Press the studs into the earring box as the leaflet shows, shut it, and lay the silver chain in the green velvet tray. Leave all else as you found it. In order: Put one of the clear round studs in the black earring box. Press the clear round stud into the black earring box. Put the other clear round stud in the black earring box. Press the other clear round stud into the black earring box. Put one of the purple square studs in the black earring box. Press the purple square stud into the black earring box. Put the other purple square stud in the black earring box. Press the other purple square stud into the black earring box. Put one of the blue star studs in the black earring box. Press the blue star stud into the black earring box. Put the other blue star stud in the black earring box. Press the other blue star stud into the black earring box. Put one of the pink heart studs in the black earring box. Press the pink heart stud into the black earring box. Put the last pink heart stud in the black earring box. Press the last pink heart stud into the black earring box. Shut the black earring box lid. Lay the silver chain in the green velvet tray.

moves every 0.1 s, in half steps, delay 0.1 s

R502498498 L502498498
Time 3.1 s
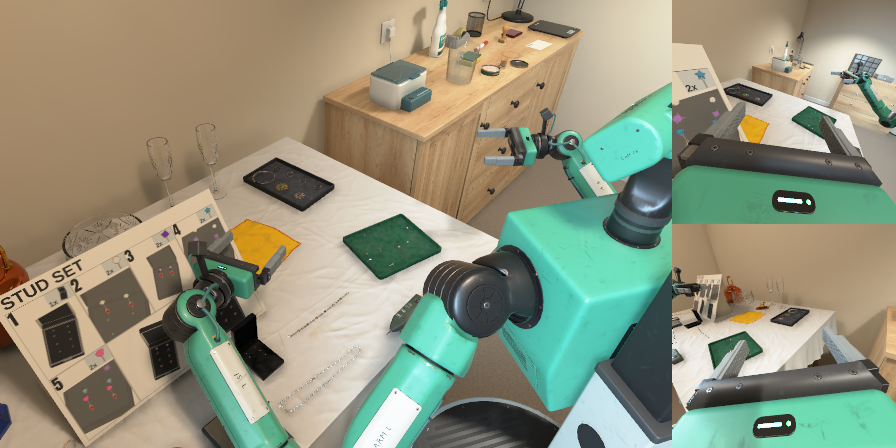C539 R598671536400507505505490599110e704720476 L462667430538507592592496462110e497707320

R502496498 L502496498
R502490498e500490500 L502488498e500490500
R502480498e498482500 L502478498e500480500
R502470498e498472500 L502470498e500470500
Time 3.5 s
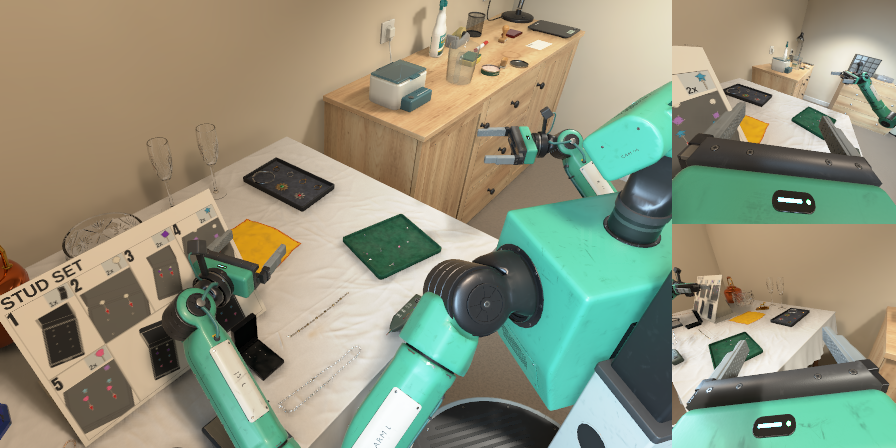C539 R598669536400507505504490599110e704719476 L462666430538507592592496462110e497707320

R502464498e500464500 L502462498e500464502
R502454498e500456502 L502454498e498458502
R502446498e499454504 L502446498e496454501
R502446498e499454506 L502444498e494452501
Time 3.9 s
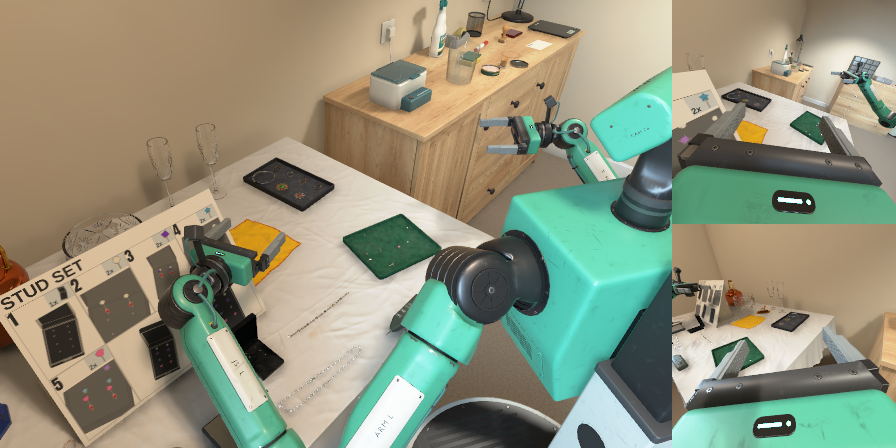C539 R598661536400507505504490599110e704712476 L462657430538507592592496462110e497699320

R502452498e500456502 L502450498e496456501
R502458498e500458500 L502456498e500458502
R502456498e500458500 L502456498e500458500
R502456498e500458502 L502456498e498456500
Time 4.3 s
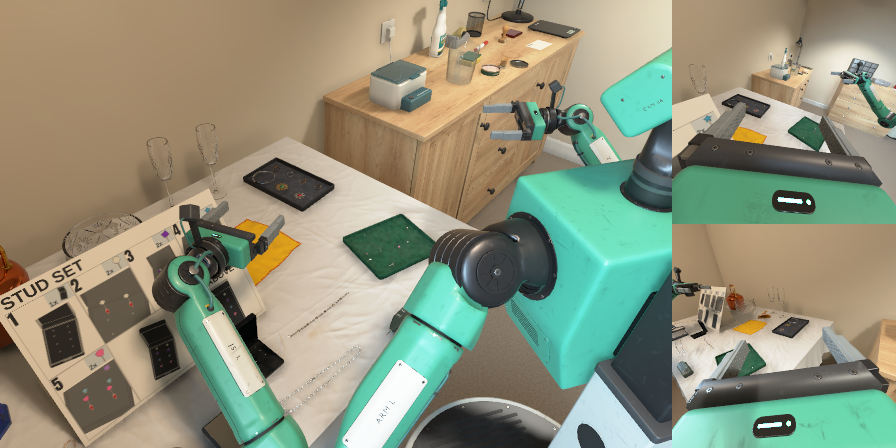C539 R598651536400507505504490599110e704702477 L462647430538507592592495462110e496690320

R502458498e498460500 L502458498e498458500
R502460498e498460500 L502458498e500460502
R502456500e498458500 L502456498e500458502
R502454498e500456502 L502454498e498456502
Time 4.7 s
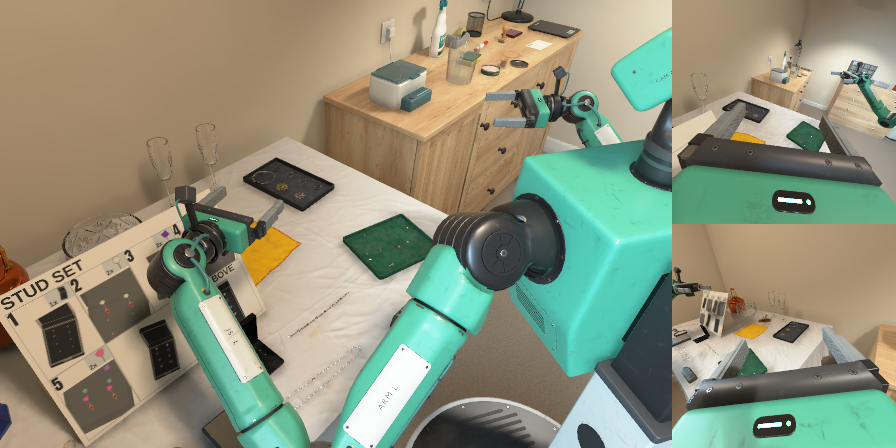C539 R598642536400507505504490599110e704693477 L462638430538507592592496462110e496681320

R502456498e500458500 L502456498e498458502
R502460498e500460500 L502458498e500458500
R502456498e498458500 L502456498e498458500
R502456498e498458500 L502456498e500458502
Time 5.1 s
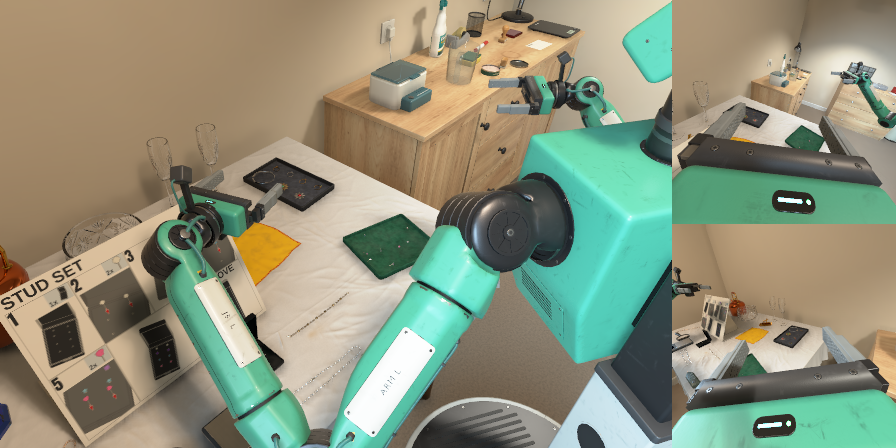C539 R598633536400507505504490599110e704684477 L462629430538507592592495462110e496672320

R502456498e500458500 L502456498e500458502
R502458498e500458500 L502456498e498458500
R504456499e500460500 L502456498e498458500
R504458499e498460500 L504456499e498458500
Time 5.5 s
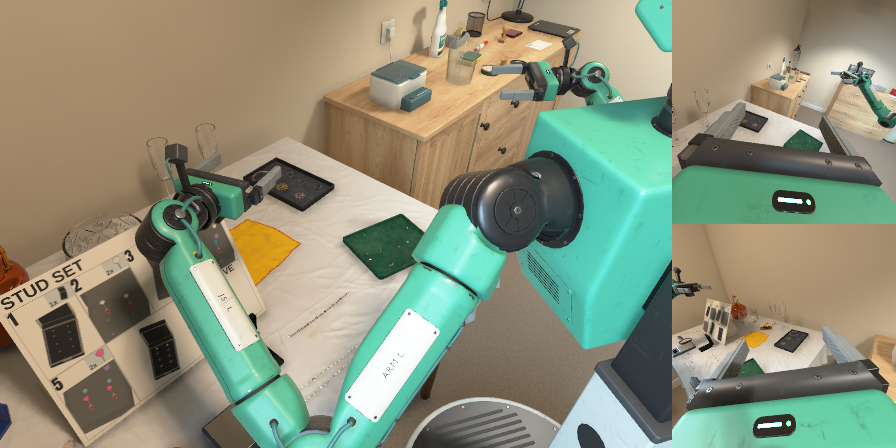C539 R598624536400507505504490599110e704675477 L462620430538507592592496462110e496663320

R502460498e498460500 L504458499e500458500
R502460498e500460500 L502458498e500460502
R502456498e500458500 L502456498e500460502
R502456498e500458500 L502456498e500458502
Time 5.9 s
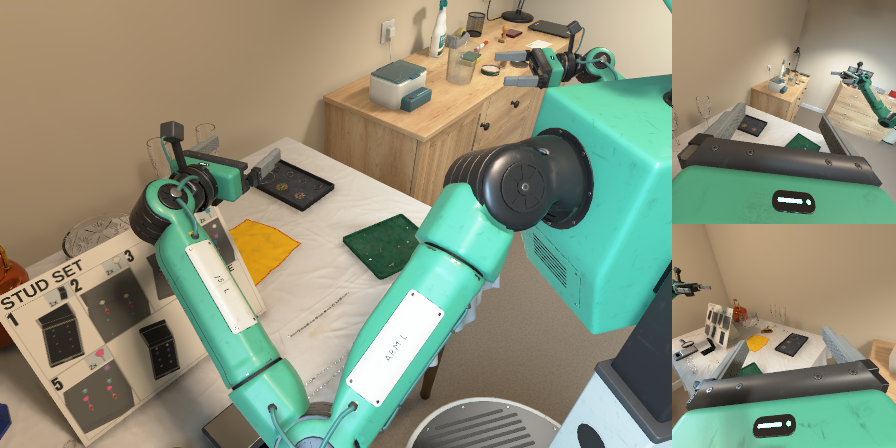C539 R598616536400507505505490599110e704667477 L462612430538507592592495462110e496654320

R502458498e498458500 L502458498e500456500
R502462498e499460496 L502462498e502458500
R502470498e499466494 L502470498e504464499
R502480498e499478496 L502480498e502476500
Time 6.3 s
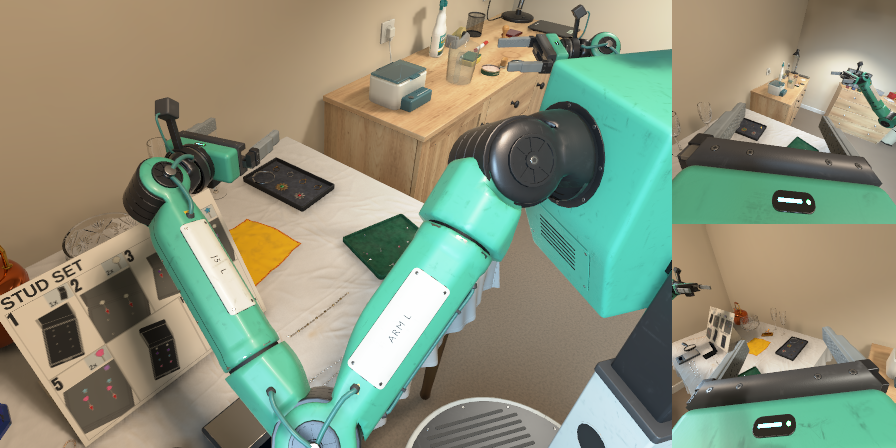C539 R598607536400507505505490599110e704658476 L462604430538507592592496462110e496645320

L502490498
hold
hold
hold
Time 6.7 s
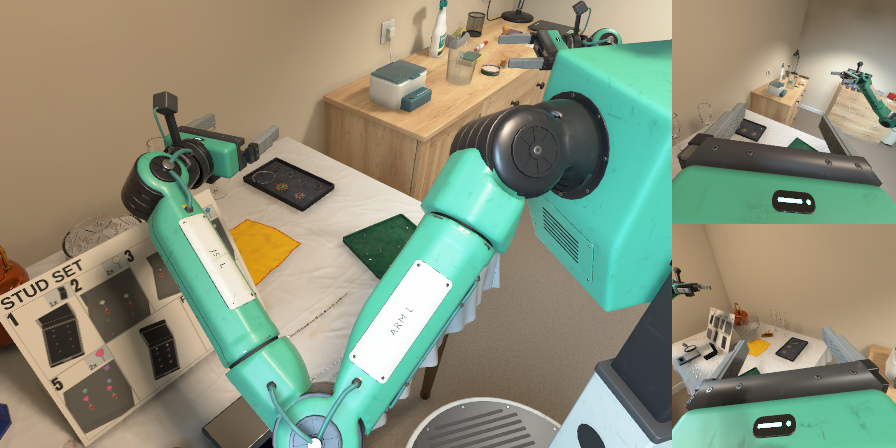C539 R598606536400507505505490599110e704655476 L462602430538507592592495462110e497642320

R505496497 L505496497
hold
B499502505
B496507517
B493513531
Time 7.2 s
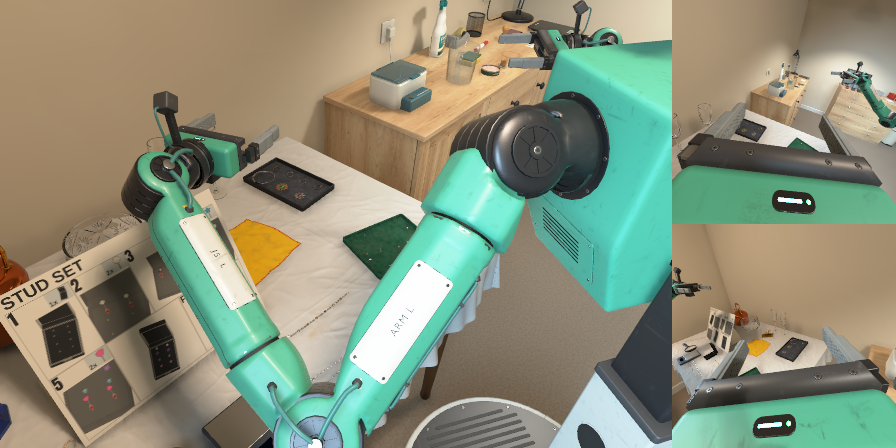C539 R598606536400507505504490599110e704655476 L462602429538507592593496462110e497642319

B490519544
B488524555
B485527564
B483529571
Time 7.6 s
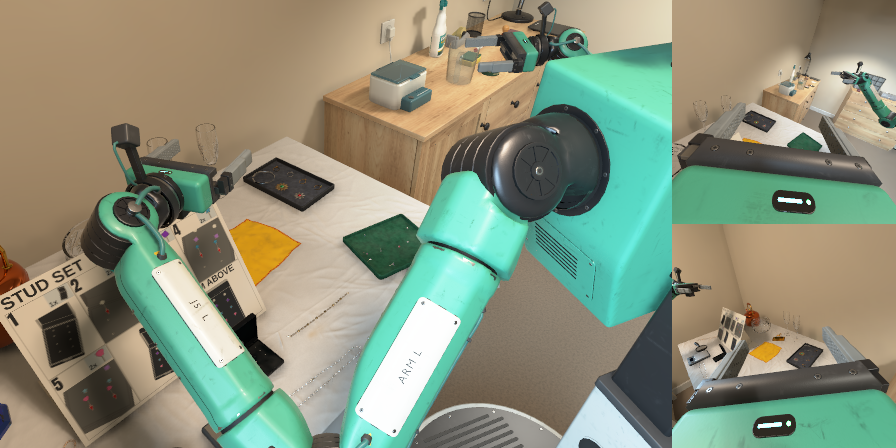C539 R573606526400506492492490599110e685655480 L451602404526507596596496474110e499642299

B482531576
B482532577
B483531574
B484528569
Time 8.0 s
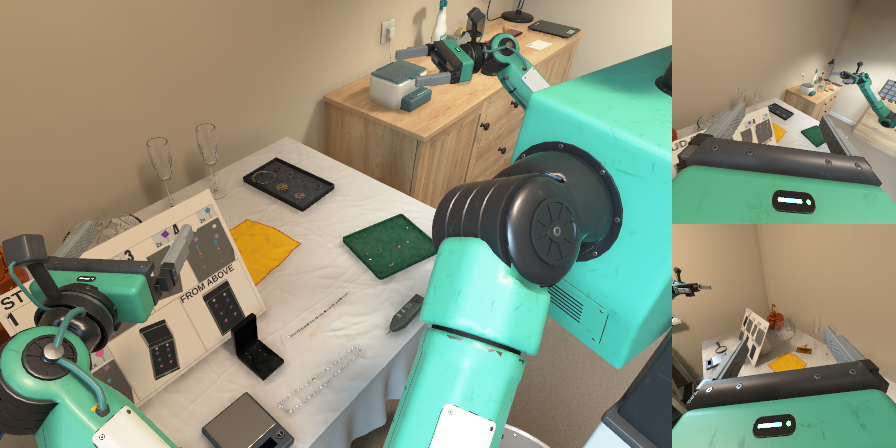C539 R532606502405507471471490595110e652655481 L440602356505507600600496495110e510642264

B486525562
B488521551
B491517539
B494511526
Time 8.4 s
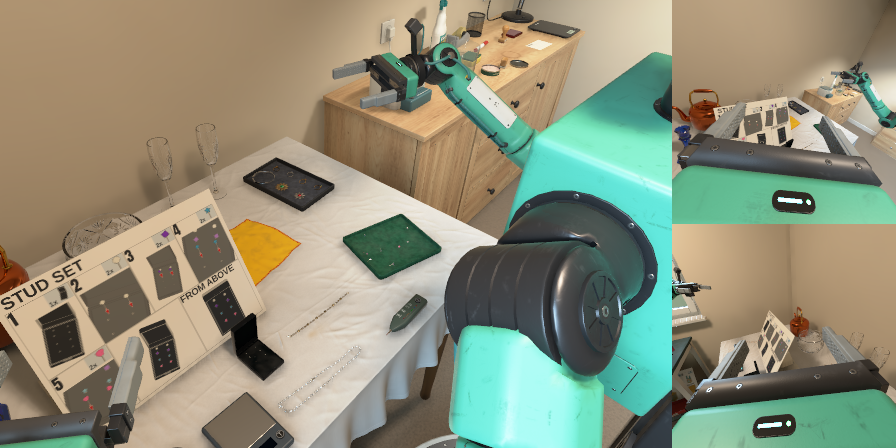C539 R502606475411507454454490588110e625655477 L439602315487507599599495514110e524642238

B498505512
L503496505
hold
hold
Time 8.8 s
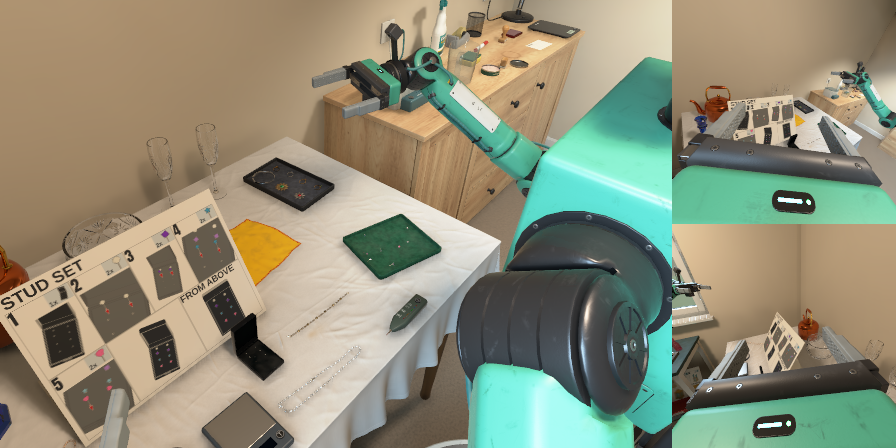C539 R495606467414507450450490586110e617655475 L439602304482507598598496518110e528642231

hold
L503498496
R502498498
R501498496499500504500e502498502
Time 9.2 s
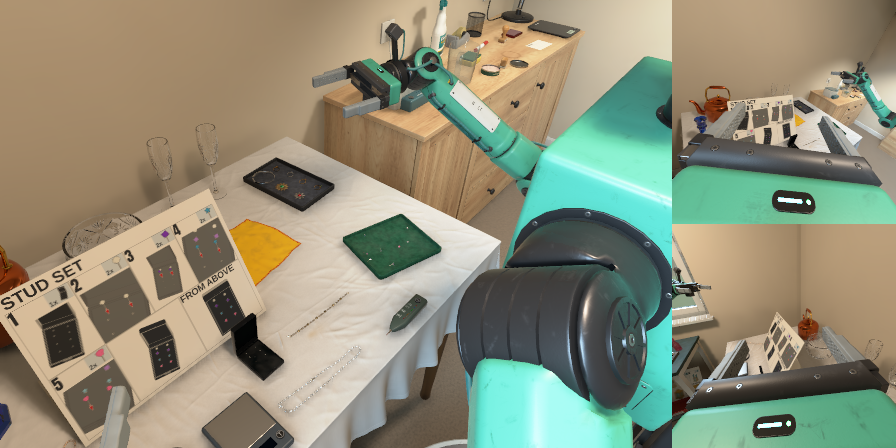C539 R496606467414507450450490586110e617655475 L439602304482507598598495518110e528642231

R500494488497500505500e505496503
R498490479494500509500e509496506
R495488473494500511500e513494507
R495490466491500513500e516492509
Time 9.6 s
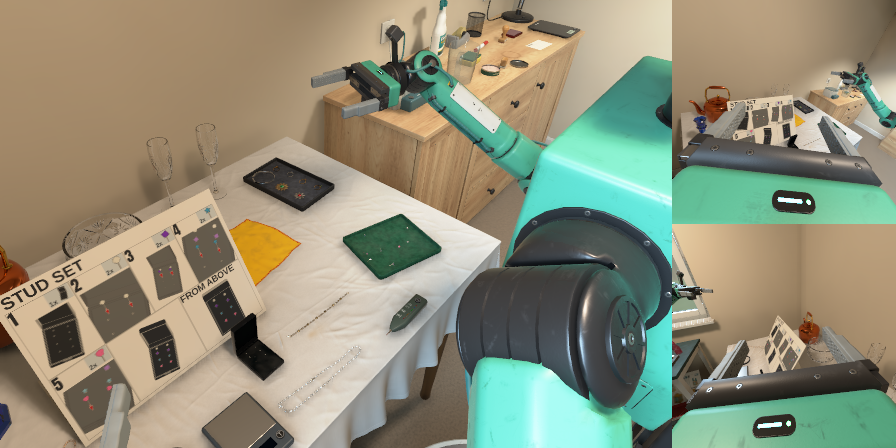C539 R495605465413502450450490586110e619654475 L439602305482507598598496518110e528642231

R495490462489500514500e520490510
R497496463485502515500e524490511
R499500463481506513500e528488512
R500508467478510510500e530486512
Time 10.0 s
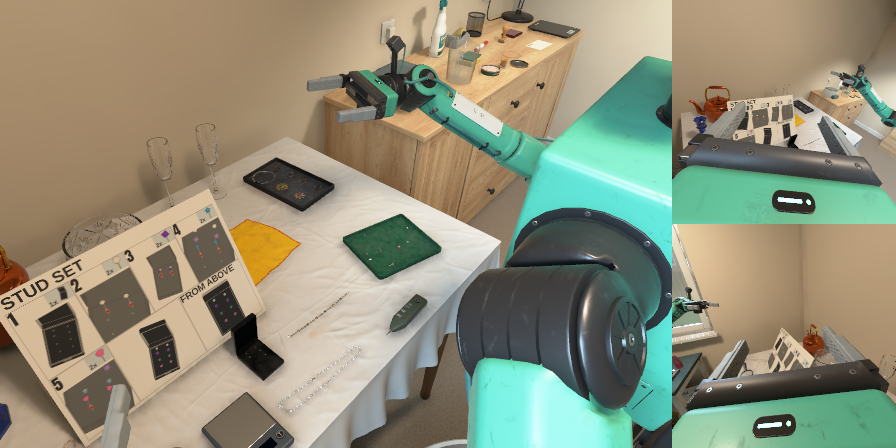C539 R493603457414490451451492587110e623652478 L439602305482507598598496518110e528642231

R501518474476512507500e532484513
R502532480475516503500e534484513
R506546489472522498500e536482513
R511564498471528492500
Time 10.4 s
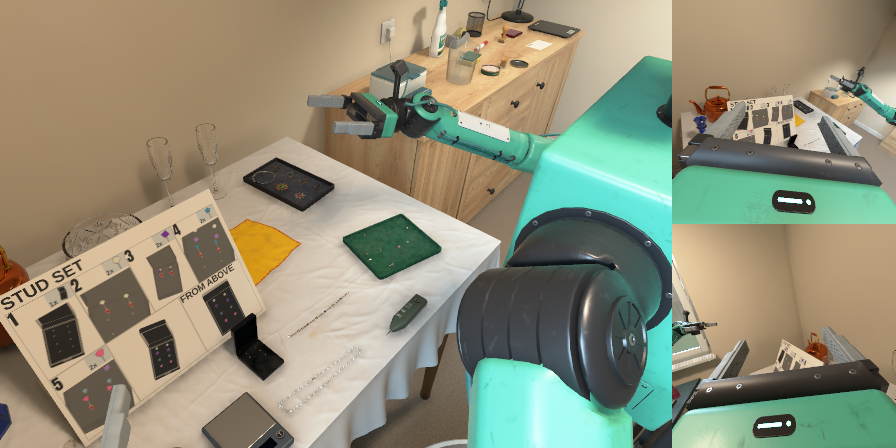C539 R492608452410478462460506591110e630649481 L439602305482507598598496518110e528642231

R517582506473532482500e538478512
R526600513476534477500e540474516
R536620522478538469500e540472514
R550632524481540463500e538474512
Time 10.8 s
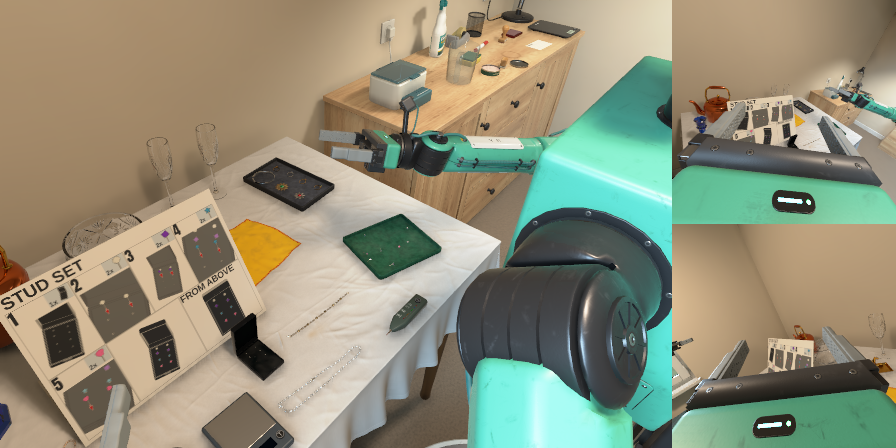C539 R495625452402483487483527595110e639644483 L439602305482507598598496518110e528642231

R566640526486540456500e538472512
R585648523489540451500e536472511
R600644522494538448500e534472511
R611636518497534446500e531472508
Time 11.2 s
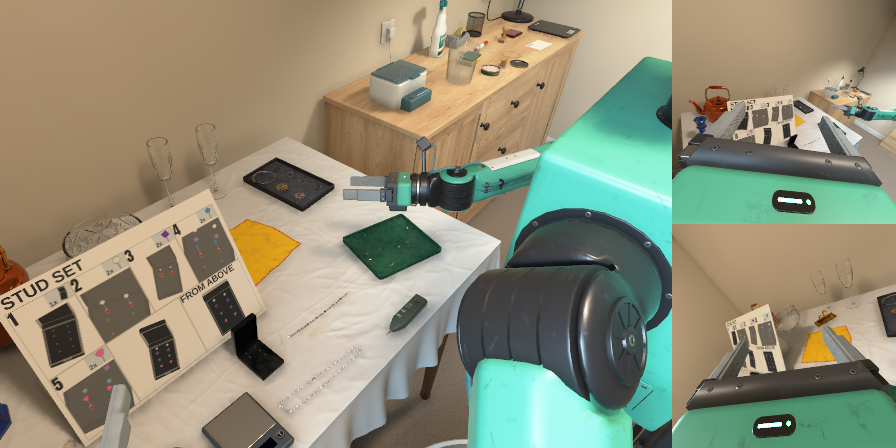C539 R508655457402514517521538590110e647639485 L439602305482507598598496518110e528642231

R618624514499530447500e529474506
R620608510502526449500e525478505
R619592508504522452500e522480504
R611574504503518456500e520482504
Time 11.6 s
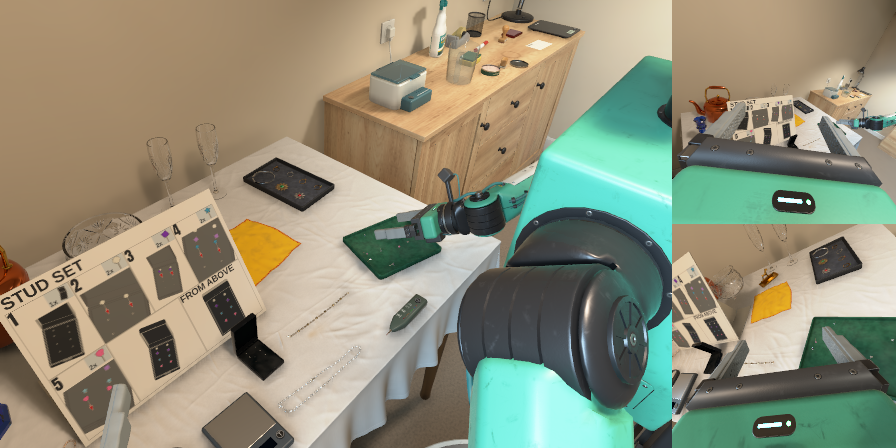C539 R533682460421548537553524582110e654634486 L439602305482507598598496518110e528642231

R600558502502516462500e516486503
R581542502502512468500e512490502
R561526500503508476500e508492502
R539516500503504486500e504496501
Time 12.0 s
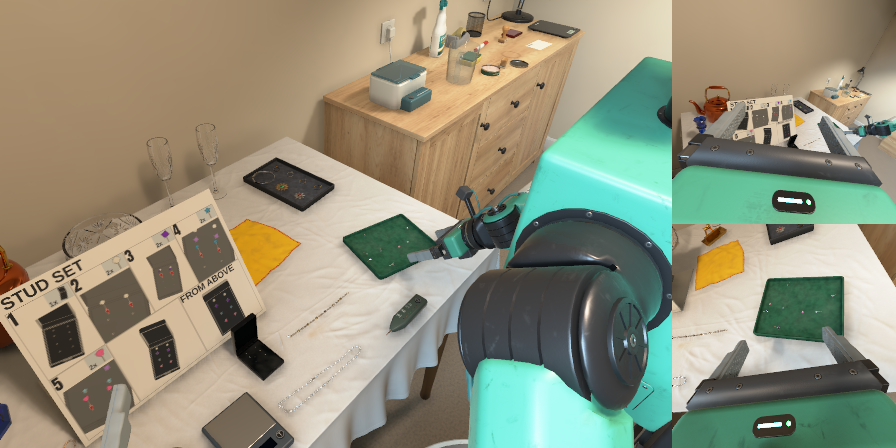C539 R554696461442567546566505575110e659630487 L439602305482507598598496518110e528642231

R518506500501502494500
hold
hold
hold
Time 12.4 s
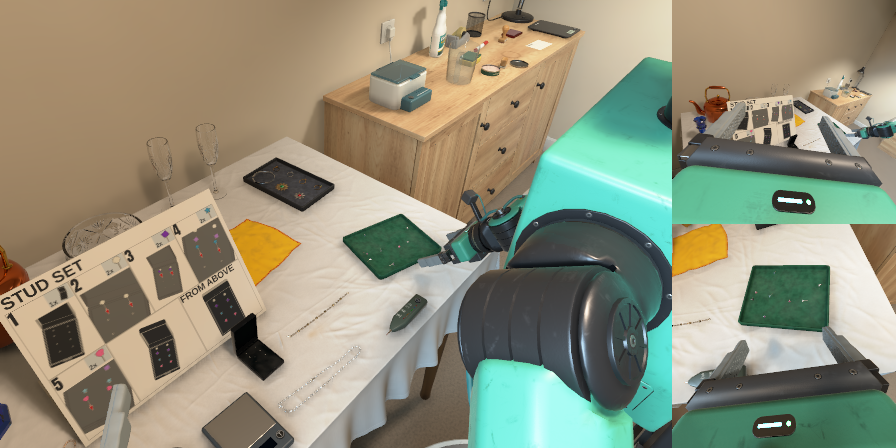C539 R559698461448571548568500574110e659630487 L439602305482507598598496518110e528642231

hold
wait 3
R502498500500500500460 L509508526496508501460
R502498500500500500460 L514518554490518500460
R502498500500500500460 L517526579484526499460
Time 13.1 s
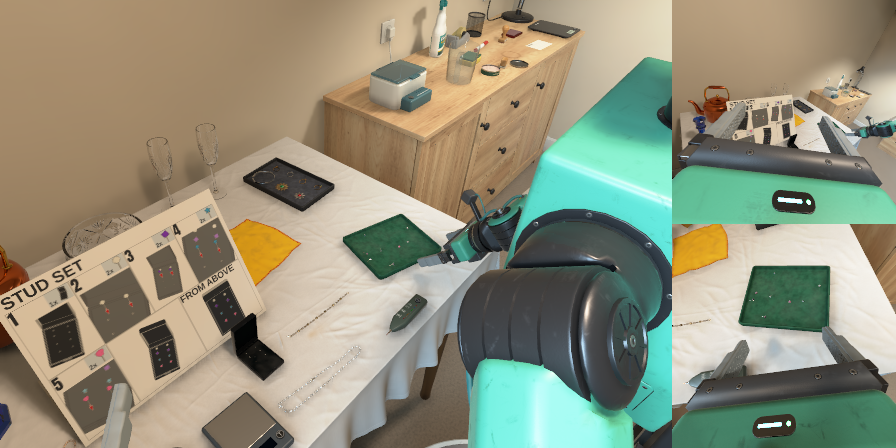C539 R559698461448571548568500574100e659630487 L440603307484508598599496516108e527642231

R502500500500500500460 L520534592482530500460
R502500498500500500460 L523540597481532502460
R502498498500500500473 L521544596481534504460e425454497
L520550594481534504472e416446501
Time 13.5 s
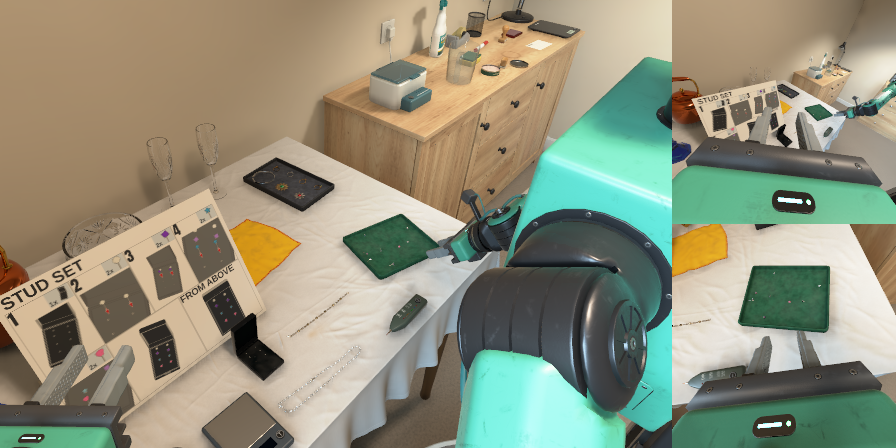C539 R559698461448571548568500574030e659630487 L444610325505520598600497496028e515636230

L518556593483532505500e413442509
L516562591482530507500
L514566584484530507500
L512566572486526507500
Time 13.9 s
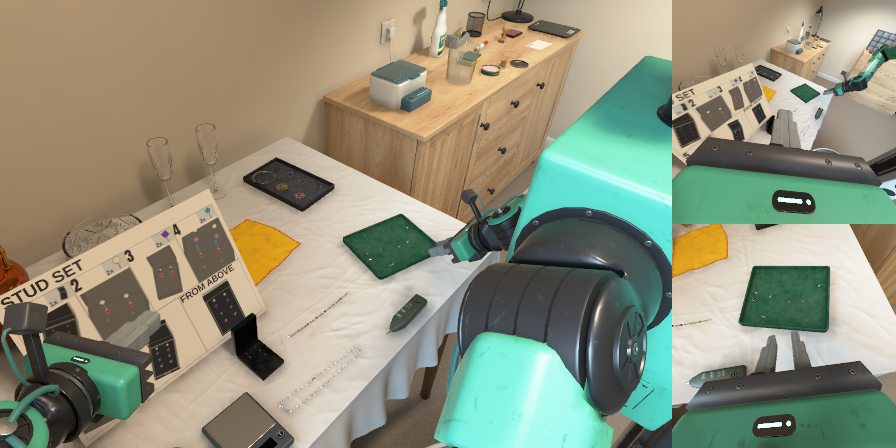C539 R559697461448571548568500574022e659629487 L447622345527533591596498472000e496624232

L508566561488522508500
L504570552489518506500
L501578547491516506500
L499588545493516507500
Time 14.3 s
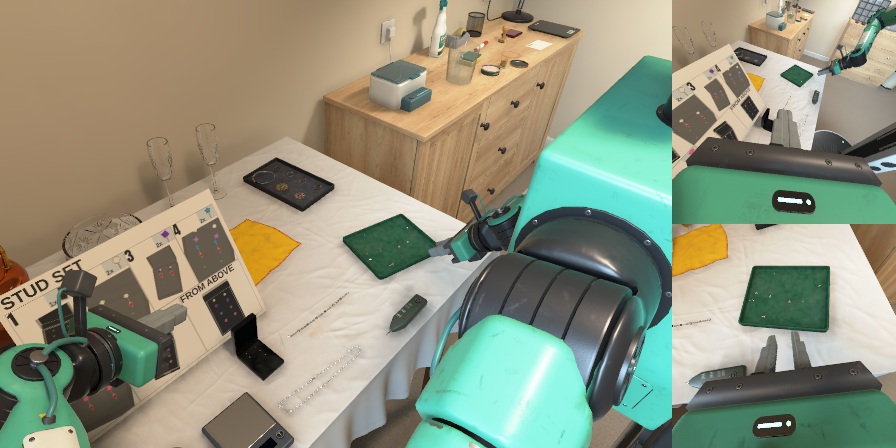C539 R559697461448571548568500574022e659629487 L449637360541542581589499455000e480615239

L498598540493514507500
L495602536493512505500
L496604532493512505500
L496606532495510505500
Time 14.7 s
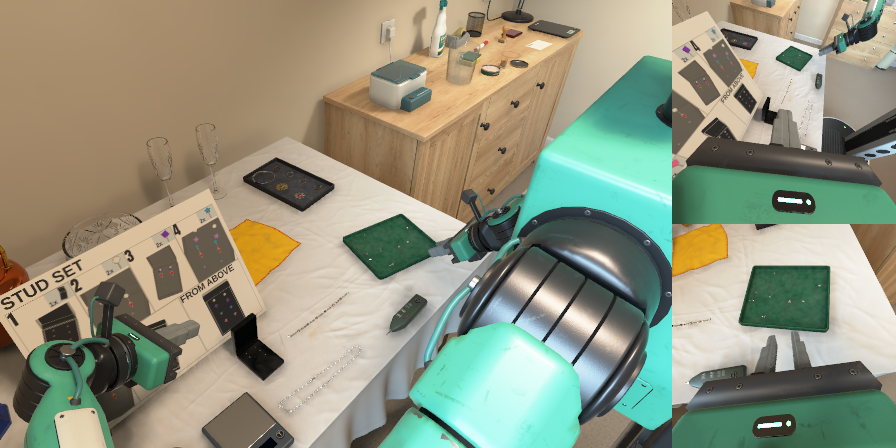C539 R559698461448571548568500574022e659629487 L448658368548547574584499446000e475628252

L496606530495510505500
L498606530495510503500
L500604531495508503500
L502602531495506505500
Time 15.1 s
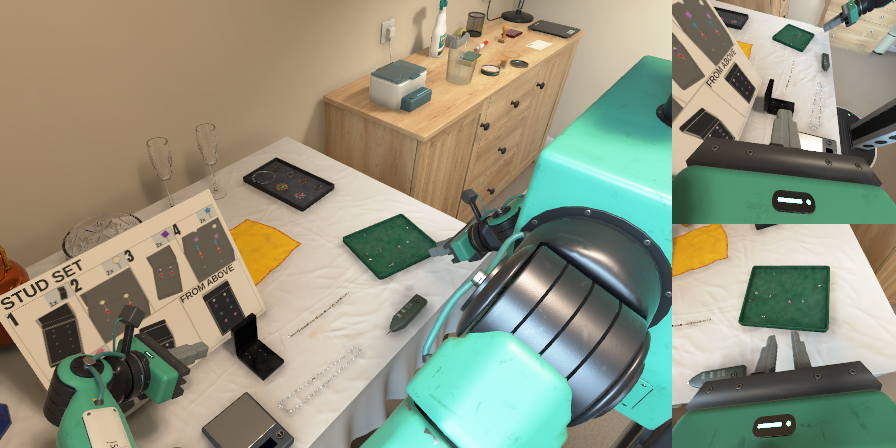C539 R559697461448571548568500574022e659629487 L447681375553551568579500439000e475641265

L504594529497506505500
L505578526497506504500
L504558519
L504538513
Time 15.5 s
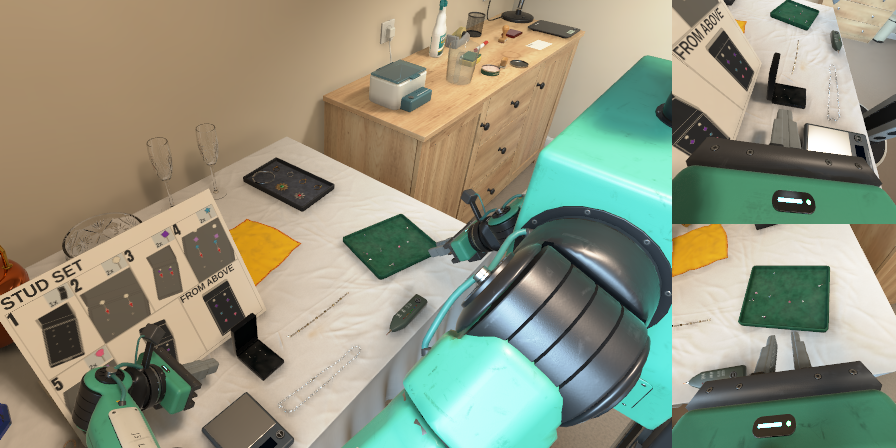C539 R559698461448571548568500574022e659629487 L448701382555554564576500435000e476649277

L503518505500500502500
L502502500
hold
hold
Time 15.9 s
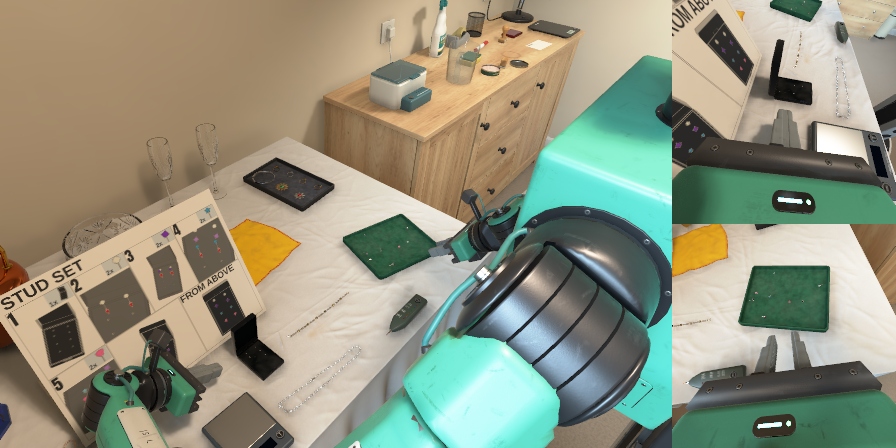C539 R559698461448571548568500574022e659629487 L448706384555554563575500434000e476651280

hold
hold
L502496498
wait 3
R499500506489514506491
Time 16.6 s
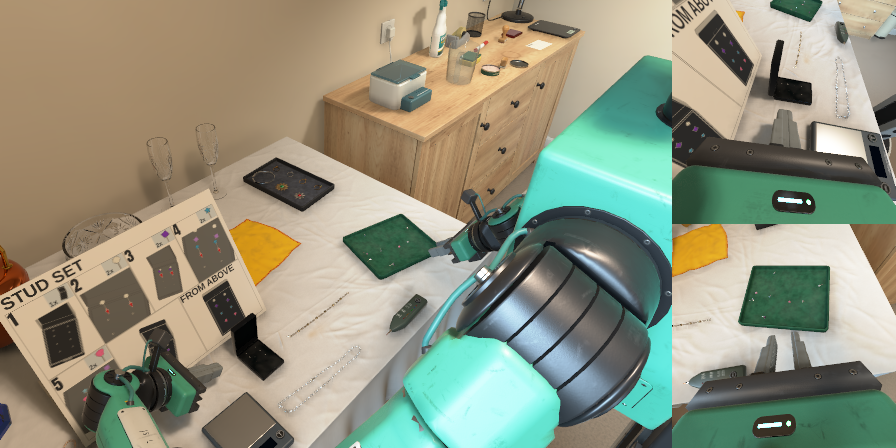C539 R559698461448571548568500574022e659629487 L448706384555554564576500434000e476651280

R497502514475528513500
R496502520462544517500
R495502525453556521500
R494502529446568524500
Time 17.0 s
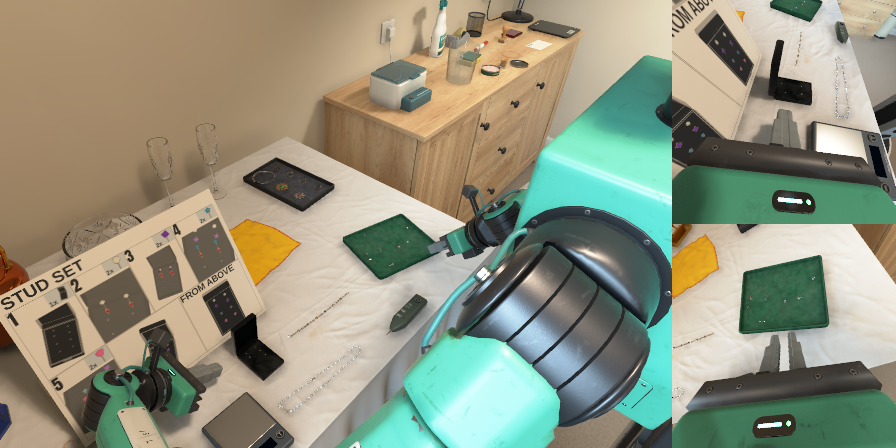C539 R558698464451575545579516558013e660629487 L448706384555554563576500434000e476651280

R494504531444578525500
R492504531442584523500
R492506529445586521500
R492504527449590522500
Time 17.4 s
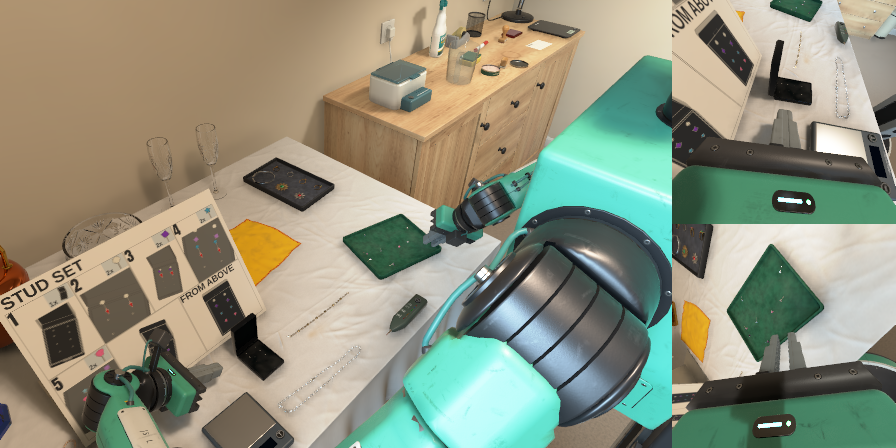C539 R557699470460584537590544496013e661630486 L448706384555554564576500434000e476651280

R494504527451592519500
R495506525454594517500
R495508525456596516500e487524491
R495508524461596512500 L500498498
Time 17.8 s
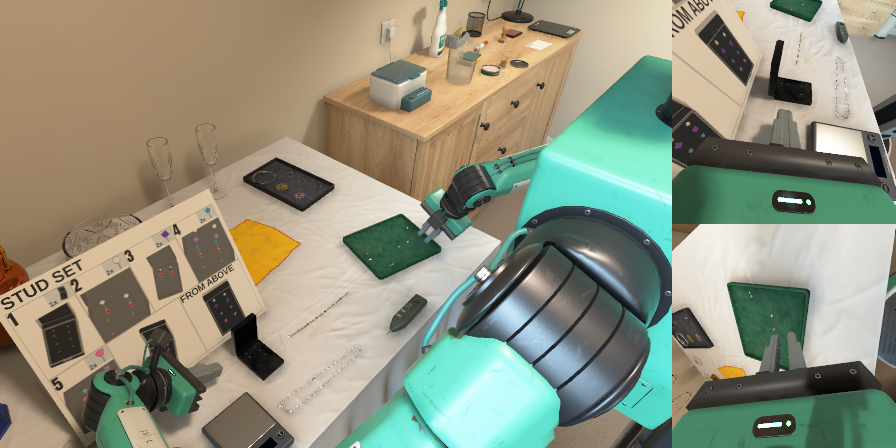C539 R555701476470591528556541428013e661634483 L448706384555554563576500434000e476651280

R495506524463596511500
R496508522465598509500
R496508522468600508500
R496508520470602506500
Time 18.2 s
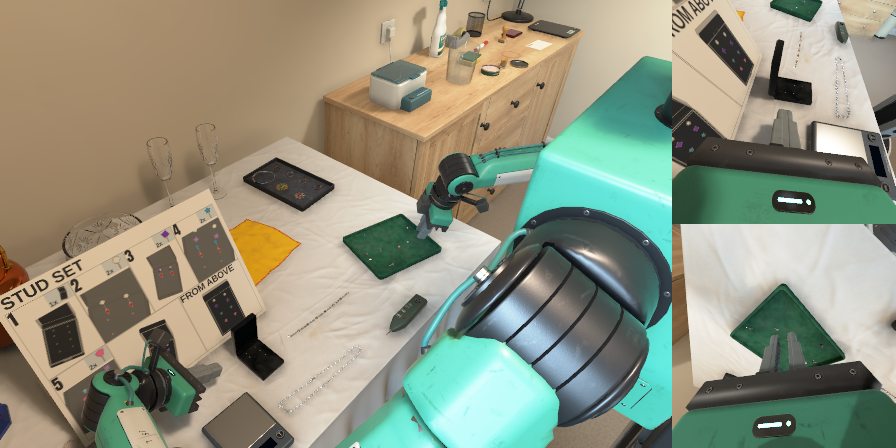C539 R554702481479596519489517402013e658640480 L448706383555554563576500434000e476651280

R496510518474602505500
R497510516477604503500
R499510516479604502500
R499512516480604500500
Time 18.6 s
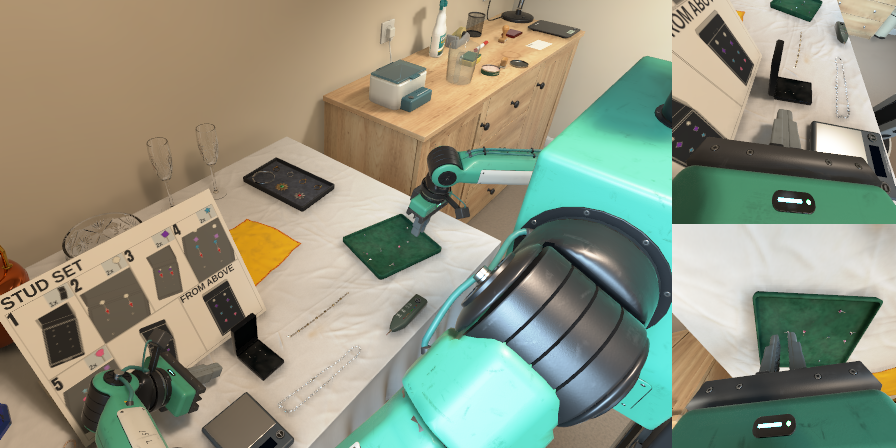C539 R553705486487598512424498435013e653650474 L448706383555554563576500434000e476651280

R497512514482604498500
R498512512486604497500
R500512510489600496500e464538466
R500512508491590496500e465530471
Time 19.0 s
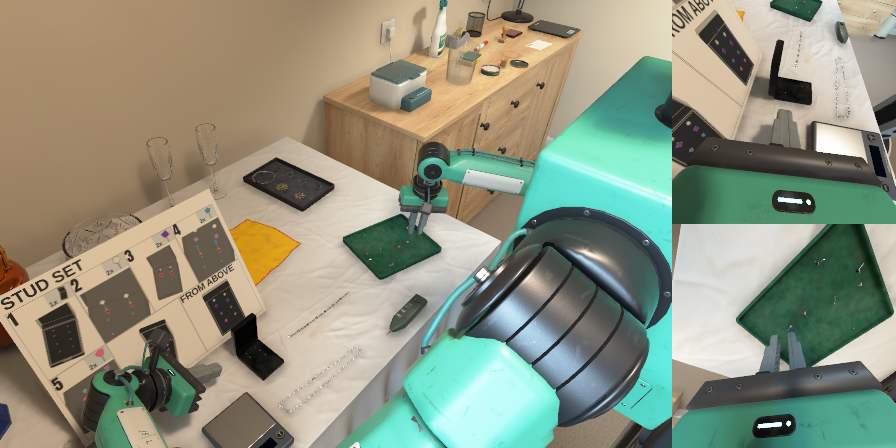C539 R552708489494600505400494507013e646660466 L448706383555554563576500434000e476651280

R498508508495576497500
R501508504496558497500
R502506502498540498500
R502502500498522498500
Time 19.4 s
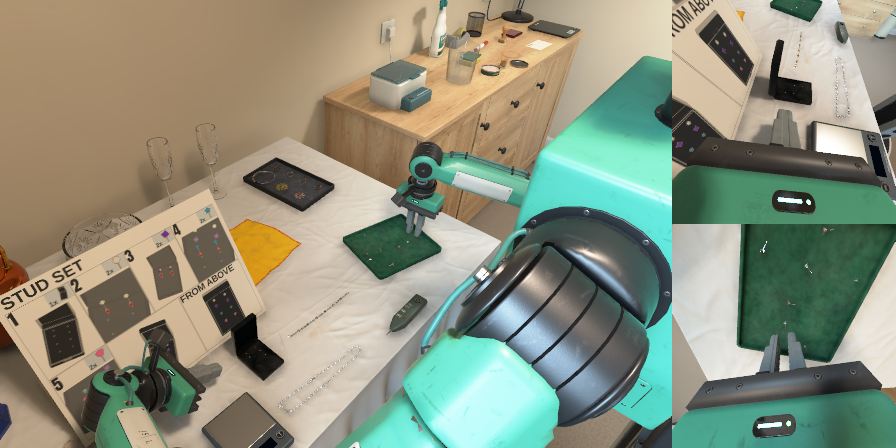C539 R552710490499600500420499560013e640665460 L448706383555554564576500434000e476651280

hold
hold
hold
R490500490
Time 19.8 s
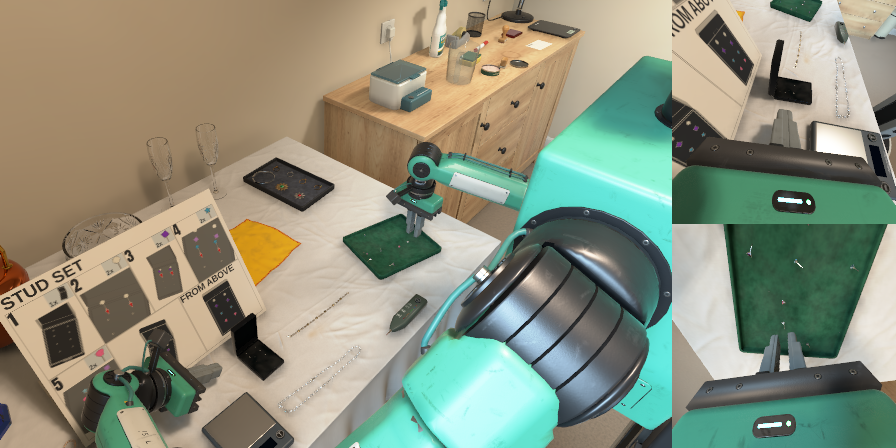C539 R552710490500600499426500568013e639667459 L448706383555554563576500434000e476651280

R478504479
R476512477502498500500
R481520482
R490524488
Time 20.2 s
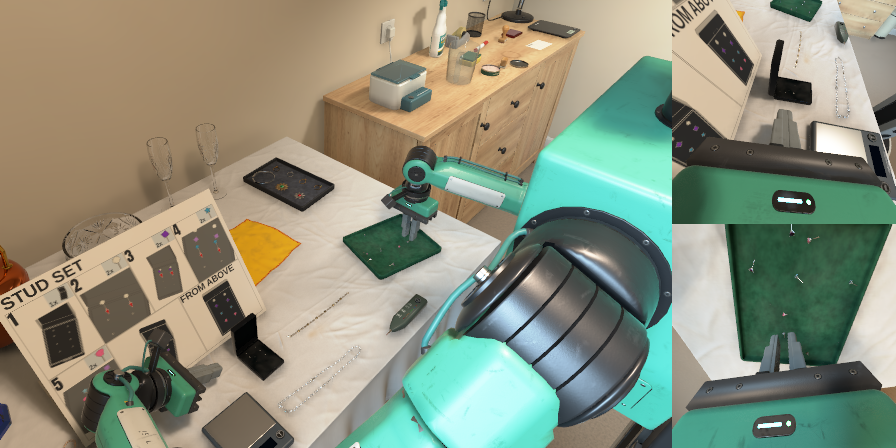C539 R548712487500600500426500567013e636668457 L448706383555554563576500434000e476651280

R499522496
R502514498
R502506500
hold
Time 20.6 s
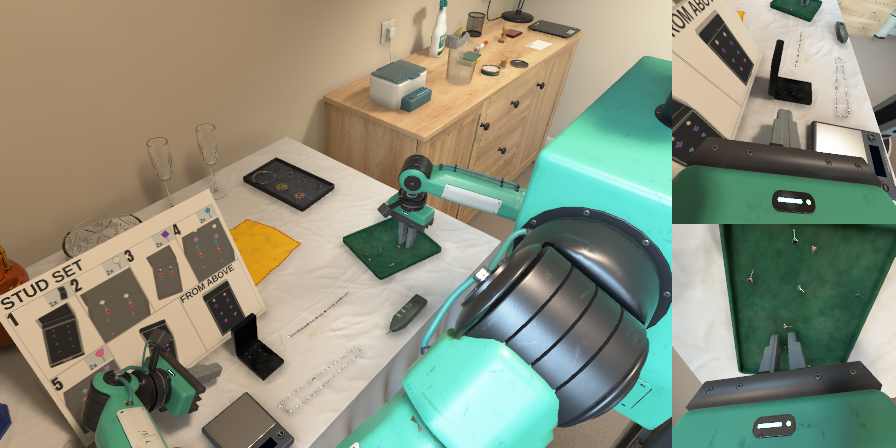C539 R547716486500600500426500567013e635669456 L448706383555554564576500434000e476651280

hold
R502500500
R502498500
R502496500
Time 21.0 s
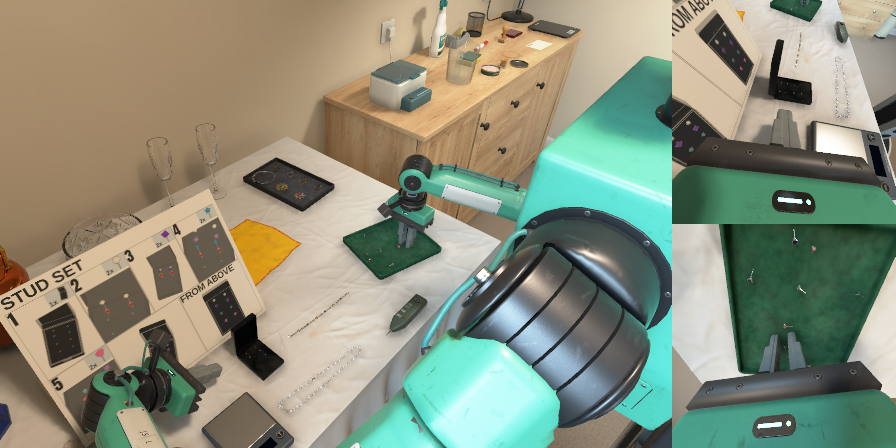C539 R547716486500600500425500567013e635669456 L448706383555554563576500434000e476651280

R504496501
hold
R504498501
hold
hold
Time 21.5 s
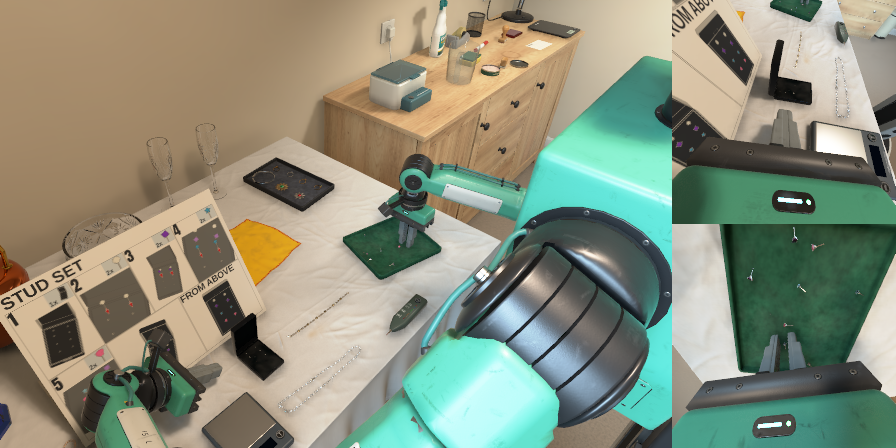C539 R547716486500600500426500567013e635669456 L448706383555554564576500434000e476651280

hold
R502498498500498500487
hold
R502500500500500500500
hold
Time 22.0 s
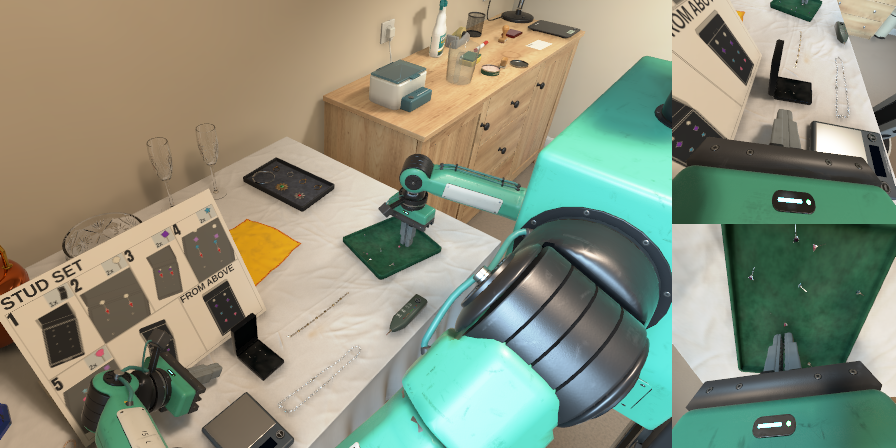C539 R547716486500600500425500566004e635669456 L448706383555554564576500434000e476651280

hold
hold
R500492500500492500500
R500480498502476502500
R499468496504456503500
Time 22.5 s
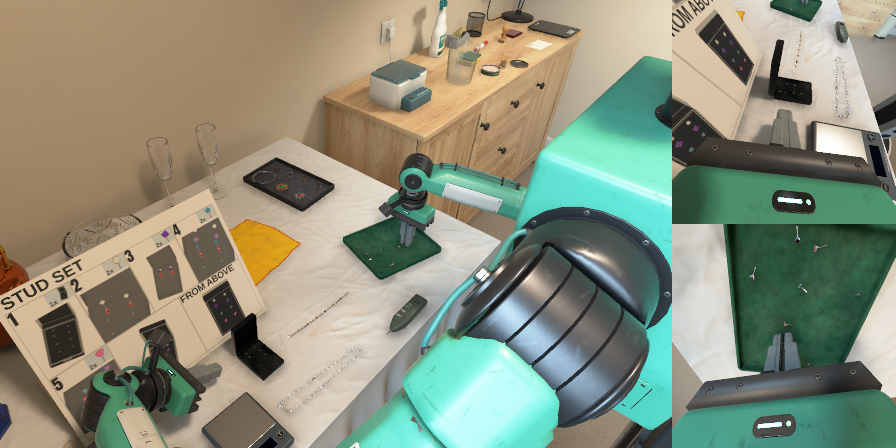C539 R547715486500600500422500563004e635669456 L448706383555554564576500434000e476651280

R496460491504438503500
R491456486505422503500e511466547
R486458479509408504500
R479462471511400504500
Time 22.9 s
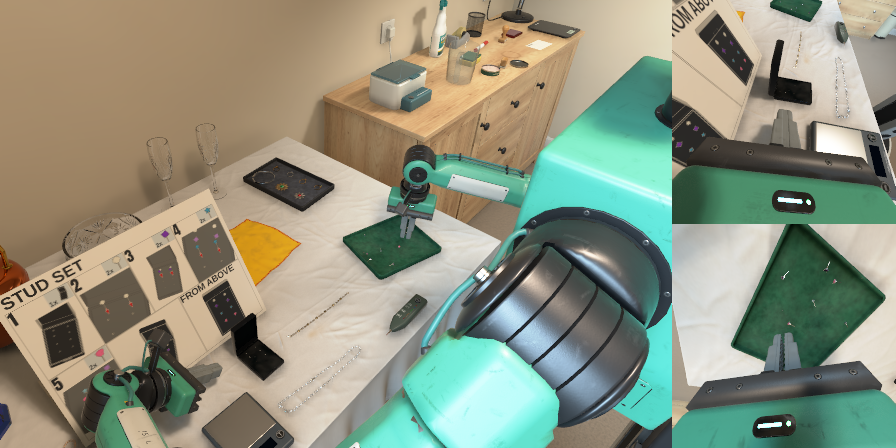C539 R545706484496600504402496518004e638663463 L448706383555554564576500434000e476651280

R477470465513400505500
R473476462516400503500
R470480457520398504500
R468484455522398502500
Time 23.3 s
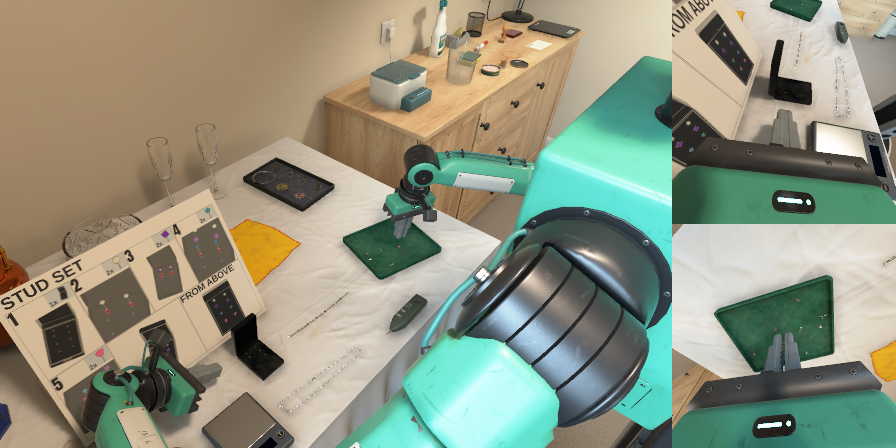C539 R539700477488599510416496446004e639657472 L448706383555554564576500434000e476651280

R469488453524400501500
R467490452527400499500
R467492452529402500500e474474527
R466492454533402498500
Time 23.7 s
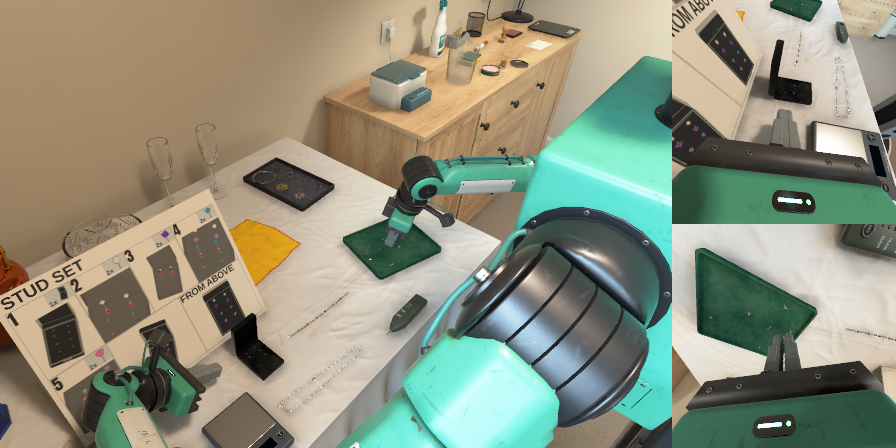C539 R532698467478596517475511404004e636652477 L448706383555554563576500434000e476651280

R468492455535404497500
R467492452537404497500
R467492452539404498500
R467494452542406496500
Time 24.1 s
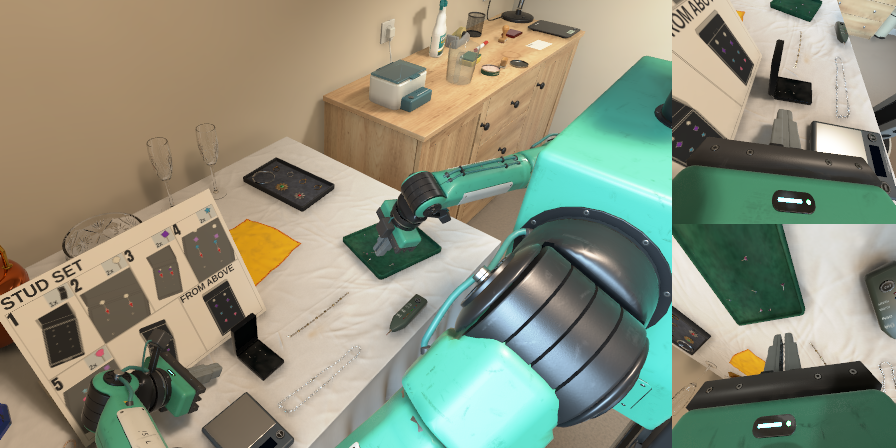C539 R525697457466591522542536417004e630647482 L448706383555554563576500434000e476651280

R467494452546408495500
R467494452548408495500
R467494452550410496500e452474517
R467496451553412499500e448474514
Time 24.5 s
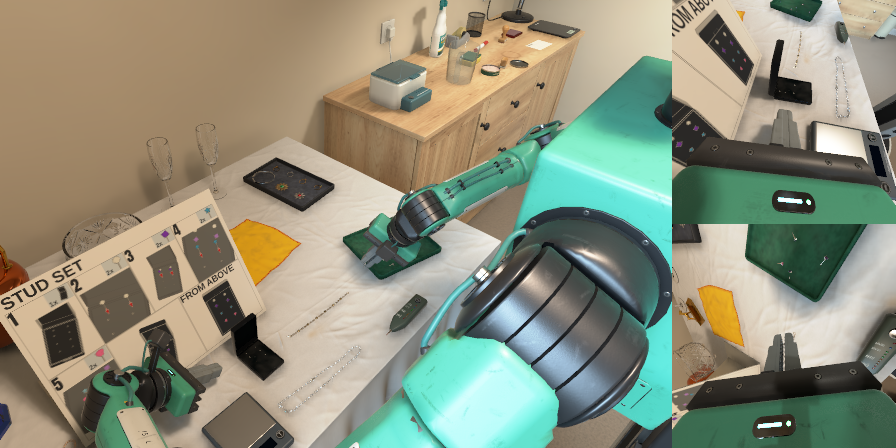C539 R517696447452584525582553478004e621643485 L448706383555554563576500434000e476651280

R464496448557414501500e443476509
R462496443561418502500
R459498441562420504500
R453500431565422511500
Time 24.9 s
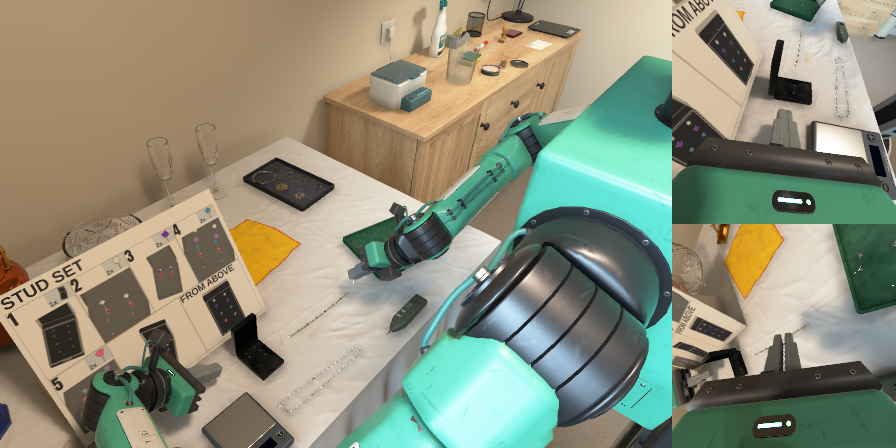C539 R509696435437573525573546551004e609638487 L448706383555554564576500434000e476651280

R446500422570426518500
R439504408568434528500e420512463
R429508398559442541500e421526447
R427512408544456544500e434534442
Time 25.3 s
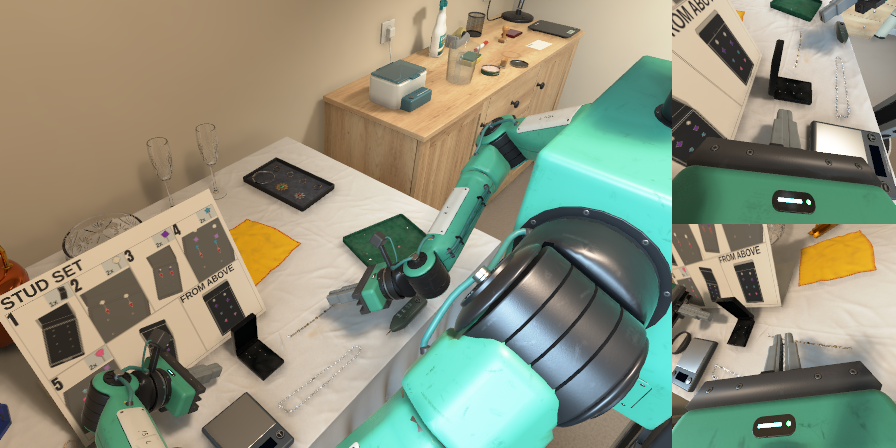C539 R496697418415550518529515595004e593638483 L448706383555554563576500434000e476651280

R429514437529472537500
R438514471515486526500
R452512494505494513500
R471508502
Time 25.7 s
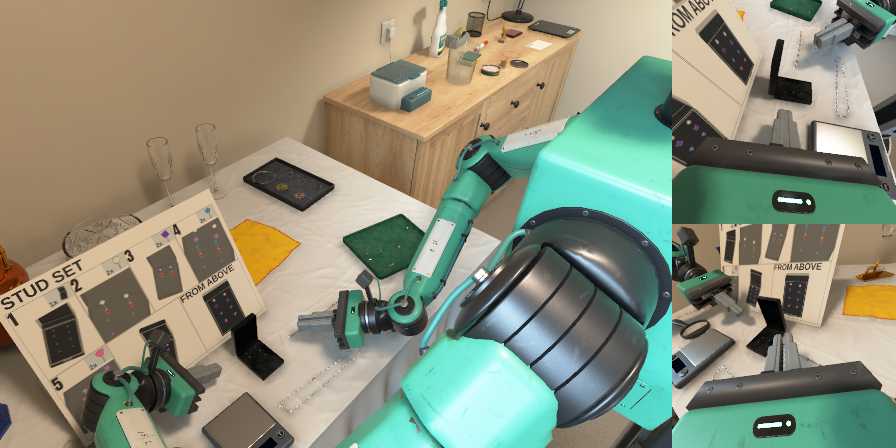C539 R481700406404526509509499600004e582644471 L448706383555554564576500434000e476651280

R487502504
hold
hold
R504498501
hold
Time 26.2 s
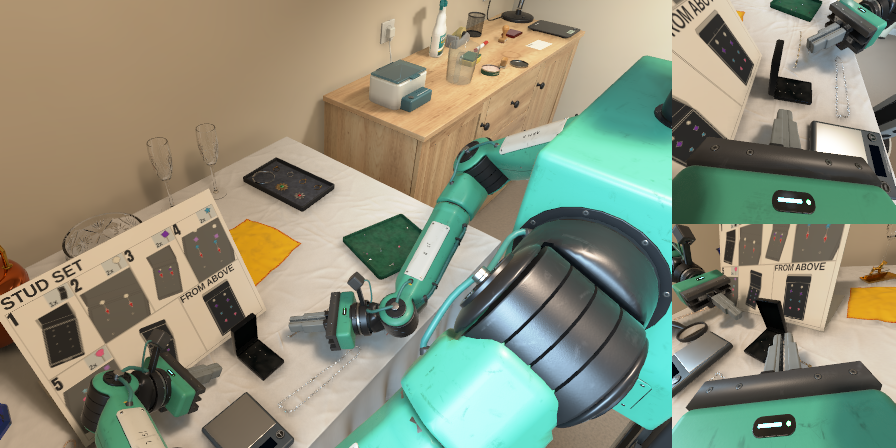C539 R478701407404525508509500600004e580645470 L448706383555554564576500434000e476651280

hold
hold
hold
R504498501
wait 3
R486502489
R466506477
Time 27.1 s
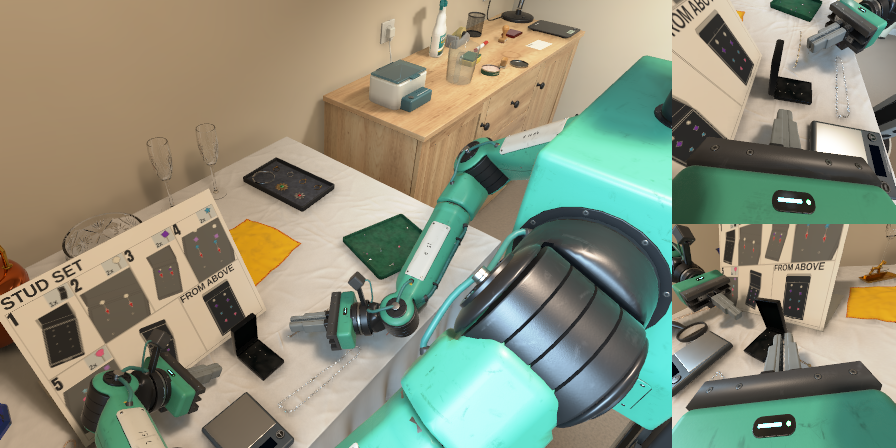C539 R479701407404525508509500600004e580645470 L448706383555554564576500434000e476651280

R446510467
R434512462e448510447
R431516466e446506442
R435518477e454506446
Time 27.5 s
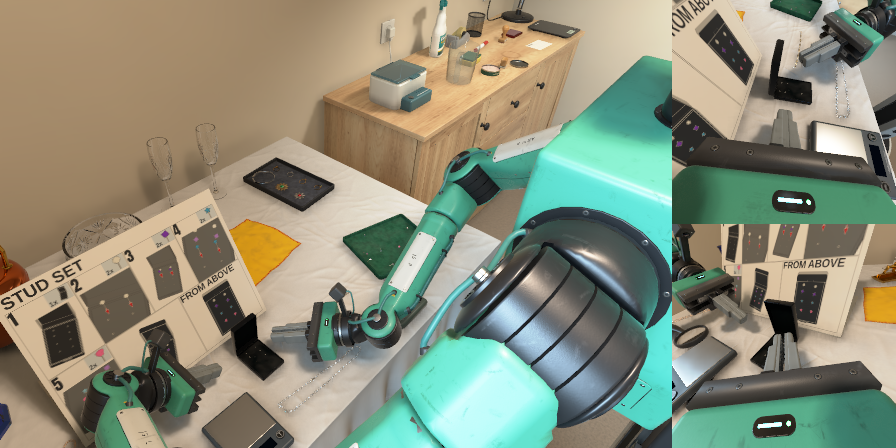C539 R468703400404525508509500600004e572647461 L448706383555554564576500434000e476651280

R449518492e468504459
R464516505
R482508507
hold
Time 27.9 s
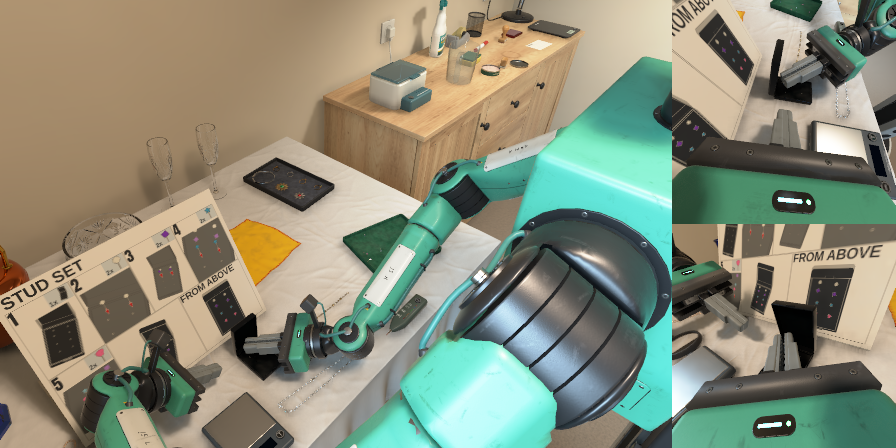C539 R456707398404525509509500600004e565648453 L448706383555554564576500434000e476651280

hold
R504498501
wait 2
R502504498
R500508498
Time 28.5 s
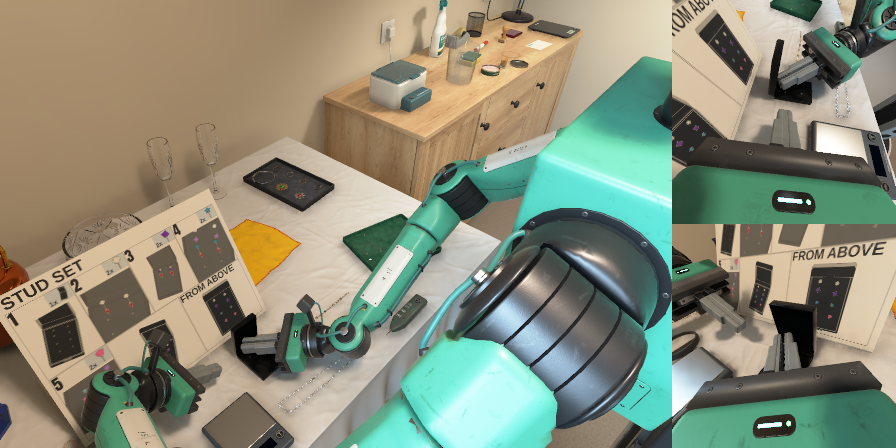C539 R455708398404525508509500600004e565648452 L448706383555554564576500434000e476651280

R500506498
R502502500
hold
R504500503
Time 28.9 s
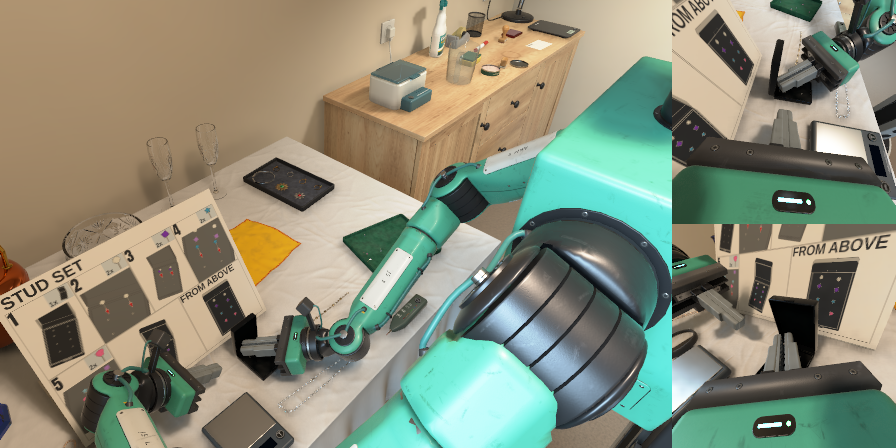C539 R455709398404525508509500600004e565649451 L448706383555554564576500434000e476651280

hold
hold
R502500500
R502502500
hold
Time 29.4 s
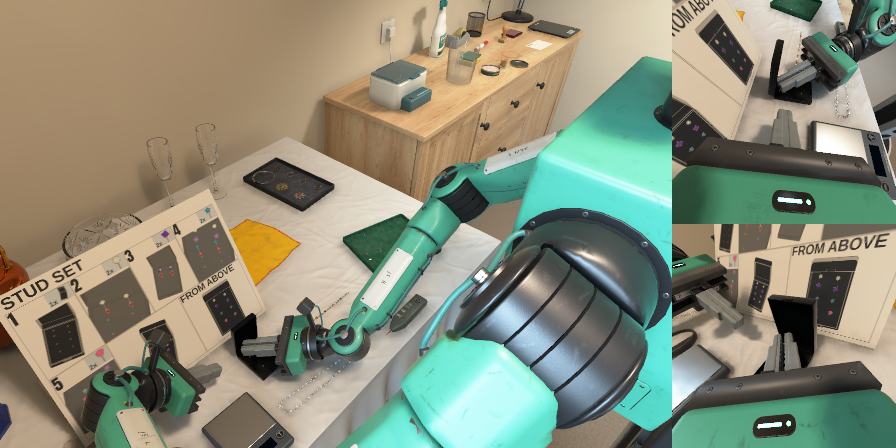C539 R455710398404525508509500600004e565649451 L448706383555554564576500434000e476651280

hold
R502500500
R502498500
hold
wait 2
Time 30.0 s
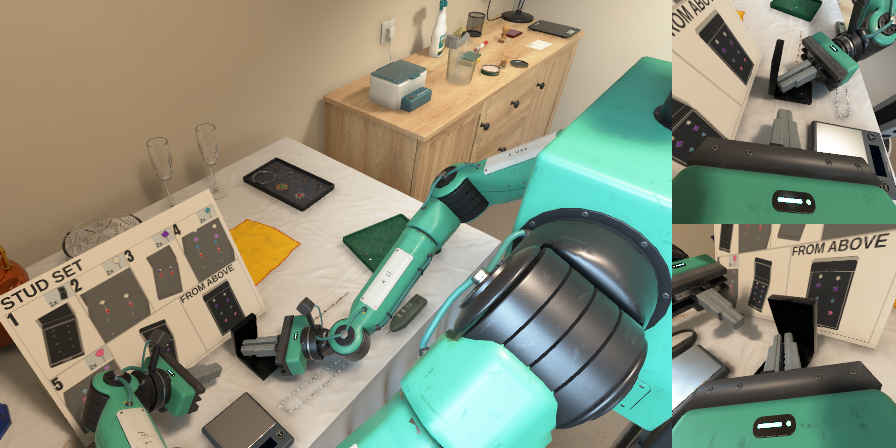C539 R455710398404525508509500600004e565649451 L448706383555554564576500434000e476651280

hold
R504498501
hold
hold
R502498502
R502500502
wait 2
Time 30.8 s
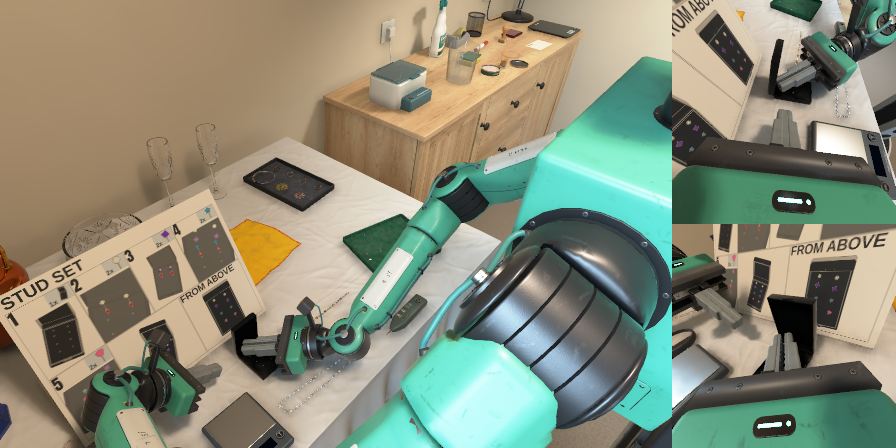C539 R455710399404525508509500600004e565649451 L448706383555554564576500434000e476651280

R502498498
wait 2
R502500500
R502502500
hold
R502500500
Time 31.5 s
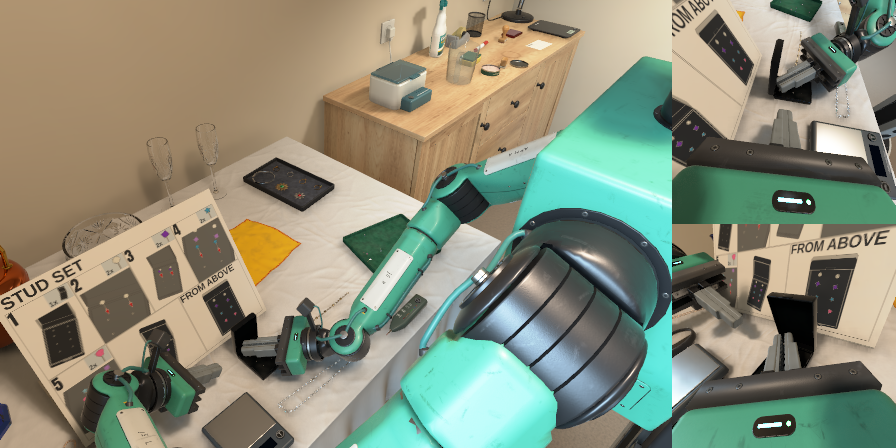C539 R455710399404525508509500600004e565650451 L448706383555554564576500434000e476651280

hold
hold
R504498499
hold
hold
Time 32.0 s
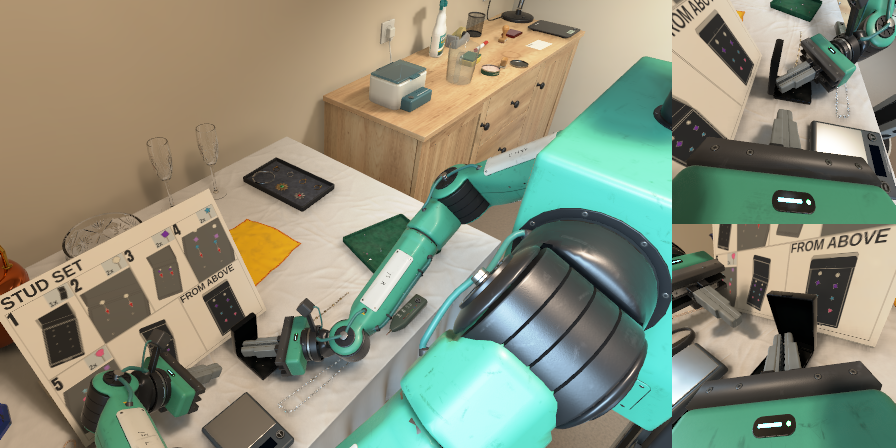C539 R455711398404525508509500600004e565650451 L448706383555554564576500434000e476651280

R502498500
R502498500500500500510
R502498500500500500509
hold
hold
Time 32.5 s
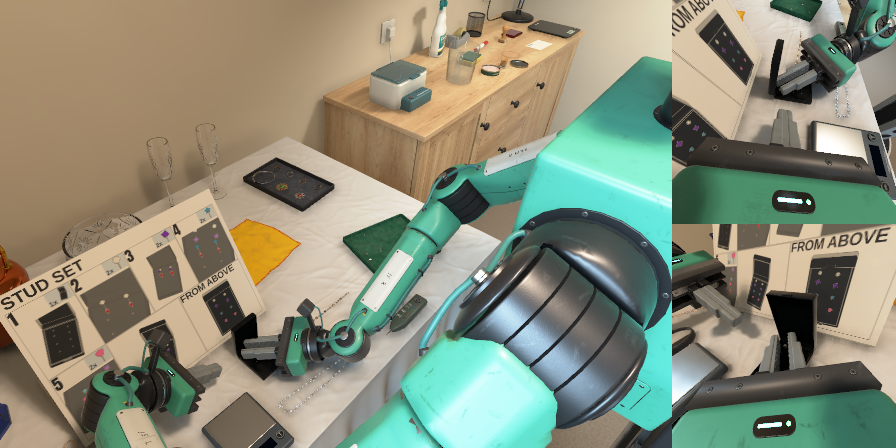C539 R455711398404525508509500600013e565650451 L448706383555554564576500434000e476651280

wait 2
R502494500
R502490500
R503490496500500498500
R503494486499500494500
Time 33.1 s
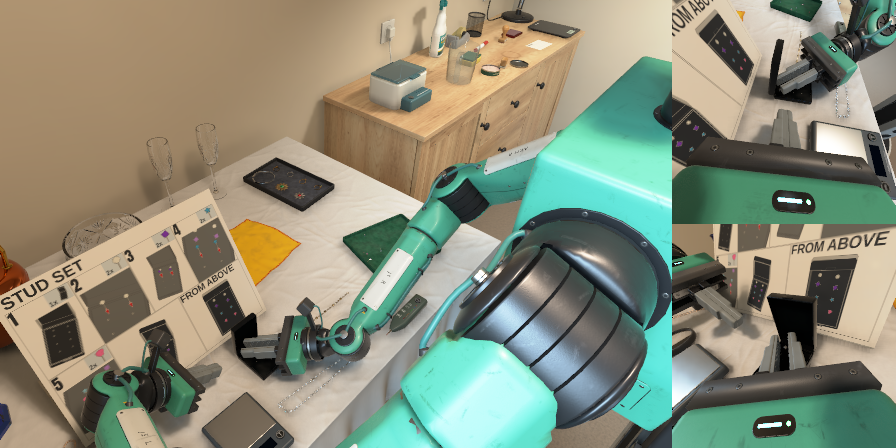C539 R455710398404526508509500600013e565649451 L448706383555554564576500434000e476651280

R502498482499500494500
R502504490
R502508498
R504508501
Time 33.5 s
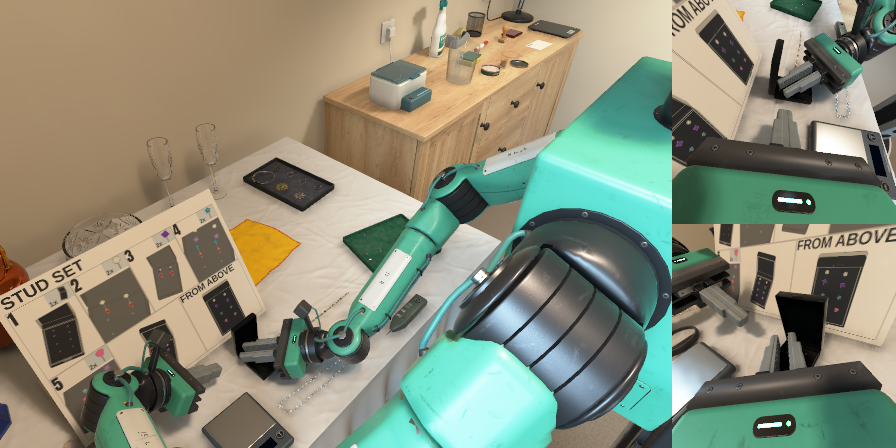C539 R455710396405529508509500600013e564649450 L448706383555554564576500434000e476651280

hold
R502502500
hold
hold
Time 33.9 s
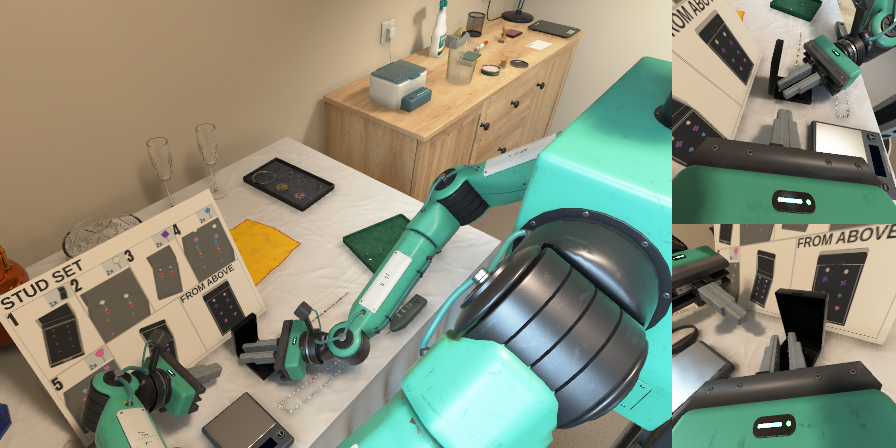C539 R455711396404528508509500600013e564650449 L448706383555554564576500434000e476651280

R504502503
hold
hold
R504498501
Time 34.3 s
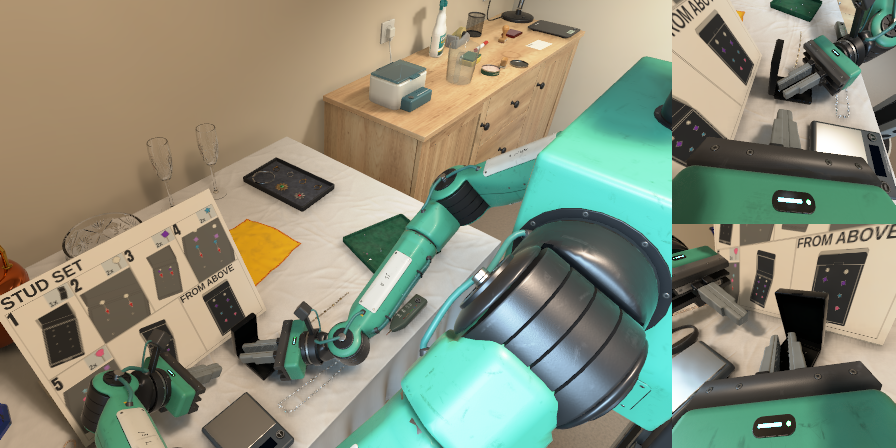C539 R455711396404528508509500600013e564650449 L448706383555554564576500434000e476651280

R504490501
R510476500
R520460500498500498500
R540448504497502495500e509474545
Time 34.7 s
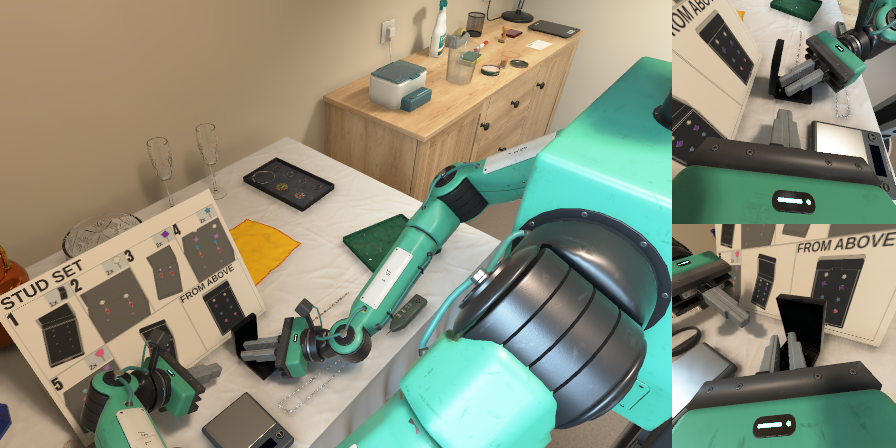C539 R456708396405529508509500600013e565649451 L448706383555554564575500434000e476651280

R560446514494506491500
R576454546486516481500
R586468581473526470500
R589478606464534466500e566464587
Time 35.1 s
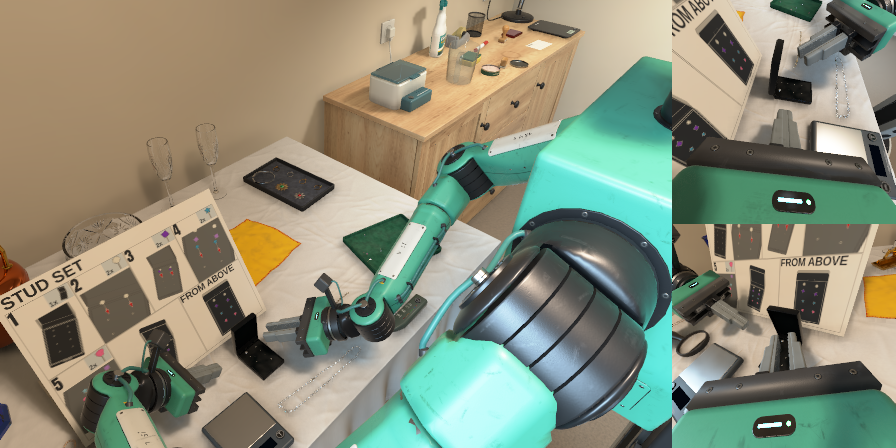C539 R469698402409540513517507598013e570644463 L448706383555554564575500434000e476651280

R589486614458542467500
R587492614449554471500
R586496609440564476500
R581498602436574485500
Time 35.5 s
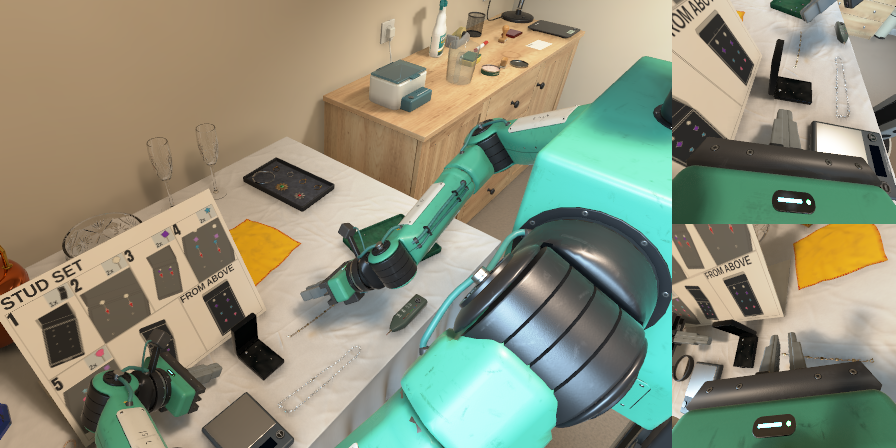C539 R488696425427565522551530580013e586638479 L448706383555554564576500434000e476651280

R574500597436580491500
R568502587438584494500e582512517
R564502578442586496500e572510508
R561502573447588500500e567514501
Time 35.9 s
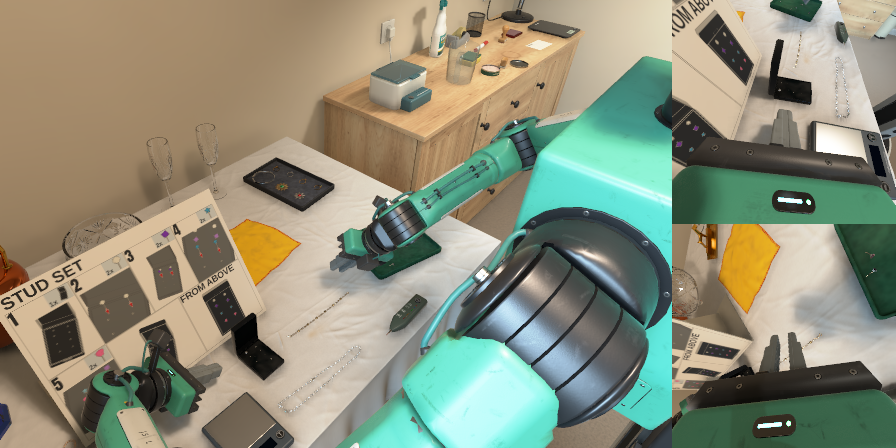C539 R503696445446581524584551519013e606640485 L448706383555554564576500434000e476651280

R559504571451588502500
R557504571453590503500
R556504568454592503500
R556506568459592502500
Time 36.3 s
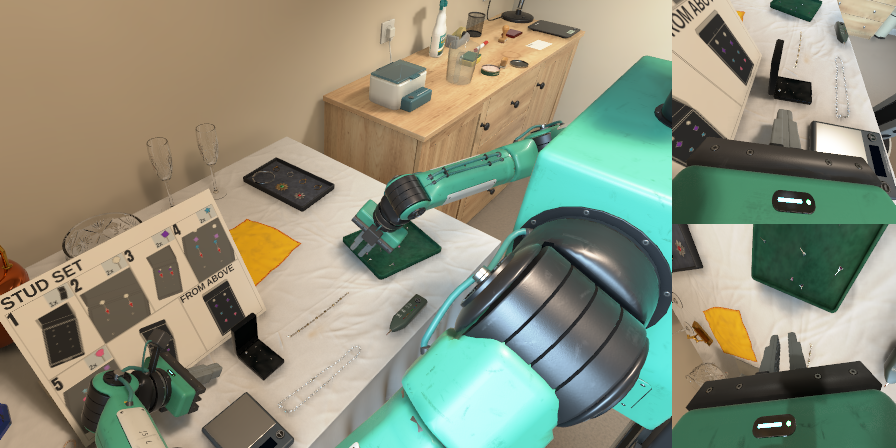C539 R515697460461589523571545446013e620643485 L448706383555554564576500434000e476651280

R558508569461594502500
R558508569463596501500
R557510571465596501500e538506493
R555512570469596500500
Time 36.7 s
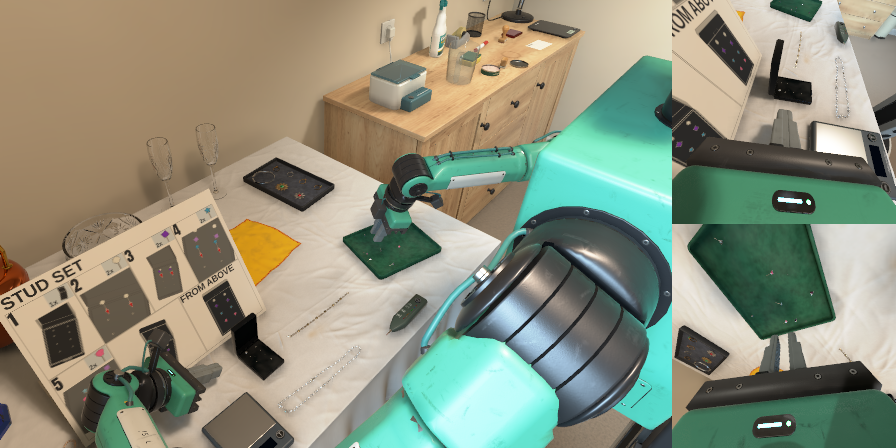C539 R527699475475595518516522404013e631646483 L448706383555554564576500434000e476651280

R557512571472598498500
R556514566474598499500
R556516566476598497500
R552518564478600496500
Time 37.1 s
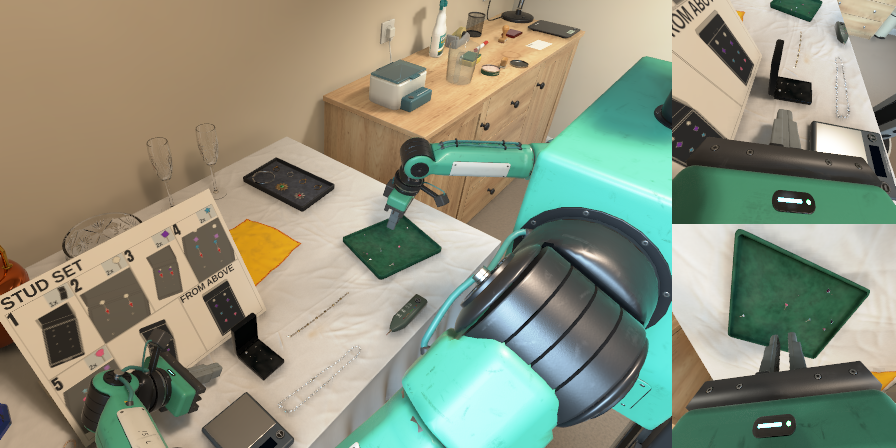C539 R538702489486598511447502415013e639648480 L448706383555554564576500434000e476651280

R549520559482600496500
R543524549485600495500
R536526542487598495500e493518482
R527524530491588494500
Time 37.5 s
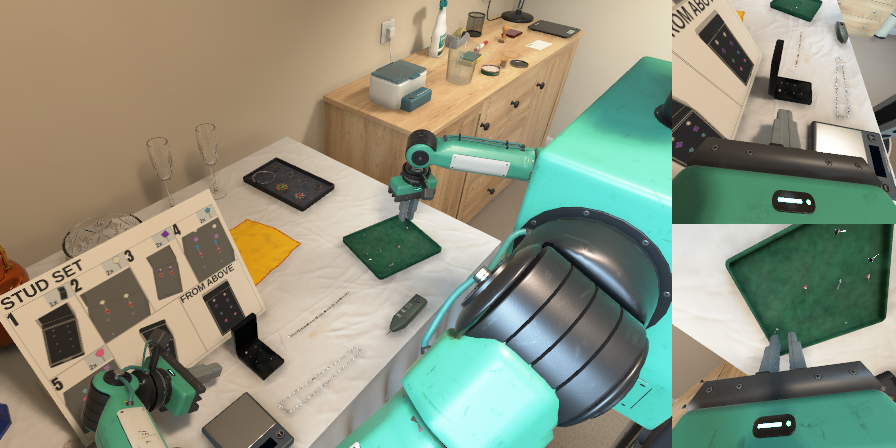C539 R548707502495600504404496473013e641651476 L448706383555554564576500434000e476651280

R518522520495574495500
R510518510496558497500
R507514504498542498500
R504508499500522498500
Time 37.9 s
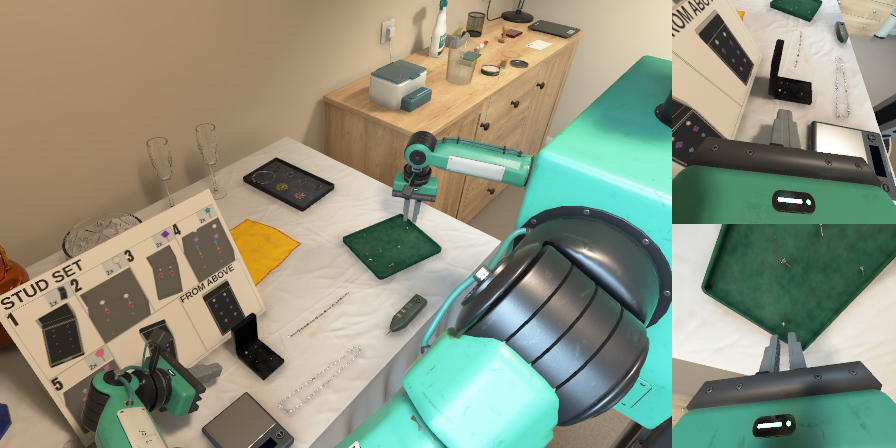C539 R551712506499600500403499524013e639655473 L448706384555554563576500434000e476651280

hold
hold
R500498500500500500500
hold
R499498494
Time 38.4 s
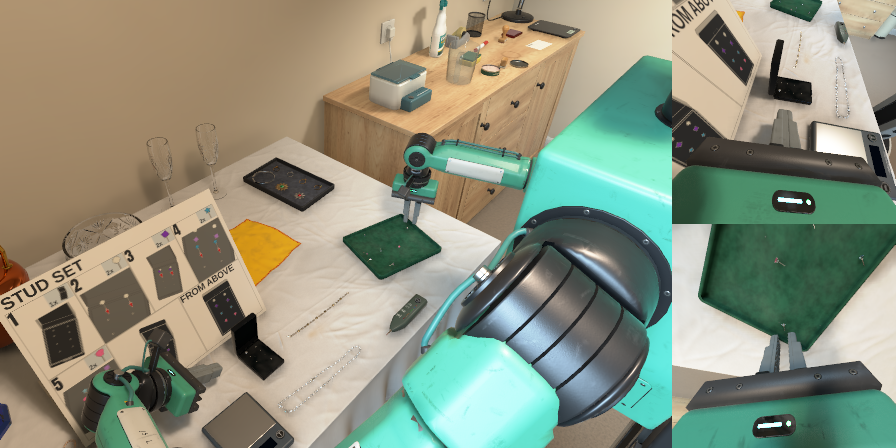C539 R551712506500600500405500530013e639657472 L448706383555554563576500434000e476651280

R493500482
R491500474
R490500469
R493502476
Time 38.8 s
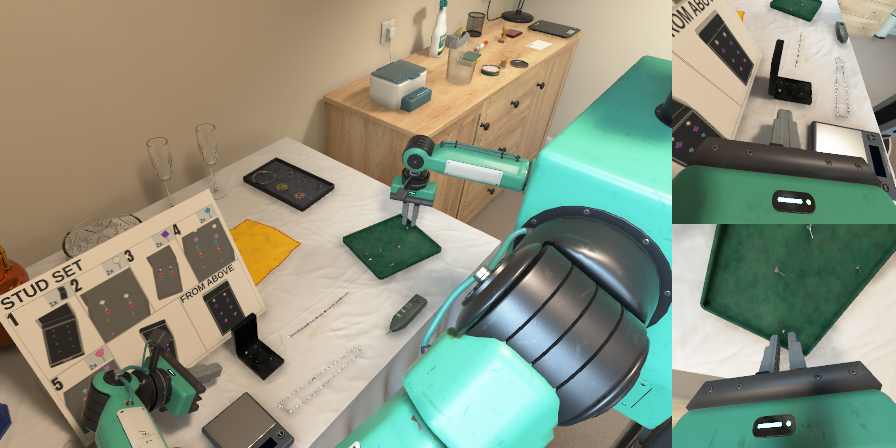C539 R550713503500600500405500530013e638658471 L448706383555554563576500434000e476651280

R496508487
R501512496
R502512500
R502510500
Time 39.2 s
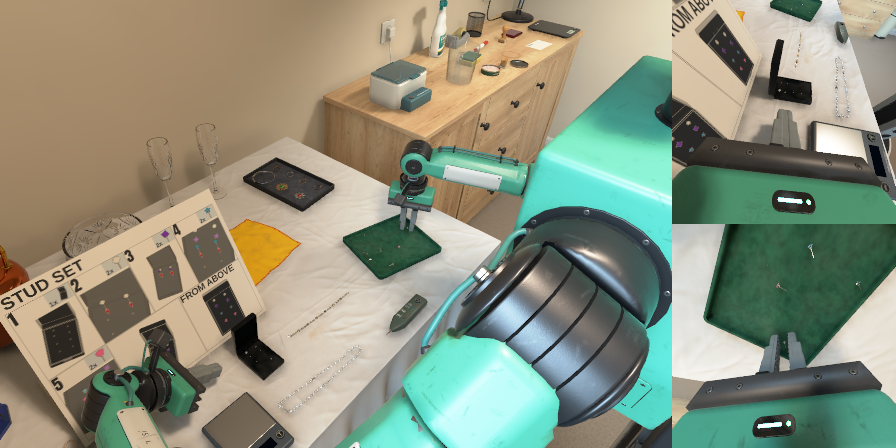C539 R549714499500600500405500530013e637659469 L448706383555554563576500434000e476651280

R502506498
R502502498
hold
hold
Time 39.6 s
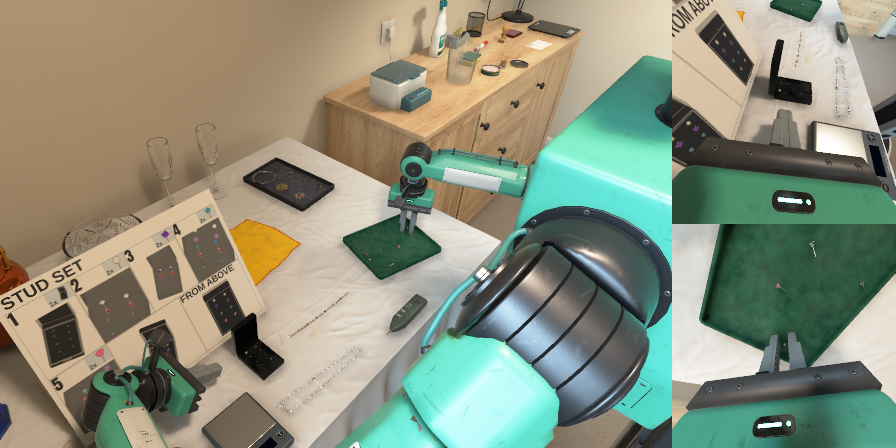C539 R549716500500600500405500530013e637659469 L448706383555554564576500434000e476651280

R502498498500498500500
R502496500
R502496500
hold
hold
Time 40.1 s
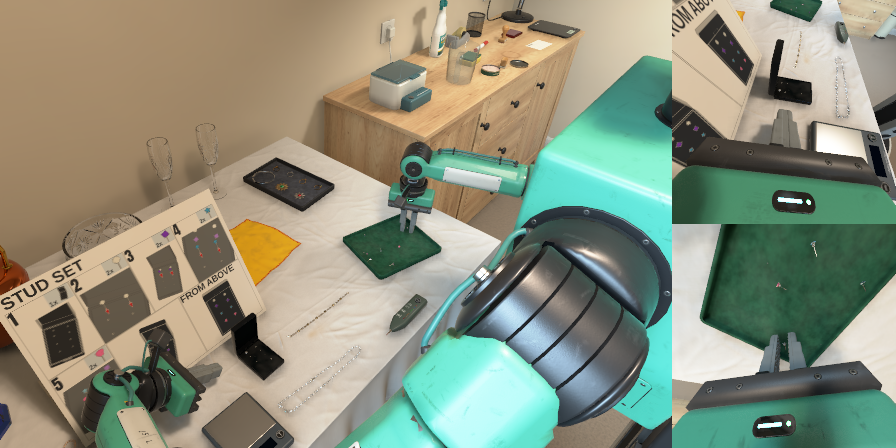C539 R549716500500600500404500529013e637659469 L448706383555554564576500434000e476651280

R502498498500500500487
hold
hold
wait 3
R500490500500490502500
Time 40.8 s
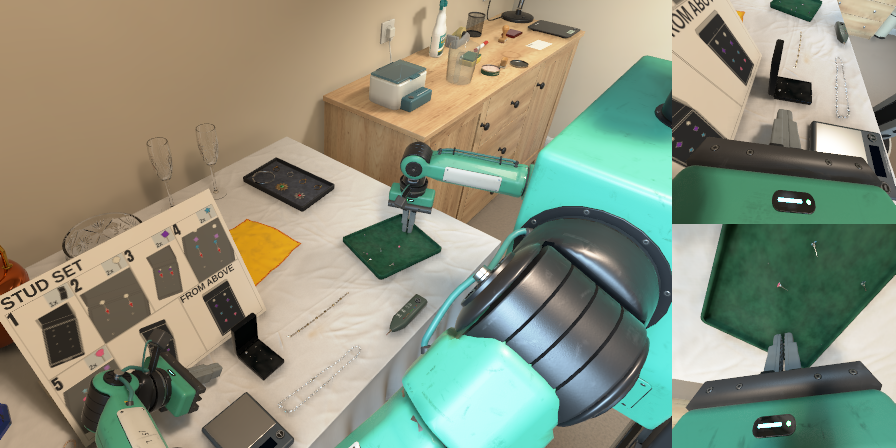C539 R549716500500600500404500529004e637659469 L448706383555554564576500434000e476651280

R498476498502474502500
R495464493504454503500
R490456488505436503500
R482454478507418506500
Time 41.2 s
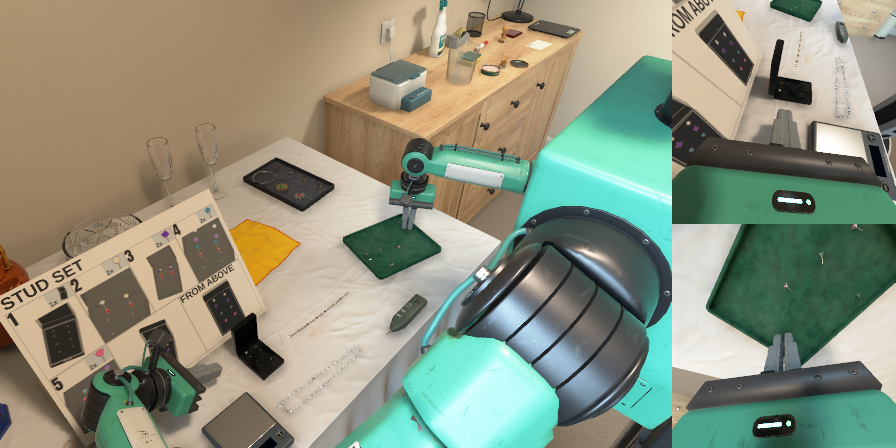C539 R548711499499600501401499511004e639657471 L448706383555554563576500434000e476651280

R474456466511404506500
R466462456515398505500e498470532
R459468449517396506500e488472528
R455476442520396504500e482480521
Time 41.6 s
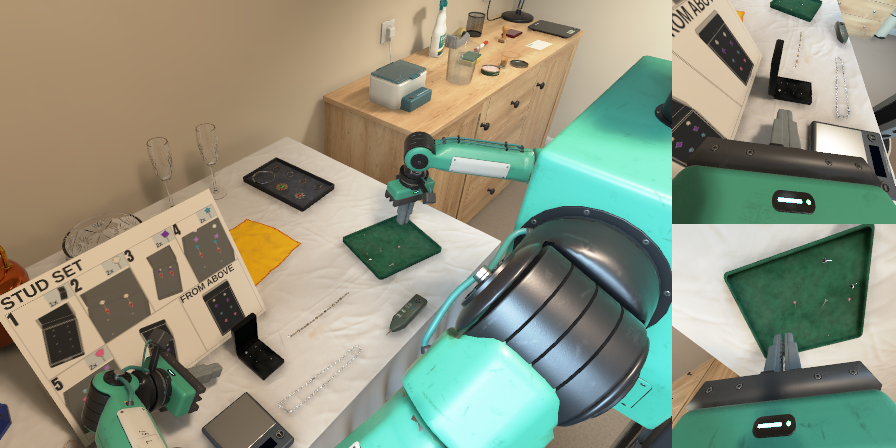C539 R543703493492599507416497446004e640650478 L448706383555554563576500434000e476651280

R450484437524396503500e474486517
R448488434528396502500
R448488434530396502500
R448490434531398500500
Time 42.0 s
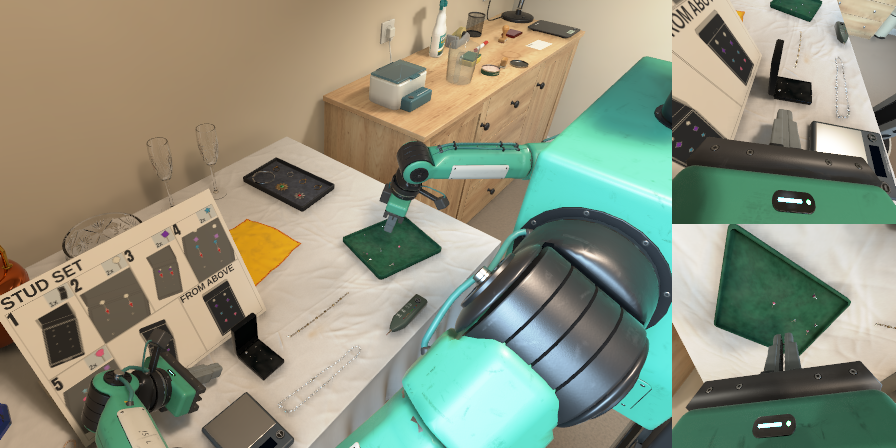C539 R532699480482597515477511403004e635647482 L448706383555554563576500434000e476651280

R448492434535400499500
R448492436539400500500
R448492434541400498500
R450492437544404497500
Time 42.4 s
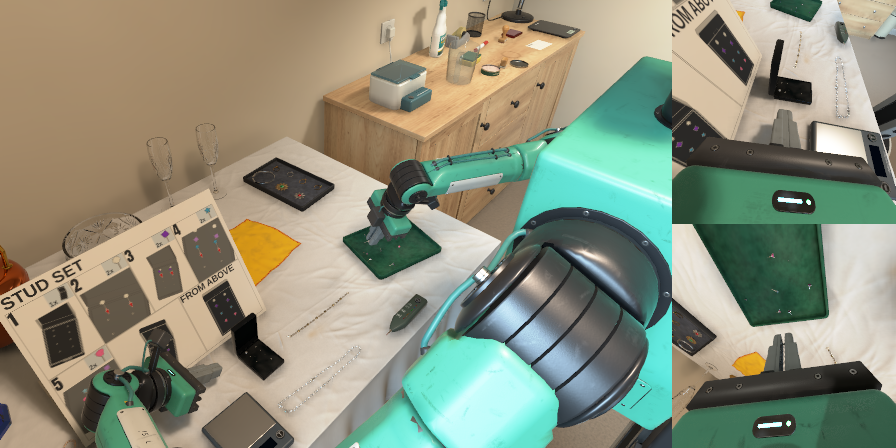C539 R521697466468592521547535419004e627645484 L448706383555554563576500434000e476651280

R450492435547406497500
R448494434549406498500
R448494434553406499500e437476508
R446496432557408501500e432474505
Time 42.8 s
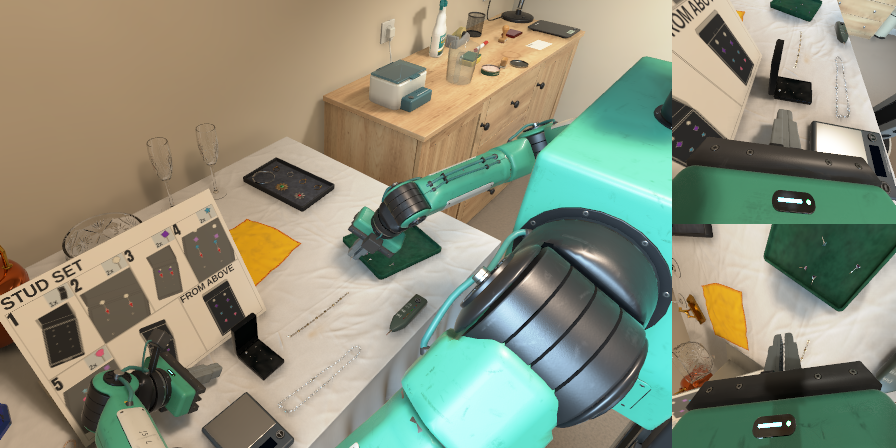C539 R509696452454585525585551484004e615642486 L448706383555554563576500434000e476651280

R443496427560412504500
R439498420564416507500
R432498413567418511500
R424500401565426519500
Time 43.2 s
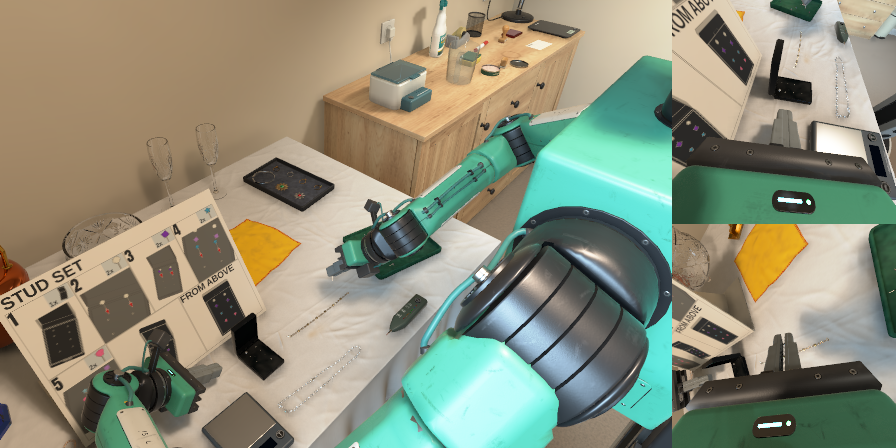C539 R496696437435572525569541559004e599638485 L448706383555554564576500434000e476651280

R416502389562436529500
R411508386554446535500e412526431
R410514392545456542500e422532421
R413524415531470537500e439536420
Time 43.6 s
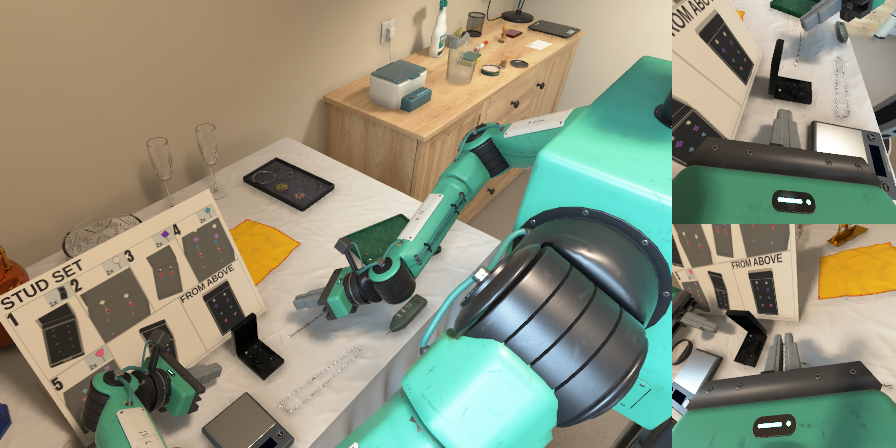C539 R478697414414548516525512596004e580640474 L448706383555554564576500434000e476651280

R424538452517484528500e457536428
R442544482505492517500
R465540499500498508500
R485528505
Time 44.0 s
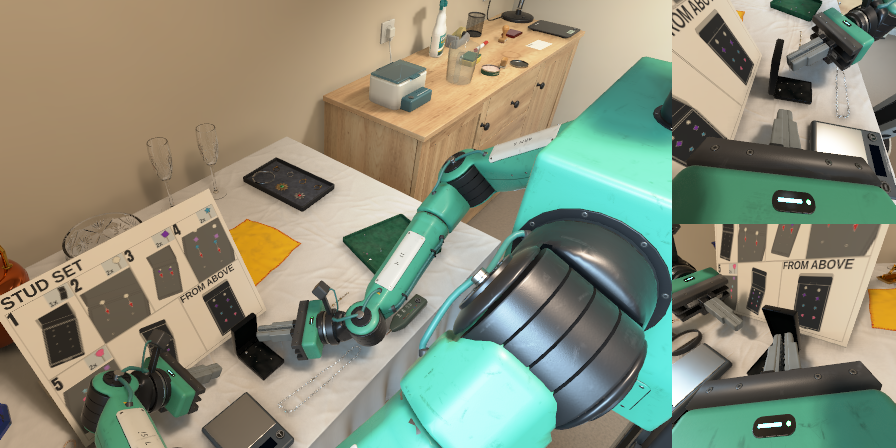C539 R461704402404526508508499600004e570647459 L448706383555554564576500434000e476651280

R497514504498502502500
hold
hold
hold
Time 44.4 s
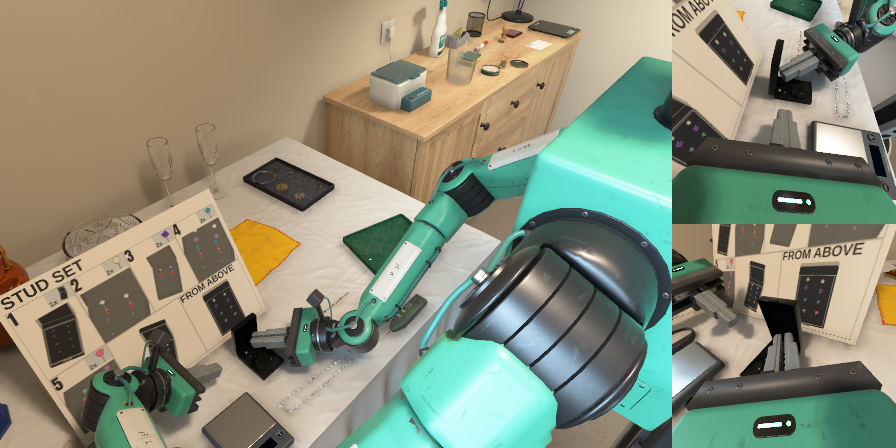C539 R459708402403525508509500600004e569649456 L448706383555554564576500434000e476651280

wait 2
R502502502
R502506502
R502504500
hold
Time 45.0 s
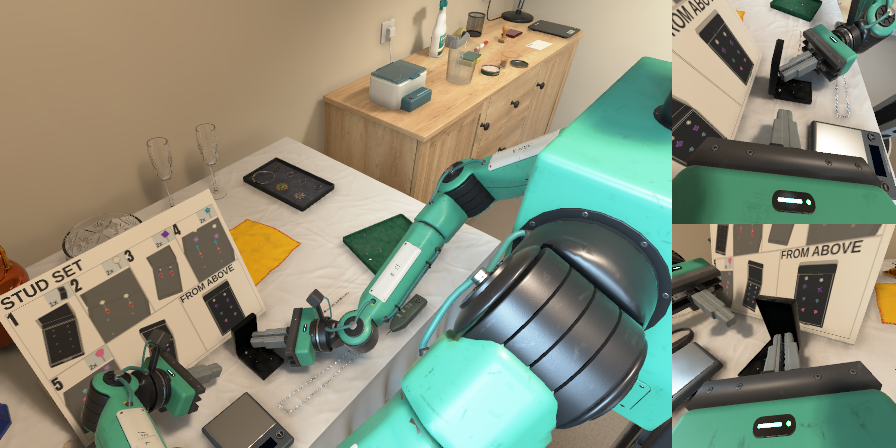C539 R459709403404525509509500600004e570650456 L448706383555554564576500434000e476651280

R504500501
hold
hold
hold
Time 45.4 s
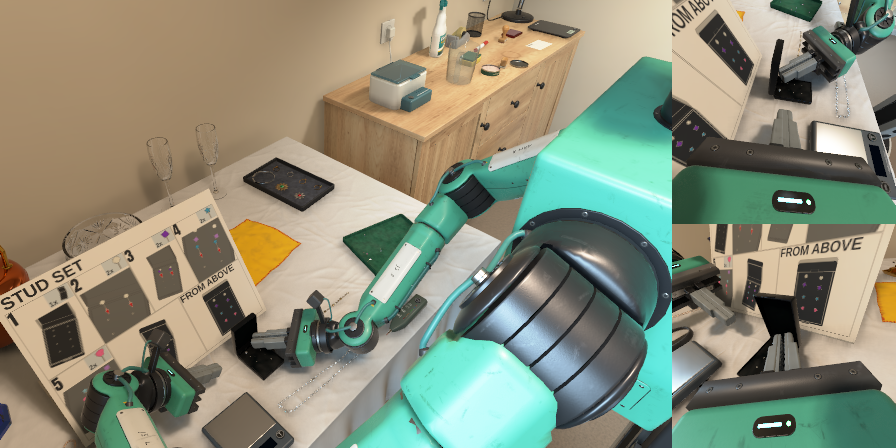C539 R459710403404525509509500600004e570650456 L448706383555554564576500434000e476651280

R502500500
hold
hold
hold
R502496500
R502496498
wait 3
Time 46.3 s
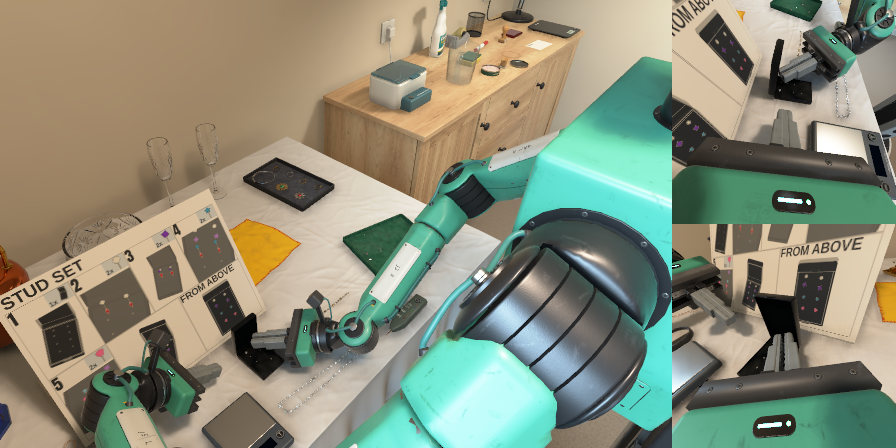C539 R459709403404525509509500600004e570650456 L448706383555554564576500434000e476651280

R502498498
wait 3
R504500501
hold
hold
R502498500
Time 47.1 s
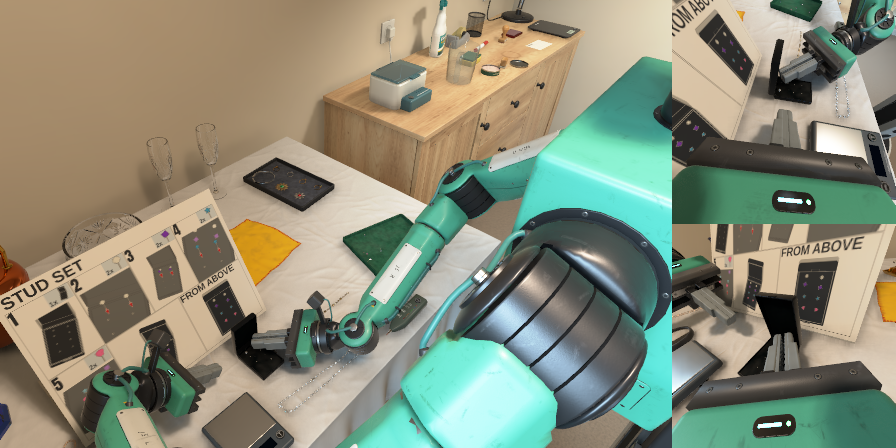C539 R459710402403525509509500600004e570650455 L448706383555554564576500434000e476651280

R502496500
hold
hold
R502498500
hold
hold
R502498500
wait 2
R502498500
R502500500
hold
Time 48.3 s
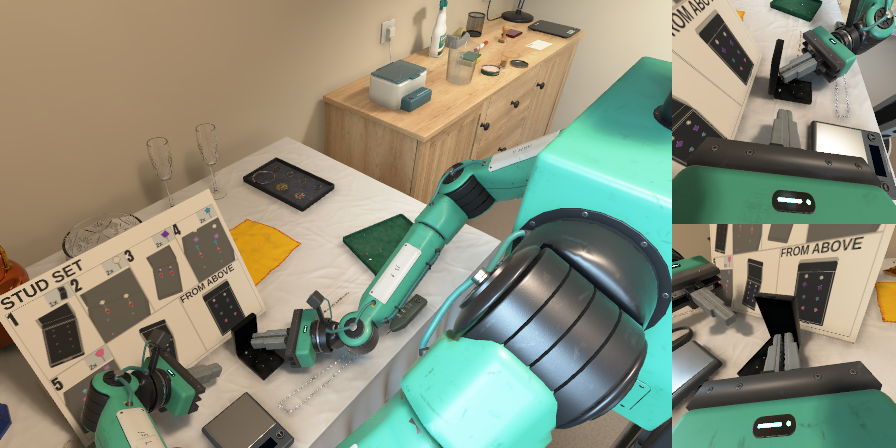C539 R459710403403525509509500600004e570650455 L448706383555554564576500434000e476651280

hold
R502498500
hold
hold
R504496499
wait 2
R502498500
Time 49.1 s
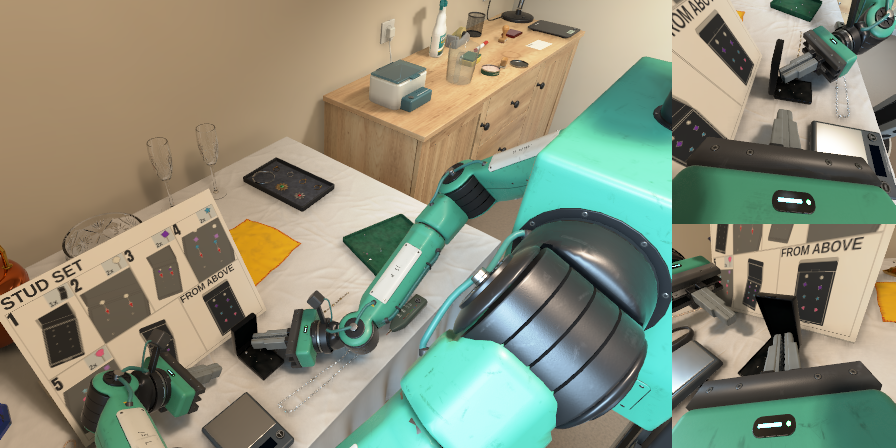C539 R459709403404525509509500600004e570650456 L448706383555554564576500434000e476651280

hold
hold
hold
R502500498
hold
hold
R502498500
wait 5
R502498502
hold
hold
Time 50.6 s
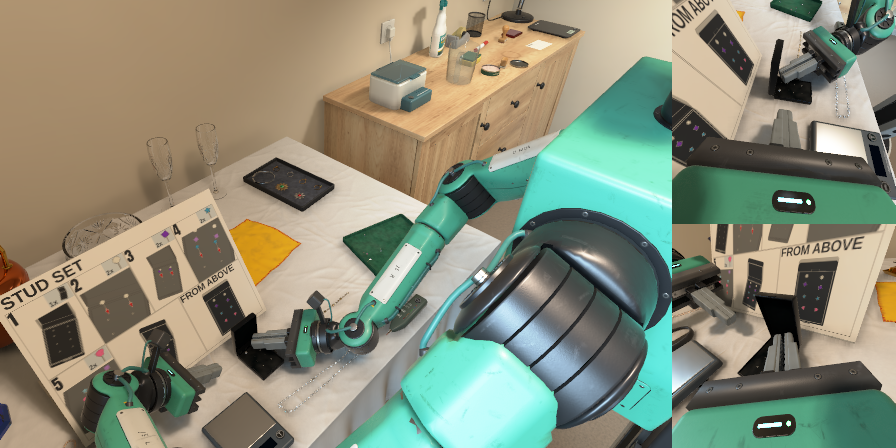C539 R459710403404525509509500600004e570650455 L448706383555554564576500434000e476651280

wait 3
R502500500
hold
hold
R502498500
R502496500
hold
hold
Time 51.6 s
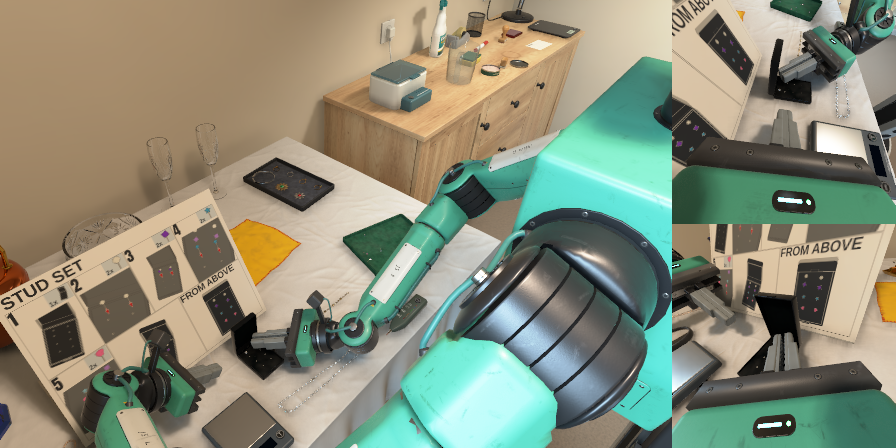C539 R459710403404525509509500600004e570650456 L448706383555554564576500434000e476651280

hold
R502498500
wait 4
R502500500
hold
hold
R502498498
hold
hold
hold
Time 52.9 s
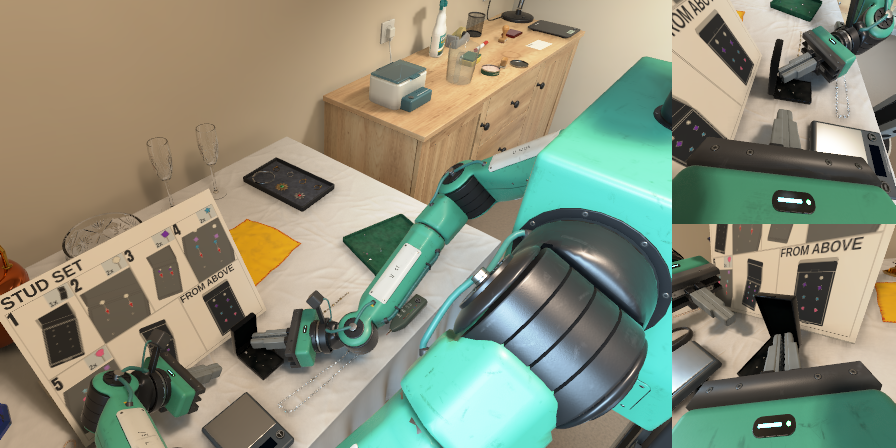C539 R459710403404525509509500600004e570650455 L448706383555554564576500434000e476651280

R504498501
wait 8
R502500498
hold
hold
hold
R504500501
R504502501
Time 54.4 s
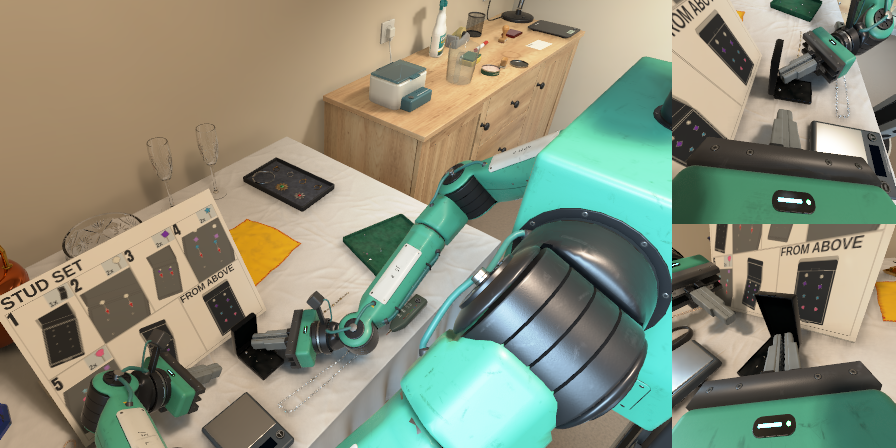C539 R459710403404525509509500600004e570650455 L448706383555554564576500434000e476651280

R502502500
hold
hold
hold
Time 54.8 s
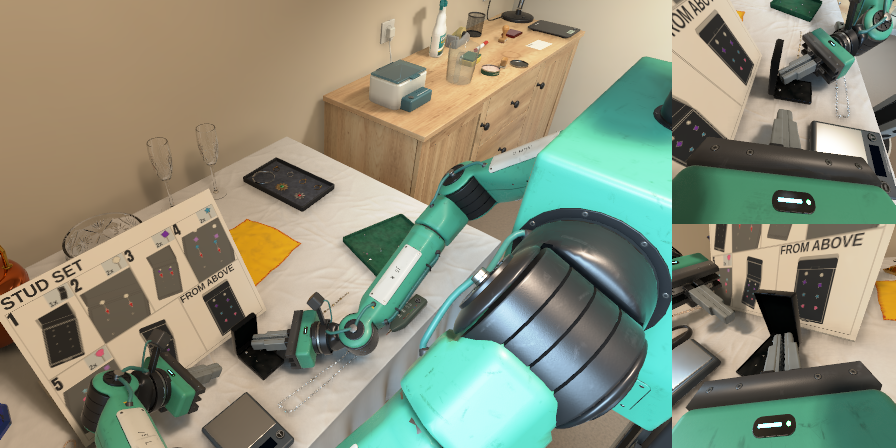C539 R459711403404525509509500600004e570651455 L448706383555554564576500434000e476651280

R502498500500500500510
R502498500500500500509
hold
hold
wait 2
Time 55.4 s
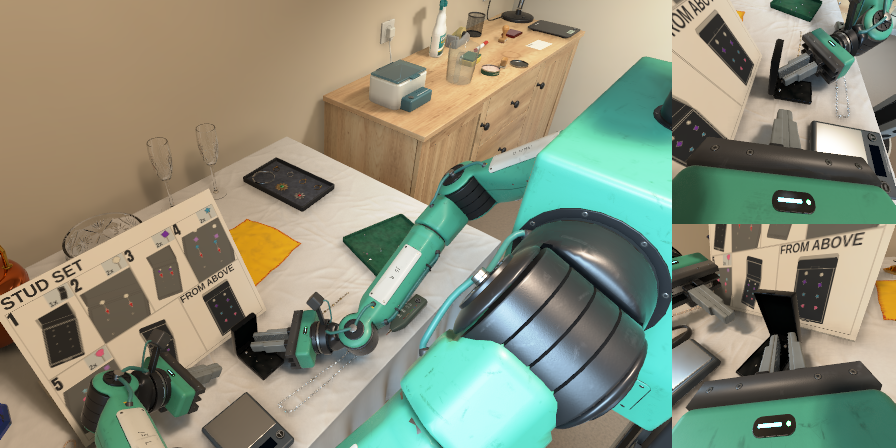C539 R459711403404525509509500600013e570651455 L448706383555554564576500434000e476651280

R504494501
R504490501
R503490496500500498500
R501494486499500494500
R501498484500500492500
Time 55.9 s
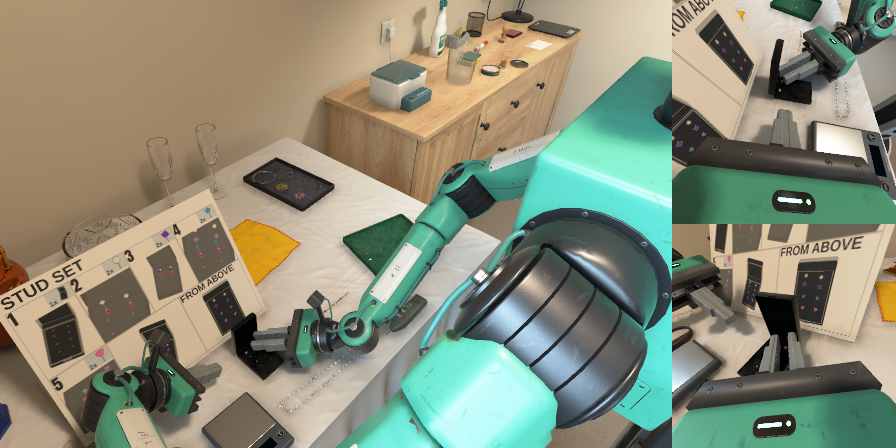C539 R459710403404526509509500600013e570650456 L448706383555554564576500434000e476651280

R502504490
R502508498
R502508500
R502504500
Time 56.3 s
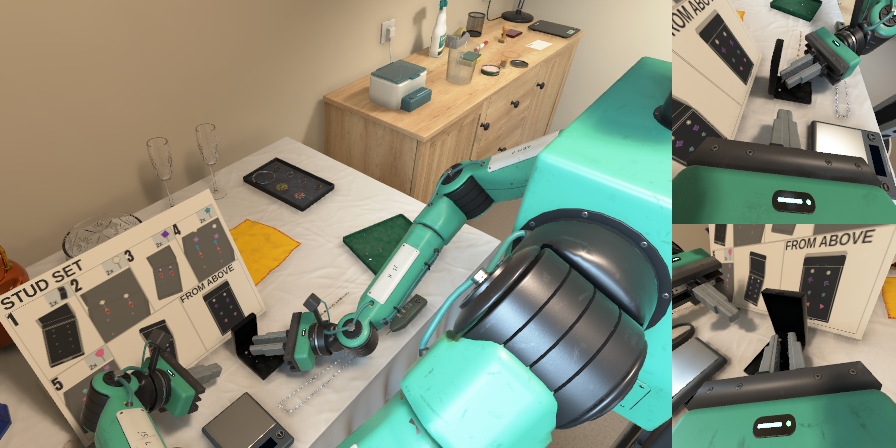C539 R459711400405529509509500600013e569650454 L448706383555554564576500434000e476651280

hold
R504502501
hold
hold
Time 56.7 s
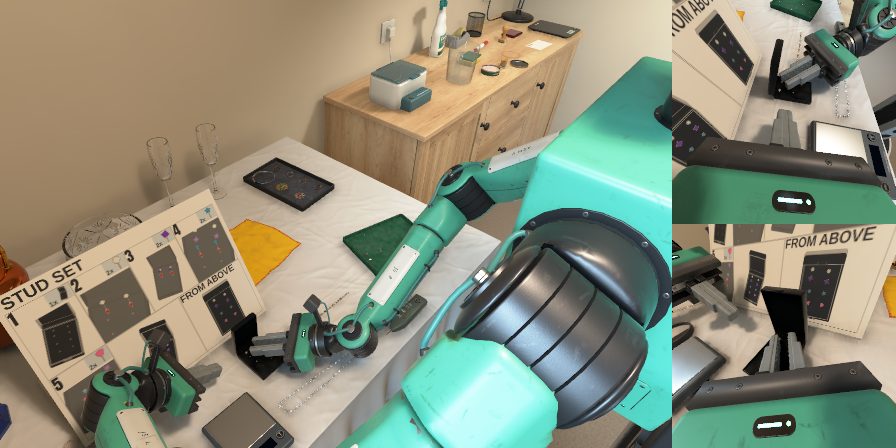C539 R459711400405529509509500600013e569650454 L448706383555554564576500434000e476651280

R502496500
R504490501
R510474500
R520460500e503480527
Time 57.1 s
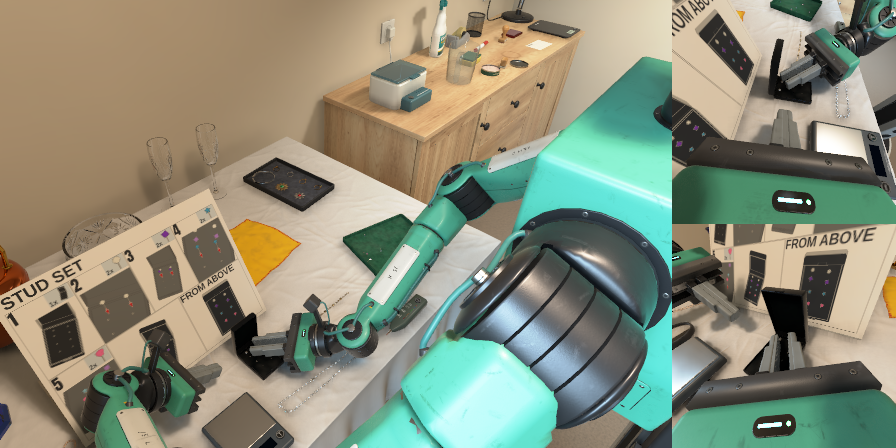C539 R459710400405529509509500600013e569650455 L448706383555554564576500434000e476651280

R540448504497502493500e508472542
R558442514495506487500e520466555
R574450550488520469500e527458569
R583464586477534452500e534448576
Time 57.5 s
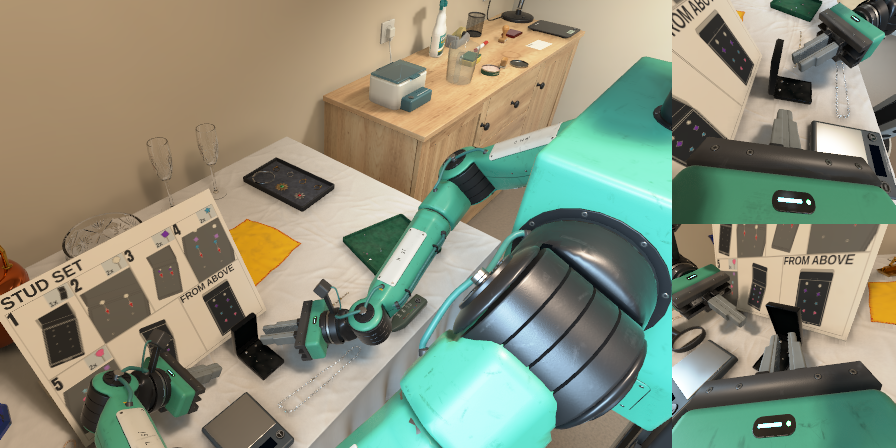C539 R467701401406534510511501599013e572645463 L448706383555554564576500434000e476651280

R586480607462548445500
R585490613451560447500
R582498608446572454500
R576500601444580464500
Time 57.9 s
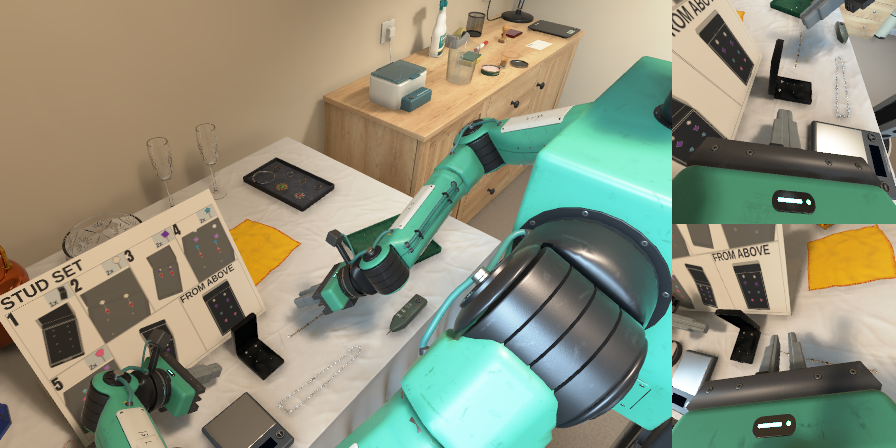C539 R484696422431568523544516588013e581636478 L448706383555554564576500434000e476651280

R571506594446586473500
R569510592449588478500
R572516590451592478500
R572522590455592479500
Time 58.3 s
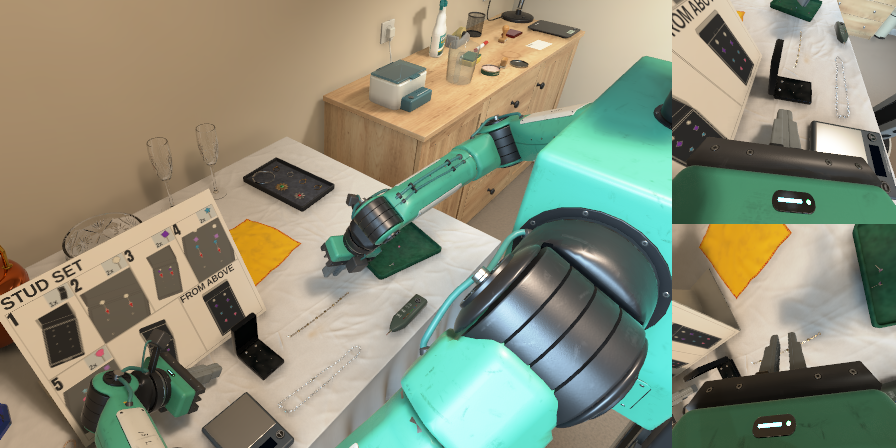C539 R499697442462590522589528537013e595638484 L448706383555554564576500434000e476651280

R570530590461592480500e555508509
R568536587466592479500
R555538570473582482500
R543542549480570486500
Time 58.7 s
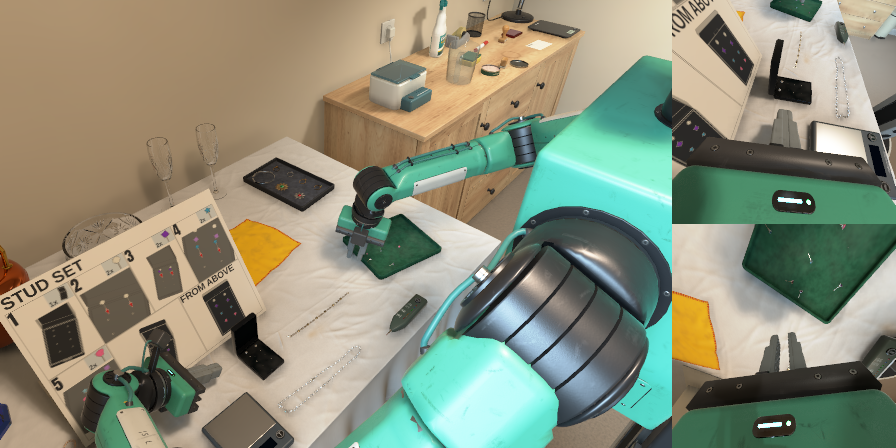C539 R514703461489599509593514465013e608640486 L448706383555554564576500434000e476651280

R527538530488554489500
R513532515491540492500
R505518503497522495500
hold
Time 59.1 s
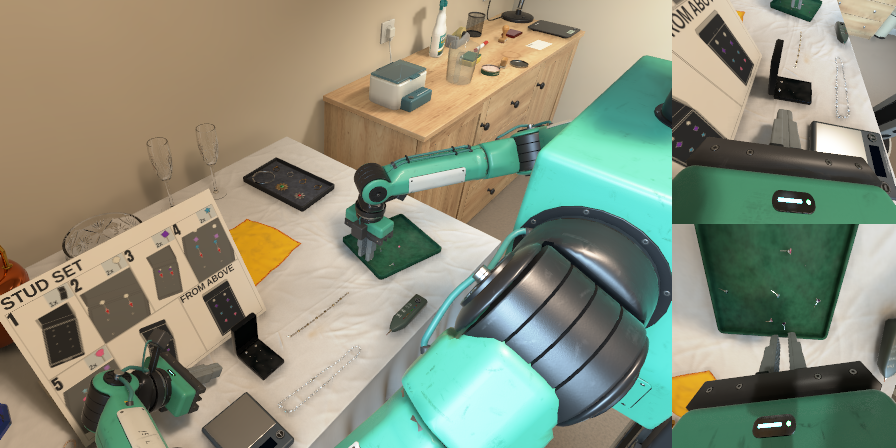C539 R520711468499600500571501429013e611644484 L448706383555554564576500434000e476651280

hold
R511500506500498500497
R519500516500496500500
R525500519
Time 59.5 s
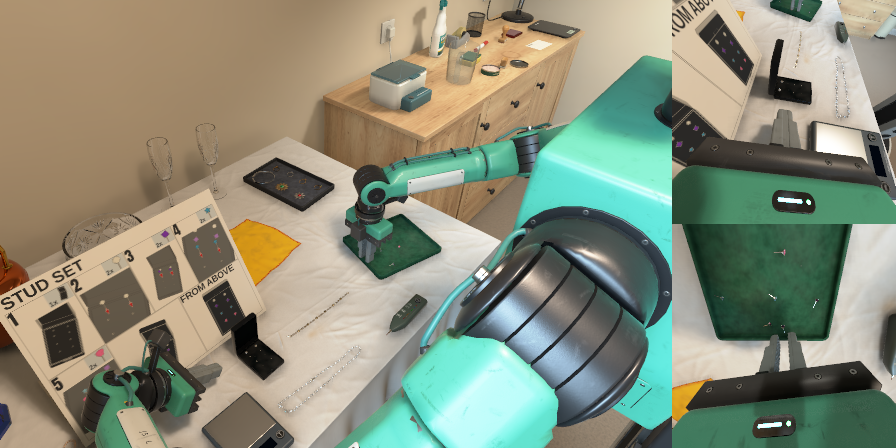C539 R520712469500600500569500427010e612644483 L448706383555554564576500434000e476651280

R523500517500498502500
R516506509500498502500
R507512504
R502514500
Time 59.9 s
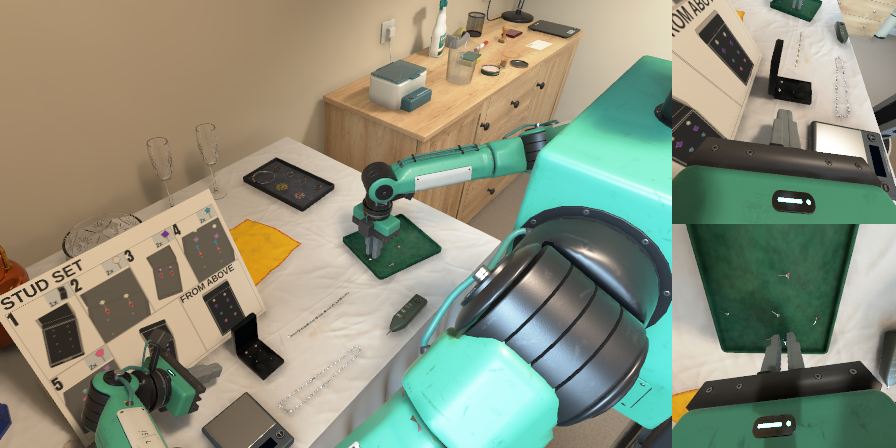C539 R524713472500600500570500428010e616643485 L448706383555554564576500434000e476651280

R500512500
R502508500
R502504498
hold
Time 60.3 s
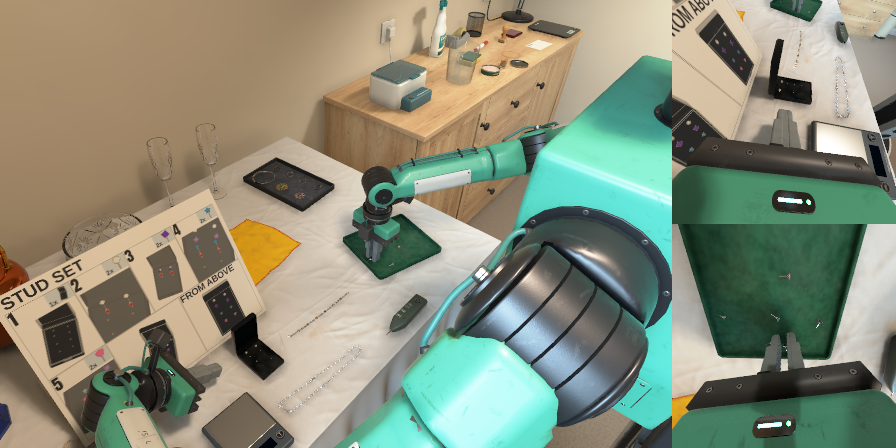C539 R524716472500600500570500429010e616644484 L448706383555554564576500434000e476651280

hold
R502498498
R502496498
hold
R500496500
R500498498500502500500
hold
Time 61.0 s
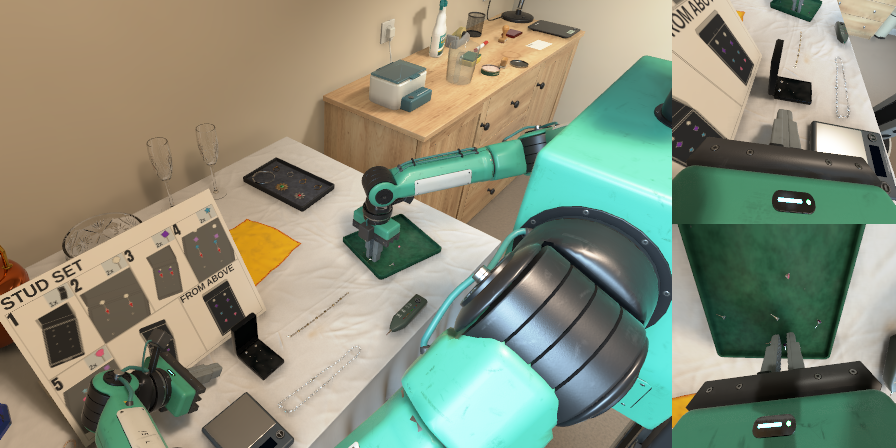C539 R524715472500600500570500429010e616644484 L448706383555554564576500434000e476651280

hold
R502498500
R502498500500500500490
hold
hold
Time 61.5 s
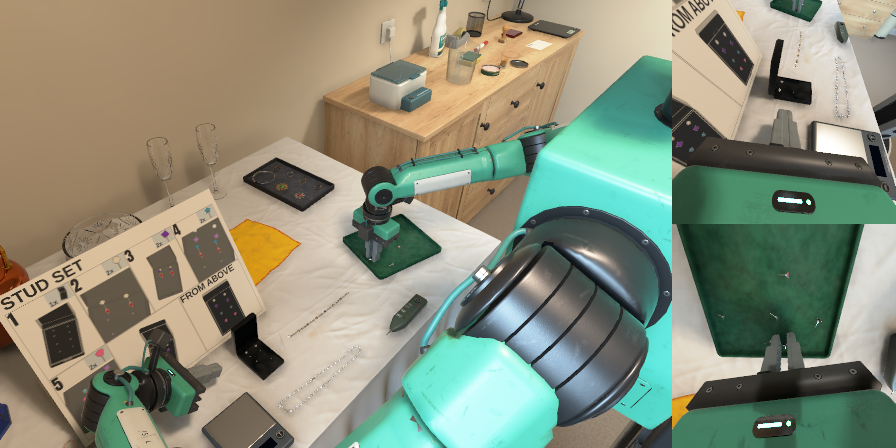C539 R524715472500600500569500428006e616644484 L448706383555554564576500434000e476651280

hold
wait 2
R500494500500498500500
R498476498502488502500
R496454491505474505500
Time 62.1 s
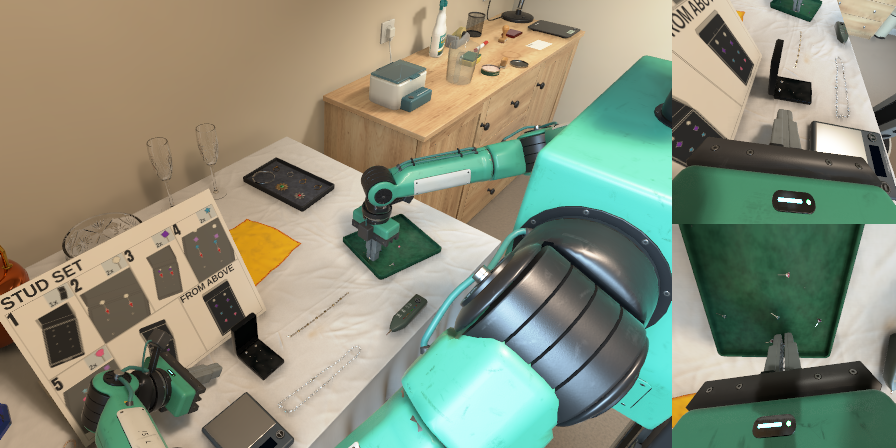C539 R524715472500600500570500429004e616644484 L448706383555554564576500434000e476651280

R482436476511454508500
R466432456518434514500
R445442430525416517500
R431460408533408519500
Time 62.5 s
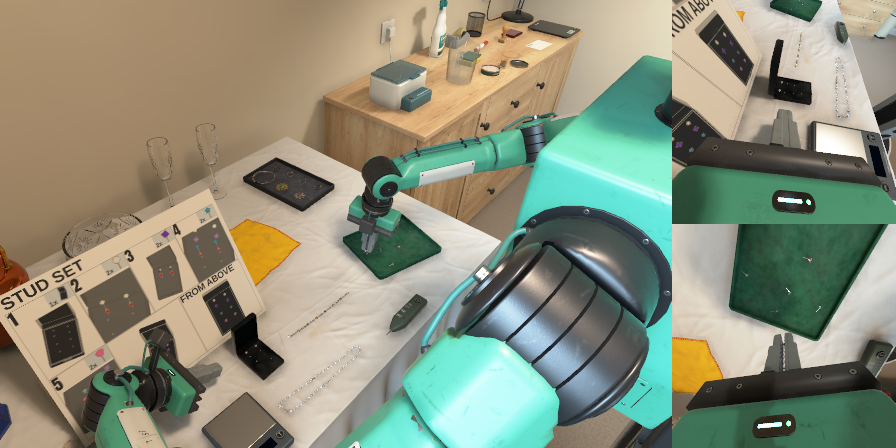C539 R519702465490599509592512462004e614639487 L448706383555554564576500434000e476651280

R422474401538404522500
R422482401542404523500e427490489
R424486401544406523500
R426488401548408524500
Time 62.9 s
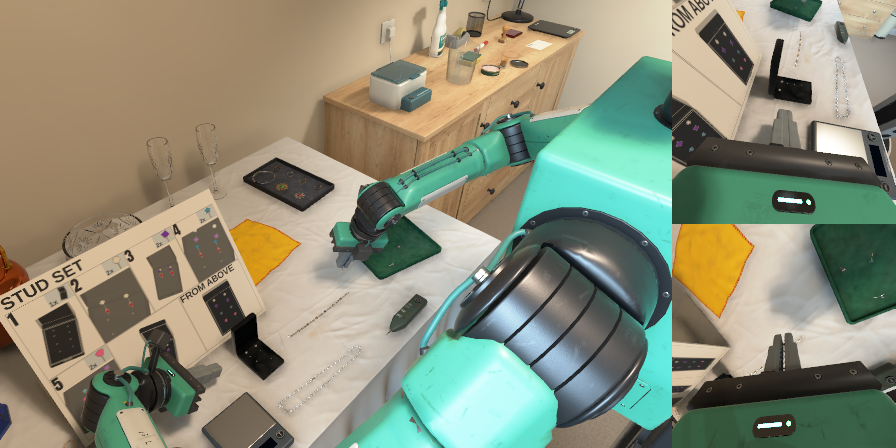C539 R502697445465591522590526536004e600638486 L448706383555554564576500434000e476651280

R424492399551410529500
R421494394552414535500
R419498388551422543500
R414504381547430552500
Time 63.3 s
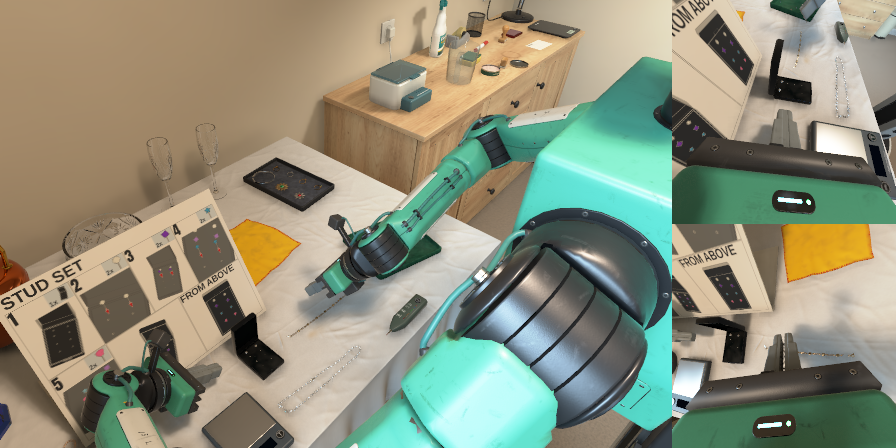C539 R485696423432571520542516589004e585636480 L448706383555554564576500434000e476651280

R412512382535444560500
R414520393523456560500
R425534428511472545500e475554422
R436546465505486527500e477540432
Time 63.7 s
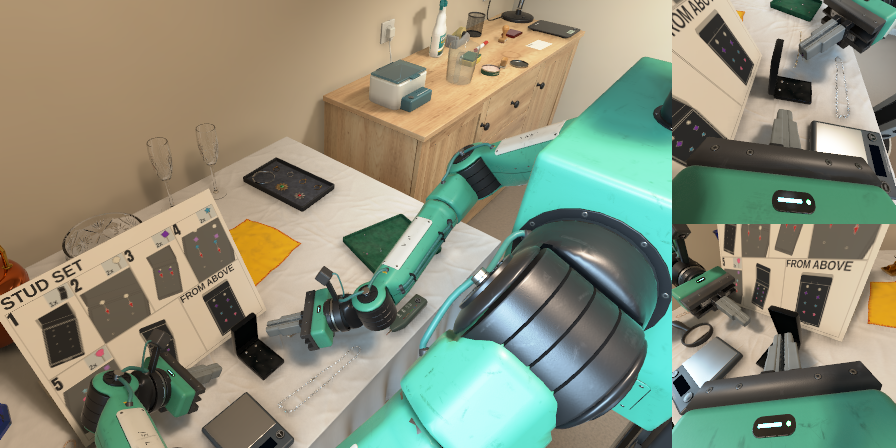C539 R466699399406534502502501600004e576646466 L448706383555554564576500434000e476651280

R455546491499494514500
R475538501
R491522504498502502500
hold
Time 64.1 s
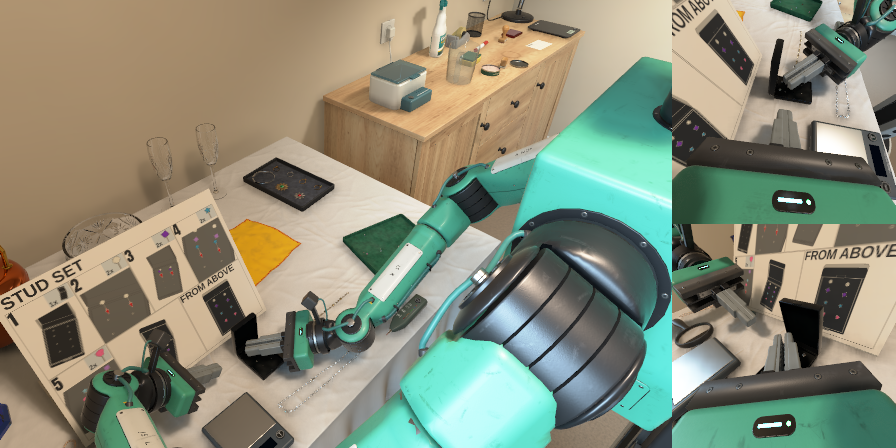C539 R457707396403525498498500600004e572652455 L448706383555554564576500434000e476651280

hold
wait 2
R502498502
R501498504
hold
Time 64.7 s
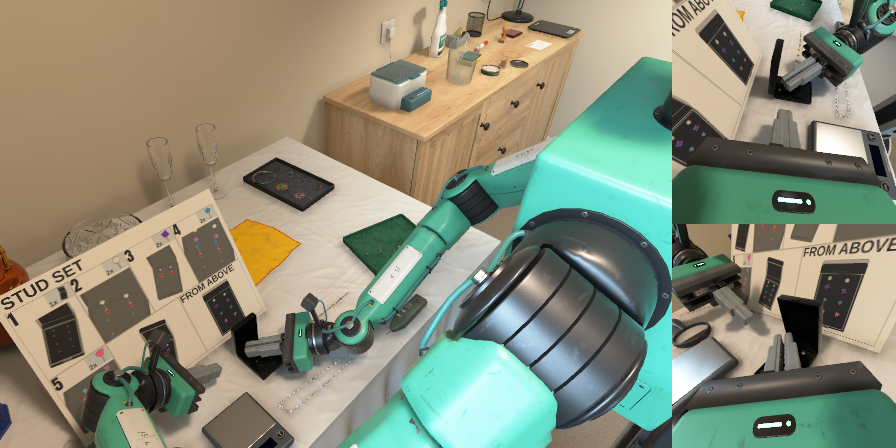C539 R457708396403525498498500600004e572653454 L448706383555554564576500434000e476651280

hold
hold
R502500498
R503504496
R503504496
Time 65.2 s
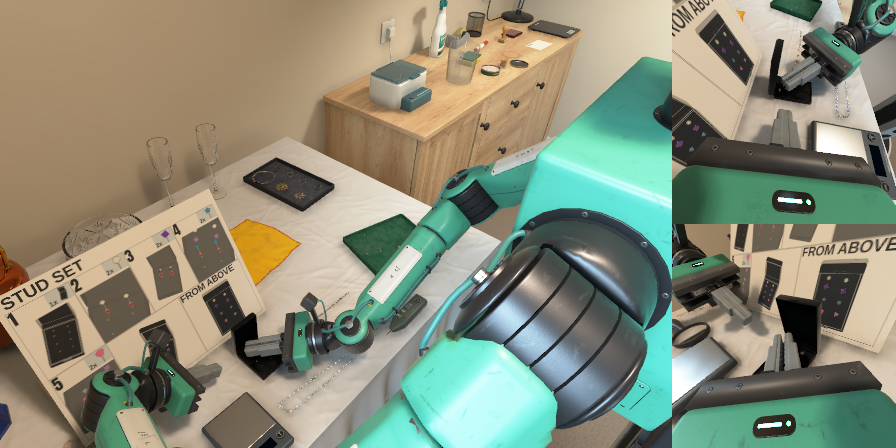C539 R457709397403525499499500600004e572653454 L448706383555554564576500434000e476651280

R502502498
R504500501
hold
hold
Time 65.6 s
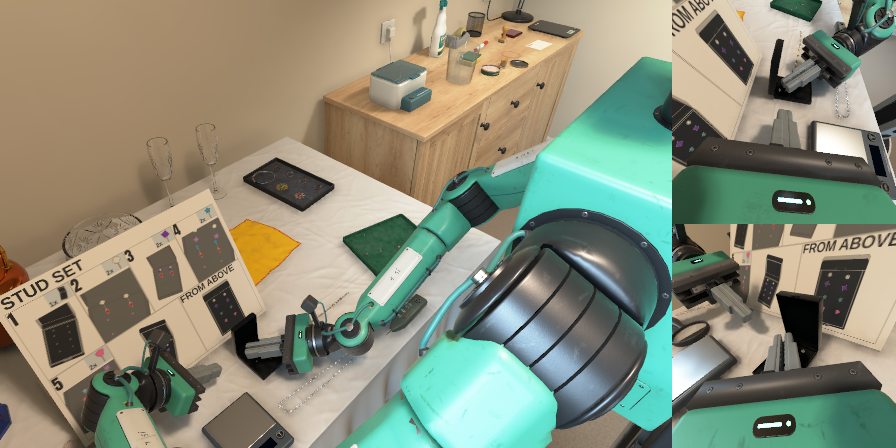C539 R457709396403525499499500600004e572654453 L448706383555554564576500434000e476651280

R502500500
hold
R502502500
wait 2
R502500500
R502498500
hold
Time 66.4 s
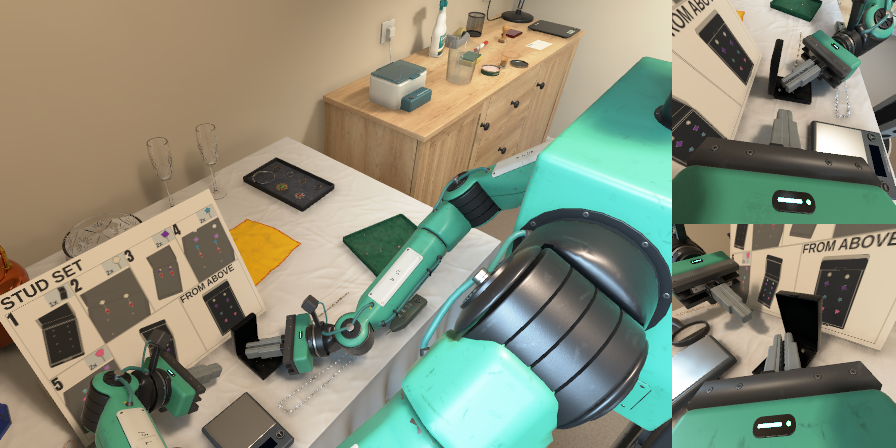C539 R457710396403525499499500600004e572654453 L448706383555554564576500434000e476651280

hold
hold
hold
R502498502
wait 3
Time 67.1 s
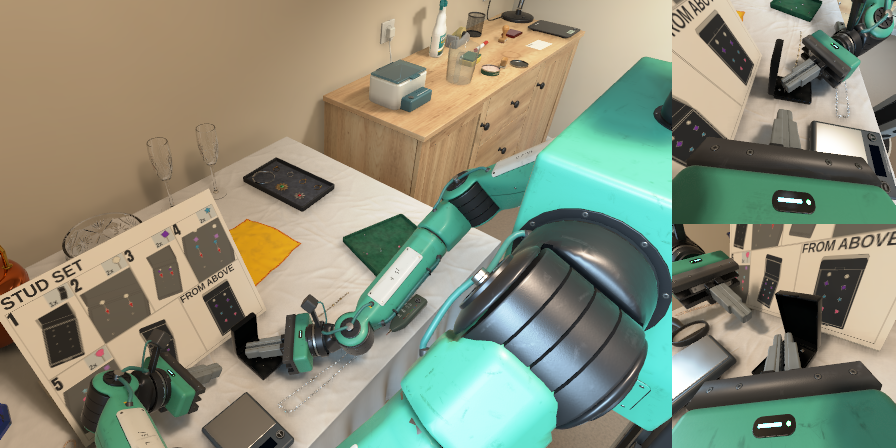C539 R457710397403525498499500600004e572654453 L448706383555554564576500434000e476651280

R502498500
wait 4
R502498498
R503498496
hold
hold
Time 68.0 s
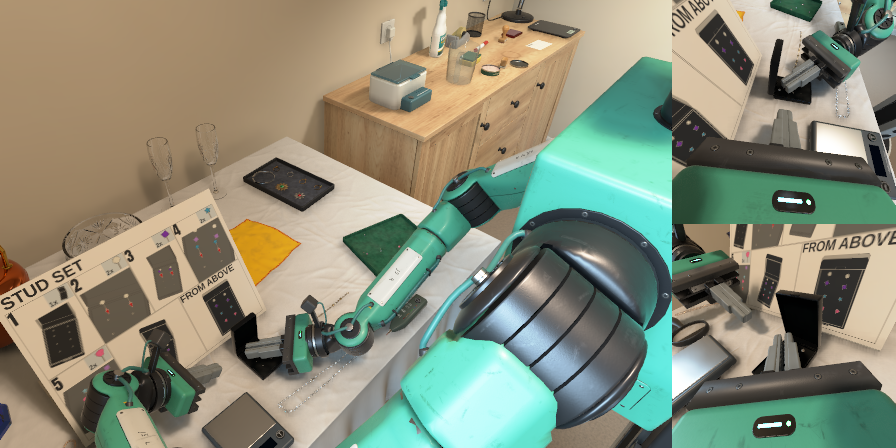C539 R457710396403525499499500600004e572654453 L448706383555554564576500434000e476651280

hold
hold
R504500501
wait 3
R502500500
hold
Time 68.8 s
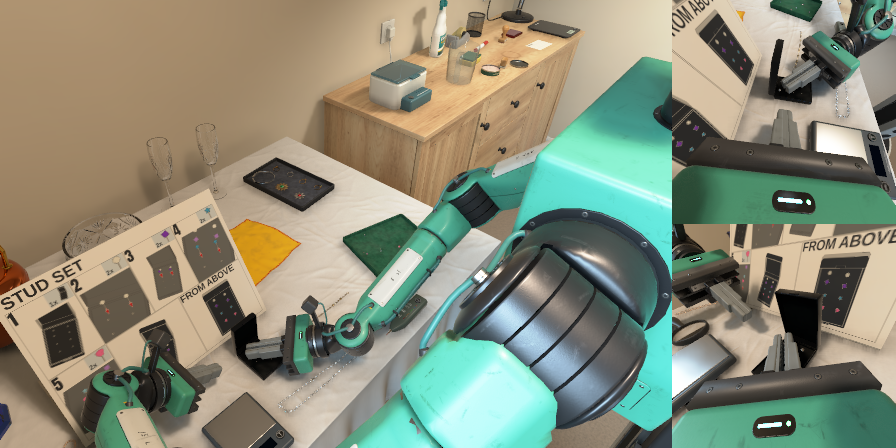C539 R457710396403525499499500600004e572654453 L448706383555554564576500434000e476651280

R502500500
R502500500
hold
hold
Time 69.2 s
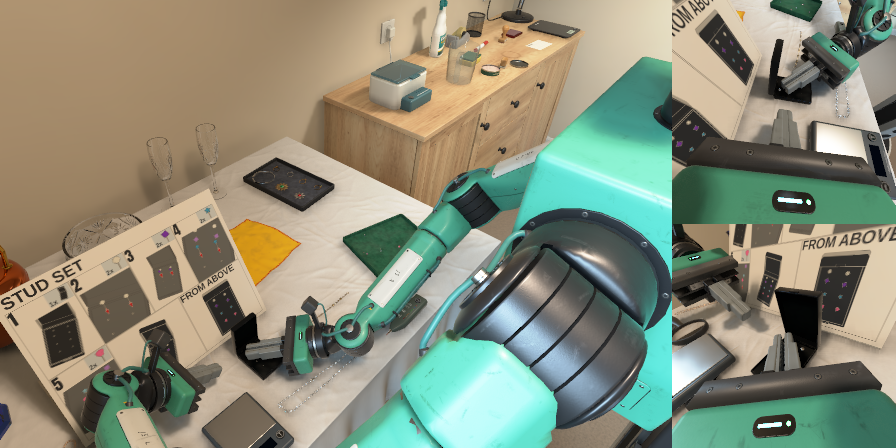C539 R457711396403525499499500600004e572654453 L448706383555554564576500434000e476651280

hold
R502498500500500500510
R502498500500500500509
R502496500
hold
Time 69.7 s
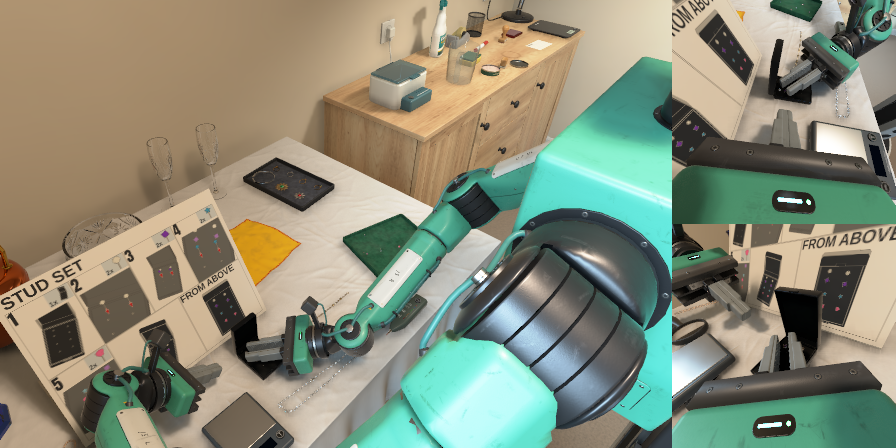C539 R457711397403525499499500600014e572654453 L448706383555554564576500434000e476651280

hold
hold
R502496498
R502492498
R503490495500500498500
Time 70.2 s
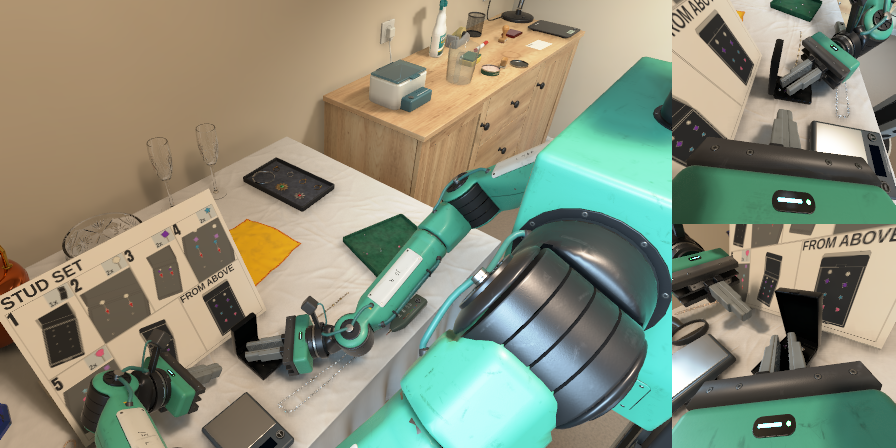C539 R457710396403525499499500600013e572654453 L448706383555554564576500434000e476651280

R505492487501500494500
R504498482501500494500
R502506488501500496500
R503510496
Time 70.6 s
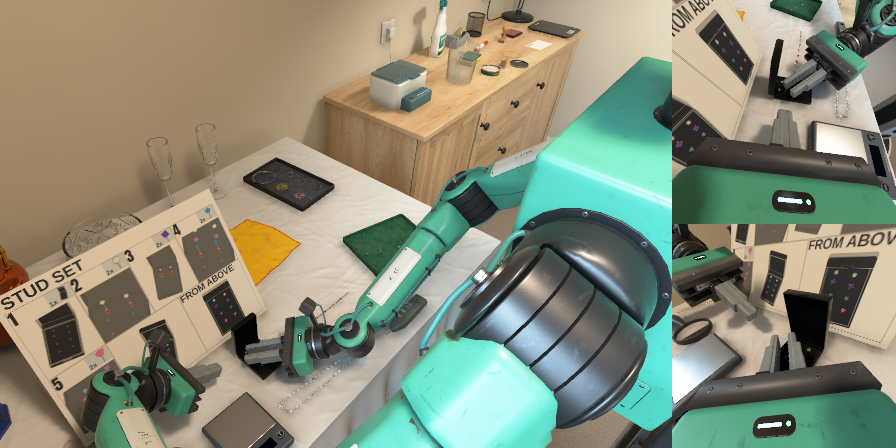C539 R457710394404529499499500600013e571653453 L448706383555554564576500434000e476651280

R504506501
R504504501
hold
R502502500
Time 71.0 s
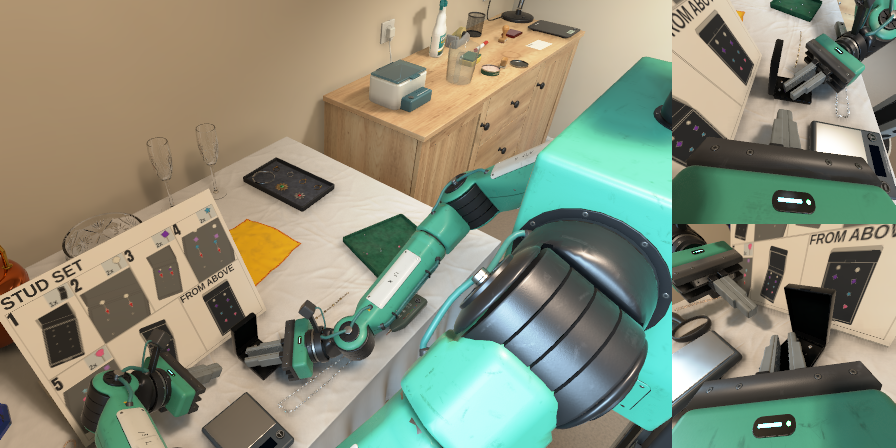C539 R457711394404529499499500600013e571654452 L448706383555554564576500434000e476651280

hold
hold
hold
R504496503
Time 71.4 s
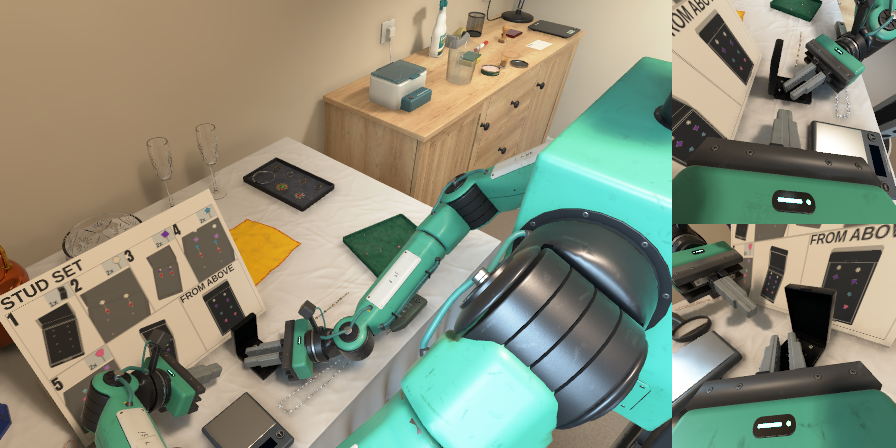C539 R457711393404529499498499600013e571654451 L448706383555554564576500434000e476651280

R506490501
R510474502
R520458502498500498500
R543446509497502493500
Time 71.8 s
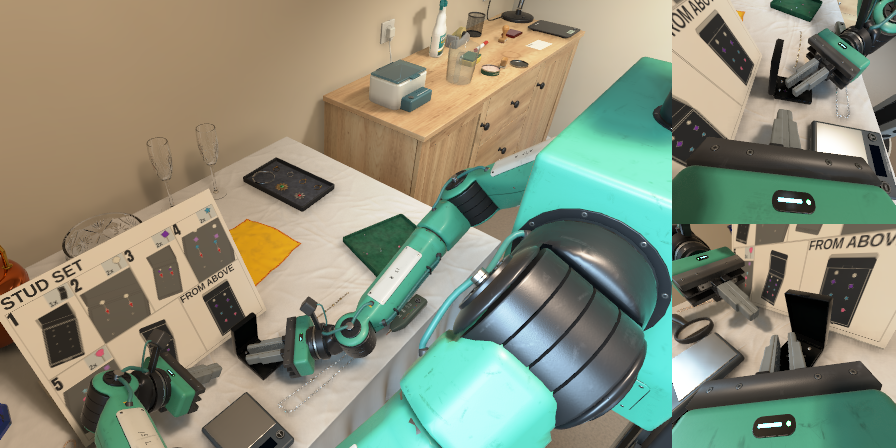C539 R458708394404529499499500600013e572653453 L448706383555554564575500434000e476651280

R565442521497508485500e520464561
R581450555488522469500e524454572
R590466588477538452500e532450576
R597482605464556446500
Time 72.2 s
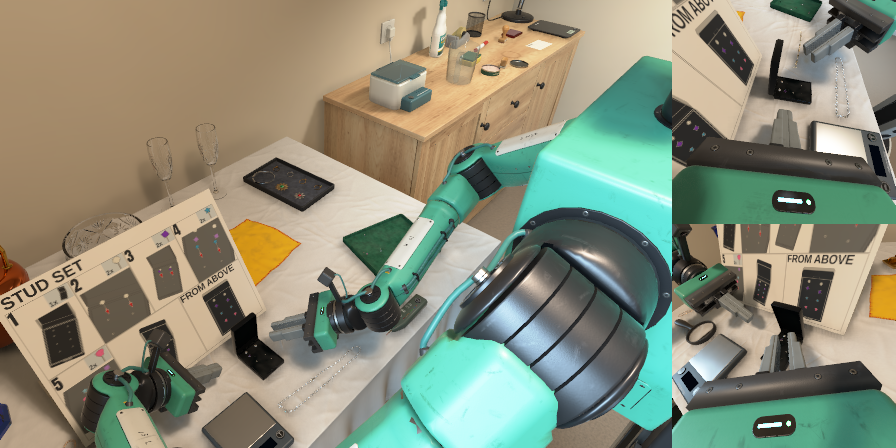C539 R473697402411545506510506599013e576646466 L448706383555554564575500434000e476651280

R597490607451568447500
R590496602444578456500
R583500594443584468500
R577506585446590475500
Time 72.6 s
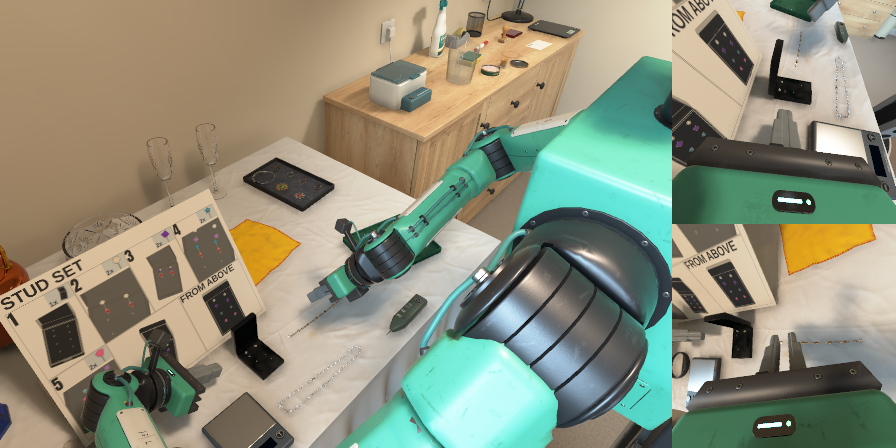C539 R491695423440577521561527575013e588642477 L448706383555554564576500434000e476651280

R574508580449594480500
R572510578450596484500
R572514578454598485500
R574520580458598485500e559516500
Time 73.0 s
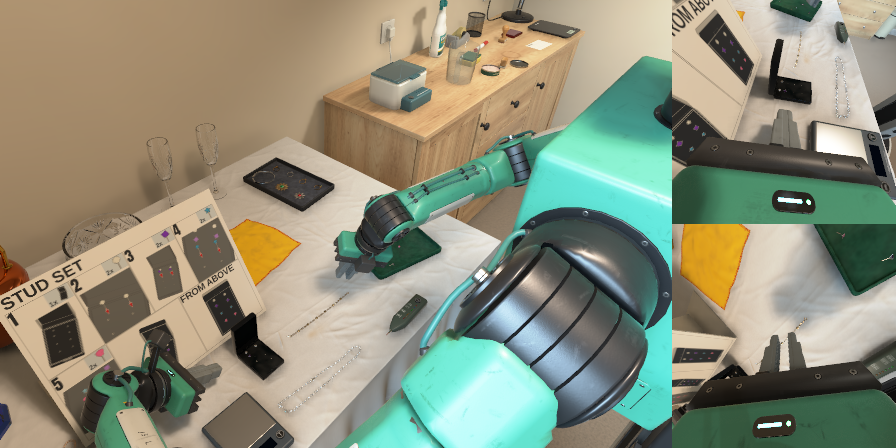C539 R507697440466592520594533507013e603647479 L448706383555554564576500434000e476651280

R572524578462598484500
R572528576466600485500
R567534571471598484500
R554538556478588485500
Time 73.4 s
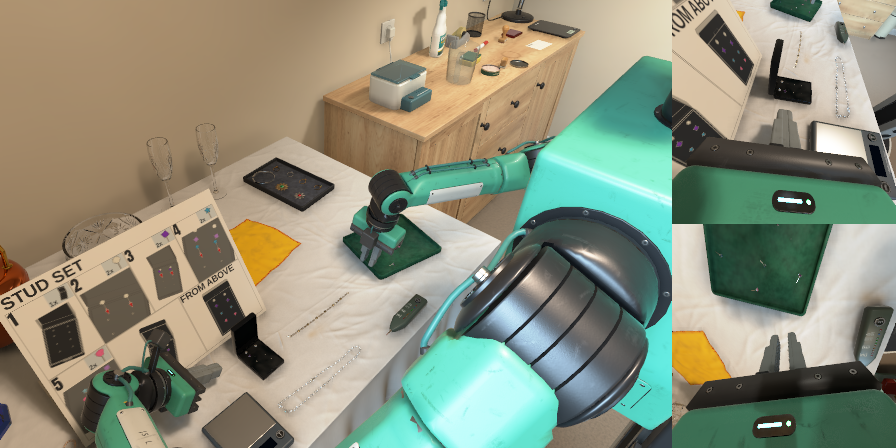C539 R522703457488599509575515435013e616651479 L448706383555554564576500434000e476651280

R539538540484576489500
R522534521489560492500
R512526511495544493500
R505514503499522496500
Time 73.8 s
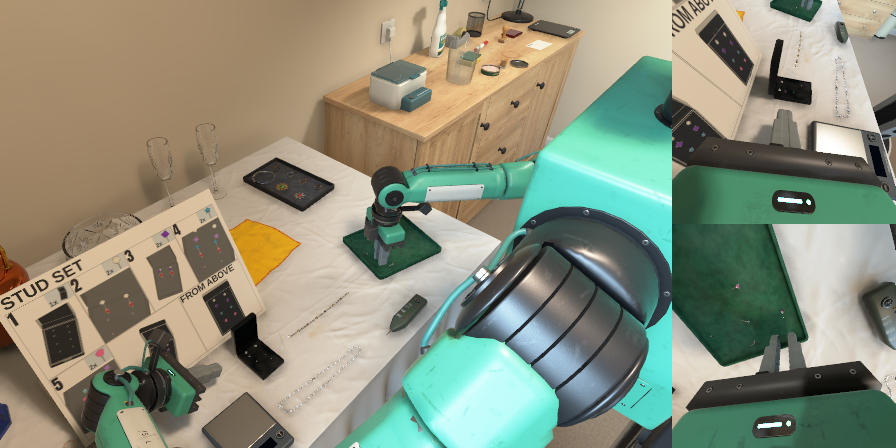C539 R528711464499600500533501406013e622655475 L448706383555554564576500434000e476651280

R504504501500508500500
R502500498
hold
R500498498500498500500
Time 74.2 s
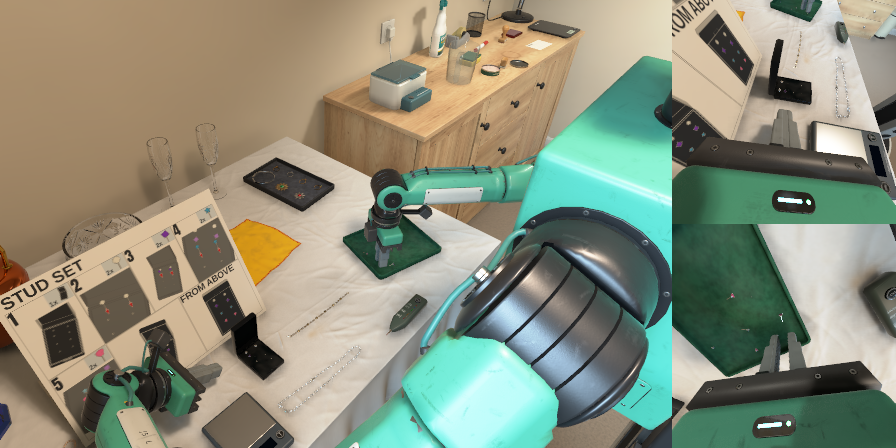C539 R529712464500600500526500404013e622656474 L448706383555554564576500434000e476651280

hold
R508500502
R521500506
R531500508
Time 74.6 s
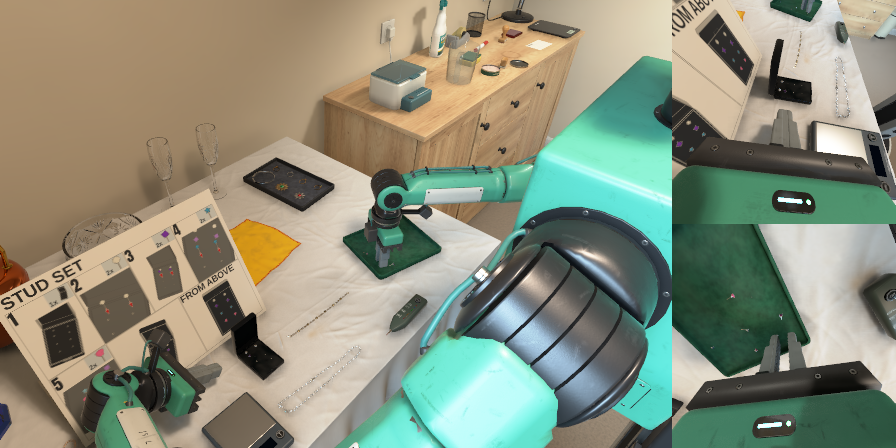C539 R530712465500600500527500404013e622656474 L448706383555554564576500434000e476651280

R533500509
R525502507
R513508505
R504514501
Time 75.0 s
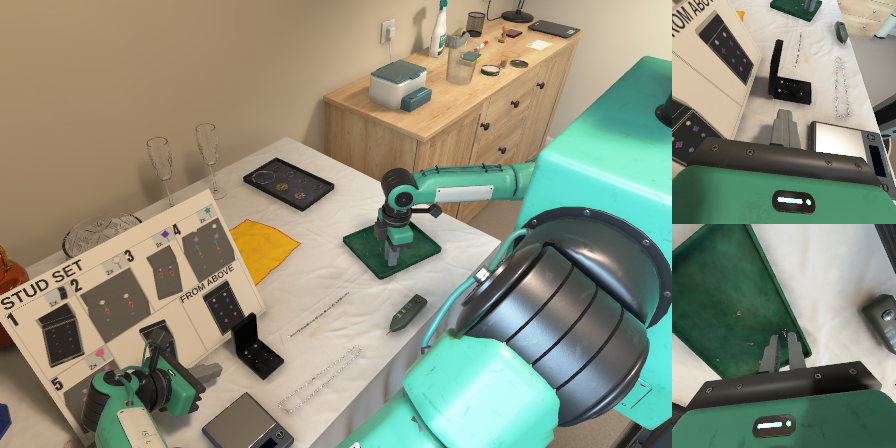C539 R535713466500600500527500404013e628655475 L448706383555554564576500434000e476651280

R500514498
R502510498
R502506500
R502504500
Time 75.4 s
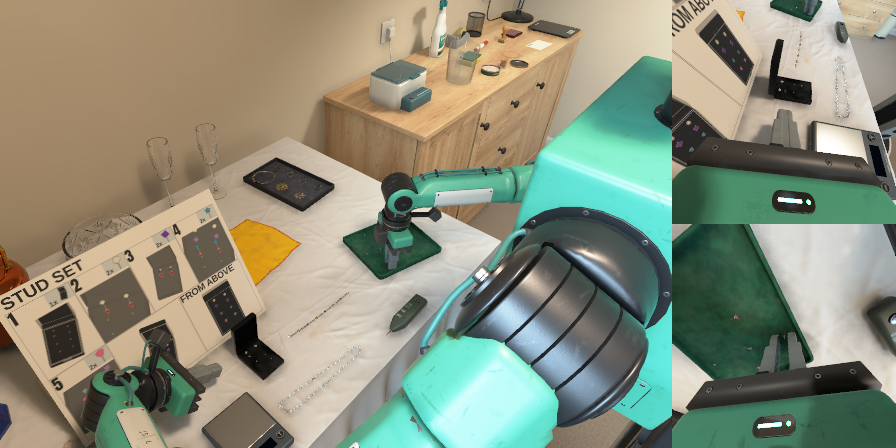C539 R535716466500600500527500404013e628656474 L448706383555554564576500434000e476651280

hold
hold
R502500500
R500498500
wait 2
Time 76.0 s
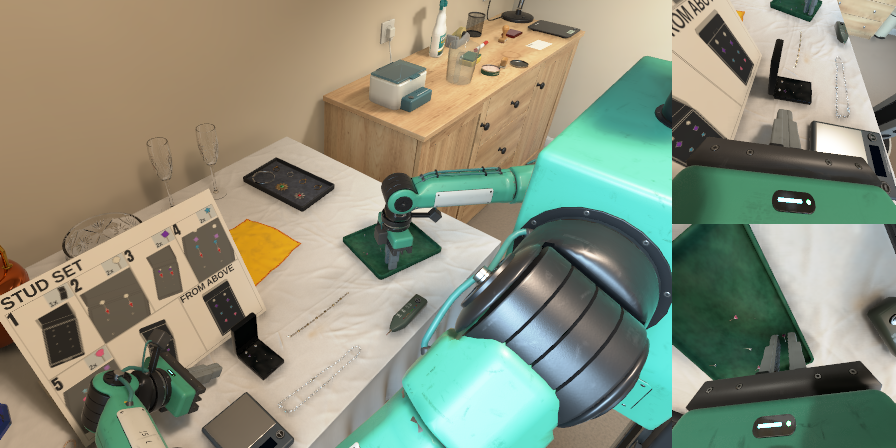C539 R535716466500600500527500404013e628656474 L448706383555554564576500434000e476651280

hold
R502498500500500500487
hold
hold
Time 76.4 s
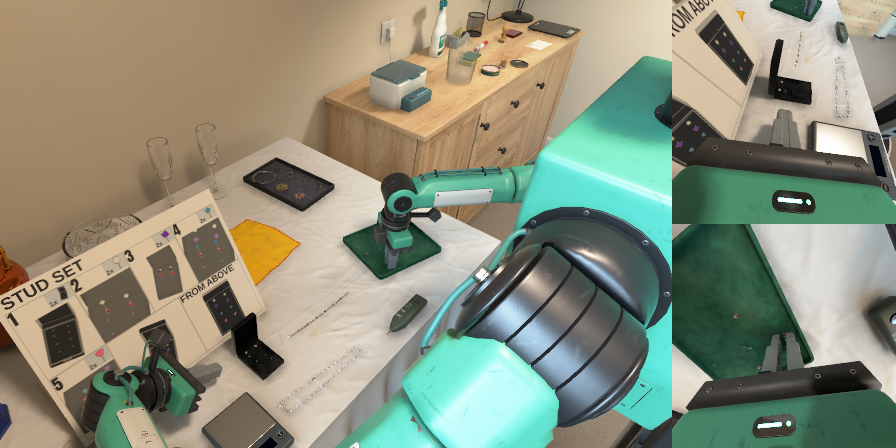C539 R535716466500600500527500404004e628656474 L448706383555554564576500434000e476651280

hold
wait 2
R502494500500494500500
R501486504500482500500
R501488506500476500500
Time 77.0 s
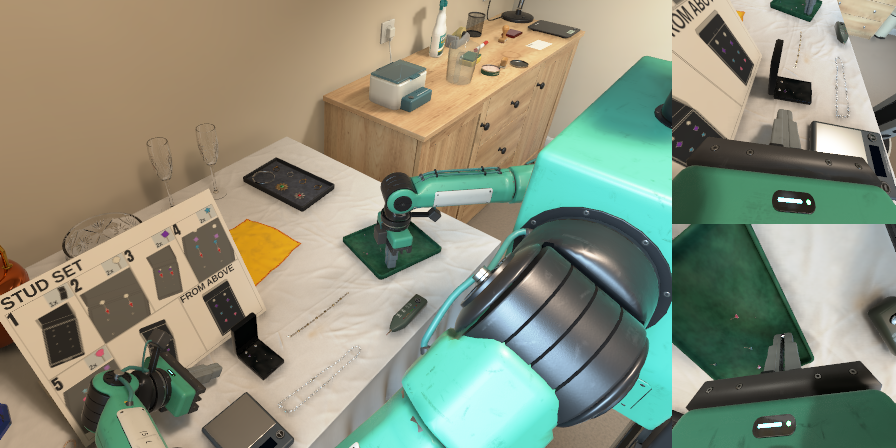C539 R535715466500600500529500404004e628655474 L448706383555554564576500434000e476651280

R501502506500478500500
R501510504500484502500
hold
hold
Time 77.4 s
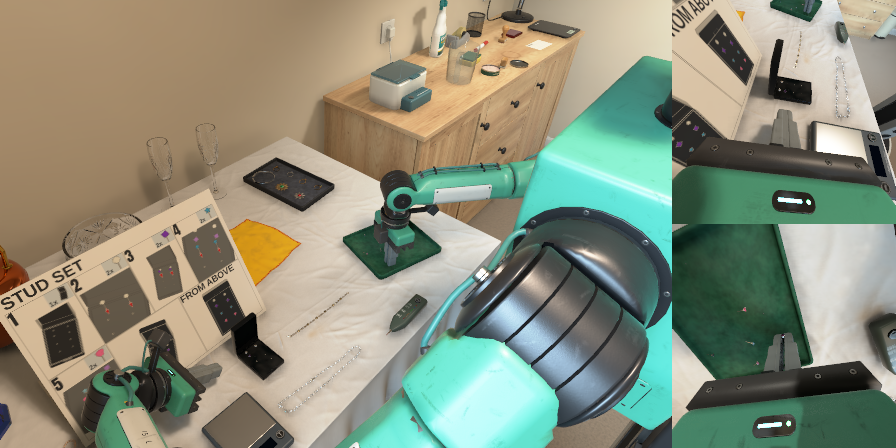C539 R535715468500600500543500410004e628654476 L448706383555554564576500434000e476651280

hold
R502498500500500500510
hold
hold
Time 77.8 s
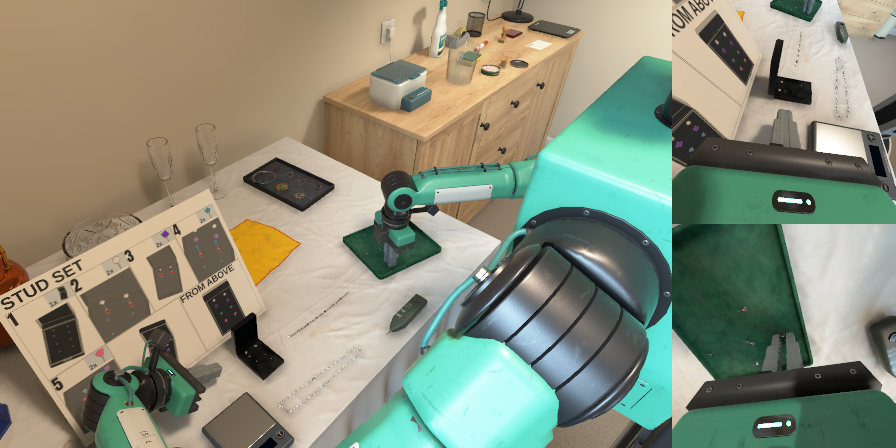C539 R535715468500600500544500410014e628654476 L448706383555554564576500434000e476651280

hold
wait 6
R508500502500494500500
R515500507500490500500
R519498508500488500500
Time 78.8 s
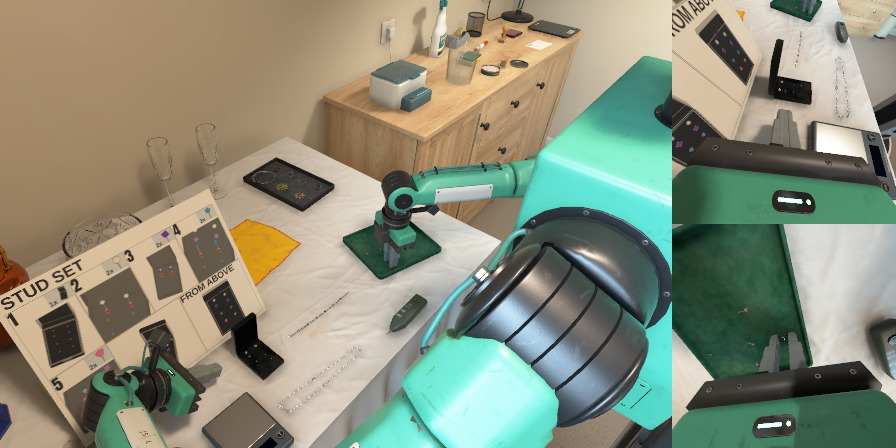C539 R536716468500600500546500411014e628653476 L448706383555554564576500434000e476651280

R517498507500490500500
R509498504500494500500
R506498501500496500500
hold
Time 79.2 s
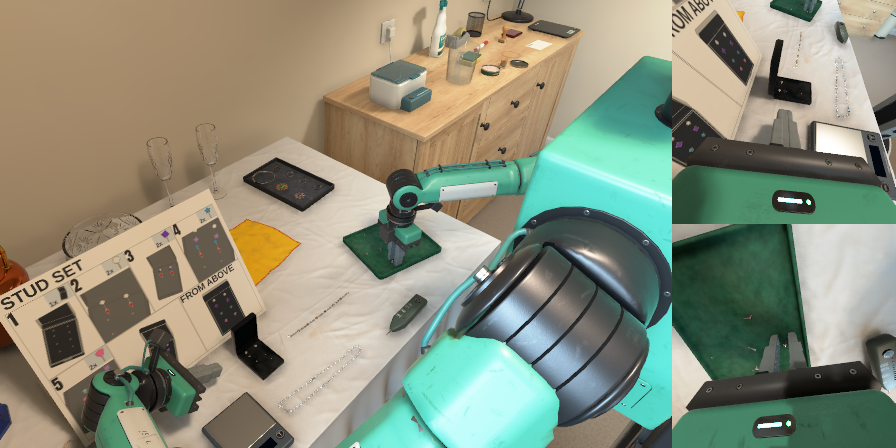C539 R538715470500600500551500414014e631652478 L448706383555554564576500434000e476651280

hold
hold
R502500500500500500486
hold
hold
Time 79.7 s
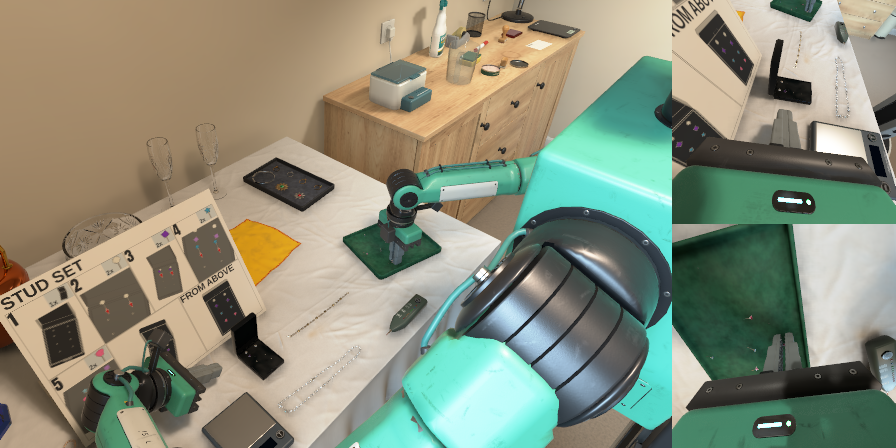C539 R538716470500600500552500415004e631652478 L448706383555554564576500434000e476651280

hold
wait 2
R500488498502494502500
R496466497504482503500
R488448489507466506500
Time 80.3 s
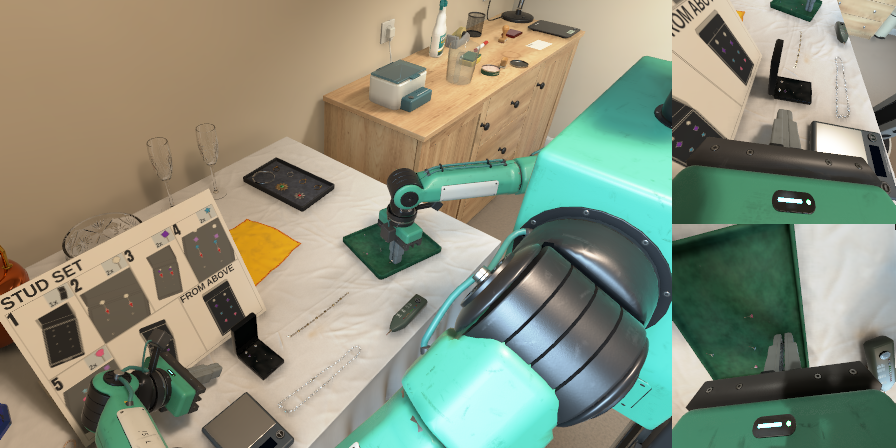C539 R538714469499600501555501416004e631651478 L448706383555554564576500434000e476651280

R477436475511446508500
R460440457516428511500
R441452439524416515500
R427466426531410517500
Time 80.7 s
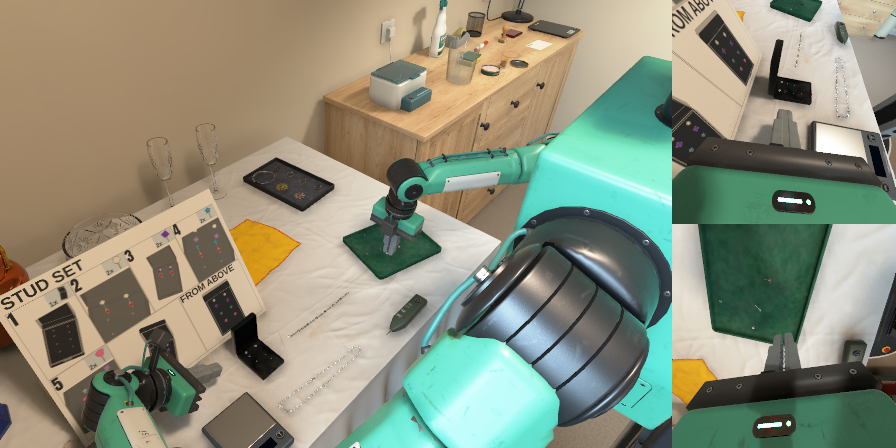C539 R531702463490599509584513448004e628647482 L448706383555554564576500434000e476651280

R424476421535408517500
R422482419537406518500
R424488421539408518500
R424490421543410519500
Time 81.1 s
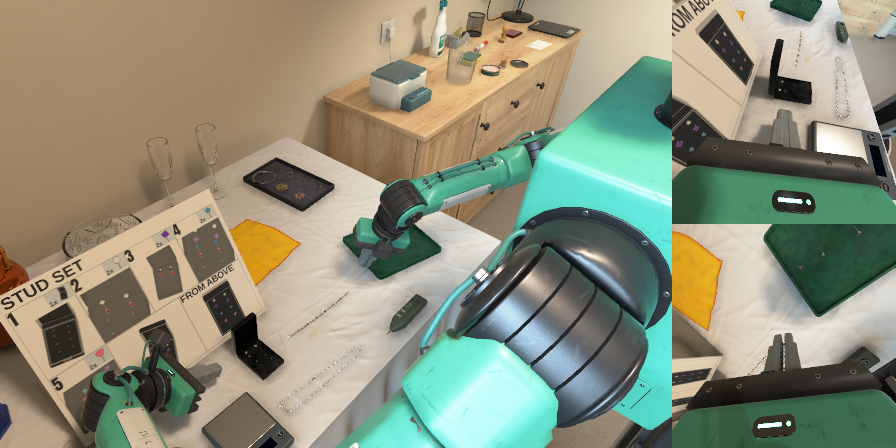C539 R515697446468592521594529518004e615646482 L448706383555554563576500434000e476651280

R424490421547412522500
R422492419550414524500
R419496414551418529500
R413500405549424539500
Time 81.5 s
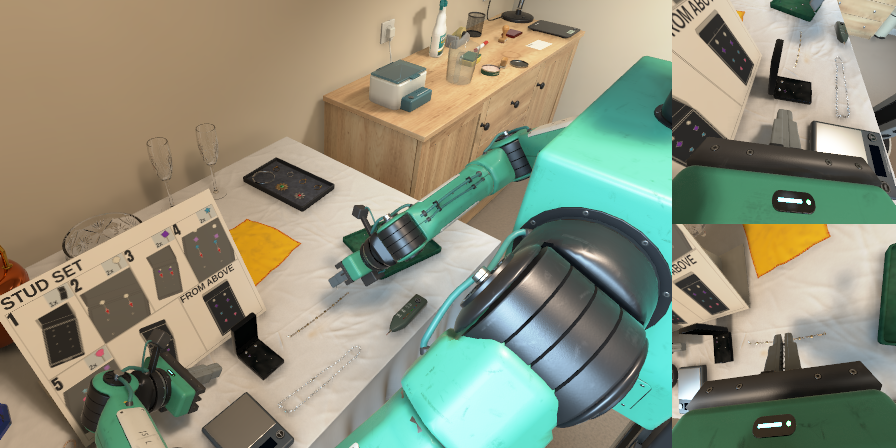C539 R498696429440577522557522579004e601644481 L448706383555554564576500434000e476651280

R408504400545432550500
R406508397538444555500
R407516404527454557500e461546433
R415528426515466546500
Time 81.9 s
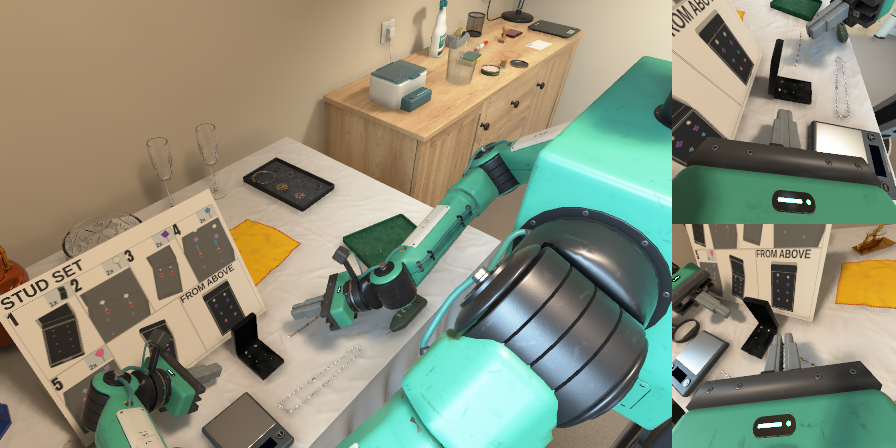C539 R477697408411545508511504599004e589648472 L448706383555554564576500434000e476651280

R429542459506482530500
R448544485501494516500
R469540500498500510500
R487528504
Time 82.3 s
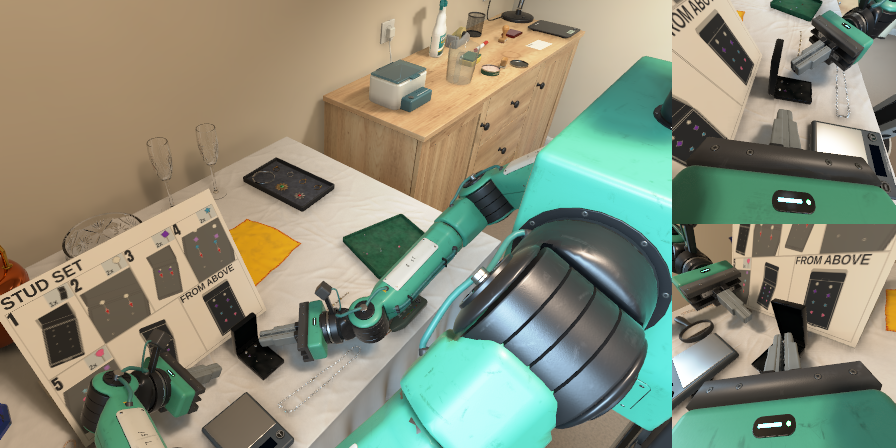C539 R463705400403526498498499600004e583657459 L448706383555554564576500434000e476651280

R497514504
R502502502
R504498503500500500500
hold
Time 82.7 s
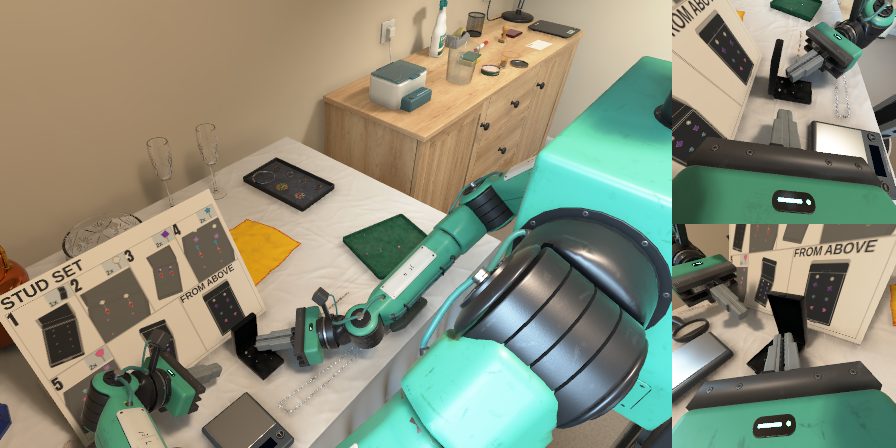C539 R462708400403525498498500600004e583659455 L448706383555554564576500434000e476651280

hold
hold
R500502502
R498506502
hold
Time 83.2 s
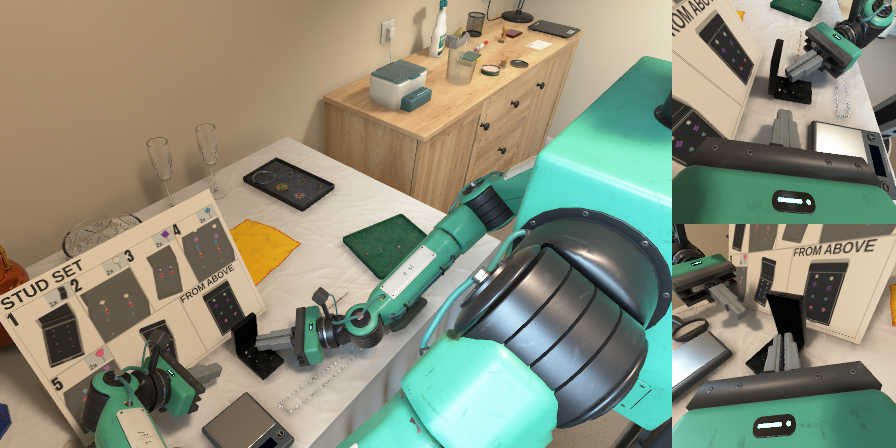C539 R462709401403525498498500600004e583659455 L448706383555554564576500434000e476651280

R500500500
R502500500
R504500503
hold
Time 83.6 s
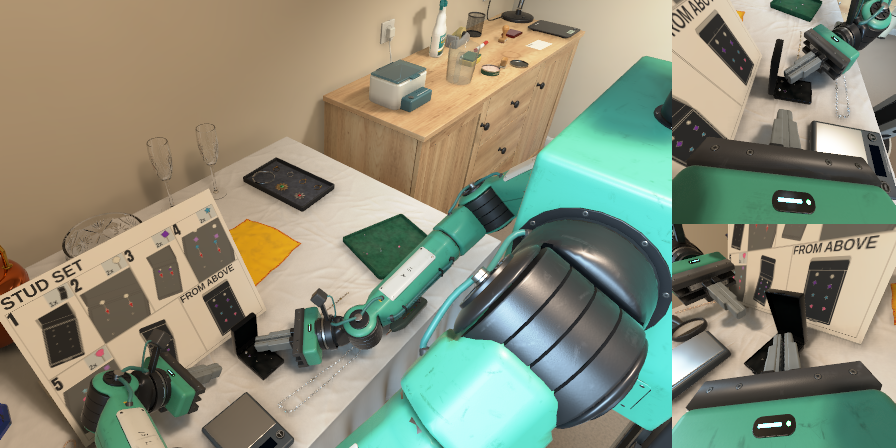C539 R461709400403525498498500600004e582659454 L448706383555554564576500434000e476651280

R504500501
R504500501
hold
R504502501
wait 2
R504500501
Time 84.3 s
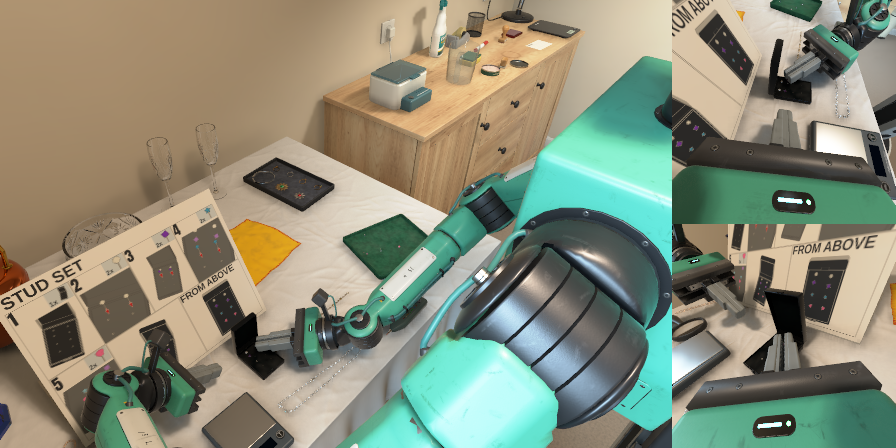C539 R461709401403524498498500600004e583659455 L448706383555554564576500434000e476651280

R504498501
hold
hold
R504498499
hold
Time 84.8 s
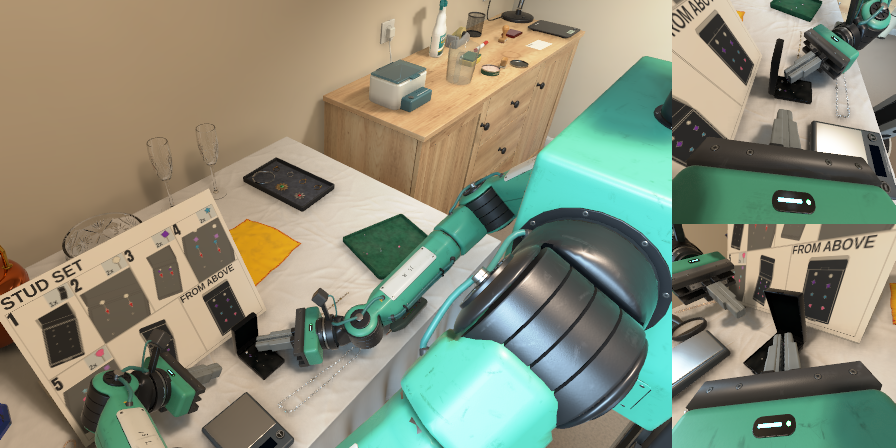C539 R462709401403525498498500600004e583659455 L448706383555554564576500434000e476651280

hold
hold
hold
R504500499
hold
hold
R502500500
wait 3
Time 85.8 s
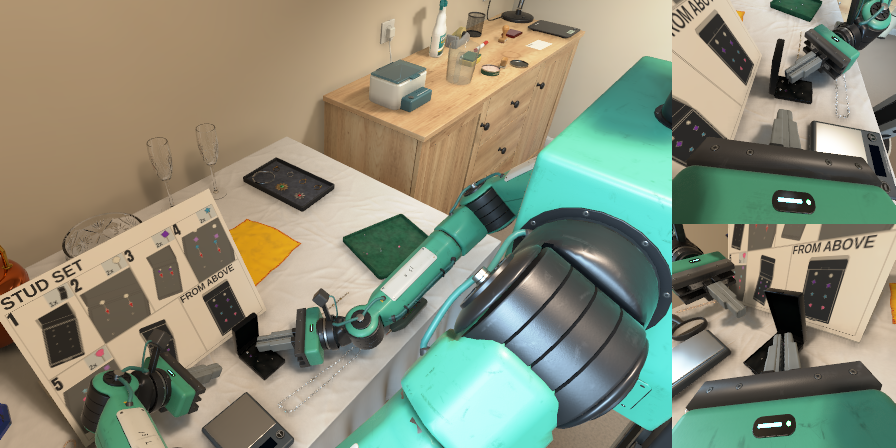C539 R462709401403525498498500600004e583659455 L448706383555554564576500434000e476651280

R502498500
R504498501
hold
hold
hold
R502498498
hold
R504500499
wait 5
R502498500
hold
hold
R504498499
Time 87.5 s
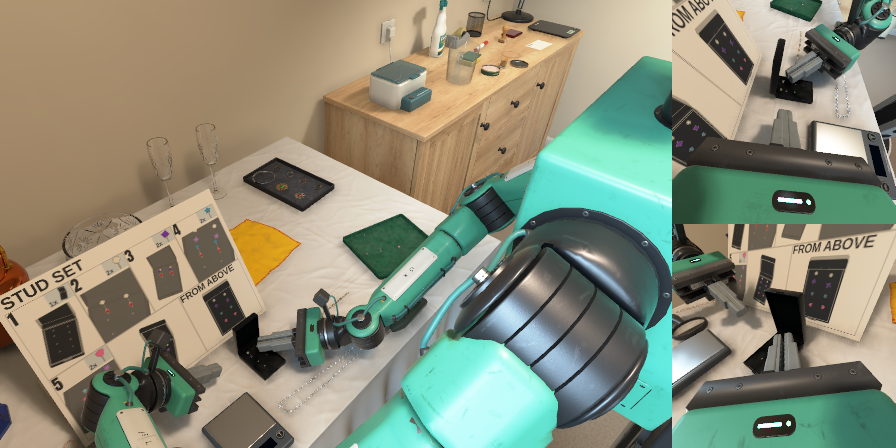C539 R462709401403525498498500600004e583659455 L448706383555554564576500434000e476651280

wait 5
R504500501
hold
hold
hold
R502498500
hold
hold
R504498501
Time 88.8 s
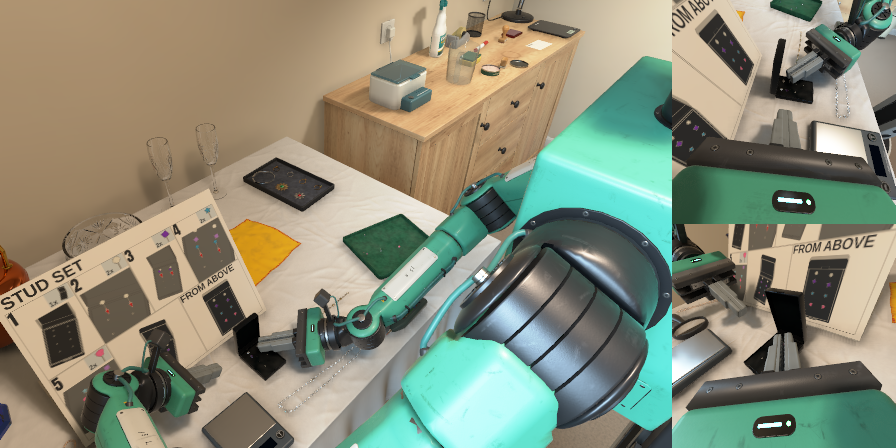C539 R463709400403525498498500600004e583660455 L448706383555554564576500434000e476651280

hold
hold
R502498498
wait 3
R502500500
hold
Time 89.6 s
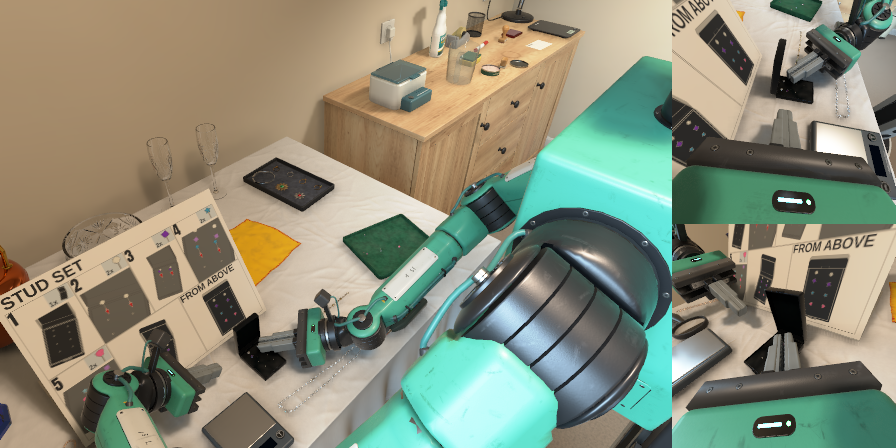C539 R463710400403525498498500600004e583660455 L448706383555554564576500434000e476651280

hold
hold
R502500500
R502502500
hold
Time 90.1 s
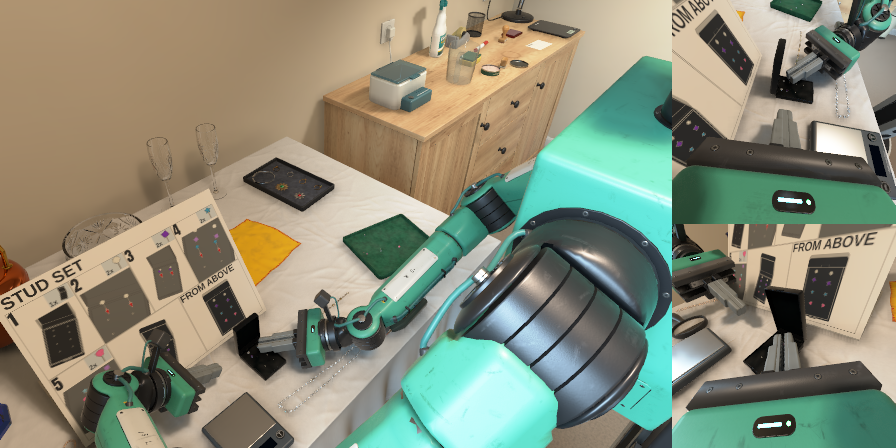C539 R463710401403525498498500600004e584660455 L448706383555554564576500434000e476651280

R504500499
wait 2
R502498500
hold
R502498500500500500510
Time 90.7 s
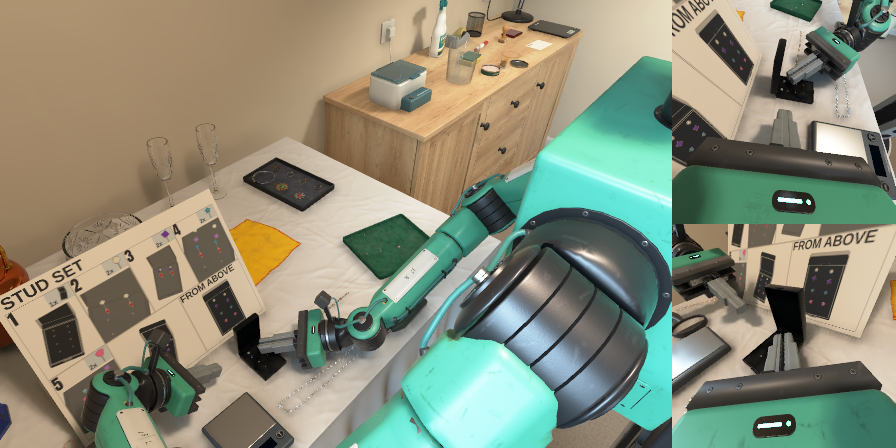C539 R463711400403525498498500600004e584660454 L448706383555554564576500434000e476651280

R502498500500500500509
hold
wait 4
R502492500
R502488498
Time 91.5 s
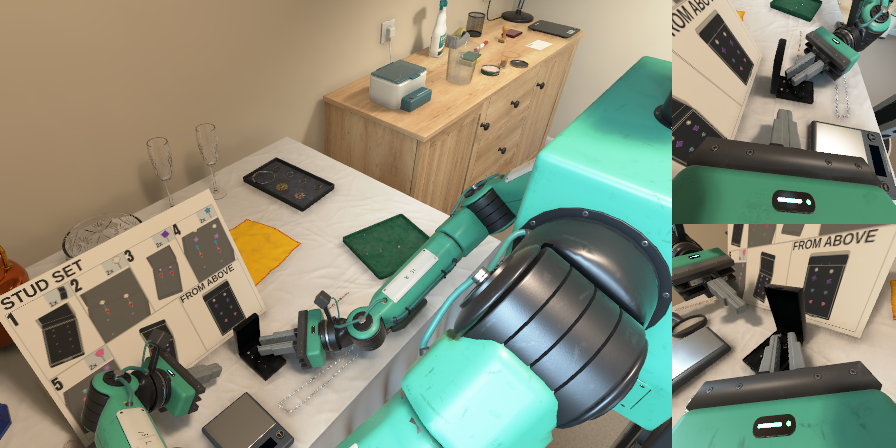C539 R463711400403525498498500600013e584660454 L448706383555554564576500434000e476651280

R502490490501500496500
R504498482500500492500
R503504486499500494500
R503508495
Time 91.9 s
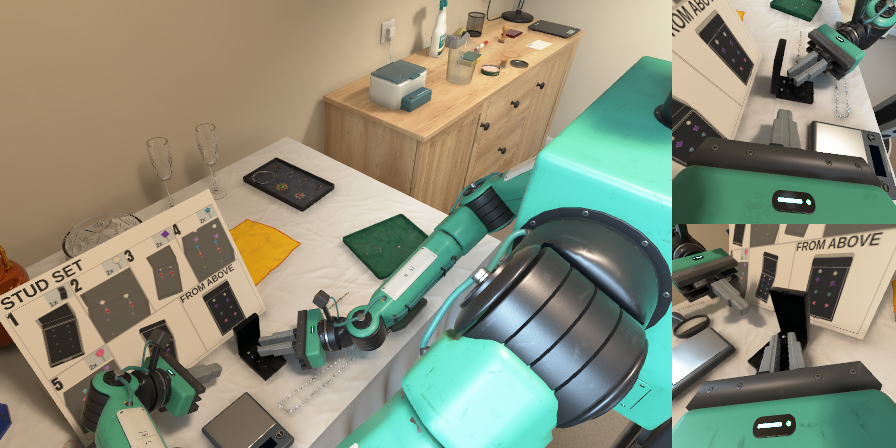C539 R463710398404528498498500600013e582659455 L448706383555554564576500434000e476651280

R504508501
R504504503
R502504502
hold
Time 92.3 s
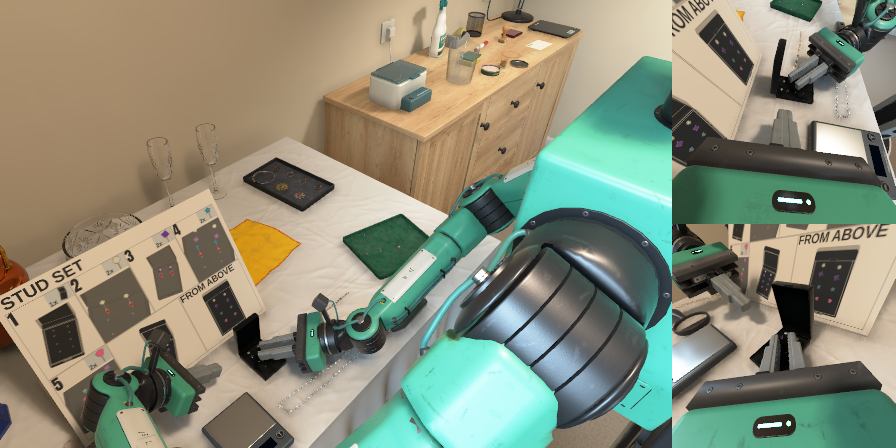C539 R463711398404529498498500600013e582660454 L448706383555554564576500434000e476651280

hold
hold
R504498501
R506490501
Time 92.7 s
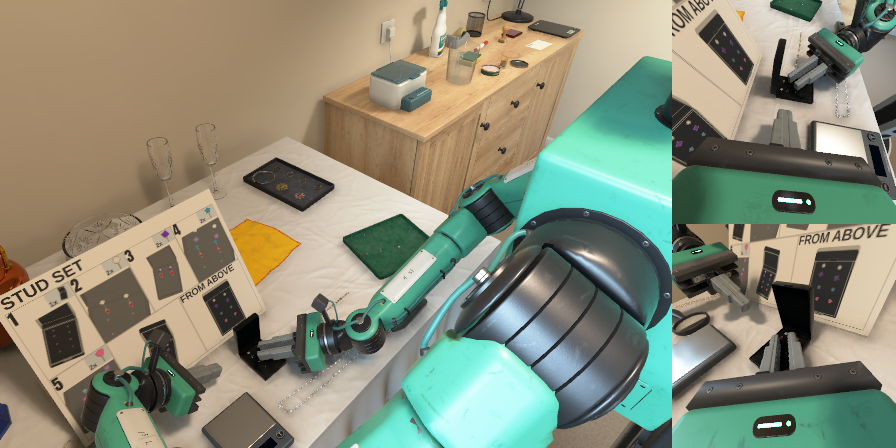C539 R463711398404528498498500600013e582660454 L448706383555554564576500434000e476651280

R512476500
R520460502500500498500
R539448508499502494500e509472545
R559442520501506486500e514462560
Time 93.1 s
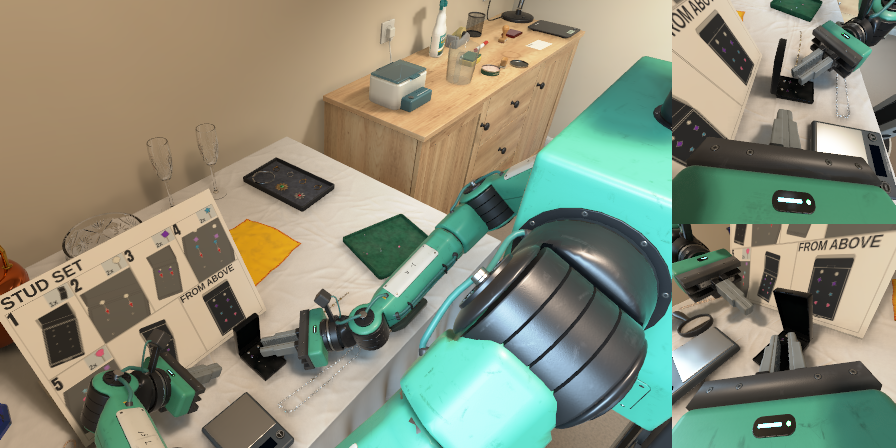C539 R465707398404530498498500600013e583658457 L448706383555554564575500434000e476651280

R572452555500516471500e520450573
R579466592497526456500e521438580
R583480615490534447500e523430578
R584488621485540444500
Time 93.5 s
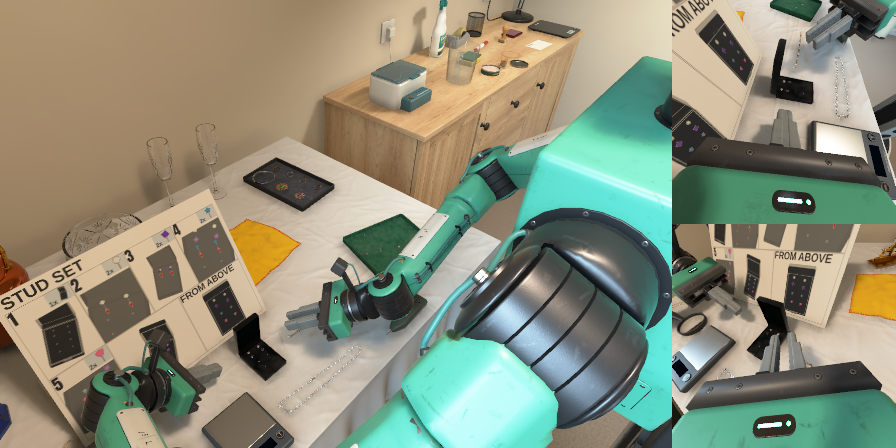C539 R479697409413548508509500600013e588648472 L448706383555554564575500434000e476651280

R583494625476548446500
R583500623469556451500
R583502623462566458500
R584504619457576463500
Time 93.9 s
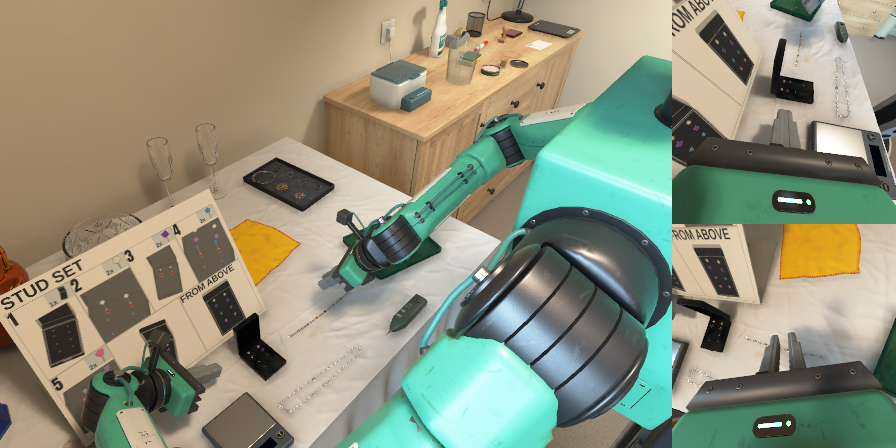C539 R496696434442579521543507590013e596636485 L448706383555554564576500434000e476651280

R576504607455586471500
R568504595457594479500
R559504583462598486500
R552504574467600489500
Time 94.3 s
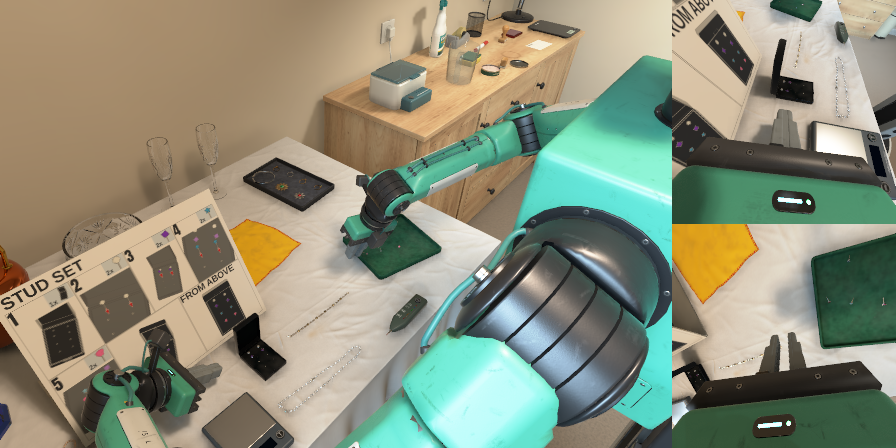C539 R512697457473595517588516546013e609634490 L448706383555554564576500434000e476651280

R543504560473600494500
R535506548478600498500
R529508540482602498500
R526510534484602499500
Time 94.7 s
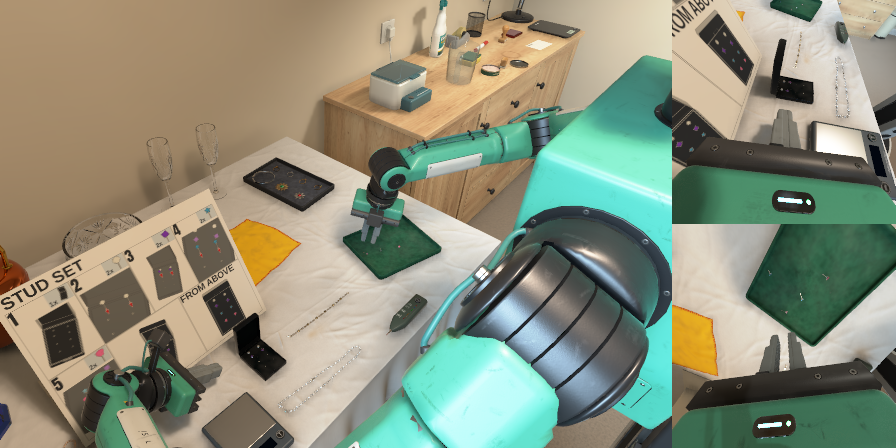C539 R521698470488599509595514471013e618637489 L448706383555554564576500434000e476651280

R521512529488602500500e513522486
R518512524489602502500e509522486
R516512522491604502500
R515512517491604502500
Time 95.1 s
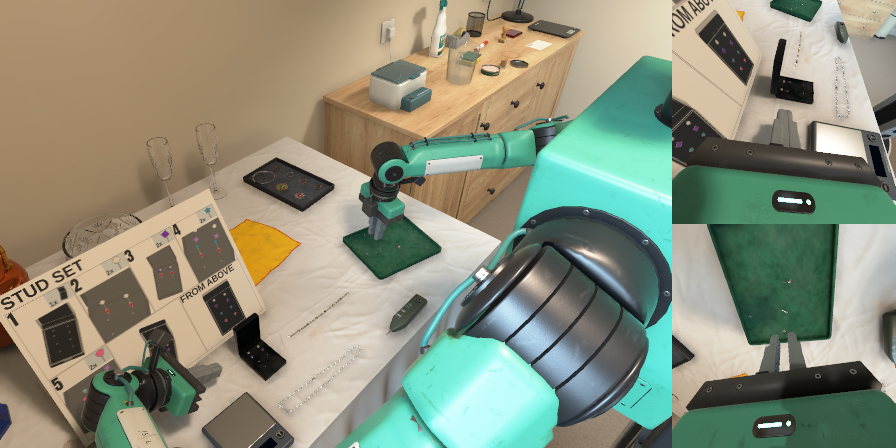C539 R525701477494600505549508413013e622642486 L448706383555554564576500434000e476651280

R513514515494604501500
R511516515494604501500
R510518512494602501500
R510520510496604501500
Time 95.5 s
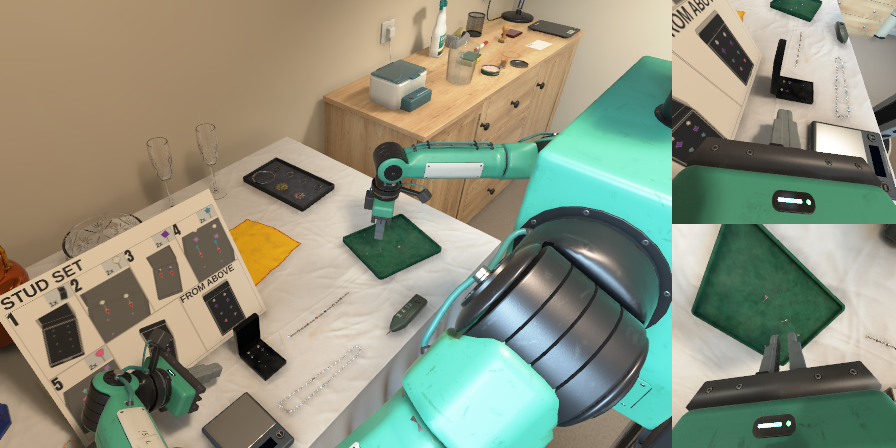C539 R528704480496600503474502403013e624648481 L448706383555554564576500434000e476651280

R509520508496602499500
R507520507496600499500
R505520505498592500500
R505520503498580498500e491524474
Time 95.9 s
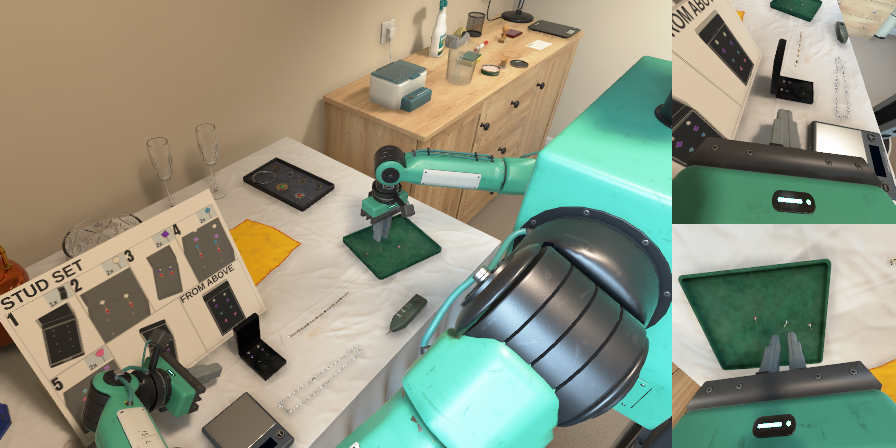C539 R529708483498600501415499447013e624656474 L448706383555554564576500434000e476651280

R504516501498562498500
R502510500500546500500
R502504498500526500500
hold
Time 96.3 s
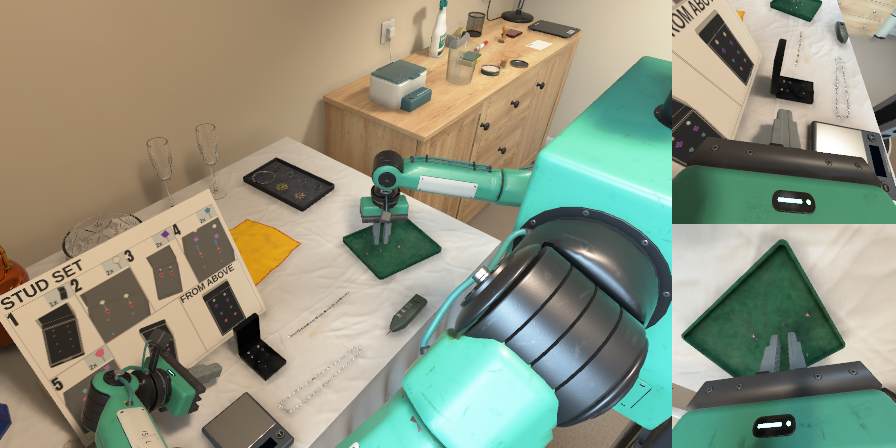C539 R530712483500600500400500493013e622661468 L448706383555554564576500434000e476651280

hold
hold
hold
R501500484
R502504470
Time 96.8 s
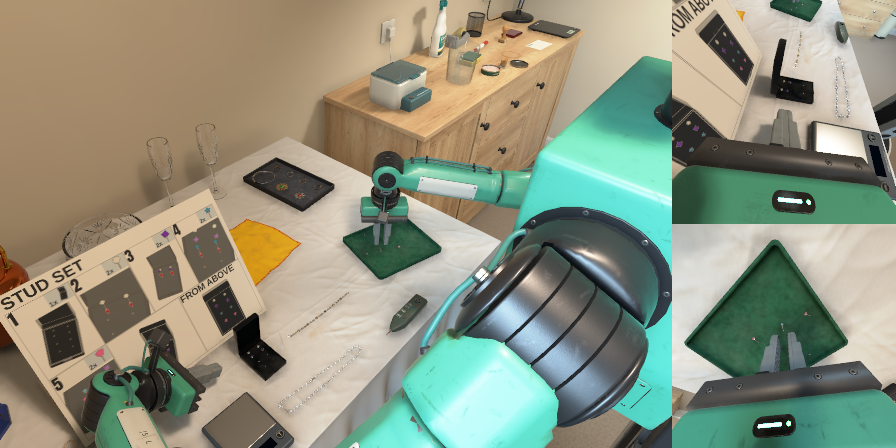C539 R530712483500600500400500496013e622661468 L448706383555554564576500434000e476651280

R502510468
R503512474
R503512484
R501510494
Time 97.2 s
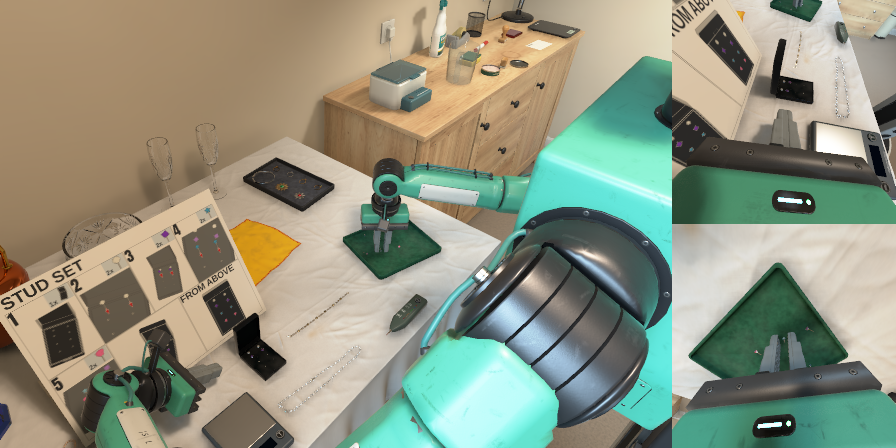C539 R530714477500600500400500496013e623663466 L448706383555554564576500434000e476651280

R502508500
R502504500
hold
R502502500
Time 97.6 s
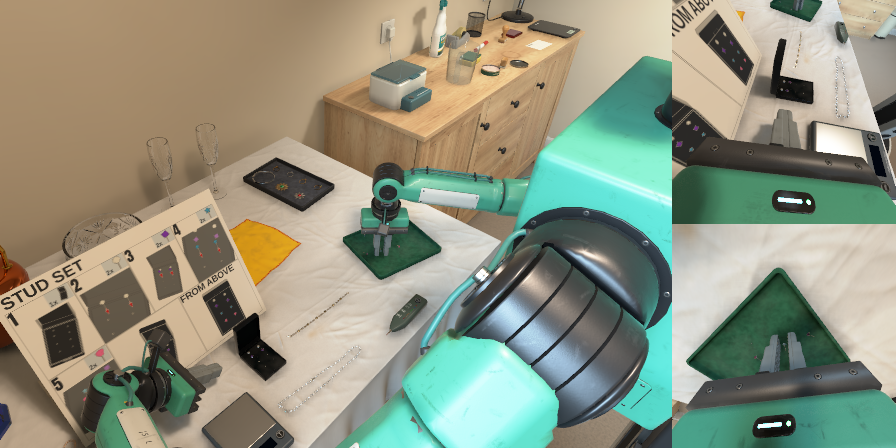C539 R530716476500600500400500496013e623663465 L448706383555554564576500434000e476651280

hold
hold
R502500500
R502498500
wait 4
R502496498
hold
R504498499
hold
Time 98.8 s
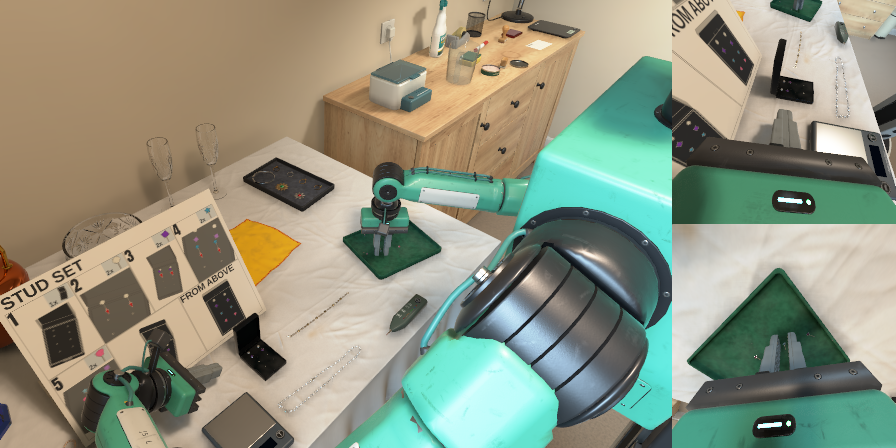C539 R530715476500600500400500496013e623663465 L448706383555554564576500434000e476651280

hold
hold
R502498500500500500487
hold
hold
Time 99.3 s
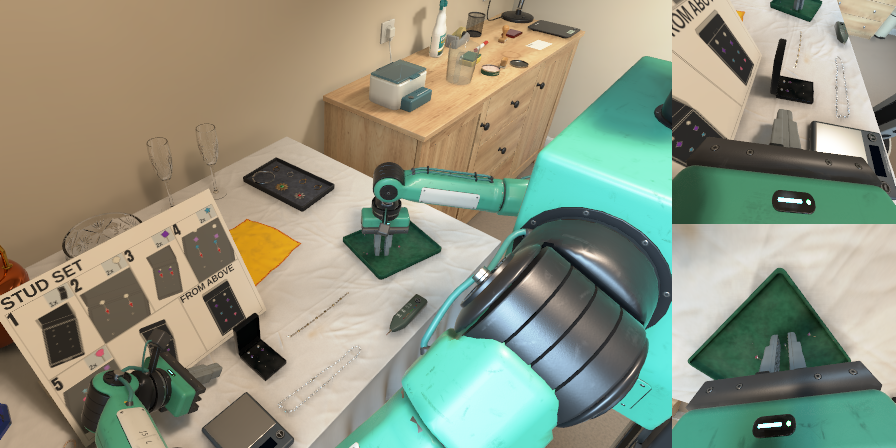C539 R530715476500600500400500496011e623663465 L448706383555554564576500434000e476651280

hold
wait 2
R500492498500490502500
R498476498502474502500
R497462495504454503500
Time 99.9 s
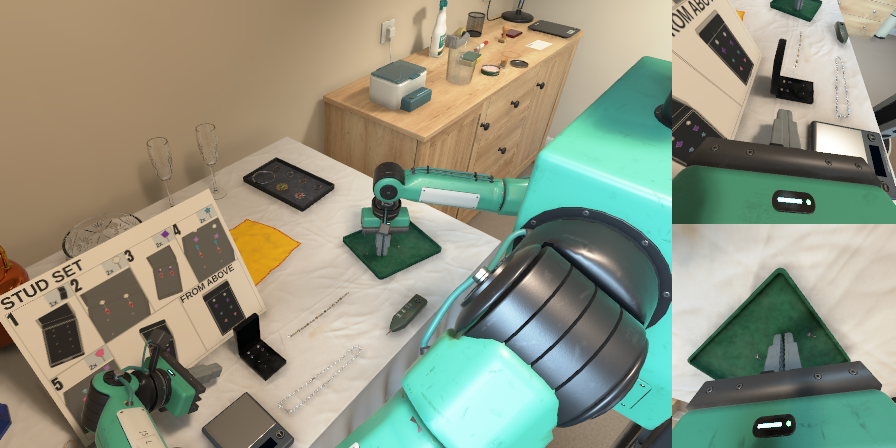C539 R530715476500600500400500494004e623663465 L448706383555554564576500434000e476651280

R492452488505436505500
R486452479509418506500
R478454469513404507500
R473462460517398506500e484464538
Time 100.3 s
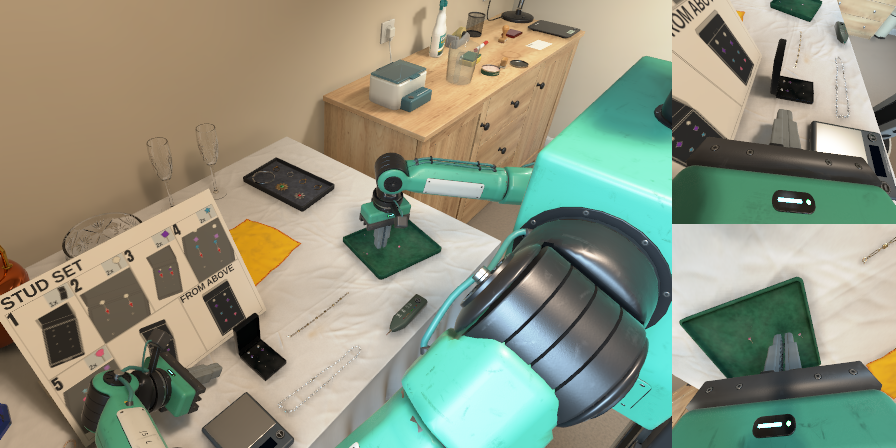C539 R528706474495600504413498451004e624658471 L448706383555554564576500434000e476651280

R467472452520396504500
R464480448522396504500
R460484443525396505500
R461486441528396504500
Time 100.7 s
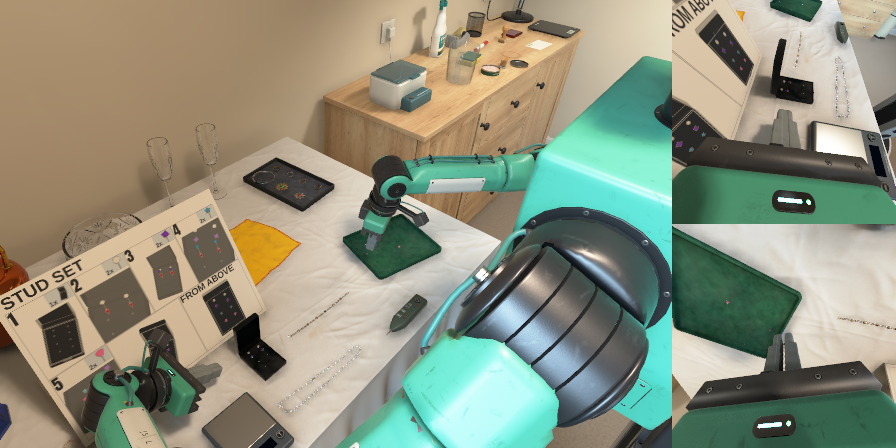C539 R521700464486598512472507404004e620652478 L448706383555554564576500434000e476651280

R461488441532396502500
R460490443535398501500
R460492443536400501500
R460492443541400500500e450468514
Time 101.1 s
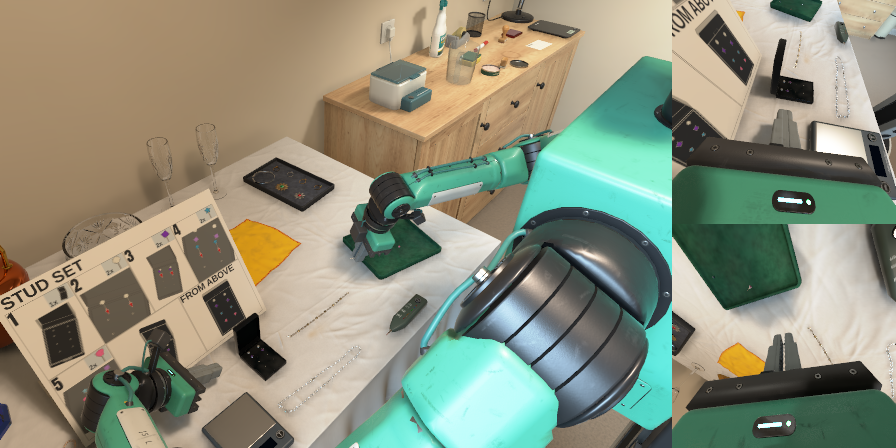C539 R512698452472594519544530415004e612647481 L448706383555554564576500434000e476651280

R460492443545402501500e446464514
R460492443547404501500e445466511
R463494441549406502500e444468507
R461494441553406502500
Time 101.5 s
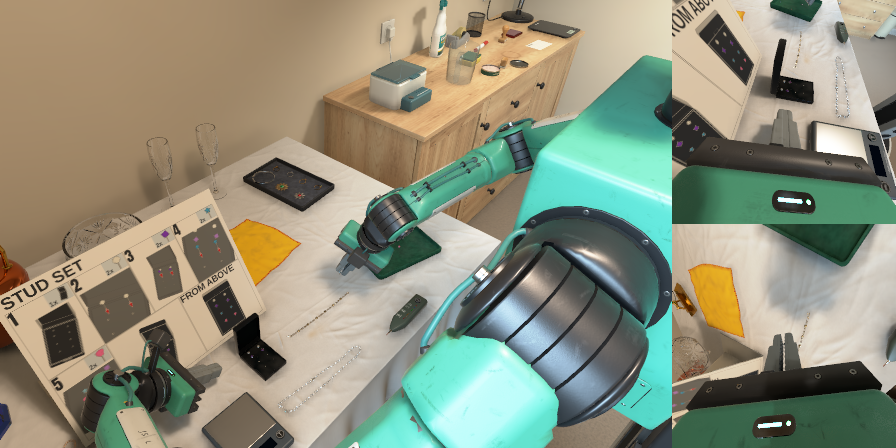C539 R503696440456587523585548478004e601640484 L448706383555554564576500434000e476651280

R459494439556408503500
R456496434560412508500
R451496427563414513500
R445500418565418521500
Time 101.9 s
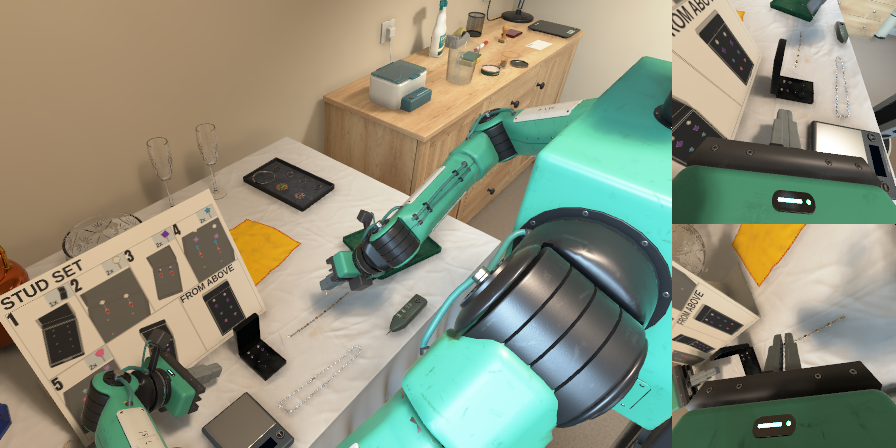C539 R494696427438576522572543555004e587633483 L448706383555554564576500434000e476651280

R438502404565422531500e419490455
R429508396559432541500e424510440
R420514390549444549500e434532423
R421524407533458548500e451546419
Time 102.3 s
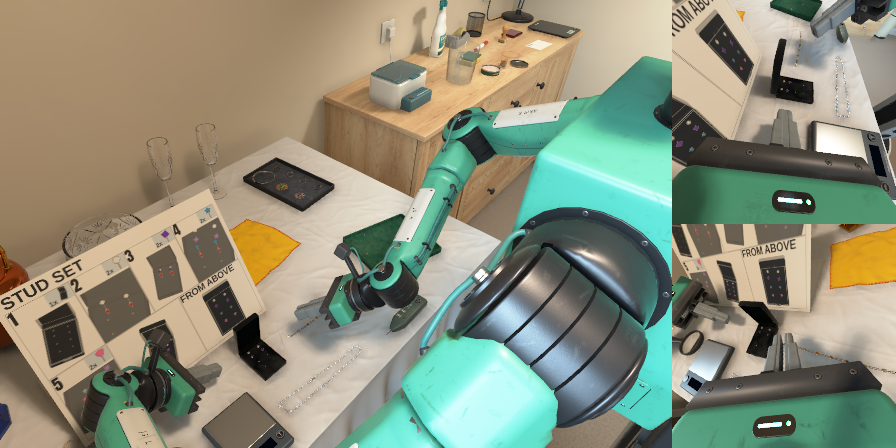C539 R480697407415551511522514597004e571632474 L448706383555554564576500434000e476651280

R428536443518476534500
R444544476506490520500
R464540495500498510500
R485528503
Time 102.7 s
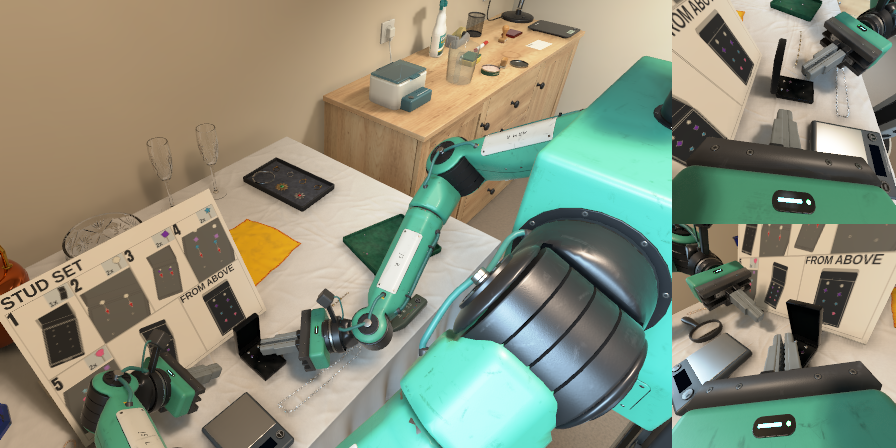C539 R464704393404527499499499600004e563641459 L448706383555554564576500434000e476651280

R497512504498502502500
hold
hold
hold
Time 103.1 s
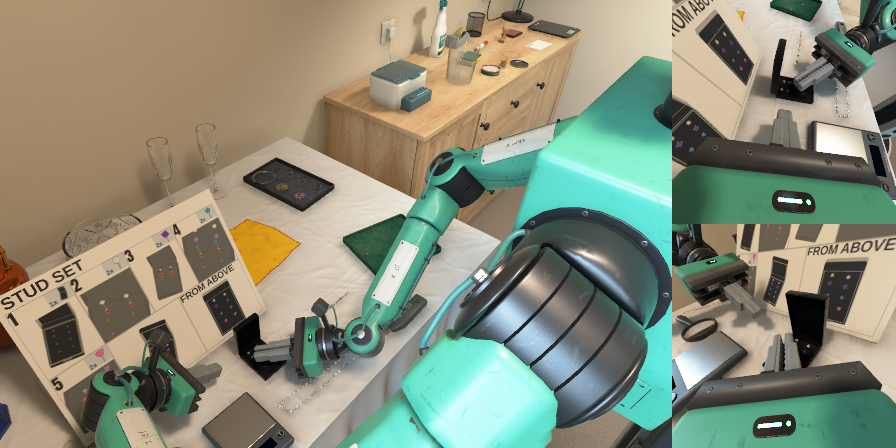C539 R462708393403525499499500600004e563643456 L448706383555554564576500434000e476651280

hold
R502504498
R500508498
R502506498
R504502501
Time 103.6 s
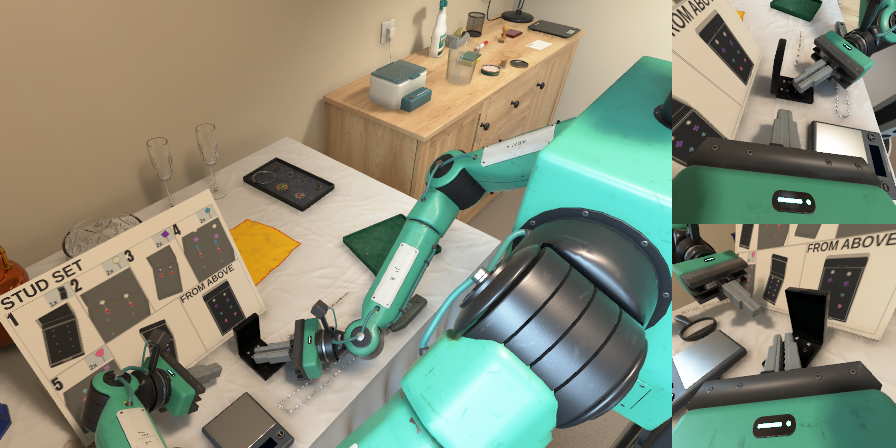C539 R462709393403525500500500600004e563644455 L448706383555554564576500434000e476651280

hold
R504500503
hold
hold
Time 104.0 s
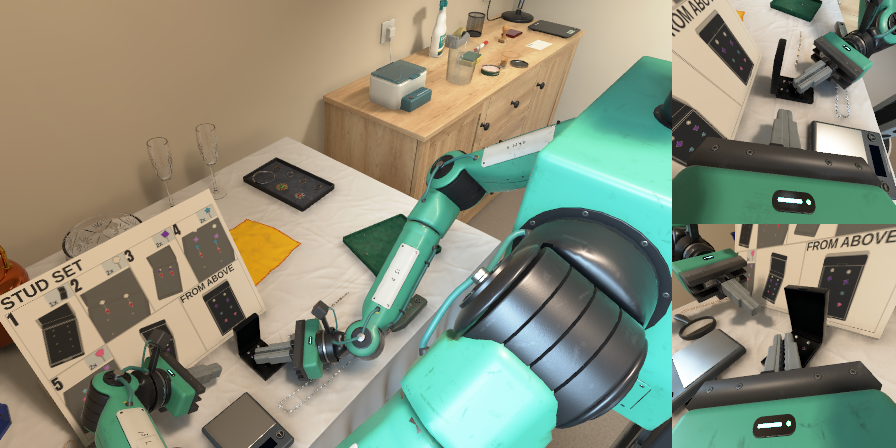C539 R462710393403525500500500600004e563644455 L448706383555554564576500434000e476651280

R502500500
hold
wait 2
R502500500
R502502500
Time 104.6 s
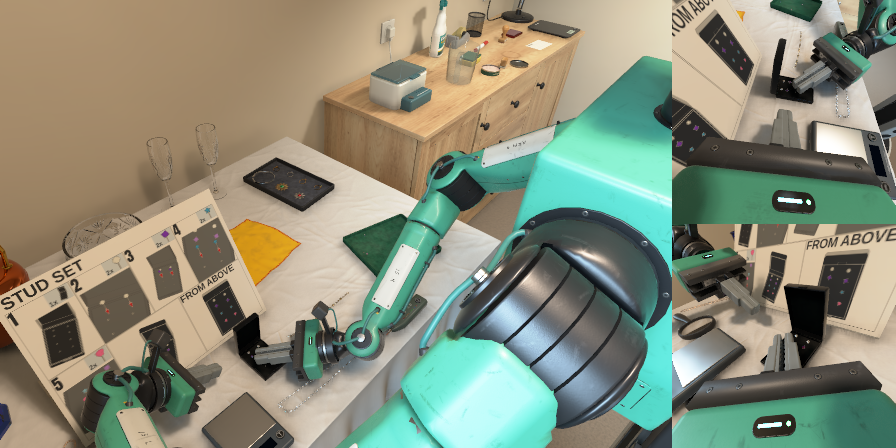C539 R462710394403525500500500600004e563645455 L448706383555554564576500434000e476651280

R502502498
hold
hold
hold
R502498500500500500510
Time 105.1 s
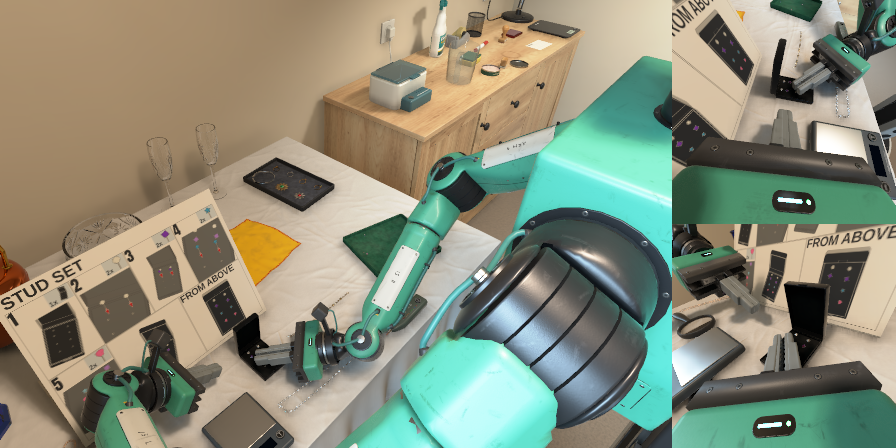C539 R462711393403525500500500600004e563645454 L448706383555554564576500434000e476651280

R502498500500500500508
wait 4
R504496501
R504490501
R501490496500500498500
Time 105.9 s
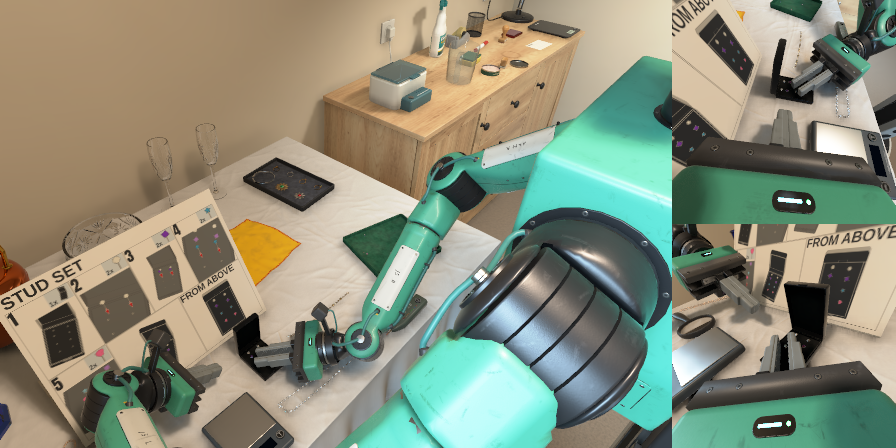C539 R462711393403525500500500600012e563645454 L448706383555554564576500434000e476651280

R500494488499500494500
R501500484500500492500
R502506490
R503508496
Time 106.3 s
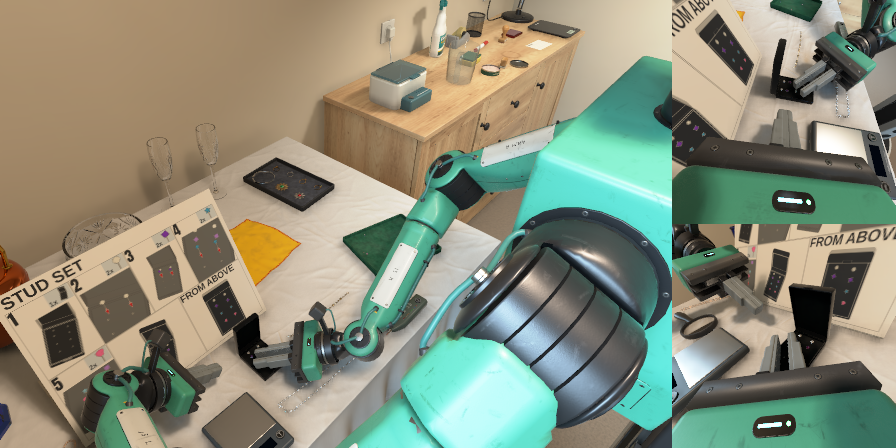C539 R462710392404529500500500600012e562644454 L448706383555554564576500434000e476651280

R504506499
R504504501
hold
R502504500
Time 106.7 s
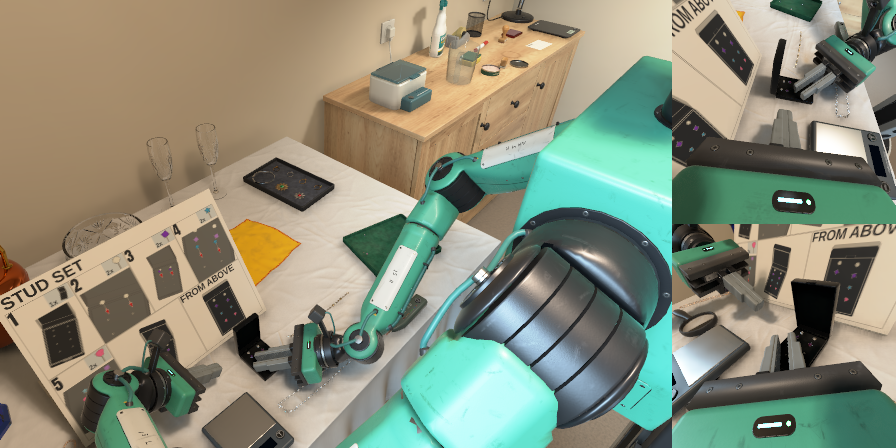C539 R462711391404529500500500600012e562645453 L448706383555554564576500434000e476651280

hold
hold
hold
R504498501
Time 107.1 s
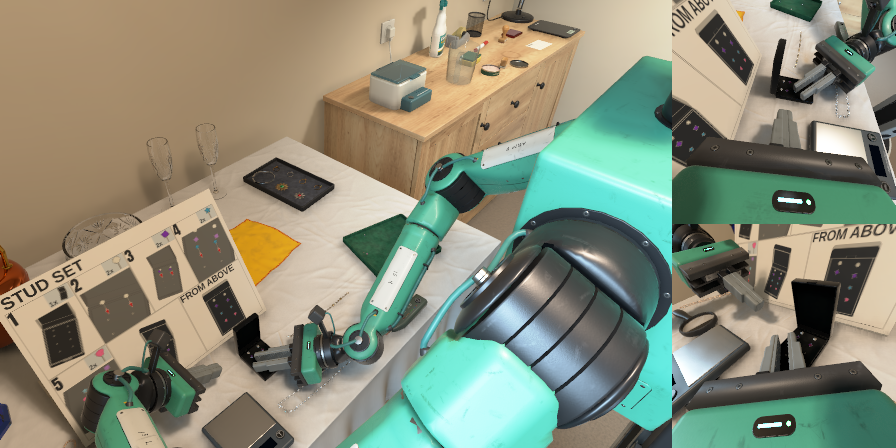C539 R462711391404529500500500600012e562645453 L448706383555554564576500434000e476651280

R506490501
R510476502e495482515
R520460502
R541448510497502493500
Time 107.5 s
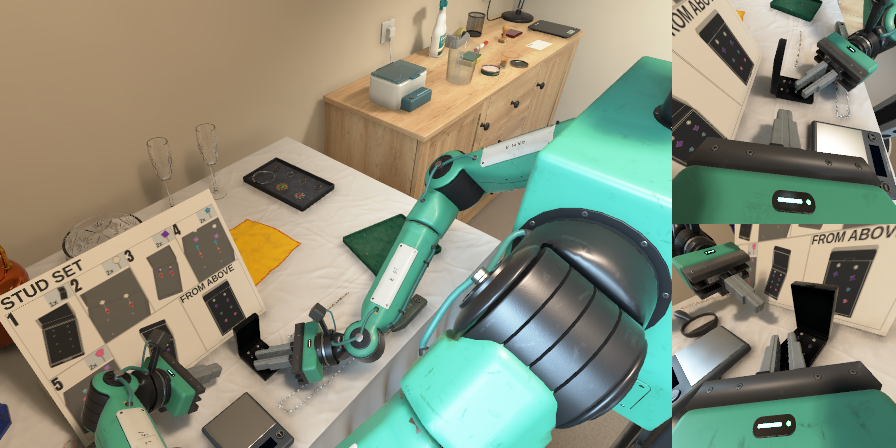C539 R462709391404529500499500600012e562643455 L448706383555554564576500434000e476651280

R558442526493508486500
R567450564483522472500e530454573
R567466603473536462500e542446584
R564478627460548457500e555452581
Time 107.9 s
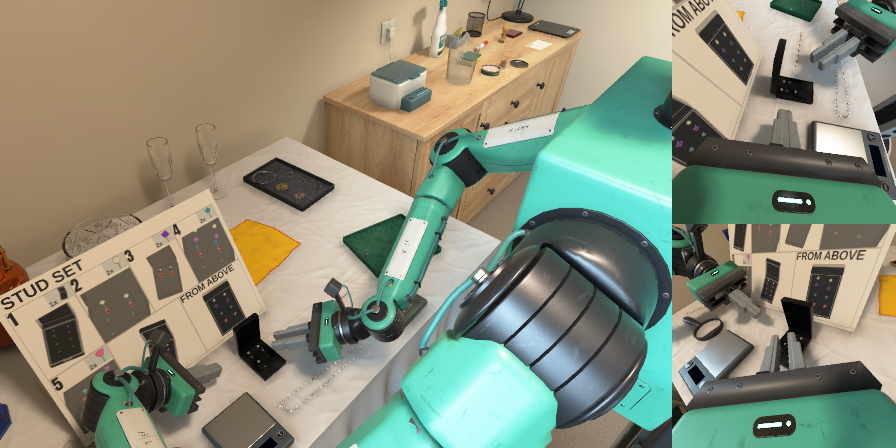C539 R473699398408540504507506600012e566636467 L448706383555554564575500434000e476651280

R561488633449560459500e567464573
R557494624442570466500
R551498612438578475500
R547502599436584483500
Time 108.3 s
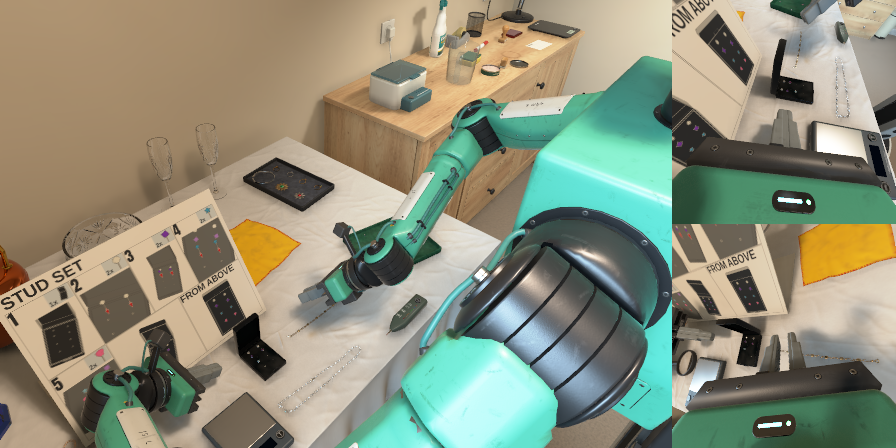C539 R486696424429568518550531581012e580628483 L448706383555554564576500434000e476651280

R543502590439588490500
R541502582444590495500
R539502579448592496500e552522506
R538504577452592496500e546518503
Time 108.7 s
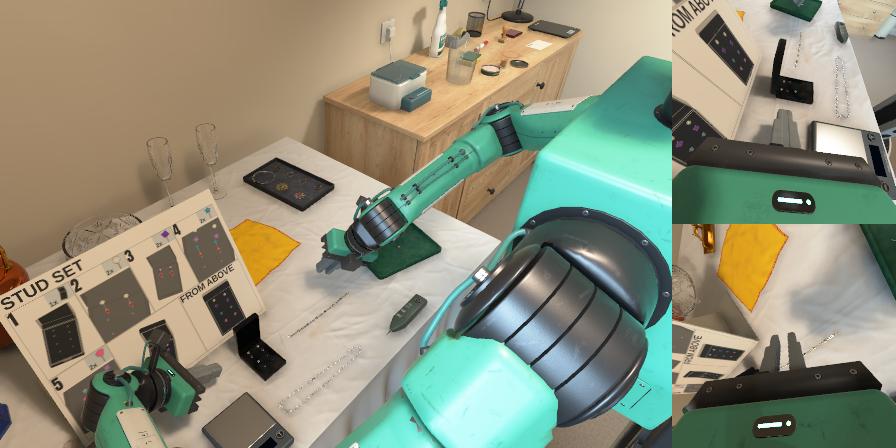C539 R494696443449583522586548516012e595633487 L448706383555554564576500434000e476651280

R536506577454594497500e541522498
R538508577457596500500e540522496
R538508577459598500500
R538510575462598498500
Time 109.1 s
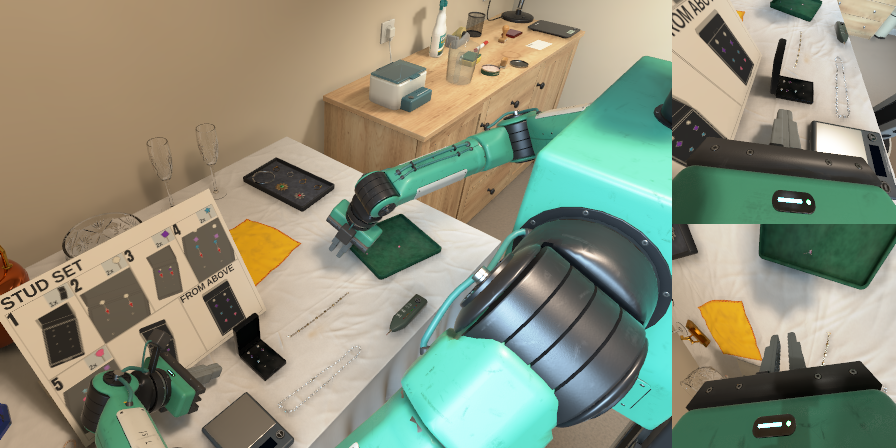C539 R502698460466592520572539442012e605637487 L448706383555554564576500434000e476651280

R538512575466600497500
R538514577468600496500
R536516577470600496500
R534520574475602495500e510514492
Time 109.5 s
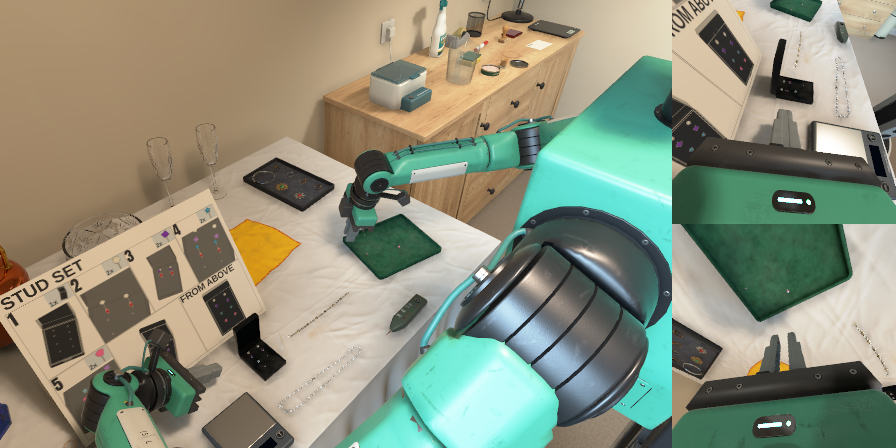C539 R510700476481597514512516402012e612641485 L448706383555554564576500434000e476651280

R533522568479602494500
R530524561481602494500
R526526552485600495500
R521526539489592494500
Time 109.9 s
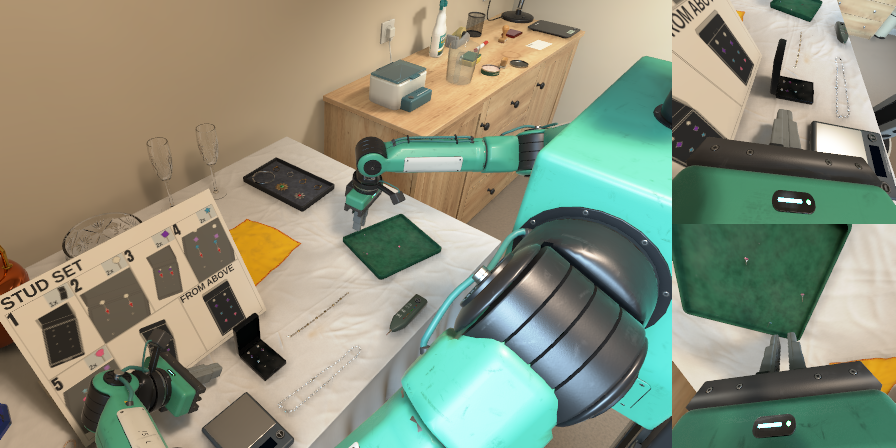C539 R516705491493600506441500419012e614645483 L448706383555554564576500434000e476651280

R515526526491578494500
R509522514495560495500
R507518507498544498500
R504508501500524500500e493502496
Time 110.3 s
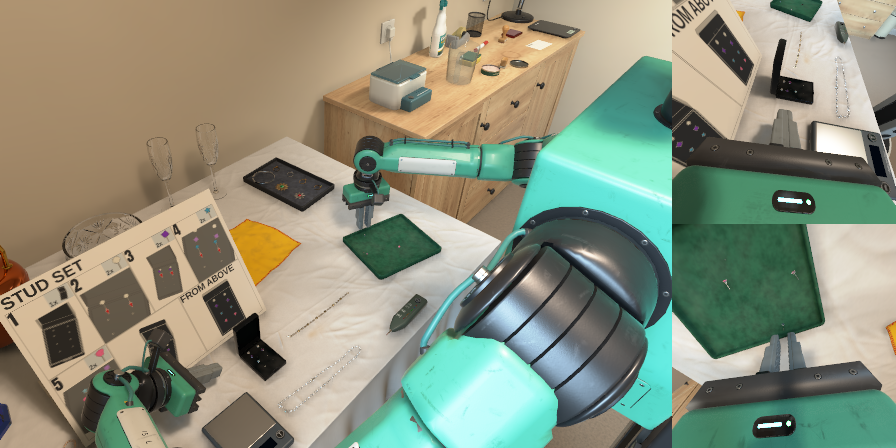C539 R519711497500600500406500465012e612649479 L448706383555554564576500434000e476651280

hold
R502498500
hold
hold
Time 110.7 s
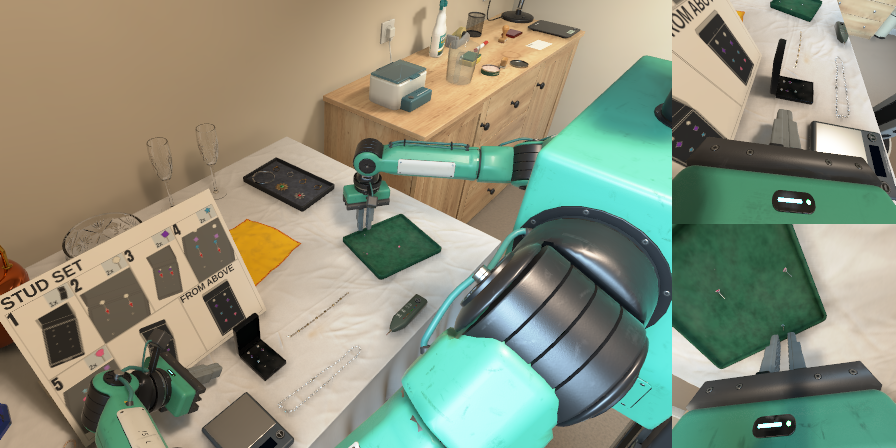C539 R520712497500600500403500475012e611650479 L448706383555554564576500434000e476651280

hold
hold
R500498500
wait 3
R505498487
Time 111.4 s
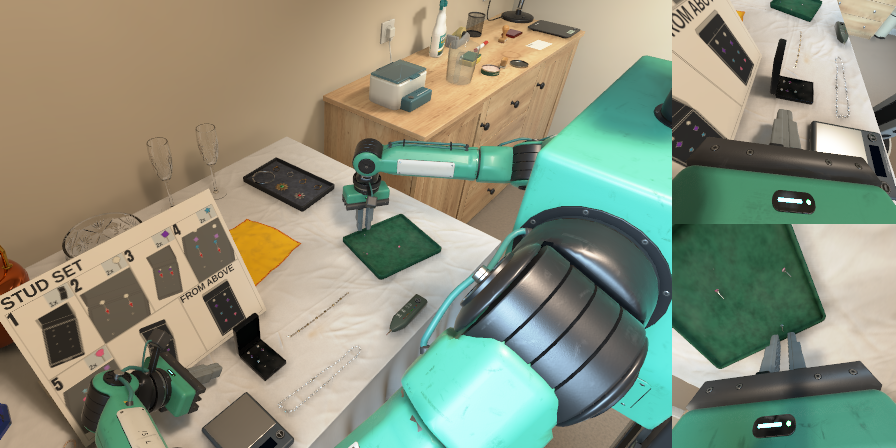C539 R519712497500600500403500475012e611650479 L448706383555554564576500434000e476651280

R508500473
R511500467
R510500471
R506506483
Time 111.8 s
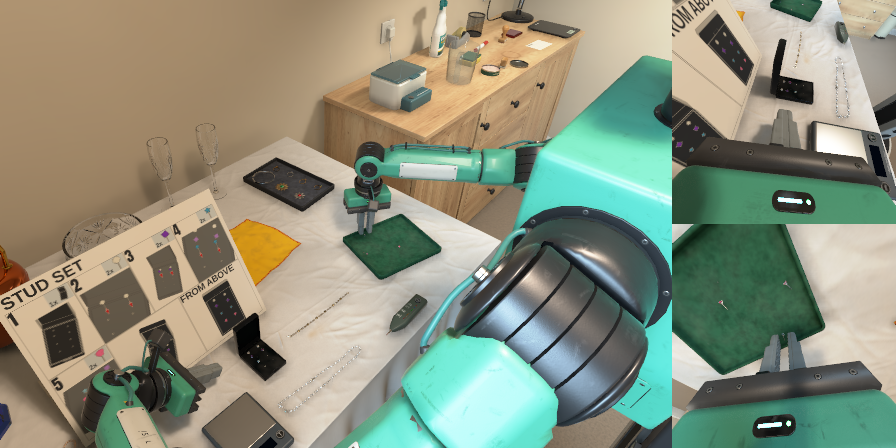C539 R520713493500600500403500475012e613651478 L448706383555554564576500434000e476651280

R504510493
R502512498
R502512500
R502508500
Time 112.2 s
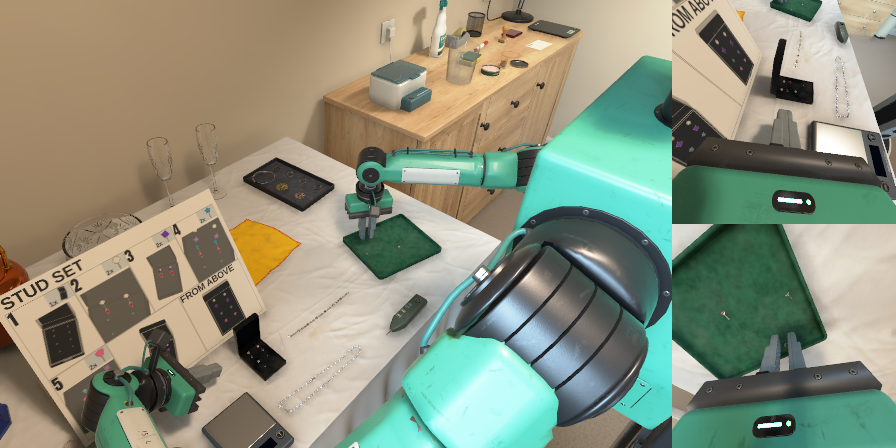C539 R521715491500600500403500475012e614652477 L448706383555554564576500434000e476651280

R502504498
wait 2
R502498498
R502496500
hold
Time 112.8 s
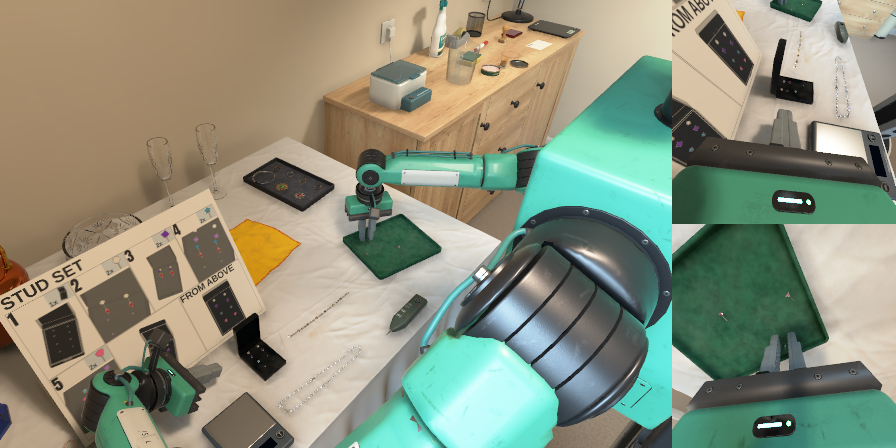C539 R521716491500600500403500475012e614652476 L448706383555554564576500434000e476651280

R502496502500502500500
R502498502
hold
hold
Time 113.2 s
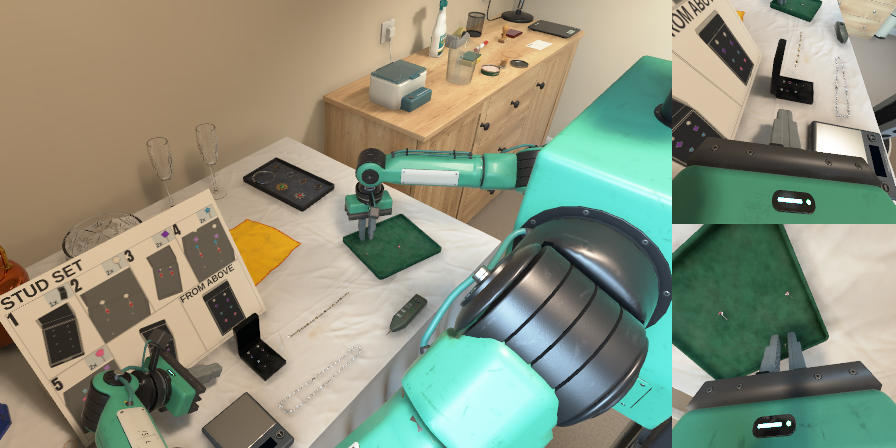C539 R521716491500600500403500476012e613652477 L448706383555554564576500434000e476651280

hold
R502498500500500500488
hold
hold
hold
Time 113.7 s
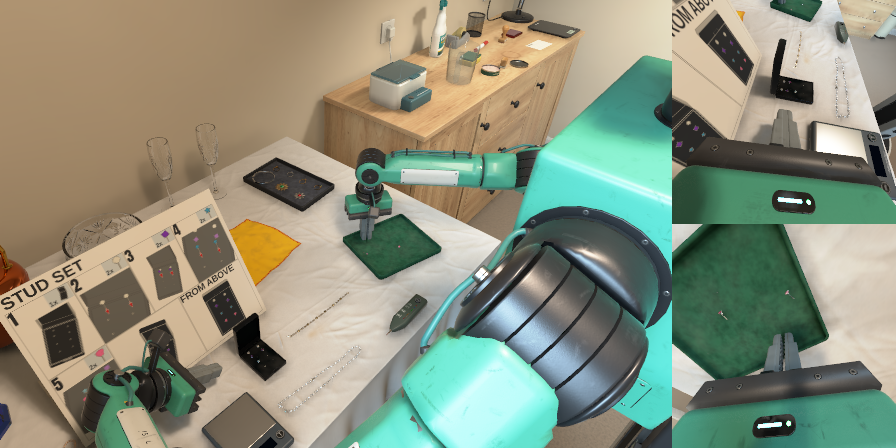C539 R521715491500600500403500476004e613652477 L448706383555554564576500434000e476651280

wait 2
R500490498500492500500
R501474496502476502500
R497460493504456503500
R495454487507438504500
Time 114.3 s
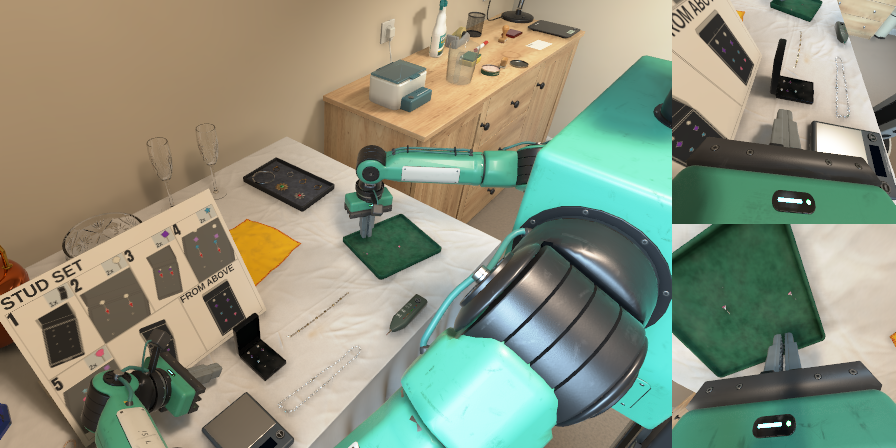C539 R521712491499600501406499465004e614651477 L448706383555554564576500434000e476651280

R489452475509422506500
R485456464511408506500e503470527
R479462453515400505500e495470524
R475470444519398506500e490476518
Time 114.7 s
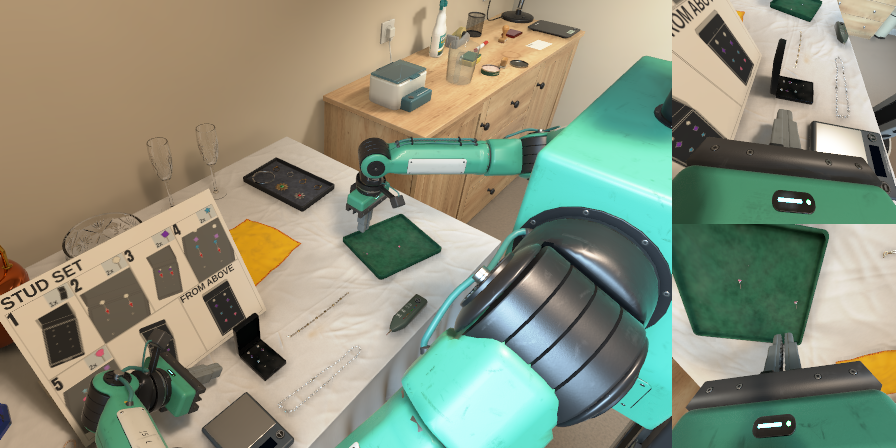C539 R518703485493600507443501418004e615646482 L448706383555554564576500434000e476651280

R472478437523398507500e485480513
R470484435525400505500
R468488434528400504500
R469490432532400502500
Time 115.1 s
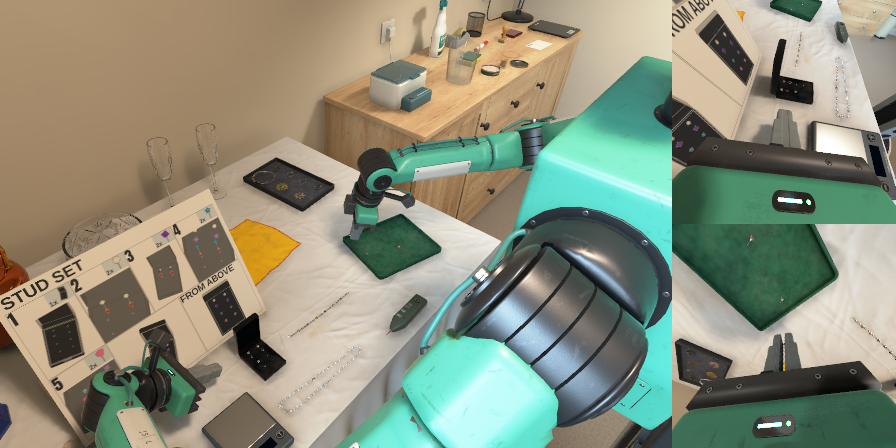C539 R511699472481597515514518403004e613641486 L448706383555554564576500434000e476651280

R469490432534402503500
R469490432536402503500
R468490434540404502500
R470492435545406501500e456472507
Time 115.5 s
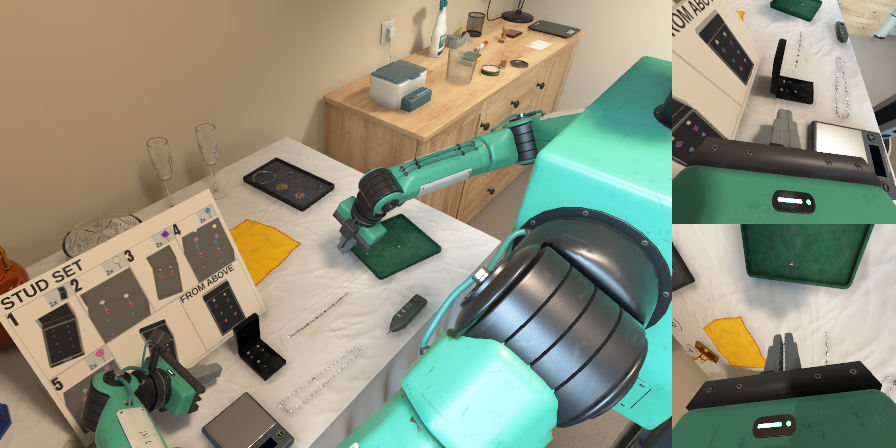C539 R504697458466592521573540444004e607638487 L448706383555554564576500434000e476651280

R470494435547408501500
R468494434549408502500
R469494431550410504500
R468496428554412507500
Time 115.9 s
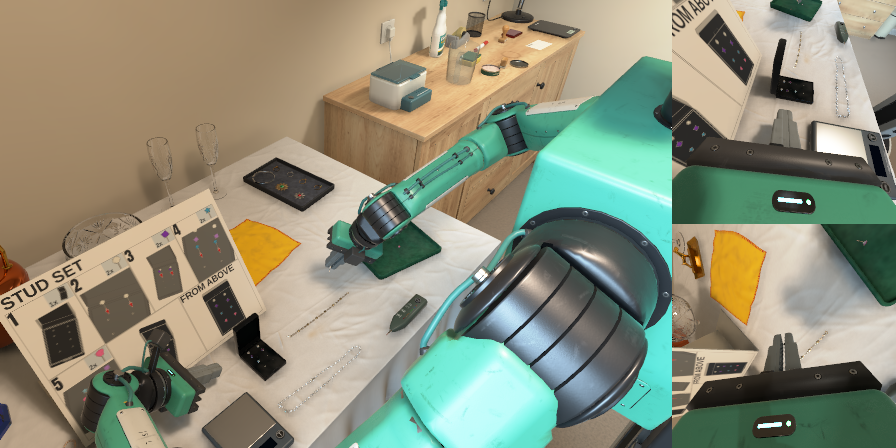C539 R497696444449583523586548518004e597632488 L448706383555554564576500434000e476651280

R464498423557414510500
R462498417562418515500e431480480
R456498403563424523500
R451502388561428533500
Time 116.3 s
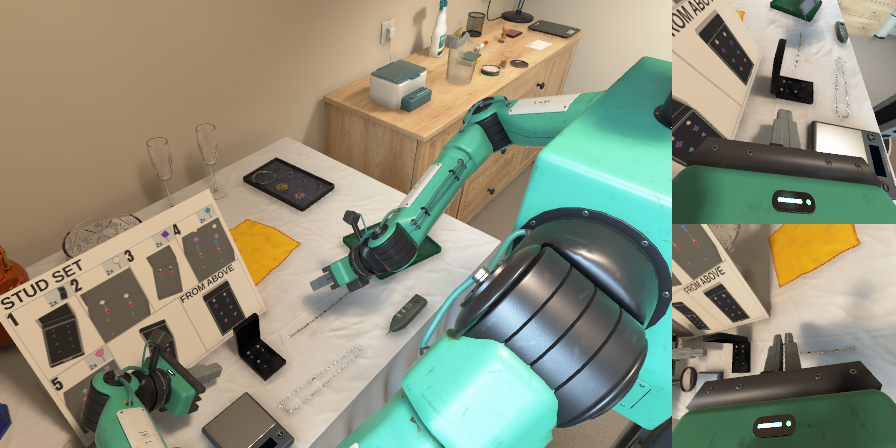C539 R489696427429568520551530580004e585628485 L448706383555554564576500434000e476651280

R445508381554436544500
R440516382543448549500
R438526404528464544500e458554424
R438540445514480531500e467546430
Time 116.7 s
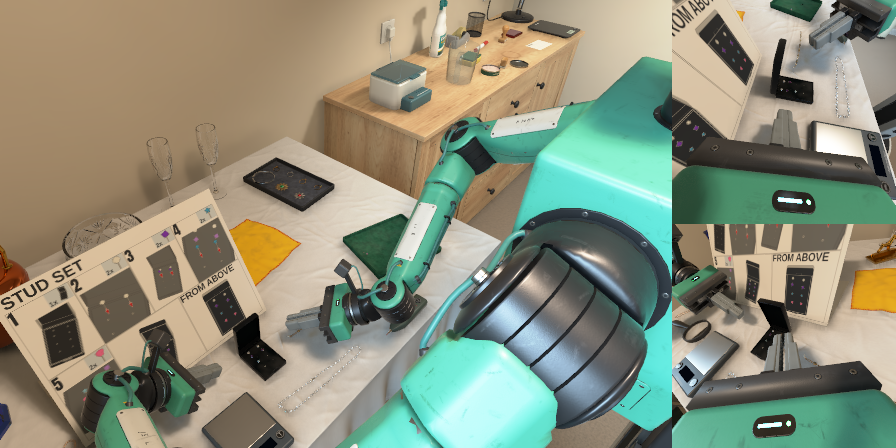C539 R476699402407537504506504600004e572635473 L448706383555554564576500434000e476651280

R449544480505492517500e480536445
R468542498500498508500e491528462
R487528504e497518477
R497512504e498508491
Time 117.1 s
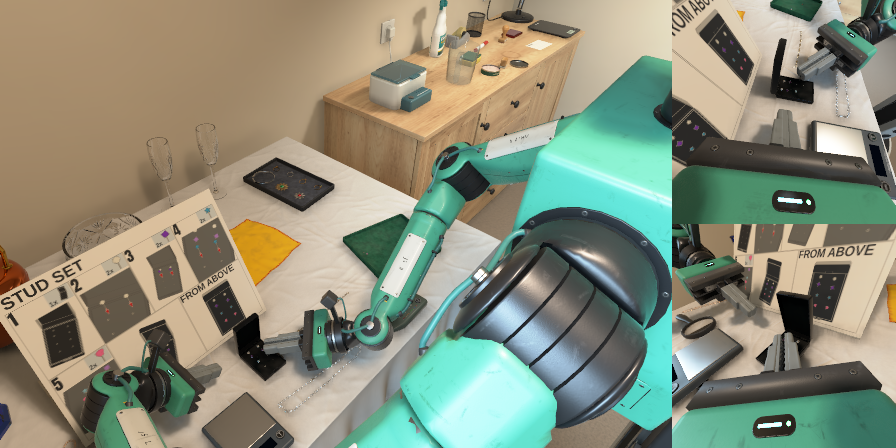C539 R466707397403525500499499600004e567643461 L448706383555554564576500434000e476651280

hold
R502498502
hold
hold
hold
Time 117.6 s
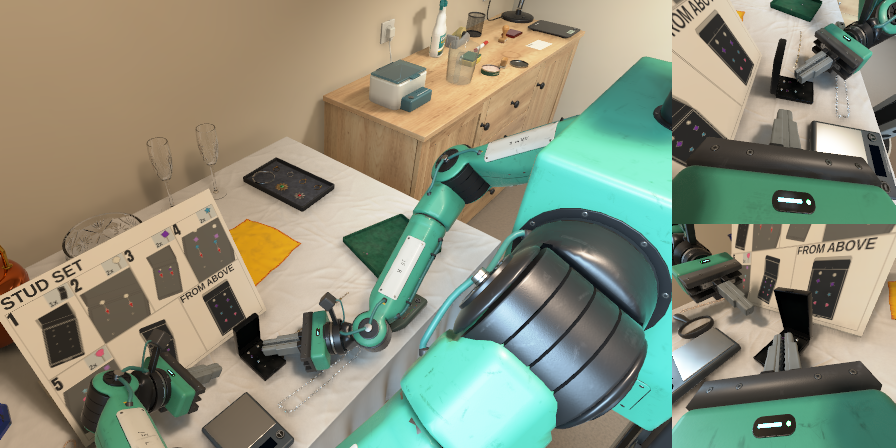C539 R465708397403526500500500600004e566644460 L448706383555554564576500434000e476651280

hold
hold
R504498501
hold
R504498501500500502500
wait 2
R500502500
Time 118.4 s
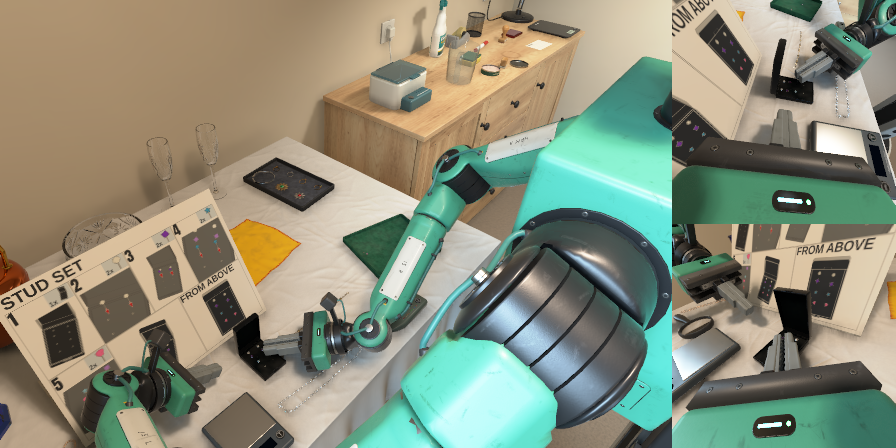C539 R466708398403525500500500600004e567644460 L448706383555554564576500434000e476651280

R500506498
R502506498
hold
R504500501
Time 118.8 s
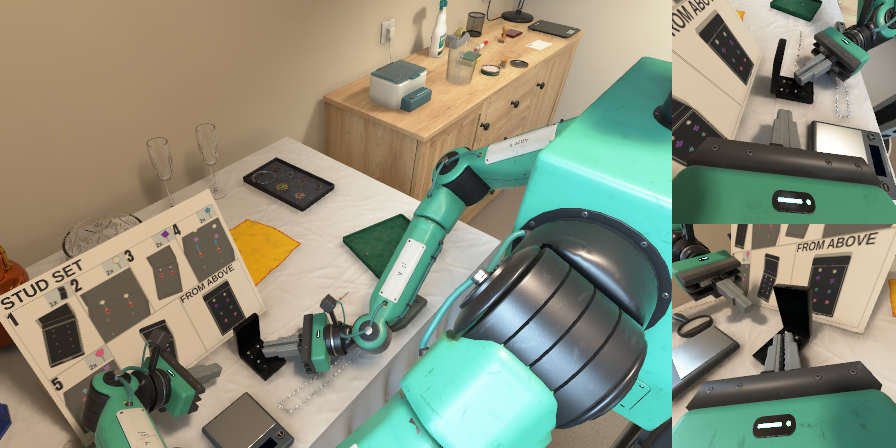C539 R466710397403525500500500600004e567645459 L448706383555554564576500434000e476651280

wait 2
R504500503
hold
R502502500
hold
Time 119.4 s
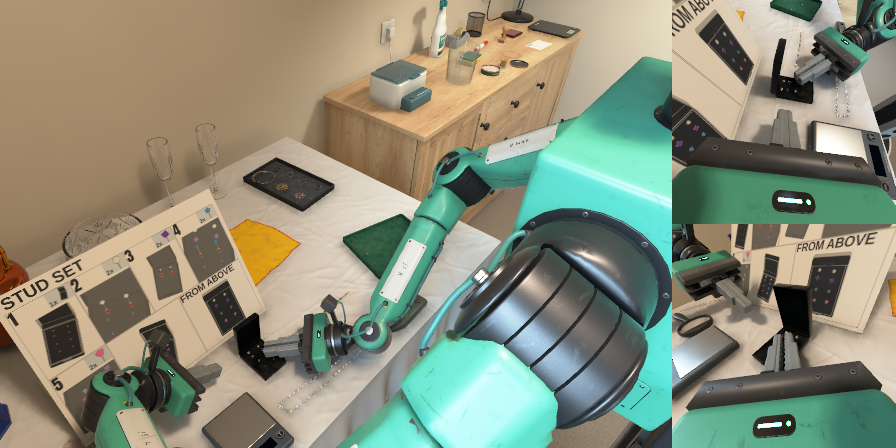C539 R466710398403525500500500600004e567645459 L448706383555554564576500434000e476651280

hold
R502500500
R502498500
hold
hold
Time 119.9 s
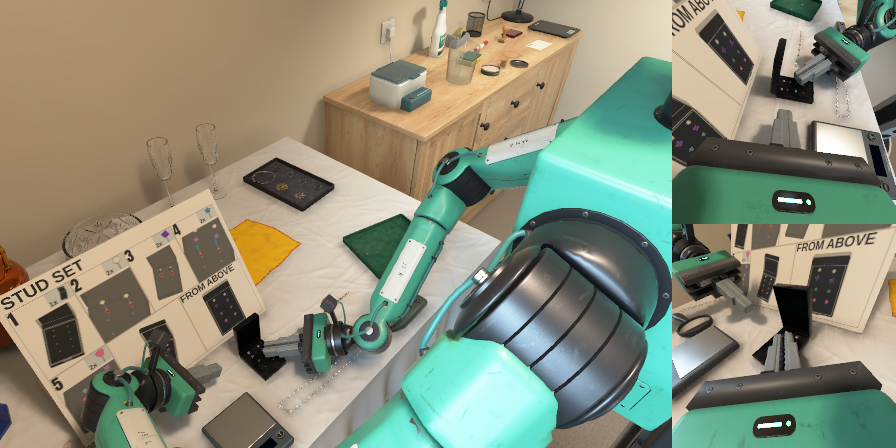C539 R466710397403525500500500600004e567645459 L448706383555554564576500434000e476651280

hold
R502498502
hold
hold
hold
R502500500
hold
hold
hold
hold
R502498500
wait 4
R504498501
hold
hold
hold
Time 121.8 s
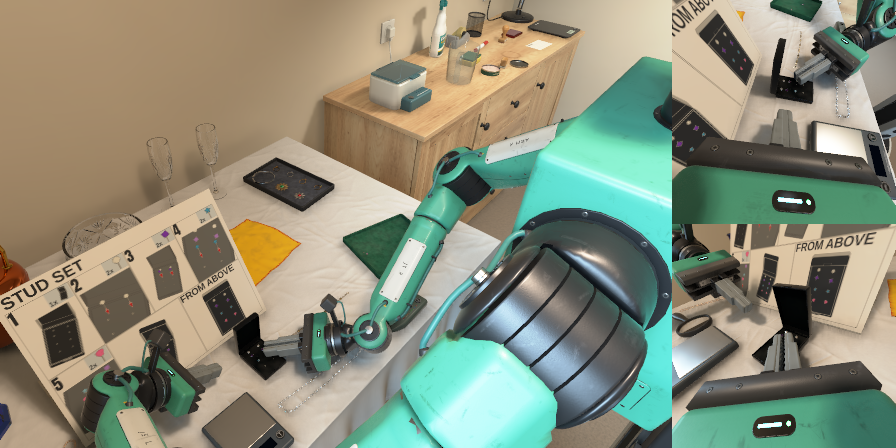C539 R466710398403525500500500600004e567645459 L448706383555554564576500434000e476651280

R502500500
hold
hold
hold
R502498500
hold
R500498498
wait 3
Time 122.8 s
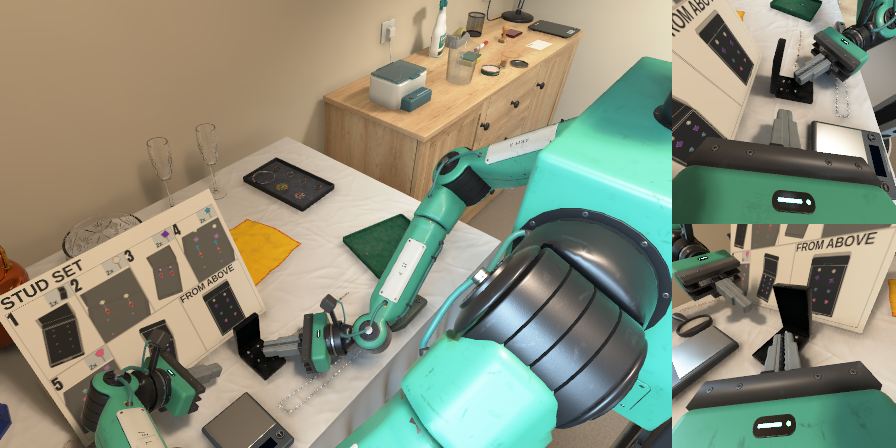C539 R466710398403525500500500600004e567645459 L448706383555554564576500434000e476651280

hold
hold
hold
R502500500
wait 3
R502500498
R502502500
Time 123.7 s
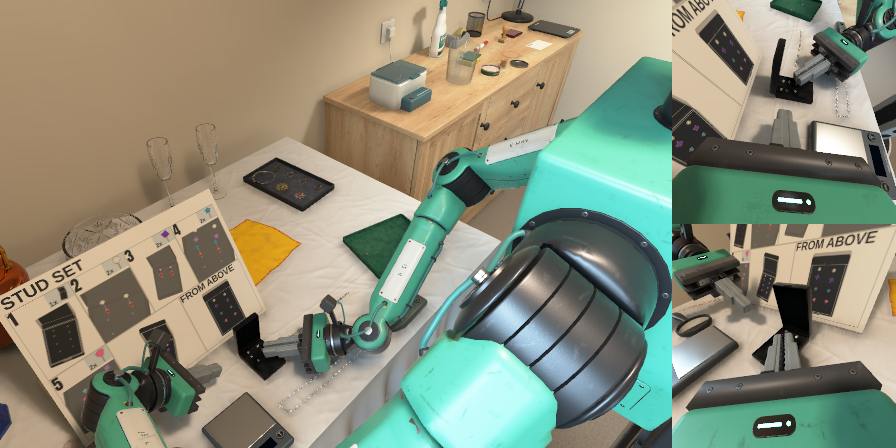C539 R465710398403525500500500600004e567645459 L448706383555554564576500434000e476651280

R502502500
R502502500
hold
hold
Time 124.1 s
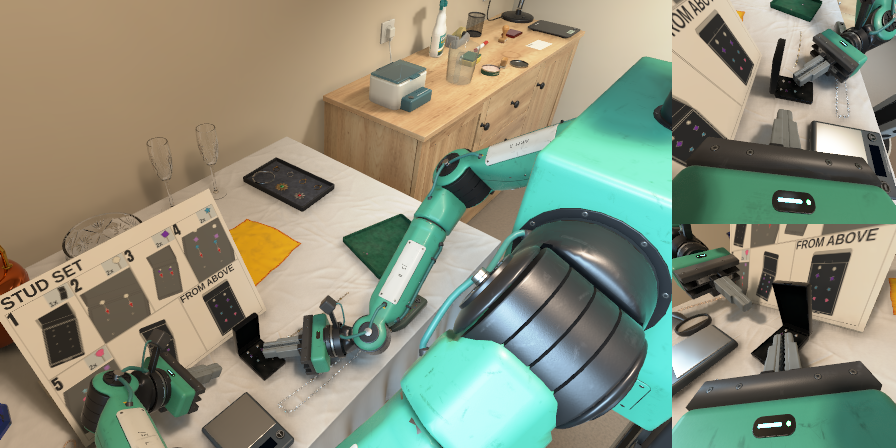C539 R465711398403525500500500600004e567645458 L448706383555554564576500434000e476651280

hold
R504498501500500500510
R504498501500500500508
hold
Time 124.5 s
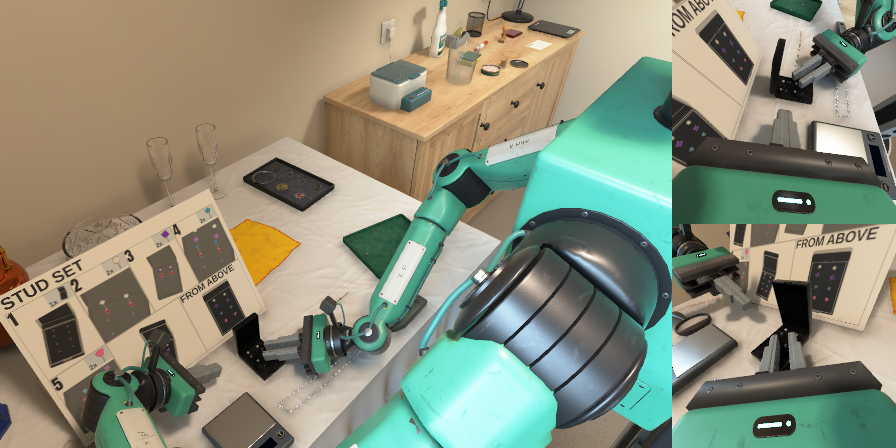C539 R466711398403525500500500600014e567646458 L448706383555554564576500434000e476651280

hold
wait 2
R502496498
R502490498
R501488494500500498500
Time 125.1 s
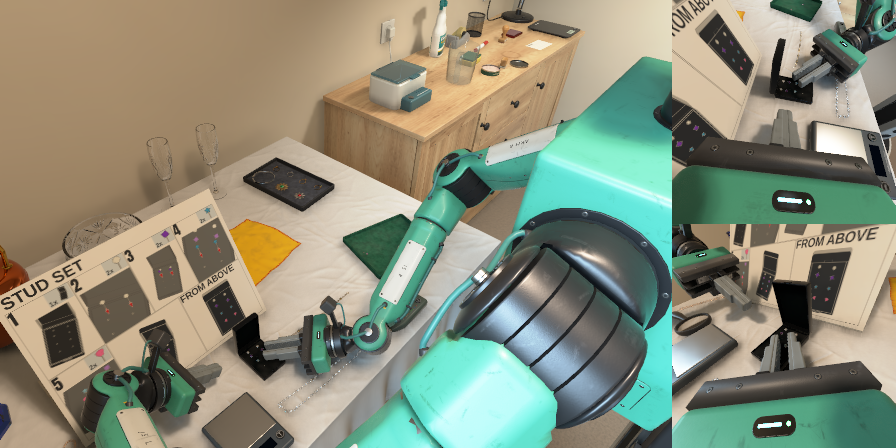C539 R466711398403525500500500600012e567645458 L448706383555554564576500434000e476651280

R502492488501500494500
R503500486500500492500
R504506493
R503508496
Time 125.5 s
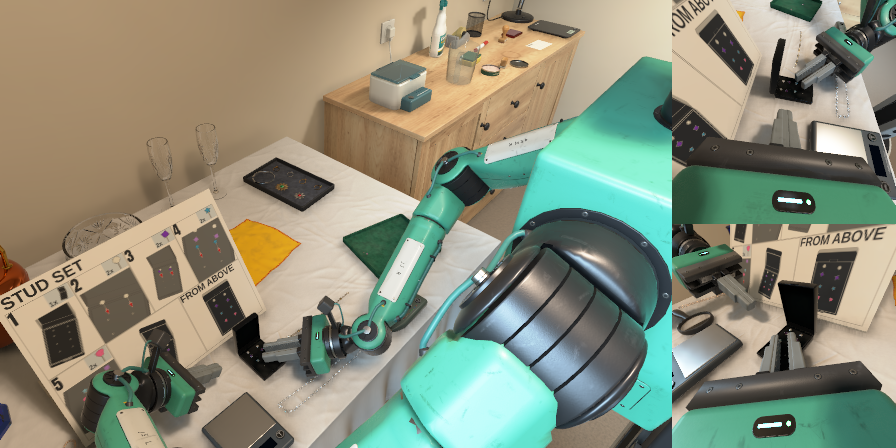C539 R466710395404529500500500600012e566644458 L448706383555554564576500434000e476651280

R502506498
R502504500
hold
hold
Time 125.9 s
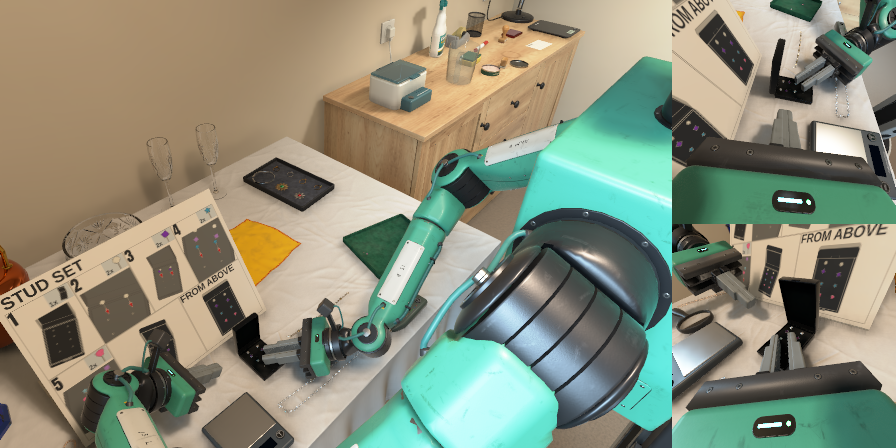C539 R466711395404529500500500600012e566645458 L448706383555554564576500434000e476651280

hold
R504498501
R506490501
R512476500
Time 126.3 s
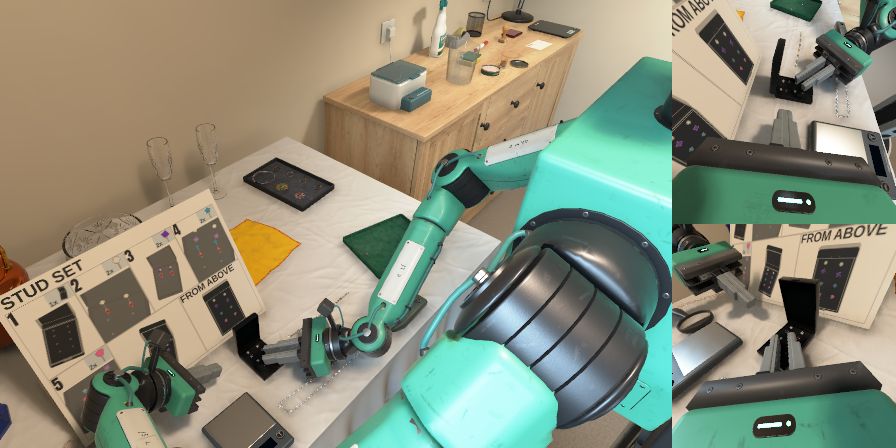C539 R466711395404529500500500600012e566645458 L448706383555554564576500434000e476651280

R520460502500500498500e499476524
R541446508497504493500e508466542
R563442523495508487500e521460557
R578452559485522473500e538456573
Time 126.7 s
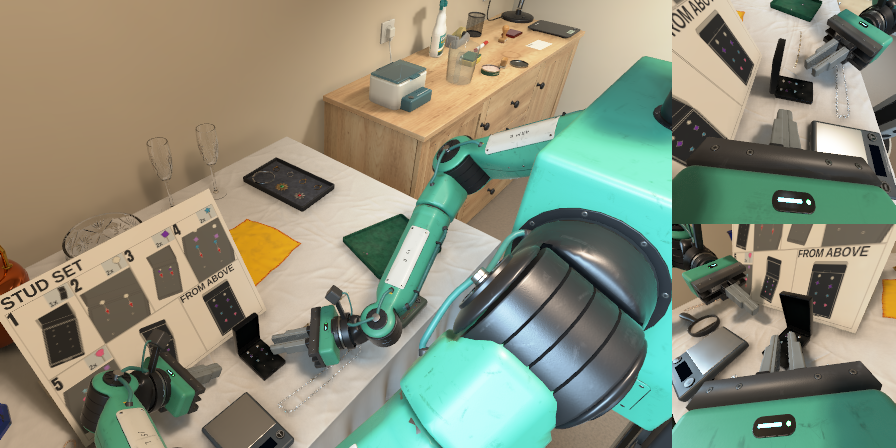C539 R472702396405533501502501600012e567641463 L448706383555554564576500434000e476651280

R585466597473536460500e551450580
R586480617458550455500e568456579
R584488619446564456500e578468569
R577494612440574465500
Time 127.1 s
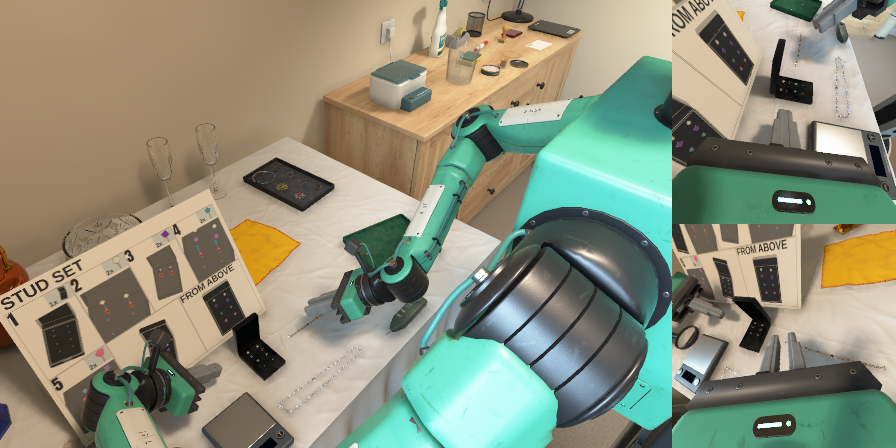C539 R489696417421560515533520592012e578631480 L448706383555554564576500434000e476651280

R572498600438582475500
R565502591438588483500
R559502581441590490500
R554504576444592493500e571518510
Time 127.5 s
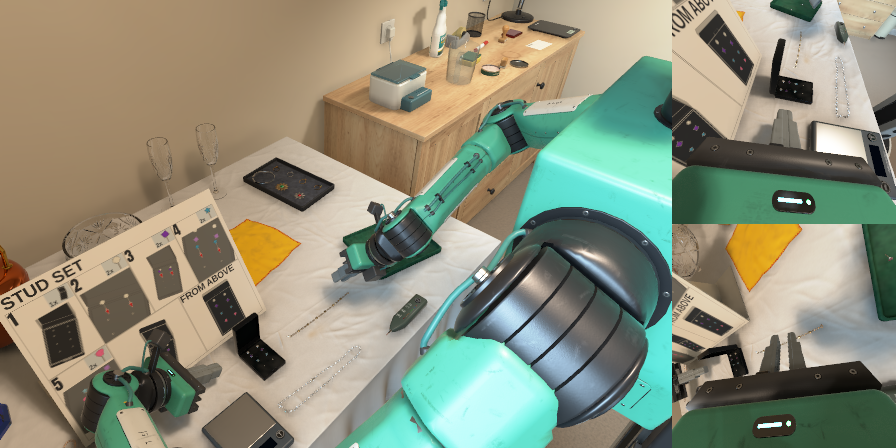C539 R504696437445580522580543542012e596631488 L448706383555554564576500434000e476651280

R553504572448594496500e564514507
R553506572452596496500
R553508572456596497500
R553510572458598496500
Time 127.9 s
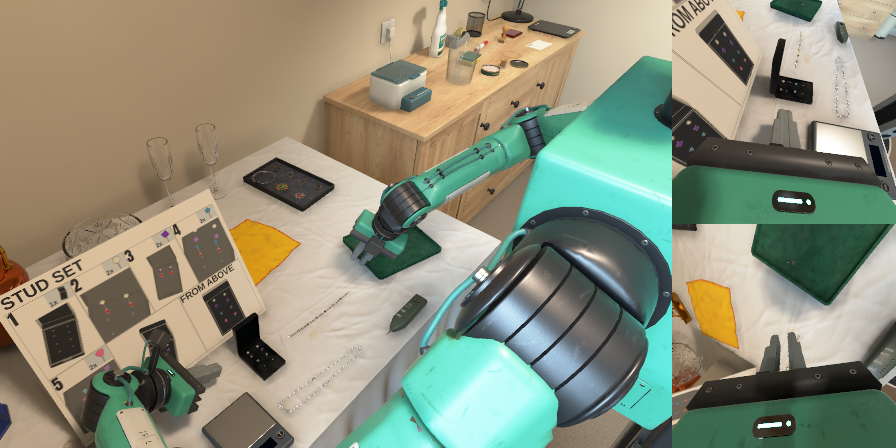C539 R515697452464591521584542464012e612635490 L448706383555554564576500434000e476651280

R553512572462600496500
R553514572464600495500
R553516572468600496500e544506497
R553518570473602494500e538506495
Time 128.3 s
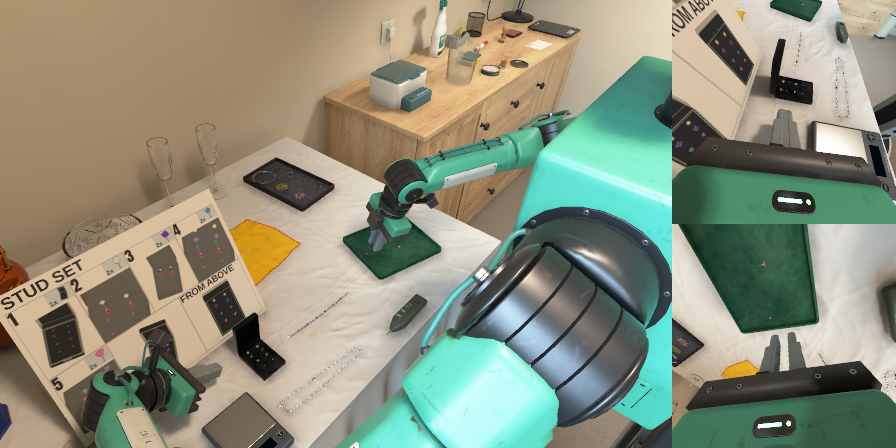C539 R525700468480597514535521409012e624638489 L448706383555554564576500434000e476651280

R552522568475602493500e532510492
R547526560477604493500e525514489
R540528553481602492500
R531530539485592493500
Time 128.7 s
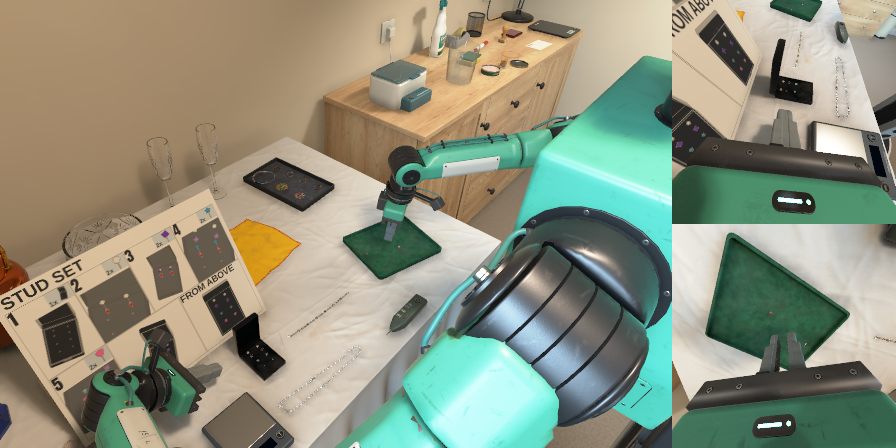C539 R536705481493600506462503408012e631640487 L448706383555554564576500434000e476651280

R521528527491578494500
R513524515495562495500
R507520506496546497500
R504512501498524498500
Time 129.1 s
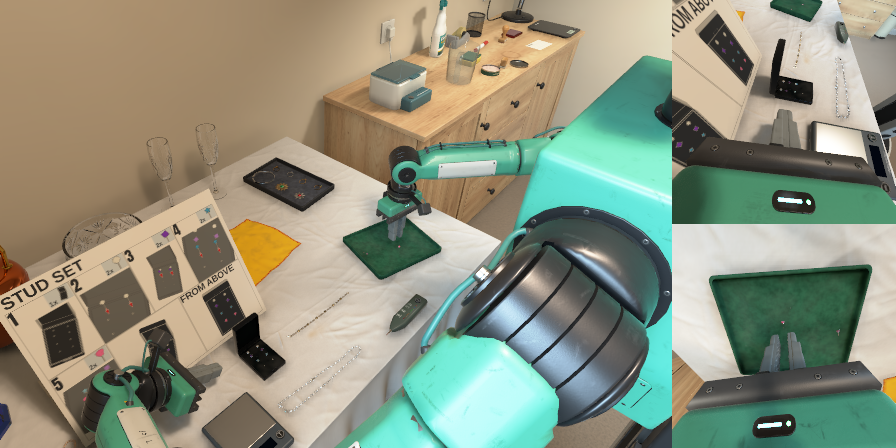C539 R539711487499600500420500440012e633644484 L448706383555554563576500434000e476651280

hold
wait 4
R500498498
hold
hold
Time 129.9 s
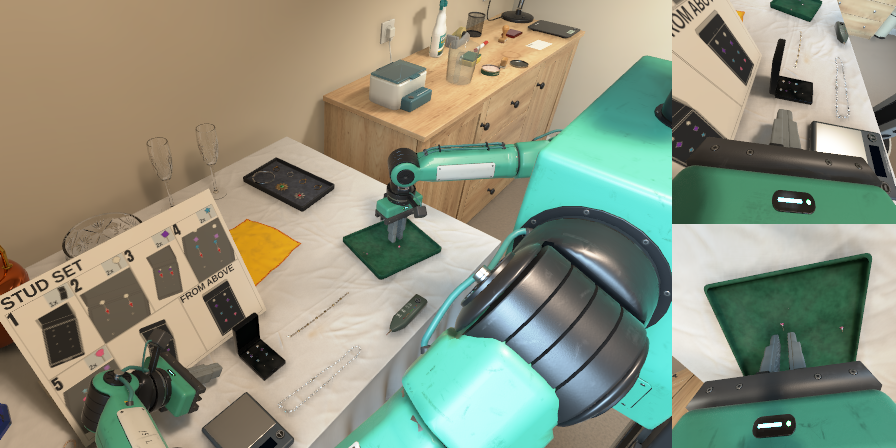C539 R539712487500600500416500445012e632646483 L448706383555554563576500434000e476651280

hold
R509500486
R518502473
R520508471
R517512477
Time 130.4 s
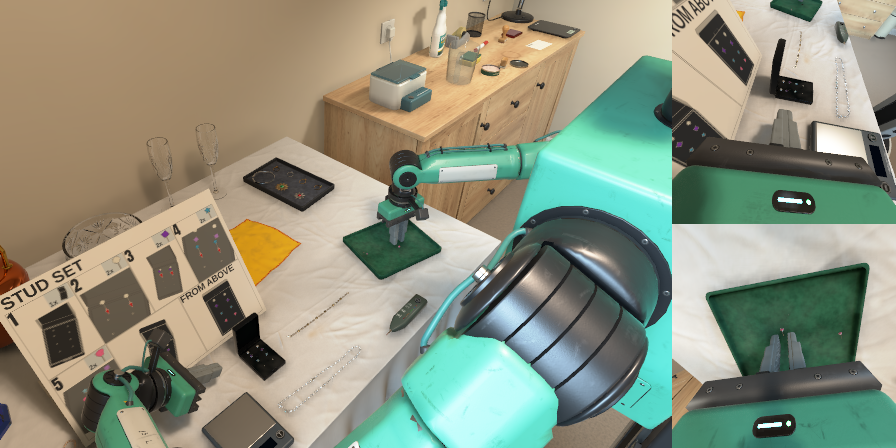C539 R541713484500600500416500445012e634646482 L448706383555554563576500434000e476651280

R511512486
R505510495
R502506498500498500500
R502504500
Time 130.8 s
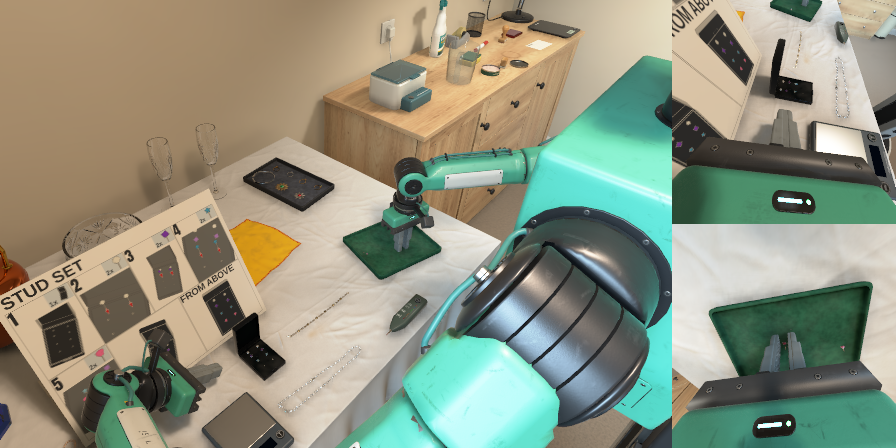C539 R543715481500600500416500445012e636647481 L448706383555554564576500434000e476651280

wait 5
R502502500
hold
hold
R502498500500502500500 L502498500
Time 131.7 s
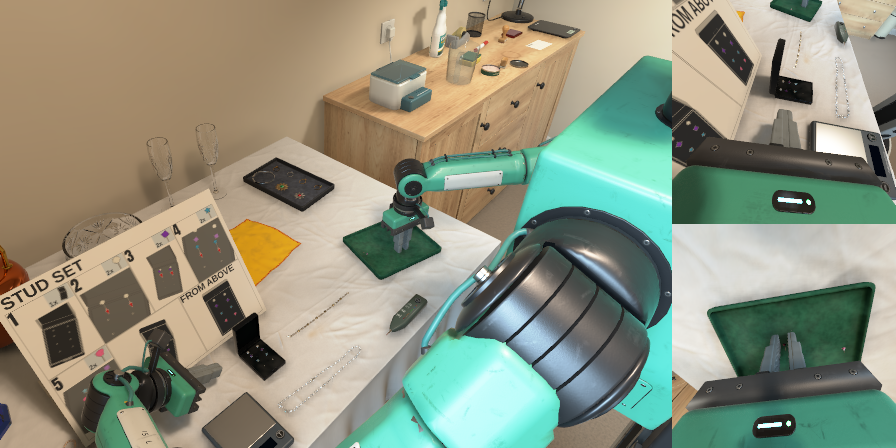C539 R543716481500600500417500444012e636647481 L448706383555554564576500434000e476651280

hold
R502496500
hold
hold
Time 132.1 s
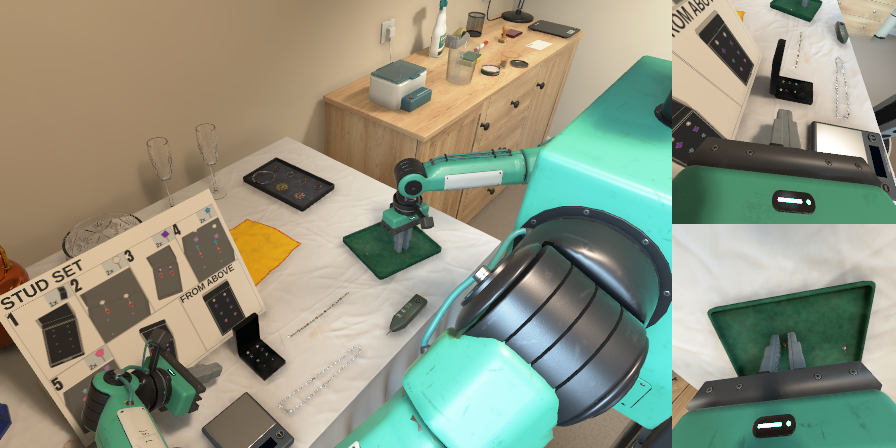C539 R543716481500600500416500445012e636647481 L448706384555554563576500434000e476651280

hold
R502498500500500500488
hold
hold
R500500498
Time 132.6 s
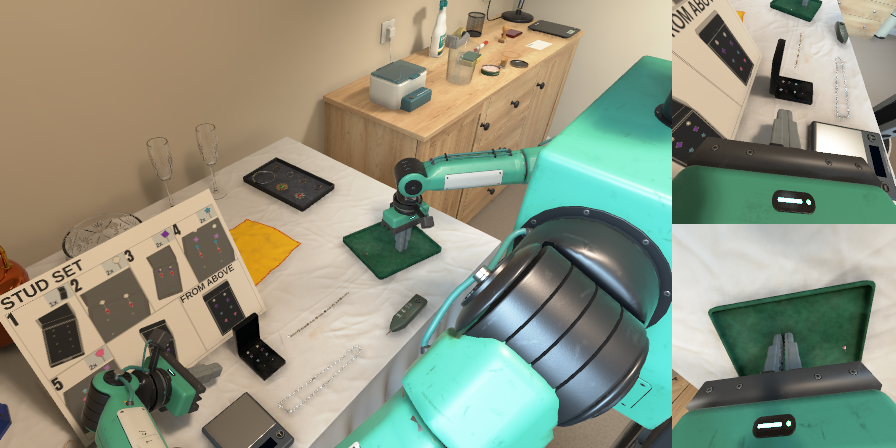C539 R543715481500600500416500445004e636647481 L448706384555554564576500434000e476651280

hold
hold
R502496498502498502500
R500480498502484502500
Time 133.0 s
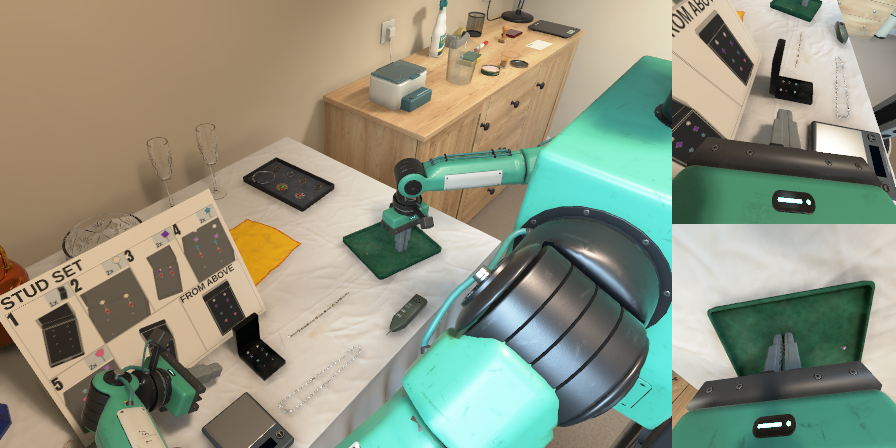C539 R543716481500600500416500445004e636647481 L448706383555554563576500434000e476651280

R499464496504464503500
R490452488505444503500
R482448478509428506500e491468527
R473450464513412507500
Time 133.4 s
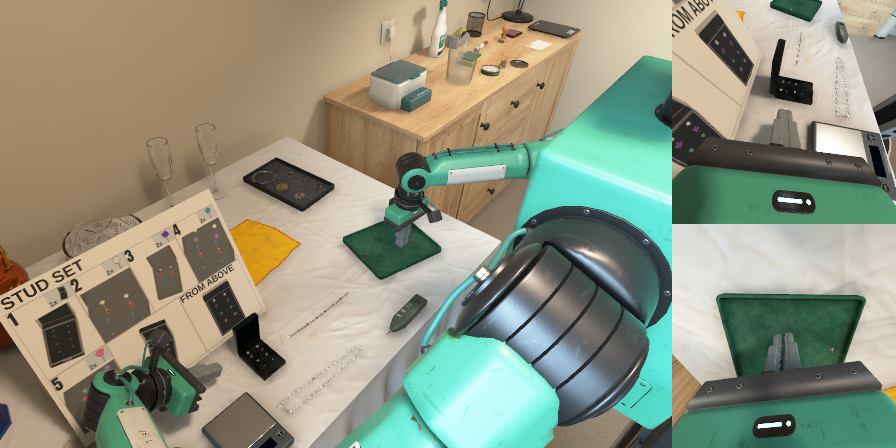C539 R542709480498600502432500427004e636644484 L448706384555554563576500434000e476651280

R463458452517402507500
R455468440521398506500
R450476433525396507500
R447484428527396506500
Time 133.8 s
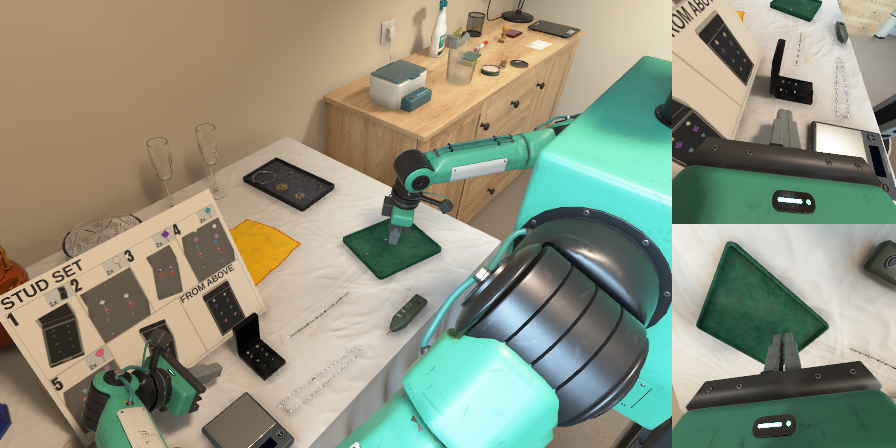C539 R534701471488599510494510401004e631639488 L448706383555554563576500434000e476651280

R447488428532398504500
R447488430534400505500e438490504
R447490428536400505500e436486505
R447490430540402504500e432484503
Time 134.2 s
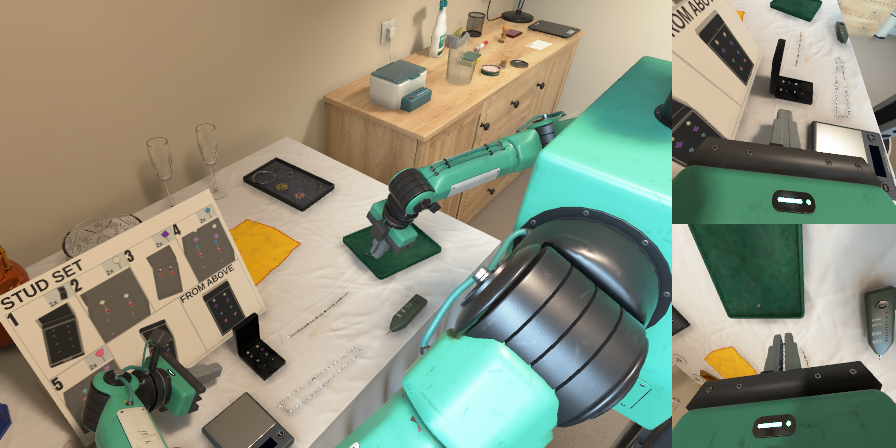C539 R523698456474595519562532428004e620638489 L448706383555554563576500434000e476651280

R447492430544402503500
R447492430548404504500
R449494429550406506500
R448494426554408507500
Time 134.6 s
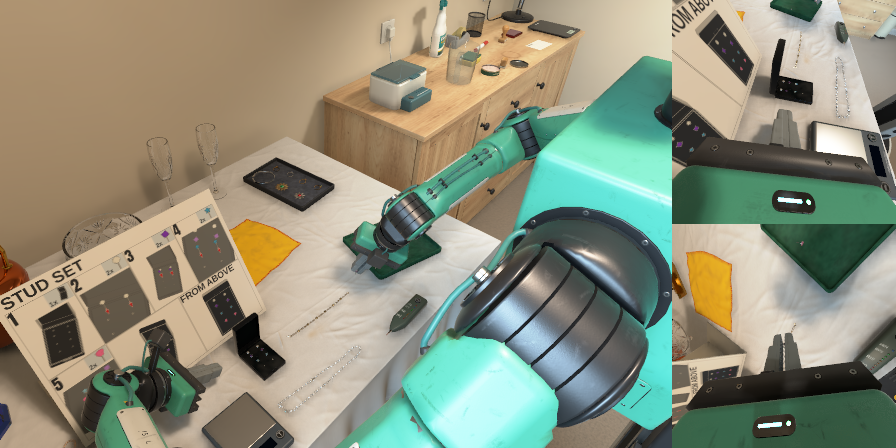C539 R511696441456587523589545500004e605635488 L448706383555554564576500434000e476651280

R444496423557410510500
R437498416560414514500e407478475
R433498407563418521500e403482464
R425500395561426531500e407500446
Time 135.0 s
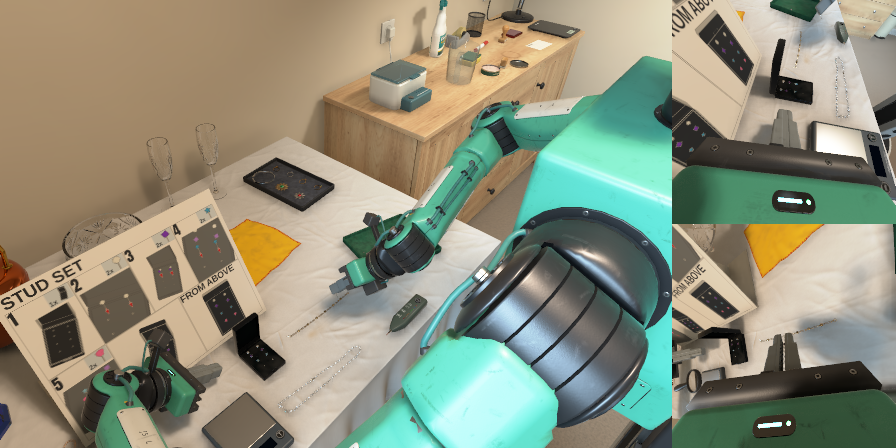C539 R498696424435573521562535570004e587631485 L448706383555554563576500434000e476651280

R419506384555434540500e416516432
R415512385543446548500e428534420
R415518395533456548500e442544415
R422532429519472537500e460544425
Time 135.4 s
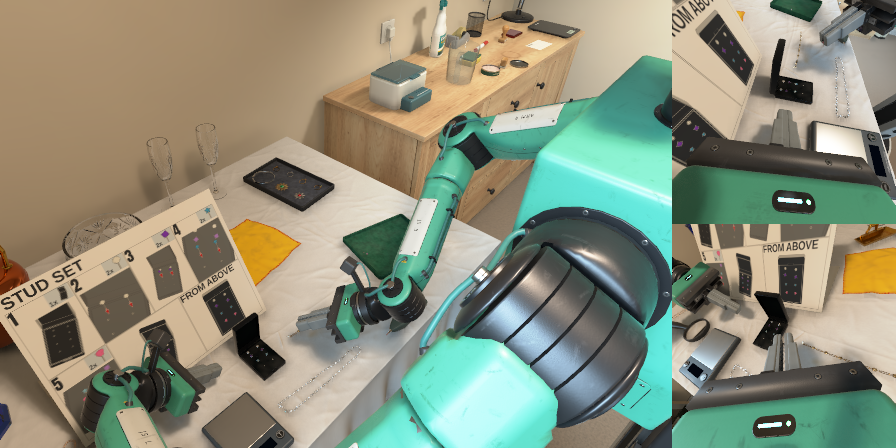C539 R481697401411545509514508599004e569633471 L448706383555554564576500434000e476651280

R433544466507488524500e474540436
R457544491502496513500
R477536502499500506500
R491520504
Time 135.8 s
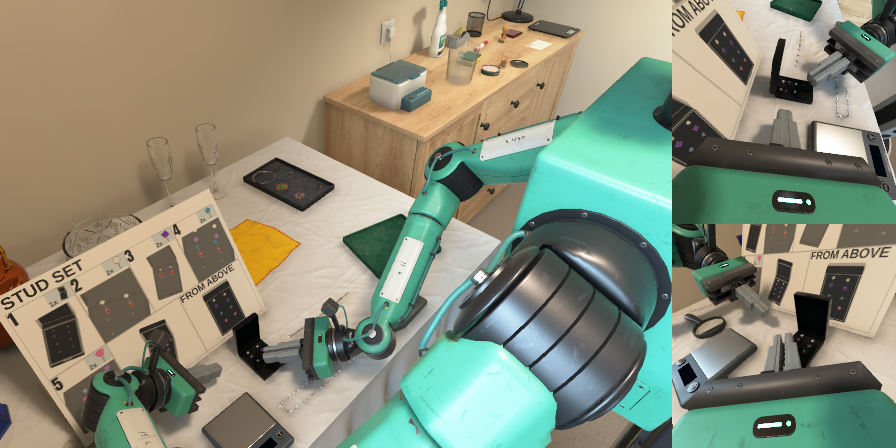C539 R466706391403526500499499600004e562642457 L448706383555554564576500434000e476651280

hold
hold
hold
hold
R502502500
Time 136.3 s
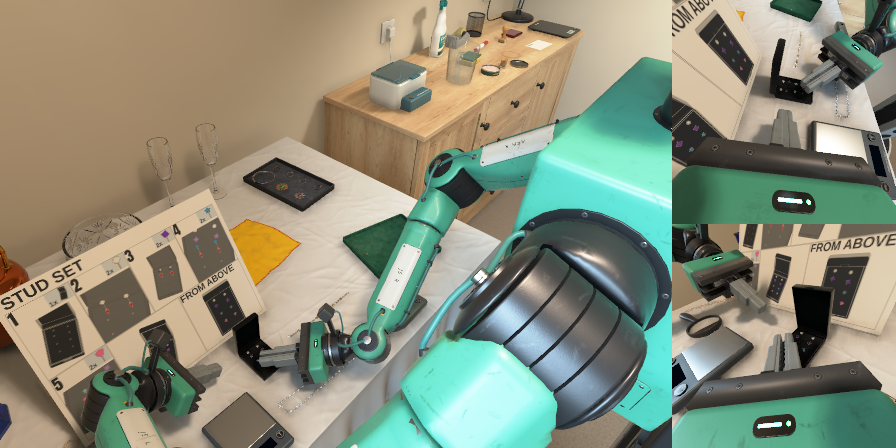C539 R465708391403525500500500600004e562643455 L448706383555554564576500434000e476651280

R502506500
R502506498
R504502499
R504500501
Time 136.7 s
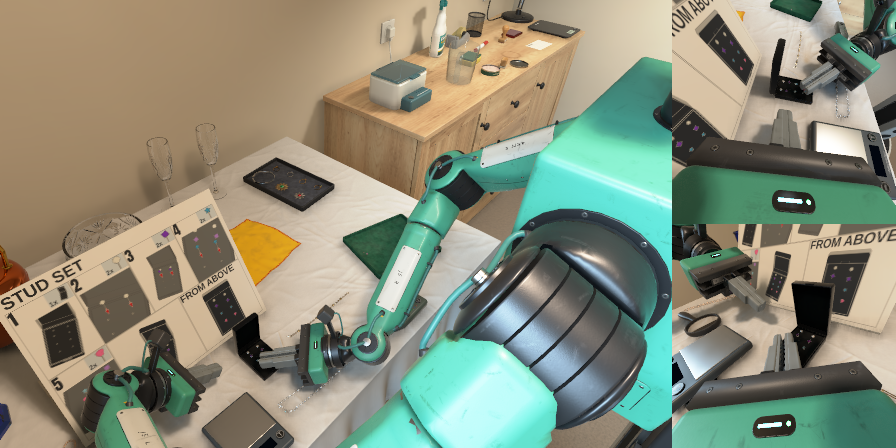C539 R465710391403525500500500600004e562644454 L448706383555554564576500434000e476651280

hold
R504500503
hold
R504502501
R502502500
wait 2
R502500500
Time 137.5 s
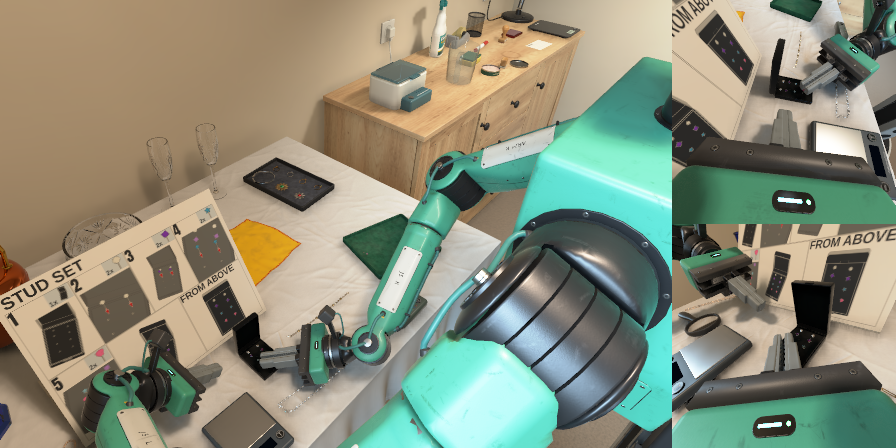C539 R465710391403525500500500600004e563644454 L448706383555554564576500434000e476651280

R502498500
hold
hold
R504498501
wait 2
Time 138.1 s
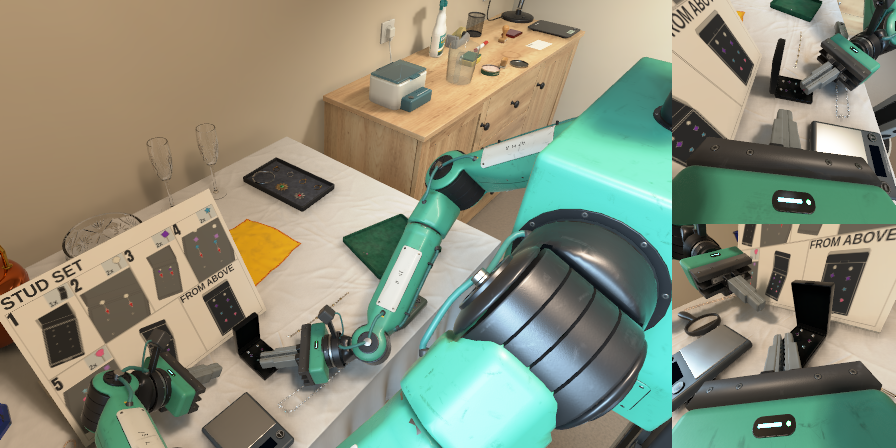C539 R465710391403525500500500600004e563644455 L448706383555554564576500434000e476651280

hold
R504500503
hold
hold
R502502500
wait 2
R502500500
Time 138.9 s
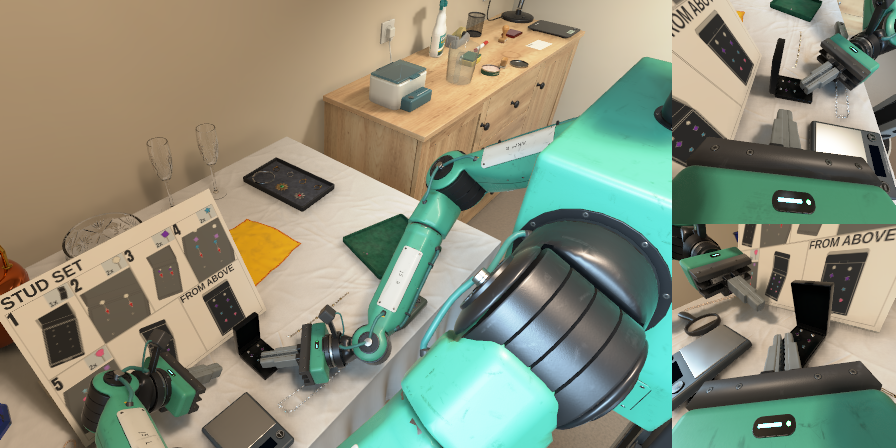C539 R465710391403525500500500600004e563644455 L448706383555554564576500434000e476651280

R502498500
hold
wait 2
R504498503
hold
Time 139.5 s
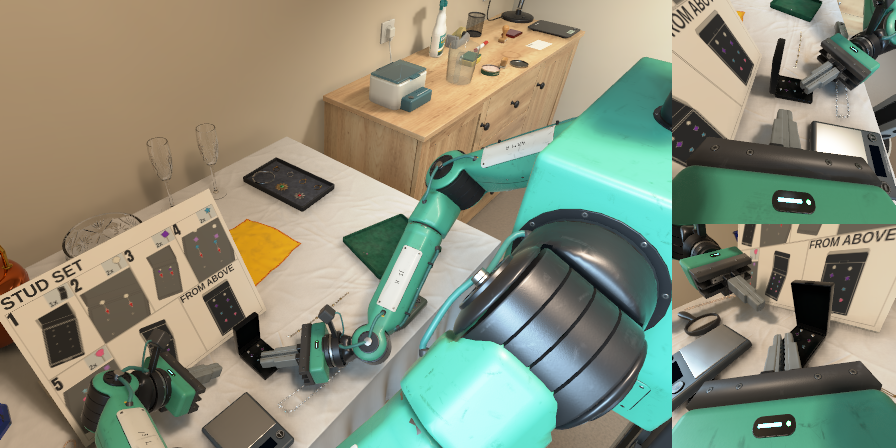C539 R465710391403525500500500600004e563644455 L448706383555554564576500434000e476651280

hold
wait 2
R502500498
hold
hold
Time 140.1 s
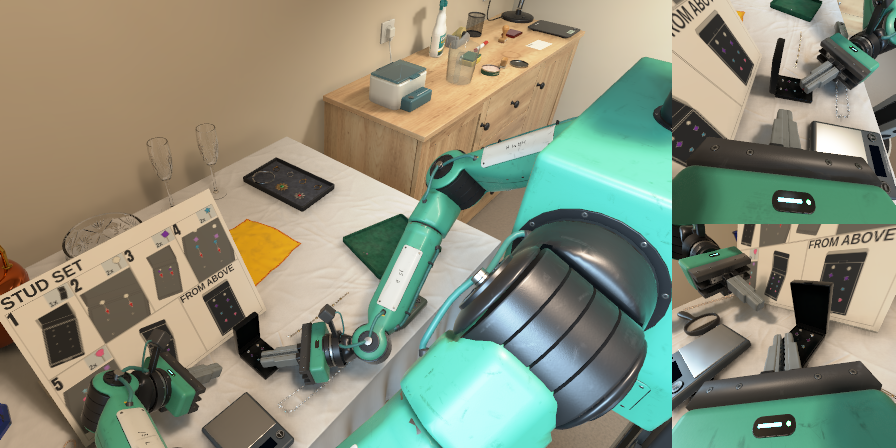C539 R465710392403525500500500600004e563644455 L448706383555554564576500434000e476651280

hold
R502500500
R502502500
R502504500
hold
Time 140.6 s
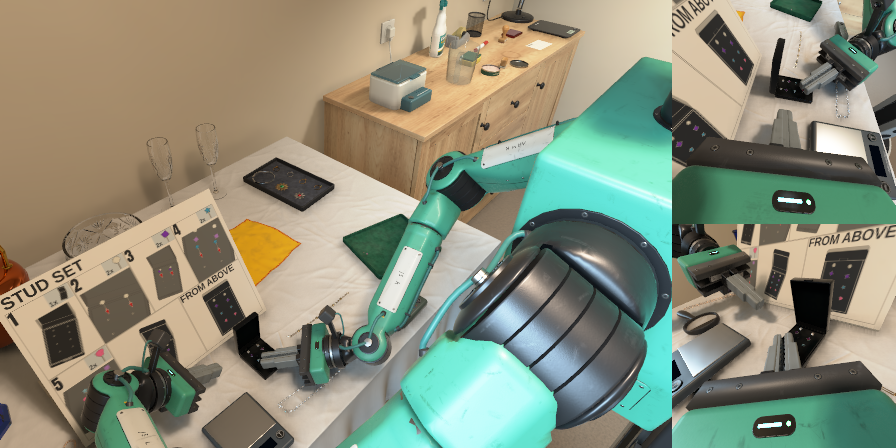C539 R465711391403525500500500600004e563645455 L448706383555554564576500434000e476651280

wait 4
R504496501
hold
hold
hold
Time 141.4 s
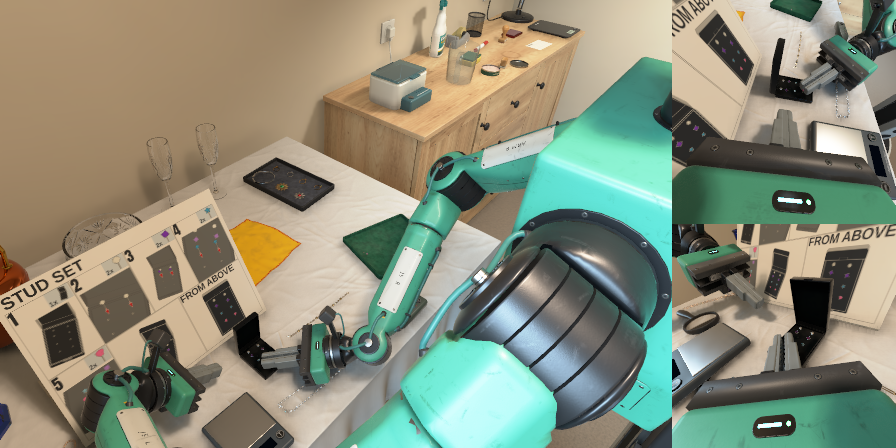C539 R465711392403525500500500600004e563645455 L448706383555554564576500434000e476651280

R502498500500500500510
R502498500500500500508
R502496500
hold
hold
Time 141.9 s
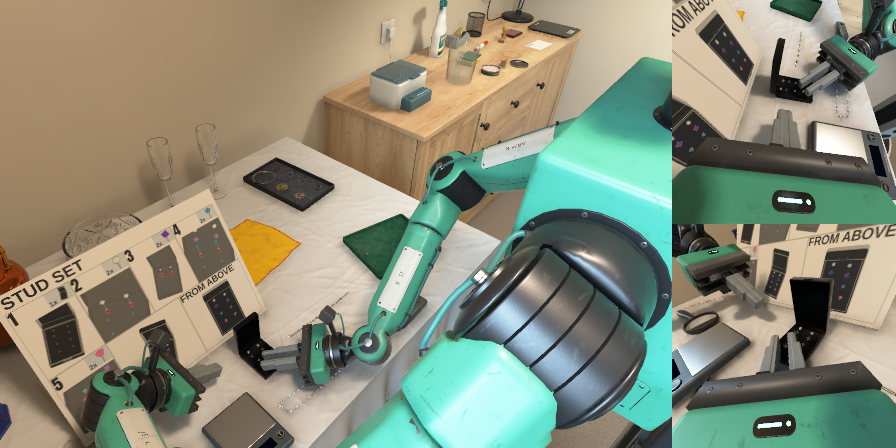C539 R465711392403525500500500600012e563645455 L448706383555554564576500434000e476651280

hold
R502496500
R502492500
R503490495500500498500
R505494485499500494500
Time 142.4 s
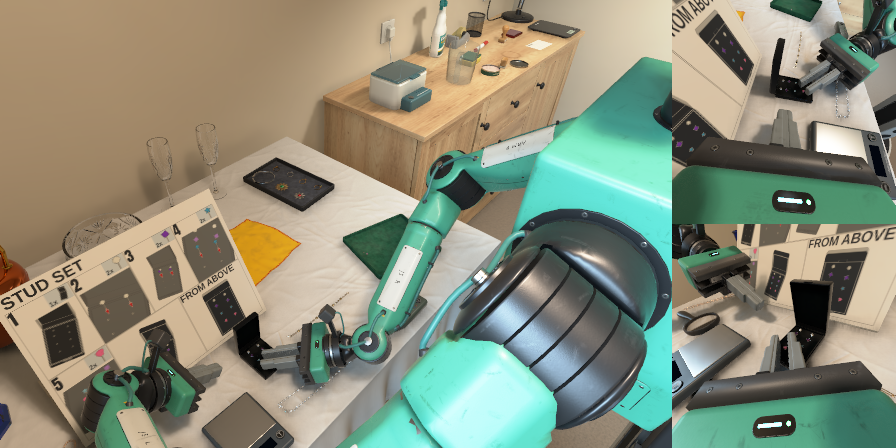C539 R465710392403525500500500600012e563644455 L448706383555554564576500434000e476651280

R504500482499500494500
R504506491
R502508498500500498500
R502506500
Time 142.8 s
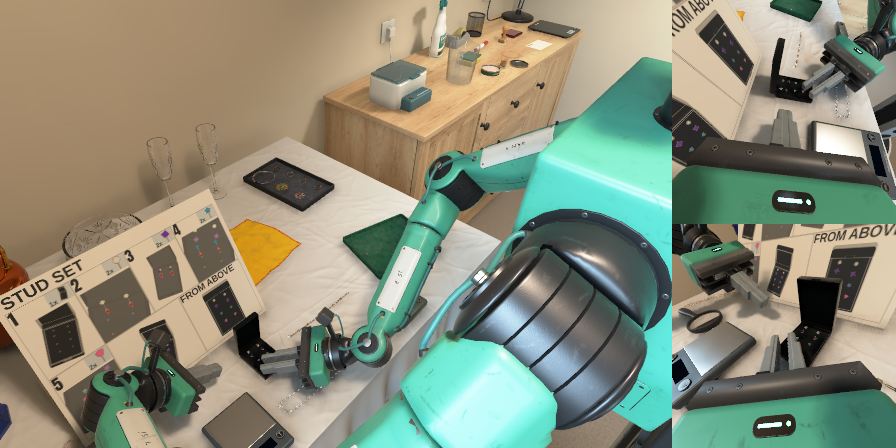C539 R466711389404529500500500600012e562644454 L448706383555554564576500434000e476651280

R502502500
R504502499
hold
R502502500
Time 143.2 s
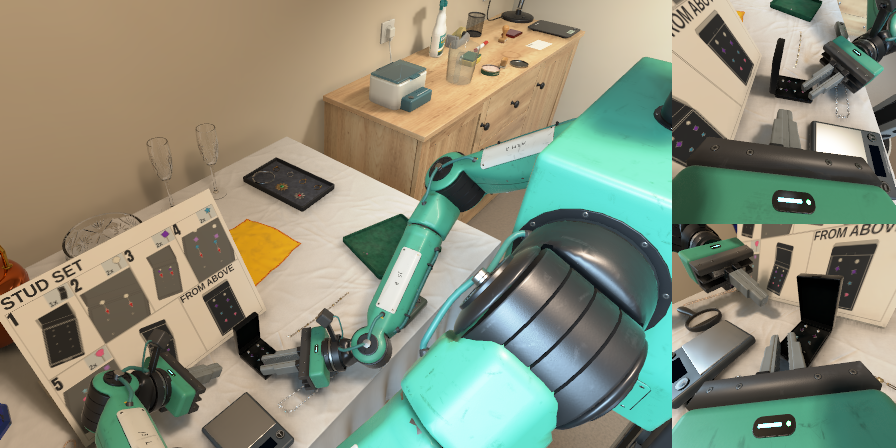C539 R466711389404529500500500600012e562645454 L448706383555554564576500434000e476651280

hold
hold
hold
R504496501
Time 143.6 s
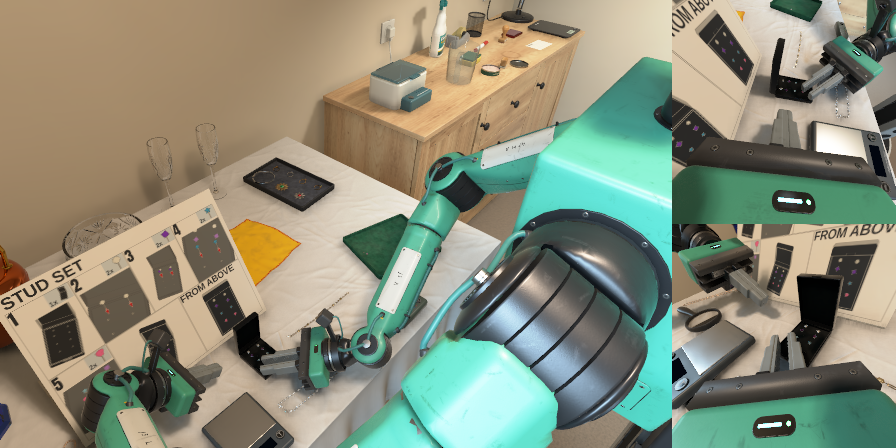C539 R465711389404529500500500600012e562645454 L448706383555554564576500434000e476651280

R506490501
R510474500e495484513
R522458500e497476524
R541446508497502493500
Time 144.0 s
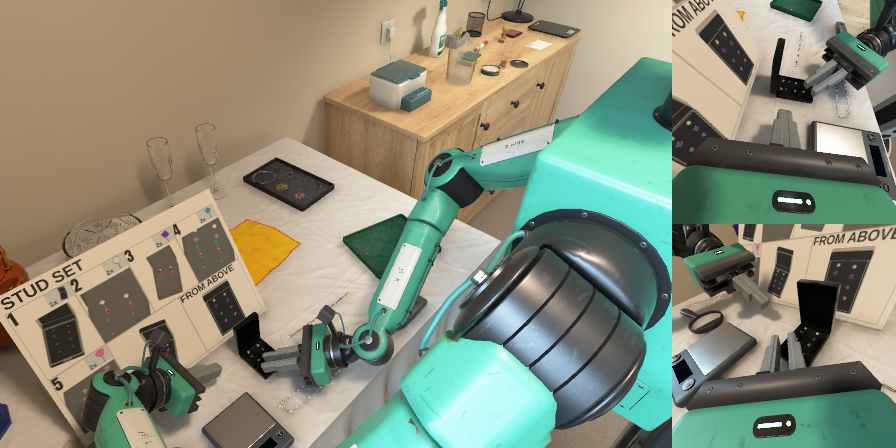C539 R467708389404529500500500600012e562643455 L448706383555554564575500434000e476651280

R558442526493510484500
R566452566484524468500
R568466606472540456500e543448582
R564478625457556452500e554454578
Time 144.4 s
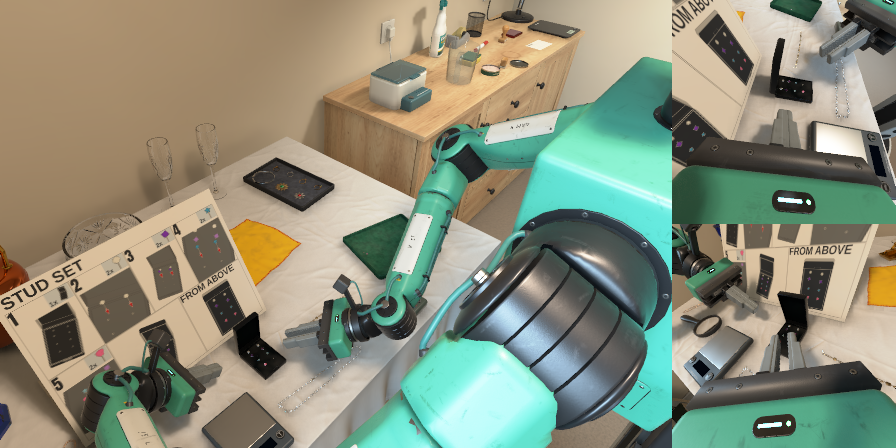C539 R479698399411545508513507599012e566636467 L448706383555554564576500434000e476651280

R561488622444568456500
R555496613438578465500
R549498602438584475500
R545502591440588484500
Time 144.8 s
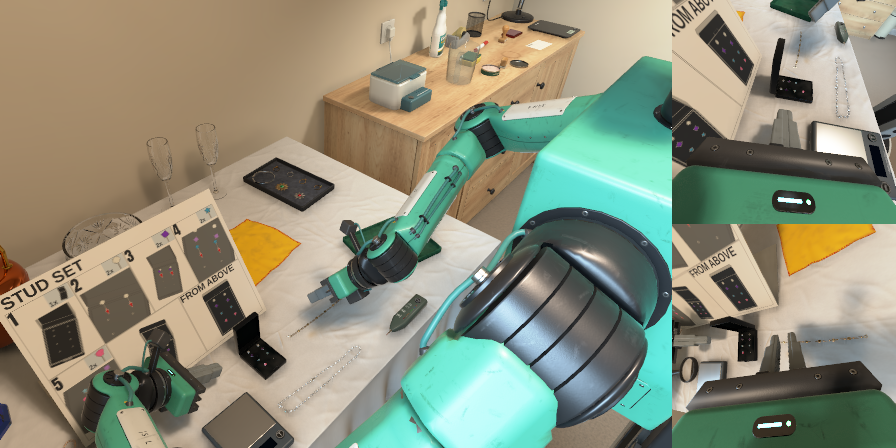C539 R491695423437575521563533570012e580630481 L448706383555554564576500434000e476651280

R543504582445590489500
R539506579449592492500e553522509
R538506577451594492500
R539508577455596493500
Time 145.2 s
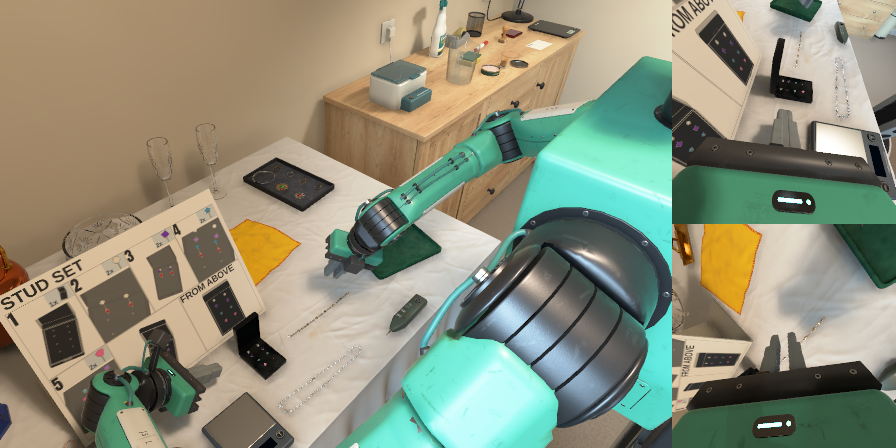C539 R499696441458588522590543500012e594635485 L448706383555554564576500434000e476651280

R540510575458598494500
R540512575462600494500
R540516575465600493500
R539520577469600494500
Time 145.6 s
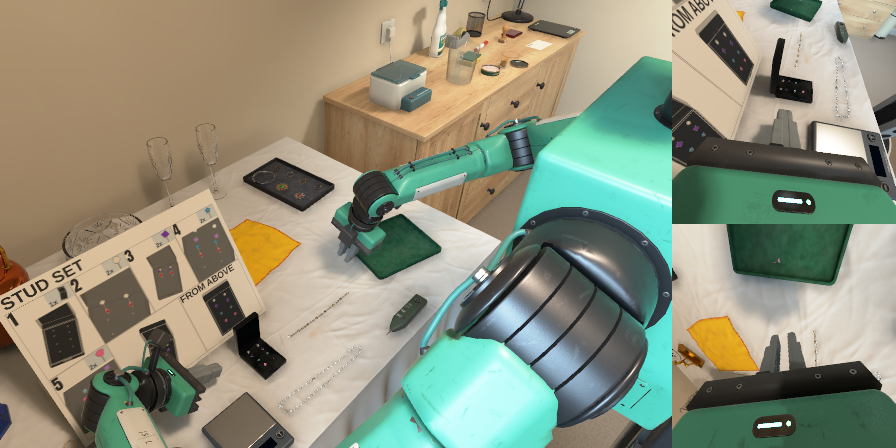C539 R507699457478596516565527429012e604641485 L448706383555554564576500434000e476651280

R538522577471600492500e526516493
R535526570475602491500e518516491
R531530559479600492500e509520486
R524532544485590493500
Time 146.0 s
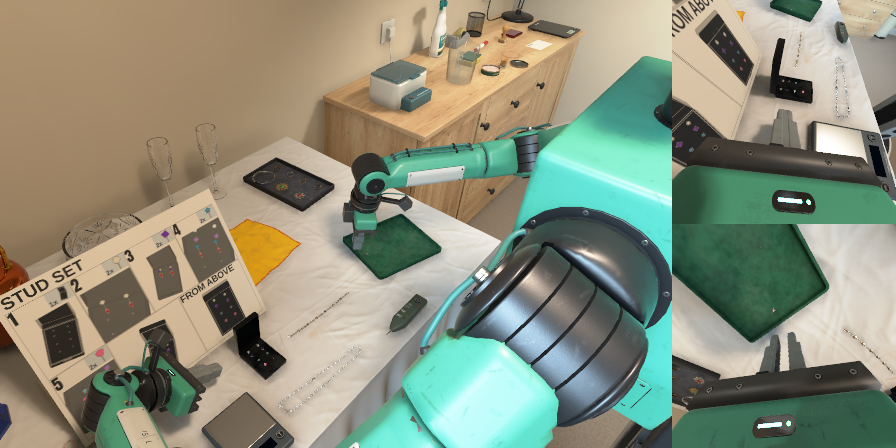C539 R514705472493600506498506400012e611645483 L448706383555554564576500434000e476651280

R518530530489578492500
R511526516493562494500
R507520507496544497500
R504512501498522498500
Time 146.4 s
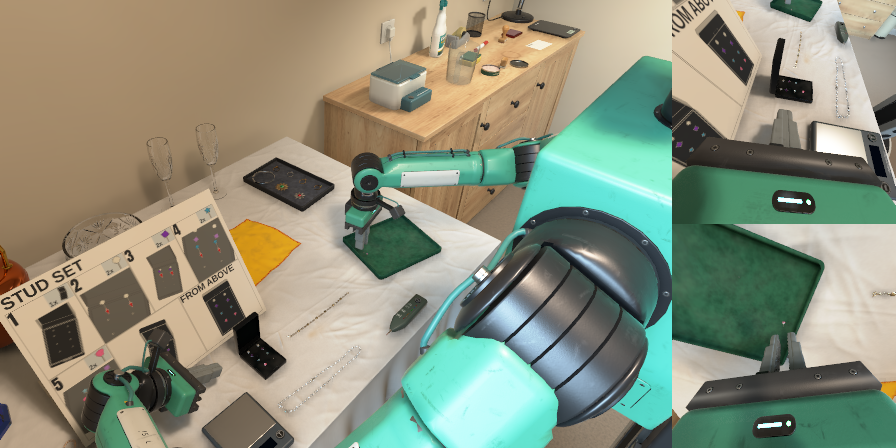C539 R517711478499600500448500415012e611649479 L448706383555554564576500434000e476651280

hold
hold
hold
R512498492
R522498484500502502500
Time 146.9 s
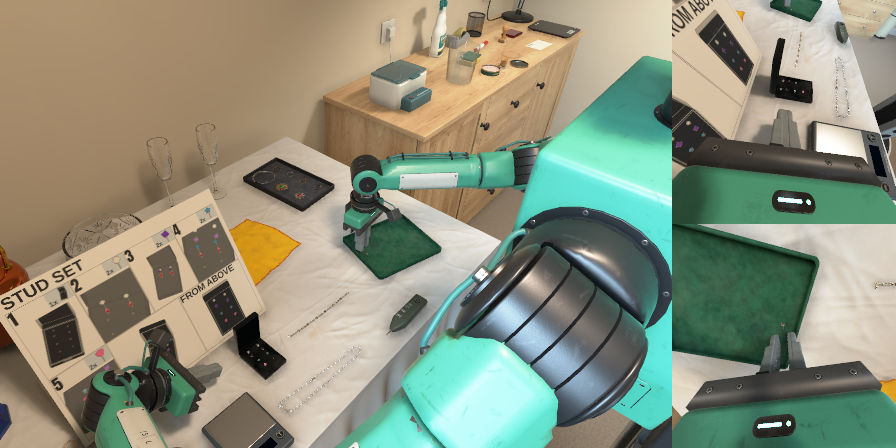C539 R518712478500600500443500418012e611651478 L448706383555554564576500434000e476651280

R526500481
R524502482
R516506489
R507512495
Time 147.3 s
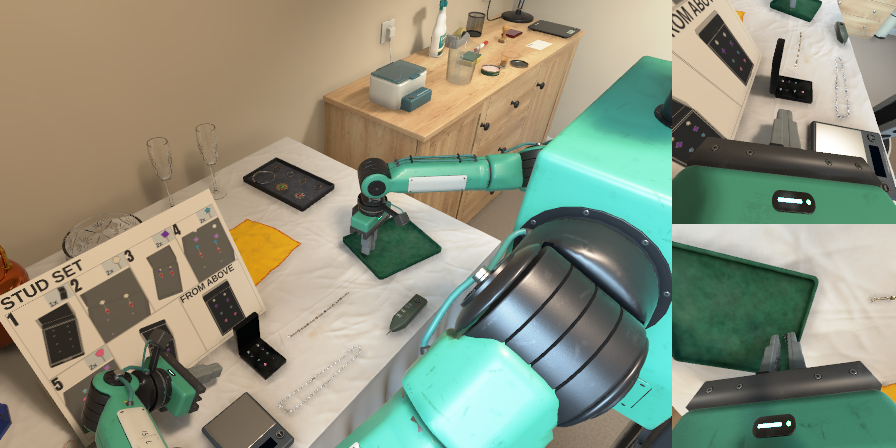C539 R522712475499600500442499418012e616652478 L448706383555554564576500434000e476651280

R502514498
R502512498
R502508500
R502504500
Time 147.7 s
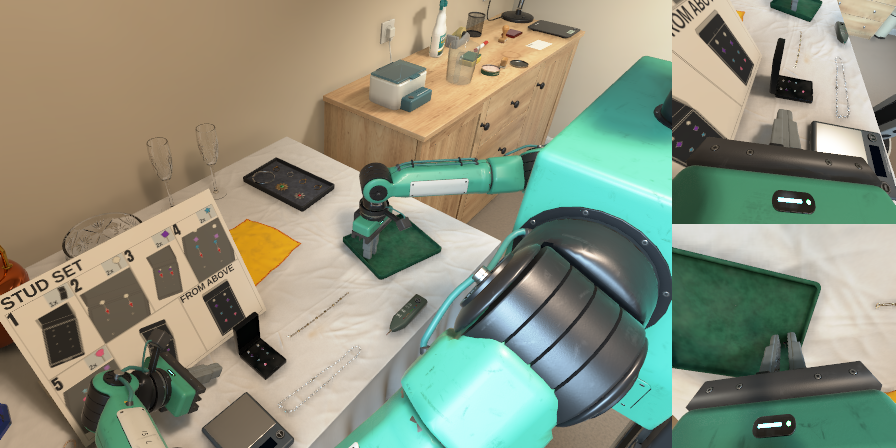C539 R523715474500600500442499418012e616652477 L448706383555554564576500434000e476651280

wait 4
R502500498
hold
hold
hold
R502496500
hold
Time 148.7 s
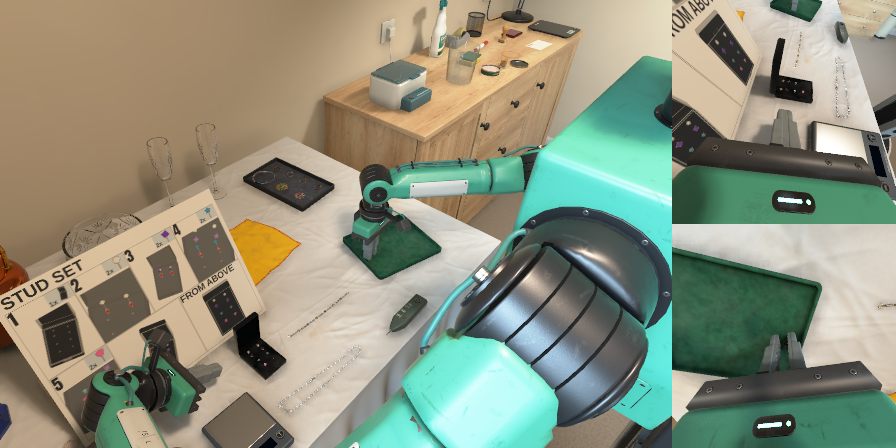C539 R523716474500600500442500418012e616653477 L448706383555554564576500434000e476651280

hold
hold
R502498500502500500488
hold
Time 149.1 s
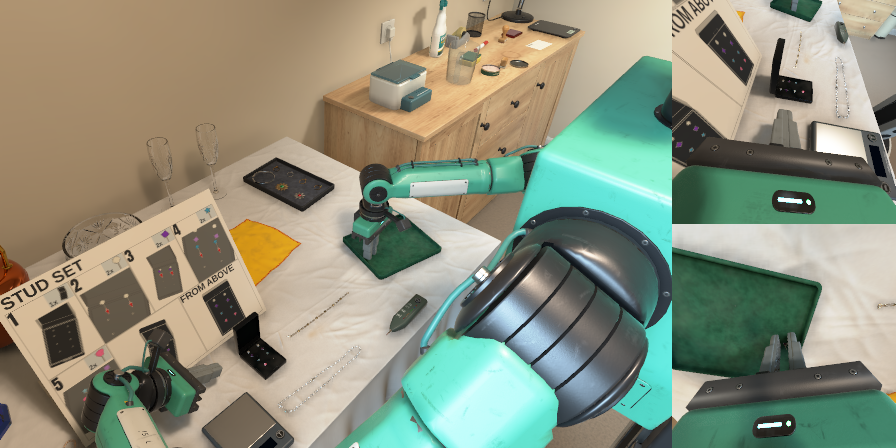C539 R523715474500600500442500418010e616653477 L448706383555554564576500434000e476651280

hold
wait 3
R500488498500492500500
R499470496502476502500
R496454491505456503500
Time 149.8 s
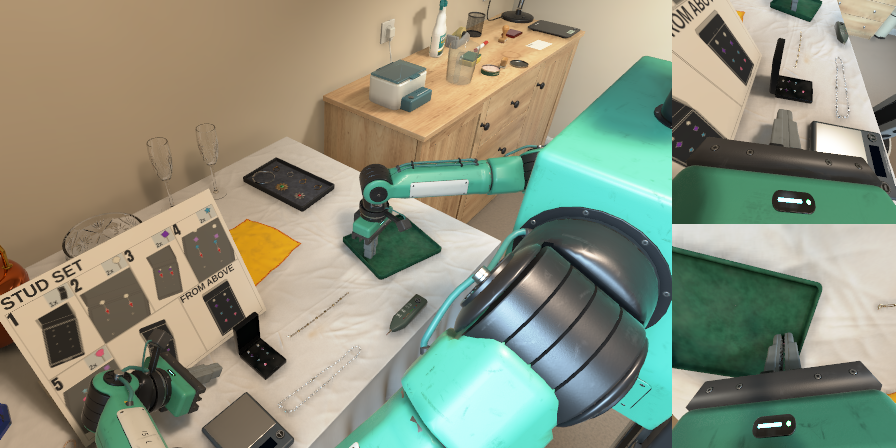C539 R522715474500600500444500417004e616652477 L448706383555554564576500434000e476651280

R493448484507436506500
R486448471511420506500e490466529
R478454457517408507500
R470462445521402508500
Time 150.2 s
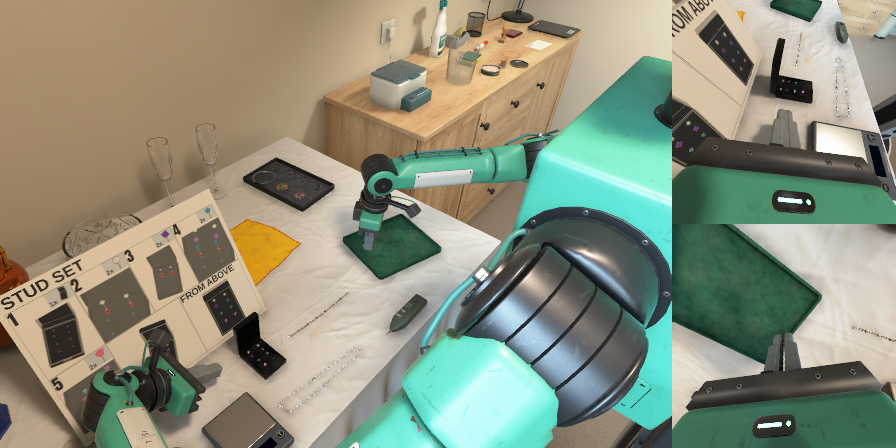C539 R520705471494600505484504401004e616647482 L448706383555554564576500434000e476651280

R466474438525400509500
R464482434529398508500
R462486433533398507500
R464488436535402507500
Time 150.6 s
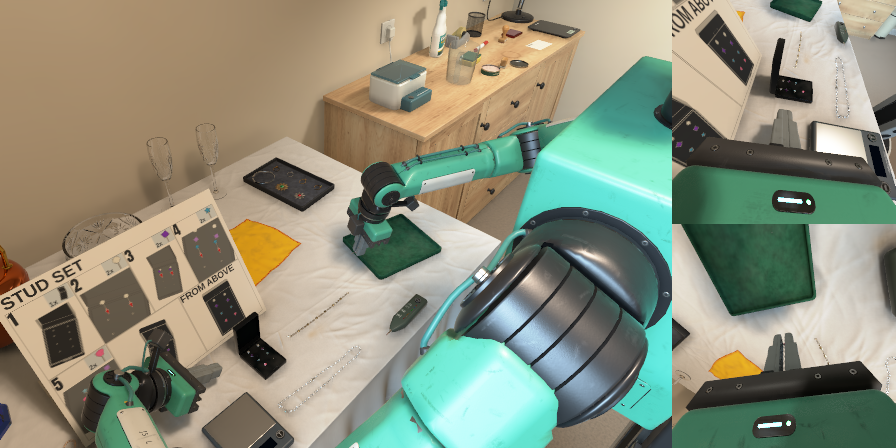C539 R513699458481597515554523419004e610642485 L448706383555554564576500434000e476651280

R464490434538402506500e454474507
R464490434542402506500e450470506
R464490436545404507500
R465492432547408508500
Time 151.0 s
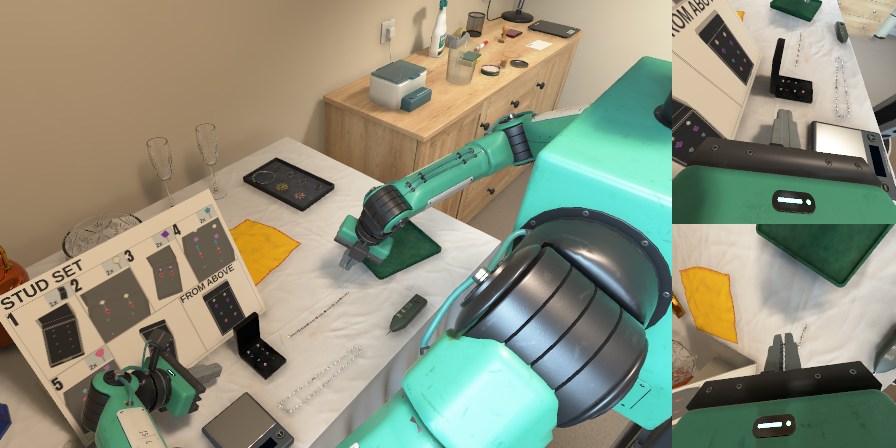C539 R505697444463590522590541484004e601637486 L448706383555554564576500434000e476651280

R465494432551410508500
R461496429555412511500
R458496424558414516500
R454498413560418524500
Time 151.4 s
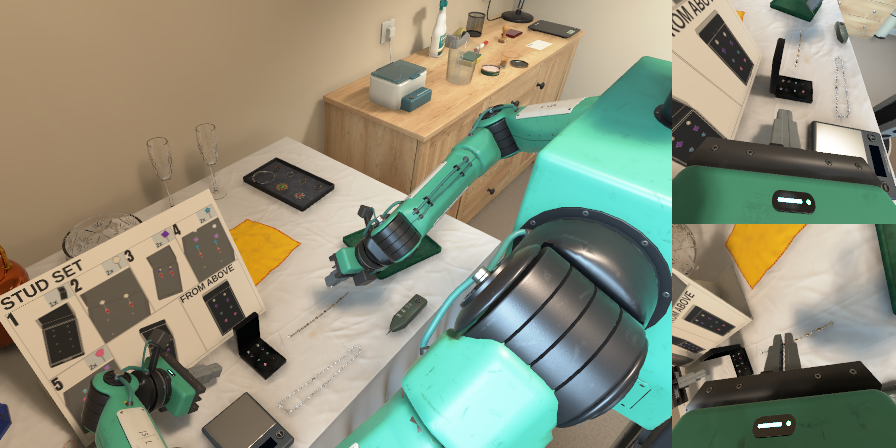C539 R497696430442578523573537557004e589632485 L448706383555554564576500434000e476651280

R449500400562422535500e430498461
R441508390556432546500
R434516385544442554500
R433528405529458549500
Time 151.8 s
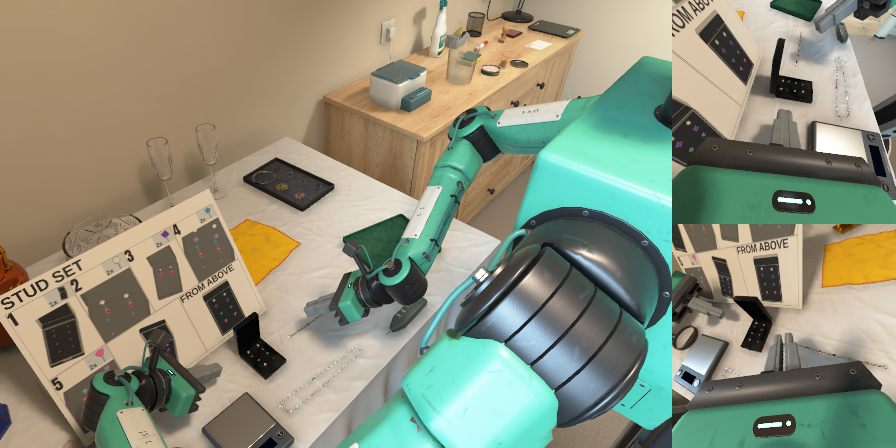C539 R485697409416552513522512597004e575632477 L448706383555554564576500434000e476651280

R436540444515478536500e469546432
R449544480504492521500
R466540497500498510500
R485528503
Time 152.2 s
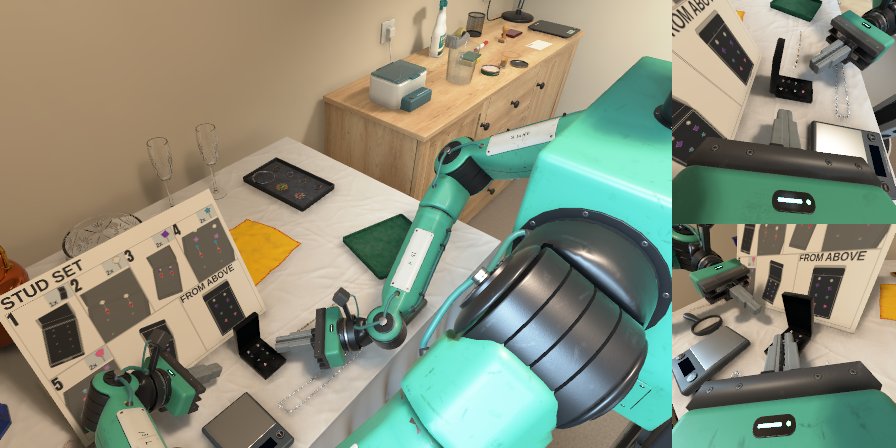C539 R471704395404526500500499600004e568642462 L448706383555554564576500434000e476651280

R495512503
hold
hold
hold
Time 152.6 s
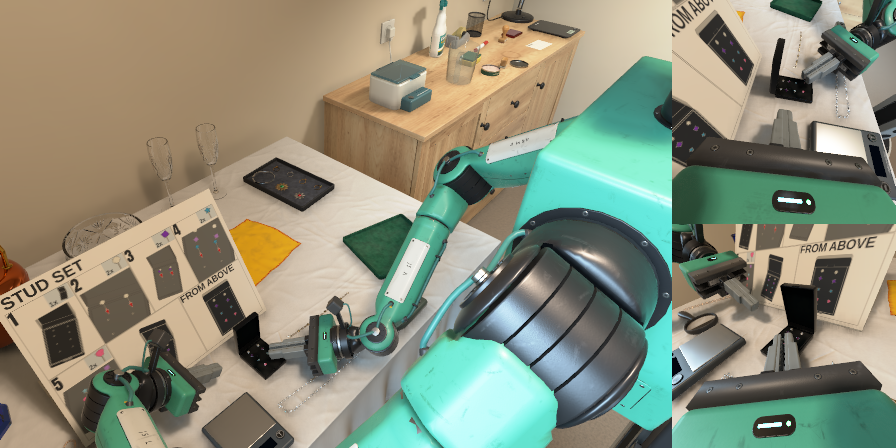C539 R469708395403525500500500600004e567645460 L448706383555554564576500434000e476651280

hold
hold
R504498503
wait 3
R500502498
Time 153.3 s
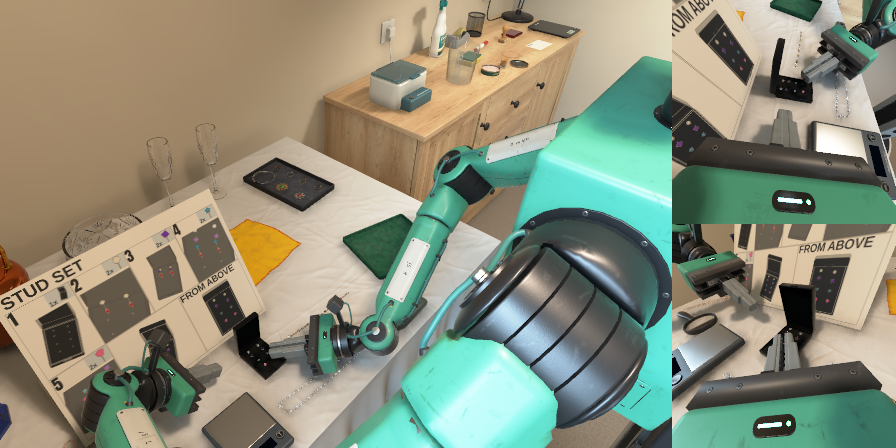C539 R469708396403525500500500600004e568645460 L448706383555554564576500434000e476651280

R500504498
R500504498
R502502502
R504500503
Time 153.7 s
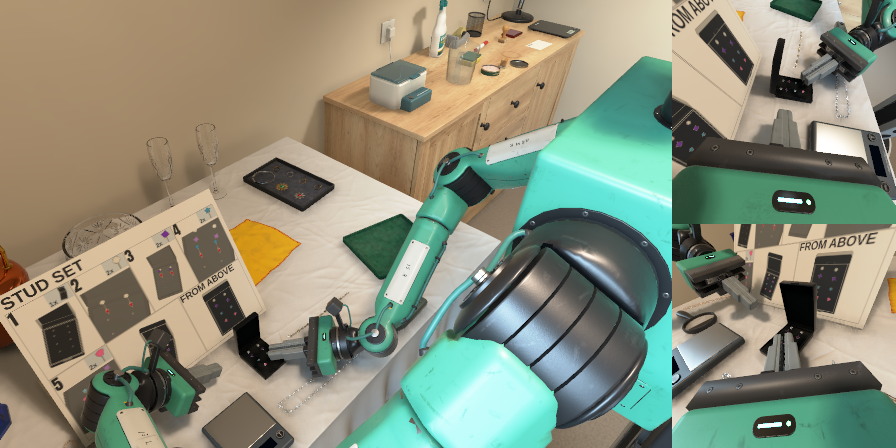C539 R468709396403525500500500600004e568645459 L448706383555554564576500434000e476651280

hold
R504500501
R504500501
hold
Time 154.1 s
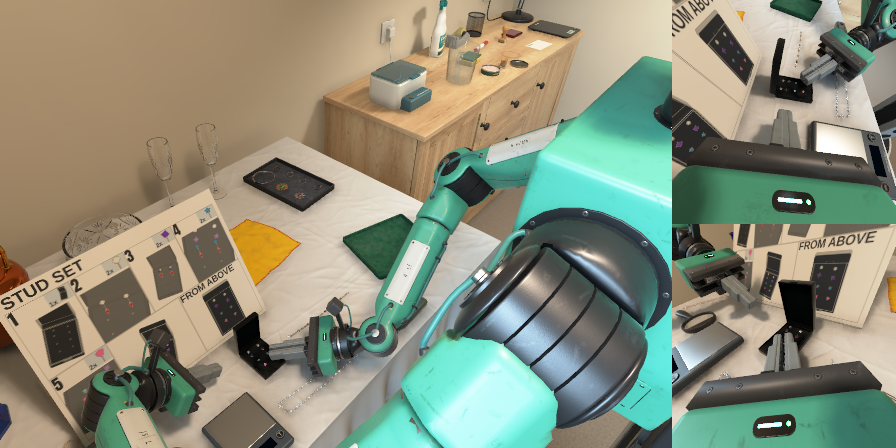C539 R469710396403525500500500600004e568645459 L448706383555554564576500434000e476651280

R502500500
hold
hold
R502498500
R502496498
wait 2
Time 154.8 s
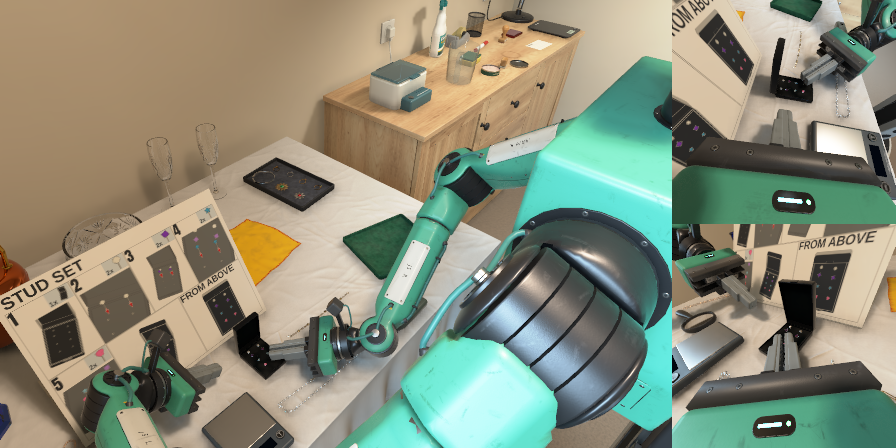C539 R469710396403525500500500600004e568645459 L448706383555554564576500434000e476651280

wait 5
R502500498
hold
R502500500
hold
hold
R502498500
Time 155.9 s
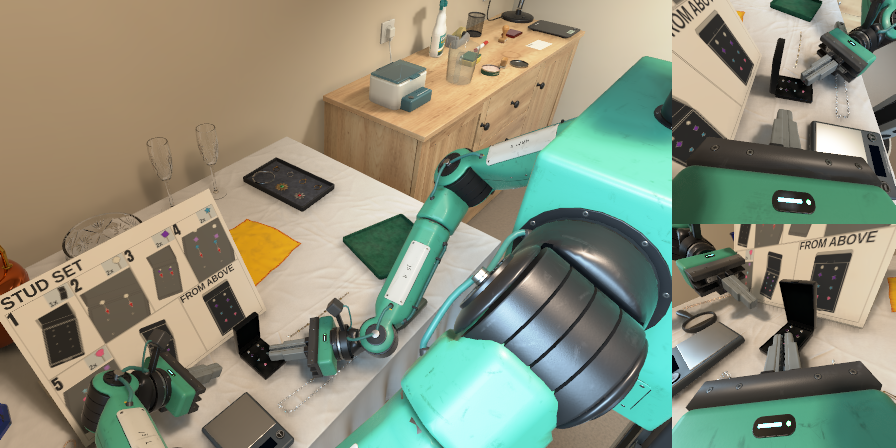C539 R469710396403525500500500600004e568645459 L448706383555554564576500434000e476651280

R502496500
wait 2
R504498501
hold
R502498502
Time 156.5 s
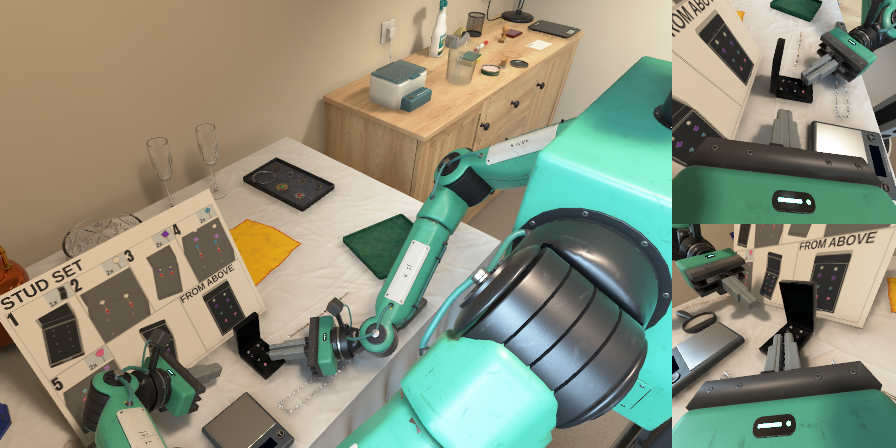C539 R469710396403525500500500600004e568645459 L448706383555554564576500434000e476651280

R502498502
hold
hold
R502500500
hold
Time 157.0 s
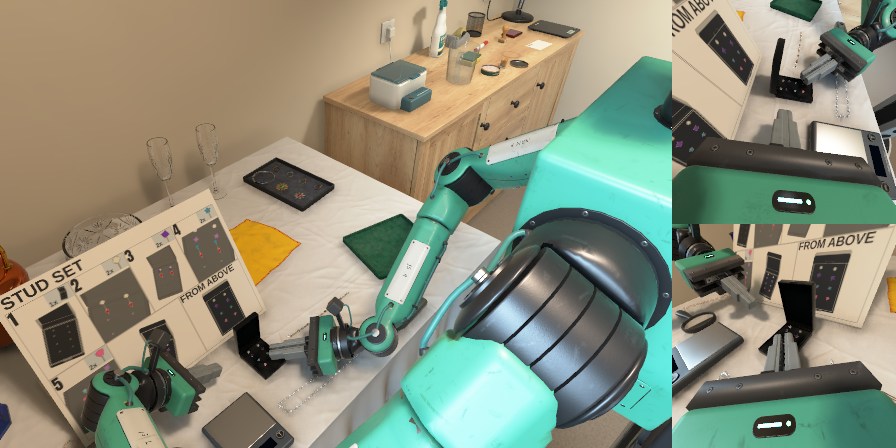C539 R469710396403525500500500600004e568645459 L448706383555554564576500434000e476651280

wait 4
R502496500
R502496498
hold
R502498498
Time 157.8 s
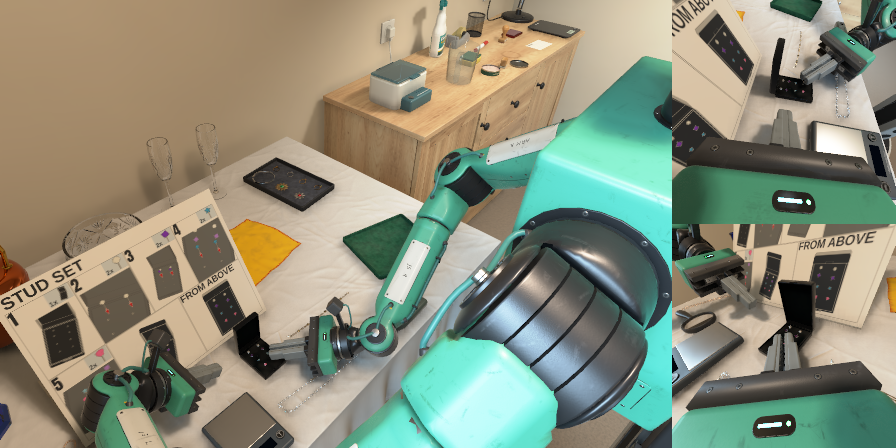C539 R469710396403525500500500600004e568645459 L448706383555554564576500434000e476651280

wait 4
R502500498
hold
hold
hold
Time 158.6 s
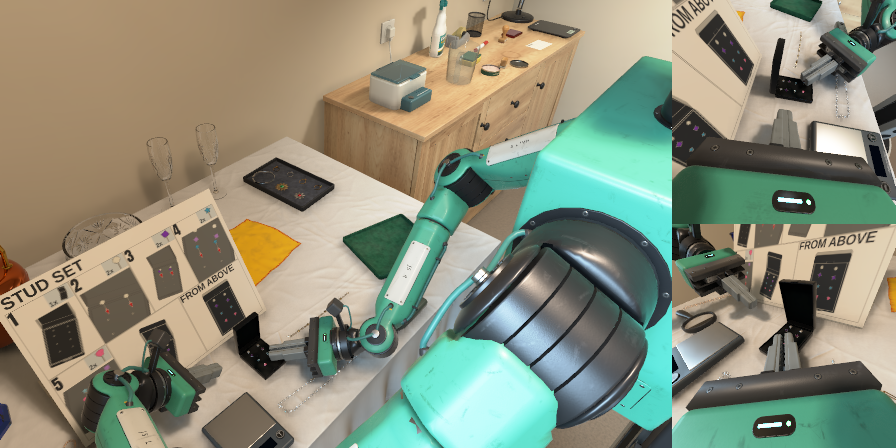C539 R469710396403525500500500600004e568646459 L448706383555554564576500434000e476651280

hold
R502498500
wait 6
R504498503
hold
hold
hold
hold
hold
R502500500
hold
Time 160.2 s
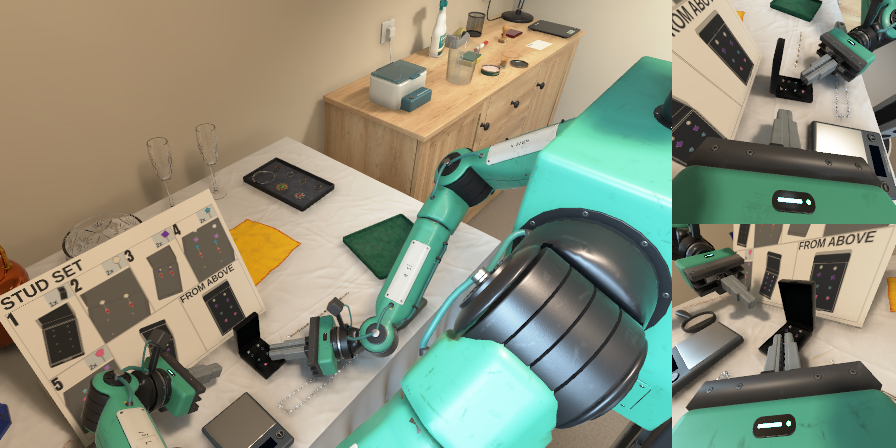C539 R469710396403525500500500600004e568645459 L448706383555554564576500434000e476651280

R502500498
hold
hold
R502498500
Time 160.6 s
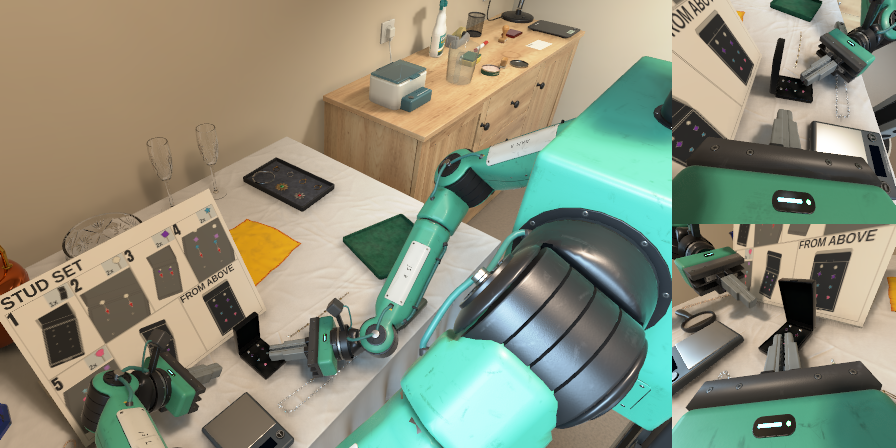C539 R469710396403525500500500600004e568646459 L448706383555554564576500434000e476651280

hold
R502500500
hold
R502500500
R502500500
hold
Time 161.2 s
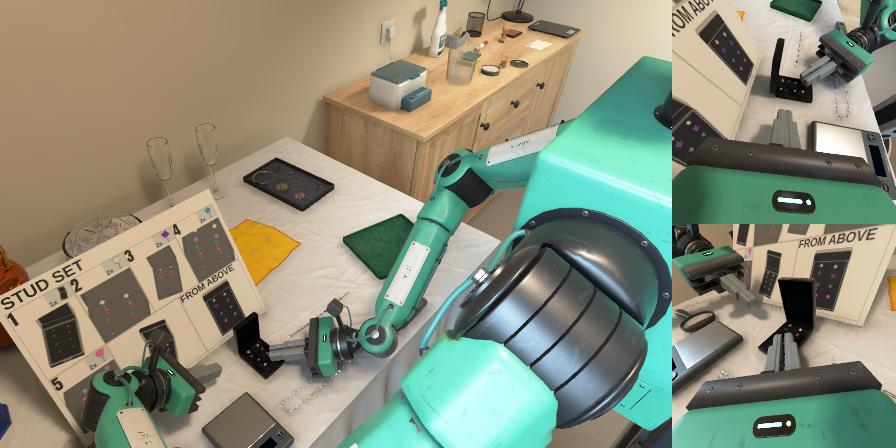C539 R469711396403525500500500600004e568646459 L448706383555554564576500434000e476651280

hold
hold
R504498501500500500510
R504498501500500500509
R502496500
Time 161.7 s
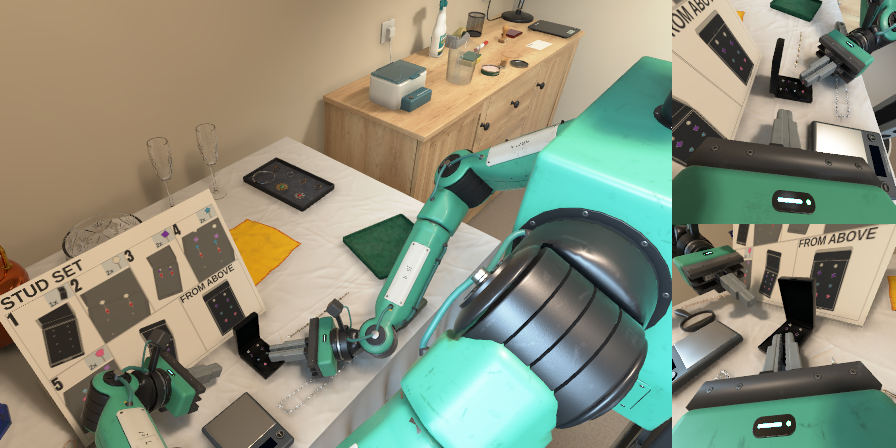C539 R469711396403525500500500600014e568646459 L448706383555554564576500434000e476651280

hold
hold
hold
R502496500
R502492500
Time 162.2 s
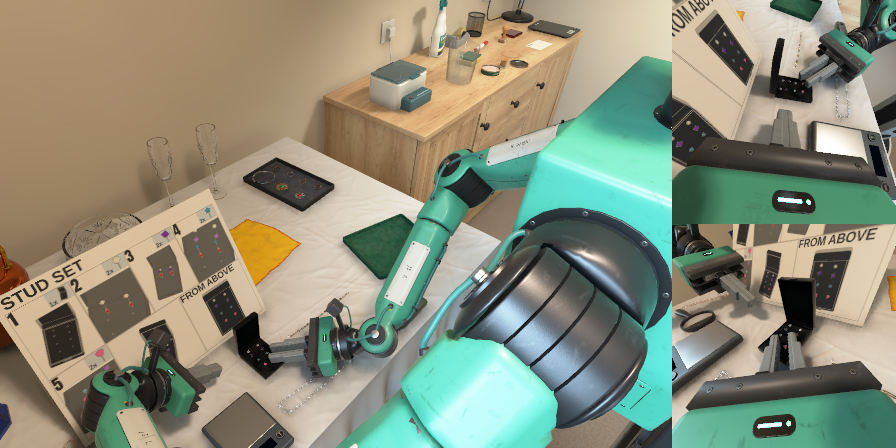C539 R469711396403525500500500600013e568646459 L448706383555554564576500434000e476651280

R503490495500500498500
R505494487499500494500
R503500484499500494500
R502506492501500496500
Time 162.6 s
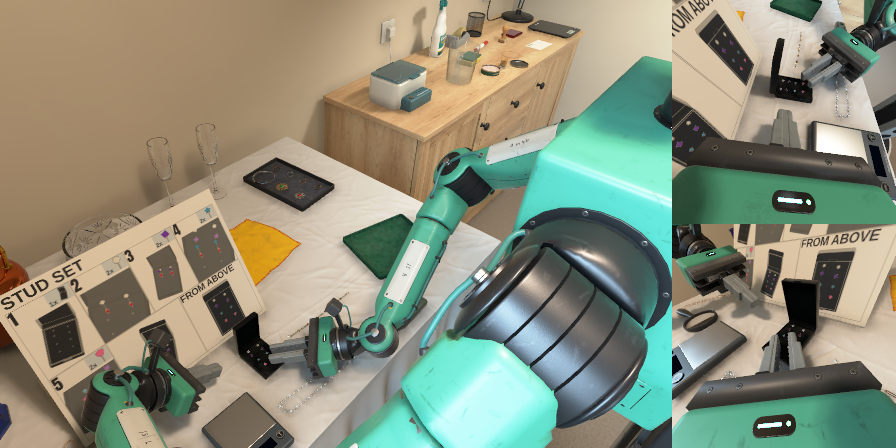C539 R469710394404528500500500600013e568645459 L448706383555554564576500434000e476651280

R502508498
R504506501
R504504499
hold
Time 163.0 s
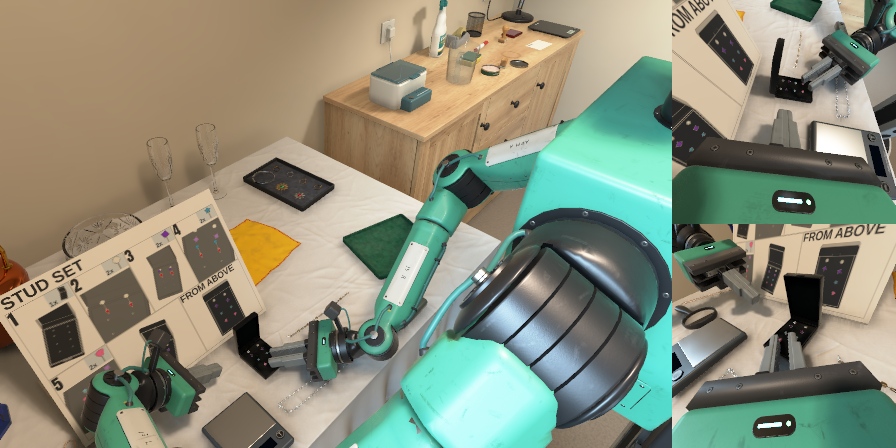C539 R469711394404529500500500600013e567646458 L448706383555554564576500434000e476651280

R502504500
hold
hold
hold
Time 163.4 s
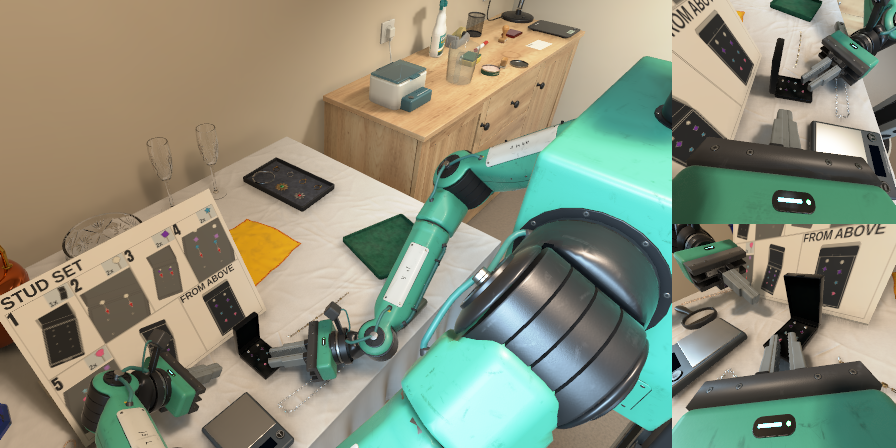C539 R469711394404528500500500600013e567646458 L448706383555554564576500434000e476651280

R504498499 L502482480
R504490499 L504466462
R502474500499504496500e490482510 L502458449
R502458502497510493500e485474513 L504456450
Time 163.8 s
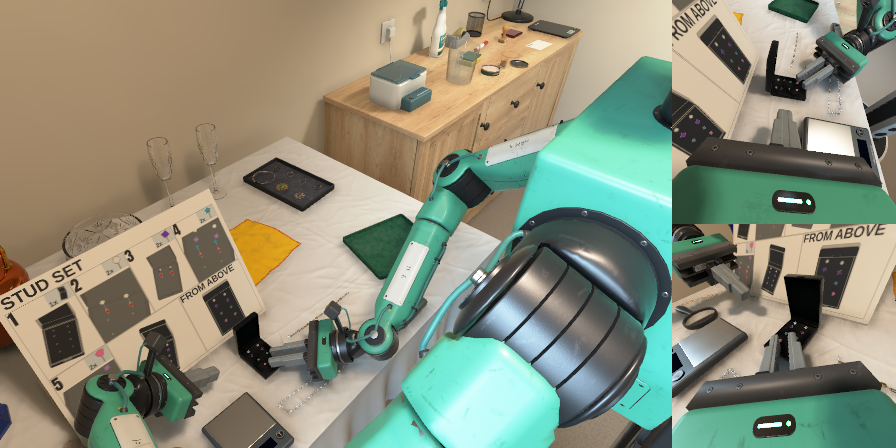C539 R469710393404529501500500600013e567646458 L448702378555554564576500434000e476649275

R499448506495516487500 L504456450
R498446510494522480500 L503460454
R495442513494526478500 L502466462
R493442513494528478500 L504474470
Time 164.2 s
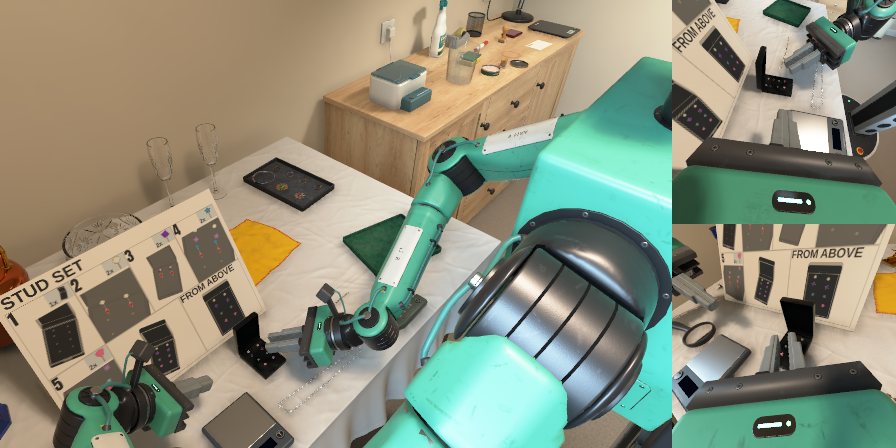C539 R468700395409540511514503599013e564640461 L448693368555554564576500435000e477643264

R487446516494528478500 L504484482
R479452522494528478500 L503494495
R470464529492528478500
R461478533492528478500
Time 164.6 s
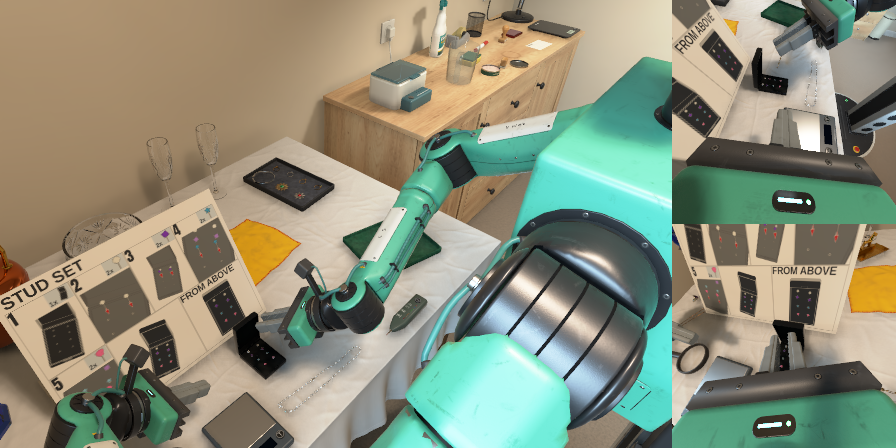C539 R465689399421555527534503594013e559635460 L448691365555554564576500434000e477640261

R456492536494528478500
R456502536494528478500
R454516538495522483500
R454526536496514489500
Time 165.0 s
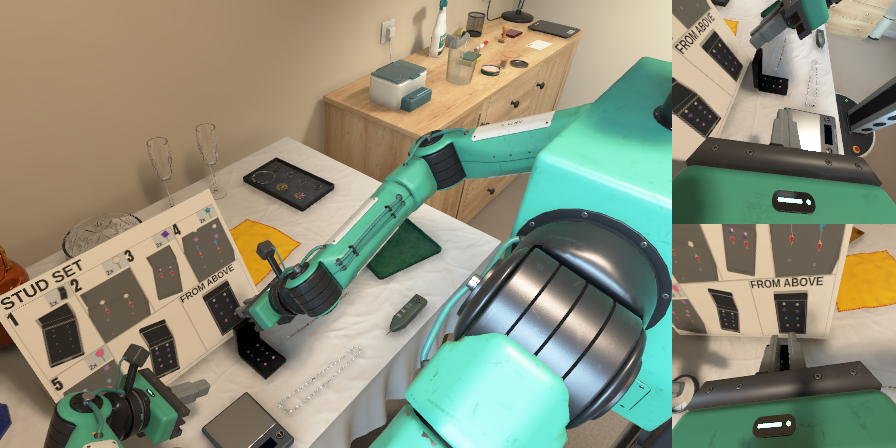C539 R455688406437568538552501585013e552632454 L448691365555554564576500434000e477640261

R471532521
R493532503500502500500
R515518489
R529500477500502500500
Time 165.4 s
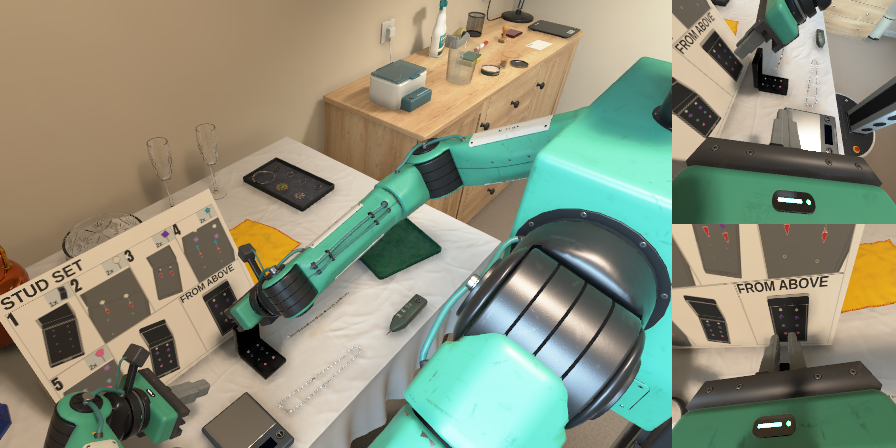C539 R450695410442571540556500583013e549633448 L448691365555554563576500434000e477640261

R534494472500504500500
R537498471500504500500
R537504469500506500500
R535510470500506500500
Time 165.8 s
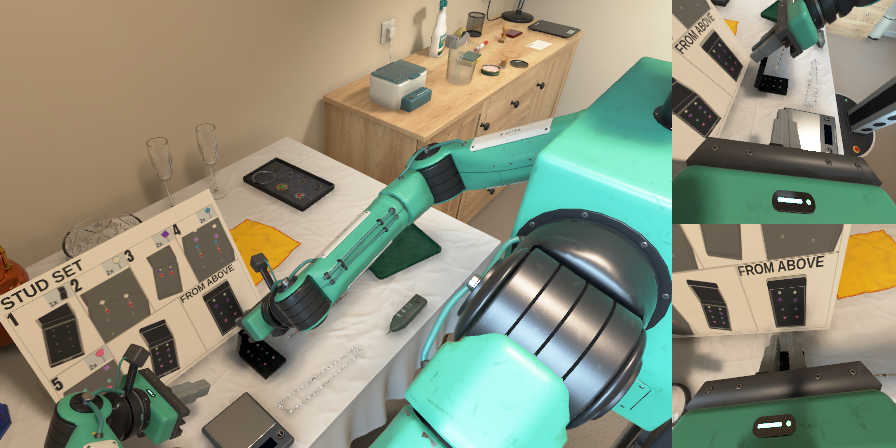C539 R456695404443571541558500581013e550635448 L448691365555554564576500434000e477640261

R532516472500506500500
R532520474500506500500
R531524476500506500500
R529526477500506500500
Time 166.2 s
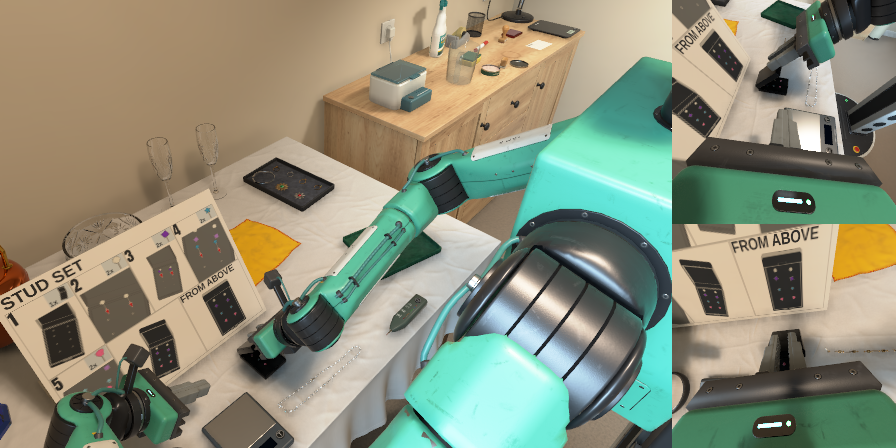C539 R463699398445571544562500578013e551639444 L448691365555554564576500434000e477640261

R524528482500506500500e500514478
R519530486500506500500
R514528491500506500500
R509522494
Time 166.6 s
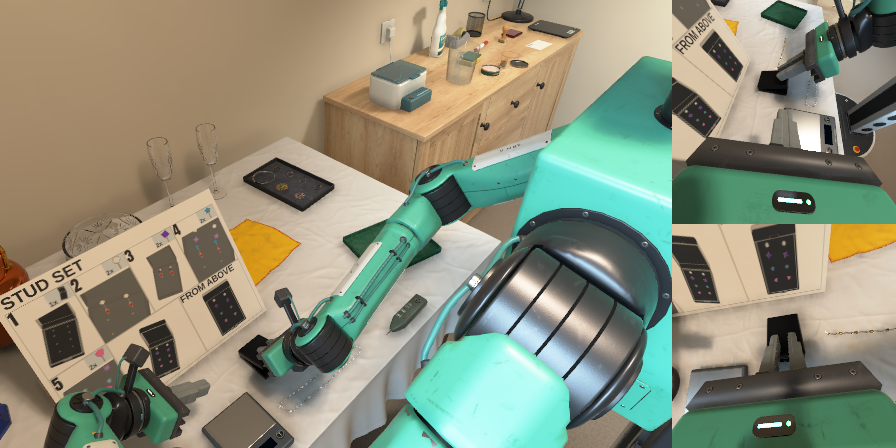C539 R467706394447571546566500576013e552643440 L448691365555554564576500434000e477640261

R507518497500502502500
R504514499
R504506499500502500500
hold
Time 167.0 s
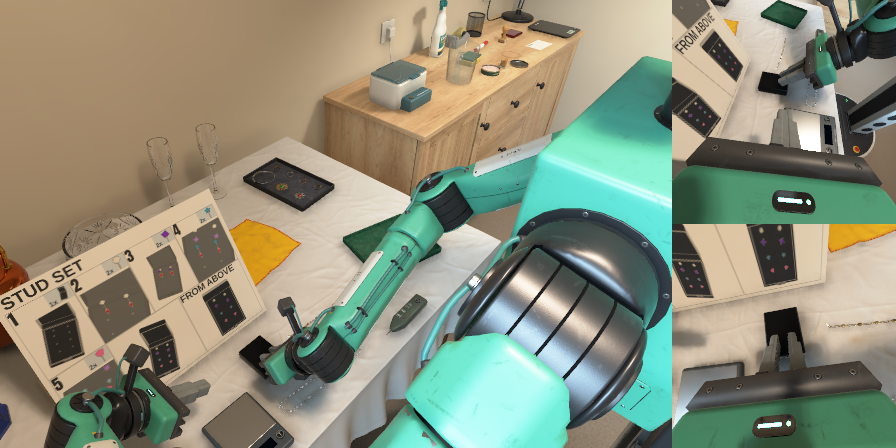C539 R468709394447570547567500574013e553645438 L448691365555554564576500434000e477640261

hold
R502486500500500500540
R504468501500496500500
R516454501500480500500
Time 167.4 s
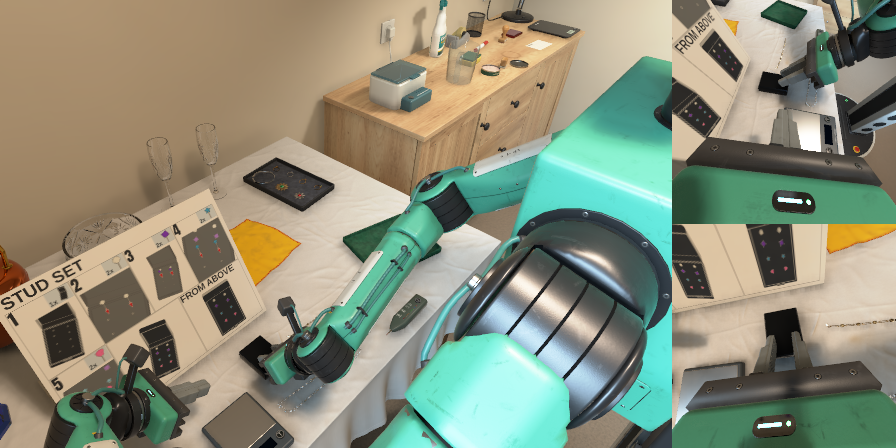C539 R468708393447570548567500574035e553645438 L448691365555554564576500434000e477640261

R535452499500462500500
R553458499500442500500
R568466495500424500500
R581482494500410500500
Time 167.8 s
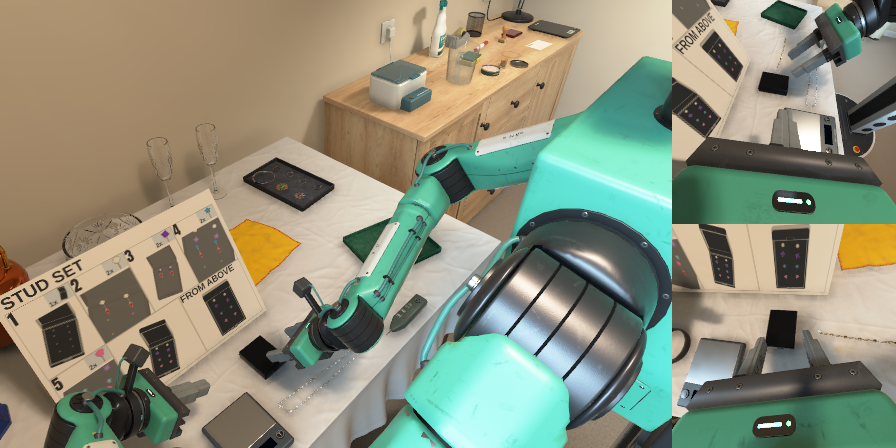C539 R476699393435570528540500592053e556639452 L448691365555554564576500434000e477640261

R587498491500404500500
R587516491498412500500
R581526492498426498500
R564532495500444498500
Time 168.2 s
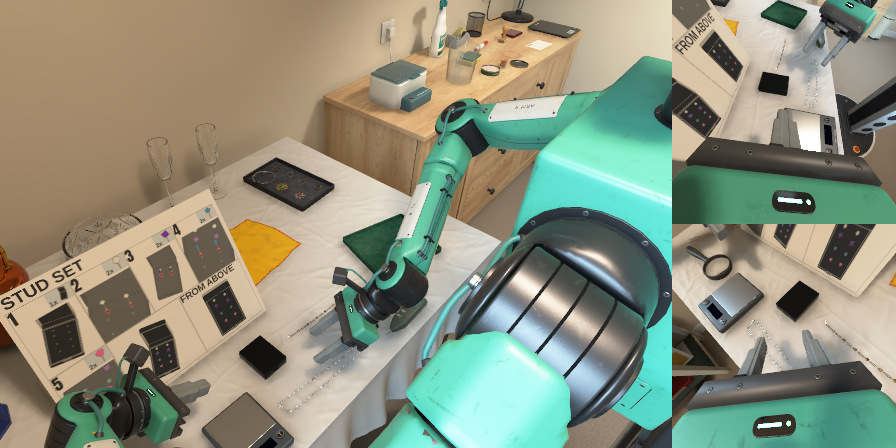C539 R493700391431570484477500597053e568626476 L448691365555554564576500434000e477640261

R546530497500462500500
R525520499498480500500
hold
hold
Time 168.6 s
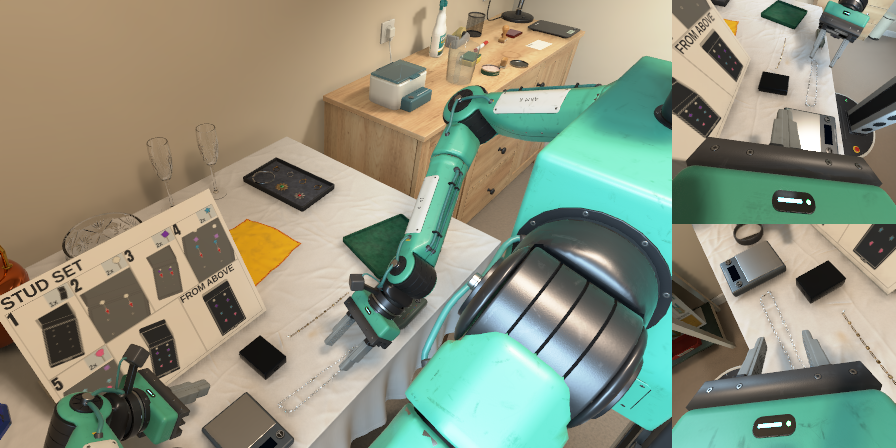C539 R501705391437571468455500589053e572621481 L448691365555554564576500434000e477640261

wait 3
R502500498
hold
R502498498
hold
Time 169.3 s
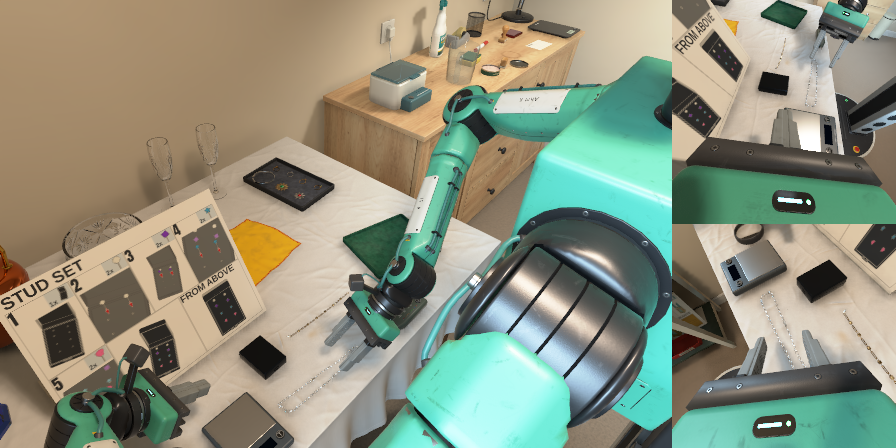C539 R501705391437571468455500589053e572621481 L448691365555554564576500434000e477640261

hold
R489510492
R477522483
R474532478
R479534482
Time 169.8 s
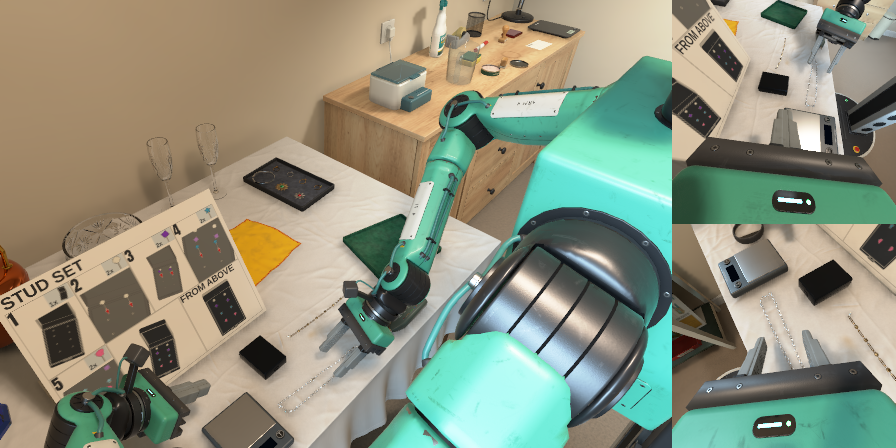C539 R498708388437571468455500589053e570623479 L448691365555554564576500434000e477640261

R488532489
R495526497
R500518498
R502510500
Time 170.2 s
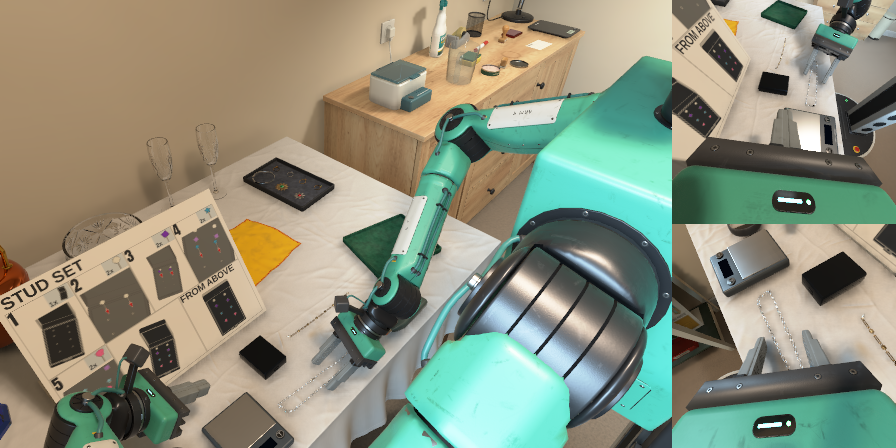C539 R495715386437571468455500589053e568628474 L448691365555554564576500434000e477640261

R502502500
hold
hold
R502500500502500500460
R502500500500500500460
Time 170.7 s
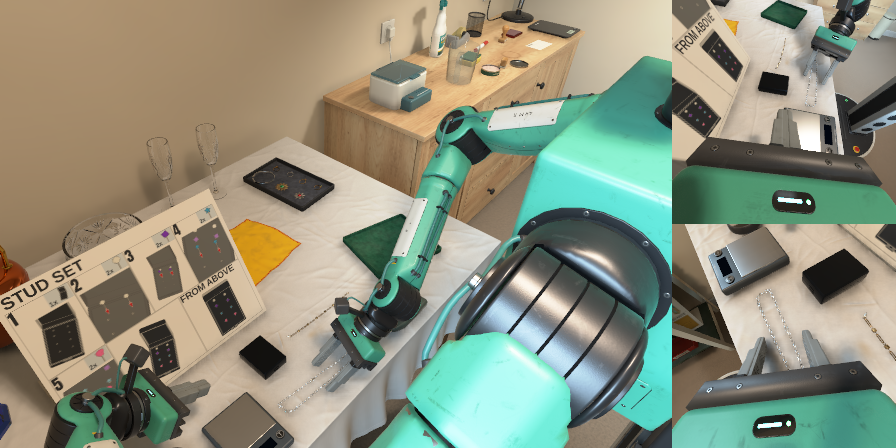C539 R495715386437571468455500589053e568629474 L448691365555554564576500434000e477640261

R499500504500500500460
R499500506
hold
hold
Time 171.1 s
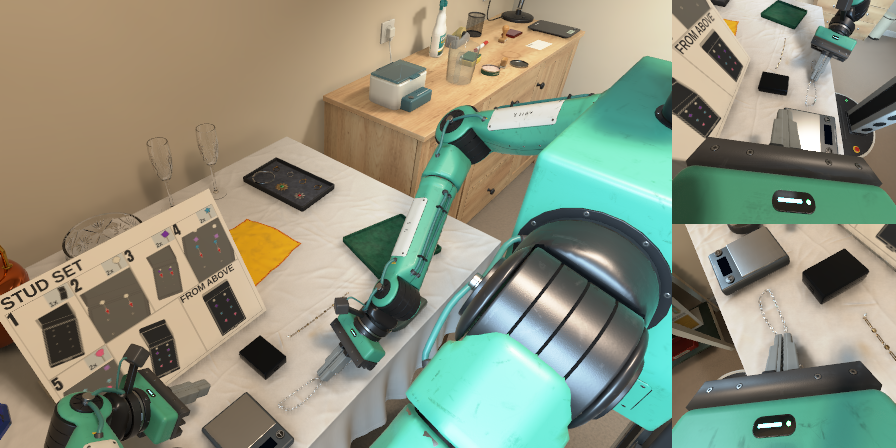C539 R495715386437571467454500589001e568629474 L448691365555554564576500434000e477640261

hold
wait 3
R502490500
R502470500
R502448500
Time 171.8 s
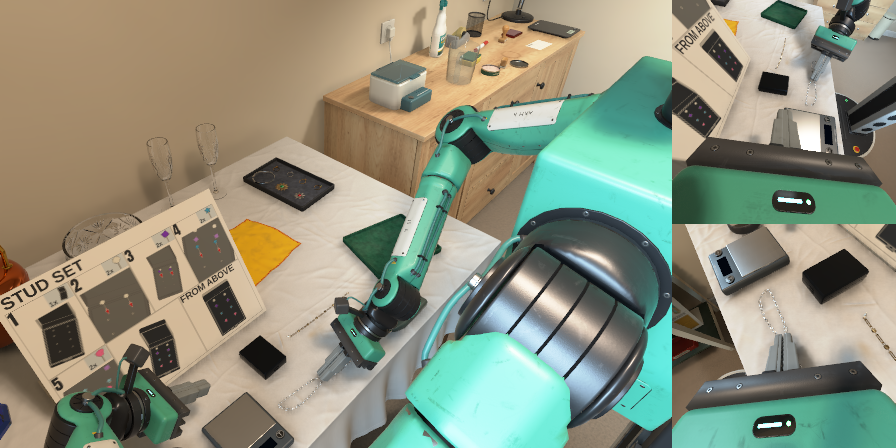C539 R495715386437571468454500589001e568629474 L448691365555554564576500434000e477640261

R502434500
R502424498
R502418500
R502416500
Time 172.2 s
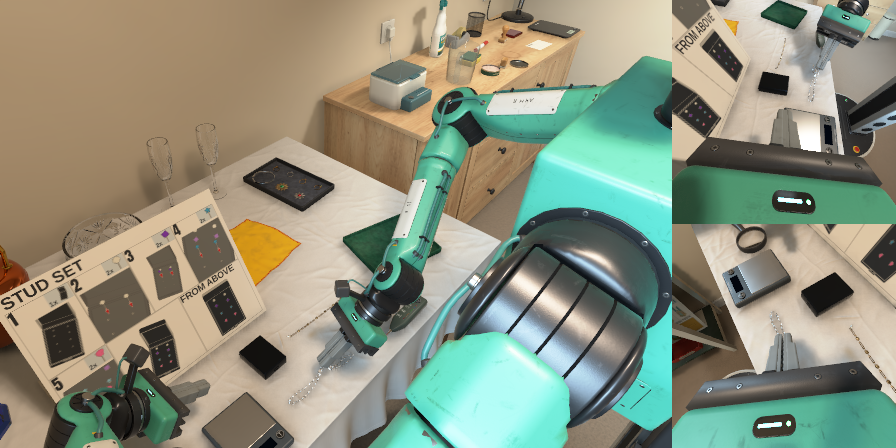C539 R495702386437571468454500589001e565619477 L448691365555554564576500434000e477640261

R500416500
R502424498
R502436498
R502456500
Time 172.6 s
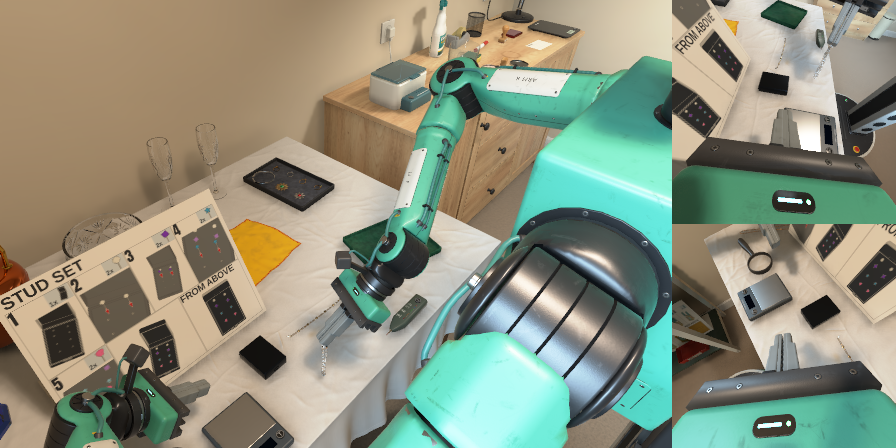C539 R495685386437571468454500589001e562605480 L448691365555554564576500434000e477640261

R502478500
hold
hold
hold
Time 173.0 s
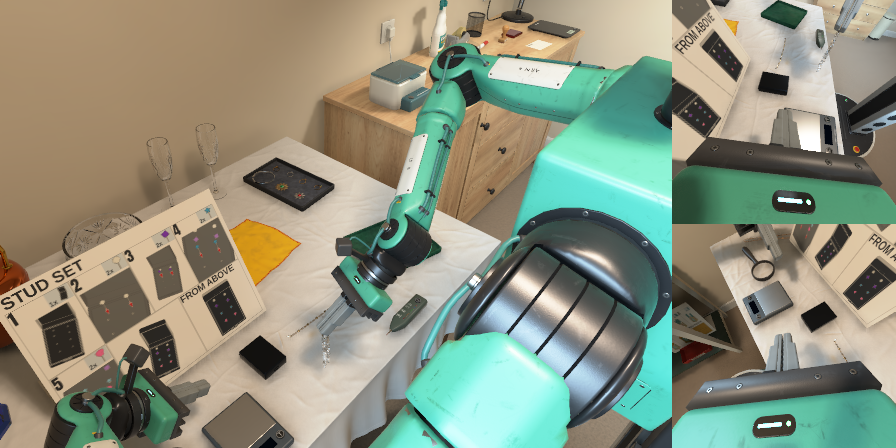C539 R495680386437571468454500589001e562600481 L448691365555554564576500434000e477640261

hold
hold
hold
hold
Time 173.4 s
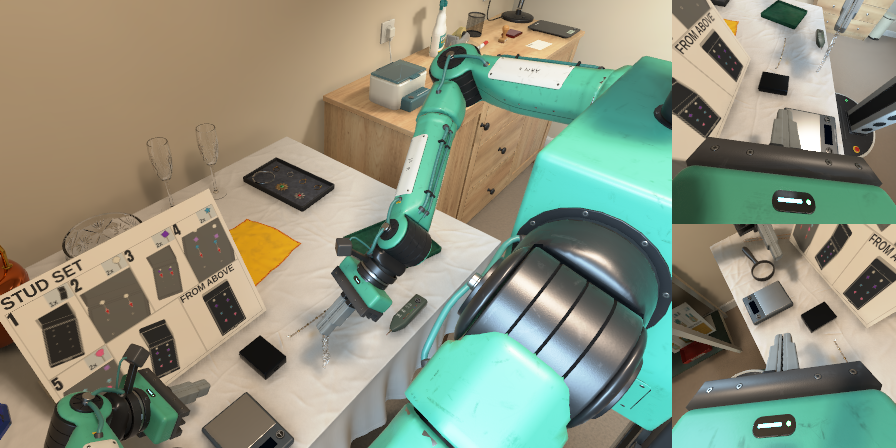C539 R495680386437571468454500589001e562600481 L448691365555554564576500434000e477640261

hold
hold
R507496516500506500500
R513494535500512500500
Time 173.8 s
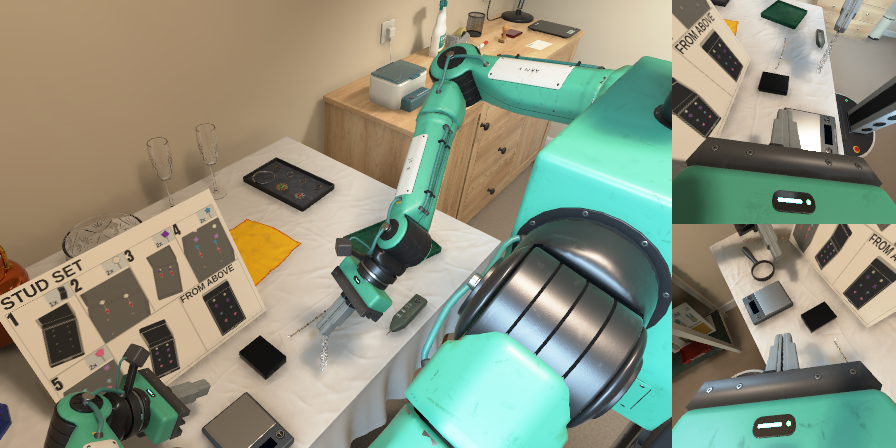C539 R495680386437571468454500589001e562600481 L448691365555554564576500434000e477640261

R518492551500516502500
R523492560500520502500
R527494571500524500500
R528496581500528500500
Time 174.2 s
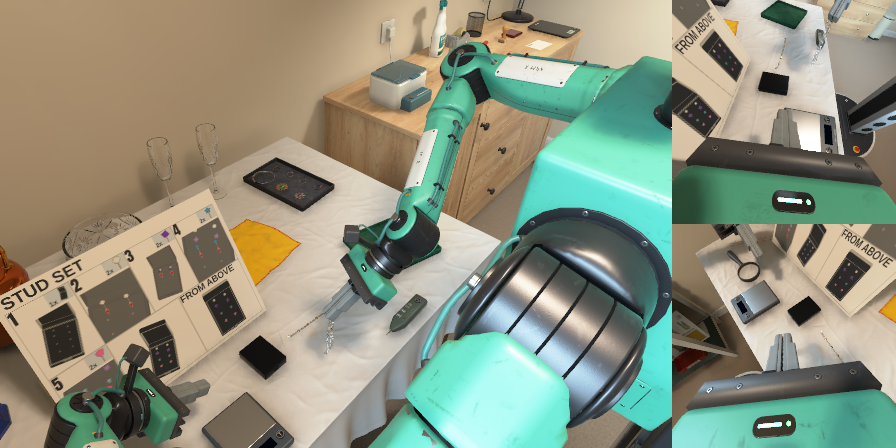C539 R498678396434570475465500594001e569601487 L448691365555554564576500434000e477640261

R532496592500532500500
R536496603500534500500
R539496610500538500500
R540498614502540500500
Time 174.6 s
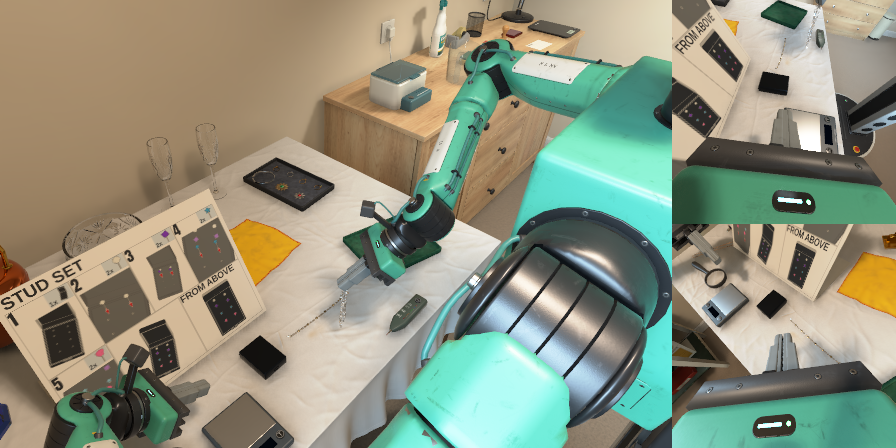C539 R504678415430571490487500599001e584602495 L448691365555554564576500434000e477640261

R543498613502538500500
R542498615500538500500
R542498615500540500500
R542502615500540500500
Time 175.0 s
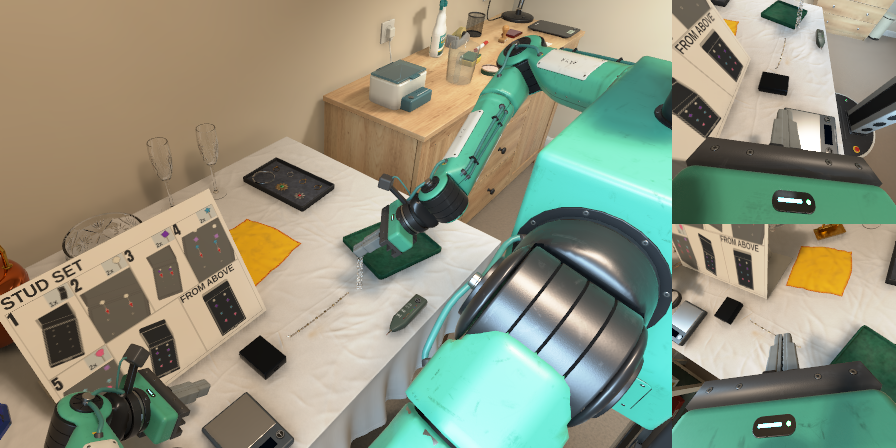C539 R512678439430571510515500599001e603602501 L448691365555554564576500434000e477640261

R543504613502538500500
R543506611502538500500
R541508602500534500500
R536510593500532500500
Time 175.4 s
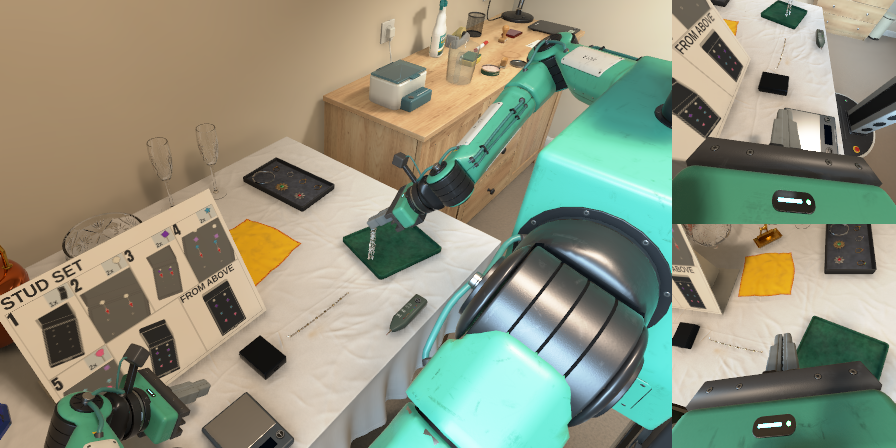C539 R521678463436571530542500591001e619601504 L448691365555554564576500434000e477640261

R532510582500528500500
R529512571502524500500
R525514558502518500500
R521514547500514500500
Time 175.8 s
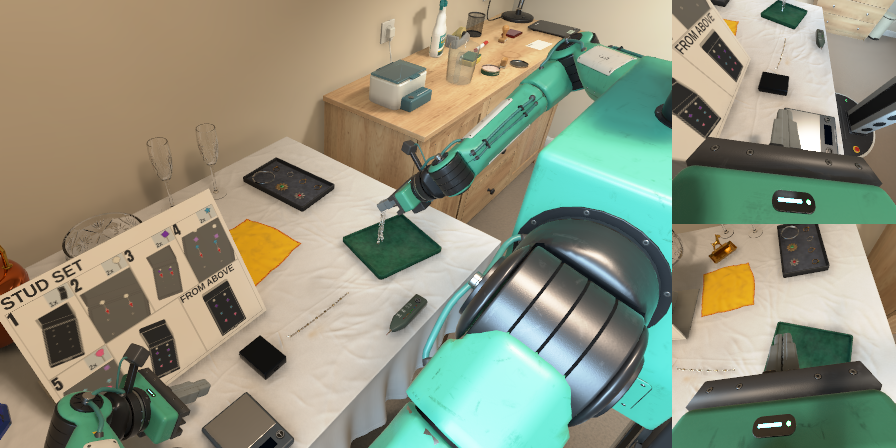C539 R528681481443571542560500580001e629600504 L448691365555554564576500434000e477640261

R516514534500510500500e506500499
R512514523500508500500e498500500
R508520512
R506528501
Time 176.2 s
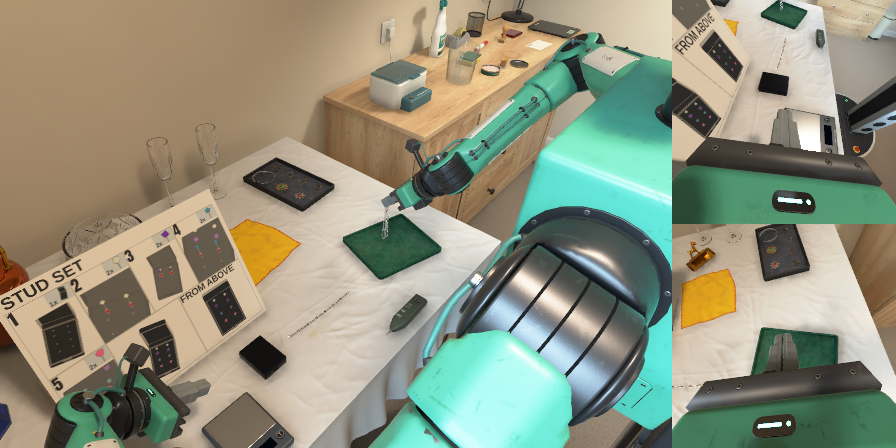C539 R531685489447571547566500575001e632600503 L448691365555554564576500434000e477640261

R507536493
R510542492
R513546486
R517546485
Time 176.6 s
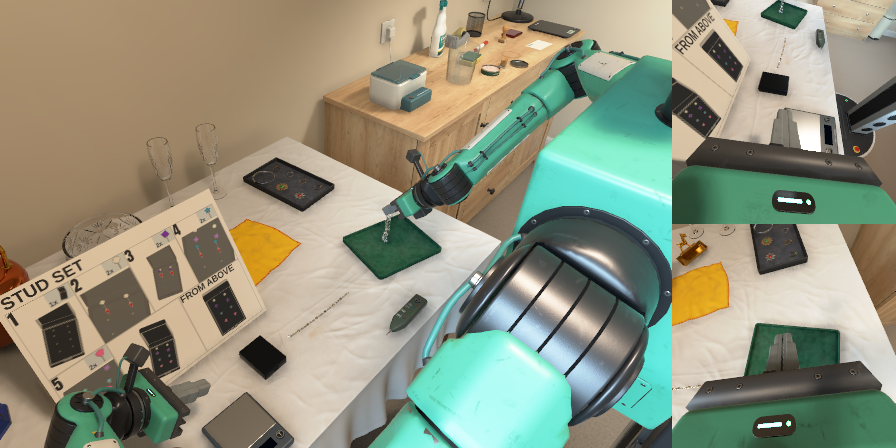C539 R532692489447571547567500574001e630605503 L448691365555554563576500434000e477640261

R522544482
R525542478
R527542477
R525540478
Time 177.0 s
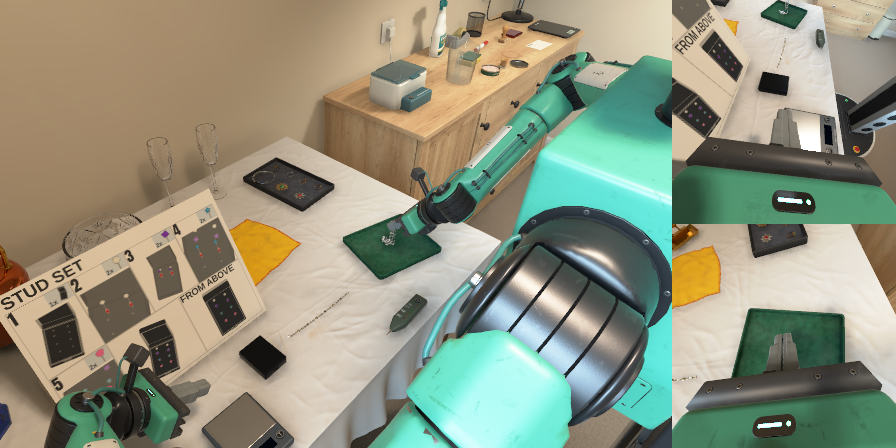C539 R536702486447571547567500574001e630611501 L448691365555554563576500434000e477639261

R522536482e493520494
R517532485
R512526490
R512520492
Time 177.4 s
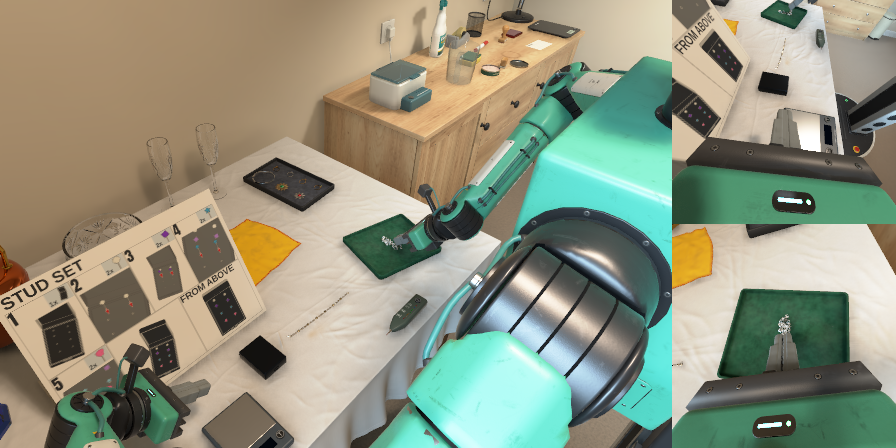C539 R540710482447571547567500574001e630616500 L448691365555554563576500434000e477640261

R507510495
hold
R502500498
hold
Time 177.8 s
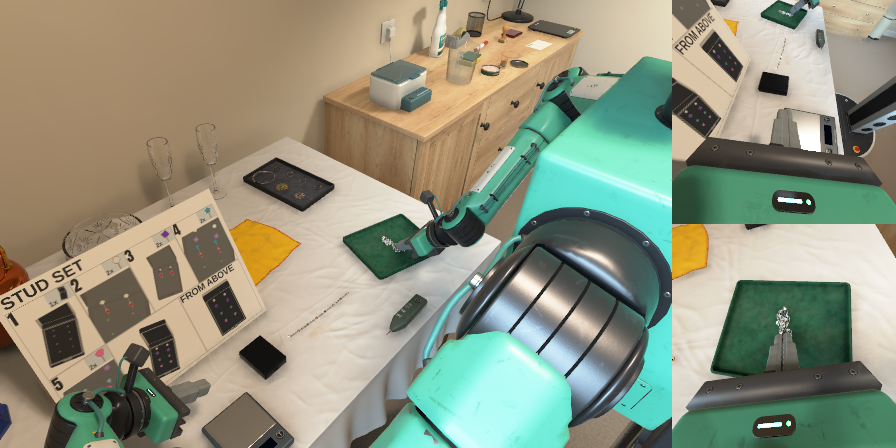C539 R542713481447571547567500574001e630618499 L448691365555554564576500434000e477640261

hold
R502500498500500500535 L502498498500500500536
hold
hold
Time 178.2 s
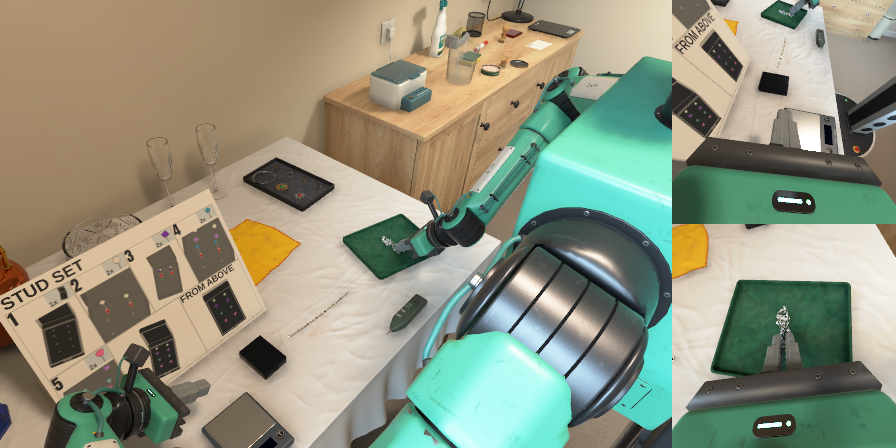C539 R542713481447571547567500574017e630618499 L448691365555554563576500434000e477640261

hold
hold
L502498500
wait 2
R504490499
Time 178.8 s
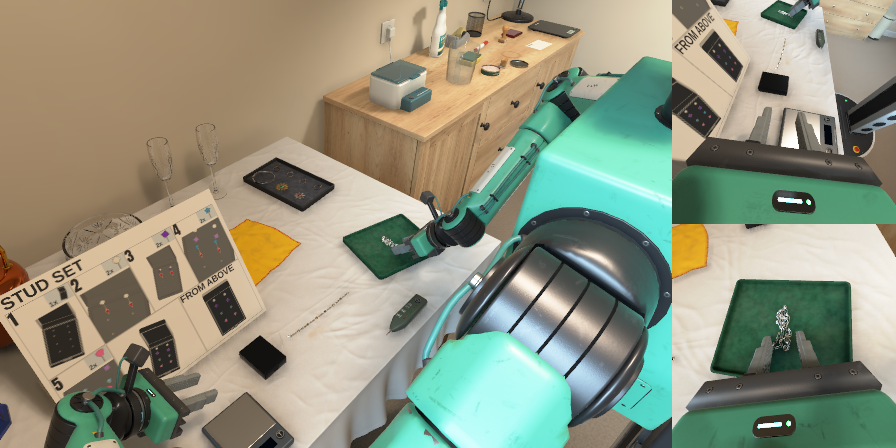C539 R542713481447571547567500574036e630618499 L448691365555554563576500434036e477640261

R510470492
R520450484
R529432475
R537420469
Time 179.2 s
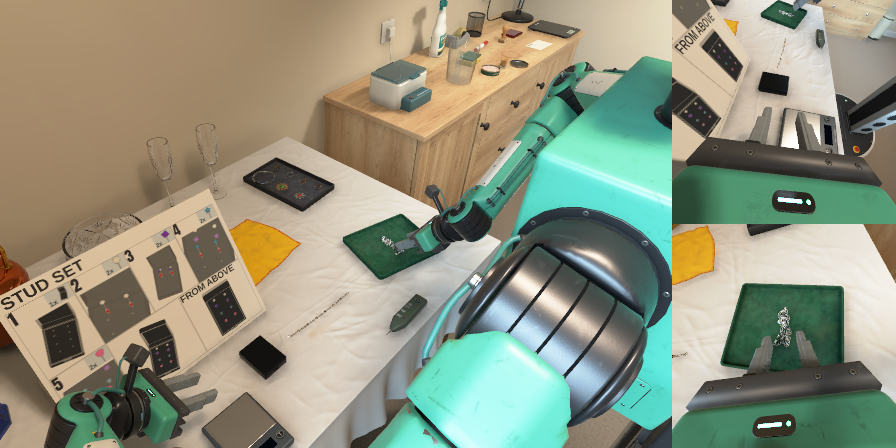C539 R544706478447571547567500574036e633615500 L448691365555554563576500434036e477640261

R542416464
R540424465e534468503
R535438470e524472503
R525458478e518486500
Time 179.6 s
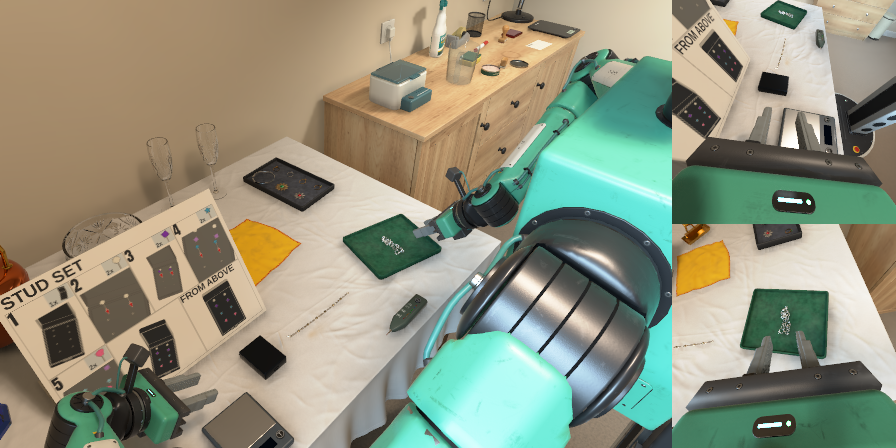C539 R552689471447571547567500574036e642608501 L448691365555554564576500434036e477640261

R513480488e509498498
Re500498500
hold
R500498500
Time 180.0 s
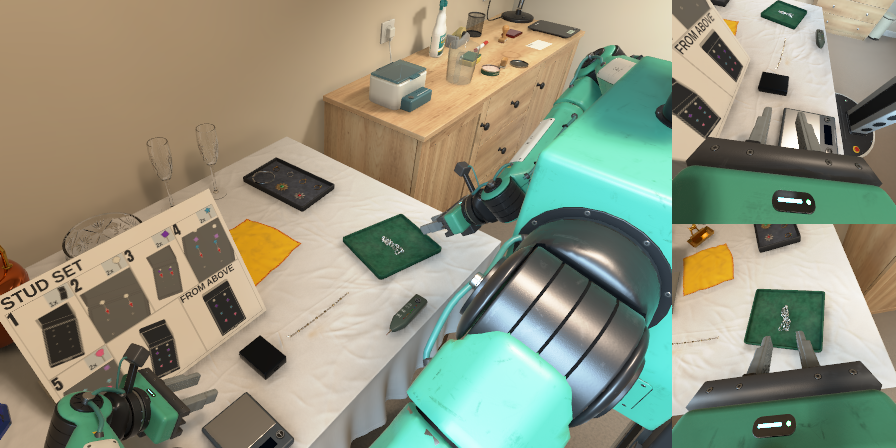C539 R555686469447571547567500574036e644606501 L448691365555554563576500434036e477640261

hold
hold
hold
hold
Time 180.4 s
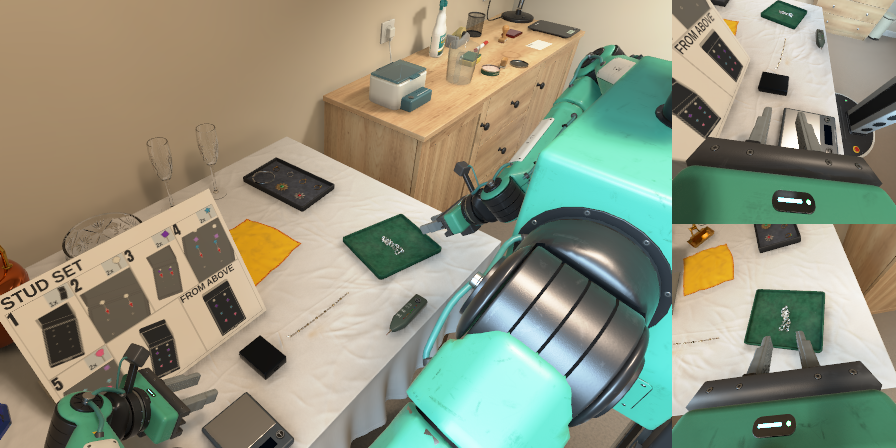C539 R555686469447571547567500574036e644606501 L448691365555554563576500434036e477640261

hold
hold
hold
hold
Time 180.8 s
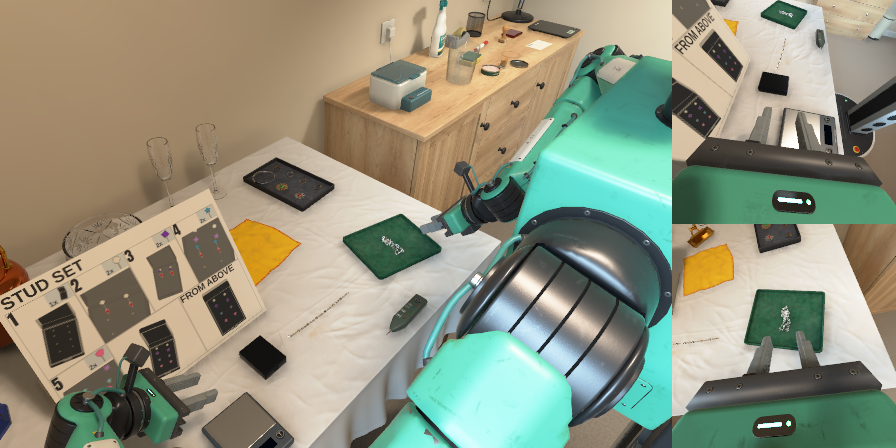C539 R555686469447571547567500574036e644606501 L448691365555554563576500434036e477640261

done
